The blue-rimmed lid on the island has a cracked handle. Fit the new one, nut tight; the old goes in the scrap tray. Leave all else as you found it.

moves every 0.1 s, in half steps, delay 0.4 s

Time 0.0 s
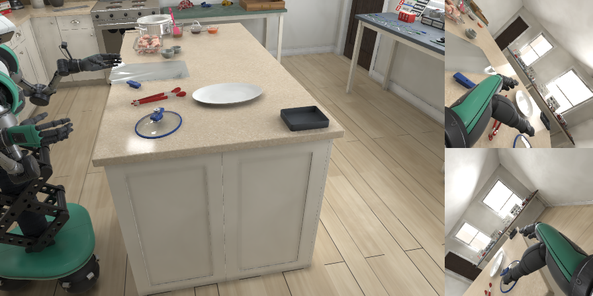C533 R362625490552499585585498448096t515488623i521606624m504606625r487607622l472604602e301691515 L366627639594500466466501406096t515512623i521394624m504394625r487393622l472396602e253679665

hold
R498492499e481496492 L498490499e501520455
R498476499e454482481 L498472499501500498500e502538384
R496460498501500498500e435464474 L496456498e502528335
R497456497e433454475 L498452499e504500325
R498462499e437452481 L499462502e505478338
R501476503499500502500e445464482 L503478503499498502500e507472356
Re459482483 L502496505e508480389
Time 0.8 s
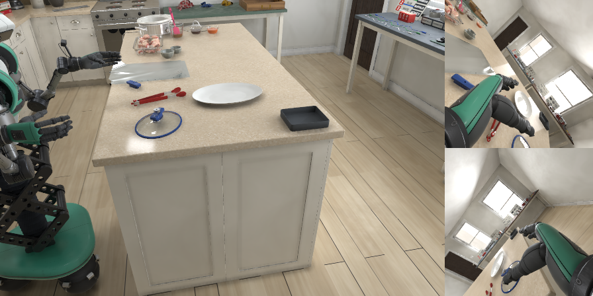C533 R362620490552499585585498448096t515488623i521606624m504606625r487607622l472604602e294688511 L366621639594499465465501406096t515512623i521394624m504394625r487393622l472396602e254684646

R504500502 Le507494440
L502502501
hold
hold
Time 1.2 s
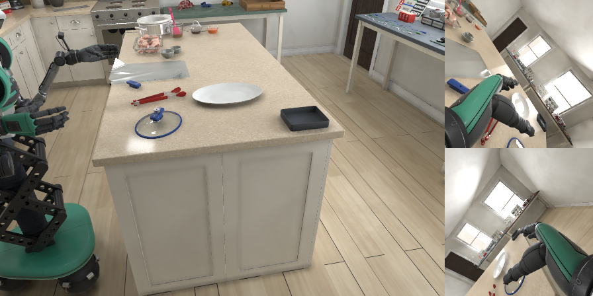C533 R362615490552499585585498448096t515488623i521606624m504606625r487607622l472604602e282680507 L366616639594500465465501406096t515512623i521394624m504394625r487393622l472396602e255679617

B501500498
B507500492
B516499483
B526498473
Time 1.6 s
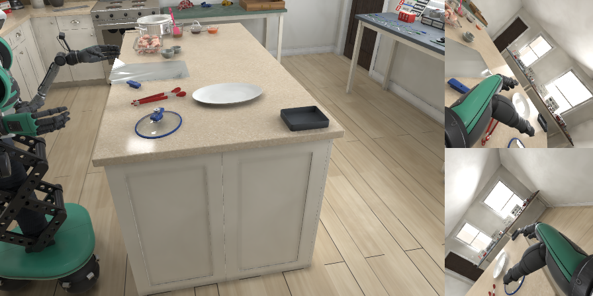C533 R363615490552499585585498448096t515488623i521606624m504606625r487607622l472604602e282681507 L366617639594500465465501406096t515512623i521394624m504394625r487393622l472396602e256679614

B533498464
B539498458
B542497454
B543496453
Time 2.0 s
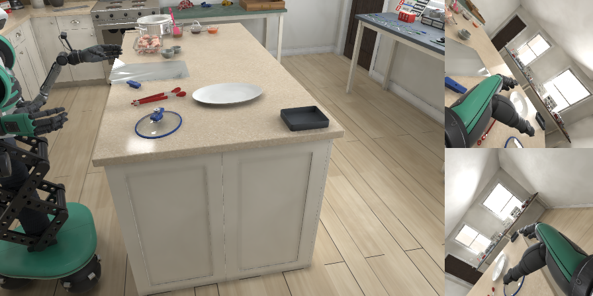C533 R363615487556499583583498444096t515488623i521606624m504606625r487607622l472604602e285681508 L373616636592499461461501408096t515512623i521394624m504394625r487393622l472396602e263679617

B541497455
B537497460
B530498467
B522499476
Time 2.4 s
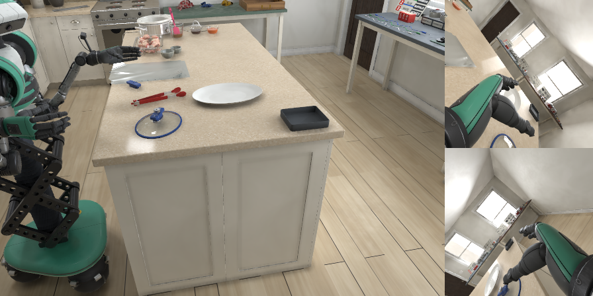C533 R369615480566499575575498434096t515488623i521606624m504606625r487607622l472604602e292681510 L397617627587499450450501413096t515512623i521394624m504394625r487393622l472396602e285679621

B513500486
hold
hold
hold
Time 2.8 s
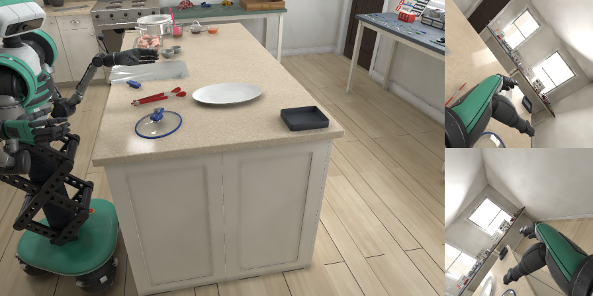C533 R372615474573500568568499427096t515488623i521606624m504606625r487607622l472604602e298681511 L415617617581500442442500419096t515512623i521394624m504394625r487393622l472396602e302679622

hold
hold
hold
Lr500502500
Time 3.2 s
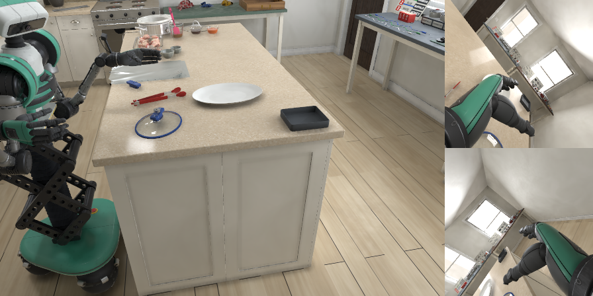C533 R371615473574499567567498426096t515488623i521606624m504606625r487607622l472604602e299681512 L415616616581499441441501419096t515512623i521394624m504394625r487393622l472396602e303679622

Li501500500m501500500r500520501l501508504
Li502500500r501552487l503537506
Lm502500500r502563458l507561486
Li502500500r502543447l506555457
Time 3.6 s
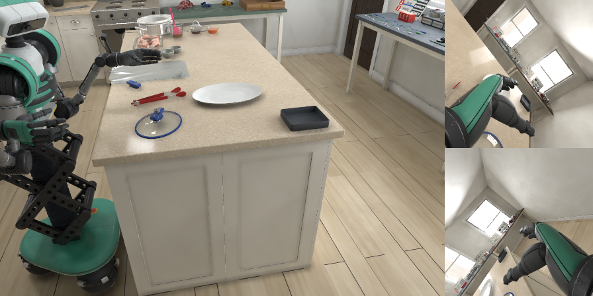C533 R372615473574499567567498426096t515488623i521606624m504606625r487607622l472604602e299681512 L416617616581500441441501419096t515512623i521394624m504394625r487393622l472396602e303679623

Lr502515459l505527453
Lr501502486
Lr500500498l500499491
Lr500500498
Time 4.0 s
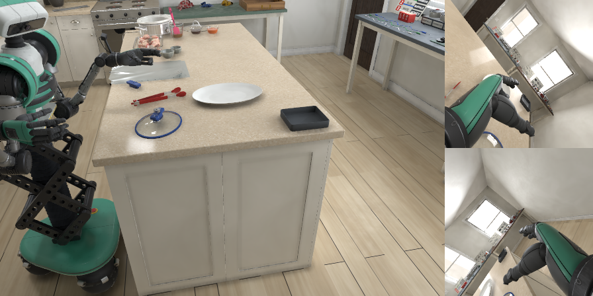C533 R372615473574499567567498426096t515488623i521606624m504606625r487607622l472604602e299681512 L416617616581500441441501419096t515512623i523395624m506394625r489459585l478457590e303679622

Rr500499500 Lr500499496l500500498
Ri501500500m501500500r500480501l501492504 Lr500500498l500500499
Ri502500500m502500500r501448487l503463506 Lr500500499
Rr502437457l507439486
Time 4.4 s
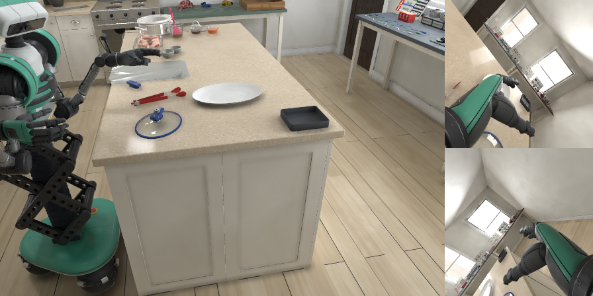C533 R372615473574499567567498426096t515488623i521606624m504606625r487607622l472604602e299681512 L416617616581500441441501419096t515512623i524395624m506394625r490460569l479461561e303679622

Ri502500500r502457447l506445457 Lr500500499
Rr502485460l505472453
Rr501498486l501496471
Rr500500498l500501491
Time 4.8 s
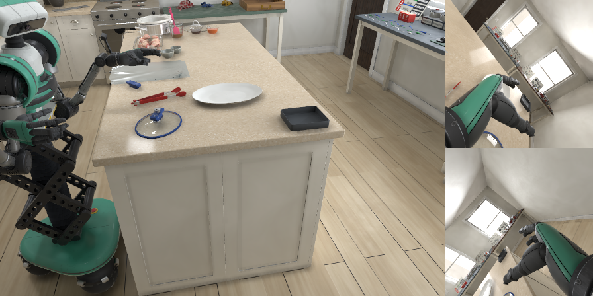C533 R372615473574499567567498426096t515488623i523605624m506606625r488555608l474566608e299681512 L416617616581500441441501419096t515512623i524395624m506394625r490460567l479461560e303679622

Rr500500498l500501497 Lt500497501i500506501m500503500
Rr500500498 L499504497504504502500t500492501i500511501m500508500e502504522
Rr500500498l500500499 L498510495509510504500t500488501i500514501m500512500e506506550
Rr500500498 L496518494517516507500t500489500i500512500m500512500e509506584
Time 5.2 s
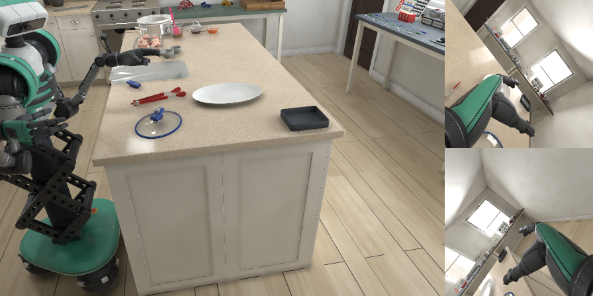C533 R372615473574499567567498426096t515488623i524605624m506606625r490540570l479539561e299681512 L416617616581500441441501419096t515512623i524395624m506394625r490460566l479461560e303679622

L495522491521522511500t500488500i500511500m500512500e514498609
L494524489525526512500t500488500i500511500m500512500e519486629
L494524489525528512500t500488500i500504500m500512500e520478620
L496524490527528513500t500495500i500504500m500505500e519474596
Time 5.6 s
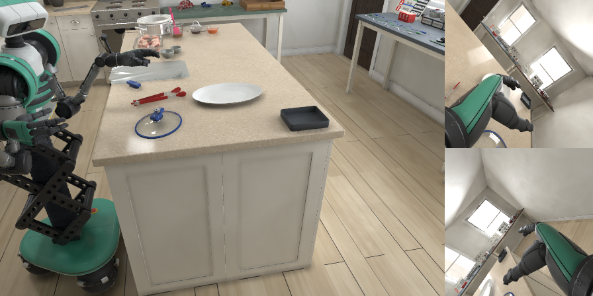C533 R372615473574499568567498426096t515488623i524605624m506606625r490540567l479539560e299681511 L415619615577505436436504423078t515501624i524409626m506405625r490460566l479461560e304680632

L496522488527528513500t500496500i500502500m500504500e521472576
L495520485527528513500t500496500i500504500m500502500e522468563
L494522487527526513500t501480498i499511499m500510498r500500498l500500498e522468557
L494522487525526512500t500498500i500502500m500502500r500499500l501500500
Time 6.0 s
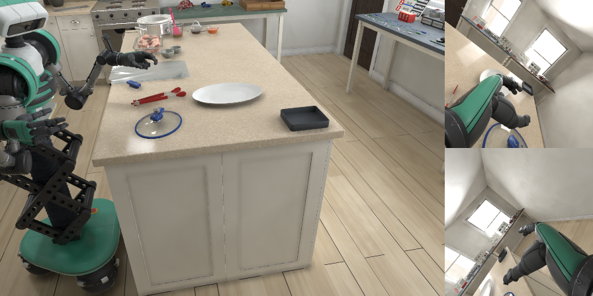C533 R372615473574499568568498426096t515488623i524605624m506606625r490540566l479539560e299681511 L414625612563524426423510438055t515488624i524418626m506419625r490460566l479461560e308677655

L494524487527528513500t500503500i500498500m500499500r500500501
L495528485527528513500r500500501l500500501
L497530486527528513500
L495538485525526512500
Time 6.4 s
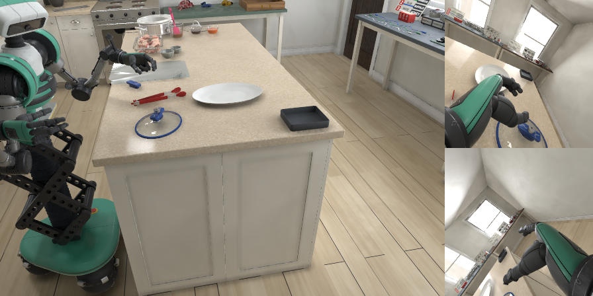C533 R372615473574499567567498426096t515488623i524605624m506606625r490540566l479539560e299680512 L412630609545543422411513455035t516476624i523426625m506425624r490460565l479461559e312670666

L495542485525526512500
L496550483527526513500
L496556483527528513500
L495560485525526512500
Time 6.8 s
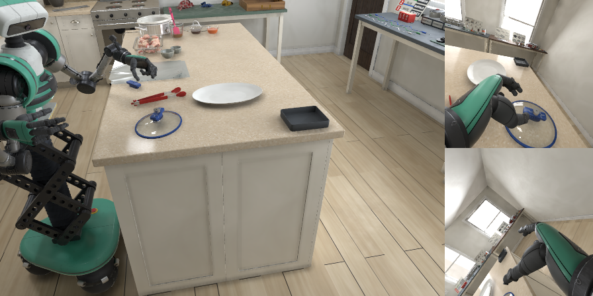C533 R372615473574499567567498426096t515488623i524605624m506606625r490540566l479539560e299681512 L410637606525561425403511476049t515485624i524421625m506421625r490460566l479461560e318664672

L495558485522524509500
L496546488519518508500
L497532492513512505500
L499516497
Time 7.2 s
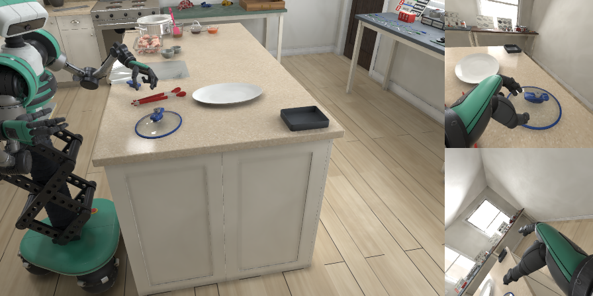C533 R372615473574499567567498426096t515488623i524605624m506606625r490540566l479539560e299681512 L409649603505575435400504497049t515485624i524421625m506421625r490460566l479461560e322660674

L500504500502502501500
hold
hold
hold
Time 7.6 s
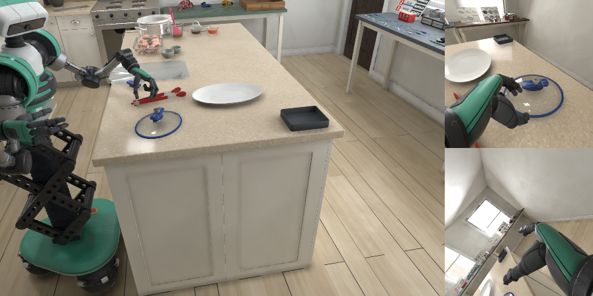C533 R372615473574499567567498426096t515488623i524605624m506606625r490540566l479539560e299681512 L408656602496581442400500506049t515485624i524421625m506421625r490460566l479461560e323659674

hold
hold
L501498498
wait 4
R504500502500498500500
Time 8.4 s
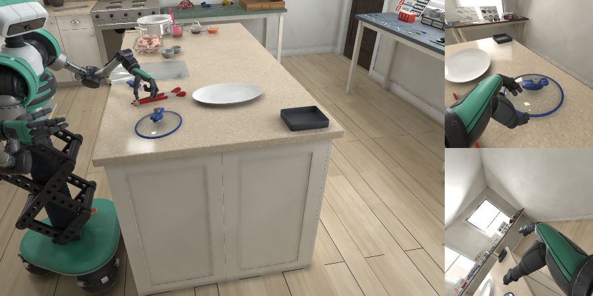C533 R372615473574499567567498426096t515488623i524605624m506606625r490540566l479539560e299681512 L408656602496581442400500507049t515485624i524421625m506421625r490460566l479461560e324659674

R509502504503496499500
R516502509503492497500
R523502513503490497500e523504503
R531502519503486497500e532504502
R539504522506484496500e535502504
R546504530507480494500e539502505
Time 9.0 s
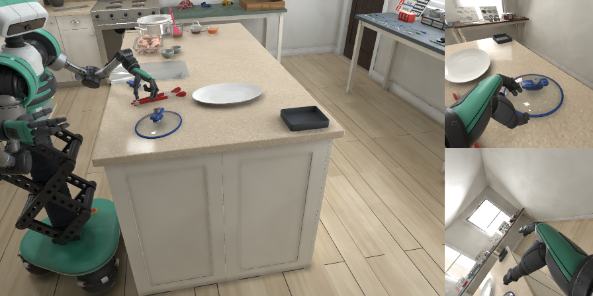C533 R373615474572498569569499428096t515488623i524605624m506606625r490540566l479539560e300681512 L408656602496581442400500506049t515485624i524421625m506421625r490460566l479461560e324659674

R551502538507476494500e543500505
R557498547505472493500e550498503
R562494555505470493500e554496505
R567490564503468493500e560494507
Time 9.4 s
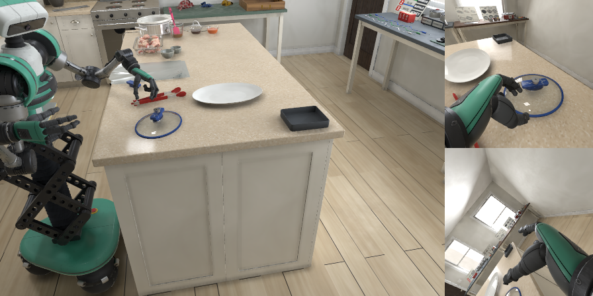C533 R380616478565494576576499435096t515488623i524605624m506606625r490540566l479539560e307681512 L408656602496581442400500506049t515485624i524421625m506421625r490460566l479461560e324659674

R571486576500464494500e564490507
R570480589499462493500e568486508
R569476601495460491500e569482511
R566470615493458491500e573478512
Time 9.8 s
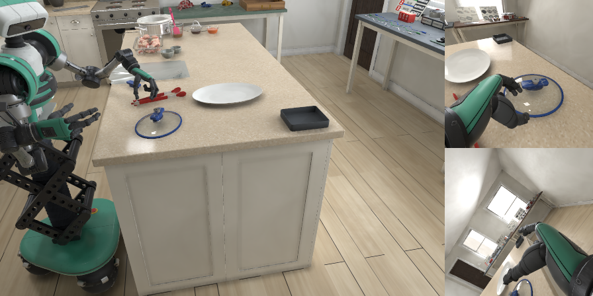C533 R391615489547488587588497452096t515488623i524605624m506606625r490540566l479539560e318681513 L408656602496581442400500506049t515485624i524421625m506421625r490460566l479461560e324659674

R559464625489456491500e575472513
R552462638484454491500e577466512
R543460645480454490500e575460513
R531462653476454490500e574456515
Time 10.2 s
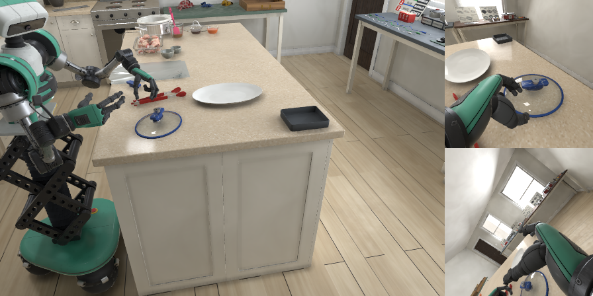C533 R405611509520487597597491479096t515488623i524605624m506606625r490540566l479539560e333677516 L408656601496581442400500506049t515485624i524421625m506421625r490460566l479461560e324659674

R519464656472454489500
R506472660466456488500
R496480658460456486500
R484490656454458486500
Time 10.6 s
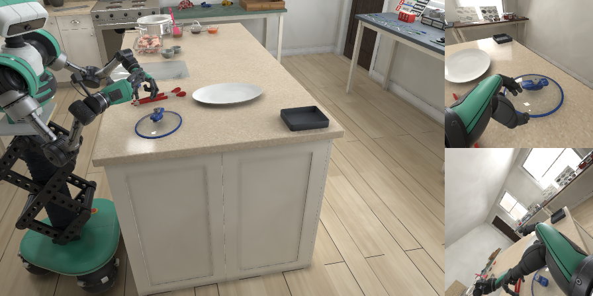C533 R414604538486499599598484514096t515488623i524605624m506606625r490540566l479539560e348669518 L408656602496581442400500506049t515485624i524421625m506421625r490460566l479461560e324659674

R473500647450458486500
R463514634441460487500
R459524617434464486500
R461532596431468485500e547408523
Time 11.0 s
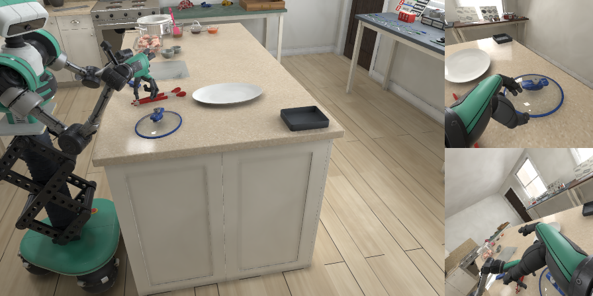C533 R414600570455525586585484549096t515488623i524605624m506606625r490540566l479539560e363656522 L408656602496581442400500506049t515485624i524421625m506421625r490460566l479461560e324659674

R465536574428476486500e540406518
R472536553429492495500e531408515
R476534542432512507500e523416512
R484532534437534518500e516420504
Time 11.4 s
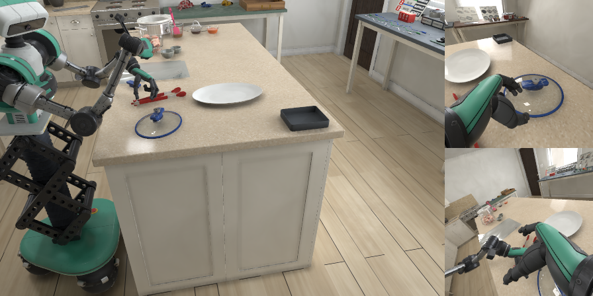C533 R406605595439560551567504574096t515488623i524605624m506606625r490540566l479539560e374639528 L408656602496581442400500506049t515485624i524421625m506421625r490460566l479461560e324659674

R492536525442552520500e512428498
R504536512448564518500e507430494
R515542500449572514500e503436493
R527540487451576508500e500438494
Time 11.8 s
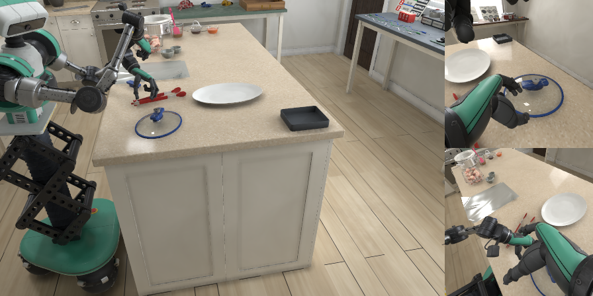C533 R400613605437576515564541565096t515488623i524605624m506606625r490540566l479539560e379621530 L408656602496581442400500506049t515485624i524421625m506421625r490460566l479461560e324659674

R533538477455580503500e498440488
R538534470459582501500e494444487
R543532463465582496500e495450491
R543528457468578494500e494460493
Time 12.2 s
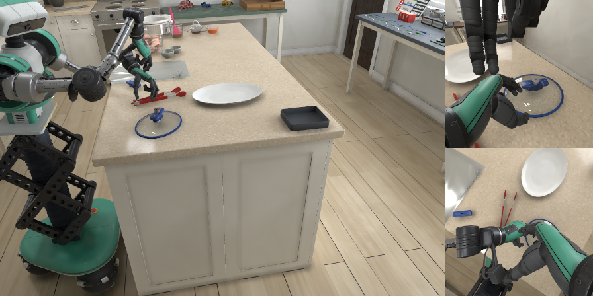C533 R402620607434574517575565510096t515488623i524605624m506606625r490540566l479539560e380607529 L408656602496581442400500507049t515485624i524421625m506421625r490460566l479461560e324659674

R543524453471574491500e494464493
R542522450474572489500e492464493 Le500502500
R539522451475568488500e494470498
R534522453473562487500e494472504 Le498498499
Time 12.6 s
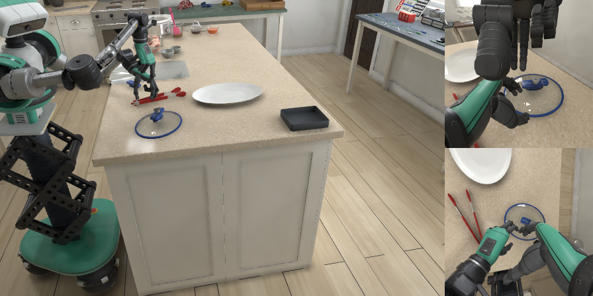C533 R410628600448580530563559450096t515488623i524605624m506606625r490540566l479539560e379597527 L408656602496581442400500506049t515485624i524421625m506421625r490460566l479461560e324659674

R525530459471554486500e496480516
R516536466469544485500e498490521
R509538473468536487500e498496527
R503540482468528487500e500500537
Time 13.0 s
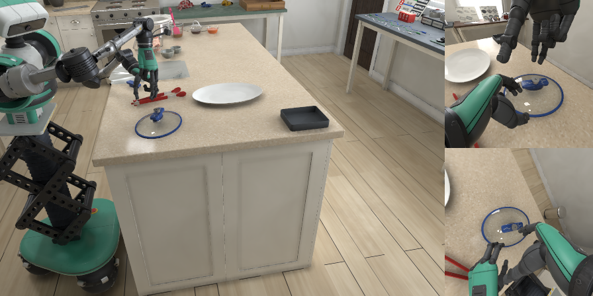C533 R420633590472589535532543416096t515488623i524605624m506606625r490540566l479539560e378591526 L408656602496581442400500506049t515485624i524421625m506421625r490460566l479461560e324659673

R501536487470520488500e497502533
R500524489474514489500e498502532
R497524490480512492500e499508523
R498516495484508491500e498502521
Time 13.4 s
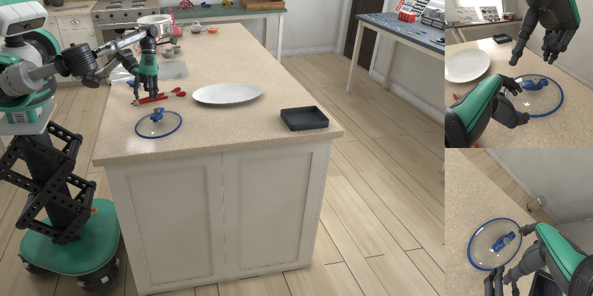C533 R424641583489597520507521402096t515488623i524605624m506606625r490540566l479539560e377590531 L408657602496581442400500507049t515485624i524421625m506421625r490460566l479461560e324660673

R500508496490506494500
R499506497
R499502497498502499500
hold
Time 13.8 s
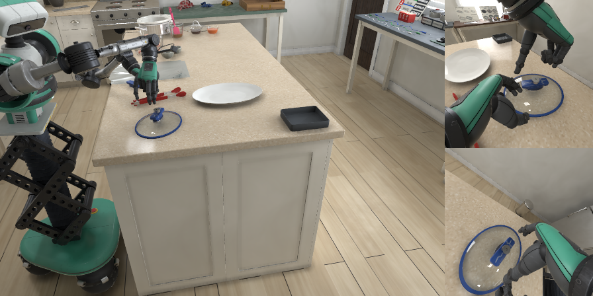C533 R424646580498600504497504400096t515488623i524605624m506606625r490540566l479539560e377590537 L408656602496581442400500506049t515485624i524421625m506421625r490460566l479461560e324659673

hold
R500500500500498500500i500498501 L500502500
R500506500500492500500t500506501i500491501m500494500 L500518500
R501514498500486500500t500511501i500486501m500488500e498490495 L500538500
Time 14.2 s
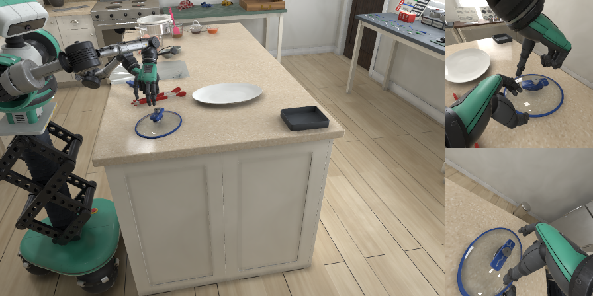C533 R424647580500600500495500400096t515488623i524605624m506606625r490540566l479539560e377590538 L408656602496581442400500506049t515485624i524421625m506421625r490460566l479461560e324659673

R502526494500480500500t500511501i500488500m500488500e496484490 L500552500
R503532493500476500500t500513500i500490499m500488500 L500558500
R500538494499478502500t500513500i500489500m500488500 L499554502
R502538496500484500500t500513500i500488500m500488500 L499544502
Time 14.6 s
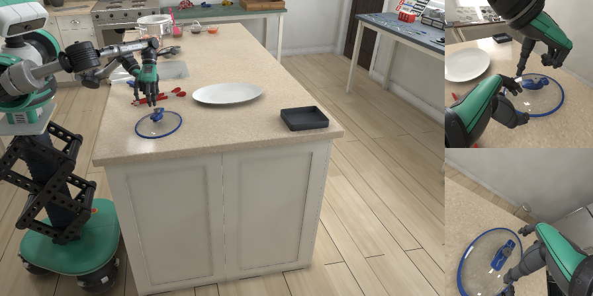C533 R424649580500600500500500400090t515493624i524596626m506601625r490540566l479539560e377590537 L408660602496581442400500506049t515485624i524421625m506421625r490460566l479461560e322661673

R501538498500490500500t500513500i500489500m500488500 L500534500
R498532499i500495500m500493500 L500524500
R498518499t500503500i500496500m500495500 L498514499
Rt500502500m500496500 Lm500498501
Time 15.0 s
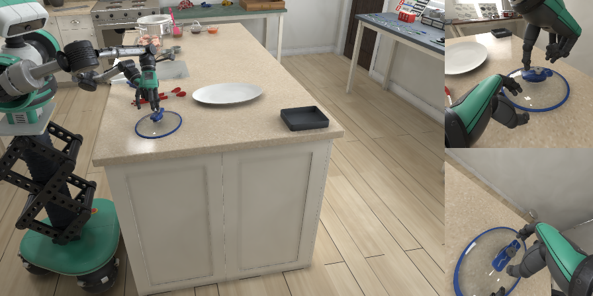C533 R425656578500600500515500401059t515509624i524582625m506585625r490540566l479539560e377590535 L408671602496581442400500507049t515485624i524421625m506421625r490460566l479461560e318664673

Rt500504500i500497500r500500499 Lm499498502
R502500501t501519496i499490498m500491497r500500497l500500498
Rt500503500i500498500m500498500r500500499l501500500
Rt500496500i500503500m500501500r500500501
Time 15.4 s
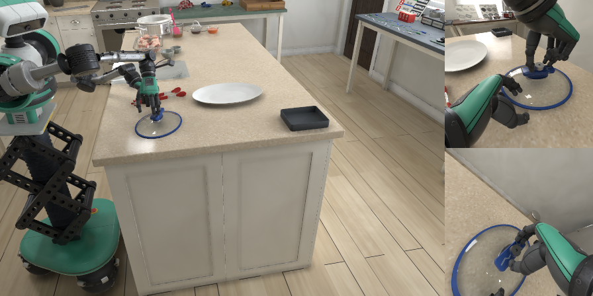C533 R424661578500600500517500401044t515517624i524575625m506577625r490540566l479539560e377592534 L408673602498581442400501506049t515485624i524421625m507422624r490460566l479461560e317665673

R502500501t499494501i500499501m501498501l500500501 Lm498497502
R504500502i500490501m500491501 L499512497
R505500504t500503500i500499500m500499500 Lm498497503
Rt501515498i500496499m500496499r500501498l500500498 L498514499
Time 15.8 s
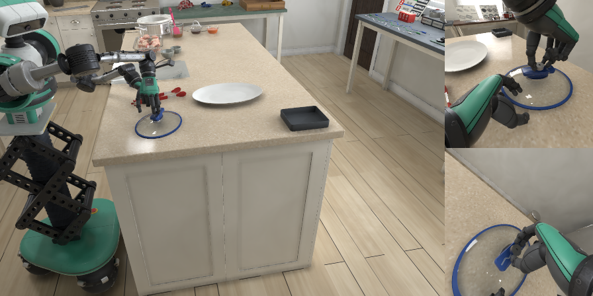C533 R424661578500600500517500401034t515523624i524572625m506573625r490540565l479539559e377592534 L408673602498581442400502506049t515485624i524421625m507422624r490460566l479461560e317665673

Rt500504501i500497500m500496500r500501500l501500500 L498516499m498496503
Rt500503500i501500500m500496500
Ri500499500m500499500r500500501l500500501 Lm498495502
Rt501511497i499495498m500496498r500500498l500500499
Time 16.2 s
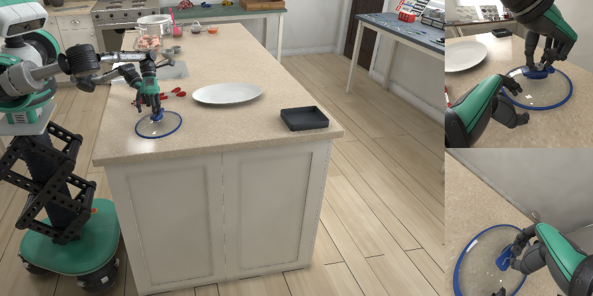C533 R425661579500600500517500401029t515524624i524568625m506569625r490540566l478539559e377592535 L408673602498581442400502506049t515485624i524421625m507422625r490460566l479461560e317665673

R502502501500494500500t502518494i498491497m500492496r500500497l500500497
R502502501500480500500t501510498i499495499m500496498
R503500499502452501500t501510497i499494498m500495498r500500497l501501497e498478469 Lm498494503
R503502499502418501500t500513497i499493498m500494498r500500497
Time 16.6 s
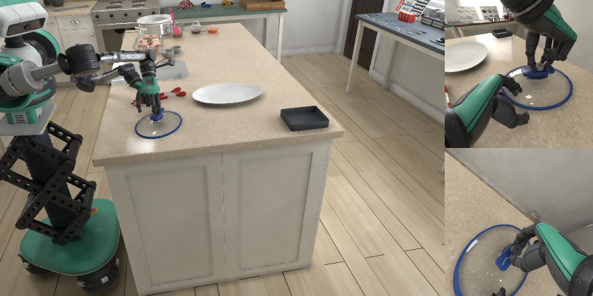C533 R425661579500600500517500401022t515528624i524566625m506566625r490541566l479539559e377592535 L408673602498581442400503506049t515485624i524421625m507422625r490460566l479461560e316665673

R501502498502394501500t500515495i499492497m500492497l501501498e489464420 Lm497494503
R500502500502384501500t501518494i499491497r500500497l500500498
R502502501502384501500t501520493i499490497m500490496l500500498e480480401 Lm497494502
R502500501502384501500t501522492i498489497m499489496r500501497l500500498
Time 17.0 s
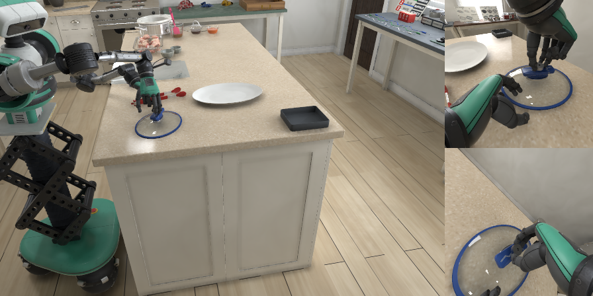C533 R425661579500600500548500412020t516530623i523565625m506566624r490541562l479540556e377588528 L408673602498581442400503506049t515485624i524421625m507422625r490460566l479461560e316664673

R501500503502384501500r500501497l500501498e472502400 Lm498493502
R501500503502384501500t501523491i498487496m500487495
R501500503503390499500r499501498l500501499
R501500503503404499500e479520444
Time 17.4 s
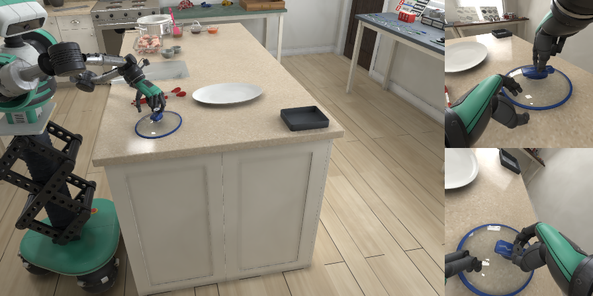C533 R425661579500600500597500476019t516531623i524565625m506565624r490541559l479540553e373584509 L408673602499581442400503506049t515485624i524421625m506421625r490460566l479461560e316664673

R500500504502414501500 Lm498492502
R500500504502420501500
R502498505503422499500t505524491i498489497r500501499l500501499e501550477
R502498505503422499500e509570489
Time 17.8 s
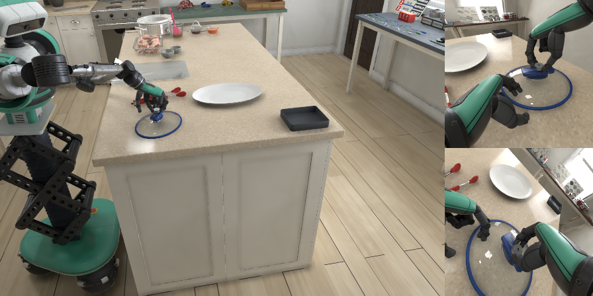C533 R425661578500600499587500550018t514531623i524564625m506566624r490542556l478541552e368588493 L408673602499581442400503506049t515485624i524421625m506422625r490460566l479461560e316664673

R502498505502416501500e516590502 Lm498491503
R502498505500406500500e525590528
R502498505500398500500
R502498505499390502500
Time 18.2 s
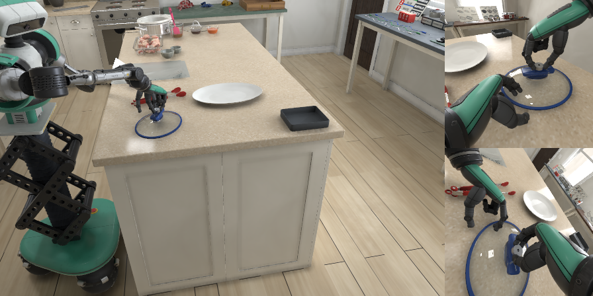C533 R425661578501600500547500588018t514530623i524562625m506565624r490543556l478542551e368597489 L408673602498581442400502506049t515485624i524421625m506421625r490460566l479461560e316664673

R502498505501384503500
R502498505501380503500
R500498504499398502500t501526490m499490496e527492619 Lm499491503
R500498504499442502500
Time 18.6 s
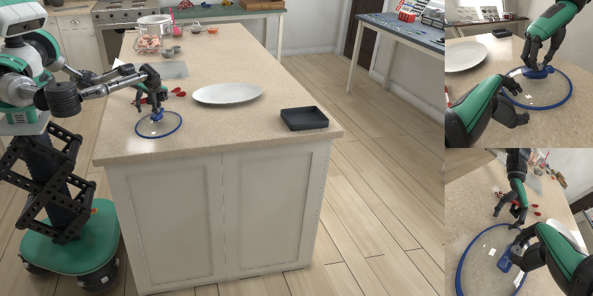C533 R425661578501600499479501598018t516530624i524563625m506564624r490543556l478542551e374611498 L408673602498581442400502506049t515485624i524421625m506421625r490460566l479461560e316664673

hold
R500498504499496502500 Lm498490503
R500498504
hold
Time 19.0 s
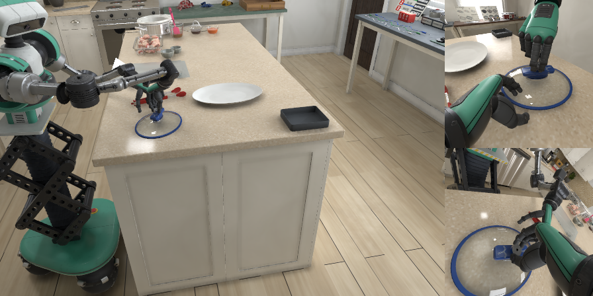C533 R425661578501600501423500564018t518530624i524563625m506563624r490543556l478542551e379611518 L408673602498581442400502506049t515485624i524421625m507421625r490460566l479461560e316664673

Rt499516495i499493498m500494498
R499496502t500503500i500499500m500499500
R499496502497504501500t500499500i500501500m500501500 Lm498489504
R499494502497516501500t500499500i500502500m500502500
R500494500497540501500t500499499i500502499
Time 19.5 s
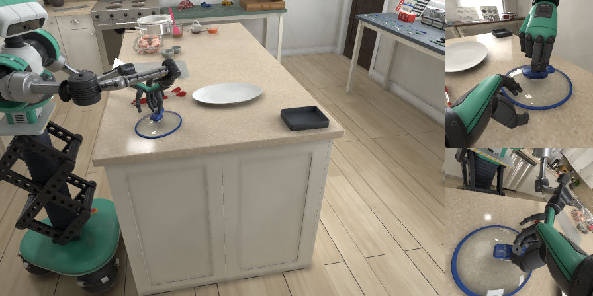C533 R425661578500600501422500563018t518530624i524563625m505563624r490543556l478542551e379612519 L408673602498581442400502506049t515485624i524421625m506421625r490460566l479461560e316664673

R501496498500576500500t500500499i500503500m500503500e481494408
R501498498500604500500t499495499i500507500m500507500r500498502l500498502
R499498497502616501500t498494500r500499503l500499503e460482387 Lm497489502
R500498500502614501500i499505500m501505500r500498507l501498506
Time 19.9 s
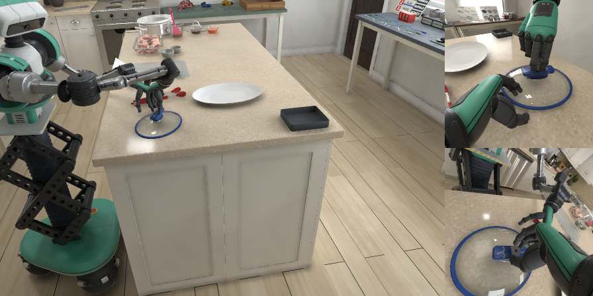C533 R425660579500600500431500572024t518525624i524565625m505565625r490543556l478542551e379611515 L408673602498581442400503506049t515485624i524421625m507421626r490460566l479461560e316664673

R500498500502604501500t498498500l500500504
R502500501502594501500t499500500m501501500l500499502e472460456 Lm498489502
R502502501502588501500r500500502l500500502
R502502501500588500500r500500502
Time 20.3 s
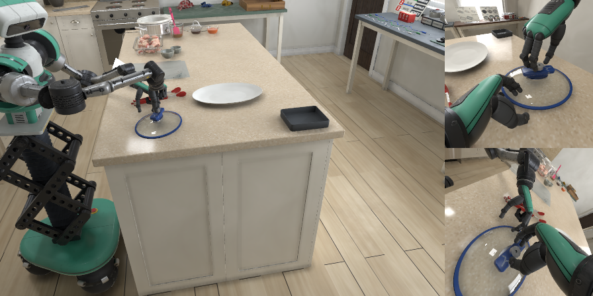C533 R425659578500600499501501600036t516520624i524572625m506572625r490541559l478541554e372608494 L408673602499581442400503506049t515485624i524421625m506421626r490460566l479461560e316665673

R502504501500588500500r500500502
R504502500500592500500r500500502l501500501 Lm498489502
R506504500500598500500r500500502l501500501
R506504500497606501500
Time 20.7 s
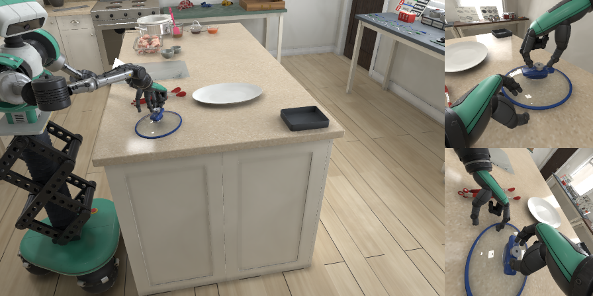C533 R424659579500600500561500579037t515520624i523573625m506572625r490540564l478540557e368600487 L408673602498581442400503506050t515485624i524421625m506421625r490460566l479461560e316664673

R506504500497614501500l500499501
R506504500497618501500e538494593
R506506500496618500500
R504506500496618500500e529504609
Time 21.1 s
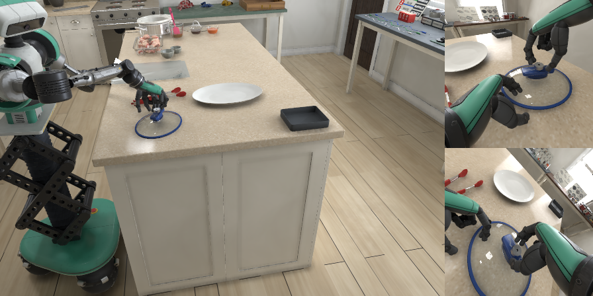C533 R424659579500600501597500522037t515520624i523573625m506572625r490540566l479540558e371597494 L408673602498581442400502506050t515485624i524421625m506420625r490460566l479461560e316664673

R504506500497618501500
R503506499497618503500e512500609
R501510498497616503500e502484611
R502504501497586501500e497486581
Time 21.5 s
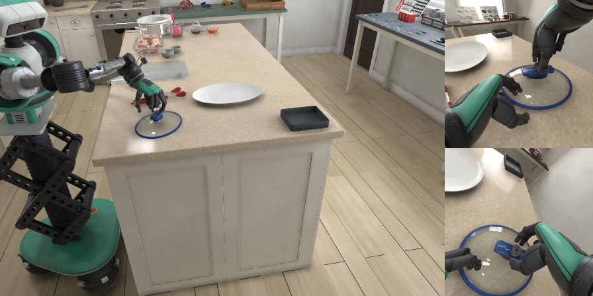C533 R425660579500600501582500443037t515520624i523573625m507572625r490540566l478539559e377597513 L408673602498581442400502506050t515485624i524421625m506420625r490460566l479461560e316664673

R504500502497540501500
hold
R501502498499500502500
hold
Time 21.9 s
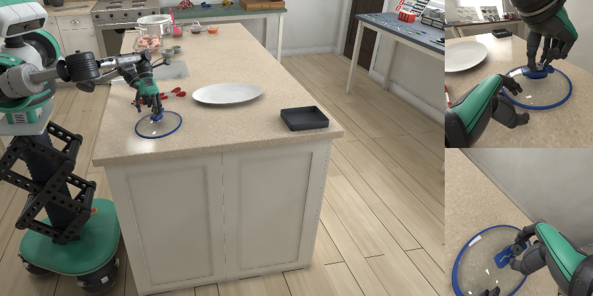C533 R425660579501600500521500402037t515520624i523573625m506572625r490540566l478539559e378595532 L408673602498581442400502506050t515485624i524421625m506421625r490460566l479461560e316665673

R504502500t500506500i500494500m500494500
R505504498t500511500i500489500m500490500
R505506498t500504500i500499500m500499500
Rt500498500i501500500m500500501
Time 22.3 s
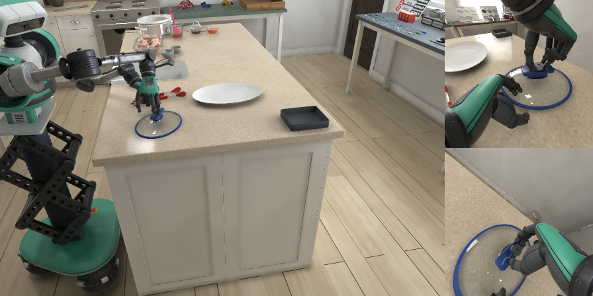C533 R424660579500600500517500401037t515520624i523573625m506572625r490540566l478539559e378596533 L408673602498581442400502506050t515485624i524421625m506420625r490460566l479461560e316664673

Rt500497500i501500500m500497500
Rt501509498i499494499m500494499r500500499
Rt502521495i498489497m499490496r500500497l501501498
Rt502528491i498486496m499488495
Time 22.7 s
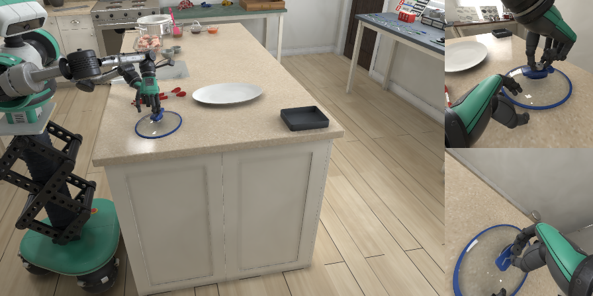C533 R425661579500600500517500401027t515526624i524568625m507568625r490540566l478539559e378596533 L408673602498581442400502506050t515485624i524421625m506420625r490460566l479461560e316664673

R503500499500492500500m499488495r500500497l501501497 Lm498490503
R503502499500478500500m500487495r500500497
R503502497500446500500i498488496l500500498
R503502499501410503500t501525491r500500497l500500498e495470433
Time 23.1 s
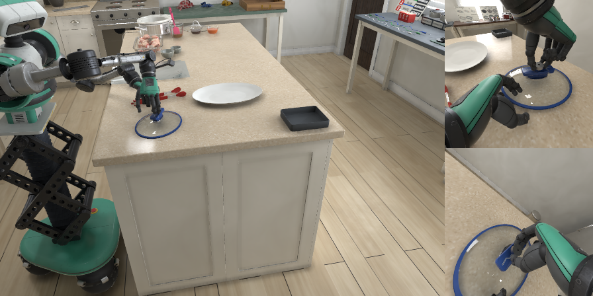C533 R425661579500600500517500401019t516529623i523564624m506564625r490540564l479540558e378596533 L408673602498581442400502506050t515485624i524421625m506420625r490460566l479461560e316664673

R501502498501390503500l500500498
R501502498502384501500e483474404
R501502498502382501500r500501497l500501498
R500502500500382500500e473496401
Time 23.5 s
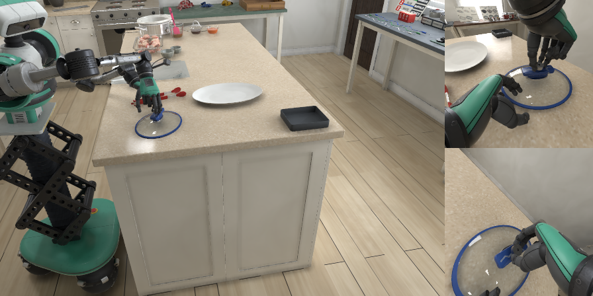C533 R425661579500600500551500414018t516530624i524563625m507564625r490540561l479540555e378593525 L408673602498581442400502506050t515486624i524421625m506420625r490460566l479461560e316664673

R498502499502382501500
R498502499502384501500r500501498l500501498e465512406 Lm497489503
R498502499502392501500
R497502501502402501500
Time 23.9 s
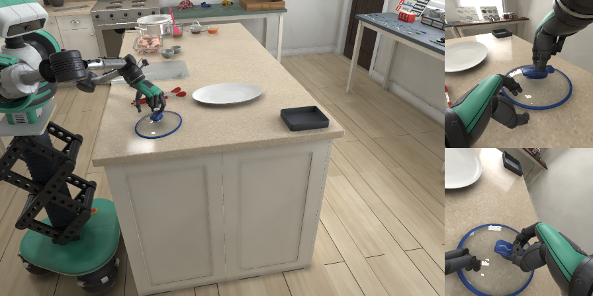C533 R425661578500600499598500480018t516530624i524563625m507564625r490541558l478541553e374589506 L408673602498581442400502506049t515486624i524421625m506421625r490460566l479461560e316665673

R499502502504410502500t501522492i498486496m499485494r499502499
R500502500504416502500 Lm498488503
R502500501502418501500
R501500503502418501500e510554502
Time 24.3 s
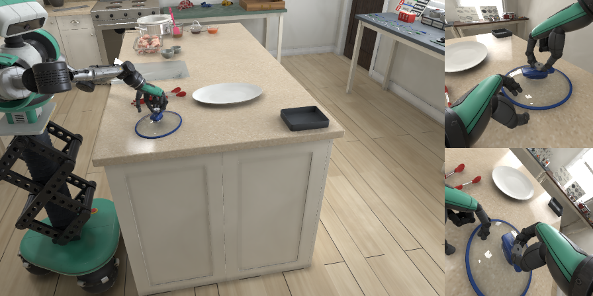C533 R425661578500600499585501553018t515531623i524564625m507565625r490542556l478542551e368593491 L408673602498581442400502506049t515486624i524421625m506421625r490460566l479461560e316664673

R501500503502410501500e520578519
R503500499501402503500t503524491i498489496m499486494e524578536 Lm498488503
R503500499501394503500
R503500499502388501500
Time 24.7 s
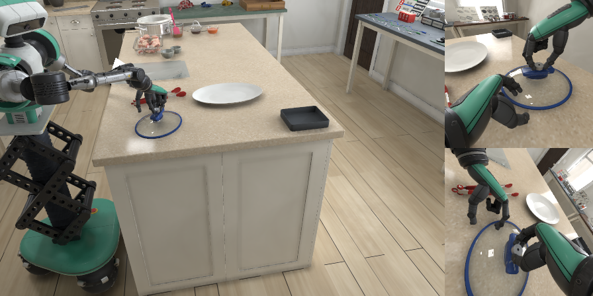C533 R425661578501600499540501592018t514530624i524562625m507565625r490543555l478542551e368601489 L408673602498581442400503506049t515486624i524421625m506421625r490460566l479461560e316664673

R503500499500384500500
R502500501500386500500e535494626 Lm498487503
R502500501499420502500
R502500501499464502500
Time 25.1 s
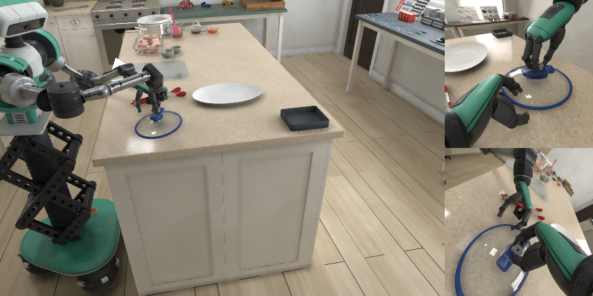C533 R425661578500600500468500595018t515530624i524562625m506564625r489543556l478542551e375613501 L408673602498581442400503506049t515486624i524421625m506421625r490460566l479461560e316665673

R501500498498492499500
Lm498487502
R502500501498500499500
R502500501
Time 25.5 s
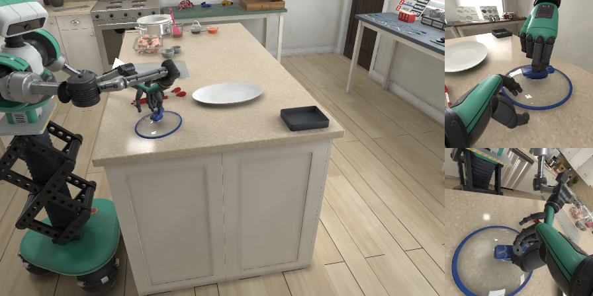C533 R425661578499600501422499563018t515529624i524562625m506563625r489543556l478542551e379612519 L408673602498581442400502506049t515486624i524421625m506421625r490460566l479461560e316664673

hold
Rt502522492i498491497m500490495 Lm497487503
Rt501509497i499496499m500496498
R504498502t500499500i500501500m500501500
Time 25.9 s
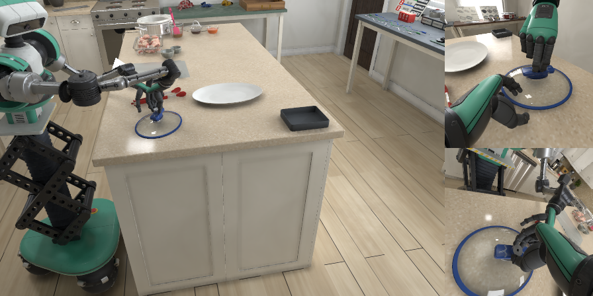C533 R425661578500600500422500562018t515529624i524562625m506563625r489543556l478542551e379612519 L408673602498581442400502506049t515486624i524421625m506421625r490460566l479461560e316664673

R504496502498512499500t500499500
R504494500498528499500t500499500i500502500m500502500
R503496499500560500500t500499500i500502500m500502500e487492426
R503498499500592500500t500497500i500505500m500505500
R503498499500612500500t500493500i500508500m500507500r500499502l500499501
R503496499502616501500t500494500r500498506l501498505e458478397
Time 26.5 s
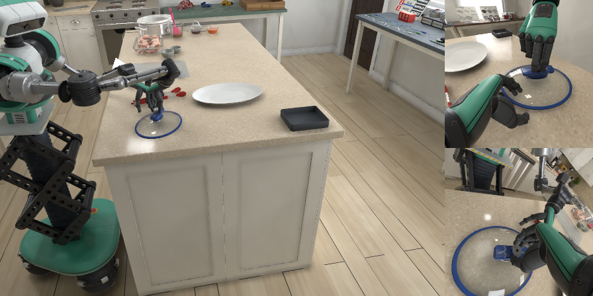C533 R425660578500600500427500569023t515526624i524564625m506565625r489543556l478542551e379612516 L408673602498581442400502506050t515486624i524421625m506420625r490460566l479461560e316664673

R502498501503610499500t500497500r500498504l500498504
R502500501503598499500r500498507l501498506 Lm498487502
R501504503502592501500
R504502502502588501500r500499505l501499504e484458481
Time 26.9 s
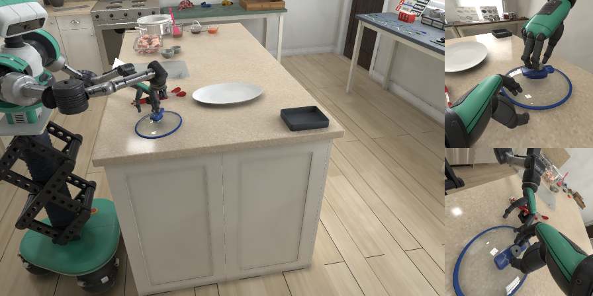C533 R425660578500600499491501600035t515521624i524571625m506572625r490542558l478541552e373609496 L408673602498581442400502506050t515486624i524421625m506420625r490460566l479461560e316664673

R504502502500586500500
R504502502500590500500e503476510
R504502502500596500500 Lm498488503
R504502500498602499500
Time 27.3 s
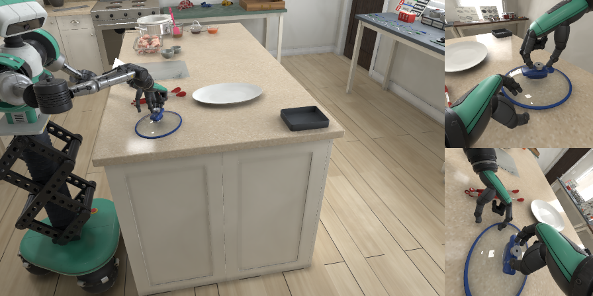C533 R425659578499600500555501584037t515520624i524572625m506573625r490540565l479539558e368602488 L408673602498581442400502506050t515486624i524421625m506420625r490460566l479461560e316664673

R506504500498610499500
R506504502498616499500e537484589 Lm499488503
R506506500497618501500
R506506500497618501500
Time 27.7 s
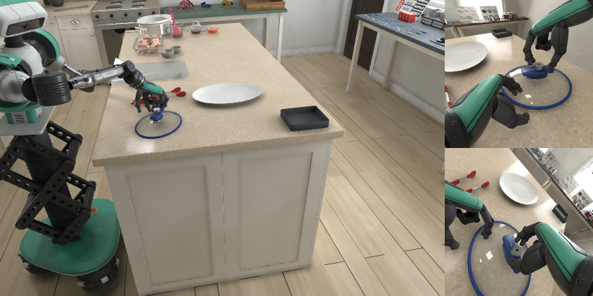C533 R425659578500600501595500531037t515520624i524572625m506573625r490540566l479539559e370598492 L408673602498581442400502506050t515486624i524421625m506420625r490460566l479461560e316664673

R506506500497618501500e527512610
R504508500497618503500e517506608
R503508499497618503500e507492611 Lm498488503
R502508501497604503500e499488599
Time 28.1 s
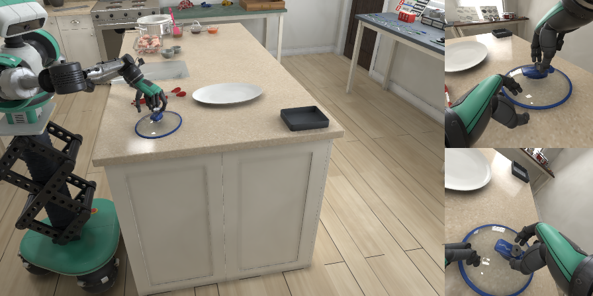C533 R425660579501600502587500452037t515520624i524572625m506573625r490540566l479539559e377597510 L408673602498581442400502506050t515486624i524421625m507420625r490460566l479461560e316665673

R502502501497562501500
hold
Lm497489503
hold
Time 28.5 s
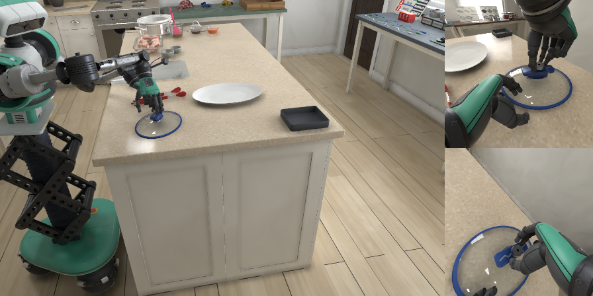C533 R425661579501600500526500403037t515520624i524572625m506573625r490540566l479539559e379596531 L408673602498581442400502506050t515486624i524421625m507420625r490460566l479461560e316665673

hold
hold
R506504500
R508504501
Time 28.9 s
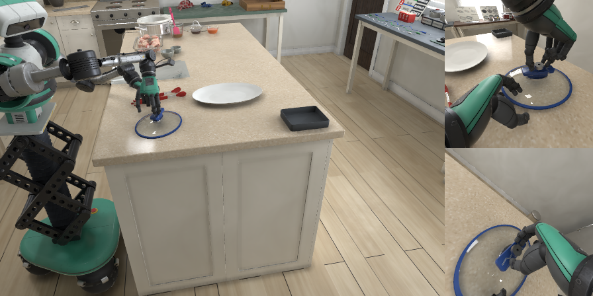C533 R425661579501600500517500401037t515520624i524572625m506573625r490540566l479539559e378596533 L408673602498581442400502506050t515486624i524421625m506421625r490460566l479461560e316664673

hold
R504502500
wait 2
R503502499t500505500i500496500m500495500
R501500498t500511500i500490500m500490500
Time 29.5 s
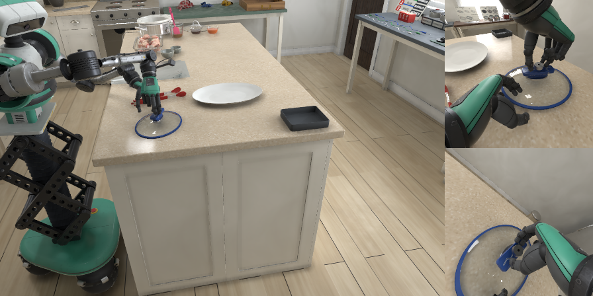C533 R425661579500600500517500401037t515520624i524572625m506573625r490540566l479539559e379597534 L408673602498581442400503506050t515486624i524421625m506421625r490460566l479461560e316664673

R501500498t500504500i500499500m500499500
Rt501512497i499495499m500495498r500501498l500501498 Lm498488502
Rt500498500i500498500m500497500r500501500l500501500
Rr500500501l500500501
Ri500498501m500502501
Rt500505499i500499500m500499499
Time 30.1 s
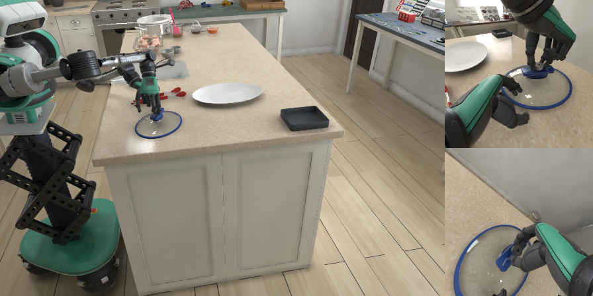C533 R425661579501600500517500401025t515527624i524567625m506567625r490540566l479539559e379596533 L408673602498581442400503506050t515486624i524421625m506421626r490460566l479461560e316664673

R502502501500488500500t501516496i499495498m500494497r500500497l501501498
R502504501500468500500t501522494i499492497m500490496
R503504499501434503500t501516496i499493498m500492498l501501497
R503502497501404503500t500518495i499492498m500491497r500500497l501500497e493468428
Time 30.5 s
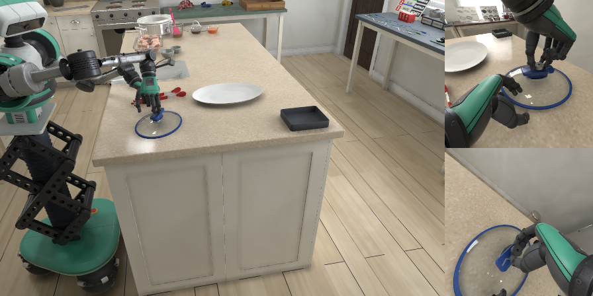C533 R425661578500600500517500401024t515525624i524564625m506565625r490540566l478539560e379596533 L408673602498581442400502506050t515486624i524421625m506420625r490460566l479461560e316664673

R502502496502388501500t500519494i499491498m500490497 Lm497489503
R501504498500384500500t501522492i499490497m499489496r500500497l500500498e481474404
R501504498500382500500t501525491i498489496m499488495r500500497l500500498
R500504500502382501500t501526491l500500498
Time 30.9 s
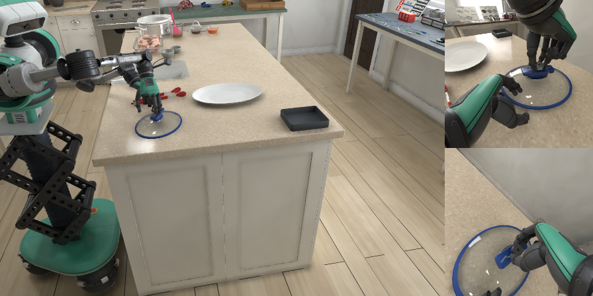C533 R425661579500600500548500412019t516529624i524563625m506564625r490540563l479540557e378593524 L408673602498581442400502506050t515486624i524421625m506420625r490460566l479461560e316664673

R500502500502382501500i498488496r500501497l500501498e467512400
R501502498502384501500l500501498
R500502500502394501500e473514439
R500502500502406501500t500524490m500487494r500501498l500501498 Lm498489502
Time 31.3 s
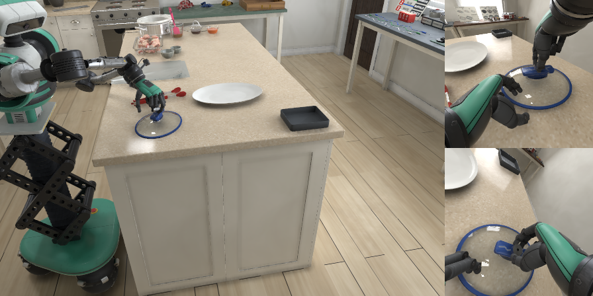C533 R425661579500600499597500475018t517530624i524563625m506564625r490540560l479540554e373590504 L408673602498581442400503506050t515486624i524421625m506420625r490460566l479461560e316664673

R502502501502414501500
R502502501504418502500
R504500502504418502500t501523491m499486494r500502499
R504500502502416501500e513566505
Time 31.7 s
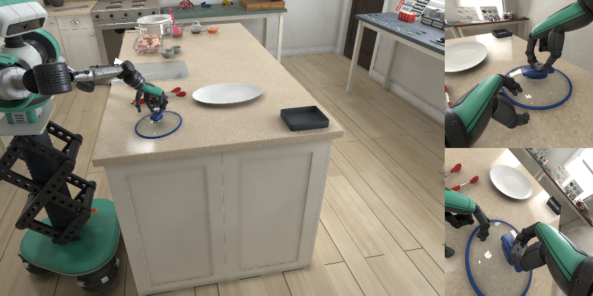C533 R425661578500600499586500551018t516531624i524564625m506564625r490541557l478541552e368593491 L408673602498581442400502506049t515486624i524421625m506421625r490460566l479461560e316664673

R504500502500408500500e523586524
R504500500500400500500
R504500500502392501500 Lm498489503
R506500500500386500500
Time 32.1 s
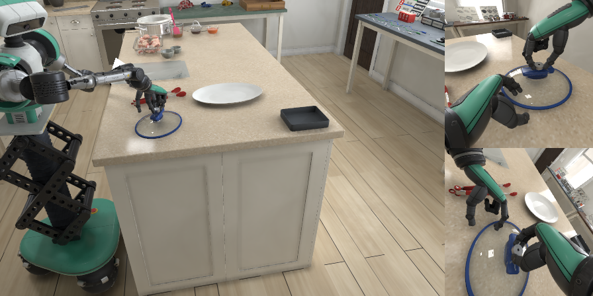C533 R425661578500600500543500590018t515530624i524563625m506564625r490542556l478542551e369602489 L408673602498581442400502506050t515486624i524421625m506421625r490460566l479461560e316664673

R506500500500382500500
R504500500499392502500e531490625 Lm499489503
R504500502499432502500
hold
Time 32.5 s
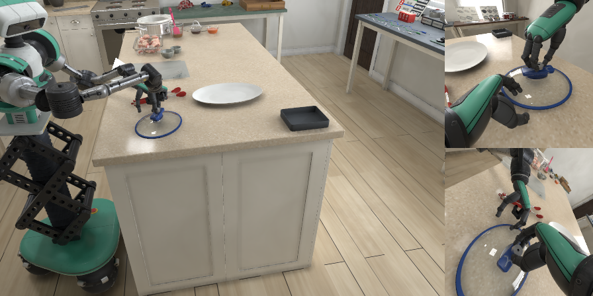C533 R425661578500600500472500596018t515530624i524562625m505564625r490543556l478542551e375613502 L408673602498581442400502506050t515486624i524421625m506421625r490460566l479461560e316665673

hold
Ri498490496m500488495 Lm498488503
R504498502t500512497i499495499m500494498
R504498502496502498500t500499500i501500500m500499500
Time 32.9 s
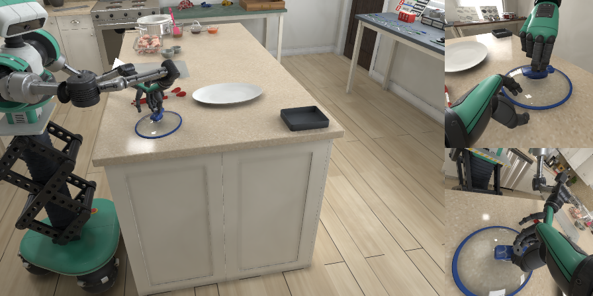C533 R425661578499600501422499563018t516530624i524562625m505563624r490543556l478542551e379612518 L408673602498581442400502506049t515486624i524421625m507421625r490460566l479461560e316665673

R504496502498514499500i500501500m500501500
R504494502498532499500t500499500i500502500m500502500
R504496500500566500500t500499500i500502500m500503500 Lm497488503
R503498499500596500500t500498500i500503500m500503500e474492394
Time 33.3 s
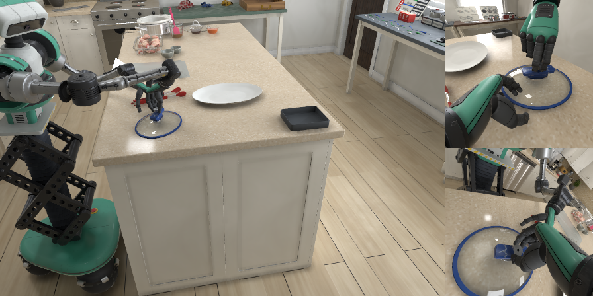C533 R425661578500600501422499563019t516529624i524563625m505563625r490543556l478542551e379612519 L408673602498581442400502506050t515486624i524421625m507421625r490460566l479461560e316665673

R501498498500614500500t500494500i500508500m500507500r500499502l500499501
R501496498502616501500t499494500i500508500m501506500r500498506l501498505
R502498501502608501500t499496500i500506500r500498505l500499504e462470424
R504500502503600499500i500502500m501502500r500499507l500499503
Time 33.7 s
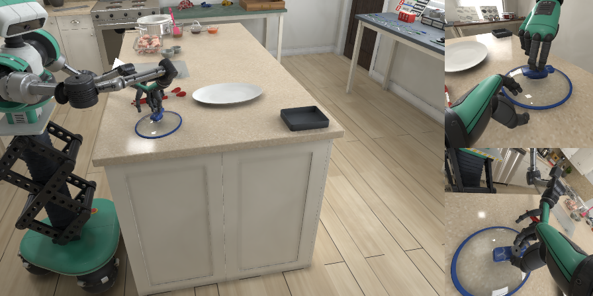C533 R425660578500600499447501585024t516526624i524565625m505566625r490543556l478542551e377611505 L408673602498581442400502506050t515486624i524421625m507421625r490460566l479461560e316665673

R501502503503592499500r500499505l501498503
R502504501502588501500r500499504l501498503
R502504501500588500500
R504502500500592500500r500500501
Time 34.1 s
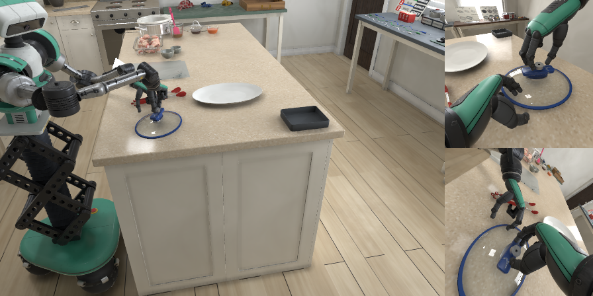C533 R425659578500600499522501598037t515521624i524573625m506572625r490541561l478540555e369605489 L408673602498581442400502506050t515486624i524421625m506420625r490460566l479461560e316664673

R506502500498598499500l500501501
R506504500497604501500
R506504502497612501500e535480574 Lm498489503
R506504500498616499500l500500501
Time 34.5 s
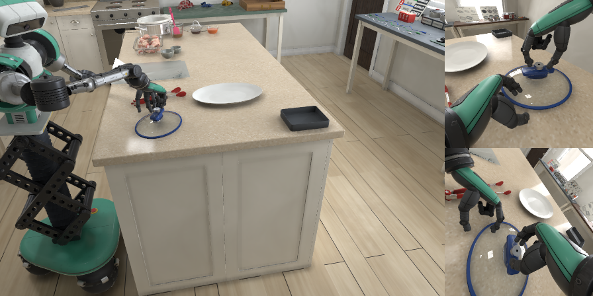C533 R425659578500600500576500565037t515520624i524573625m506573625r490540565l479538558e368600488 L408673602498581442400502506050t515486624i524421625m506420625r490460566l479461560e316664673

R506504500496618498500
R506506500497618501500e531508605
R506506500497618501500
R504508500497618503500e514502609
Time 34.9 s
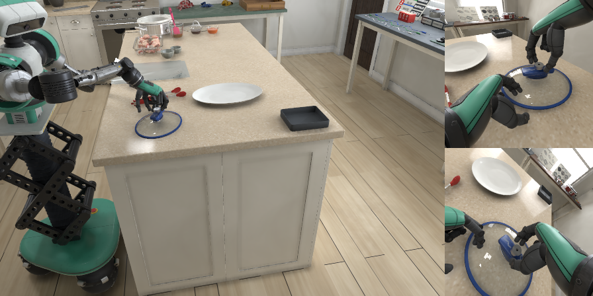C533 R425659579500600501600500495037t515520624i524573625m506573625r490540566l479539559e374597501 L408673602498581442400503506050t515486624i524421625m506421625r490460566l479461560e316664673

R501510498497618503500e504484612
R503504499497594503500e497482587
R502502501497548501500
R503500499499514502500
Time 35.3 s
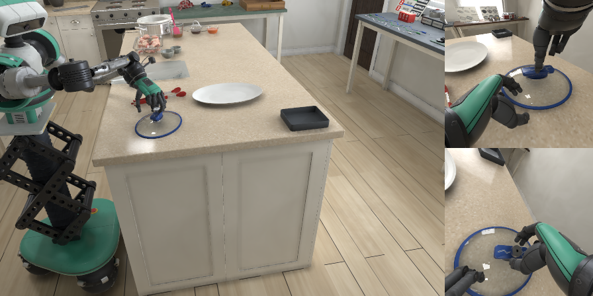C533 R425660579501600501564500423037t515520624i524573625m506573625r490540566l479539559e379599522 L408673602498581442400503506050t515486624i524421625m506421626r490460566l479461560e316664673

Lm498489502
hold
Rt500506500i500495500m500495500
Rt500511500i500489500m500489500
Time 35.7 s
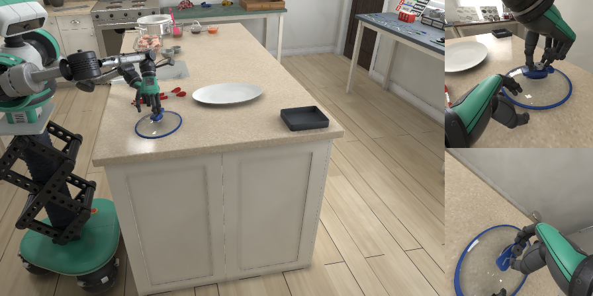C533 R425661579501600500516500401037t515520624i524573625m506573625r490540566l479539559e379597533 L408673602498581442400503506050t515486624i524421625m506421626r490460566l479461560e316664673

Rt500504500i499499500m500498500
R503502499t501513497i499494499m500495498r500500498l500501498
Rt502522493i498491497m500492496r500500497l501500497
R503502499t503527490i499487496m499487495l501501497 Lm498489502
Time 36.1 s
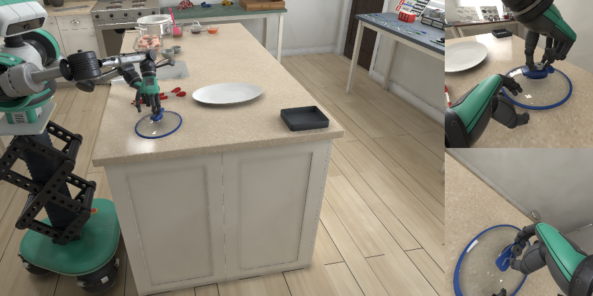C533 R425661579500600500516500401032t515523624i524571625m506571625r490540566l479539559e379597533 L408673602498581442400502506050t515486624i524421625m506421625r490460566l479461560e316664673

Rr500500497l501501498
Rt502526490i499489496r500500497l501501498
R503500497500492500500i498489497l500500498
R503502497500480500500m500489496r500500497l500500498
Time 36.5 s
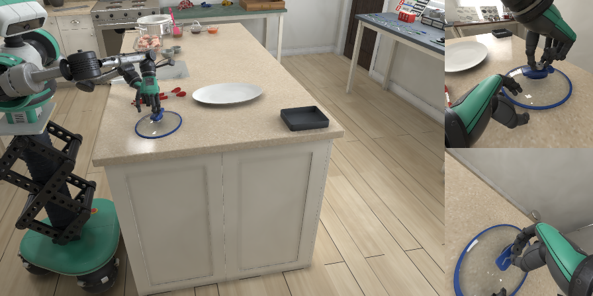C533 R425661579500600500516500401020t516530624i523565625m506565624r490540564l479539557e379597533 L408673602498581442400502506050t515486624i524421625m506420625r490460566l479461560e316664673

R503502497500454500500t501525490l500500498
R502502496500418500500r499501497l500501498e495472438
R502502496500392500500
R502502496500382500500e483472403
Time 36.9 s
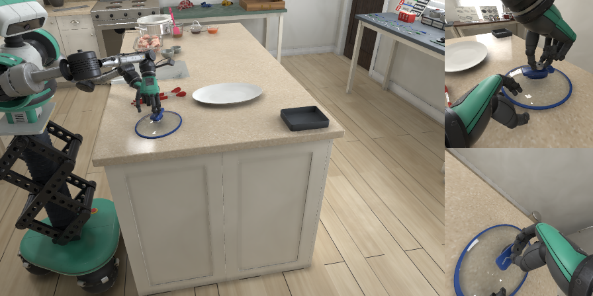C533 R425661579500600500522500403019t517530624i523564625m505564624r491540560l479540554e379596532 L408673602498581442400502506050t515486624i524421625m507420625r490460566l479461560e316664673

R502502496501382503500t500525490r500501498l500501499
R501502498501382503500e473494396
R501502498502382501500
R500502500503382499500e465510406
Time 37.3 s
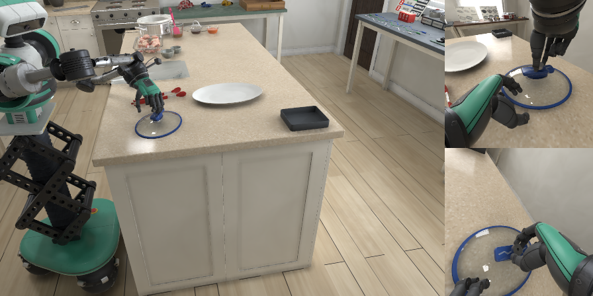C533 R425661579501600500578500438018t517531624i523564625m506564624r490541558l479541552e377591517 L408673602498581442400502506050t515486624i524421625m507420625r490460566l479461560e316665673

R500502500503388499500t500524491r500502499
R500502500502398501500
R502502501502408501500
R502502501502414501500 Lm497489503
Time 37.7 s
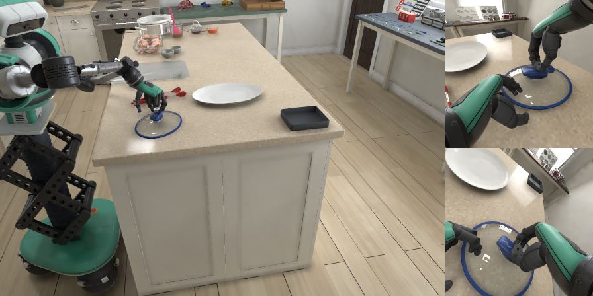C533 R425661578500600500599500516018t516531623i523565625m505565624r490542556l478542551e371591497 L408673602498581442400502506050t515486624i524421625m506420625r490460566l479461560e316664673

R502500501503416499500
R504500502503418499500e507548499
R504500502502412501500e517572516
R504500502500404500500e526578537
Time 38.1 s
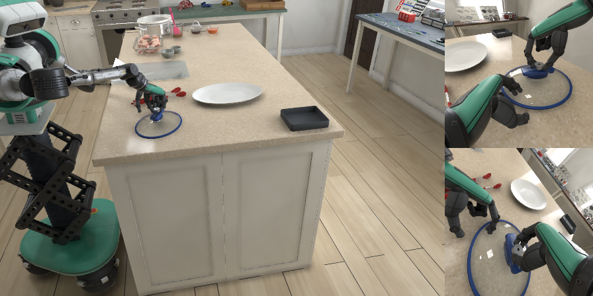C533 R425661578500600499567501574018t515531623i523564625m505565624r490543556l478542551e368596489 L408673602498581442400502506050t515486624i524421625m506420625r490460566l479461560e316664673

R504500502500394500500
R504500502500388500500 Lm498489503
R504500502500382500500
R504500502499382502500e536498629
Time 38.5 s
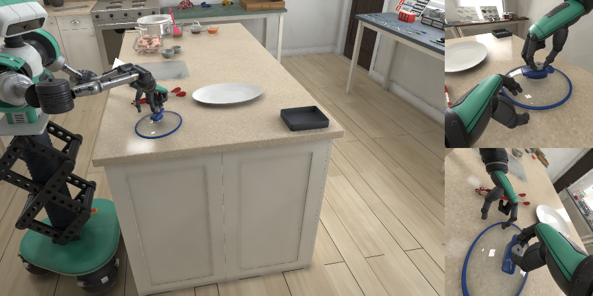C533 R425661578500600499511501599019t514530624i523564625m505565624r490543556l478542551e370609491 L408673602498581442400502506050t515486624i524421625m506421625r490460566l479461560e316664673

R503500503499410502500
R503498503497456501500 Lm499489504
R501500503498488499500
hold
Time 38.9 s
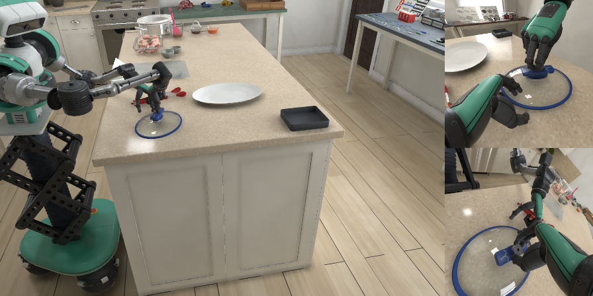C533 R425661578500600501436500577019t514530624i523564625m505565624r490543556l478542551e378613512 L408673602498581442400502506049t515486624i524421625m506421625r490460566l479461560e316664673

Ri499490497 Lm498488503
R501498503t500512497i500495499m500495499
Rt500499500i500501500m500500501
R504496502498508499500m500501500e500490494
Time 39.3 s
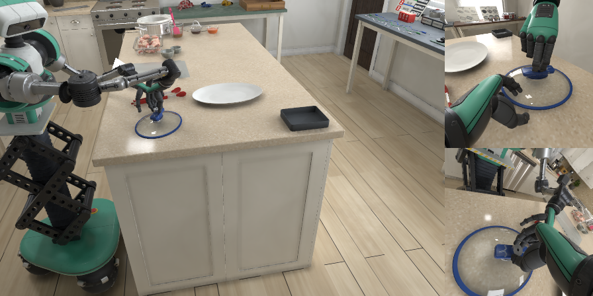C533 R425661578500600501422499563019t515530624i523563625m506564624r490543556l478542551e379613519 L408673602499581442400503506049t515486624i524421625m506421626r490460566l479461560e316664673

R504496502498522499500t500499500i499502500m500502500 Lm498487502
R503496499498550499500t500500499i500503500m500503499
R503498499497586501500t500498500i500504500m500504500e478496405
R503496499499610502500t500494499i500506500m500506500r500499502l500499503
R503496499502618501500t500494500i500505500r500498506
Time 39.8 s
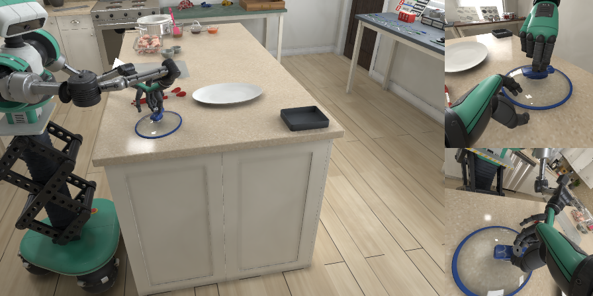C533 R425660578500600501425500566023t515527624i523565625m506565625r490543556l478542551e379612517 L408673602499581442400503506049t515486624i524421625m506421626r490460566l479461560e316664673

R503498499503612499500r500498504l501497504e460472413
R502500501503602499500i501502501m501502501r500498507l501499504
R502500501500596500500l500500503
R502502501500590500500r500499505l500500503
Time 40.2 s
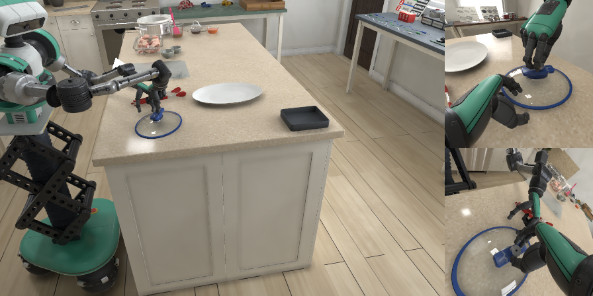C533 R425659578500600499477501597032t515523624i523570625m506570625r490543557l478541553e373610497 L408673602498581442400502506050t515486624i524421625m506421625r490460566l479461560e316664673

R504502502500588500500
R504502500500590500500
R504502500500594500500l500500501
R506502500498600499500
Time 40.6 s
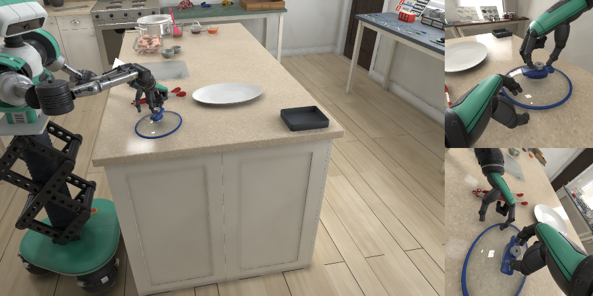C533 R425659578499600499547501588038t515520624i524573626m506573626r490540564l478540557e368603487 L408673602498581442400502506050t515486624i524421625m506420625r490460566l479461560e316664673

R506504500498608499500 Lm498489502
R506504500496616498500e537484584
R506504500496618498500
R506504500496618500500
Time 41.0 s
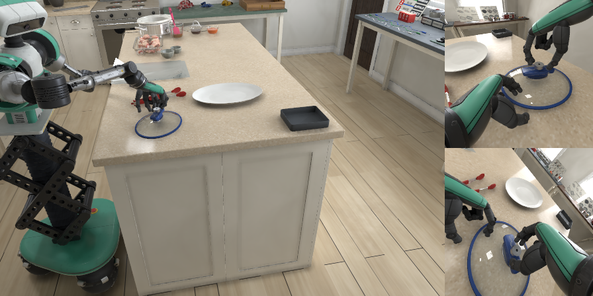C533 R425659578499600501591500542038t515520624i524573626m507573626r490540566l478539559e370599491 L408673602498581442400502506050t515486624i524421625m506420625r490460566l479461560e316664673

R506506500497618501500e526510606
R504508500497618501500e518506609
R504508500497618503500e507486611
R503506499497606503500e500484597
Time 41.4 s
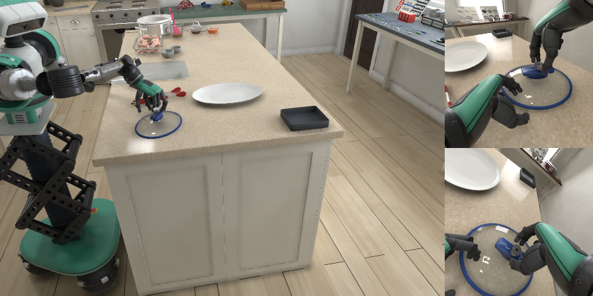C533 R425659579500600501593500463038t515520624i524573626m507573626r490540566l478539559e377598509 L408673602498581442400502506050t515486624i524421625m506420625r490460566l479461560e316665673

R504500500497566501500 Lm497489502
R503500499497526501500
R503502499
hold
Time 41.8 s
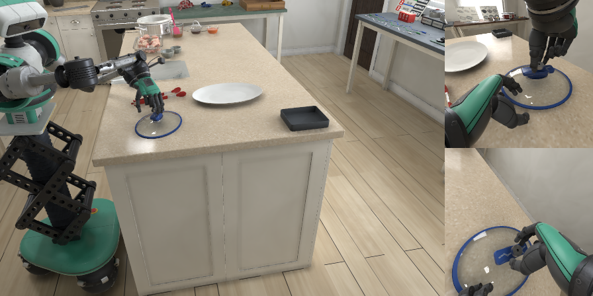C533 R425661579500600501535501406038t515520624i524573626m507573626r490540566l478539559e379597530 L408673602498581442400502506050t515486624i524421625m506420625r490460566l479461560e316665673

Rt500503501i500495500m500496500 Lm498489503
Rt500508501i500493500m500490500
R503500499t500511500i500493499m500494499
Rt500505500i500493500m500494500
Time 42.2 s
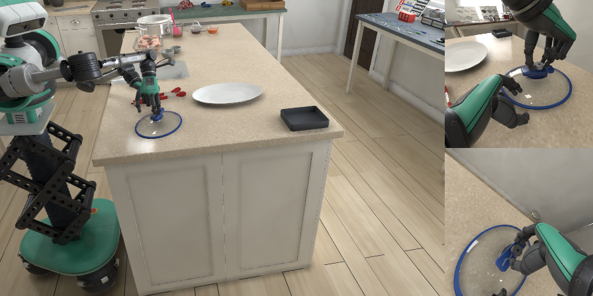C533 R425660578500600500516500401038t515520624i524573626m507573626r490540566l478539559e379598533 L408673602498581442400502506050t515486624i524421625m506420625r490460566l479461560e316665673

Ri500498500m500499500
Rt501511497i499495499m499494499r500501499l501500499
Rt502522493i498491497m499490496r500500497l501500497
Rt503529489i498487495m499487494
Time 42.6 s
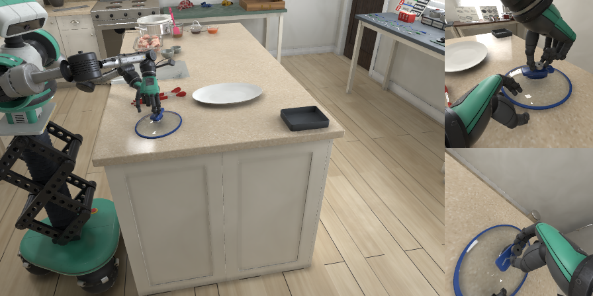C533 R425660579500600500516500401024t515527625i524566625m507565625r490540566l478539559e379598533 L408673602498581442400502506050t515486624i524421625m506420625r490460566l479461560e316665673

R504502500500496500500r500500497
R503502499500486500500t502528489i498486495m500487494r500500497l500500498 Lm498490503
R503502499500466500500l500500498e495470481
R503502499502432501500t501524492i498489497m500489496r500500497l501501498e493454458
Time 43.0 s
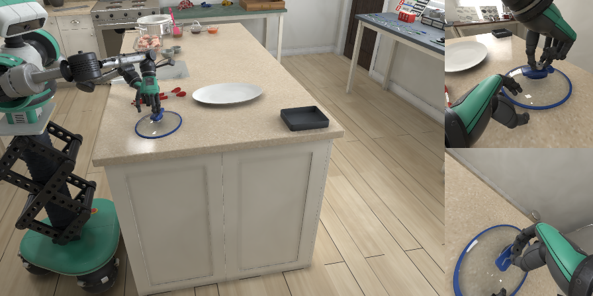C533 R425660579500600500516500401019t516529624i524563625m506563625r490540564l479539557e379598533 L408673602498581442400502506050t515486624i524421625m506420625r490460566l479461560e316665673

R503502499502402501500t500521493i498490497m500490496r500500497l501501498
R501502498502386501500t500519494i499491498m500491497l500501498 Lm498489503
R501502498500382500500t500521493i499490497m499490496r500501497l500500498
R501504498500382500500t500522493l500500498 Lm498490503
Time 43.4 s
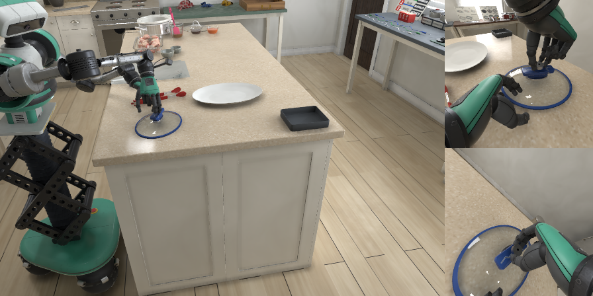C533 R425660579500600500541500409018t516529624i524563625m506563625r491540561l479540555e378593528 L408673602498581442400502506050t515486624i524421625m506421625r490460566l479461560e316664673

R500502500502384501500e470502397
R500502500501384503500i498489496m500489496r499501499l500501499
R500502500502386501500
R500502500502396501500e472522435
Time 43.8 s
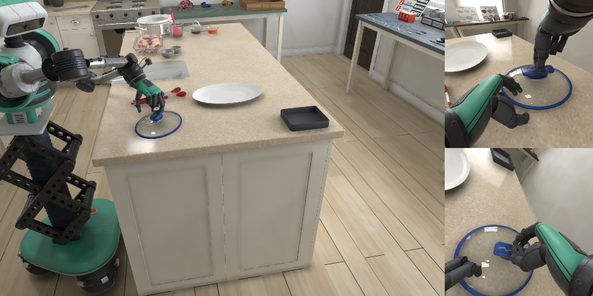C533 R425660578500600500595499468019t516529624i525563625m506563625r491541557l479540552e375590508 L408673602498581442400502506050t515486624i524421625m506421625r490460566l479461560e316665673

R500502500502406501500t501520493m500488495r500502499l500501500
R500502500502412501500
R502502501504416502500t502519494
R502500501504420502500 Lm498488503
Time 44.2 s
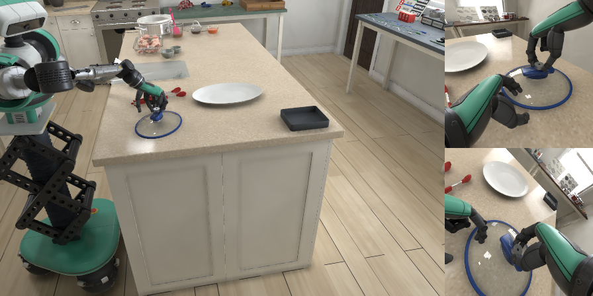C533 R425660578500600499589500545019t515530624i525563625m506564626r490541556l479541551e369592492 L408673602498581442400502506049t515486624i524421625m506421625r490460566l479461560e316664673

R504500502501416503500t503522493m499486495e514568508
R504500500499408502500m499487494e525576529
R503500499502398501500
R503500499502390501500t503521493m499488495
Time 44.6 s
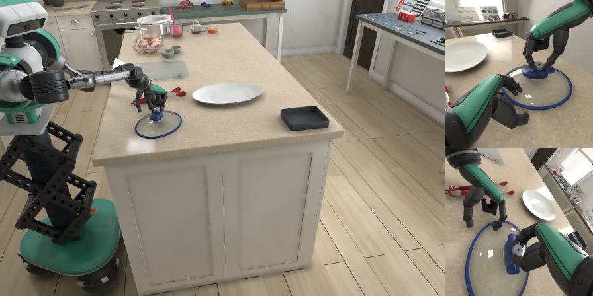C533 R425661578501600500548500588019t514530624i524562625m507564625r490543556l478542551e368599488 L408673602498581442400503506049t515486624i524421625m506421625r490460566l479461560e316665673

R504500500500386500500i498491497
R504500500500384500500e538504619
R504500500500396500500
R504500500500438500500e515488575
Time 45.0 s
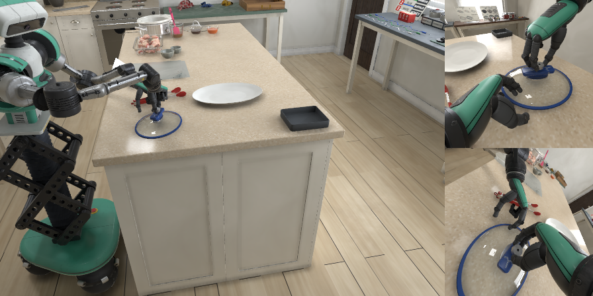C533 R425661578500600500480500598018t514529624i524562625m506564625r490543556l478542551e374611498 L408673602498581442400502506049t515486624i524421625m506421625r490460566l479461560e316664673

R503500499498478499500
R503500499498496499500t500523492i498490497
Rt500520493i498492497m501491496 Lm498488502
Rt500522492i498490497m501490495
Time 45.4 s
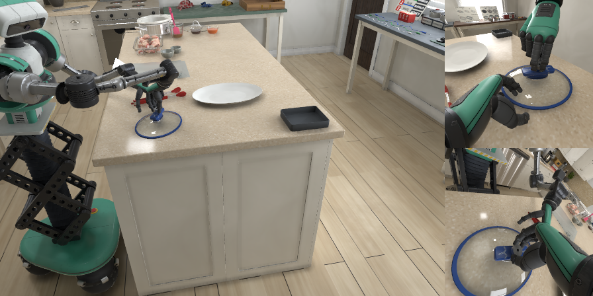C533 R425661578500600501423499564018t516529625i524562625m505562625r490543556l478542551e379612518 L408673602498581442400502506049t515486624i524421625m506421625r490460566l479461560e316665673

Rt500515496i499494498m500493497
R504498502t500504499i500498499m499498499
R504498502498504499500t501499500i500501500m499500500
R504496502500516500500t501499500i500501500m499501500 Lm498488503
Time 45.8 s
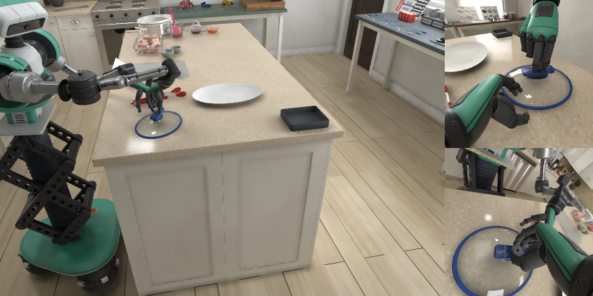C533 R425661578500600501422500563019t515529624i523562625m506563625r490543556l478542551e379611519 L408673602498581442400502506050t515486624i524421625m506421625r490460566l479461560e316665673

R504496500500538500500t500499500i500502500m500502500
R503496499499572502500t500498500i500503500m500503500
R503498499500602500500t500494500i500507500m500507500r500499502l500499501e471490391
R503498499502616501500t500494500i500508500m500507500r500497503l501498505
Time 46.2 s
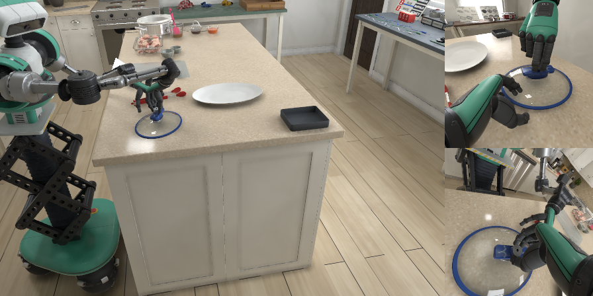C533 R425660578501600500425500566022t516526625i524564625m505564625r490543556l478542551e379611517 L408673602498581442400502506050t515486624i524421625m506420625r490460566l479461560e316665673

R501498498502614501500t499496500r500498506l500499503
R500498500502604501500m501503500r500499504l500498506e462460429
R502500501503594499500m501501500l500499504
R504502502503588499500r500500502e477448471 Lm497488502
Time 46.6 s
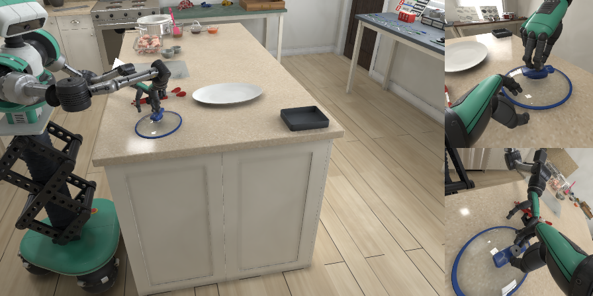C533 R425659578500600499479501598033t516522625i524570625m505570625r490542557l478541552e374609499 L408673602498581442400502506050t515486624i524421625m506421625r490460566l479461560e316664673

R502504501500586500500r500500502l501500502
R502502501499584502500r500500502
R504502502499586502500r500500502e504462521
R506502500500588500500r500500502
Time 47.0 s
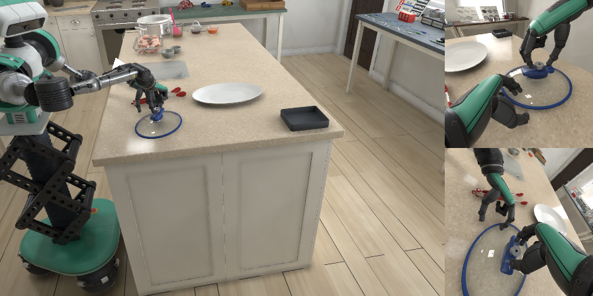C533 R425659578500600500546500589038t515520625i524573625m506573625r490541562l478539558e368600488 L408673602498581442400502506050t515486624i524421625m506420625r490460566l479461560e316665673

R506502500498594499500r500500502e519470549 Lm498489503
R506504500497604501500
R506504500497614501500e533480589
R506506500496618500500
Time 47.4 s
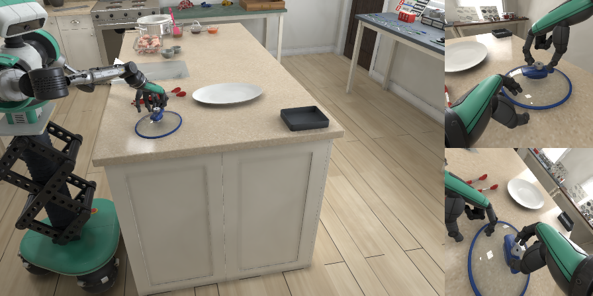C533 R425659578500600501589500546038t515520625i524573625m506573625r490541564l479539559e368593491 L408673602498581442400502506050t515486624i524421625m506420625r490460566l479461560e316665673

R506506500496618500500e529500605
R504508500497618501500
R504506500497618501500e518520604
R504506502497618503500 Lm498489503
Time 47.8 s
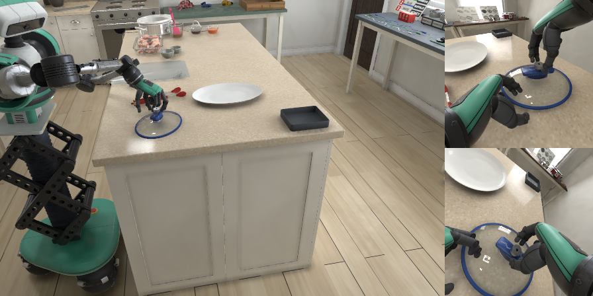C533 R425659578500600501596500471038t515520625i524573625m506573625r490541566l479539559e374589507 L408673602498581442400502506050t515486624i524421625m506420625r490460566l479461560e316664673

R501504503497604503500
R500506500497562503500
hold
R503502499 Lm498489503
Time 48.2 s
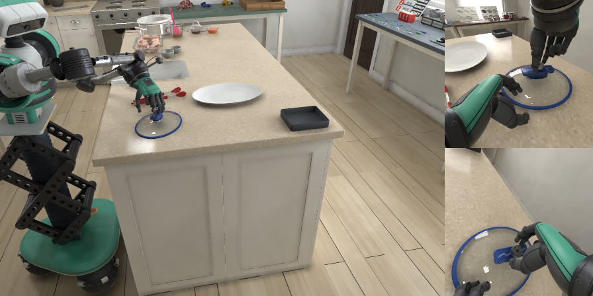C533 R426660579501600501543501410038t515520625i524573625m506573625r490541566l479539559e378593527 L408673602498581442400502506050t515486624i524421625m506421625r490460566l479461560e316664673

R503502499500500500500
hold
hold
Rt500505500i500497500m500496500
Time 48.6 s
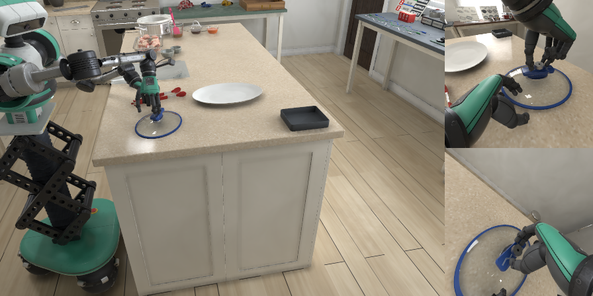C533 R425660579500600500517500401038t515520625i524573625m506573625r490541566l479539559e379596533 L408673602498581442400502506050t515486624i524421625m506421625r490460566l479461560e316664673

Rt500511500i500492500m500490500
Rt500503499i500499500m500499499
R502502501t501510497i499496499m500496498r500500499l500500499
Rt502519494i499492498m500492497r500500497l500500497
Rt503528490i498486496m499486495
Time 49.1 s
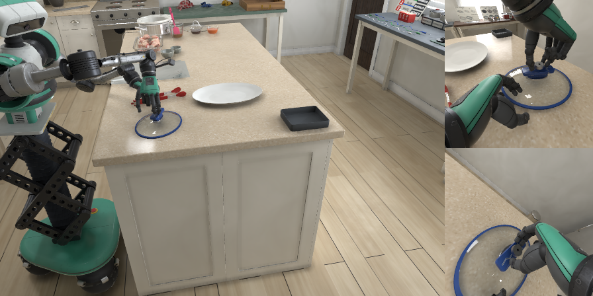C533 R425660579500600500516500401030t515524625i524570625m506569625r490541566l479539559e379596533 L408673602498581442400502506050t515486624i524421625m506421625r490460566l479461560e316664673

Ri499489497m499489496r500500497
Rt502525491m499489496r500500497l501501498
Rl501501498
Rr500500497l501501498
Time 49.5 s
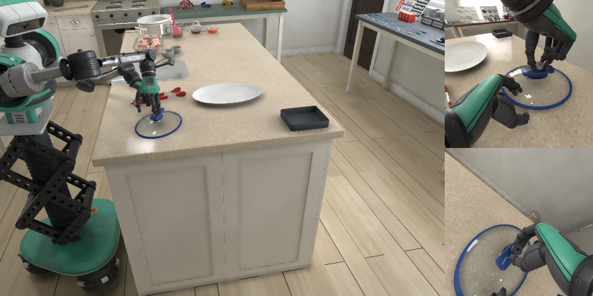C533 R425660579500600500517500401020t516530623i523565624m506565624r490541563l479539557e379597533 L408673602498581442400502506050t515486624i524421625m506420625r490460566l479461560e316664673

Rr500500497l500500498
hold
Rr499501498l500500498
hold
R503502497500496500500
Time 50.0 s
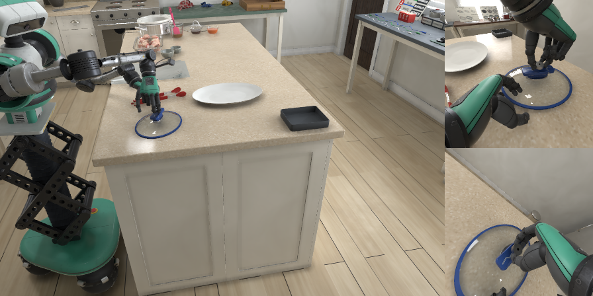C533 R425660579500600500517500401019t516531624i524565624m506565624r491541560l479540554e379597533 L408673602498581442400502506050t515486624i524421625m506421625r490460566l479461560e316664673

R503502497500484500500t501525491r500501499l500501499 Lm497489502
R503502497500464500500
R503504497502428501500e496472446
R503504497501398503500r500501499l500501499
R502504496499384502500
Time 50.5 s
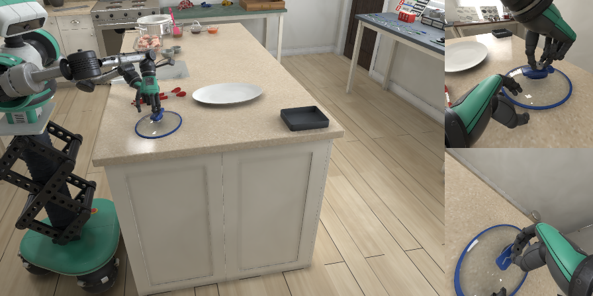C533 R425660579500600500519500402019t516531624i524565624m506565624r490541557l479540552e379596532 L408673602498581442400502506050t515486624i524421625m506421625r490460566l479461560e316664673

R502504496500382500500e479480397
R503504497502382501500
R503504499502382501500e469502395 Lm498490502
R503502499502382501500
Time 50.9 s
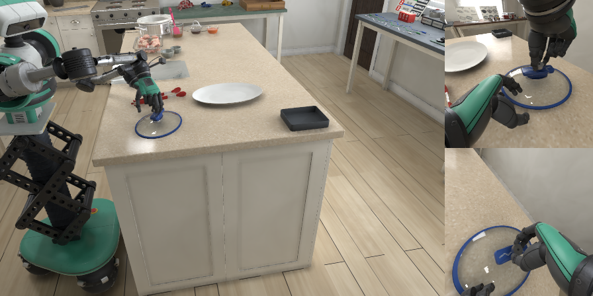C533 R425660579500600500567500426019t516531624i524565624m505565624r490542556l478542551e377591519 L408673602498581442400502506050t515486624i524421625m506420625r490460566l479461560e316664673

R503502499502384501500e467514417
R502504501503396499500 Lm498490503
R502502501503406499500
R502502501502412501500
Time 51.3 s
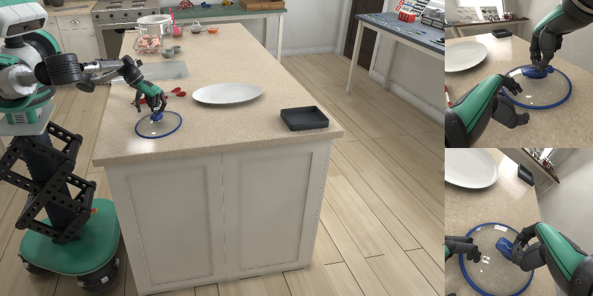C533 R425660579500600500600500500018t516531624i524565624m505565624r490543556l478542551e371591498 L408673602498581442400502506050t515486624i524421625m506420625r490460566l479461560e316664673

R504502502502416501500 Lm498490503
R503500503503418499500
R505500504503414499500e514572508
R505500504502406501500e522584526
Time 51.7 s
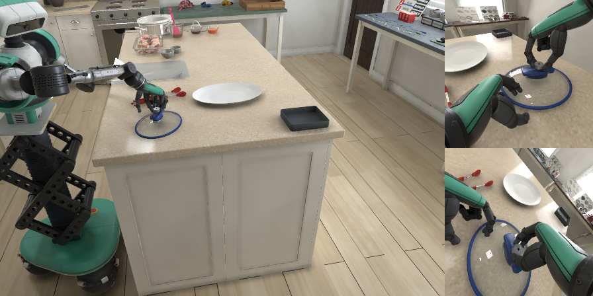C533 R425660578500600499575501566018t515531624i524565624m505565624r490543556l478542551e367595489 L408673602498581442400502506050t515486624i524421625m506421625r490460566l479461560e316665673

R506500502502398501500
R506500502500390500500 Lm499490503
R505500504500384500500
R503502503499382502500
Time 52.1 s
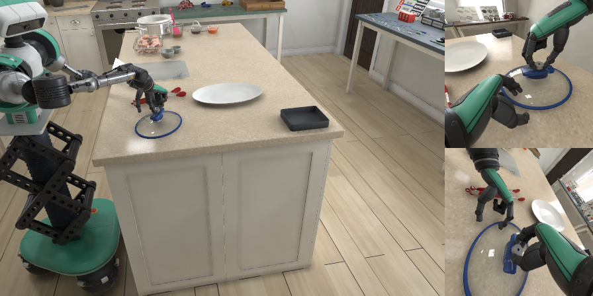C533 R425661578500600499525500597018t515531624i523564624m505565624r490543556l478542551e370608491 L408673602498581442400502506050t515486624i524421625m506421625r490460566l479461560e316665673

R503500503499398502500t500525490e525490618
R501500503499442502500
hold
R501500503498496499500 Lm498489503
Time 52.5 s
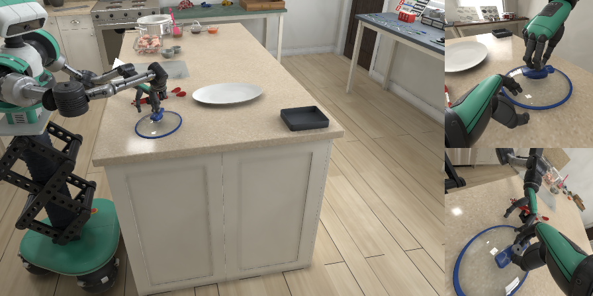C533 R425661578501600500450500586018t516531624i524564624m505565624r490543556l478542551e378613510 L408673602498581442400502506050t515486624i524421625m506421625r490460566l479461560e316665673

hold
hold
Rt500515495i499495499m500493497
R503498503497502501500t500503500i500499500m500499500 Lm498489503
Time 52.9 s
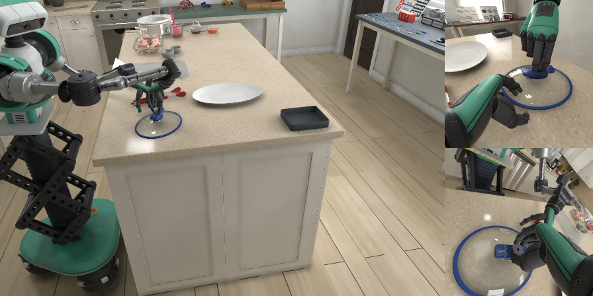C533 R425661578500600501423499563018t516531624i524564624m505565624r490543556l478542551e379612519 L408673602498581442400502506049t515486624i524421625m507421625r490460566l479461560e316664673

R503496503497514501500t500499500i500501500m500501500 Lm498488503
R501496503498530499500t500499500i500502500m500502500
R502496501500564500500t500500499i500502500m500502500e486496423
R502496501500596500500t500499499i500503500m500503500
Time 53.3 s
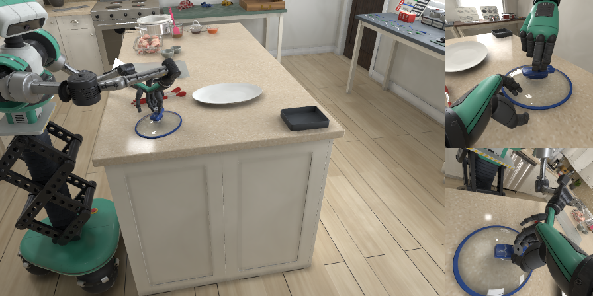C533 R425660578500600501422500563020t516530624i524565624m505565624r490543556l478542551e379612519 L408673602498581442400502506049t515486624i524421625m507421625r490460566l479461560e316665673

R501496498500614500500t500494499i500506500m500506500r500499502l500499502
R500496500500614500500t499492500i500505501r500499504l500499503e460478402 Lm497488503
R502498501502608501500m501504501r500497505l501498506
R502500501502600501500t500498501i500502501r500499506l501499503
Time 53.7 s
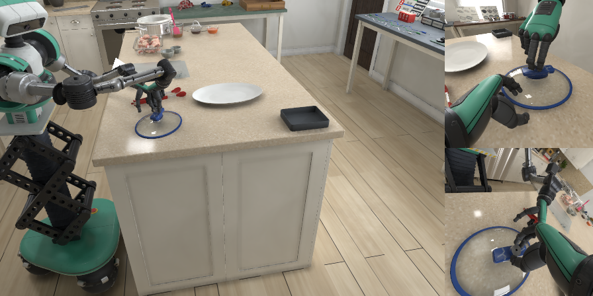C533 R425659579500600499455501589025t516527624i524567624m505567624r490543556l478542551e377611506 L408673602498581442400502506050t515486624i524421625m507421625r490460566l479461560e316664673

R502502501502592501500l501498504e476458464
R502502501501588498500r500501503l501499503
R504502502500586500500t500501500r500500502
R504504500500590500500r500500502l500500502e504484510
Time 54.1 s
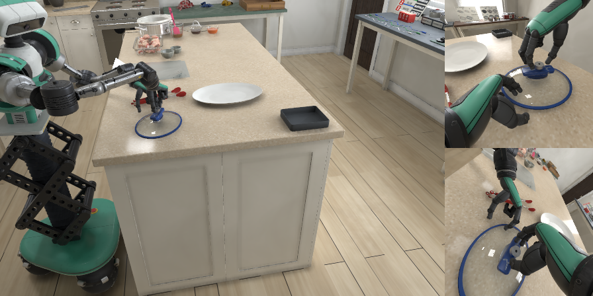C533 R425659578500600499530501596038t515519624i524572625m506573625r490540561l478540556e369606489 L408673602498581442400503506050t515486624i524421625m506420626r490460566l479461560e316664673

R504504500500596500500
R506502500498604499500 Lm498489502
R506502500497610501500
R506504500497614501500e537490589
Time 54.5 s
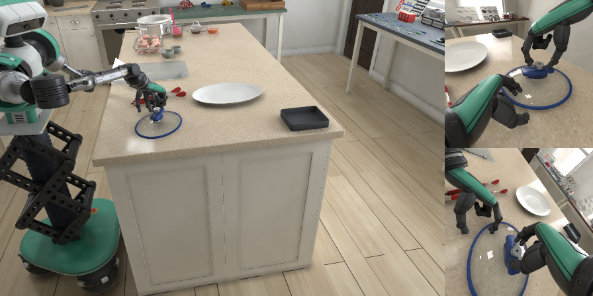C533 R425659578499600500580500560037t515520625i524573626m506573625r490540565l479539559e368599488 L408673602498581442400503506050t515486624i524421625m506420626r490460566l479461560e316664673

R506506500497616501500
R506504500496618500500e531496610
R504508500496618500500
R504508500496616500500e516502610
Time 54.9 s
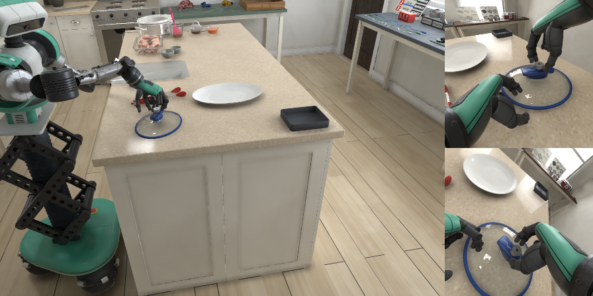C533 R425659579499600501599501488037t515520624i524573626m506573625r490541566l479539559e374598500 L408673602498581442400502506050t515486624i524421625m506420625r490460566l479461560e316664673

R503510499497616503500e505486610
R504504500497592503500e499486588
R504500502497548501500
R502500501499514502500 Lm498489503
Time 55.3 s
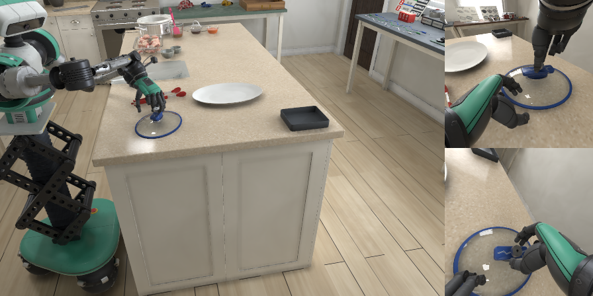C533 R425660579501600501558500419037t515521624i524573626m506573625r490541566l479539559e379598521 L408673602498581442400502506050t515486624i524421625m506420625r490460566l479461560e316664673

hold
R503502499
hold
Rt500503500i500497500m500497500
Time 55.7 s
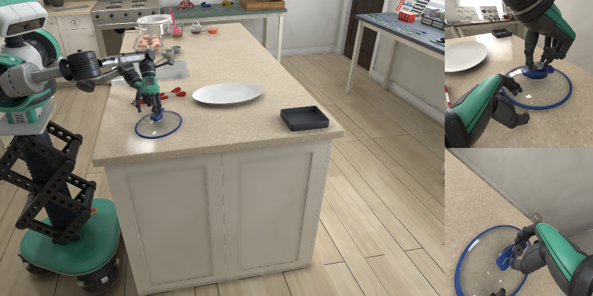C533 R425660579500600500520500402037t515521624i524573626m506573625r490541566l479539559e379597532 L408673602498581442400502506050t515486624i524421625m506420625r490460566l479461560e316664673

R503502499t500509500i500491500m500491500
R502500496t500503500i500498500m500498500
Rt501512497i499494498m500495498r500500499l500500499
Rt499500500i500496500m500496500r500500501l501500500
Rt500507498i500495499m500496499r500499500
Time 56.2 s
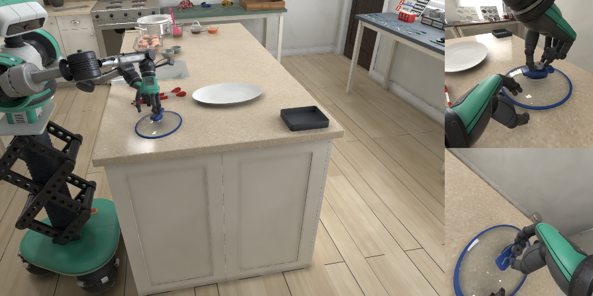C533 R425660579500600500520500402031t515523625i524570626m506570625r490541566l479539559e379597532 L408673602498581442400502506050t515486624i524421625m506420625r490460566l479461560e316664673

R504502500t501516496i499493499m499493498r500500498l500500498
Rt503527491i498489496m499490495l500500497
R504502500500498500500t503527490i498489496r500500497
R503502499500488500500t504527491i498487496m500489496r500500497l501501497e496480494
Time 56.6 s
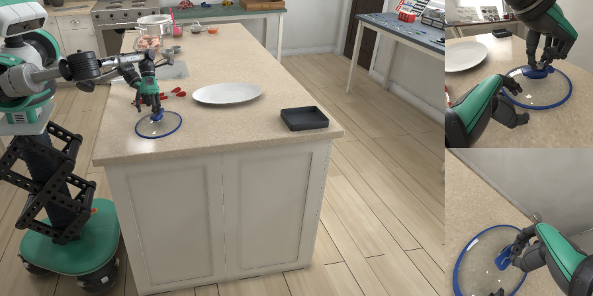C533 R425660578500600500520500402023t515527624i524564625m506564625r490540566l479539559e379596532 L408673602498581442400502506050t515486624i524421625m506420625r490460566l479461560e316664673

R503502497500470500500i498486496r500500497e495470485 Lm498490502
R503502497500436500500r500500497l501501498
R505504498502404501500t502526490r500500497l500500498
R503504497502388501500
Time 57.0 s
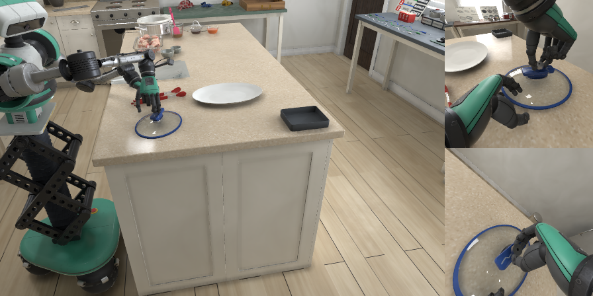C533 R425660579500600500524500403018t515530624i523564625m506563624r490540562l479539556e378595532 L408673602498581442400503506050t515486624i524421625m506420625r490460566l479461560e316665673

R503504499502384501500i499486495r500501497l500500498e482484402
R502504501499384502500
R502504501500384500500
R500504500502384501500r499501499l500501499e467510405
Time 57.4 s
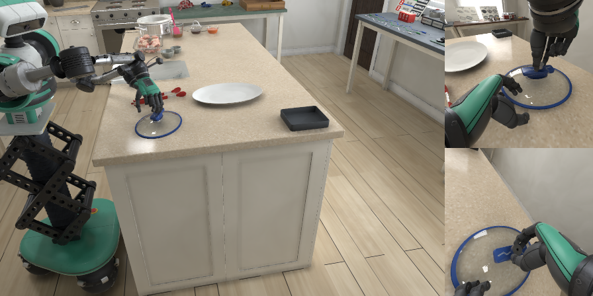C533 R425660578500600500574500433018t516530624i523564625m506562624r491540559l479540553e377590518 L408673602498581442400502506050t515486624i524421625m506420625r490460566l479461560e316665673

R499502502504386502500
R499502502502398501500 Lm498490503
R499502502502410501500t503524491i497484495r500501499l500501499
R499502502502416501500
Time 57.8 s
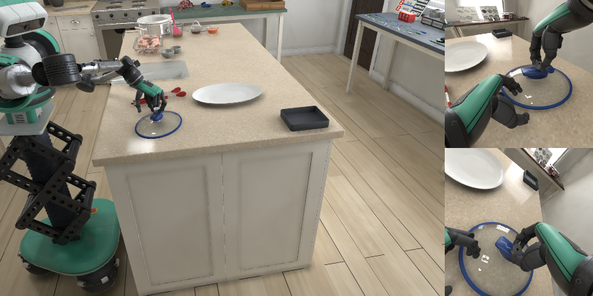C533 R425660578500600499600500509018t516531624i524564625m506563624r490541557l479540552e371590498 L408673602498581442400502506050t515486624i524421625m506421625r490460566l479461560e316665673

R501502503504418502500
R501502503501420503500 Lm498489503
R501500503501418503500e516572509
R501500503501408503500
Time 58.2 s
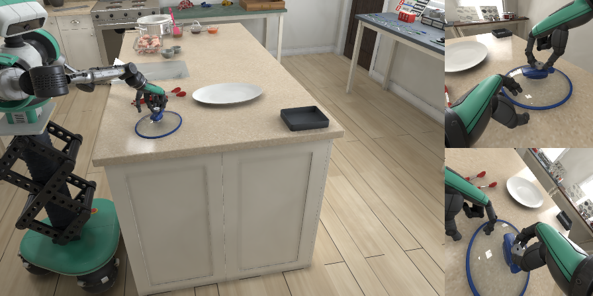C533 R425660578501600499572500570018t515531624i523565625m506564625r490542556l478542551e367594489 L408673602498581442400502506049t515486624i524421625m506421625r490460566l479461560e316664673

R502502501501398503500
R502502501502390501500
R502502501502386501500
R502502501500384500500 Lm498489503
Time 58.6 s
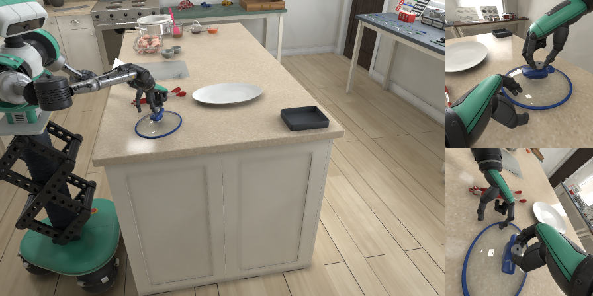C533 R425660578500600499520501598018t514530624i523564625m506564625r490542556l478542551e370606490 L408673602498581442400502506049t515486624i524421625m506421625r490460566l479461560e316665673

R502500501499394502500e530492622
R502488501497434501500
R501476498497474501500 Lm498488503
R502472496
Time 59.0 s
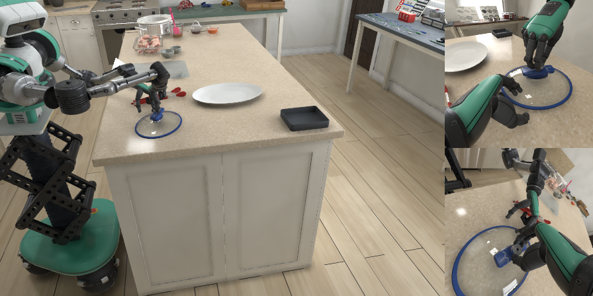C533 R425660578501600501444500583018t514530624i523564625m506563625r490542556l478542551e377612508 L408673602498581442400502506049t515486624i524421625m506421625r490460566l479461560e316665673

R503474497
R504486500
R504496500 Lm498489503
Ri498486495m500491497r500501500
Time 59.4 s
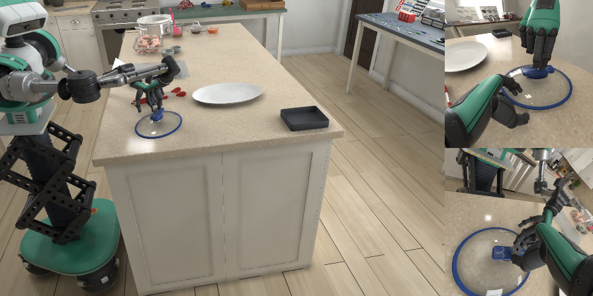C533 R424656578500600501422499562018t515530624i523564625m506563624r490542556l478542551e379609519 L408673602498581442400502506050t515486624i524421625m506420625r490460566l479461560e316665673

hold
hold
R504500500t503524491m499491496 L503514499
R505490493 L503502499t500502500i500498500m498486503
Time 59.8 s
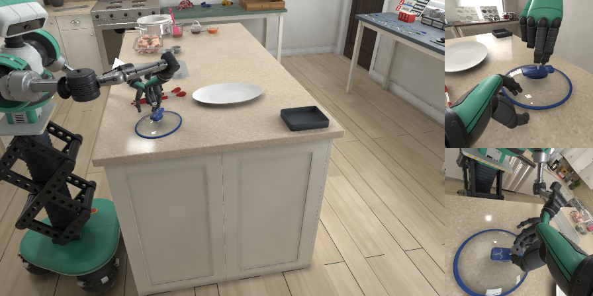C533 R425654578500600500422500563018t515530624i523564625m506563625r490542556l478542551e379608519 L408673602498581442400502506050t515486624i524421625m506420625r490460566l479461560e316665673

R508478481t503523492i499486495 L503486497
R514480454 L503462497500502504500i500498500m498486502
R519490428t503524491i498485495 L504440495501504503500m499492500
R519498406e490494455 L512428492502504501500m501507498
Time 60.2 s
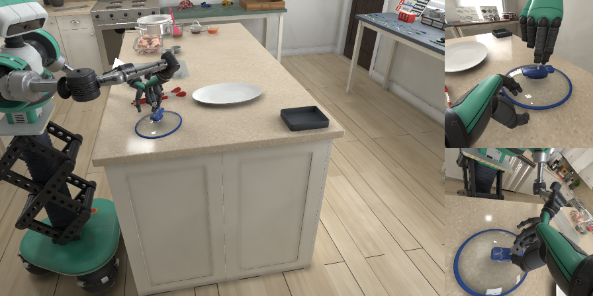C533 R425653578500600500422500563018t515530624i523564625m506563625r490543556l478542551e379608519 L408672602498581442400502506050t515486624i524421625m506420626r490460566l479461560e317665673

R518500402e488494456 L521430485503506499500m502511497
R519500404e492496467 L541440473504508500500m502510498
R518502414t503525490i499484494m500491496e493500474 L557454465506510500500
R516500435 L566464460504512500500
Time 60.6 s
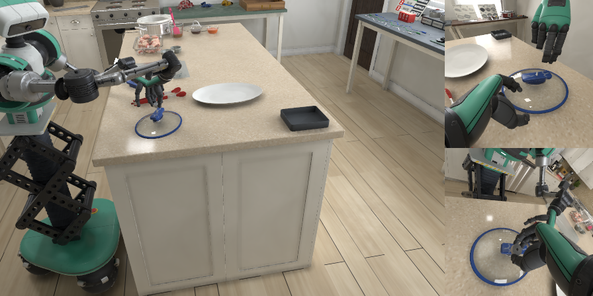C533 R428651564500600500422500563018t515530624i523564625m505563625r490543556l478542551e378607512 L409662601495582443400500508059t515487624i524419625m504408628r490460566l479461560e323661673

R511502457i498484494 L561474460504512500500
R505498478 L550478468503508497500
L532486480503504497500
L515494491
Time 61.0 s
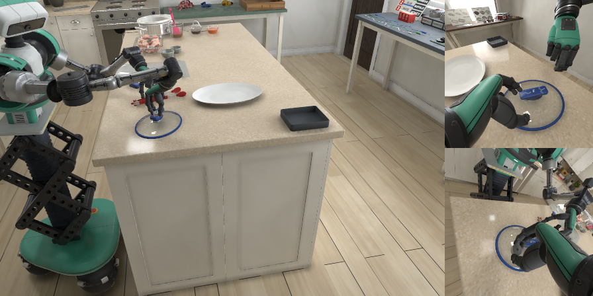C533 R431651547500600501422499563018t515530624i524564625m506563625r490543556l478542551e377606506 L419652595491584446401499515054t515488624i524419625m506418626r490460566l479461560e337653665

R499500502498500499500 L505498498
R499500502
hold
L498502499t500498500i500503500m500503500
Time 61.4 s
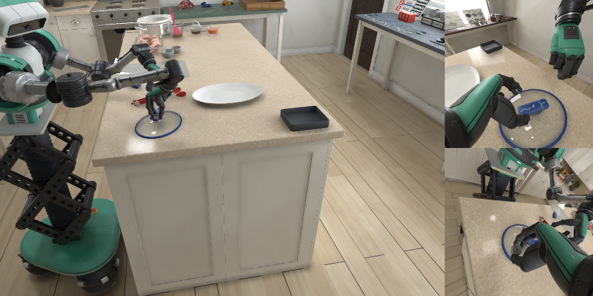C533 R432651544500600500422499563018t515530624i523564625m506563625r490543556l478542551e377606506 L427649590489585448402500520054t515488624i524419625m506418626r490460566l479461560e344648659

L498514495t500497500i500502500m500502499
L496530490500502500500t500487499i500506500m500506499r500500498l500500498
L494546483t500499500i500501500m500501500r499500500l501500500
L494556478t500490499i500506499m500506499r500500499l500500499
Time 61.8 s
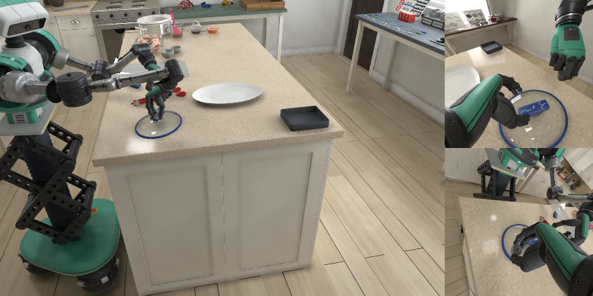C533 R432651544500600500422500563018t515530624i523564625m506563625r490543556l478542551e377606506 L427649590490585448402500519053t515487624i524419625m506419626r490460566l479461560e344648659

L495552476t500504501i500499500m500499501r500500501l500500501
L494542478m500499500
L495532481
L495526485t500503500
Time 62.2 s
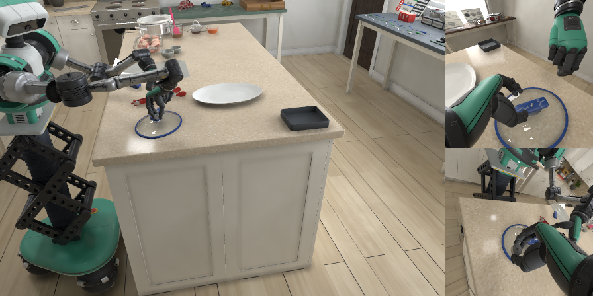C533 R432651544500600500422500563018t515530624i523564625m506563625r490543556l478542551e377606506 L426657587489585448402500520043t515481624i524424625m506423625r490460566l479461559e342652658

L497516490
hold
hold
hold
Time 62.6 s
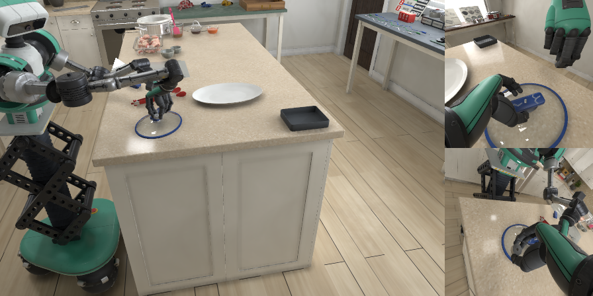C533 R432651544500600500422500563018t515530624i523564625m506563625r490543556l478542551e377606506 L425665583489585448402500520046t515483625i524423625m506422625r490460566l478461559e340655656

Rt502525491 Lt500494500i500506500m500505500
Lt500488500i500511500m500511500
Lt500488500i500512500m500512500
Lt500489500i500506500m500511500
Lt500500499i500502500m499500500
Lt501491497i499505498m500502498r500500499l501500499
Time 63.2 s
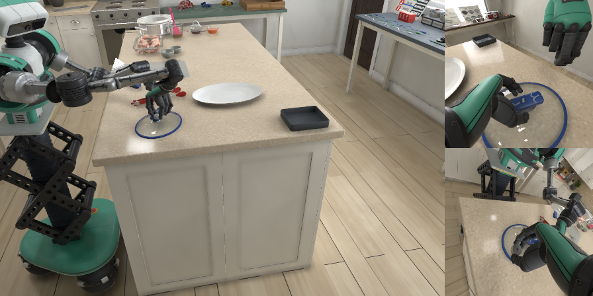C533 R432651544500600500422500563018t515530624i523564625m506563625r490543556l478542551e377606506 L425666582489585448402500520042t515482625i524425626m506424625r490460566l478461559e340655656

Lt501483495i499509498m500506497r500500497l501500497
Lt502477493i499511496m500510496
L500492500i499511497r500500497
L500478500r500500497l501500498
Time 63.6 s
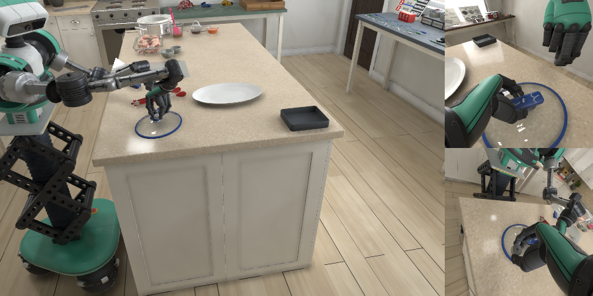C533 R432651544500600500422500563018t515530624i523564625m506563625r490543556l478542551e377606506 L425666582489585448402500520029t515476625i524432626m506432626r490460566l478461559e340655656

L500464500i498511497l501499498e513478510
L500458500r500500497l501499498e516468519
L499454502r500500497l500500498e517466518
L499450502e516472509
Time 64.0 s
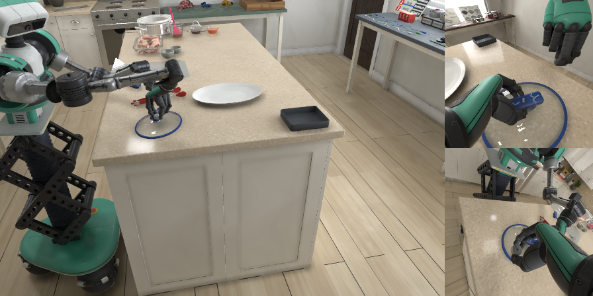C533 R432651544500600500422500563018t515530624i523564625m506563625r490543556l478542551e377606506 L425665582489585448402500520027t515474624i524433625m506432625r490460563l479461557e340655656

L500452500r500499497l500500498
L498456499
L498466499
L498482499r499499499l500499499
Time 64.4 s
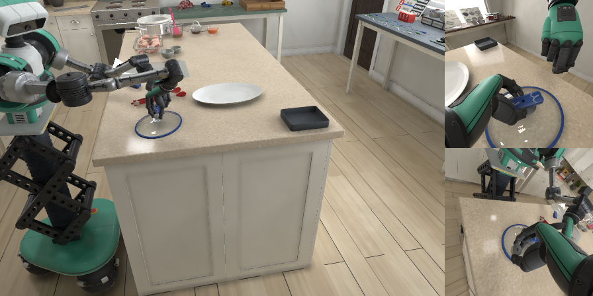C533 R432651544500600500422500563018t515530624i523564625m506563625r490543556l478542551e377606506 L425656582489585448402500520027t515474624i524433625m506432625r490460559l479460554e343648659

Ri498483494 L500494500
hold
Lr500498499l500499499
L491500505500502500500
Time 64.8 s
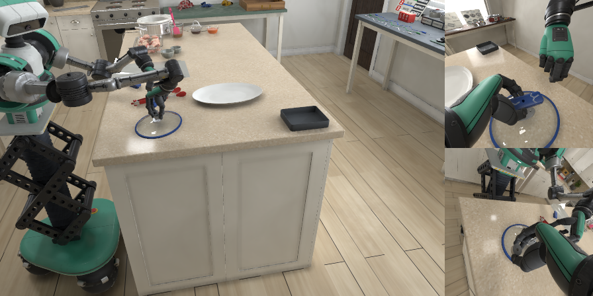C533 R432651544500600500422500563018t515530624i523564625m506563625r490543556l478542551e377606506 L425649582489585448402500520027t515474624i524433625m506432625r490459557l479460552e345646659

L475502514500504500500
L450506527500506500500
L427508542499510502500
L411510550499512502500
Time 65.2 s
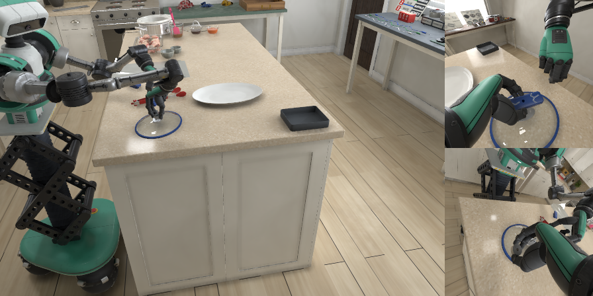C533 R432651544500600500422500563018t515530624i524563625m506563625r490543556l478542551e377606506 L425648582489585448402500520027t515474624i524433625m506432625r490458556l478459551e345646659

L403512553500514500500
L398514554500514500500
Rt504524491i497483493m501492497 L398514554499516502500
L404520552499514502500
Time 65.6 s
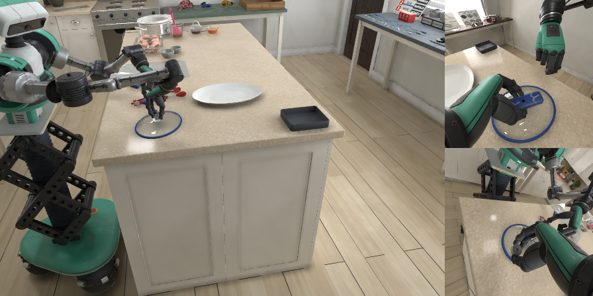C533 R432651544500600500422500563018t514530624i524563625m506563625r490543556l478542551e377606506 L414650589487585449403500525027t515474624i523433625m506432625r490457556l478458551e337651668

L415534545499512502500
L436552535499510502500
L464568520
L484572507501504503500
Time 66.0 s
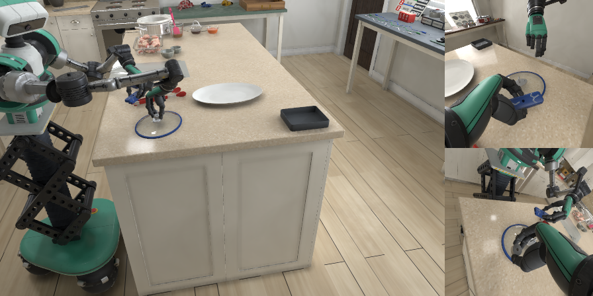C533 R432651544500600500422500563018t515530624i524563625m506563625r490543556l478542551e377606506 L393653600482585450406501534027t515474624i523433625m506432625r490457556l478458551e320655682

L496564500
L500548500
Rt504526491 L500534500
L499520502
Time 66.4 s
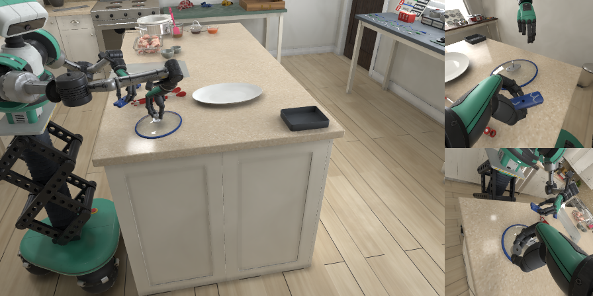C533 R432651544500600500422500563018t515530624i524563625m507563625r490543556l478542551e377606506 L382664606480585451408500539027t515474624i523433625m506432625r490457556l478458551e307658687

L499508502
hold
hold
hold
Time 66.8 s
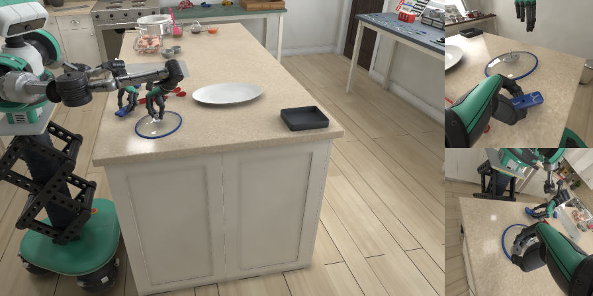C533 R432651544500600500422500563018t515530624i524563625m507563625r490543556l478542551e377606506 L382674606478585451408499540027t515474624i523433625m506432625r490457556l478458551e304659686

Rt504525491 Lt501489498i499506499m500505499
Lt499500500i500501500m500501500
Lt500501500i500499500m500499500
Lt500501500i500498500m500498500
Lt500501500i500497500m500497500
Lt500502500i500497500m500497500
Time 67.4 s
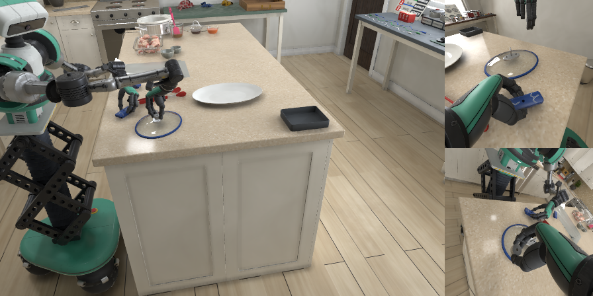C533 R432651544500600500422500563018t515529624i524563625m507563625r490543556l478542551e377606506 L382674606479585451408500540027t515475624i523432626m506432625r490457556l478458551e304659686

Lt501508500i500492500m500492500r500502503l500501503
Lt501511500i500489500m500490500r500503504
Li500491500r500502506l501502506
Lt500505500l500501504
Ll500500503
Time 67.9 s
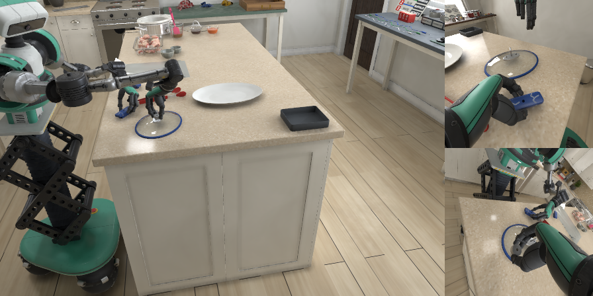C533 R432651544500600500422500563018t515529624i524563625m507563625r490543556l478542551e377606506 L382674606479585451408500540034t514478624i524429626m506428625r490457556l478458551e304659686

Lr500500502l500500502
Lr500500502
Lr500500502
Rt505525491 L498498499r500500502l501500501
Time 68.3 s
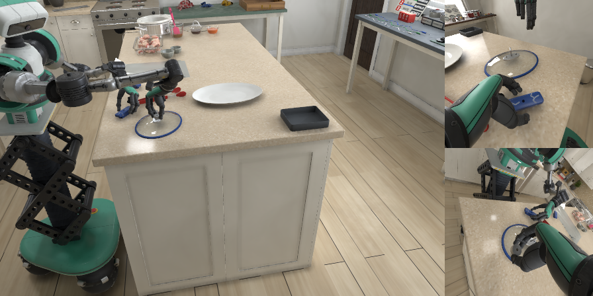C533 R432651544500600500422500563018t515529624i524563625m507563625r490543556l478542551e377606506 L382674606479585451408500540054t515488624i524419626m507419625r490460562l478460557e304659686

Lr500500502
L500498500
L500498500l500501501
L500488500
Rt503525491m499494498 L500470500
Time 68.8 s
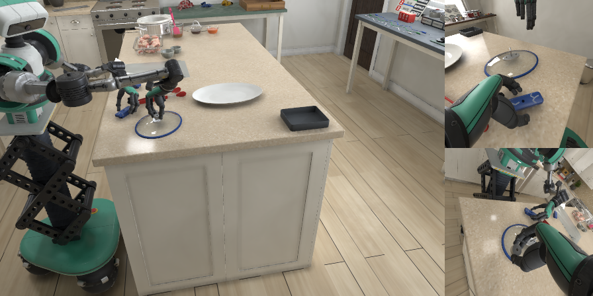C533 R432651544500600500422500563018t517529624i524563625m507562625r490543556l478542551e377606506 L382674606479585451408500540054t515488624i524419626m507419625r490460565l479460559e304659686

L500450506500498500500
L498430516502494501500
L495434539508486501500
L492454563513474501500
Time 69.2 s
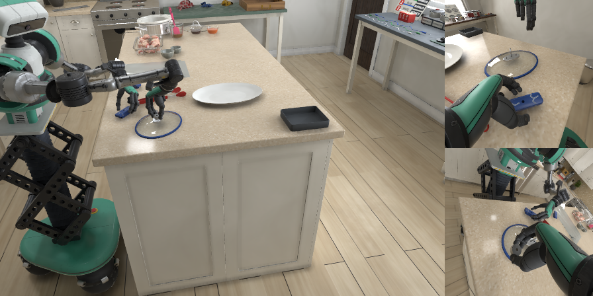C533 R432651544500600500422500563018t517529624i524563625m507562625r490543556l478542551e377606506 L382671606479585451408500540054t515488624i524419626m507419625r490460566l479461560e305659687

L488476582516468504500
L488490588516466504500
L488498588517466505500
Rt502524491 L488500588518466503500
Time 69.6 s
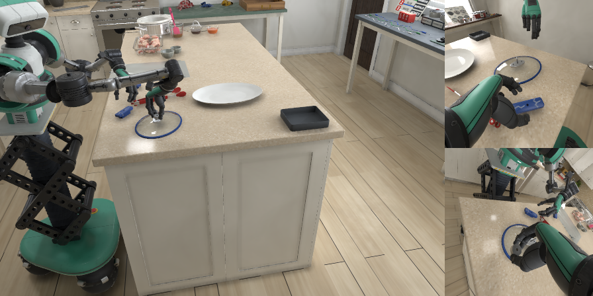C533 R432651544500600500422500563018t517529624i524563625m506562625r490543556l478542551e377606506 L381659613483587454405498530054t515488624i524419626m507419625r490460566l478461560e305653691

L490500589518466503500
L490500589518466503500
L488498588517466505500
L488498588517466505500
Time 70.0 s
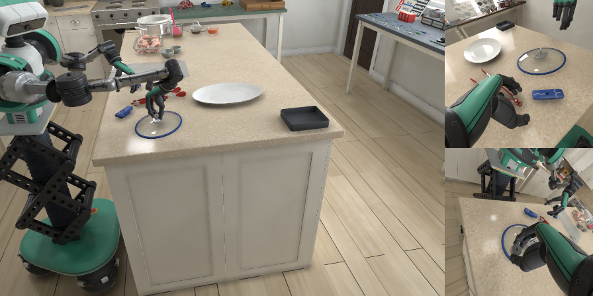C533 R432651544500600500422500563018t517529624i524563625m506562625r490543556l478542551e377606506 L379658632492592461400493505054t515488624i524419626m507419625r490460566l478461560e295644700

L491500587518466503500
L491500587518466503500
L488500588517466505500
L488500588517466505500
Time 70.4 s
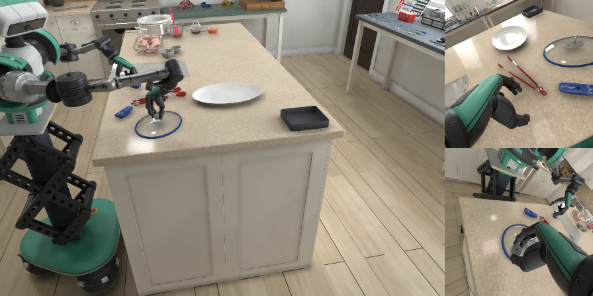C533 R432651544500600500422500563018t516529624i524563625m506562625r490543556l478542551e377606506 L377658651498596471403491479054t515488624i524419626m507419625r490460566l478461560e285633705

L491500587518466503500
L491500587518464503500
L490500582518466503500
L491500576517468505500
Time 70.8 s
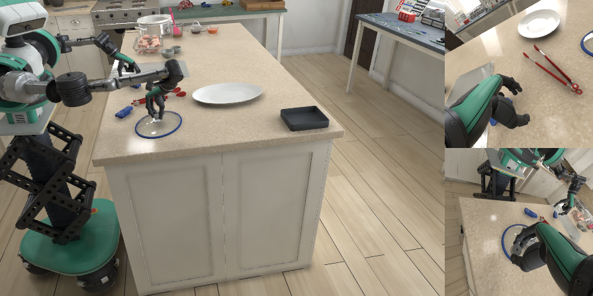C533 R432651544500600500422500563018t516529624i524563625m506562625r490543556l478542551e377606506 L375658669501599483411493455054t515488624i524419626m507419625r490460566l478461560e278624707

L493502560513472505500
L498504538509480504500
L499504519507488503500
L497502507504494502500
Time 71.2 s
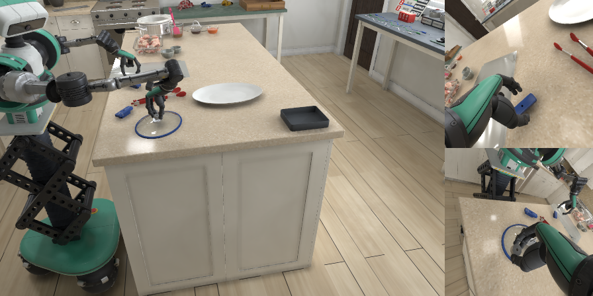C533 R432651544500600500422500563018t516529624i524563625m506562625r490543556l478542551e377606506 L373658687501600495424498435054t515488624i524419626m507419625r490460566l478461560e276626707

hold
hold
hold
L500512496500498500500t500499500
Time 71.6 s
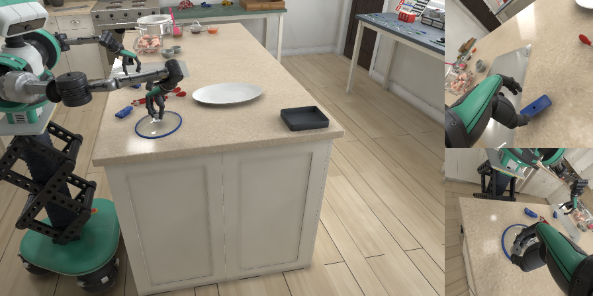C533 R432651544500600500422500563018t516529624i524563625m506562625r490543556l478542551e377606506 L373659692500600500432500427054t515488624i524419626m507419625r490460566l478461560e277622708

L499524493500496500500t500493500i500503500m500503500r500500499l500500499
L497536490500494500500t500498500i500502500m500502500r500500501l501500500
Rt502525491m500493497 L496544488500492500500t500496500i500503500m500502500r500500499e506502500
L497544490t501488498i500507499m500507499r500500498l500499498e504526495
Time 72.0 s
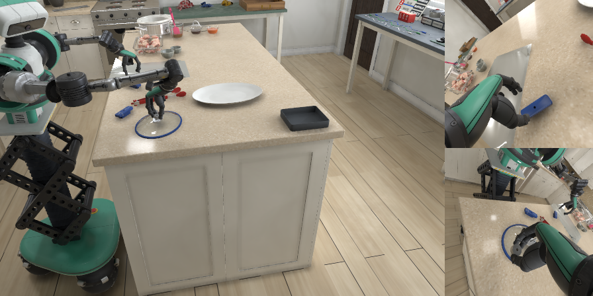C533 R432651544500600500422500563018t516529624i524563625m506562625r490543556l478542551e377606506 L373660692500600500432500427054t515488624i524419626m507419625r490460566l478461560e277622707

L500538494t500497500i500502500m500502500r500500499l500499500
L499532497t500502500r500500501l500500501
L498526499m500497501l500500501
hold
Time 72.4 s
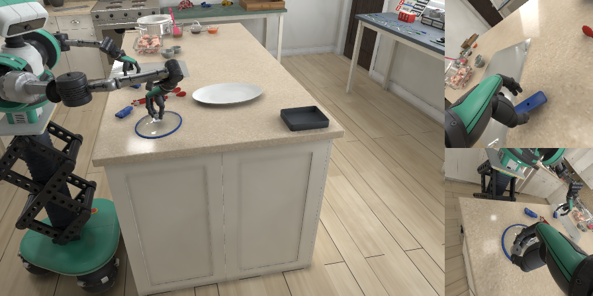C533 R432651544500600500422500563018t515529624i524563625m506562625r490543556l478542551e377606506 L372668690500600500435500424044t515482624i524423625m506422625r490460565l479461559e278624707

L500504500t500502500i500499500m500499500
hold
hold
Lt500494500i500506500m500506500
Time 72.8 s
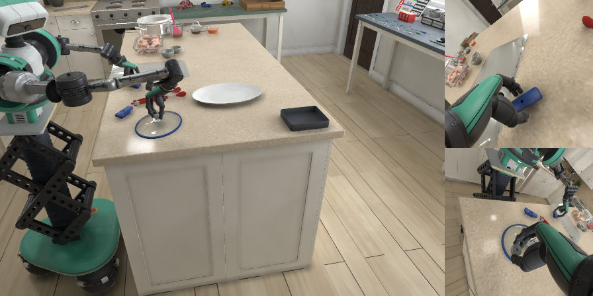C533 R432651544500600500422500563018t515530624i524563625m507563625r490543556l478542551e377606506 L372674690500600500435500424045t515483624i524423626m507422626r490460566l479461559e278627707

Lt500488500i500512500m500512500
Lt500488500i500513500m500512500
Lt500490500i500506500
Lt500496499i500503499m500503499
Lt502482495i499509497m499508496r500500498l500500498
Lt503470489i498516495m499514494r500500497
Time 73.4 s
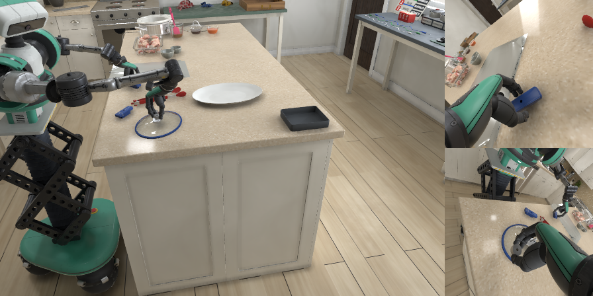C533 R432651544500600500422500563018t515530624i524563625m507563625r490543556l478542551e377606506 L372674690500600500435500424031t515476624i524430626m507430626r490460566l478461559e278627707

Lt504466486i498517494m499516493l501500497
L500490500t504466486i497519494m499517493r500500497
L500472500500502500500m499518493r500500497l501499498
Rt504524492 L500448500500506500500t503467487l501499498
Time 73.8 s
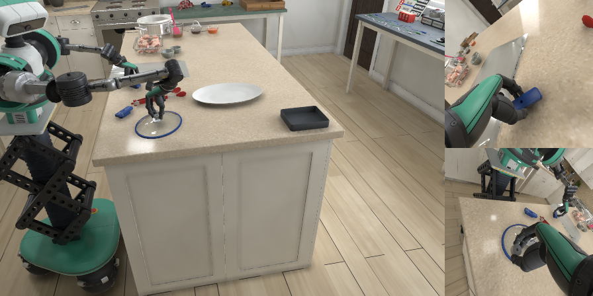C533 R432651544500600500422500563018t515530624i524563625m507563625r490543556l478542551e377606506 L372674690500600500435500424027t515475624i524433625m506433625r490460565l478461558e278627707

L501428498500508500500r500500497l500500498
L503420493500512500500m500517493l500500498
L509418482500514500500
L513436473500514500500r500499497l500499498e520462508
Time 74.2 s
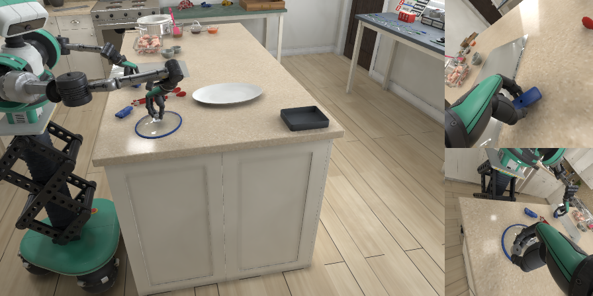C533 R432651544500600500422500563018t515530624i524563625m507563625r490543556l478542551e377606506 L372670690500600500435500424026t516473624i523433626m506433625r490460562l479460556e278625707

L515458467500512500500e532502502
L518478462498512499500
L520484461500514500500r499499499l500499499
L521484459500514500500e548546489
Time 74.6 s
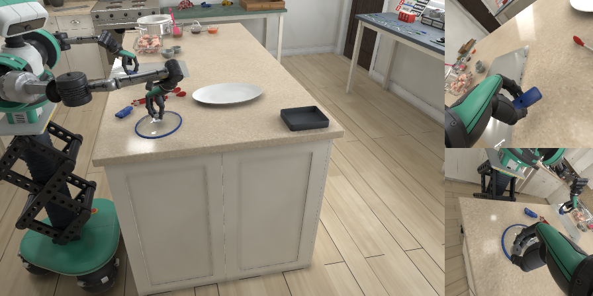C533 R432651544500600500422500563018t516529624i524563625m507562625r490543556l478542551e377606506 L373654687500600500428500430026t515474624i523433626m506433625r490460559l479460553e280617709

L529490438500516500500
L539496414500522500500r500498499
L548500398500526500500
L550500397500526500500
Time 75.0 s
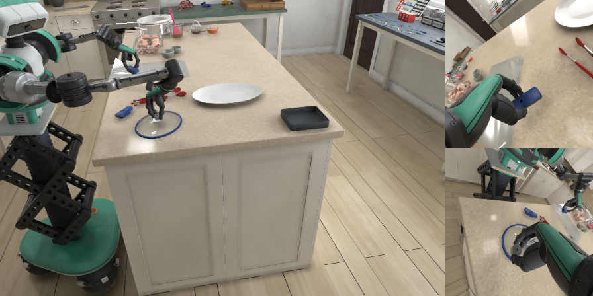C533 R432651544500600500422500563018t516529624i524563625m507562625r490543556l478542551e377606506 L377650680500600500422500437026t515474624i523433626m506433625r490459557l478458552e289627707

L548500397500526500500
L546502398499526497500
L546500398499526497500
L548502398498526499500
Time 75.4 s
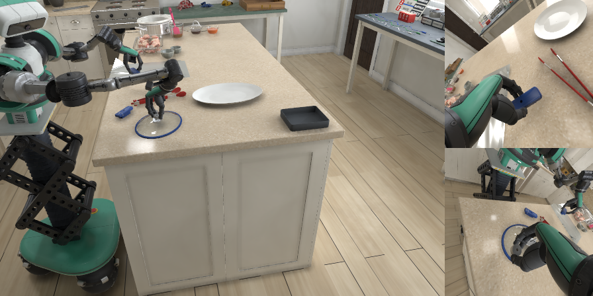C533 R432651544500600500422500563018t516529624i524563625m507562625r490543556l478542551e377606506 L385649662499600500413499450026t515474624i523433626m506433625r490457556l478458551e308638699

L548500398500526500500
L548502398499526497500
Ri497484494m500494497 L548502398499526497500e559494444
L546502398498526499500
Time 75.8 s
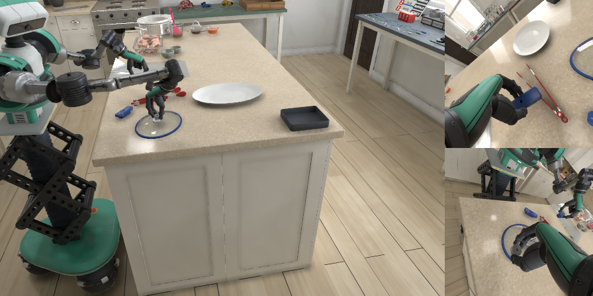C533 R432651544500600500422500563018t516529624i524563625m507562625r490543556l478542551e377606506 L395649641499600500406500467026t515474624i523433626m506433625r490457556l478458551e325642688

L547500400498526499500
Rt504526491m500493498 L547500400498526499500
L547502400499526497500t502466486
L548502398499526497500
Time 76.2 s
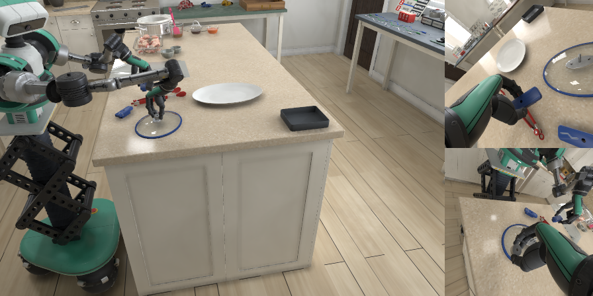C533 R432651544500600500422500563018t516529624i523563625m507562625r490543556l478542551e377606506 L406650620499600501401499485026t515474624i523433626m506433625r490457556l478458551e339642675

L546502402498524499500
Rt502525491 L542502411498522499500
L534500432499518497500
Rt502523491i498484494m499494497 L523500453499512497500
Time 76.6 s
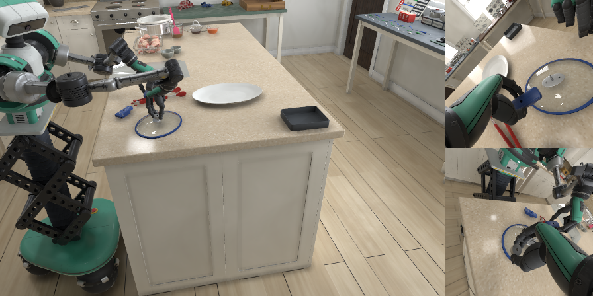C533 R432651544500600500422500563018t516529624i523564625m507562625r490543556l478542551e377606506 L415650599499600501400499504026t515474624i523433626m506433625r490457556l478458551e348639660

Rt502523492 L512500477
L505500493496502498500
Rt503525491m500493498
Ri498483493m500493497
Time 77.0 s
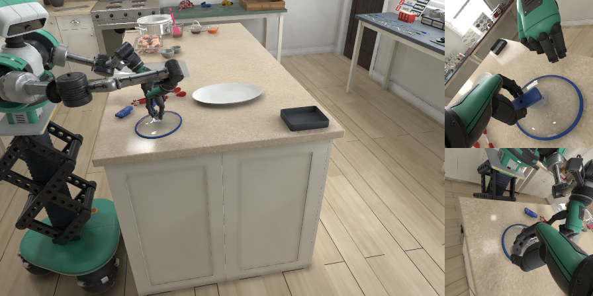C533 R432651544500600500422500563018t516529624i523564625m507562625r490543556l478542551e377606506 L423651582499600501402499519026t514474624i523433626m507433625r490457556l478458551e353636648

Rt503526490
Rm500492497
L500502500
L499512502500502500500
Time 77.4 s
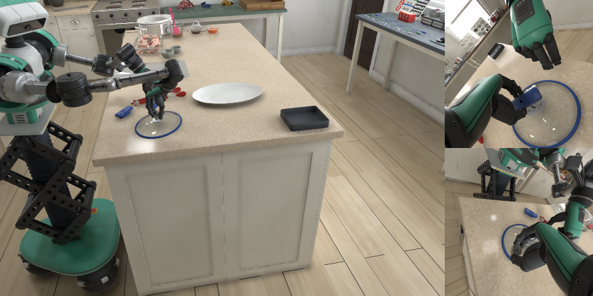C533 R432651544500600500422500563018t516530624i523564625m506563625r490543556l478542551e377606506 L424651580500600500402500521026t514474624i523433626m507433625r490457556l478458551e353636648

L499520502
L499522502
L499516502
L497510501e498498506
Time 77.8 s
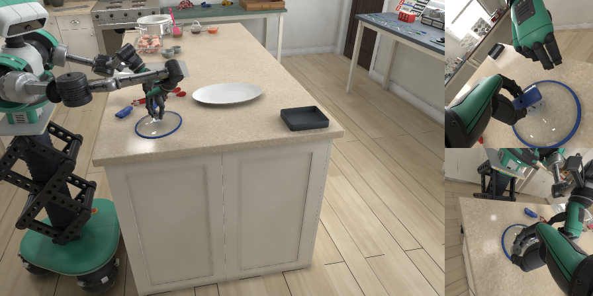C533 R432651544500600500422500563018t516530624i524564625m507563625r490543556l478542551e377606506 L425651580500600500402500521026t514474624i523433626m507433625r490457556l478458551e353636648

L497504501
L498500499
L496502498
L499502497
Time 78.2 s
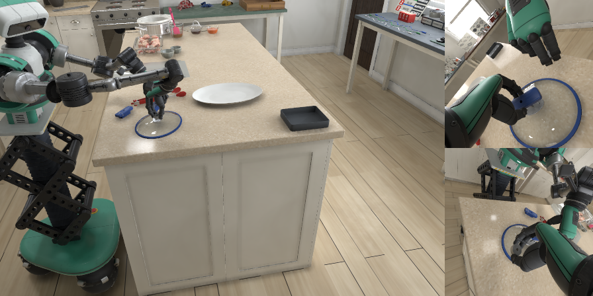C533 R432651544500600500422500563018t516530624i524564625m507563625r490543556l478542551e377606506 L425655580500600500402500521026t514474624i523433626m507433625r490457556l478458551e352638649

L502500496
L503502497
L504502500
L503502503
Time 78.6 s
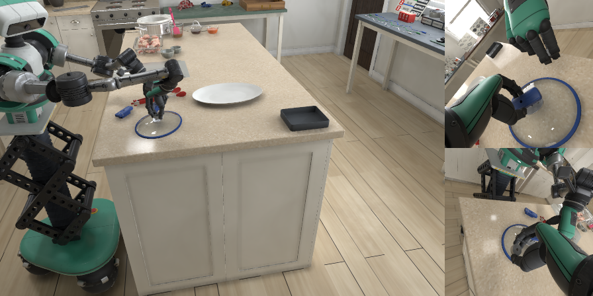C533 R432651544500600500422500563018t516530624i524564625m507563625r490543556l478542551e377606506 L424656580500600500402500521026t514474624i523433626m507433625r490457556l478458551e352638649

L502502505t505466486
L500504506
L498504506
L495502502
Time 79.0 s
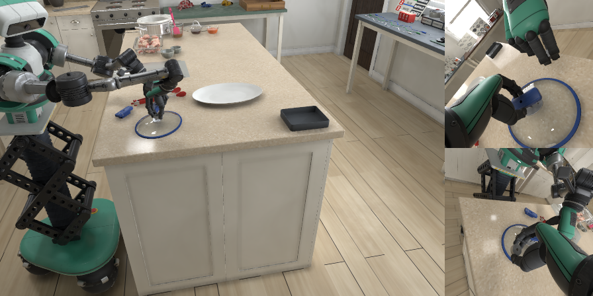C533 R432651544500600500422500563018t516530624i524564625m507563625r490543556l478542551e377606506 L425656580500600500402500522026t514474624i523433625m507433625r490457556l478458551e352637649

L494500498
L496500494
L500498494
L502498494
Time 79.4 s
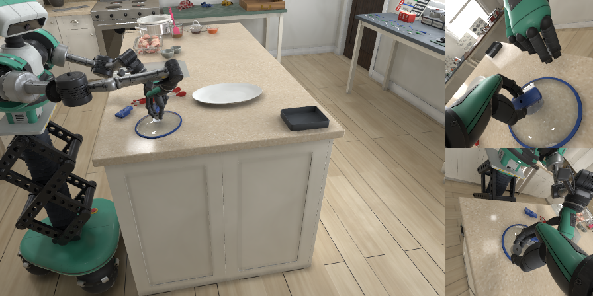C533 R432651544500600500422500563018t516530624i524564625m507563625r490543556l478542551e377606506 L425657581500600500402500521026t515474624i523433626m507433625r490457556l478458551e352638650

L503498497
L500500500
L497500501
L497504501
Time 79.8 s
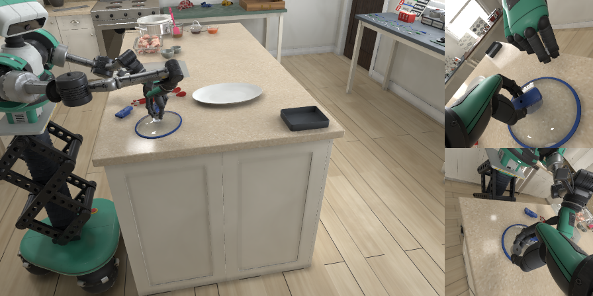C533 R432651544500600500422500563018t516530624i524564625m507563625r490543556l478542551e377606506 L425657580500600500402500521026t515474624i523433626m507433625r490457556l478458551e352638649

L498506499
hold
hold
hold
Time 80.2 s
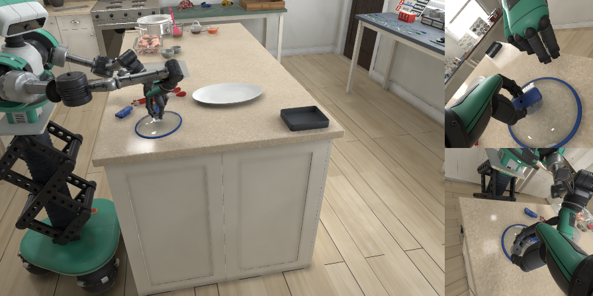C533 R432651544500600500422500563018t516530624i524564625m507563625r490543556l478542551e377606506 L425657580500600500402500521026t515474624i523433626m507433625r490457556l478458551e352638649

L498510499500504500500
L498520499500508500500
L498526499500508500500
L501524498500508500500
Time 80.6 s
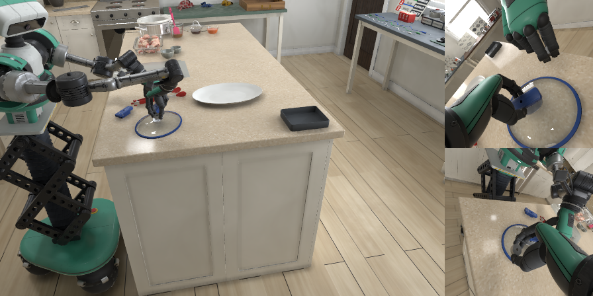C533 R432651544500600500422500563018t516530624i524564625m507563625r490543556l478542551e377606506 L425658580500600500402500521026t515474624i523433626m507433625r490457556l478458551e351638649

L501518498500502500500
L498508499500496500500
L498502499500490500500
L498500499500488500500
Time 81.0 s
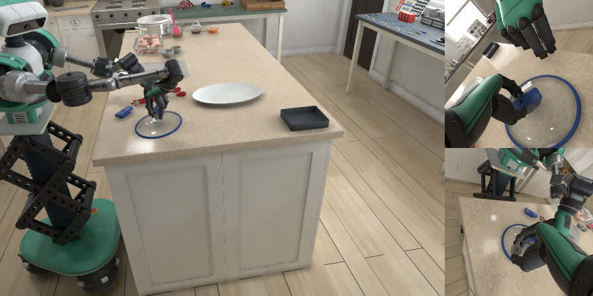C533 R432651544500600500422500563018t516530624i524564625m507563625r490543556l478542551e377606506 L424662580500600500403500526026t514474624i523433626m507433625r490457556l478458551e350641650

L499500497500486500500
L499500497500488500500
L499500497500496500500
L499500497500504500500
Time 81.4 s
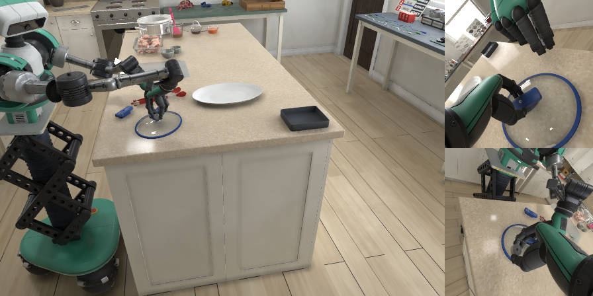C533 R432651544500600500422500563018t516530624i524564625m507563625r490543556l478542551e377606506 L425664580500600500403500523026t514474624i523433626m507433625r490457556l478458551e350641650

L499500497500508500500
L499500497500512500500
L499500497500514500500
L499500497500512500500
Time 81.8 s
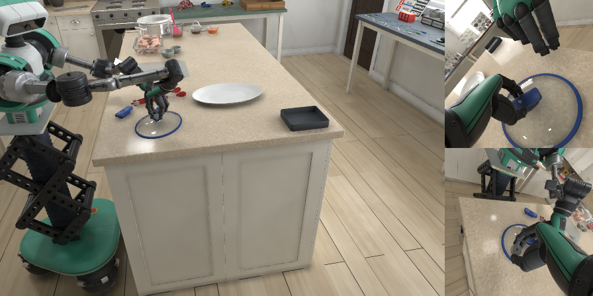C533 R432651544500600500422500563018t516530624i524564625m507563625r490543556l478542551e377606506 L425665580500600500402500517026t514474624i523433626m507433625r490457556l478458551e350641649

L498500499500504500500
L498502499500496500500
L498504499500492500500
Rt504525491 L498504499500492500500
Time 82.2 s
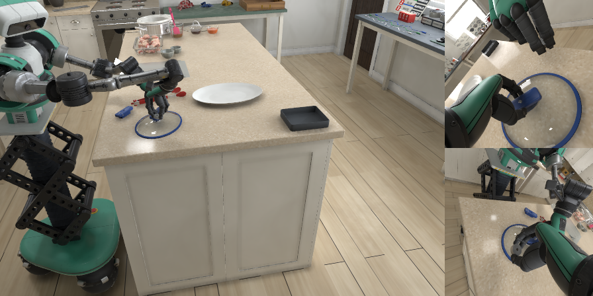C533 R432651544500600500422500563018t516530624i524564625m507563625r490543556l478542551e377606506 L425665580500600500403500525026t515474624i523433626m506433625r490457556l478458551e350641650

L498504499
L498504499
L500506500
hold
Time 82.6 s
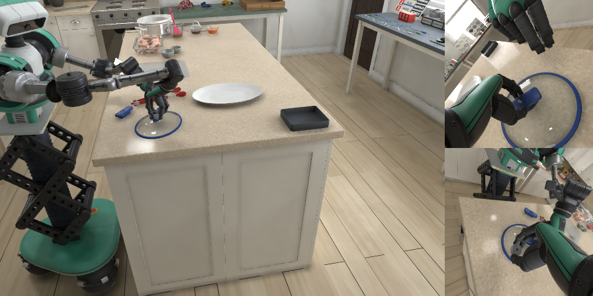C533 R432651544500600500422500563018t516530624i524564625m507563625r490543556l478542551e377606506 L425666580500600500403500523026t515474624i523433626m506433625r490457556l478458551e350642650

hold
Lt504474491i499514496m499513495
Lt501491498i500505499m500505499
L500504500t500501500i500499500m500499500
Lt500501500
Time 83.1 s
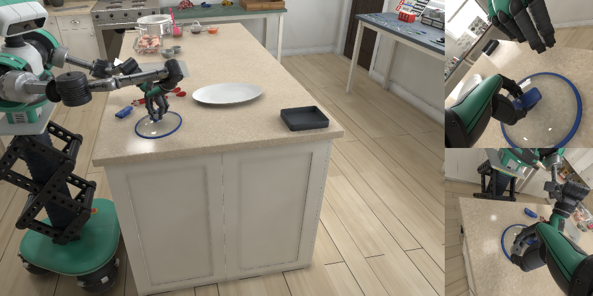C533 R432651544500600500422500563018t516530624i524564625m507562625r490543556l478542551e377606506 L425666580500600500402500522027t515475624i524433626m506433625r490457556l478458551e350642650

L498504499t500501500i499498500m500498500
Lt500501500i500498500m500498500
Lt500505500i500494500m500494500r500501501l500501501
Lt501511500i500490500m500489500r500501502l500500503
Lt501509500i500491500m500491500r500502506l501502505
Lm500495500r500501504l500501503
Lt500501500r500501507l501502505
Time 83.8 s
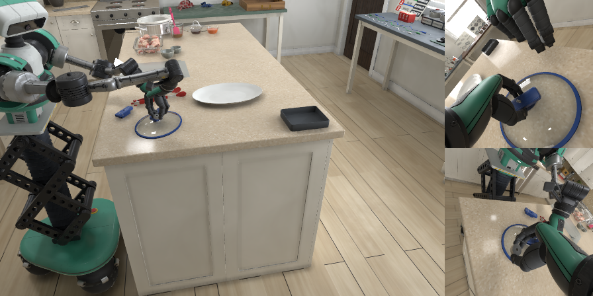C533 R432651544500600500422500563018t516530624i524564625m507562625r490543556l478542551e377606506 L424666580500600500402500522032t514477624i523430626m506430626r490457556l478458551e350642650

Li501500500r500501505
Ll501501503
hold
L500498500l500500501
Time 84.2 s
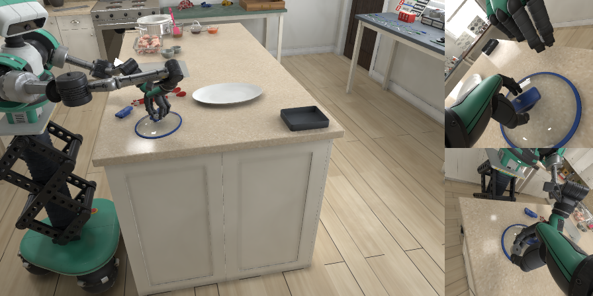C533 R432651544500600500422500563018t516530624i524564625m507562625r490543556l478542551e377606506 L424666580500600500402500522051t515486624i523421626m506420626r490459561l478460556e350642650

hold
L500494500
L500480500
R499498502 L497464501498500499500
R496498516500496500500 L491458511491498501500
R492498536500490500500 L481460525484496502500
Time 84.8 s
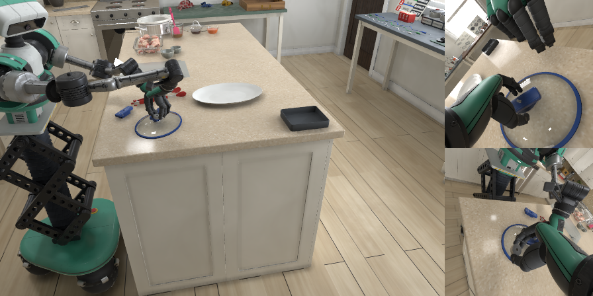C533 R432651544500600500422500563018t516530624i524564625m507562625r490543556l478542551e377606506 L425666580500600500402500522050t515486624i524421626m506420626r490460566l479461560e350642649

R487496559500484500500 L473474541474494505500e476518553
R483494579500480500500 L464488550467492506500
R480494591500476500500 L462498556463490506500
R479494593500476500500 L460500555463492506500
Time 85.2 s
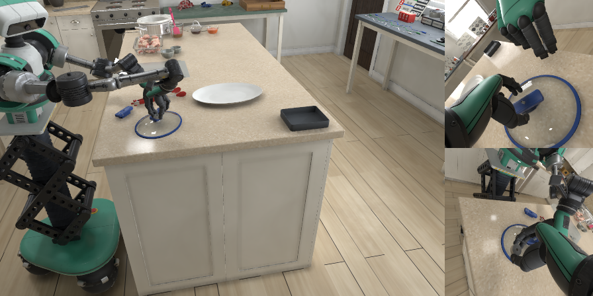C533 R432651546500600500421500561018t516530624i524564625m507562625r490543556l478542551e377606508 L423659581500600496402500521050t515486624i524421626m506420626r490460566l479461560e349641652

R478494591500476500500 L461504553463492506500
R481494583500478500500e500490574 L462510551463492506500
R484496565501482498500 L467522545467492508500
R491496544501488498500 L473538534472494506500
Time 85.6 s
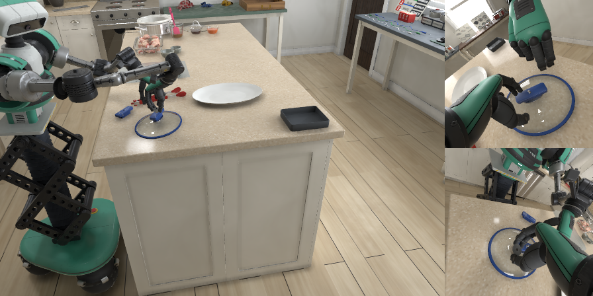C533 R429650562500600500413500549018t516530624i524564625m507562625r490543556l478542551e379606519 L416657591498596473401502515050t515486624i524421626m506420626r490460566l479461560e340649665

R495498522 L485552520480496502500
L494560509487496501500
L498554499493498501500
L498542499
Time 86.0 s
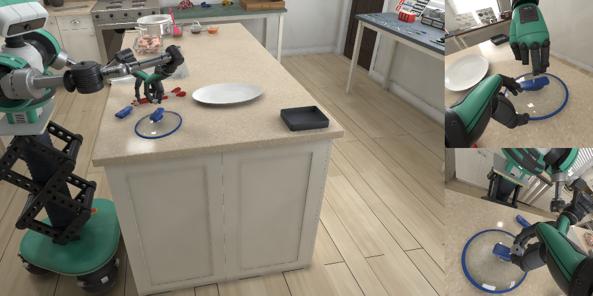C533 R425649578500600500407500536018t516530624i524564625m507562625r490543556l478542551e380605532 L409659600496587450400500509050t515486624i524421626m506420626r490460566l479461560e325657674

L500530500497500501500
Rt502526491i497483494 L499522502
L498516499
L498514499
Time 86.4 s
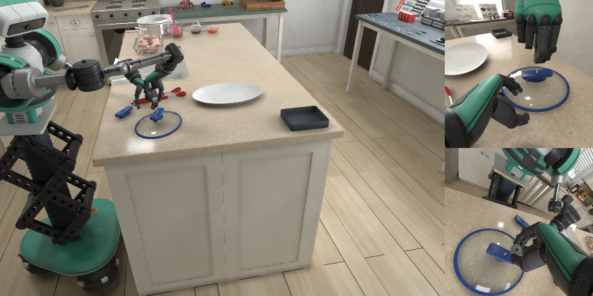C533 R425649580500600500406500535018t516530624i524564625m507562625r490543556l478542551e380605533 L408671601496582443400500507050t515486624i524421626m506420626r490460566l479461560e318662675

Lm498500501
Rt503524491i497483494
hold
Rt502523492i497484495m500493497 Lm497499502
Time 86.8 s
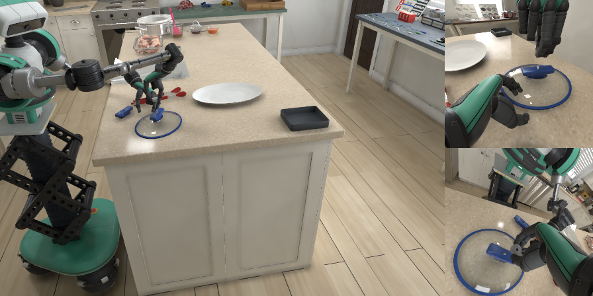C533 R425649580500600500406501535018t516530624i524564625m507563625r490543556l478542551e380605533 L408673601497581441400501506050t515486624i524421626m508421624r490460566l479461560e317663675

R500496500
R498496499
Lm497498502
Rt502522492i499485494m499494497
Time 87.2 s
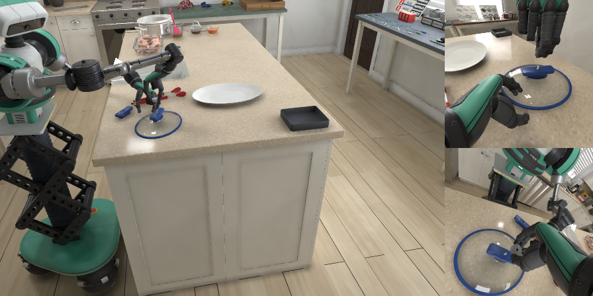C533 R425649580500600500406500535018t516530624i523564625m507563625r490543556l478542551e380605533 L408673601498581441400502506050t515486624i524421626m507421624r490460566l479461560e317663675

Rt502521493i499485495
hold
R503506499t502523491i498484494m500492497
R503518497t502525491i498483494
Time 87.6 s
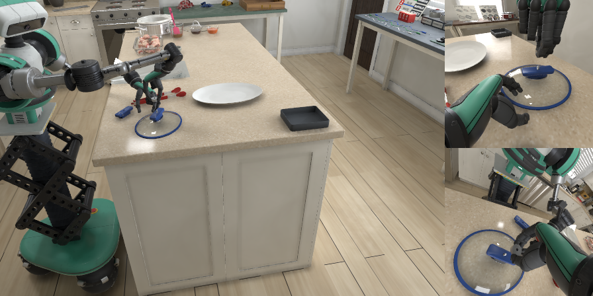C533 R424648580501600500406501534019t516530624i522564625m507563625r490543556l478542551e380605532 L408673601498581441400502506050t515486624i524421626m506421625r490460566l479461560e317663675

R504528495
R504536495
R504534495 Lm498497502
R503528497
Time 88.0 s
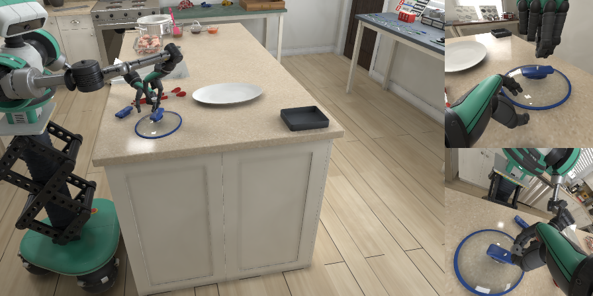C533 R424650579500600500406501535018t516530624i523564625m507563625r490543556l478542551e380605532 L408673601498581441400502507050t515486624i524421626m506421625r490460566l479461560e317663675

R502518501
R501512503
R501508503
R500504500 Lm497497502
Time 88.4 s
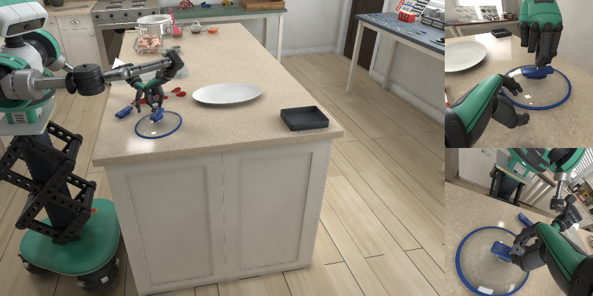C533 R425657578500600500406500535018t515530624i524564625m507563625r490543556l478542551e380609531 L408673601498581441400502507050t515486624i524421626m506421625r490460566l479461560e317663675

R499502497t503524491
hold
R503504499
R504506500 Lm498496502
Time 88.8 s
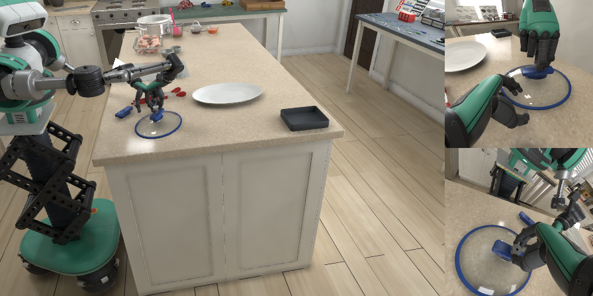C533 R425658579500600500406501535018t515530624i524564625m507563625r490543556l478542551e380610531 L408673601498581441400502507050t515486624i524421626m506421625r490460566l479461560e317663675

R506506500
R505504504
R502502505
R500500506
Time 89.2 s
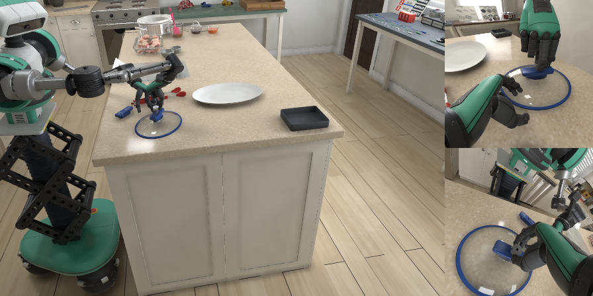C533 R425659578501600500406501535018t515530624i524563625m507563625r490543556l478542551e380610531 L408672601498581441400502507050t515486624i524421626m506421625r490460566l479461560e317663675

R498500504
R497500503t504524491 L500516500502500505500
R497500501
R501500498 Lm498495502
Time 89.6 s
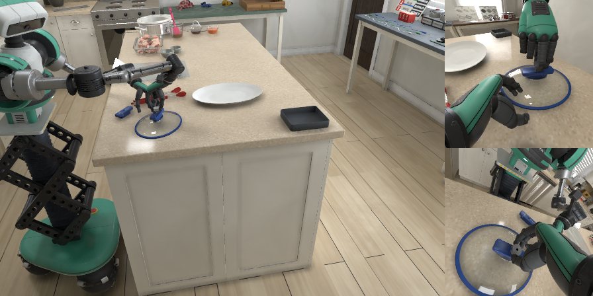C533 R425659579500600500406501535018t515530624i524563625m507563625r490543556l478542551e380610532 L408672601498581441400502507050t515486624i524421626m506421625r490460566l479461560e317663675

R503502497m499494498
hold
Lm498495502
R502502501
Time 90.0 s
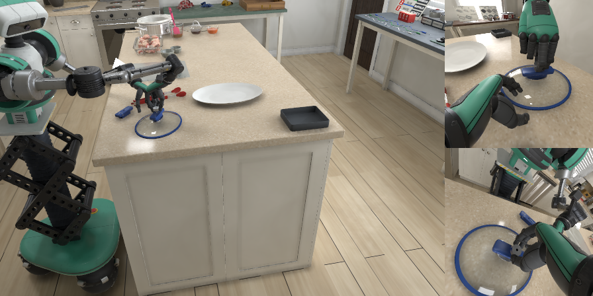C533 R425659579501600500406501535018t516529624i524563625m507562625r490543556l478542551e380610531 L408672601498581441400502506050t515486624i524421626m506422625r490460566l479461560e317663675

Lm498495502
hold
hold
R502504501
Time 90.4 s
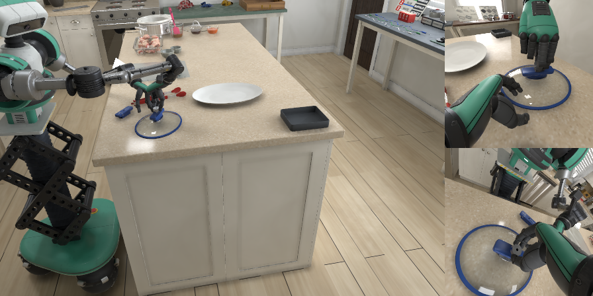C533 R425660578500600500406501535018t516529624i524563625m506562625r490543556l478542551e380610531 L408672601498581441400502507050t515486624i524421626m506421625r490460566l479461560e317663675

R502508501 Lm498494502
hold
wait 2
R502504501499502502500t503524492i497485494
R502504501499512502500
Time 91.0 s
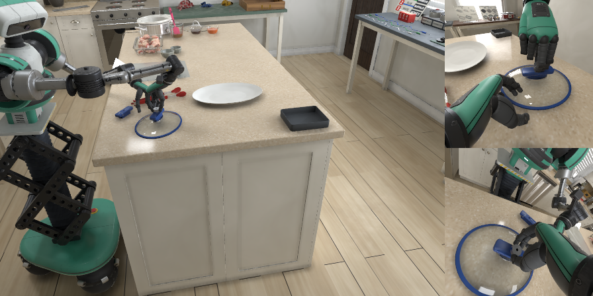C533 R425660578501600500406501535018t516529624i524563625m506562625r490543556l478542551e380611531 L408673601498581441400502507050t515486624i524421626m506421625r490460566l479461560e317663675

R500502500500530500500e501498455
R503504499500564500500
R503504499502592501500t504525491e488502381 L500516500
R501502498502608501500
R500502500502612501500t504526490i498484494e469494375
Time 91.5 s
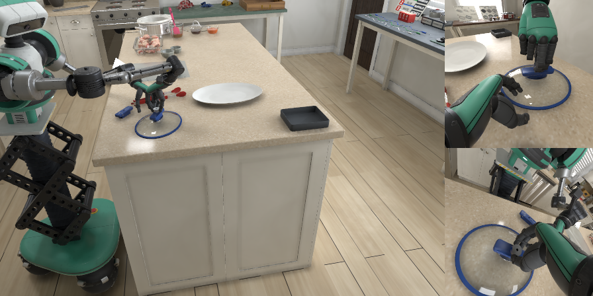C533 R425660578500600499408500540018t516529624i523563625m506562625r490543556l478542551e380611528 L408673601498581441400502507050t515486624i524421626m506421625r490460566l479461560e317663675

R500504500502612501500
R498504499502610501500
R498502499502604501500e464470429
R497504501502596501500m500493497
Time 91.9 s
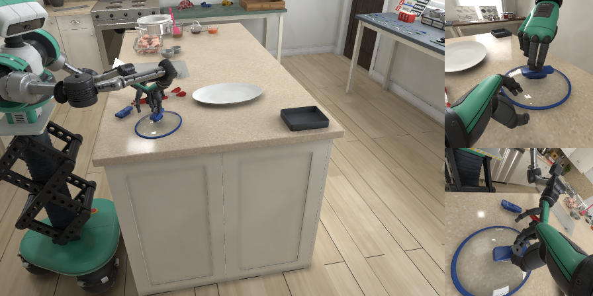C533 R425661578500600499450501587018t515529624i522563625m506562625r490543556l478542551e376610504 L408673601498581441400502506050t515486624i524421626m506421625r490460566l479461560e317663675

R497504501502592501500 Lm498494502
R497504501502588501500e486460486
R497504501500586500500
R497504501500588500500
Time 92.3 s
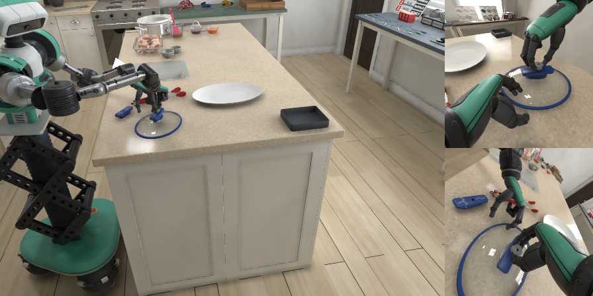C533 R425661578500600499523501597018t515529624i522564625m506563625r490543556l478542551e369605489 L408673601498581441400502507050t515486624i524421626m506421625r490460566l479461560e317663675

R497504501499594502500
R497504501497600501500
R499506502497606501500t504524492m500490497
R499506502498610499500
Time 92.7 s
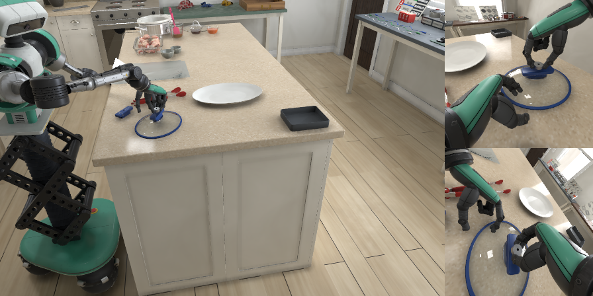C533 R425661578500600500576500565018t514530624i522564625m506563625r490543556l478542551e368598488 L408673601498581441400502507050t515486624i524421626m506421625r490460566l479461560e317663675

R499504502497612501500e536494599
R501506503497612501500 Lm498494503
R501506503497612501500
R501506503497612501500e518520598
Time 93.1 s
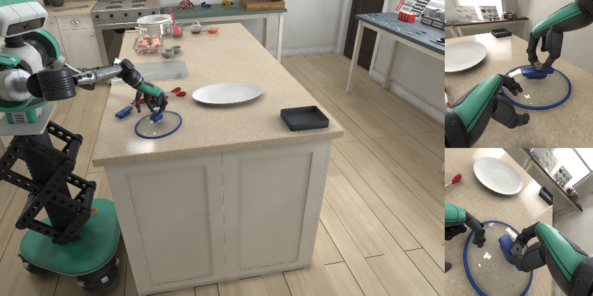C533 R425660578500600501600500499018t515530624i522565625m506563625r490543556l478542551e373596500 L408673601498581441400502507050t515486624i524421626m506421625r490460566l479461560e317663675

R501508503497612501500e508496603
R502508501497612501500e499482603 Lm498494502
R502506501497610501500e494498588
R501506503499580502500
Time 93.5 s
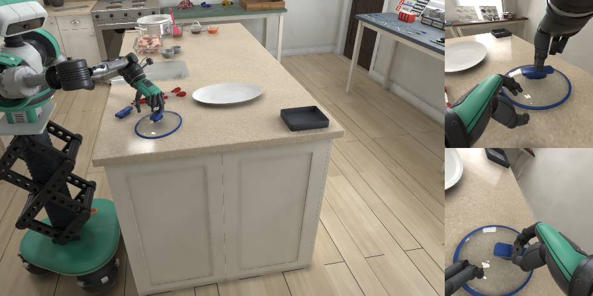C533 R425660578500600501570500428018t516530624i522564625m506563625r490543556l478542551e379598520 L408672601498581441400502506050t515486624i524421626m506420626r490460566l479461560e317662675

R502506501499538502500
Lm498494501
hold
Rt502523492i499485495m500493497
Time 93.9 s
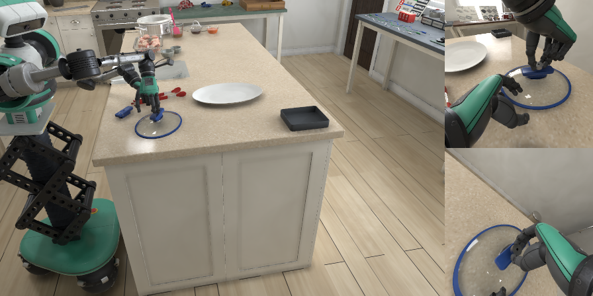C533 R424660578501600500501500400018t516530624i522564625m506562625r490543556l478542551e378597537 L408672601498581441400502506050t515486624i524421626m507420626r490460566l479461560e317663675

Rt501510497i500493498m500497499
R504504500t500499500i499500500m500501500
R504502500500490500500t500499500i499501500
R504500500500476500500t500499500i499502500m500502500
R504498500502446501500t500499500i500502500m500502500
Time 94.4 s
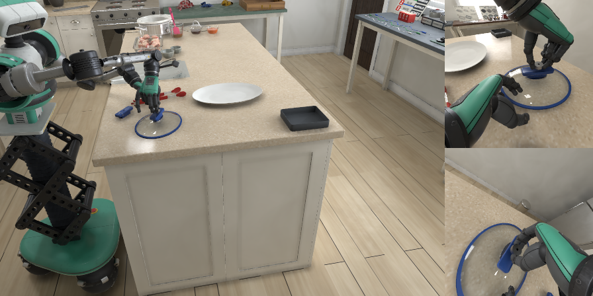C533 R424660578500600500492500400019t516530624i523564625m507562625r490543556l478542551e378598537 L408673601498581441400502507051t515486624i524421626m507420625r490460566l479461560e317663675

R503498499502414501500t500497500i500504500m500504500
R501496498500394500500t499493500i501508500m500509500r500498503l500498504e494460424 Lm497495503
R501496498500388500500i501507500r500497504l500499503
R500496500500388500500i501503500m500505500r500499505l501498506e482466411
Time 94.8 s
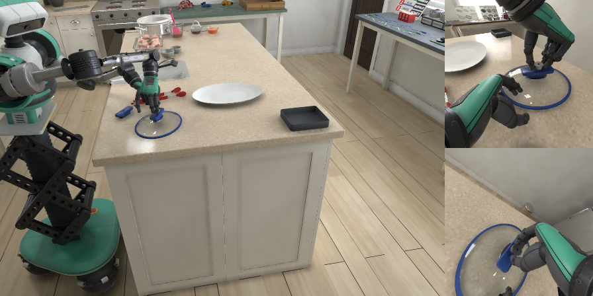C533 R425660578500600500511500401024t516527624i522567625m506565625r490543556l478542551e378596534 L408673601498581441400502507051t515486624i524421626m507420625r490460566l479461560e317663675

R500500500502388501500r500499503l501499503
R502500501502388501500l500500502 Lm498494502
R503498499502388501500r500500502l500500502e470502404
R501500498502388501500r500500502
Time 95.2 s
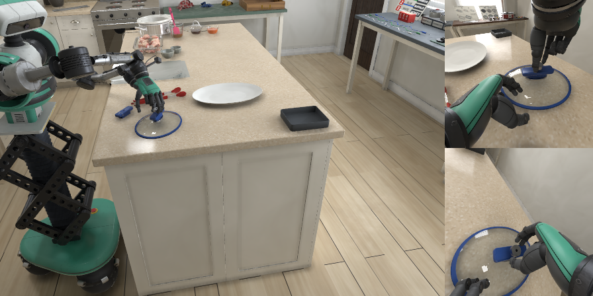C533 R425659578500600500578500437038t515521624i523574625m506573625r490541560l478540554e376589517 L408672601498581441400502507050t515486624i524421626m506421626r490460566l479461560e317662675

R502498501502388501500
R504500500502396501500r500500502l500500502
R507500499503408499500r500500502e482524458
R507500499504416502500r500500502 Lm498494501
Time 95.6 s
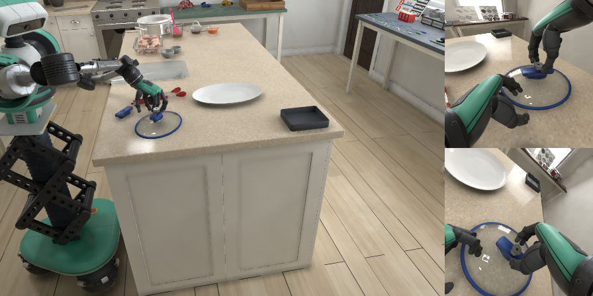C533 R424659578500600499599500513038t515520624i523573625m506573625r490541563l478540557e371589498 L408672601498581441400502506050t515486624i524421626m506421626r490460566l479461560e317663675

R506498500504418502500
R506500500504420502500
R507500499502418501500
R507502499501410503500 Lm498495502
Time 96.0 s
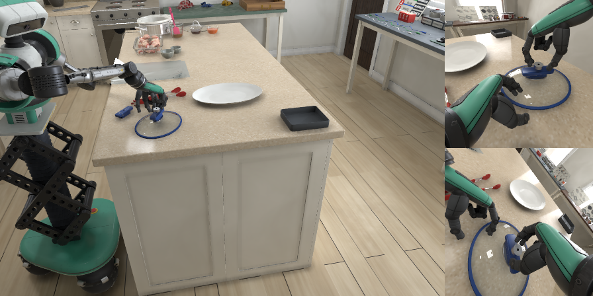C533 R424659578501600499568501573038t515520624i523573625m506573625r490541565l478540559e367594489 L408672601498581441400502506050t515486624i524421626m506421626r490460566l479461560e317663675

R504502500499400502500
R504504502499392502500
R504504502502388501500e542522599
R504506502501388503500 Lm498495503
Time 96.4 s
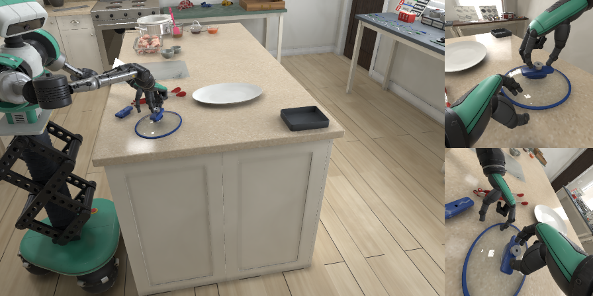C533 R425659578501600499515501599038t515520624i523573625m506573625r490541566l478540559e370603491 L408673601498581441400502507051t515486624i524421626m506420625r490460566l479461560e317663675

R504506500499388502500
R504506502497386501500
R502504501498392499500e507496641
R502502501497430501500 Lm498494502
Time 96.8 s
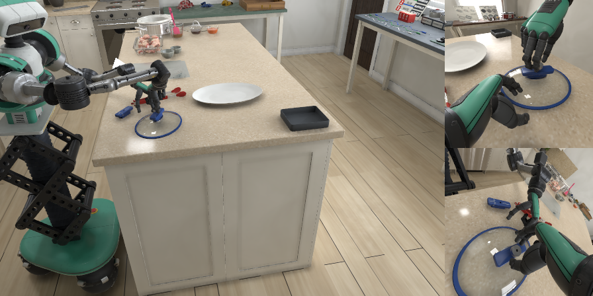C533 R425659578501600501441500581038t515520624i523573625m506573625r490541566l478540559e378609509 L408673601498581441400502507050t515486624i524421626m506421625r490460566l479461560e317663675

hold
hold
hold
R502500501498500499500
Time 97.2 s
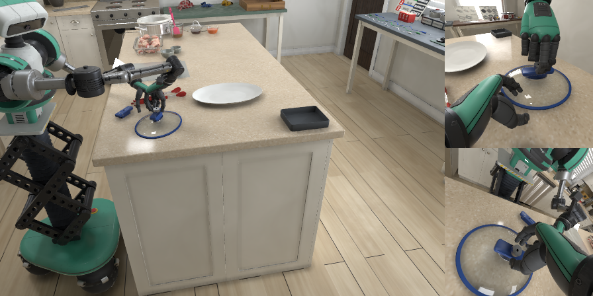C533 R425660578500600502403500525038t515520624i523573625m506573625r490541566l478540559e380609534 L408672601498581441400502507050t515486624i524421626m506421626r490460566l479461560e317663675

hold
R502502501t500506500i500495500m500494500
R504506500t500511500i500490500m500489500
R504508500t500504500i500499500m500498500
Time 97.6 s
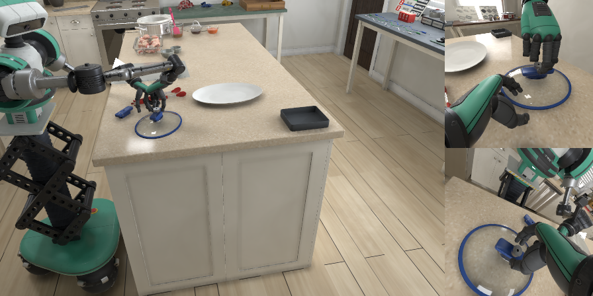C533 R425660578500600500403500523038t515520624i523573625m506573625r490541566l478540559e379609535 L408673601498581441400502506050t515486624i524421626m506421625r490460566l479461560e317663675

Rt501512497i500495499m500495498r500500498l501500498
Rt500499500i500497500m500499500r500500501l501499500
Rt500498500i500496500m500501500
Rt500498500i500502500m500501500
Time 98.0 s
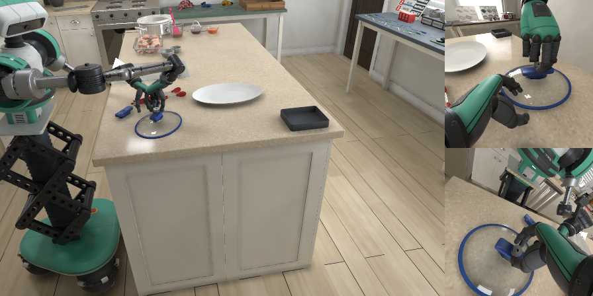C533 R425660578500600500403500523024t515527624i523566625m506566625r490541566l478540559e379609536 L408673601498581441400502506050t515486624i524421626m506421625r490460566l479461560e317663675

Rt501512497i500498499m500496498r500500499l500500499
R502502501500506500500t502522493i499492497m499490496r500500497l500500498
R502502501500520500500t502527490i499488496m499487495l501500497
R502502501500546500500t502525491r500500497 Lm497494502
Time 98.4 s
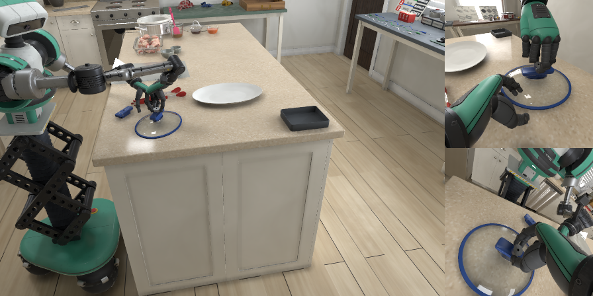C533 R425661578500600500403500523025t515526624i523565625m506567625r490540566l479539559e379609536 L408673601498581441400502506050t515486624i524421626m506421625r490460566l479461560e317663675

R502502501500580500500t502521493i499491498m500490497r500500497l501501497e499498396
R499502502502604501500t501516496i499494499m500492498
R499502502502614501500t501517494i498493498r500500497l500500498
R501502503502614501500t502521493i498492498m499490497r500500497l500500498e467490374
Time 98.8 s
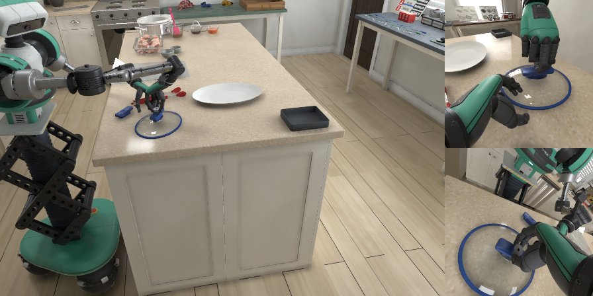C533 R425661578500600499407501538018t516531623i524563624m506565624r490540563l479539557e380610530 L408673601498581441400502507050t515486624i524421626m506421625r490460566l479461560e317663675

R501502503502614501500t503524491i498491497m499489496l500500498
R501502503502610501500t503525491r499501497l500501498
R501502503503602499500t503526490i498488496m500487495e465458436 Lm498494502
R503502503502594501500l500501499
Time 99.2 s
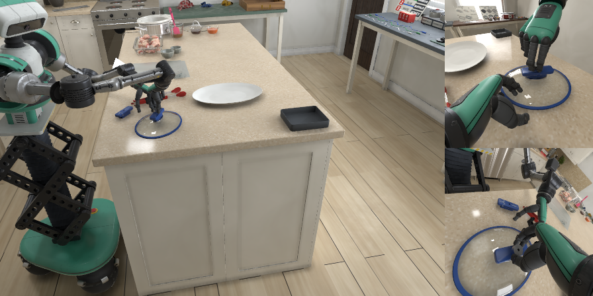C533 R425661578500600499460501591019t515530624i523563624m506565624r491540560l479539554e376609504 L408672601498581441400502506050t515486624i524421626m506421625r490460566l479461560e317663675

R504504502502586501500e480444479
R502504501500582500500r500501499l500501499
R502504501499580502500e493440512
R502506501499582502500 Lm498495502
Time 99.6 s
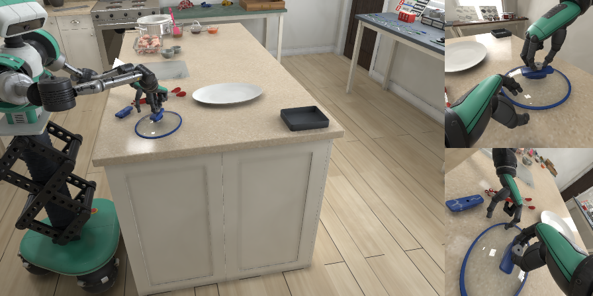C533 R425661578500600500531500595018t515531624i523563624m506565625r490541557l479540552e369601489 L408672601498581441400502507051t515486624i524421626m506420625r490460566l479461560e317663675

R503504499499584502500
R503506499497592501500m499486494r500502499
R503506499497602501500e524478564
R503506497497612501500
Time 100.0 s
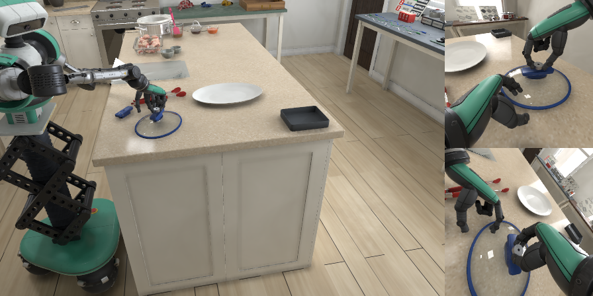C533 R425661578500600500578500563018t515531623i523563625m506565625r490542556l478541551e367590491 L408672601498581441400502507050t515486624i524421626m506421625r490460566l479461560e317663675

R503506497497616501500e530488596
R504506495497616503500
R504506495497614503500t501525491e524506607
R504506495497616503500
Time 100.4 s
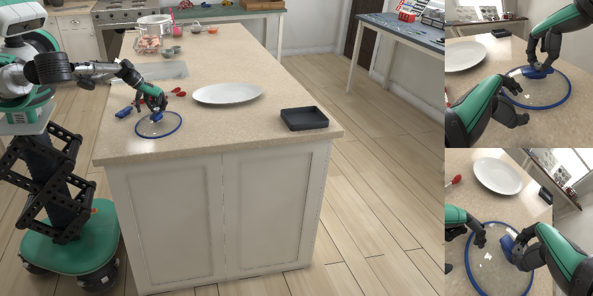C533 R425660579501600501600499498018t516531623i523564625m505565624r490543556l478541551e371585502 L408673601498581441400502507050t515486624i524421626m506420625r490460566l479461560e317663675

R503506497497616503500t499526490m500488495
R502506496497616503500
R502506496498614504500e507546578
R499506497498590504500
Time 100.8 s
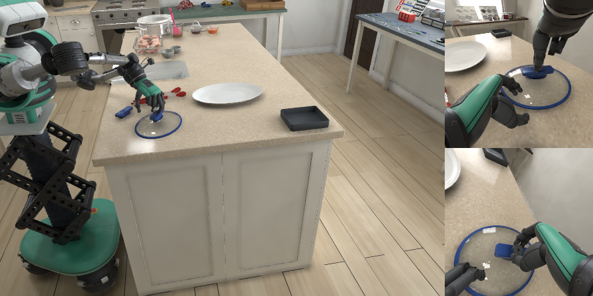C533 R425660579501600501568500426018t517530624i523563624m505563624r490543556l478541551e376586522 L407673601498581441400502507051t515486624i524421626m506420625r490460566l479461560e317663675

R498506499498548504500i499491497
hold
Lm498495501
hold
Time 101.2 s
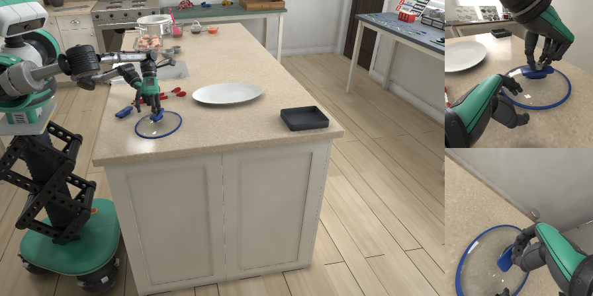C533 R426661578501600500499500400018t514530624i523562624m505564624r490543556l478541551e378594537 L408673601498581441400502507050t515486624i524421626m506420625r490460566l479461560e317663675

R498504499t501514496i500495499m500494498
Rt500499500i499500500m500499500
R498502499501494503500i500501500m500501500
R498500499501480503500t500499500i500502500m500502500 Lm498495502
R499498502501454503500t500499500i500503500m500503500
R499498502499420502500i500503500m500503500e495464453
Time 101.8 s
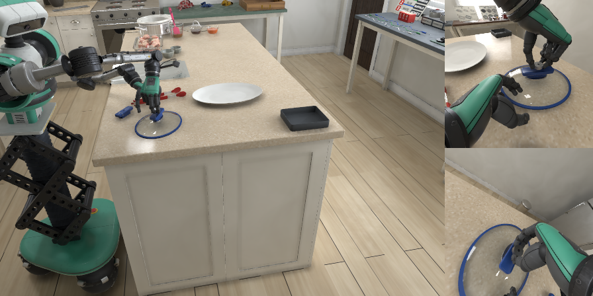C533 R426661578501600500492500400019t514529624i523562625m505564624r490543556l478541551e378595539 L408673601498581441400502507050t515486624i524421626m507420625r490460566l479461560e317663675

R497498501499396502500t499493499i500507500m500507500r500498504l500500502 Lm497495503
R498496499501388503500t500493500i501507501r500499503l500499503e488458417
R498498499501388503500t500495500m501504501r500498507l501498506
R500498500502388501500i500503501m501502501r500499504l500499504e481480404
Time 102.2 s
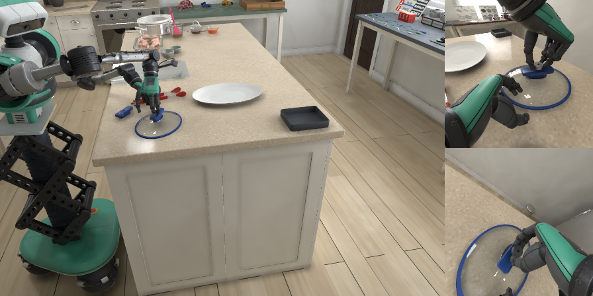C533 R426660578501600500515500401024t515526624i523564625m505566625r490543556l478541551e377591533 L408673601498581441400502507050t515486624i524421626m507421625r490460566l479461560e317663675

R501498503502386501500t501501500r500500504l500500502
R500498500502386501500i500501500r500500502l500500502e473500403
R500498500502388501500r500500502
R500498500502392501500r500500502
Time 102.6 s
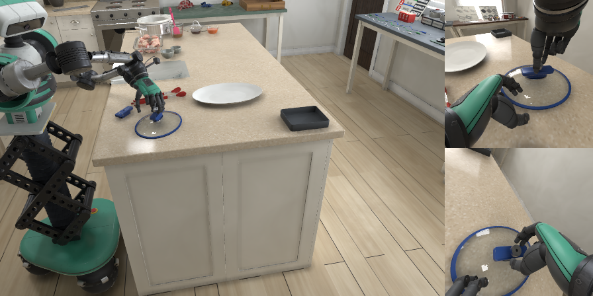C533 R425660578500600500581500442037t514520624i524572625m506572625r490541561l479540555e375585515 L408672601498581441400502507050t515486624i524421626m506420625r490460566l479461560e317663675

R502500501503398499500r500500502l500500502e475522434 Lm498495502
R504500500504408500500r500499501
R506500500504418502500r500499501
R506500500504422502500
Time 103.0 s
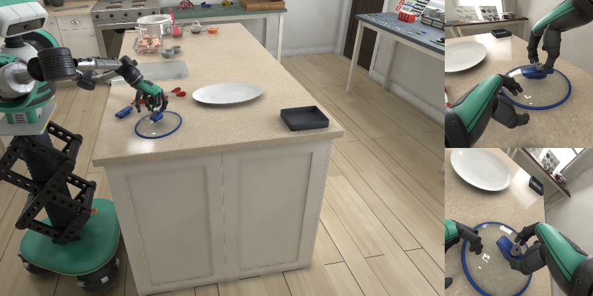C533 R425659578500600499598501519037t515521624i524573626m506573625r490541564l478540558e369587496 L408672601498581441400502507050t515486624i524421626m506421625r490460566l479461560e317663675

R506498500502422501500
R507500499502422501500
R506502500501416503500
R504502500501406503500
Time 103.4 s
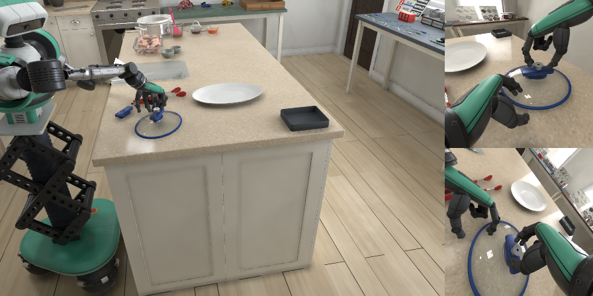C533 R424659578501600499567500574037t515521624i524573626m506573625r490540566l478540559e367592489 L408672601498581441400502506050t515486624i524421626m506421625r490460566l479461560e317663675

R504502502499396502500
R504504500500390500500e540528587
R504504502502388501500 Lm498494502
R504504502500386500500
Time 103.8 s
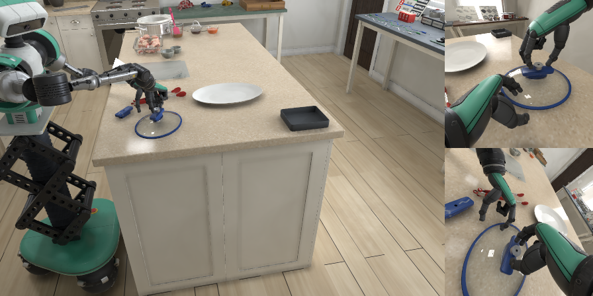C533 R425659578500600499515500599037t515521624i524573626m506573625r490540566l478540559e371603493 L408672601498581441400502506050t515486624i524421626m506421625r490460566l479461560e317663675

R504506502497386501500e523508641
R504506502497386501500
R504502502497410501500
R502502501497454501500
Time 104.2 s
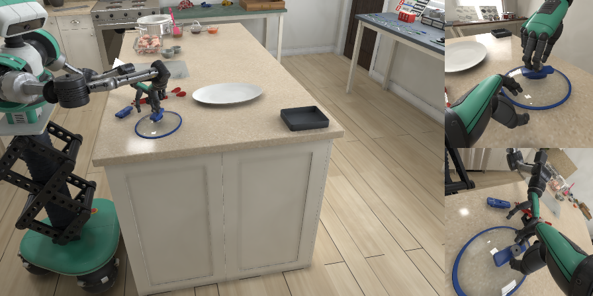C533 R425659578501600501441500581037t515521624i524573626m506573625r490540566l478540559e378608513 L408672601498581441400502506050t515486624i524421626m506421625r490460566l479461560e317663675

hold
R502502496496498498500
hold
hold
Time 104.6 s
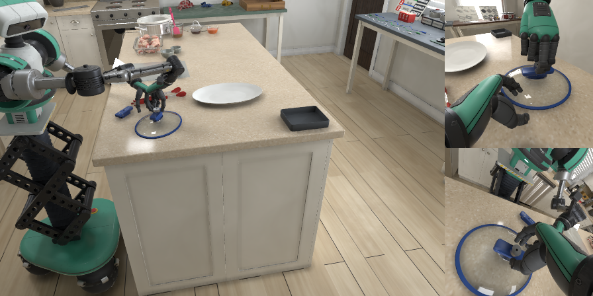C533 R425660578500600502403499525037t515521624i524573626m506573625r490540566l478540559e379609535 L408673601498581441400502507050t515486624i524421626m506421625r490460566l479461560e317663675

hold
Lm498494501
hold
R506502500
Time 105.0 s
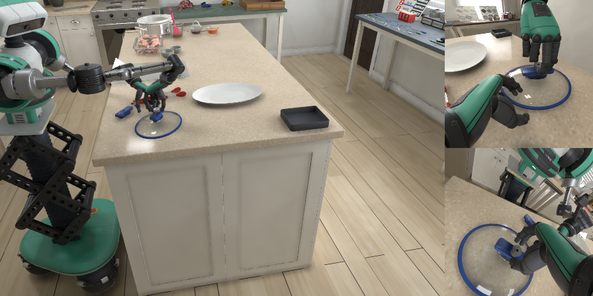C533 R425660578500600500403500523037t515521624i524573626m506573625r490540566l478540559e379609535 L408673601498581441400502506050t515486624i524421626m506421625r490460566l479461560e317663675

hold
hold
Lm498495502
Lm498495503
R502502501t500502500i500497500m500497500
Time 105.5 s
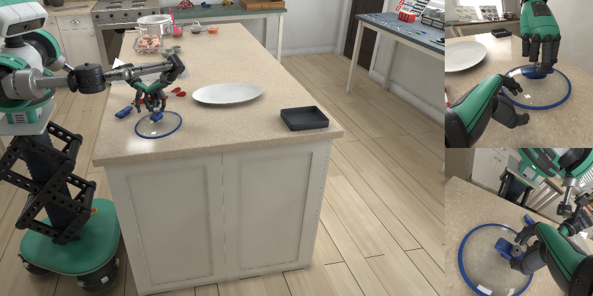C533 R425660578500600500403500523037t515521624i524573626m506573625r490540566l478540559e379609537 L408673601498581441400502507050t515486624i524421626m506420625r490460566l479461560e317663675

R500506500t500508500i500491500m500491500
R500506500t500503500i500497500m500498500
Rt500508499i500496499m500496499r500500499l501500499
R502502501t500500501i500497500m500497500r499500500l501499500
Rt500503500i500495500m500495500
Rt500497500m500495500r500500501
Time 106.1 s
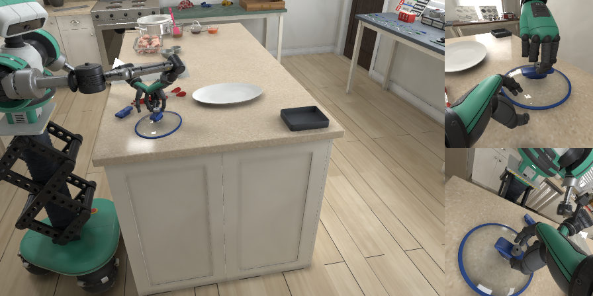C533 R425661578500600500403500523028t515525624i524568626m506568626r490540566l478540559e379609536 L408673601498581441400502507050t515486624i524421626m506421625r490460566l479461560e317663675

Rt500509498i499497499m500497498r500500499l500500499
R503502499500502500500t502519494i499493497m499492496r500500497l500500498
R503502499500514500500t503528490i498488495m499488494r500500497l501500497
R502502501499532502500t503525491r500500497l501501497
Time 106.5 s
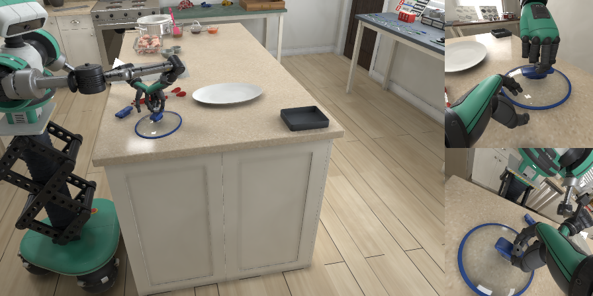C533 R425661578500600500403500523023t515527624i524564626m506565626r490540566l479539560e379609536 L408673601498581441400502506050t515486624i524421626m506421625r490460566l479461560e317663675

R502502501500564500500t503525491i498488496m500487495r500500497e503494419
R502502501500594500500l501500498
R500502500502610501500t502525491r500500497l500500498 Lm497494502
R500502500502614501500l500500498e472490368
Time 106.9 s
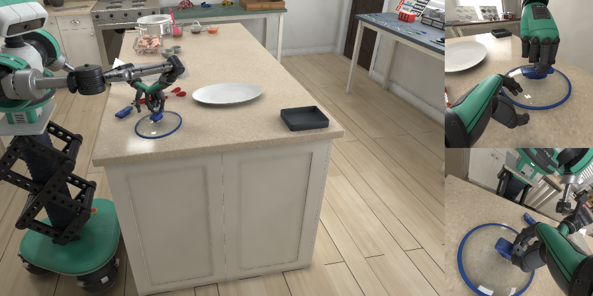C533 R425661578500600500406500533018t515530623i524563624m506564624r490540563l479539557e380610532 L408673601498581441400502507050t515486624i524421626m506421625r490460566l479461560e317663675

R500502500502614501500
R500502500503612499500r500501497l500501498e458472397
R499502502503604499500
R499502502502596501500e468448450 Lm498494502
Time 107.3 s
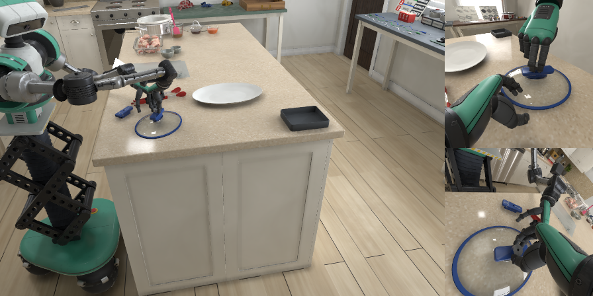C533 R425661578500600499451501587018t515530624i524562624m506564625r490540560l479540554e377608507 L408672601498581441400502506050t515486624i524421626m506421625r490460566l479461560e317663675

R501504503502588501500r500501499l500501499
R500504500500582500500
R500504500500576500500
R499506502497578501500m499486494r500501499l500501499e497464512
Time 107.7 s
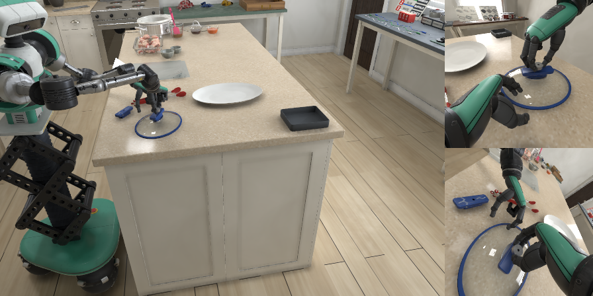C533 R425661578500600500523501597018t514530624i523562624m506564625r490541557l478541552e370601491 L408672601498581441400502506050t515486624i524421626m506421625r490460566l479461560e317663675

R500504500497582501500
R500504500498588499500 Lm498493501
R500506500498596499500
R502506501497606501500e528480574
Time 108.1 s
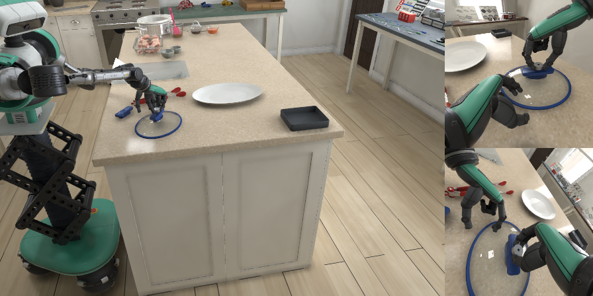C533 R425661578500600500572500570018t513530623i524562625m506565625r490542556l478542551e367591490 L408672601498581441400502507050t515486624i524421626m506421625r490460566l479461560e317663675

R503506499496612500500t506524491r499501500
R503506499496614500500 Lm498494503
R503506499496616500500e527504604
R503506499496616500500
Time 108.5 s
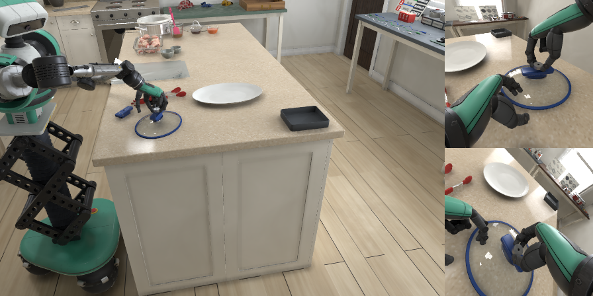C533 R425661578500600502600500510018t514531623i524563625m505565625r490542556l478542551e371587499 L408673601498581441400502507050t515486624i524421626m506420624r490460566l479461560e317663675

R504506500496614500500e518524600
R504504500497614501500
R504504500497614501500t501525491m500488495e508538587
R504506500497608501500
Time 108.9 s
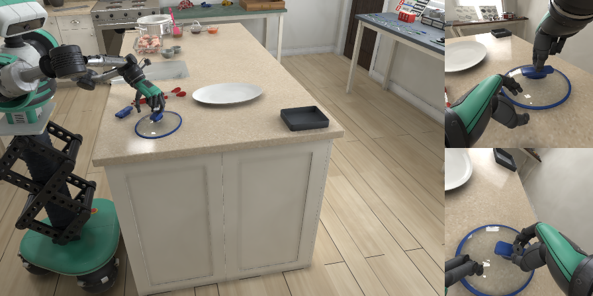C533 R425661578501600501575500434018t517530624i524563625m505564625r490543556l478542551e376587519 L408673601498581441400502507051t515486624i524421626m506420625r490460566l479461560e317663675

R503504499497572501500
R503504499499532502500
hold
Lm498494502
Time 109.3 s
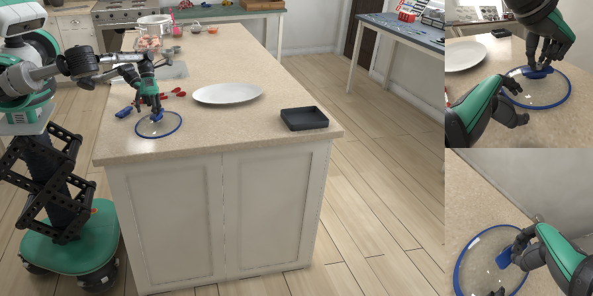C533 R425661579501600501506500400018t516530624i524563625m505564625r490543556l478542551e378594536 L408673601498581441400502507051t515486624i524421626m506420625r490460566l479461560e317663675

Rt501520493i498490497m500490496
Rt500508498i499496499m500496499
R503502499t500499500i500501500m500501500
R503500499499488502500t500499500i500501500m500501500
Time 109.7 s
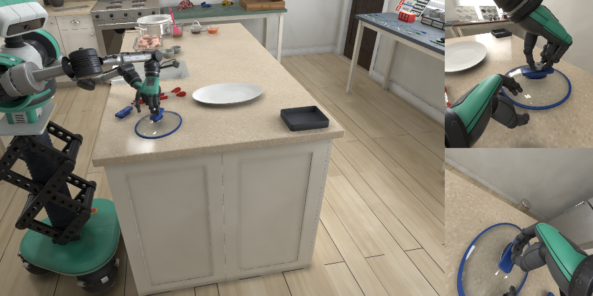C533 R425661578500600501492501400019t516530624i523563625m505564625r490543556l478542551e378596538 L408673601498581441400502506050t515486624i524421626m506420625r490460566l479461560e317663675

R503500499499470502500t500499500i500502500m500502500
R503498499500438500500t500499500i500502500m500502500e499470465
R501496498500408500500t500495500i500505500m500505500r500500501l500499501 Lm497494502
R501494498500392500500t499492500i500507500m500506500r500498504l501498503
R501496498500388500500m501505500r500499503l501498505e488466413
R500498500500388500500t499497500r500498506l501499503
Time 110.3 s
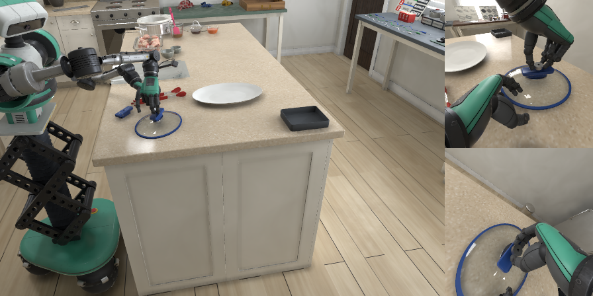C533 R425661578500600500514500401024t516527624i524565625m505566625r490543556l478542551e378594534 L408673601498581441400502507050t515486624i524421626m507421625r490460566l479461560e317663675

R499498502502388501500l501498503e477480402
R500500500502388501500m500501500r500500504l501498503
R502498501502386501500r500500502e471506402
R502500501502386501500i500501500r500500502 Lm498495502
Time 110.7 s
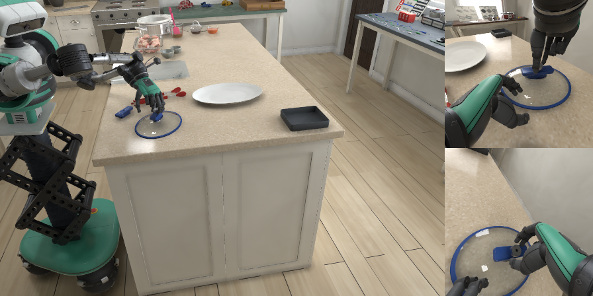C533 R425660578500600500580500440037t515520624i524572625m506572625r490541560l478540555e376587517 L408672601498581441400502507050t515486624i524421626m506420625r490460566l479461560e317663675

R502500501502390501500r500500502l500500501e471518423
R503500499504400500500r500500502
R507498499504412500500l500501501
R507498499502418501500
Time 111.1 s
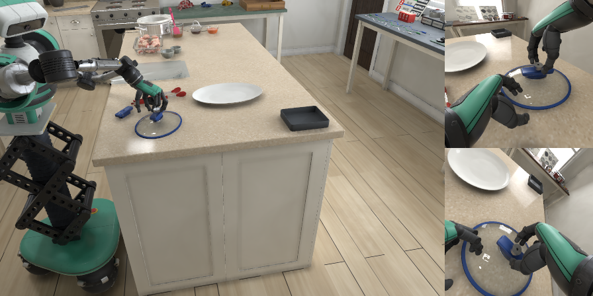C533 R425659578500600499599500517037t515520624i524572625m506573625r490540564l479538558e370587498 L408672601498581441400502507050t515486624i524421626m506421625r490460566l479461560e317663675

R506500500502420501500l500501501
R506500500502420501500
R507502499502418501500
R506502500501410503500
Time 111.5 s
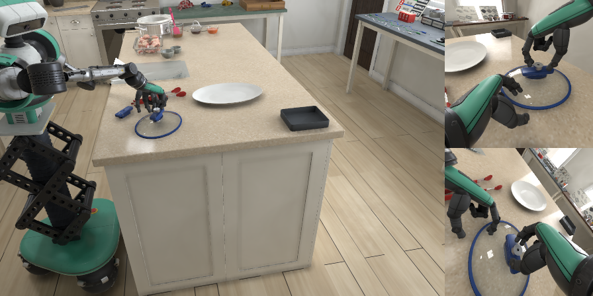C533 R424659578500600499567501574038t515520624i524573625m506573625r490540566l479539559e367592489 L408672601498581441400502506050t515486624i524421626m506421625r490460566l479461560e317663675

R504502500501400503500
R504502502501392503500e537530578
R504504502500388500500
R504504502500386500500
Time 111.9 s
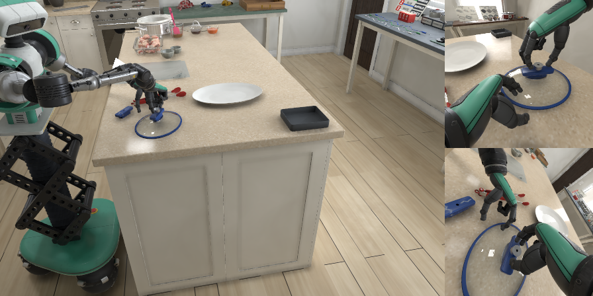C533 R425659578501600499513501599038t515520624i524573625m506573625r490540566l478539559e370602491 L408672601498581441400502506050t515486624i524421626m506421625r490460566l479461560e317663675

R504506502499386502500 Lm499494502
R504506502497386501500e518502648
R504506502497396501500
R502500501497436501500 Lm498494502
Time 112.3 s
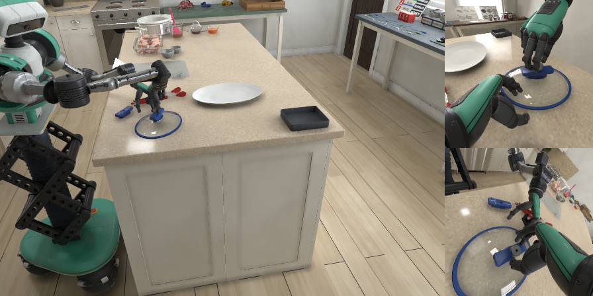C533 R425660578501600501439500580038t515520624i524573625m506573625r490540566l478539559e378608510 L408672601498581441400502506050t515486624i524421626m506421625r490460566l479461560e317663675

hold
R503500497496496498500
hold
hold
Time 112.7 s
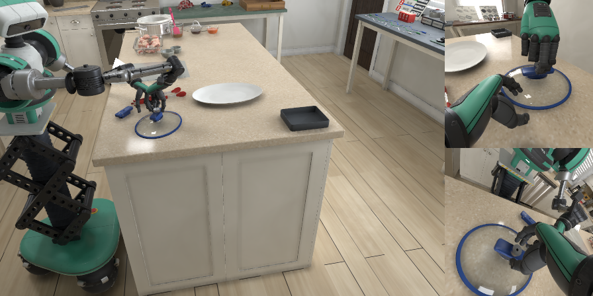C533 R425660578500600502403499524038t515520624i524573625m506573625r490540566l478539559e380609534 L408673602498581441400502507050t515486624i524421626m507421625r490460566l479461560e317663675

R503504499t500503500i500498500m500497500 Lm497494502
R503508497t500509500i500492500m500492500
Rt500511500i500489500m500489500
Rt500506499i500498500m500498499r500500499
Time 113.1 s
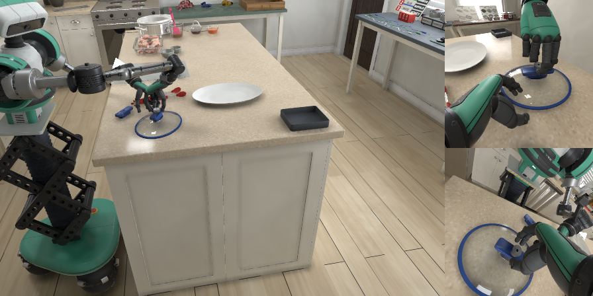C533 R425660578500600500403500523038t515520624i524573625m506573625r490540566l478539559e379609535 L408673601498581441400502506050t515486624i524421626m507421625r490460566l479461560e317663675

Rt501514496i499496498m500494497r500500497l501500498
Rt502522492i499492497m500490495
Rt502520493i499492498r500500497l501501497
R502500501500502500500t502515495i499494499m500490497r500500497 Lm498494502
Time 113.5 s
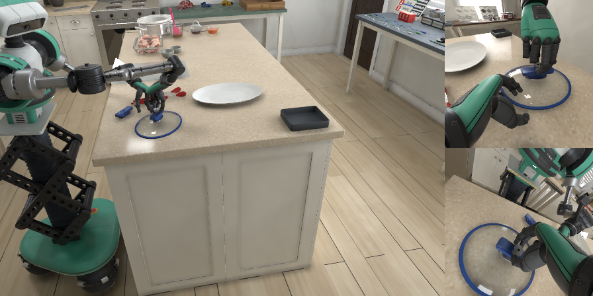C533 R425661578500600500403500523022t515528624i524565625m506566626r490540566l478539559e380609535 L408673601498581441400502507050t515486624i524421626m506420625r490460566l479461560e317663675

R502500501500514500500l501500498
R502500501500530500500r500500497l500500498
R502502501500564500500t501515495l500500498e503498419
R502502501500594500500
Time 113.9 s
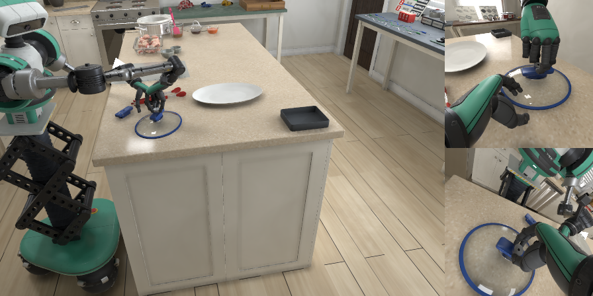C533 R425661578500600500403500523019t515531623i523564624m506566624r490540562l479540556e380609535 L408673601498581441400502507050t515486624i524421626m506421625r490460566l479461560e317663675

R503502499502610501500t500517495i499493498r500501497l500501498e481494361
R502502501502614501500t500519493i499492497m499490496l500501498
R502502501502614501500t500522492i499491497m499488495l500501498e461480378
R502502501502614501500t501523491i499490497r500501498l500501498
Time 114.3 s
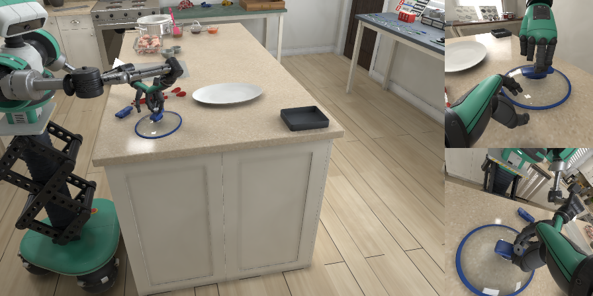C533 R425661578501600499420501560019t517531623i523564624m507566625r490540560l479540554e380609520 L408673601498581441400502507050t515486624i524421626m506421625r490460566l479461560e317663675

R502502501503606499500t500524491m500487495
R502502501503600499500i498490497r500501499e466452445
R502502501502592501500
R502502501501584503500
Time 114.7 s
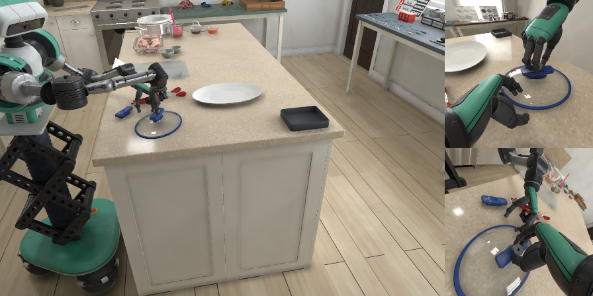C533 R425661578500600499488501599018t516531623i524564624m506566624r490541557l478541552e373605496 L408673601498581441400502506050t515486624i524421626m506420625r490460566l479461560e317663675

R502504501499578502500 Lm498495502
R502504501497580501500e499474508
R503504499497584501500e510506513
R504504500500590500500
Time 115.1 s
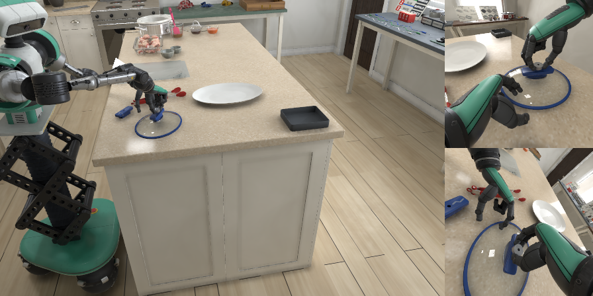C533 R425661578500600500552500586018t515531623i523564624m506566625r490542556l478542551e367595489 L408673601498581441400502507051t515486624i524421626m506420625r490460566l479461560e317663675

R505504498500600500500
R505504498497610501500
R505504498497616501500e536492592
R506504496497616501500
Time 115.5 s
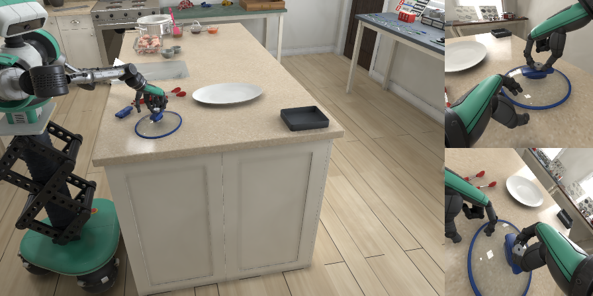C533 R425661578500600500590500543018t515531623i523564624m507566625r490542556l478542551e369593492 L408673601498581441400502507050t515486624i524421626m506421625r490460566l479461560e317662675

R504504495497614501500e528500600
R504504495497614501500e520502601
R504504495497614501500
R504504495499614502500e510522593 Lm497496502
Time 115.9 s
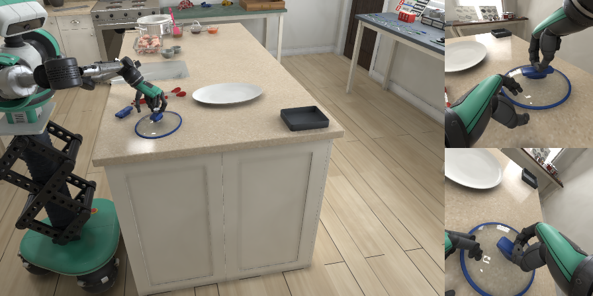C533 R425661578500600501594500465018t516531623i523564624m507566624r490542556l478542551e375592508 L408673601498581441400502507051t515486624i524421626m507420625r490460566l479461560e317663675

R504506495499614502500e502516591
R502504494499604502500
R502504496499566502500
Rm499489496r499501500
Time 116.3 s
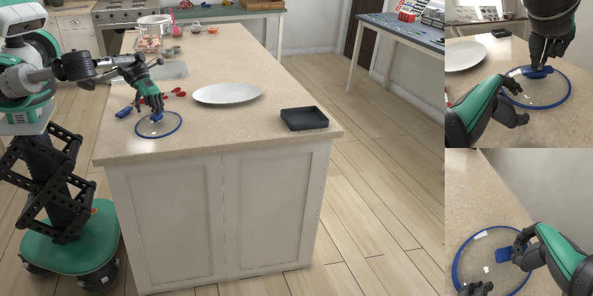C533 R425661579501600500540500408018t516530624i523563624m507565624r490542556l478542551e378594527 L408673601498581441400502507050t515486624i524421626m507420625r490460566l479461560e317663675

hold
hold
R501504498t500519494i500494498m500492497
R501502498501498503500t500505499i500498500m500498500 Lm497495502
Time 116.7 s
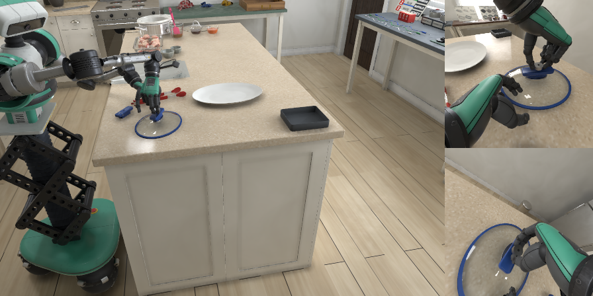C533 R425661578501600500492500400018t516530624i523562624m506565624r490542556l478542551e378598538 L408673601498581441400502507050t515486624i524421626m506421625r490460566l479461560e317663675

R501500498501486503500t500499500i500501500m500501500
R501498498502468501500t500499500i499502500m500501500
R501498498502436501500t499499500i500502500m500502500e498468456 Lm498494502
R500498500501406503500t499499500i500503500m500503500
R500496500501388503500t499494499i500506500m500506500r500499502l500499501
R500496500501384503500t498494499i500506500r501498503l500498504e487464410
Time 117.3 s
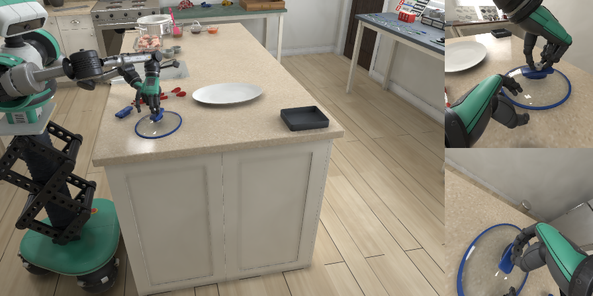C533 R425661578500600499498499400022t517528624i523563624m506565625r489543556l478542551e378596536 L408673601498581441400502507050t515486624i524421626m506421625r490460566l479461560e317663675

R499498502502384501500t498495500i500505501m500504500r501497504l501497504
R499500502502386501500t499498500i501503501r500499506l501499505e477482402
R498500504503386503500t500500501
R499498502501384503500i500501500r500499503l501500503
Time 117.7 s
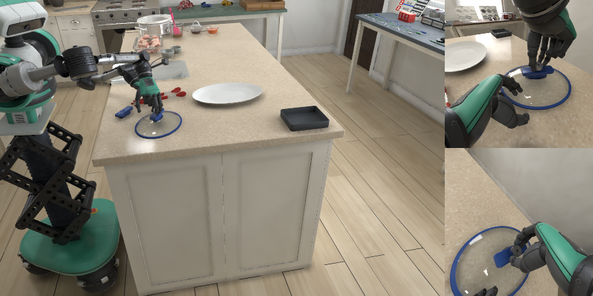C533 R425660578500600499559499420030t516523624i523568624m506570625r490542557l478541551e377589521 L408673601498581441400502507050t515486624i524421626m506421625r490460566l479461560e317663675

R499498502502384501500i500501500m500501500r500500502l500500502e468514409
R502498501504388500500r500500502l500500502
R503498503504398500500
R504498502504410500500
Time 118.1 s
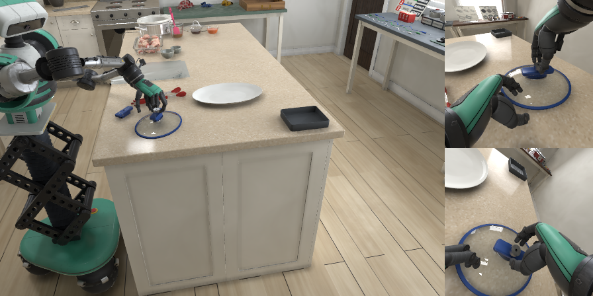C533 R425660578499600499599500487037t515520624i524572625m506572625r490540563l478540557e372588502 L408673601498581441400502507050t515486624i524421626m506421625r490460566l479461560e317663675

R504496502504416500500r500500501
R506498500504418502500
R506498500502418501500
R506498500502416501500
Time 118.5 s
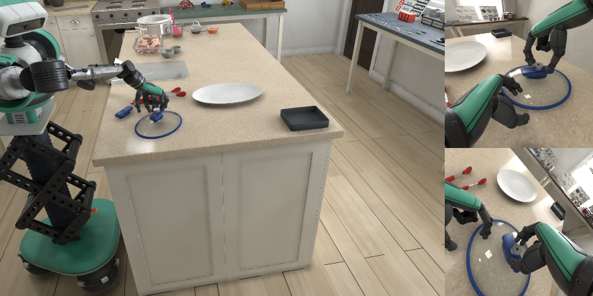C533 R425660578500600499581501559038t515520625i524573625m506573625r490540565l478539559e367592490 L408673601498581441400502506050t515486624i524421626m506421625r490460566l479461560e317663675

R506500502502408501500
R506502502504398502500
R504502502502392501500e537530578
R504504500502388501500
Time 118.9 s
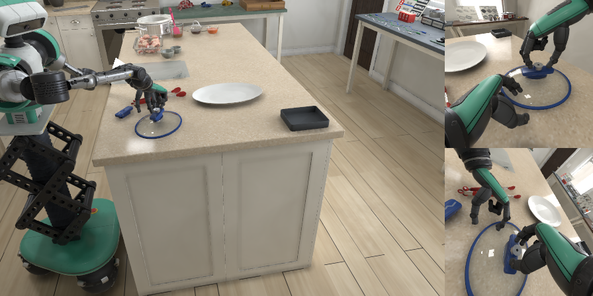C533 R425659578500600498535501594038t515520625i524573625m506573625r490540566l478539559e369601490 L408673601498581441400502506050t515486624i524421626m506421625r490460566l479461560e317663675

R506504502500386500500
R506506502500386500500e528506639
R504504502498388499500
R504502500497400501500
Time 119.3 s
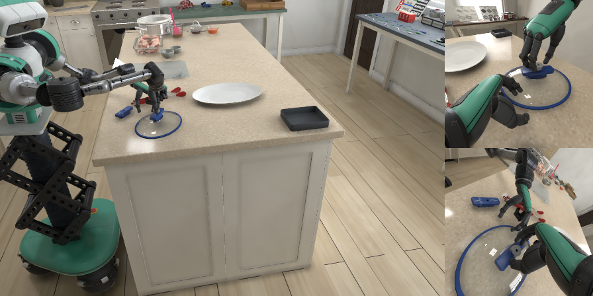C533 R425660578500600500464501593038t515520625i524573625m506573625r490540566l478539559e376608505 L408673601498581441400502506050t515486624i524421626m506421625r490460566l479461560e317663675

R502502501497440501500
hold
hold
hold
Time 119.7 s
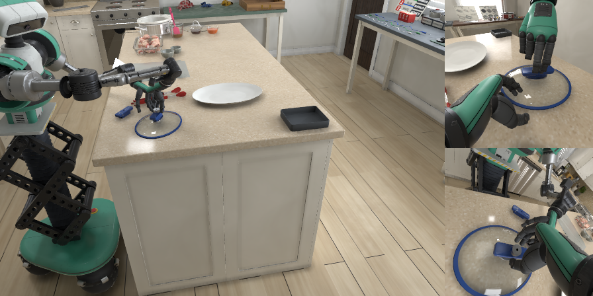C533 R425660578500600501408500539038t515520625i524573625m506573625r490540566l478539559e380609532 L408673601498581441400502507050t515486624i524421626m506421625r490460566l479461560e317663675

R504502500498500499500
Rt500502500
R502504501t500508500i500494501m500494501
R503508499t500511499i500489500m500489500 Lm498494503
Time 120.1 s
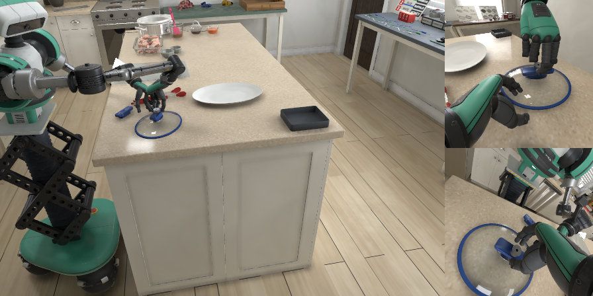C533 R425660578500600501403500523038t515520625i524573625m506573625r490540566l478539559e379609536 L408673601498581441400502506050t515486624i524421626m506421625r490460566l479461560e317663675

Rt500506499i500498500m500498500
Rt499500500i500498500m500499500
Rt500505499i499496499m500496499 Lm498494502
Rt501516495i499489497m500490497r500500497l501500498
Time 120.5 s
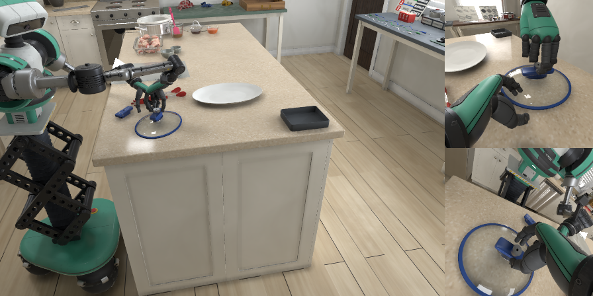C533 R425661578500600500403500523031t515524625i524570626m506571625r490540566l478539559e379610536 L408673601498581441400502507050t515486624i524421626m506421625r490460566l479461560e317663675

Rt502523492i498487496m500488495
Rt502518494i499490497m500491496r500500497l501500497
R504500502500510500500m500491497r500500497
R502502501500524500500i498490497r500500497l501500498
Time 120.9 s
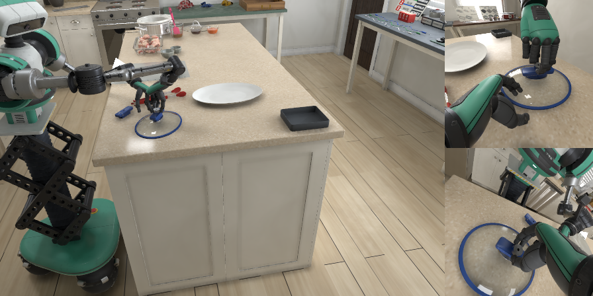C533 R425661578500600500403500523022t515529624i524566626m506566625r490540566l478539559e379610536 L408672601498581441400502506050t515486624i524421626m506421626r490460566l479461560e317663675

R503502499500554500500r500500497l500500498e505496429
R503502499500586500500r500500497l500500498
R502502501500606500500t502519494i498489497m500490496l500500498 Lm498494501
R502502501502614501500t502522492i498487496m500489495r500501497l500501498e474494362
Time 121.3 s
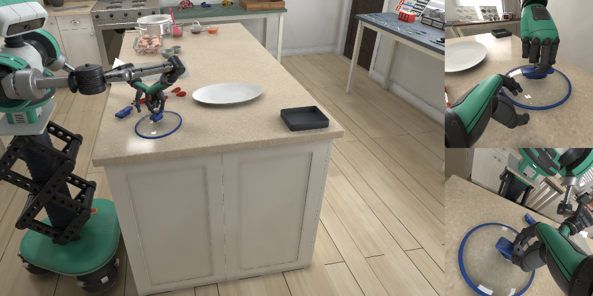C533 R425661578500600500404500527019t515531624i524564625m506565625r490540562l479540556e380610533 L408672601498581441400502506050t515486624i524421626m506421626r490460566l479461560e317663675

R502502501502614501500t503525491i498486496m499488495l500501498
R502502501503614499500m499488495e460478391
R502502501503608499500r500501499l500501499
R502502501503602499500t502525490l500501499e465454438
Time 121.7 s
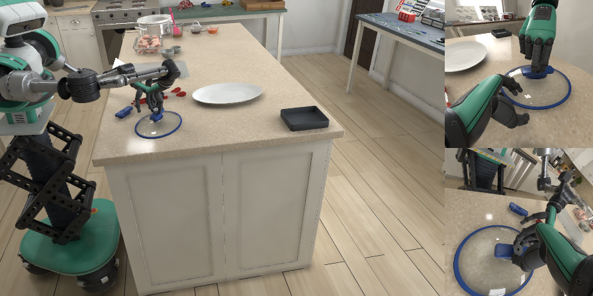C533 R425661578500600499437501577019t515530624i524564625m506565625r490540559l479540554e378609509 L408673601498581441400502506050t515486624i524421626m506420625r490460566l479461560e317663675

R501504503502594501500
R501504503502586501500r499501499e483442484
R502504501502580501500 Lm498495503
R502504501499578502500e494436519
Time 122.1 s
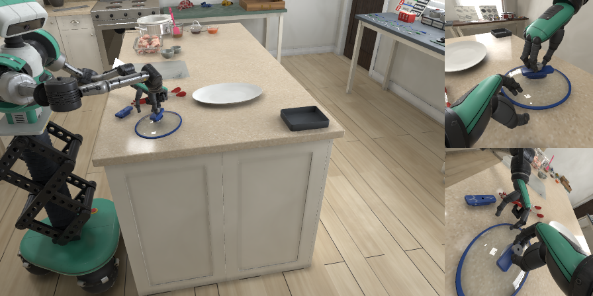C533 R425661578500600499510501599018t515531624i524564625m505564624r490541557l478541552e370603491 L408673601498581441400502506051t515486624i524421626m506420625r490460566l479461560e317663675

R502506501498580504500
R502504501497582501500
R504506500497590501500
R504506500497602501500e524478568
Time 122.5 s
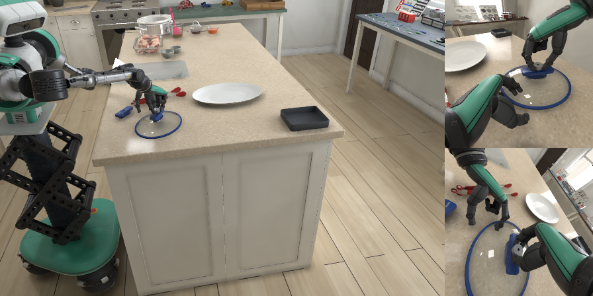C533 R425661578500600501565499576018t515531623i524563625m505564625r490542556l478542551e367591490 L408673601498581441400502507050t515486624i524421626m506421625r490460566l479461560e317662675

R505506498497612501500
R505506498497616501500e529490598
R505506498497616501500
R506506496497616503500e523512602
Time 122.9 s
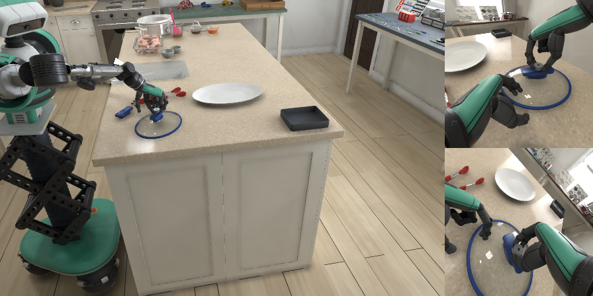C533 R425661578500600501597500526018t514531623i524563625m505565625r490542556l478542551e370585499 L408672601498581441400502506050t515486624i524421626m506421626r490460566l479461560e317663675

R506506496497616503500 Lm497495501
R503506497497616503500
R503506497497616503500e510542586
R503506497498614504500
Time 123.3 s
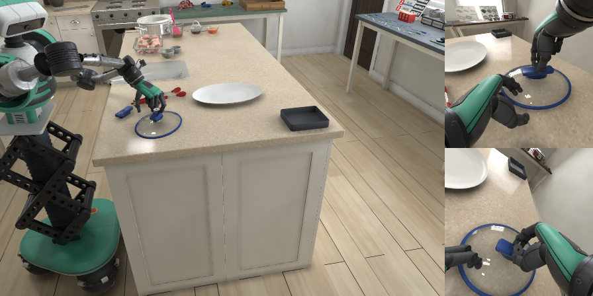C533 R425661579501600501585500448018t515530623i524563625m505564624r490542556l478542551e375584518 L407672601498581441400502506051t515486624i524421626m507420626r490460566l479461560e317663675

R503506499498586504500 Lm497496502
R501506498498544504500
Rt506527490m500490496r500501500
hold
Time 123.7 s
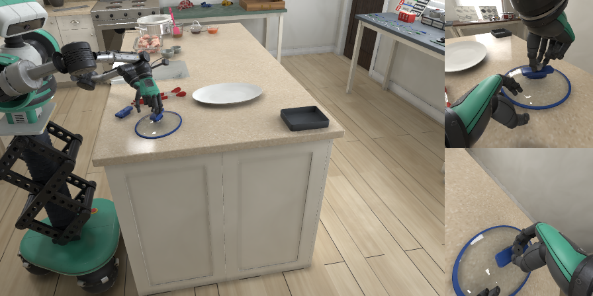C533 R425661578501600500521500402018t514529624i524562625m505563624r490542556l478542551e377592536 L408673601498581441400502507051t515486624i524421626m506420625r490460566l479461560e317663675

Rt505525491i498489496 Lm498496502
R501504498t502512496i499495498m500495498
Rt499500500i500499500m501500500r500499500
R503502499501492503500t499499500i500501500m500501500
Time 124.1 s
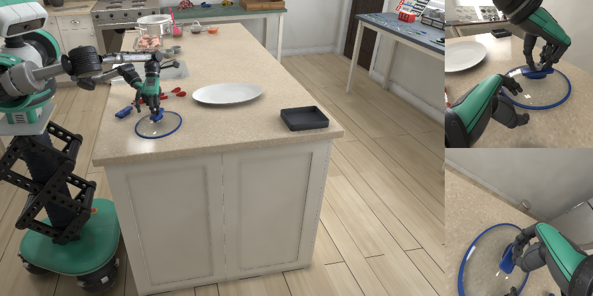C533 R425661578501600500492500400018t514530624i524562625m505564624r490542556l478542551e378595539 L408673601498581441400502507050t515486624i524421626m506420625r490460566l479461560e317663675

R502500501501478503500t499499500i500502500m500502500
R500498500501450503500t500499500i500503500m500502500e499472471
R500498500499418502500t500498500i500504500m500503500
R500496500499396502500t500493500i500508500m500508500r500499502l500500502
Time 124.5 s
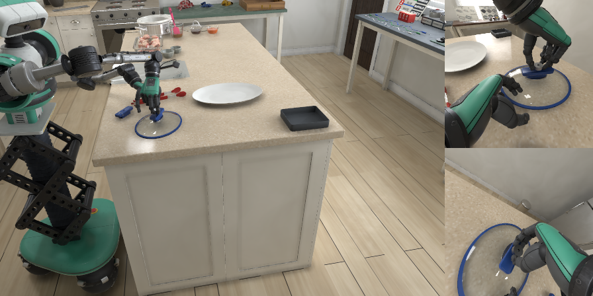C533 R425661578501600500493500400021t514528624i524563625m505564624r490542556l478542551e378595539 L408673601498581441400502507050t515486624i524421626m506421625r490460566l479461560e317663675

R497496501501388503500t501493500i500507500m501506500r500499506l500499503e488460417
R498496499502386501500r500500505l501498506
R500498500502388501500t501499500r500500504e480476406
R499498502502388501500i500501500r500500502l500500503
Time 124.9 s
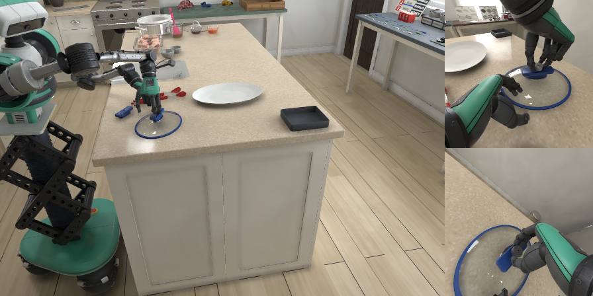C533 R426661578501600500535500406027t514525624i524566625m505567625r490542556l478542551e377588529 L408673601498581441400502507050t515486624i524421626m506421625r490460566l479461560e317663675

R499500502502388501500r500500502l500500502e473502401
R500500500502388501500r500500502l500500502 Lm498495502
R502498501502388501500r500500502e472520415
R504498500502396501500r500500502
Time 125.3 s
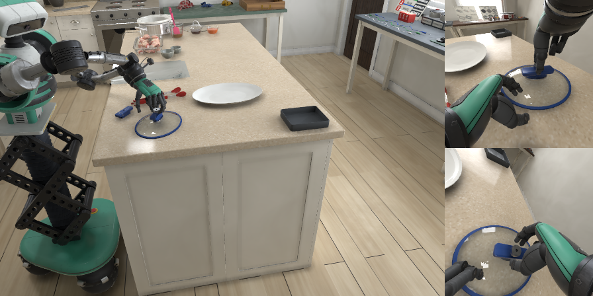C533 R425660578500600500592500461038t515519624i524572625m506573625r490541562l479540557e373583510 L408673601498581441400502507050t515486624i524421626m506421625r490460566l479461560e317663675

R504500500504410500500l501499501
R504500500504420502500r500499501
R506500500502424501500e501550477
R508498501502422501500
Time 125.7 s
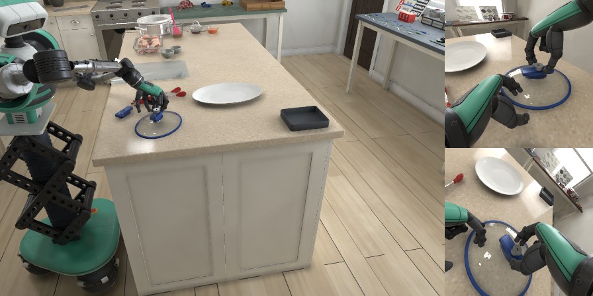C533 R425660578500600499592501539038t515520624i524573625m506573625r490541565l478540559e368587494 L408673601498581441400502506050t515486624i524421626m506421625r490460566l479461560e317663675

R507502499502420501500
R505500498502412501500
R504502500501404503500
R504502502501396503500
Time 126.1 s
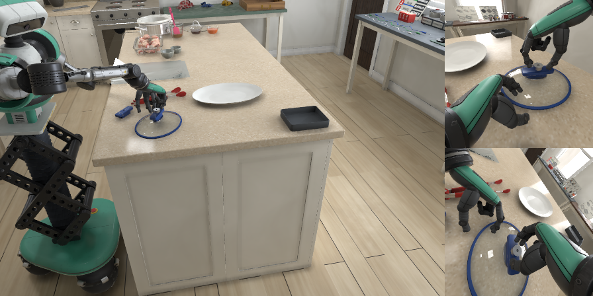C533 R425660578501600499556501583038t515520624i524573625m506573625r490540566l479539560e368596489 L408673601498581441400502506050t515486624i524421626m506421625r490460566l479461560e317663675

R504504502502390501500
R504506502500388500500e538520608
R504506502500386500500
R504504502497386501500
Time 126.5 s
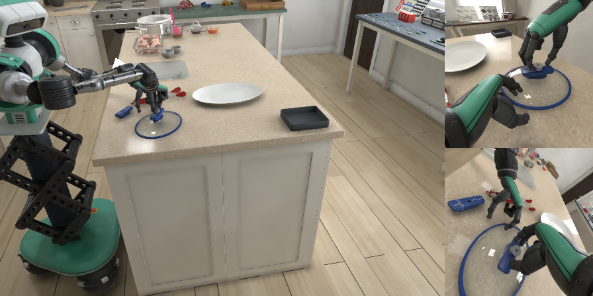C533 R425659578500600499495501600038t515520624i524573625m506573625r490540566l479539560e373606497 L408673601498581442400502506050t515486624i524421626m506421625r490460566l479461560e317663675

R504506502497388501500
R502504501497418501500 Lm499494502
R500500500497462501500
Lm498494502
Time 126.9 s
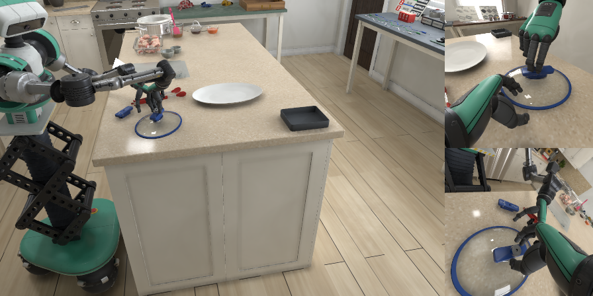C533 R425660578501600501425500566038t515520624i524573625m506573625r490540566l479539560e380610521 L408673601498581441400502506050t515486624i524421626m506421625r490460566l479461560e317663675

hold
hold
R504502500498500499500t500506500i500494500m500495500
R503504499t500511500i500489500m500490500
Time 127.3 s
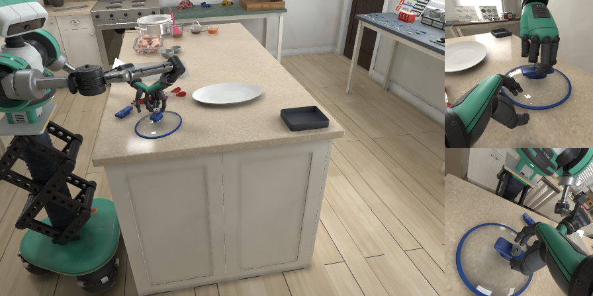C533 R425661578500600501403499525038t515520624i524573625m506573625r490540566l479539560e380610535 L408673601498581441400502507050t515486624i524421626m507421625r490460566l479461560e317663675

Rt501505500i499498500m500499500l500500499
R501504498t500499500i499500500m500501500l500501500
Rt500498500i500497500m500501500
R503502499t501509498i500494499m500494499r500500499l500500499
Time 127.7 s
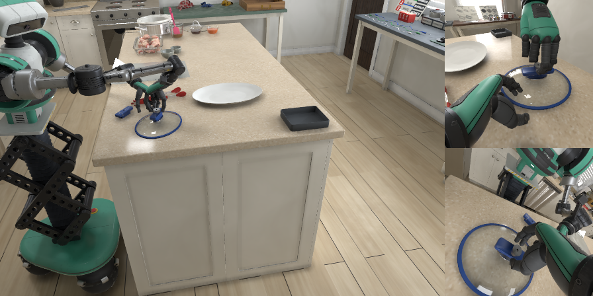C533 R425661578500600500403500525032t515523624i524570625m506570625r490540566l479539560e379610535 L408673601498581441400502506050t515486624i524421626m507421625r490460566l479461560e317663675

Rt502520494i499489497m499489497r500500497l500500497
Rt500501501i500501500m500499501r500500501l500499500 Lm497494502
R502502501500510500500t500506499i499496499m500498499r500501500e504492491
R502502501500524500500t501516495i499490497m500493497r500501499l500501499
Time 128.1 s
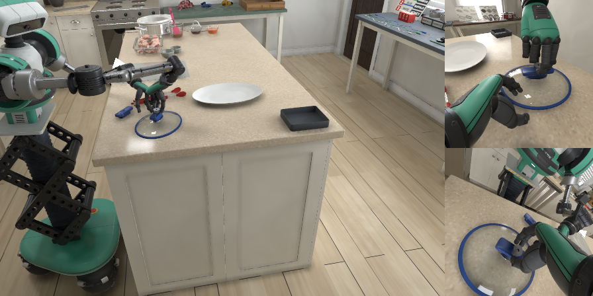C533 R425661578500600500403500525027t515525624i524566625m506568625r490540566l479539560e380610534 L408673601498581441400502506050t515486624i524421626m507421625r490460566l479461560e317663675

R503502499500552500500t502526490i498486495m499488495r500500497l501501497
R502502501500582500500t503524491i498487496m499489496r500500497
R502502501502604501500t502517494i498490497m500491497r500500497l501501498e488498370
R501502503502610501500t503519494i498489497m500490497r500500497l500500498
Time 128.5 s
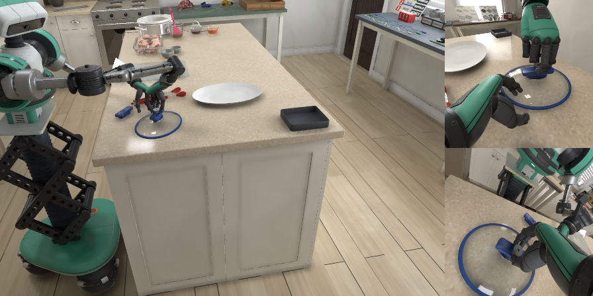C533 R425661578500600500404500529021t515528624i524564625m506566625r490540565l479539559e380609532 L408673601498581441400502507050t515486624i524421626m506421625r490460566l479461560e317663675

R503502503502610501500t503522492i498487496m500488496l500500498
R504502502502610501500t503525491i498487496m499488495r500500497l500500498e460480395
R504502502503606499500l500501498 Lm498495502
R504502502501600498500r500501497l500501498e465456438
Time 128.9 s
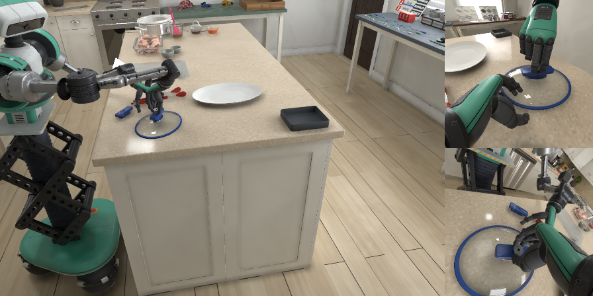C533 R425661577500600499437501578018t515530623i524563625m506565624r490540561l479540556e377609508 L408673601498581441400502506050t515486624i524421626m506420625r490460566l479461560e317663675

R504502502500592500500l500501498e472442463
R504502500502586501500
R504504500502582501500r500501499l500501499
R503504499499580502500e494444515 Lm498495502
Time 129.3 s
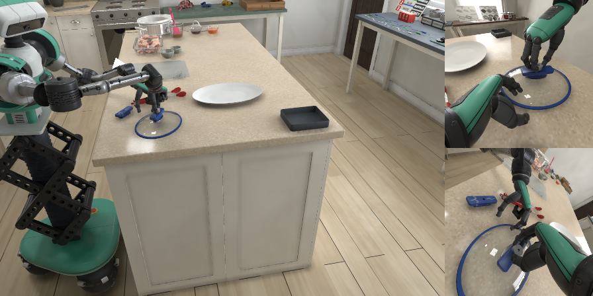C533 R425661578500600500509500600018t515530623i524562625m506564624r490540558l479541553e370603491 L408673601498581441400502507051t515486624i524421626m506420625r490460566l479461560e317663675

R503504499499578502500
R505504498497580501500t504524491m500487495r499502499e506462533
R503506497497590501500
R504506495497602501500e523476565 Lm498495502
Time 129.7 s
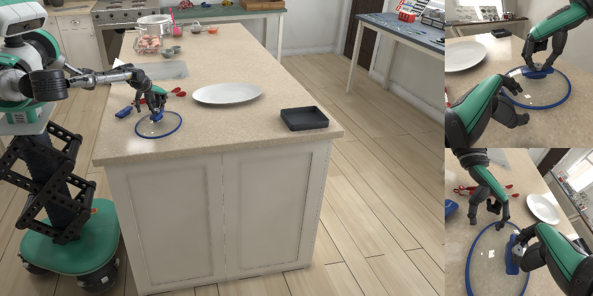C533 R425661578500600500564499577018t514531623i524562625m505565624r490541556l478542551e367591490 L408673601498581441400502507051t515486624i524421626m506420625r490460566l479461560e317663675

R504506495497608501500
R504506495497610501500e528488591
R504506495497596501500
R502506494497578501500 Lm498496502
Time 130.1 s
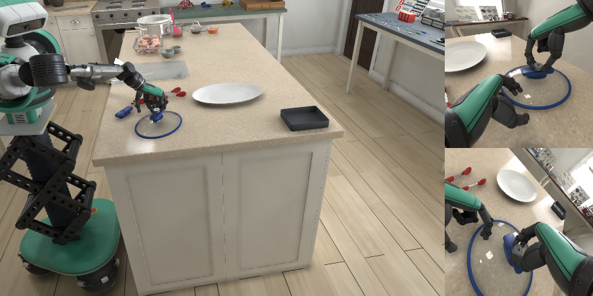C533 R425661579500600501596500528018t515531623i525562625m506565624r490543556l478542551e370585499 L408673601498581441400502507050t515486624i524421626m506420625r490460566l479461560e317663675

R502506494497566503500e513506559
R502506494497564503500
R502506494497562503500
R500506494498562504500
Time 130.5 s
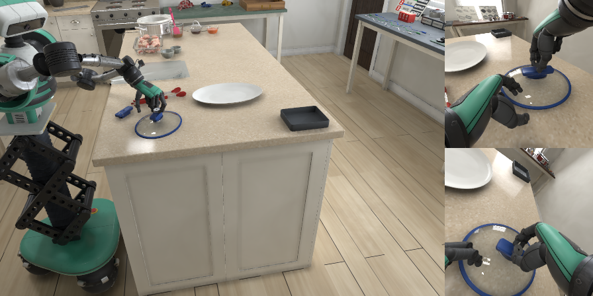C533 R425661579501600501591499459018t515530624i525562625m506565624r490543556l478542551e374584514 L408673601498581441400502507051t515486624i524421626m507420625r490460566l479461560e317663675

R500506494498562504500
R499506493498564504500t507526490e505520545 Lm497495502
R498504495499564502500
R498504495499564502500
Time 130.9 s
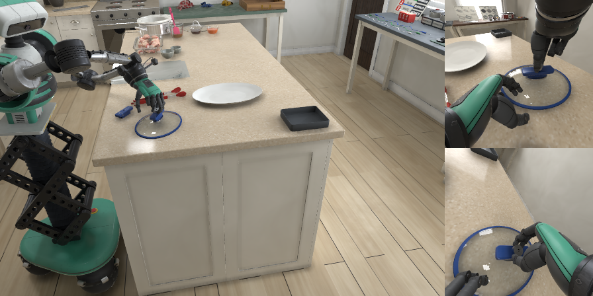C533 R426661579501600500566499424017t513530624i524560625m506565624r490543556l478542551e376586525 L408673601498581441400502507050t515486624i524421626m507421625r490460566l479461560e317663675

R495504496498562504500t510527490i497492497
R495504496500560504500
R494504498500544504500t512525491i498494498
hold
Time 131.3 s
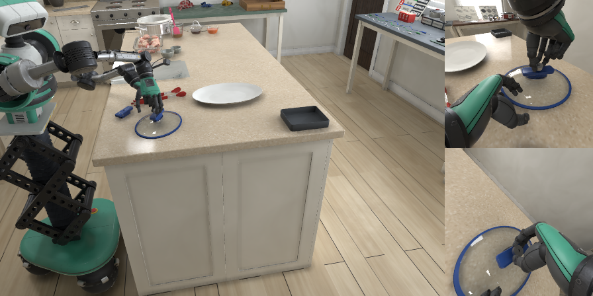C533 R426661579502600500527500404017t511530623i524558624m506565624r490543556l478542551e377591534 L408673601498581441400502507050t515486624i524421626m507421625r490460566l479461560e317663675

Rt514525491i499495498
R494504500
Rt512521494i499496499m499489496 Lt500501500i500499499m497492502
Rt505509498i499498499m500495498 Lt500502500i500498499m497491502
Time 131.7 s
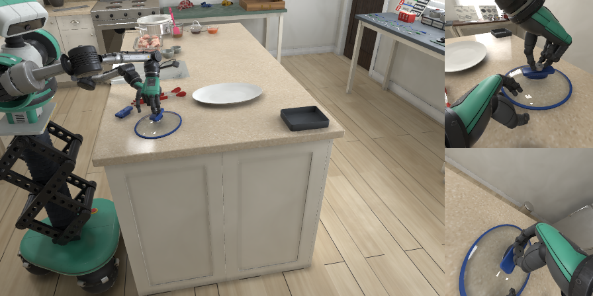C533 R426661578501600500493500400017t509530623i523557624m507566625r490543556l478542551e378595539 L408673601498581441400502507050t515486624i524421626m506422625r490460566l479461560e317663675

Rt499500500i499500500m501500500 Li500498500m497490502
Rt499499500i500501500m500501500 Lt500501500
Rt500499500i500502500m500502500 Lm498490502
Rt501499500i500502500m499503500 Lm498489502
Rt501496500i500505500m500505500
Rt503490500i500515500m500510500r500499502l500500503
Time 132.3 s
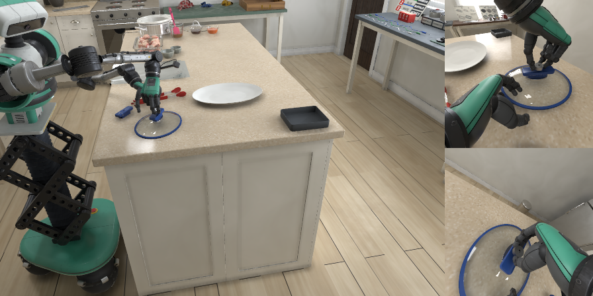C533 R426661578501600500493500400020t509527624i524559624m507567625r490543556l478542551e378595539 L408673601498581441400502507053t515488624i524419625m506421625r490460566l479461560e317663675

Rt505483500i499523500m500514500r500498506l501498505 Lm498489502
R501502503t506478499i499523500m500516500r500498504l501497505
Rt506481499i500512500m500510500r500498506l501498505 Lm498489502
Rt502492500i500503501r500499505l500500503
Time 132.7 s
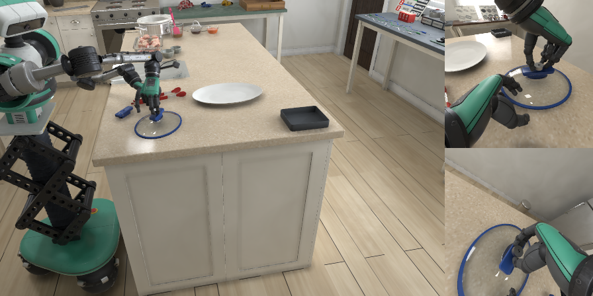C533 R425661578500600500492500400030t510523624i524565624m507572625r490543556l478542551e378595539 L407673601498581441400502507053t515488624i524419626m506420625r490460566l479461560e317663675

Rt499502501m500499501l500500502
Rt498506501m500499500l500500502 Lm499488502
Rr500500501
Rt500503500r500500501 L503502499
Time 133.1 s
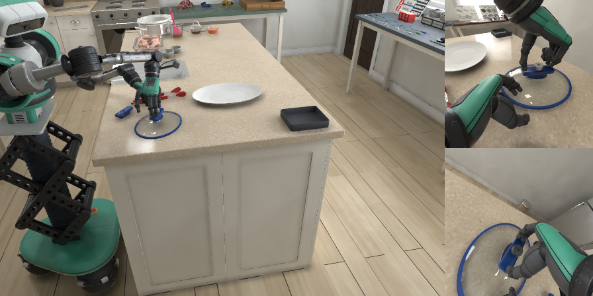C533 R425661578500600500492500400070t517501623i524586625m507587625r490540563l478539558e378595539 L407673601498581441400502507053t515488624i524419626m506420625r490460566l479461560e317663675

R504500500 L503484499
R503486499t500501500 L504458500
R503470499e494478498 L502436501m500498500
R500448494500494500500 L486428507502506501500m501508499
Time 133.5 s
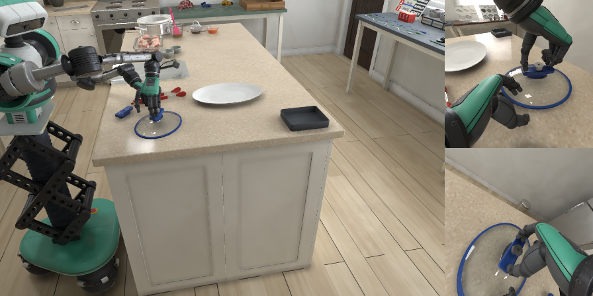C533 R425661578500600500492500400063t515507624i523585626m507586625r490540566l478539560e378595539 L407673601497581442400501506054t515488624i524419626m506419625r490460566l479461560e317663675

R499434487500488500500 L468434515503514499500m501510498
R503432476500480500500 L448456526504522500500
R507440466500472500500e486448455 L434482534504530500500
R508450460500466500500e482442454 L429502536504534500500
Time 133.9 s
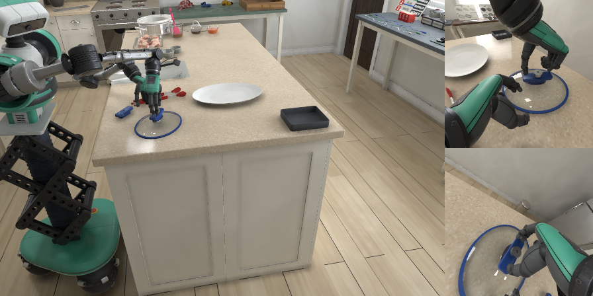C533 R426656578500600500494500400062t515508624i523585626m507586625r490540566l478539560e377591538 L407662602495582442400500508058t515488624i524419626m505411627r490460566l479461560e321659676

R506456459500464500500e480448449 L429508536504532500500
R506462459500464500500 L443508529504526500500
R508464458500464500500 L459506520504518502500
R509466461500466500500 L479504509502510501500
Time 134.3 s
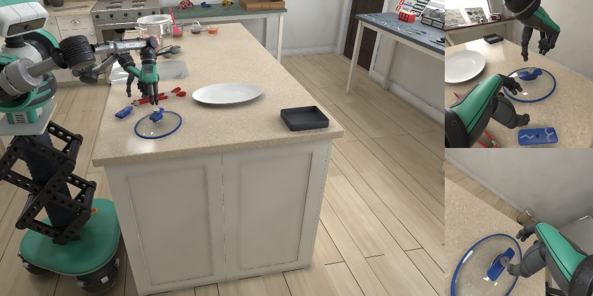C533 R427643572500600500512500401062t515508624i523585626m507586625r490540566l478539560e374581530 L394656608486583447403501526054t515488624i524419626m506418625r490460566l479461560e316656684

R508468464500468500500
R505474472500476500500
R504482480500484500500
R502490490500490500500
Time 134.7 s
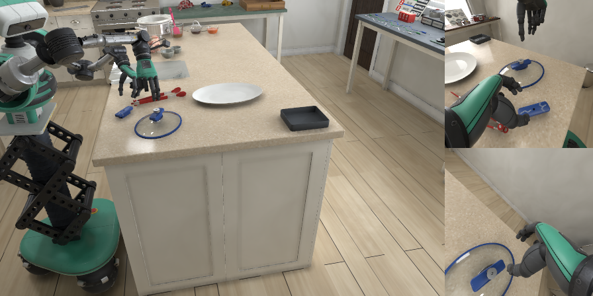C533 R428635563500600500537500407062t515508624i523585626m507586625r490540566l478539560e371575518 L385657613480585451408500539054t515488624i524419626m506418625r490460566l479461560e309655688

hold
hold
hold
hold
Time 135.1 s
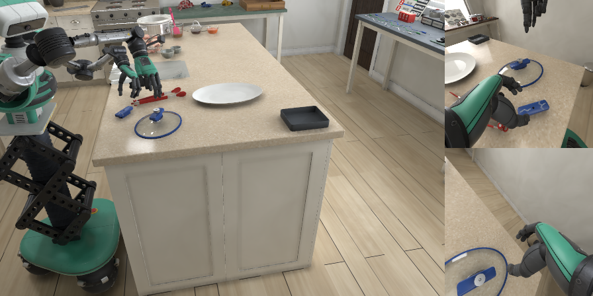C533 R429631559500600500550500413062t515508624i523585626m507586625r490540566l478539560e368573511 L385657613479585451408500539054t515488624i524419626m506418625r490460566l479461560e309655688

hold
R496498498
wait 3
L497514497500502500500t500496500i500504500m500504500
L495530491500504500500t501492500i499504500l500500499
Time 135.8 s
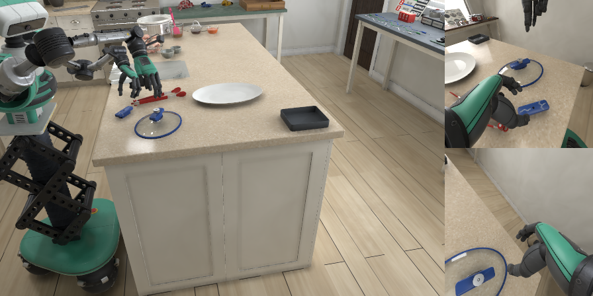C533 R429631558500600500550500413062t515508624i523585626m507586625r490540566l478539560e368573510 L385658613479585451408500539054t515488624i524419626m506418625r490460566l479461560e309655688

L492546484500504500500t500499500i500502500m500501500l501500500
L489552480500504500500t500495500i500504500m500503500
L489550480500504500500t500502500i500501500m500501500
L490542481i500500499
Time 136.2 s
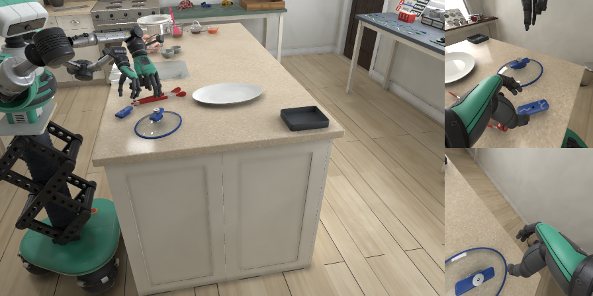C533 R429631558500600500550500413062t515508624i523585626m507586625r490540566l478539560e368573510 L385661612479585451409500540048t515485624i524422626m506421625r490460566l479461560e308656688

L492532484t500502500i500498500
L491526485i500499500
L495514491
hold
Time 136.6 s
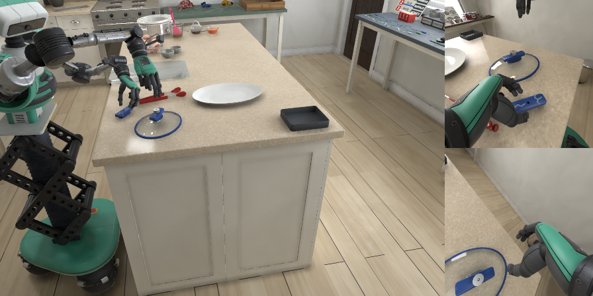C533 R429631558500600500550500413062t515508624i523585626m507586625r490540566l478539560e368573510 L383670608477585452410500543045t515483624i524424625m506423625r490460566l479461559e305659686

hold
hold
Lt500494500i500506500m500505500
Lt500489500i500511500m500511500
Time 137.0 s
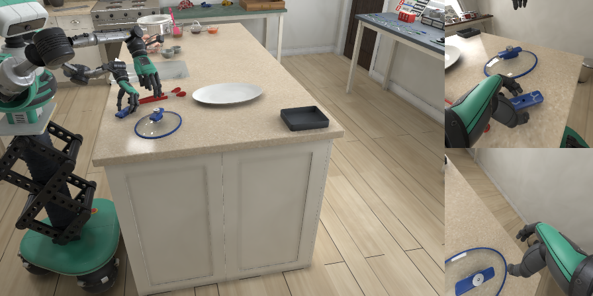C533 R429631558500600500550500413062t515508624i523585626m507586625r490540566l478539560e368573510 L382674606477585452409500543047t515484624i524422625m506423625r490460566l479461559e304660686

Lt500488500i500512500m500512500
Lt500489500m500511500
Lt500501500i500501500m501500500
Lt500492498i499504499m500502499r500500499l500500499
Lt501483495i499507498m500506497r500500497l500500497
Lt502478493i499510497m499510496
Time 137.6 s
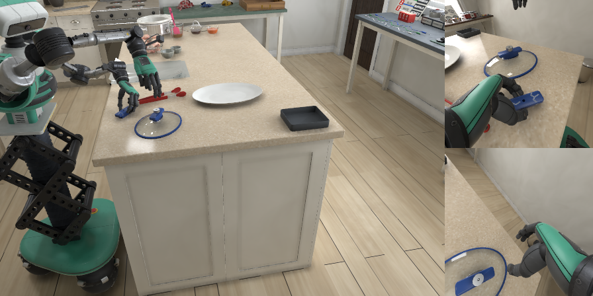C533 R429631558500600500550500413062t515508624i523585626m507586625r490540566l478539560e368573510 L382674606477585452409500542029t515476625i524432626m506432626r490460566l479461559e304660686

Lr500500497
Lt502479494i498513497m499512496r500500497l501499497
L500490500m500512496
L500474500r500500497
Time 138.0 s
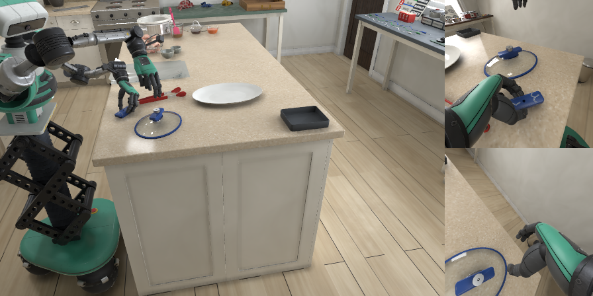C533 R429631558500600500550500413062t515508624i523585626m507586625r490540566l478539560e368573510 L382674606477585452409500543027t515474624i524432626m506432625r490460563l479461557e304660686

L500452500m500511496r500499497l500500498
L500432500
L502418501t502478493r500499498l500500498
L505412504500498500500
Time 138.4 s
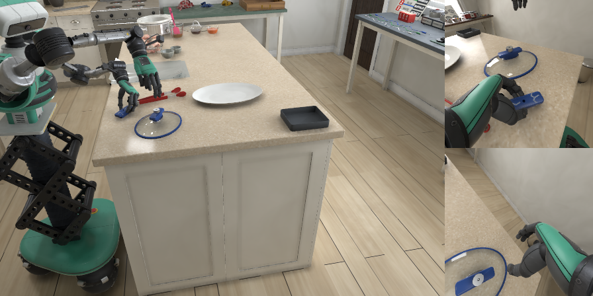C533 R429631558500600500550500413062t515508624i523585626m507586625r490540566l478539560e368573510 L382672606477585452409500543026t515475624i523433626m506433625r490460560l479460554e305660686

L514418514500490500500r499499498l500499499
L529428529500480500500
L541446543499474502500
L549466550500468500500t502478494r500498499l500499499
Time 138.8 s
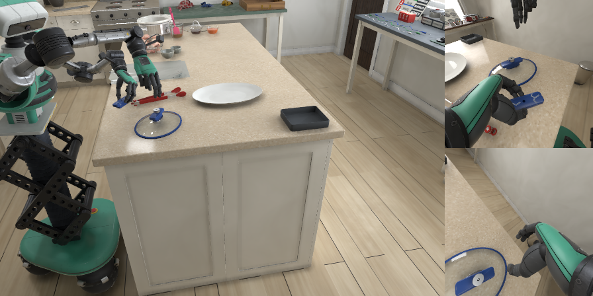C533 R429631558500600500550500413062t515508624i523585626m507586625r490540566l478539560e368573510 L382656607478585452409500542026t515475624i523433626m506433625r490459558l479460552e311656686

L552484553500464500500
L553494556500464500500
L553498556500464500500
L554500554500462500500
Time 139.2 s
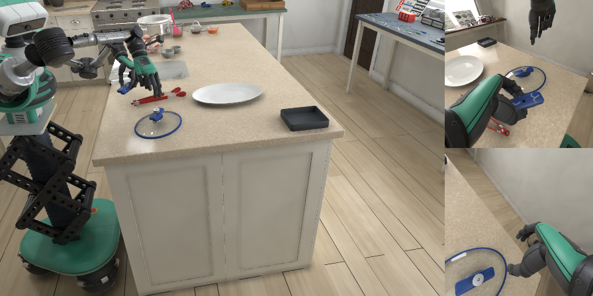C533 R429631558500600500550500413062t515508624i523585626m507586625r490540566l478539560e368573510 L390645614486585449403500526026t515475624i523433626m506433625r490458556l478459551e316651688

L554500554501462498500
L554500554501464498500
L551498551501466498500
L548498547500466500500
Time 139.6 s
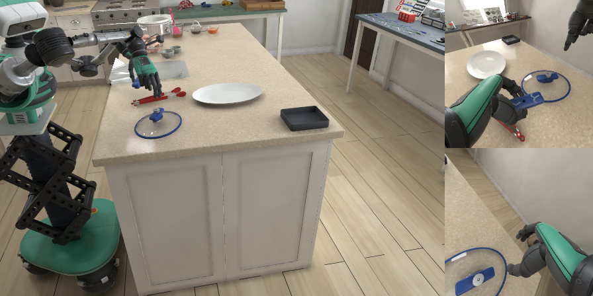C533 R429631558500600500550500413062t515508624i523585626m507586625r490540566l478539560e368573510 L402644626500584446400499499026t515475624i523433626m506433625r490457556l478458551e316649689

L540500540502472501500
L529500529502480501500
L517500516501488498500
L506498507501494498500
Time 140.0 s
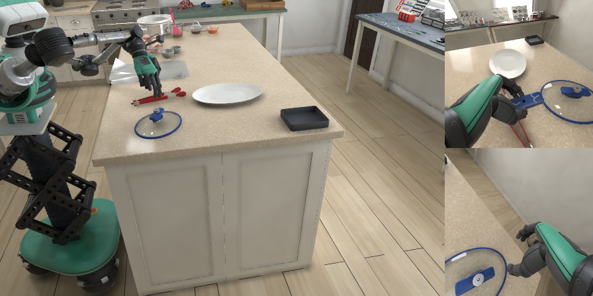C533 R429631558500600500550500413062t515508624i523585626m507586625r490540566l478539560e368573510 L413644637513584448403500475026t515475624i523433626m506433625r490457556l478458551e317648689

hold
hold
hold
B500499500
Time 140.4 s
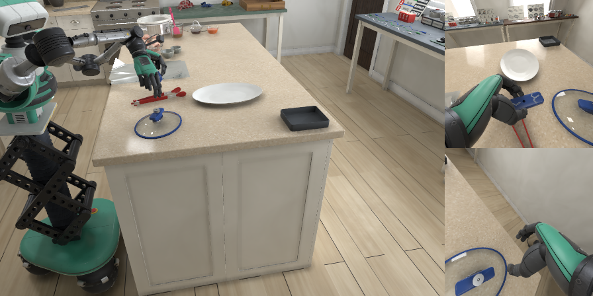C533 R429631558500600500550500413062t515508624i523585626m507586625r490540566l478539560e368573510 L417645641518585450406500465026t515475624i523433626m506433625r490457556l478458551e319648688

B500495500
B500488500
B500482500
B499476500
B499470500
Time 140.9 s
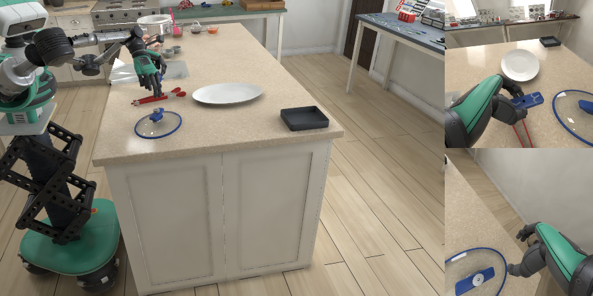C533 R429631558500600500550500413062t515508624i523585626m507586625r490540566l478539560e368573510 L417644641519585450406500465026t515475624i523433626m506433625r490457556l478458551e319648688

B499464500
B499460500
B499455500
B499450500
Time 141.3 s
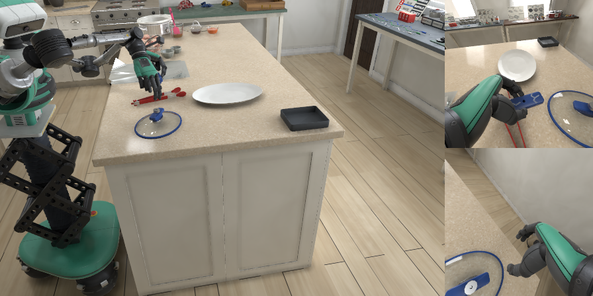C533 R430631550500600500550500413062t515508624i523585626m507586625r490540566l478539560e370573500 L419645633519585450406500465026t515475624i523433626m506433625r490457556l478458551e321648678

B499445500
B499441500
B499438500
B498436500
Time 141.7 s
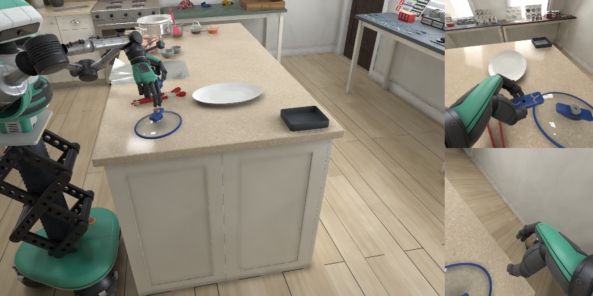C533 R433631533500600500550500413062t515508624i523585626m507586625r490540566l478539560e373573482 L421644616519585450406500465026t515475624i523433626m506433625r490457556l478458551e324648660

B498435501
B498433501
B499432500
B499432500
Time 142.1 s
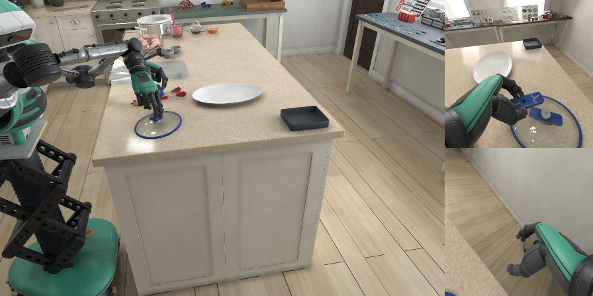C533 R437631509500600500550500413062t515508624i523585626m507586625r490540566l478539560e377573457 L426644591519585450406500465026t515475624i523433626m506433625r490457556l478458551e328648636

B499432500
B498433500
R497498501 B498435500
B498437500
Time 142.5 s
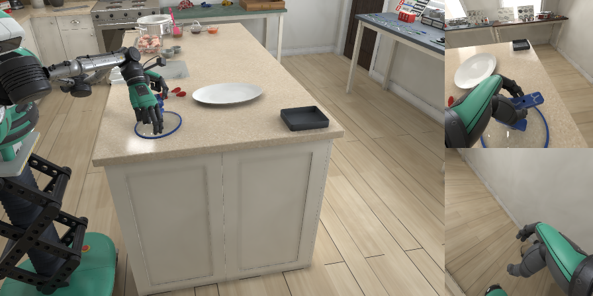C533 R442631482500600500550500413062t515508624i523585626m507586625r490540566l478539560e382573430 L430644564519585450406500465026t515475624i523433626m506433625r490457556l478458551e332648608

B499440500
B499443500
Lt503478493i499511496 B499447500
B499451501
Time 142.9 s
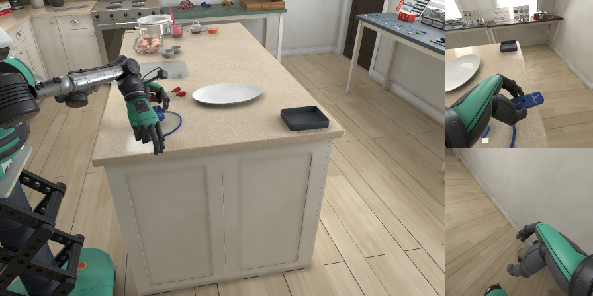C533 R446631454500600500550500413062t515508624i523585626m507586625r490540566l478539560e386573403 L435644537519585451406500465026t515475624i523433626m506433625r490457556l478458551e337648581

B499456501
B499461500
B499466500
B499472500
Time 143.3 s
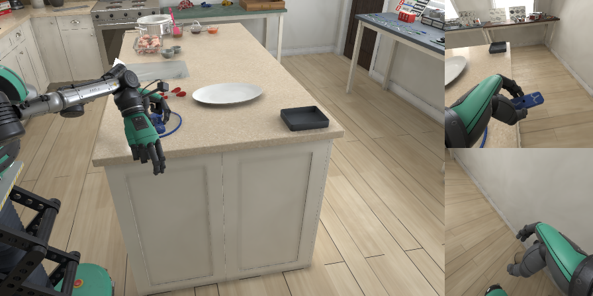C533 R450631432500600501550501413062t515508624i523585626m507586625r490540566l478539560e390573382 L439644514519585451406500465026t515475624i524433626m506433625r490457556l478458551e341648560

B499478500
B500484500
B500490500
hold
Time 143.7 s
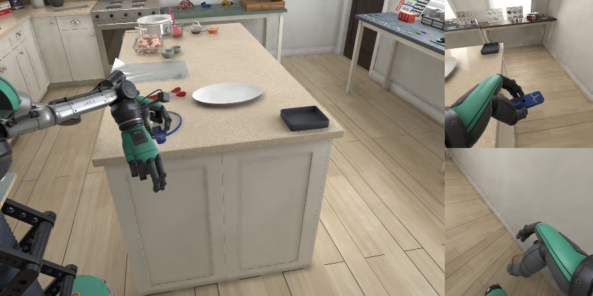C533 R453631416500600501550500414062t515508624i523585626m507586625r490540566l478539560e393573367 L441644499519585451406500465026t516475624i524433625m506433625r490457556l478458551e343648545

B501499501
B504499502
B506497503
B508496504
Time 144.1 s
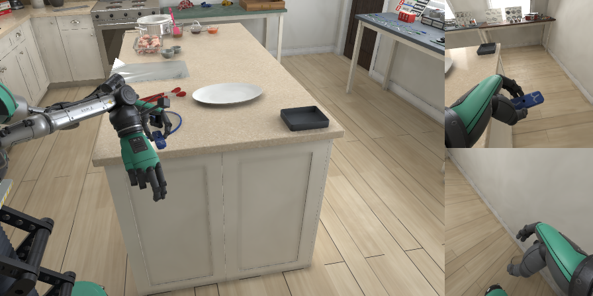C533 R454631410500600501550501413062t515508624i523585626m507586625r490540566l478539560e393573363 L442644493519585451406500465026t516475624i524433625m506433625r490457556l478458551e344648541

B510494505
B512493506
B514492508
B516492509
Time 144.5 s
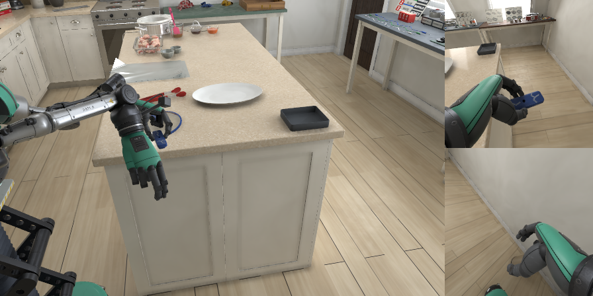C533 R455631412500600500551500414062t515508624i523585626m507586625r490540566l478539560e396573363 L443644494519585451407500464026t516475624i524433625m506433625r490457556l478458551e345648540

B518490510
B520489511
B523487513
B525486513
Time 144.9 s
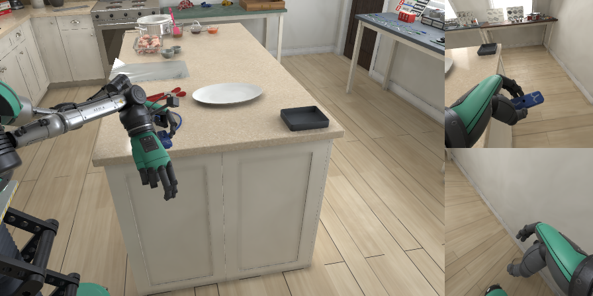C533 R462631412500600500552500415062t515508624i523585626m507586625r490540566l478539560e404573363 L448644494520585451407500462026t516475624i524433625m506433625r490457556l478458551e349648539

B526485514
B528485515
B530484517
B531483517
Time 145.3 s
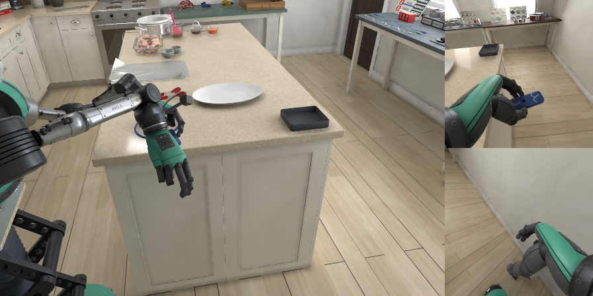C533 R472631414500600500555500417062t515508624i523585626m507586625r490540566l478539560e416573362 L455644496522585452409500459026t516475624i524433625m506433625r490457556l478458551e355648537

B533482518
B535481519
B536480520
B537480520
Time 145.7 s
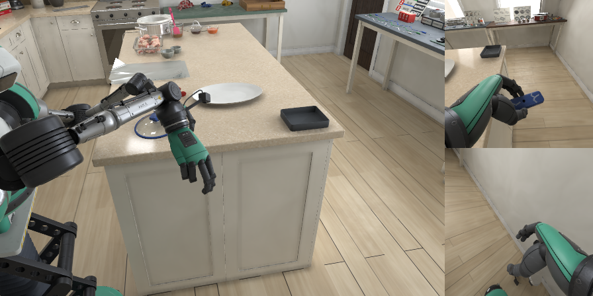C533 R485631418500600500559500419062t515508624i523585626m507586625r490540566l478539560e432573363 L465644498524585453411500455026t516475624i524433625m506433625r490457556l478458551e363648535

B539479521
B540479522
B541478523
B542477523
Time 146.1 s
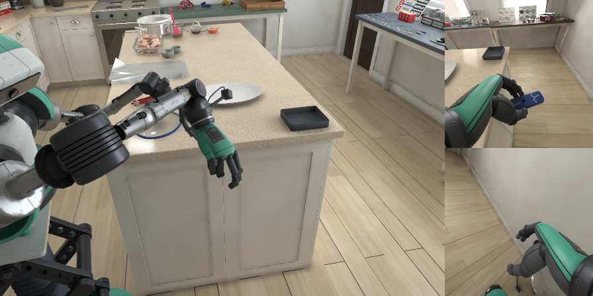C533 R502631422500600500563500423062t515508624i523585626m507586625r490540566l478539560e452573365 L477644502526585454413500450026t516475624i524433625m506433625r490457556l478458551e374648533

B543476523
B543477523
B544477524
B545476525
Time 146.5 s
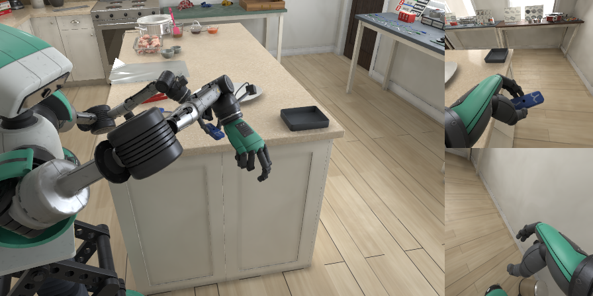C533 R520631429500600500568500427062t515508624i523585626m507586625r490540566l478539560e475573369 L490644507529585456417500445026t516475624i524433625m506433625r490457556l478458551e385648531

B546475525
B546475525
B546475525
B546475525
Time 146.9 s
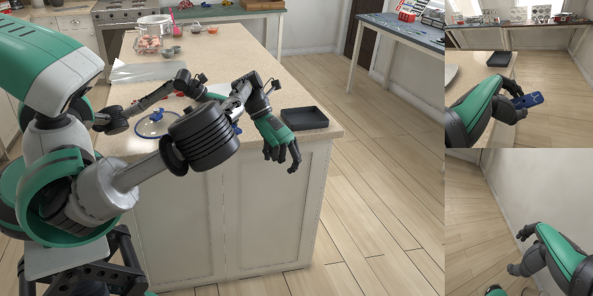C533 R539631437500600500573500432062t515508624i523585626m507586625r490540566l478539560e498573374 L504644513532585458421500439026t516475624i524433625m506433625r490457556l478458551e398648530

B546475525
B546475525
B546475525
B546476525
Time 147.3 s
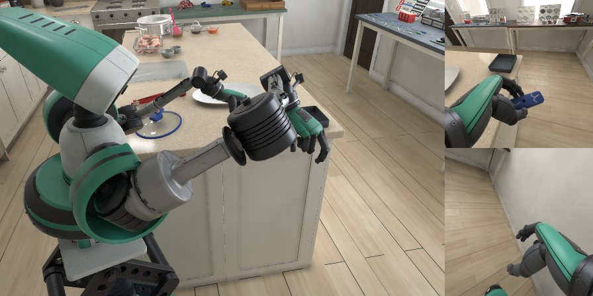C533 R559631447500600500578500437062t515508624i523585626m507586625r490540566l478539560e523573382 L519644520535585460425500434026t516475624i524433625m506433625r490457556l478458551e412648529

B546476524
B545476524
B544476524
B543476524
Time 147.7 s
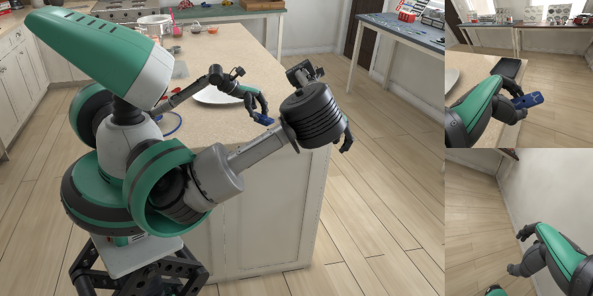C533 R578631459500600500582500443062t515508624i523585626m507586625r490540566l478539560e547573391 L533644529538585463430500428026t516475624i524433625m506433625r490457556l478458551e425648530

B543477523
B542477523
B541478522
B540478522
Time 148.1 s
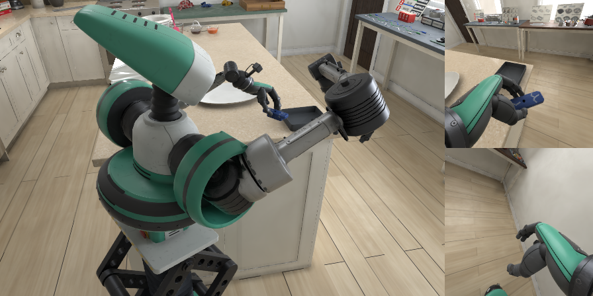C533 R596631472500600500586500449062t515508624i523585626m507586625r490540566l478539560e569573401 L546644538540585466435500424026t516475624i524433625m506433625r490457556l478458551e438648532

B539479521
B537480521
B536481519
B534481519
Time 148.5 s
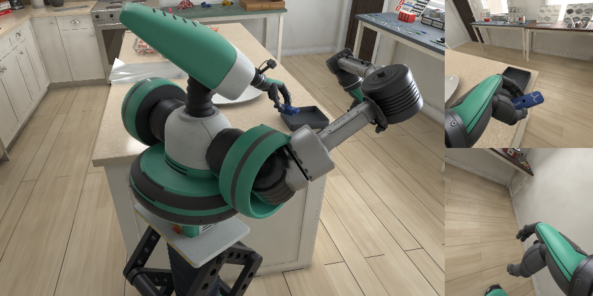C533 R612631484500600500589500454062t515508624i523585626m507586625r490540566l478539560e589573412 L557644547542585468440500420026t516475624i524433625m506433625r490457556l478458551e450648534

Lt501479494i499511497 B533482518
B531483517
B530484516
B528484515
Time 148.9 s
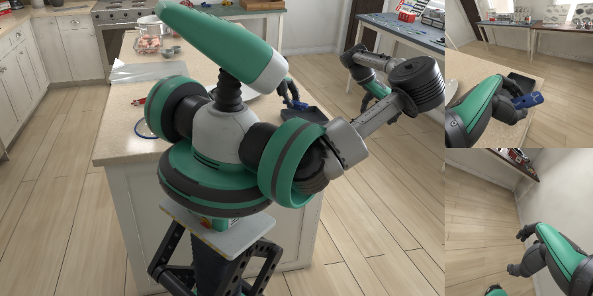C533 R625631497500600500591500460062t515508624i523585626m507586625r490540566l478539560e606573423 L567644556544585471445500416026t516475624i524433625m506433625r490457556l478458551e460648537

B526485514
B524487513
B522488513
B521489511
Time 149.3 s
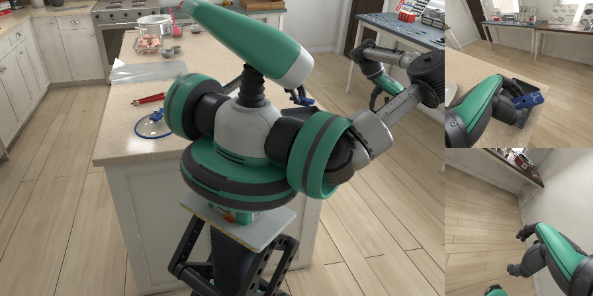C533 R635631507500600500593500464062t515508624i523585626m507586625r490540566l478539560e620573433 L574644564546585473449500414026t515475624i524433625m506433625r490457556l478458551e469648540

B518490510
Lt503478494 B516491509
B514492508
B513493506
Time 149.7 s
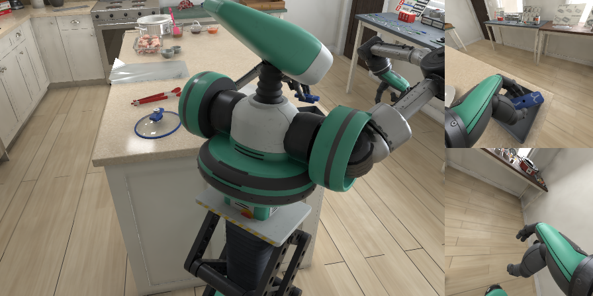C533 R643631516500600500595500468062t515508624i523585626m507586625r490540566l478539560e630573441 L580644571547585475453500412026t515475624i524433625m506433625r490457556l478458551e475648542

B510494505
B507496505
B505497503
B503498502
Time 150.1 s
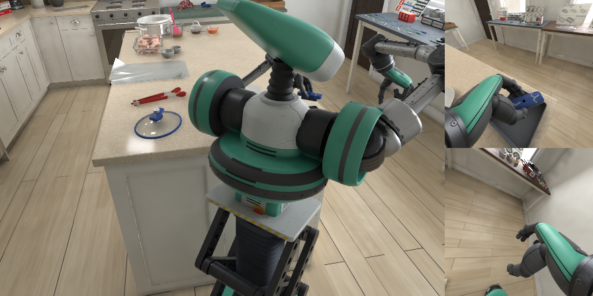C533 R648631522500600500595500470062t515508624i523585626m507586625r490540566l478539560e636573446 L583644575547585476455500411027t516475624i524433625m506433625r490457556l478458551e479648544

hold
hold
L496516500
L495538502
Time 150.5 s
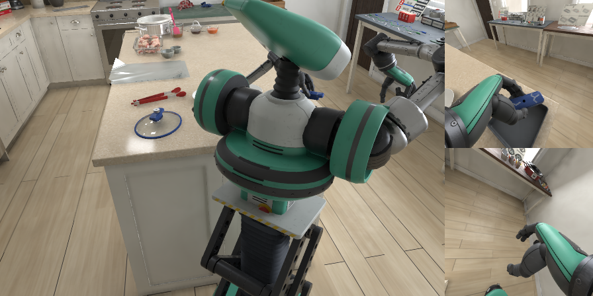C533 R650631525500600500596500471062t515508624i523585626m507586625r490540566l478539560e639573448 L585644577547585477456500410027t516475624i524433625m506433625r490457556l478458551e481648544

L491564505
L491580507
L491584505
L495578502
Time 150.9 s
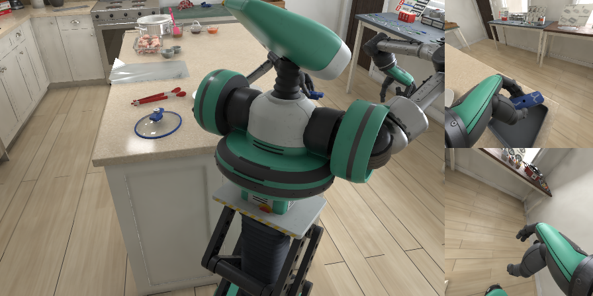C533 R650631525500600500596500471062t515508624i523585626m507586625r490540566l478539560e639573448 L584647577547585477456500410027t516475624i524433625m506433625r490457556l478458551e479649543

L496562500
L498548499
L500536500
L501528498
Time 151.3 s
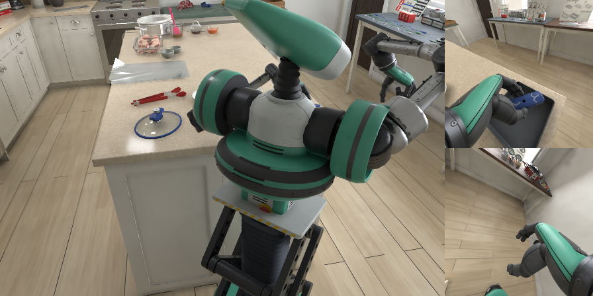C533 R650631525500600500596500471062t515508624i523585626m507586625r490540566l478539560e639573448 L583663578547585477456500410027t516475624i524433625m506433625r490457556l478458551e474654538

hold
hold
L500502500
hold
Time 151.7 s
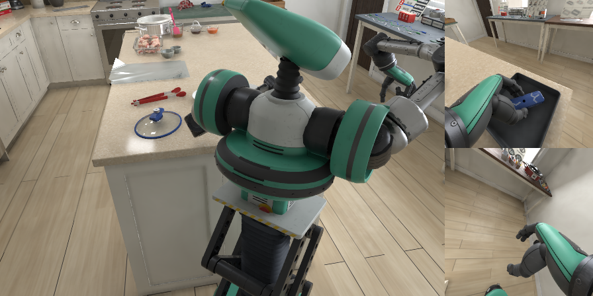C533 R650631525500600500596500471062t515508624i523585626m507586625r490540566l478539560e639573448 L583672578547585477456500410027t516475624i524433625m506433625r490457556l478458551e473657536

Lt501483496i499508498m499508497
Lt500494499i500503499m500503499
Lt500501500i500499500m500499500
Lt500501500
Lt500501500i500498500m500498500
Lt500502500i500497500m500497500
Lt500505500i500494500m500494500r500501501l500501501
L500498500t499510500i499489500m500489500r500501502
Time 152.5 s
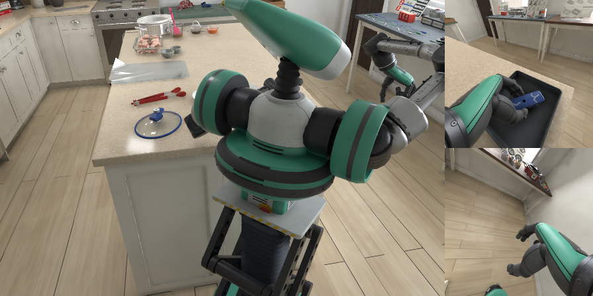C533 R650631525500600500596500471062t515508624i523585626m507586625r490540566l478539560e639573448 L583673578548585477456500410030t516477625i525432625m506432625r490457556l478458551e473657535

Lt499512500i499488500m500488500r500502506l501502505
Lt499508500m500491500r500501504l501501504
Lr500503504l501502504
Lr500501505l501502503
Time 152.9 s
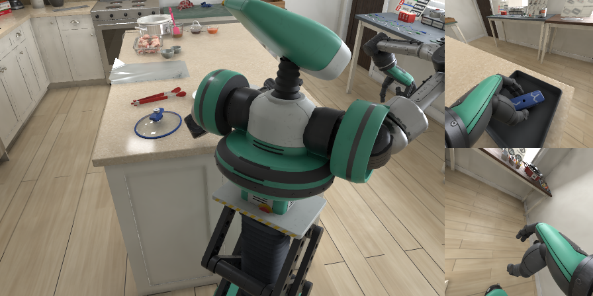C533 R650631525500600500596500471062t515508624i523585626m507586625r490540566l478539560e639573448 L583674578547585477456500410041t516482625i525426625m506426625r490458557l478459551e473657535

Ll501501503
hold
hold
Lr500500501l500499501
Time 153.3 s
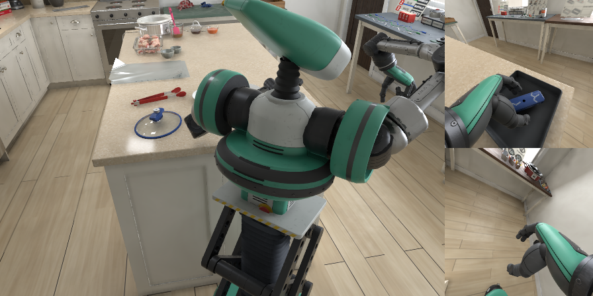C533 R650631525500600500596500471062t515508624i523585626m507586625r490540566l478539560e639573448 L583674578547585477456500410057t515490625i524417625m506417625r490460563l479462556e473657535

hold
L500498500
hold
L498496499
L498494499
L500482500
L500464500
L499442497
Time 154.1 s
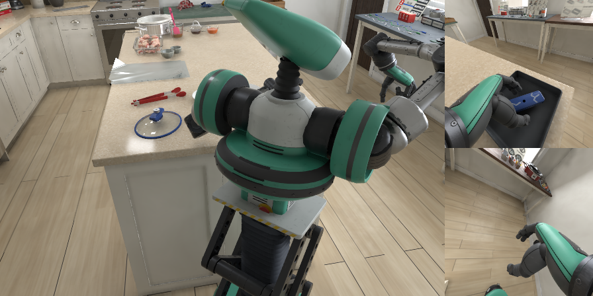C533 R650631525500600500596500471062t515508624i523585626m507586625r490540566l478539560e639573448 L583673578547585477456500410058t515490625i524417625m506417625r490460566l479461559e473657535

L494428493
L486422486
L474424474
L460428456
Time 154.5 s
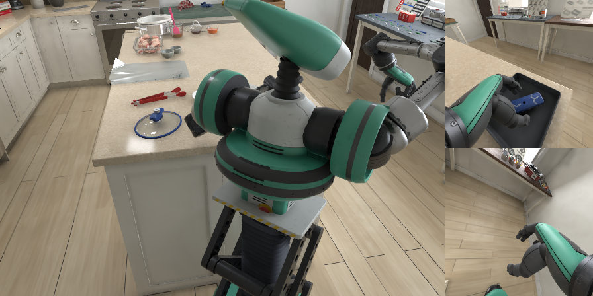C533 R650631525500600500596500471062t515508624i523585626m507586625r490540566l478539560e639573448 L582668578548585477456500410058t515490625i524417625m506417625r490460566l479461559e474655537

L449432445e454472503
L444440441
L447448444
L460460456
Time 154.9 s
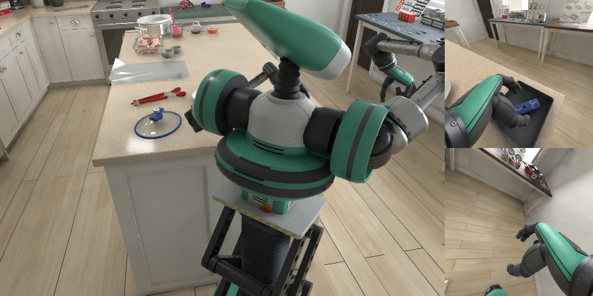C533 R650631525500600500596500471062t515508624i523585626m507586625r490540566l478539560e639573448 L579653574548585477456500410058t515490625i524417625m506417625r490460566l479461559e471651540

L473474470
L486486486
hold
hold
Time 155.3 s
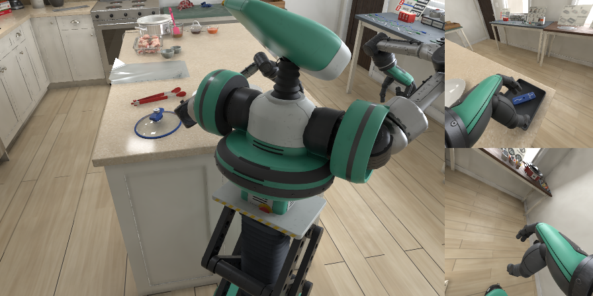C533 R650631525500600500596500471062t515508624i523585626m507586625r490540566l478539560e639573448 L568641563548585478456501410058t515490625i524417625m506417625r490460566l479461559e462645539

hold
hold
hold
hold
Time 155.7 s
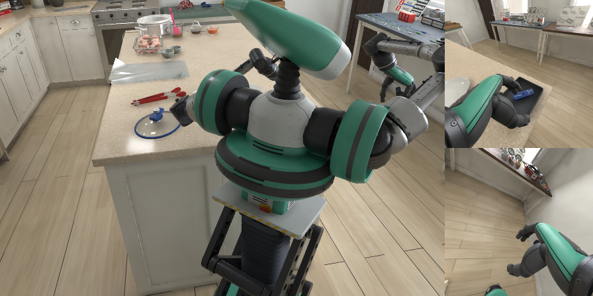C533 R650631525500600500596500471062t515508624i523585626m507586625r490540566l478539560e639573448 L565638560548585477456500410058t515490625i524417625m506417625r490460566l479461559e460644539

L498500499
hold
hold
L500498500
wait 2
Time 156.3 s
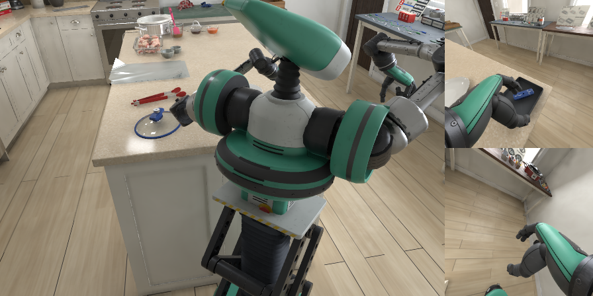C533 R650631525500600500596500471062t515508624i523585626m507586625r490540566l478539560e639573448 L565638560547585477456500410058t515490625i524417625m506417625r490460566l479461559e460644539

hold
hold
hold
hold
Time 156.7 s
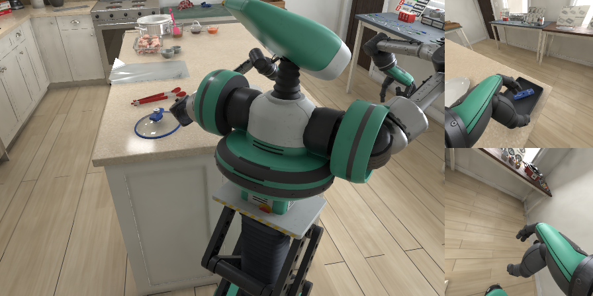C533 R650631525500600500596500471062t515508624i523585626m507586625r490540566l478539560e639573448 L565638560547585477456500410058t515490625i524417625m506417625r490460566l479461559e460644539

hold
hold
hold
hold
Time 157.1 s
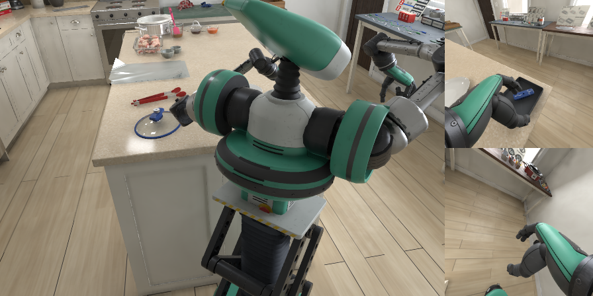C533 R650631525500600500596500471062t515508624i523585626m507586625r490540566l478539560e639573448 L565638560547585477456500410058t515490625i524417625m506417625r490460566l479461559e460644539

done
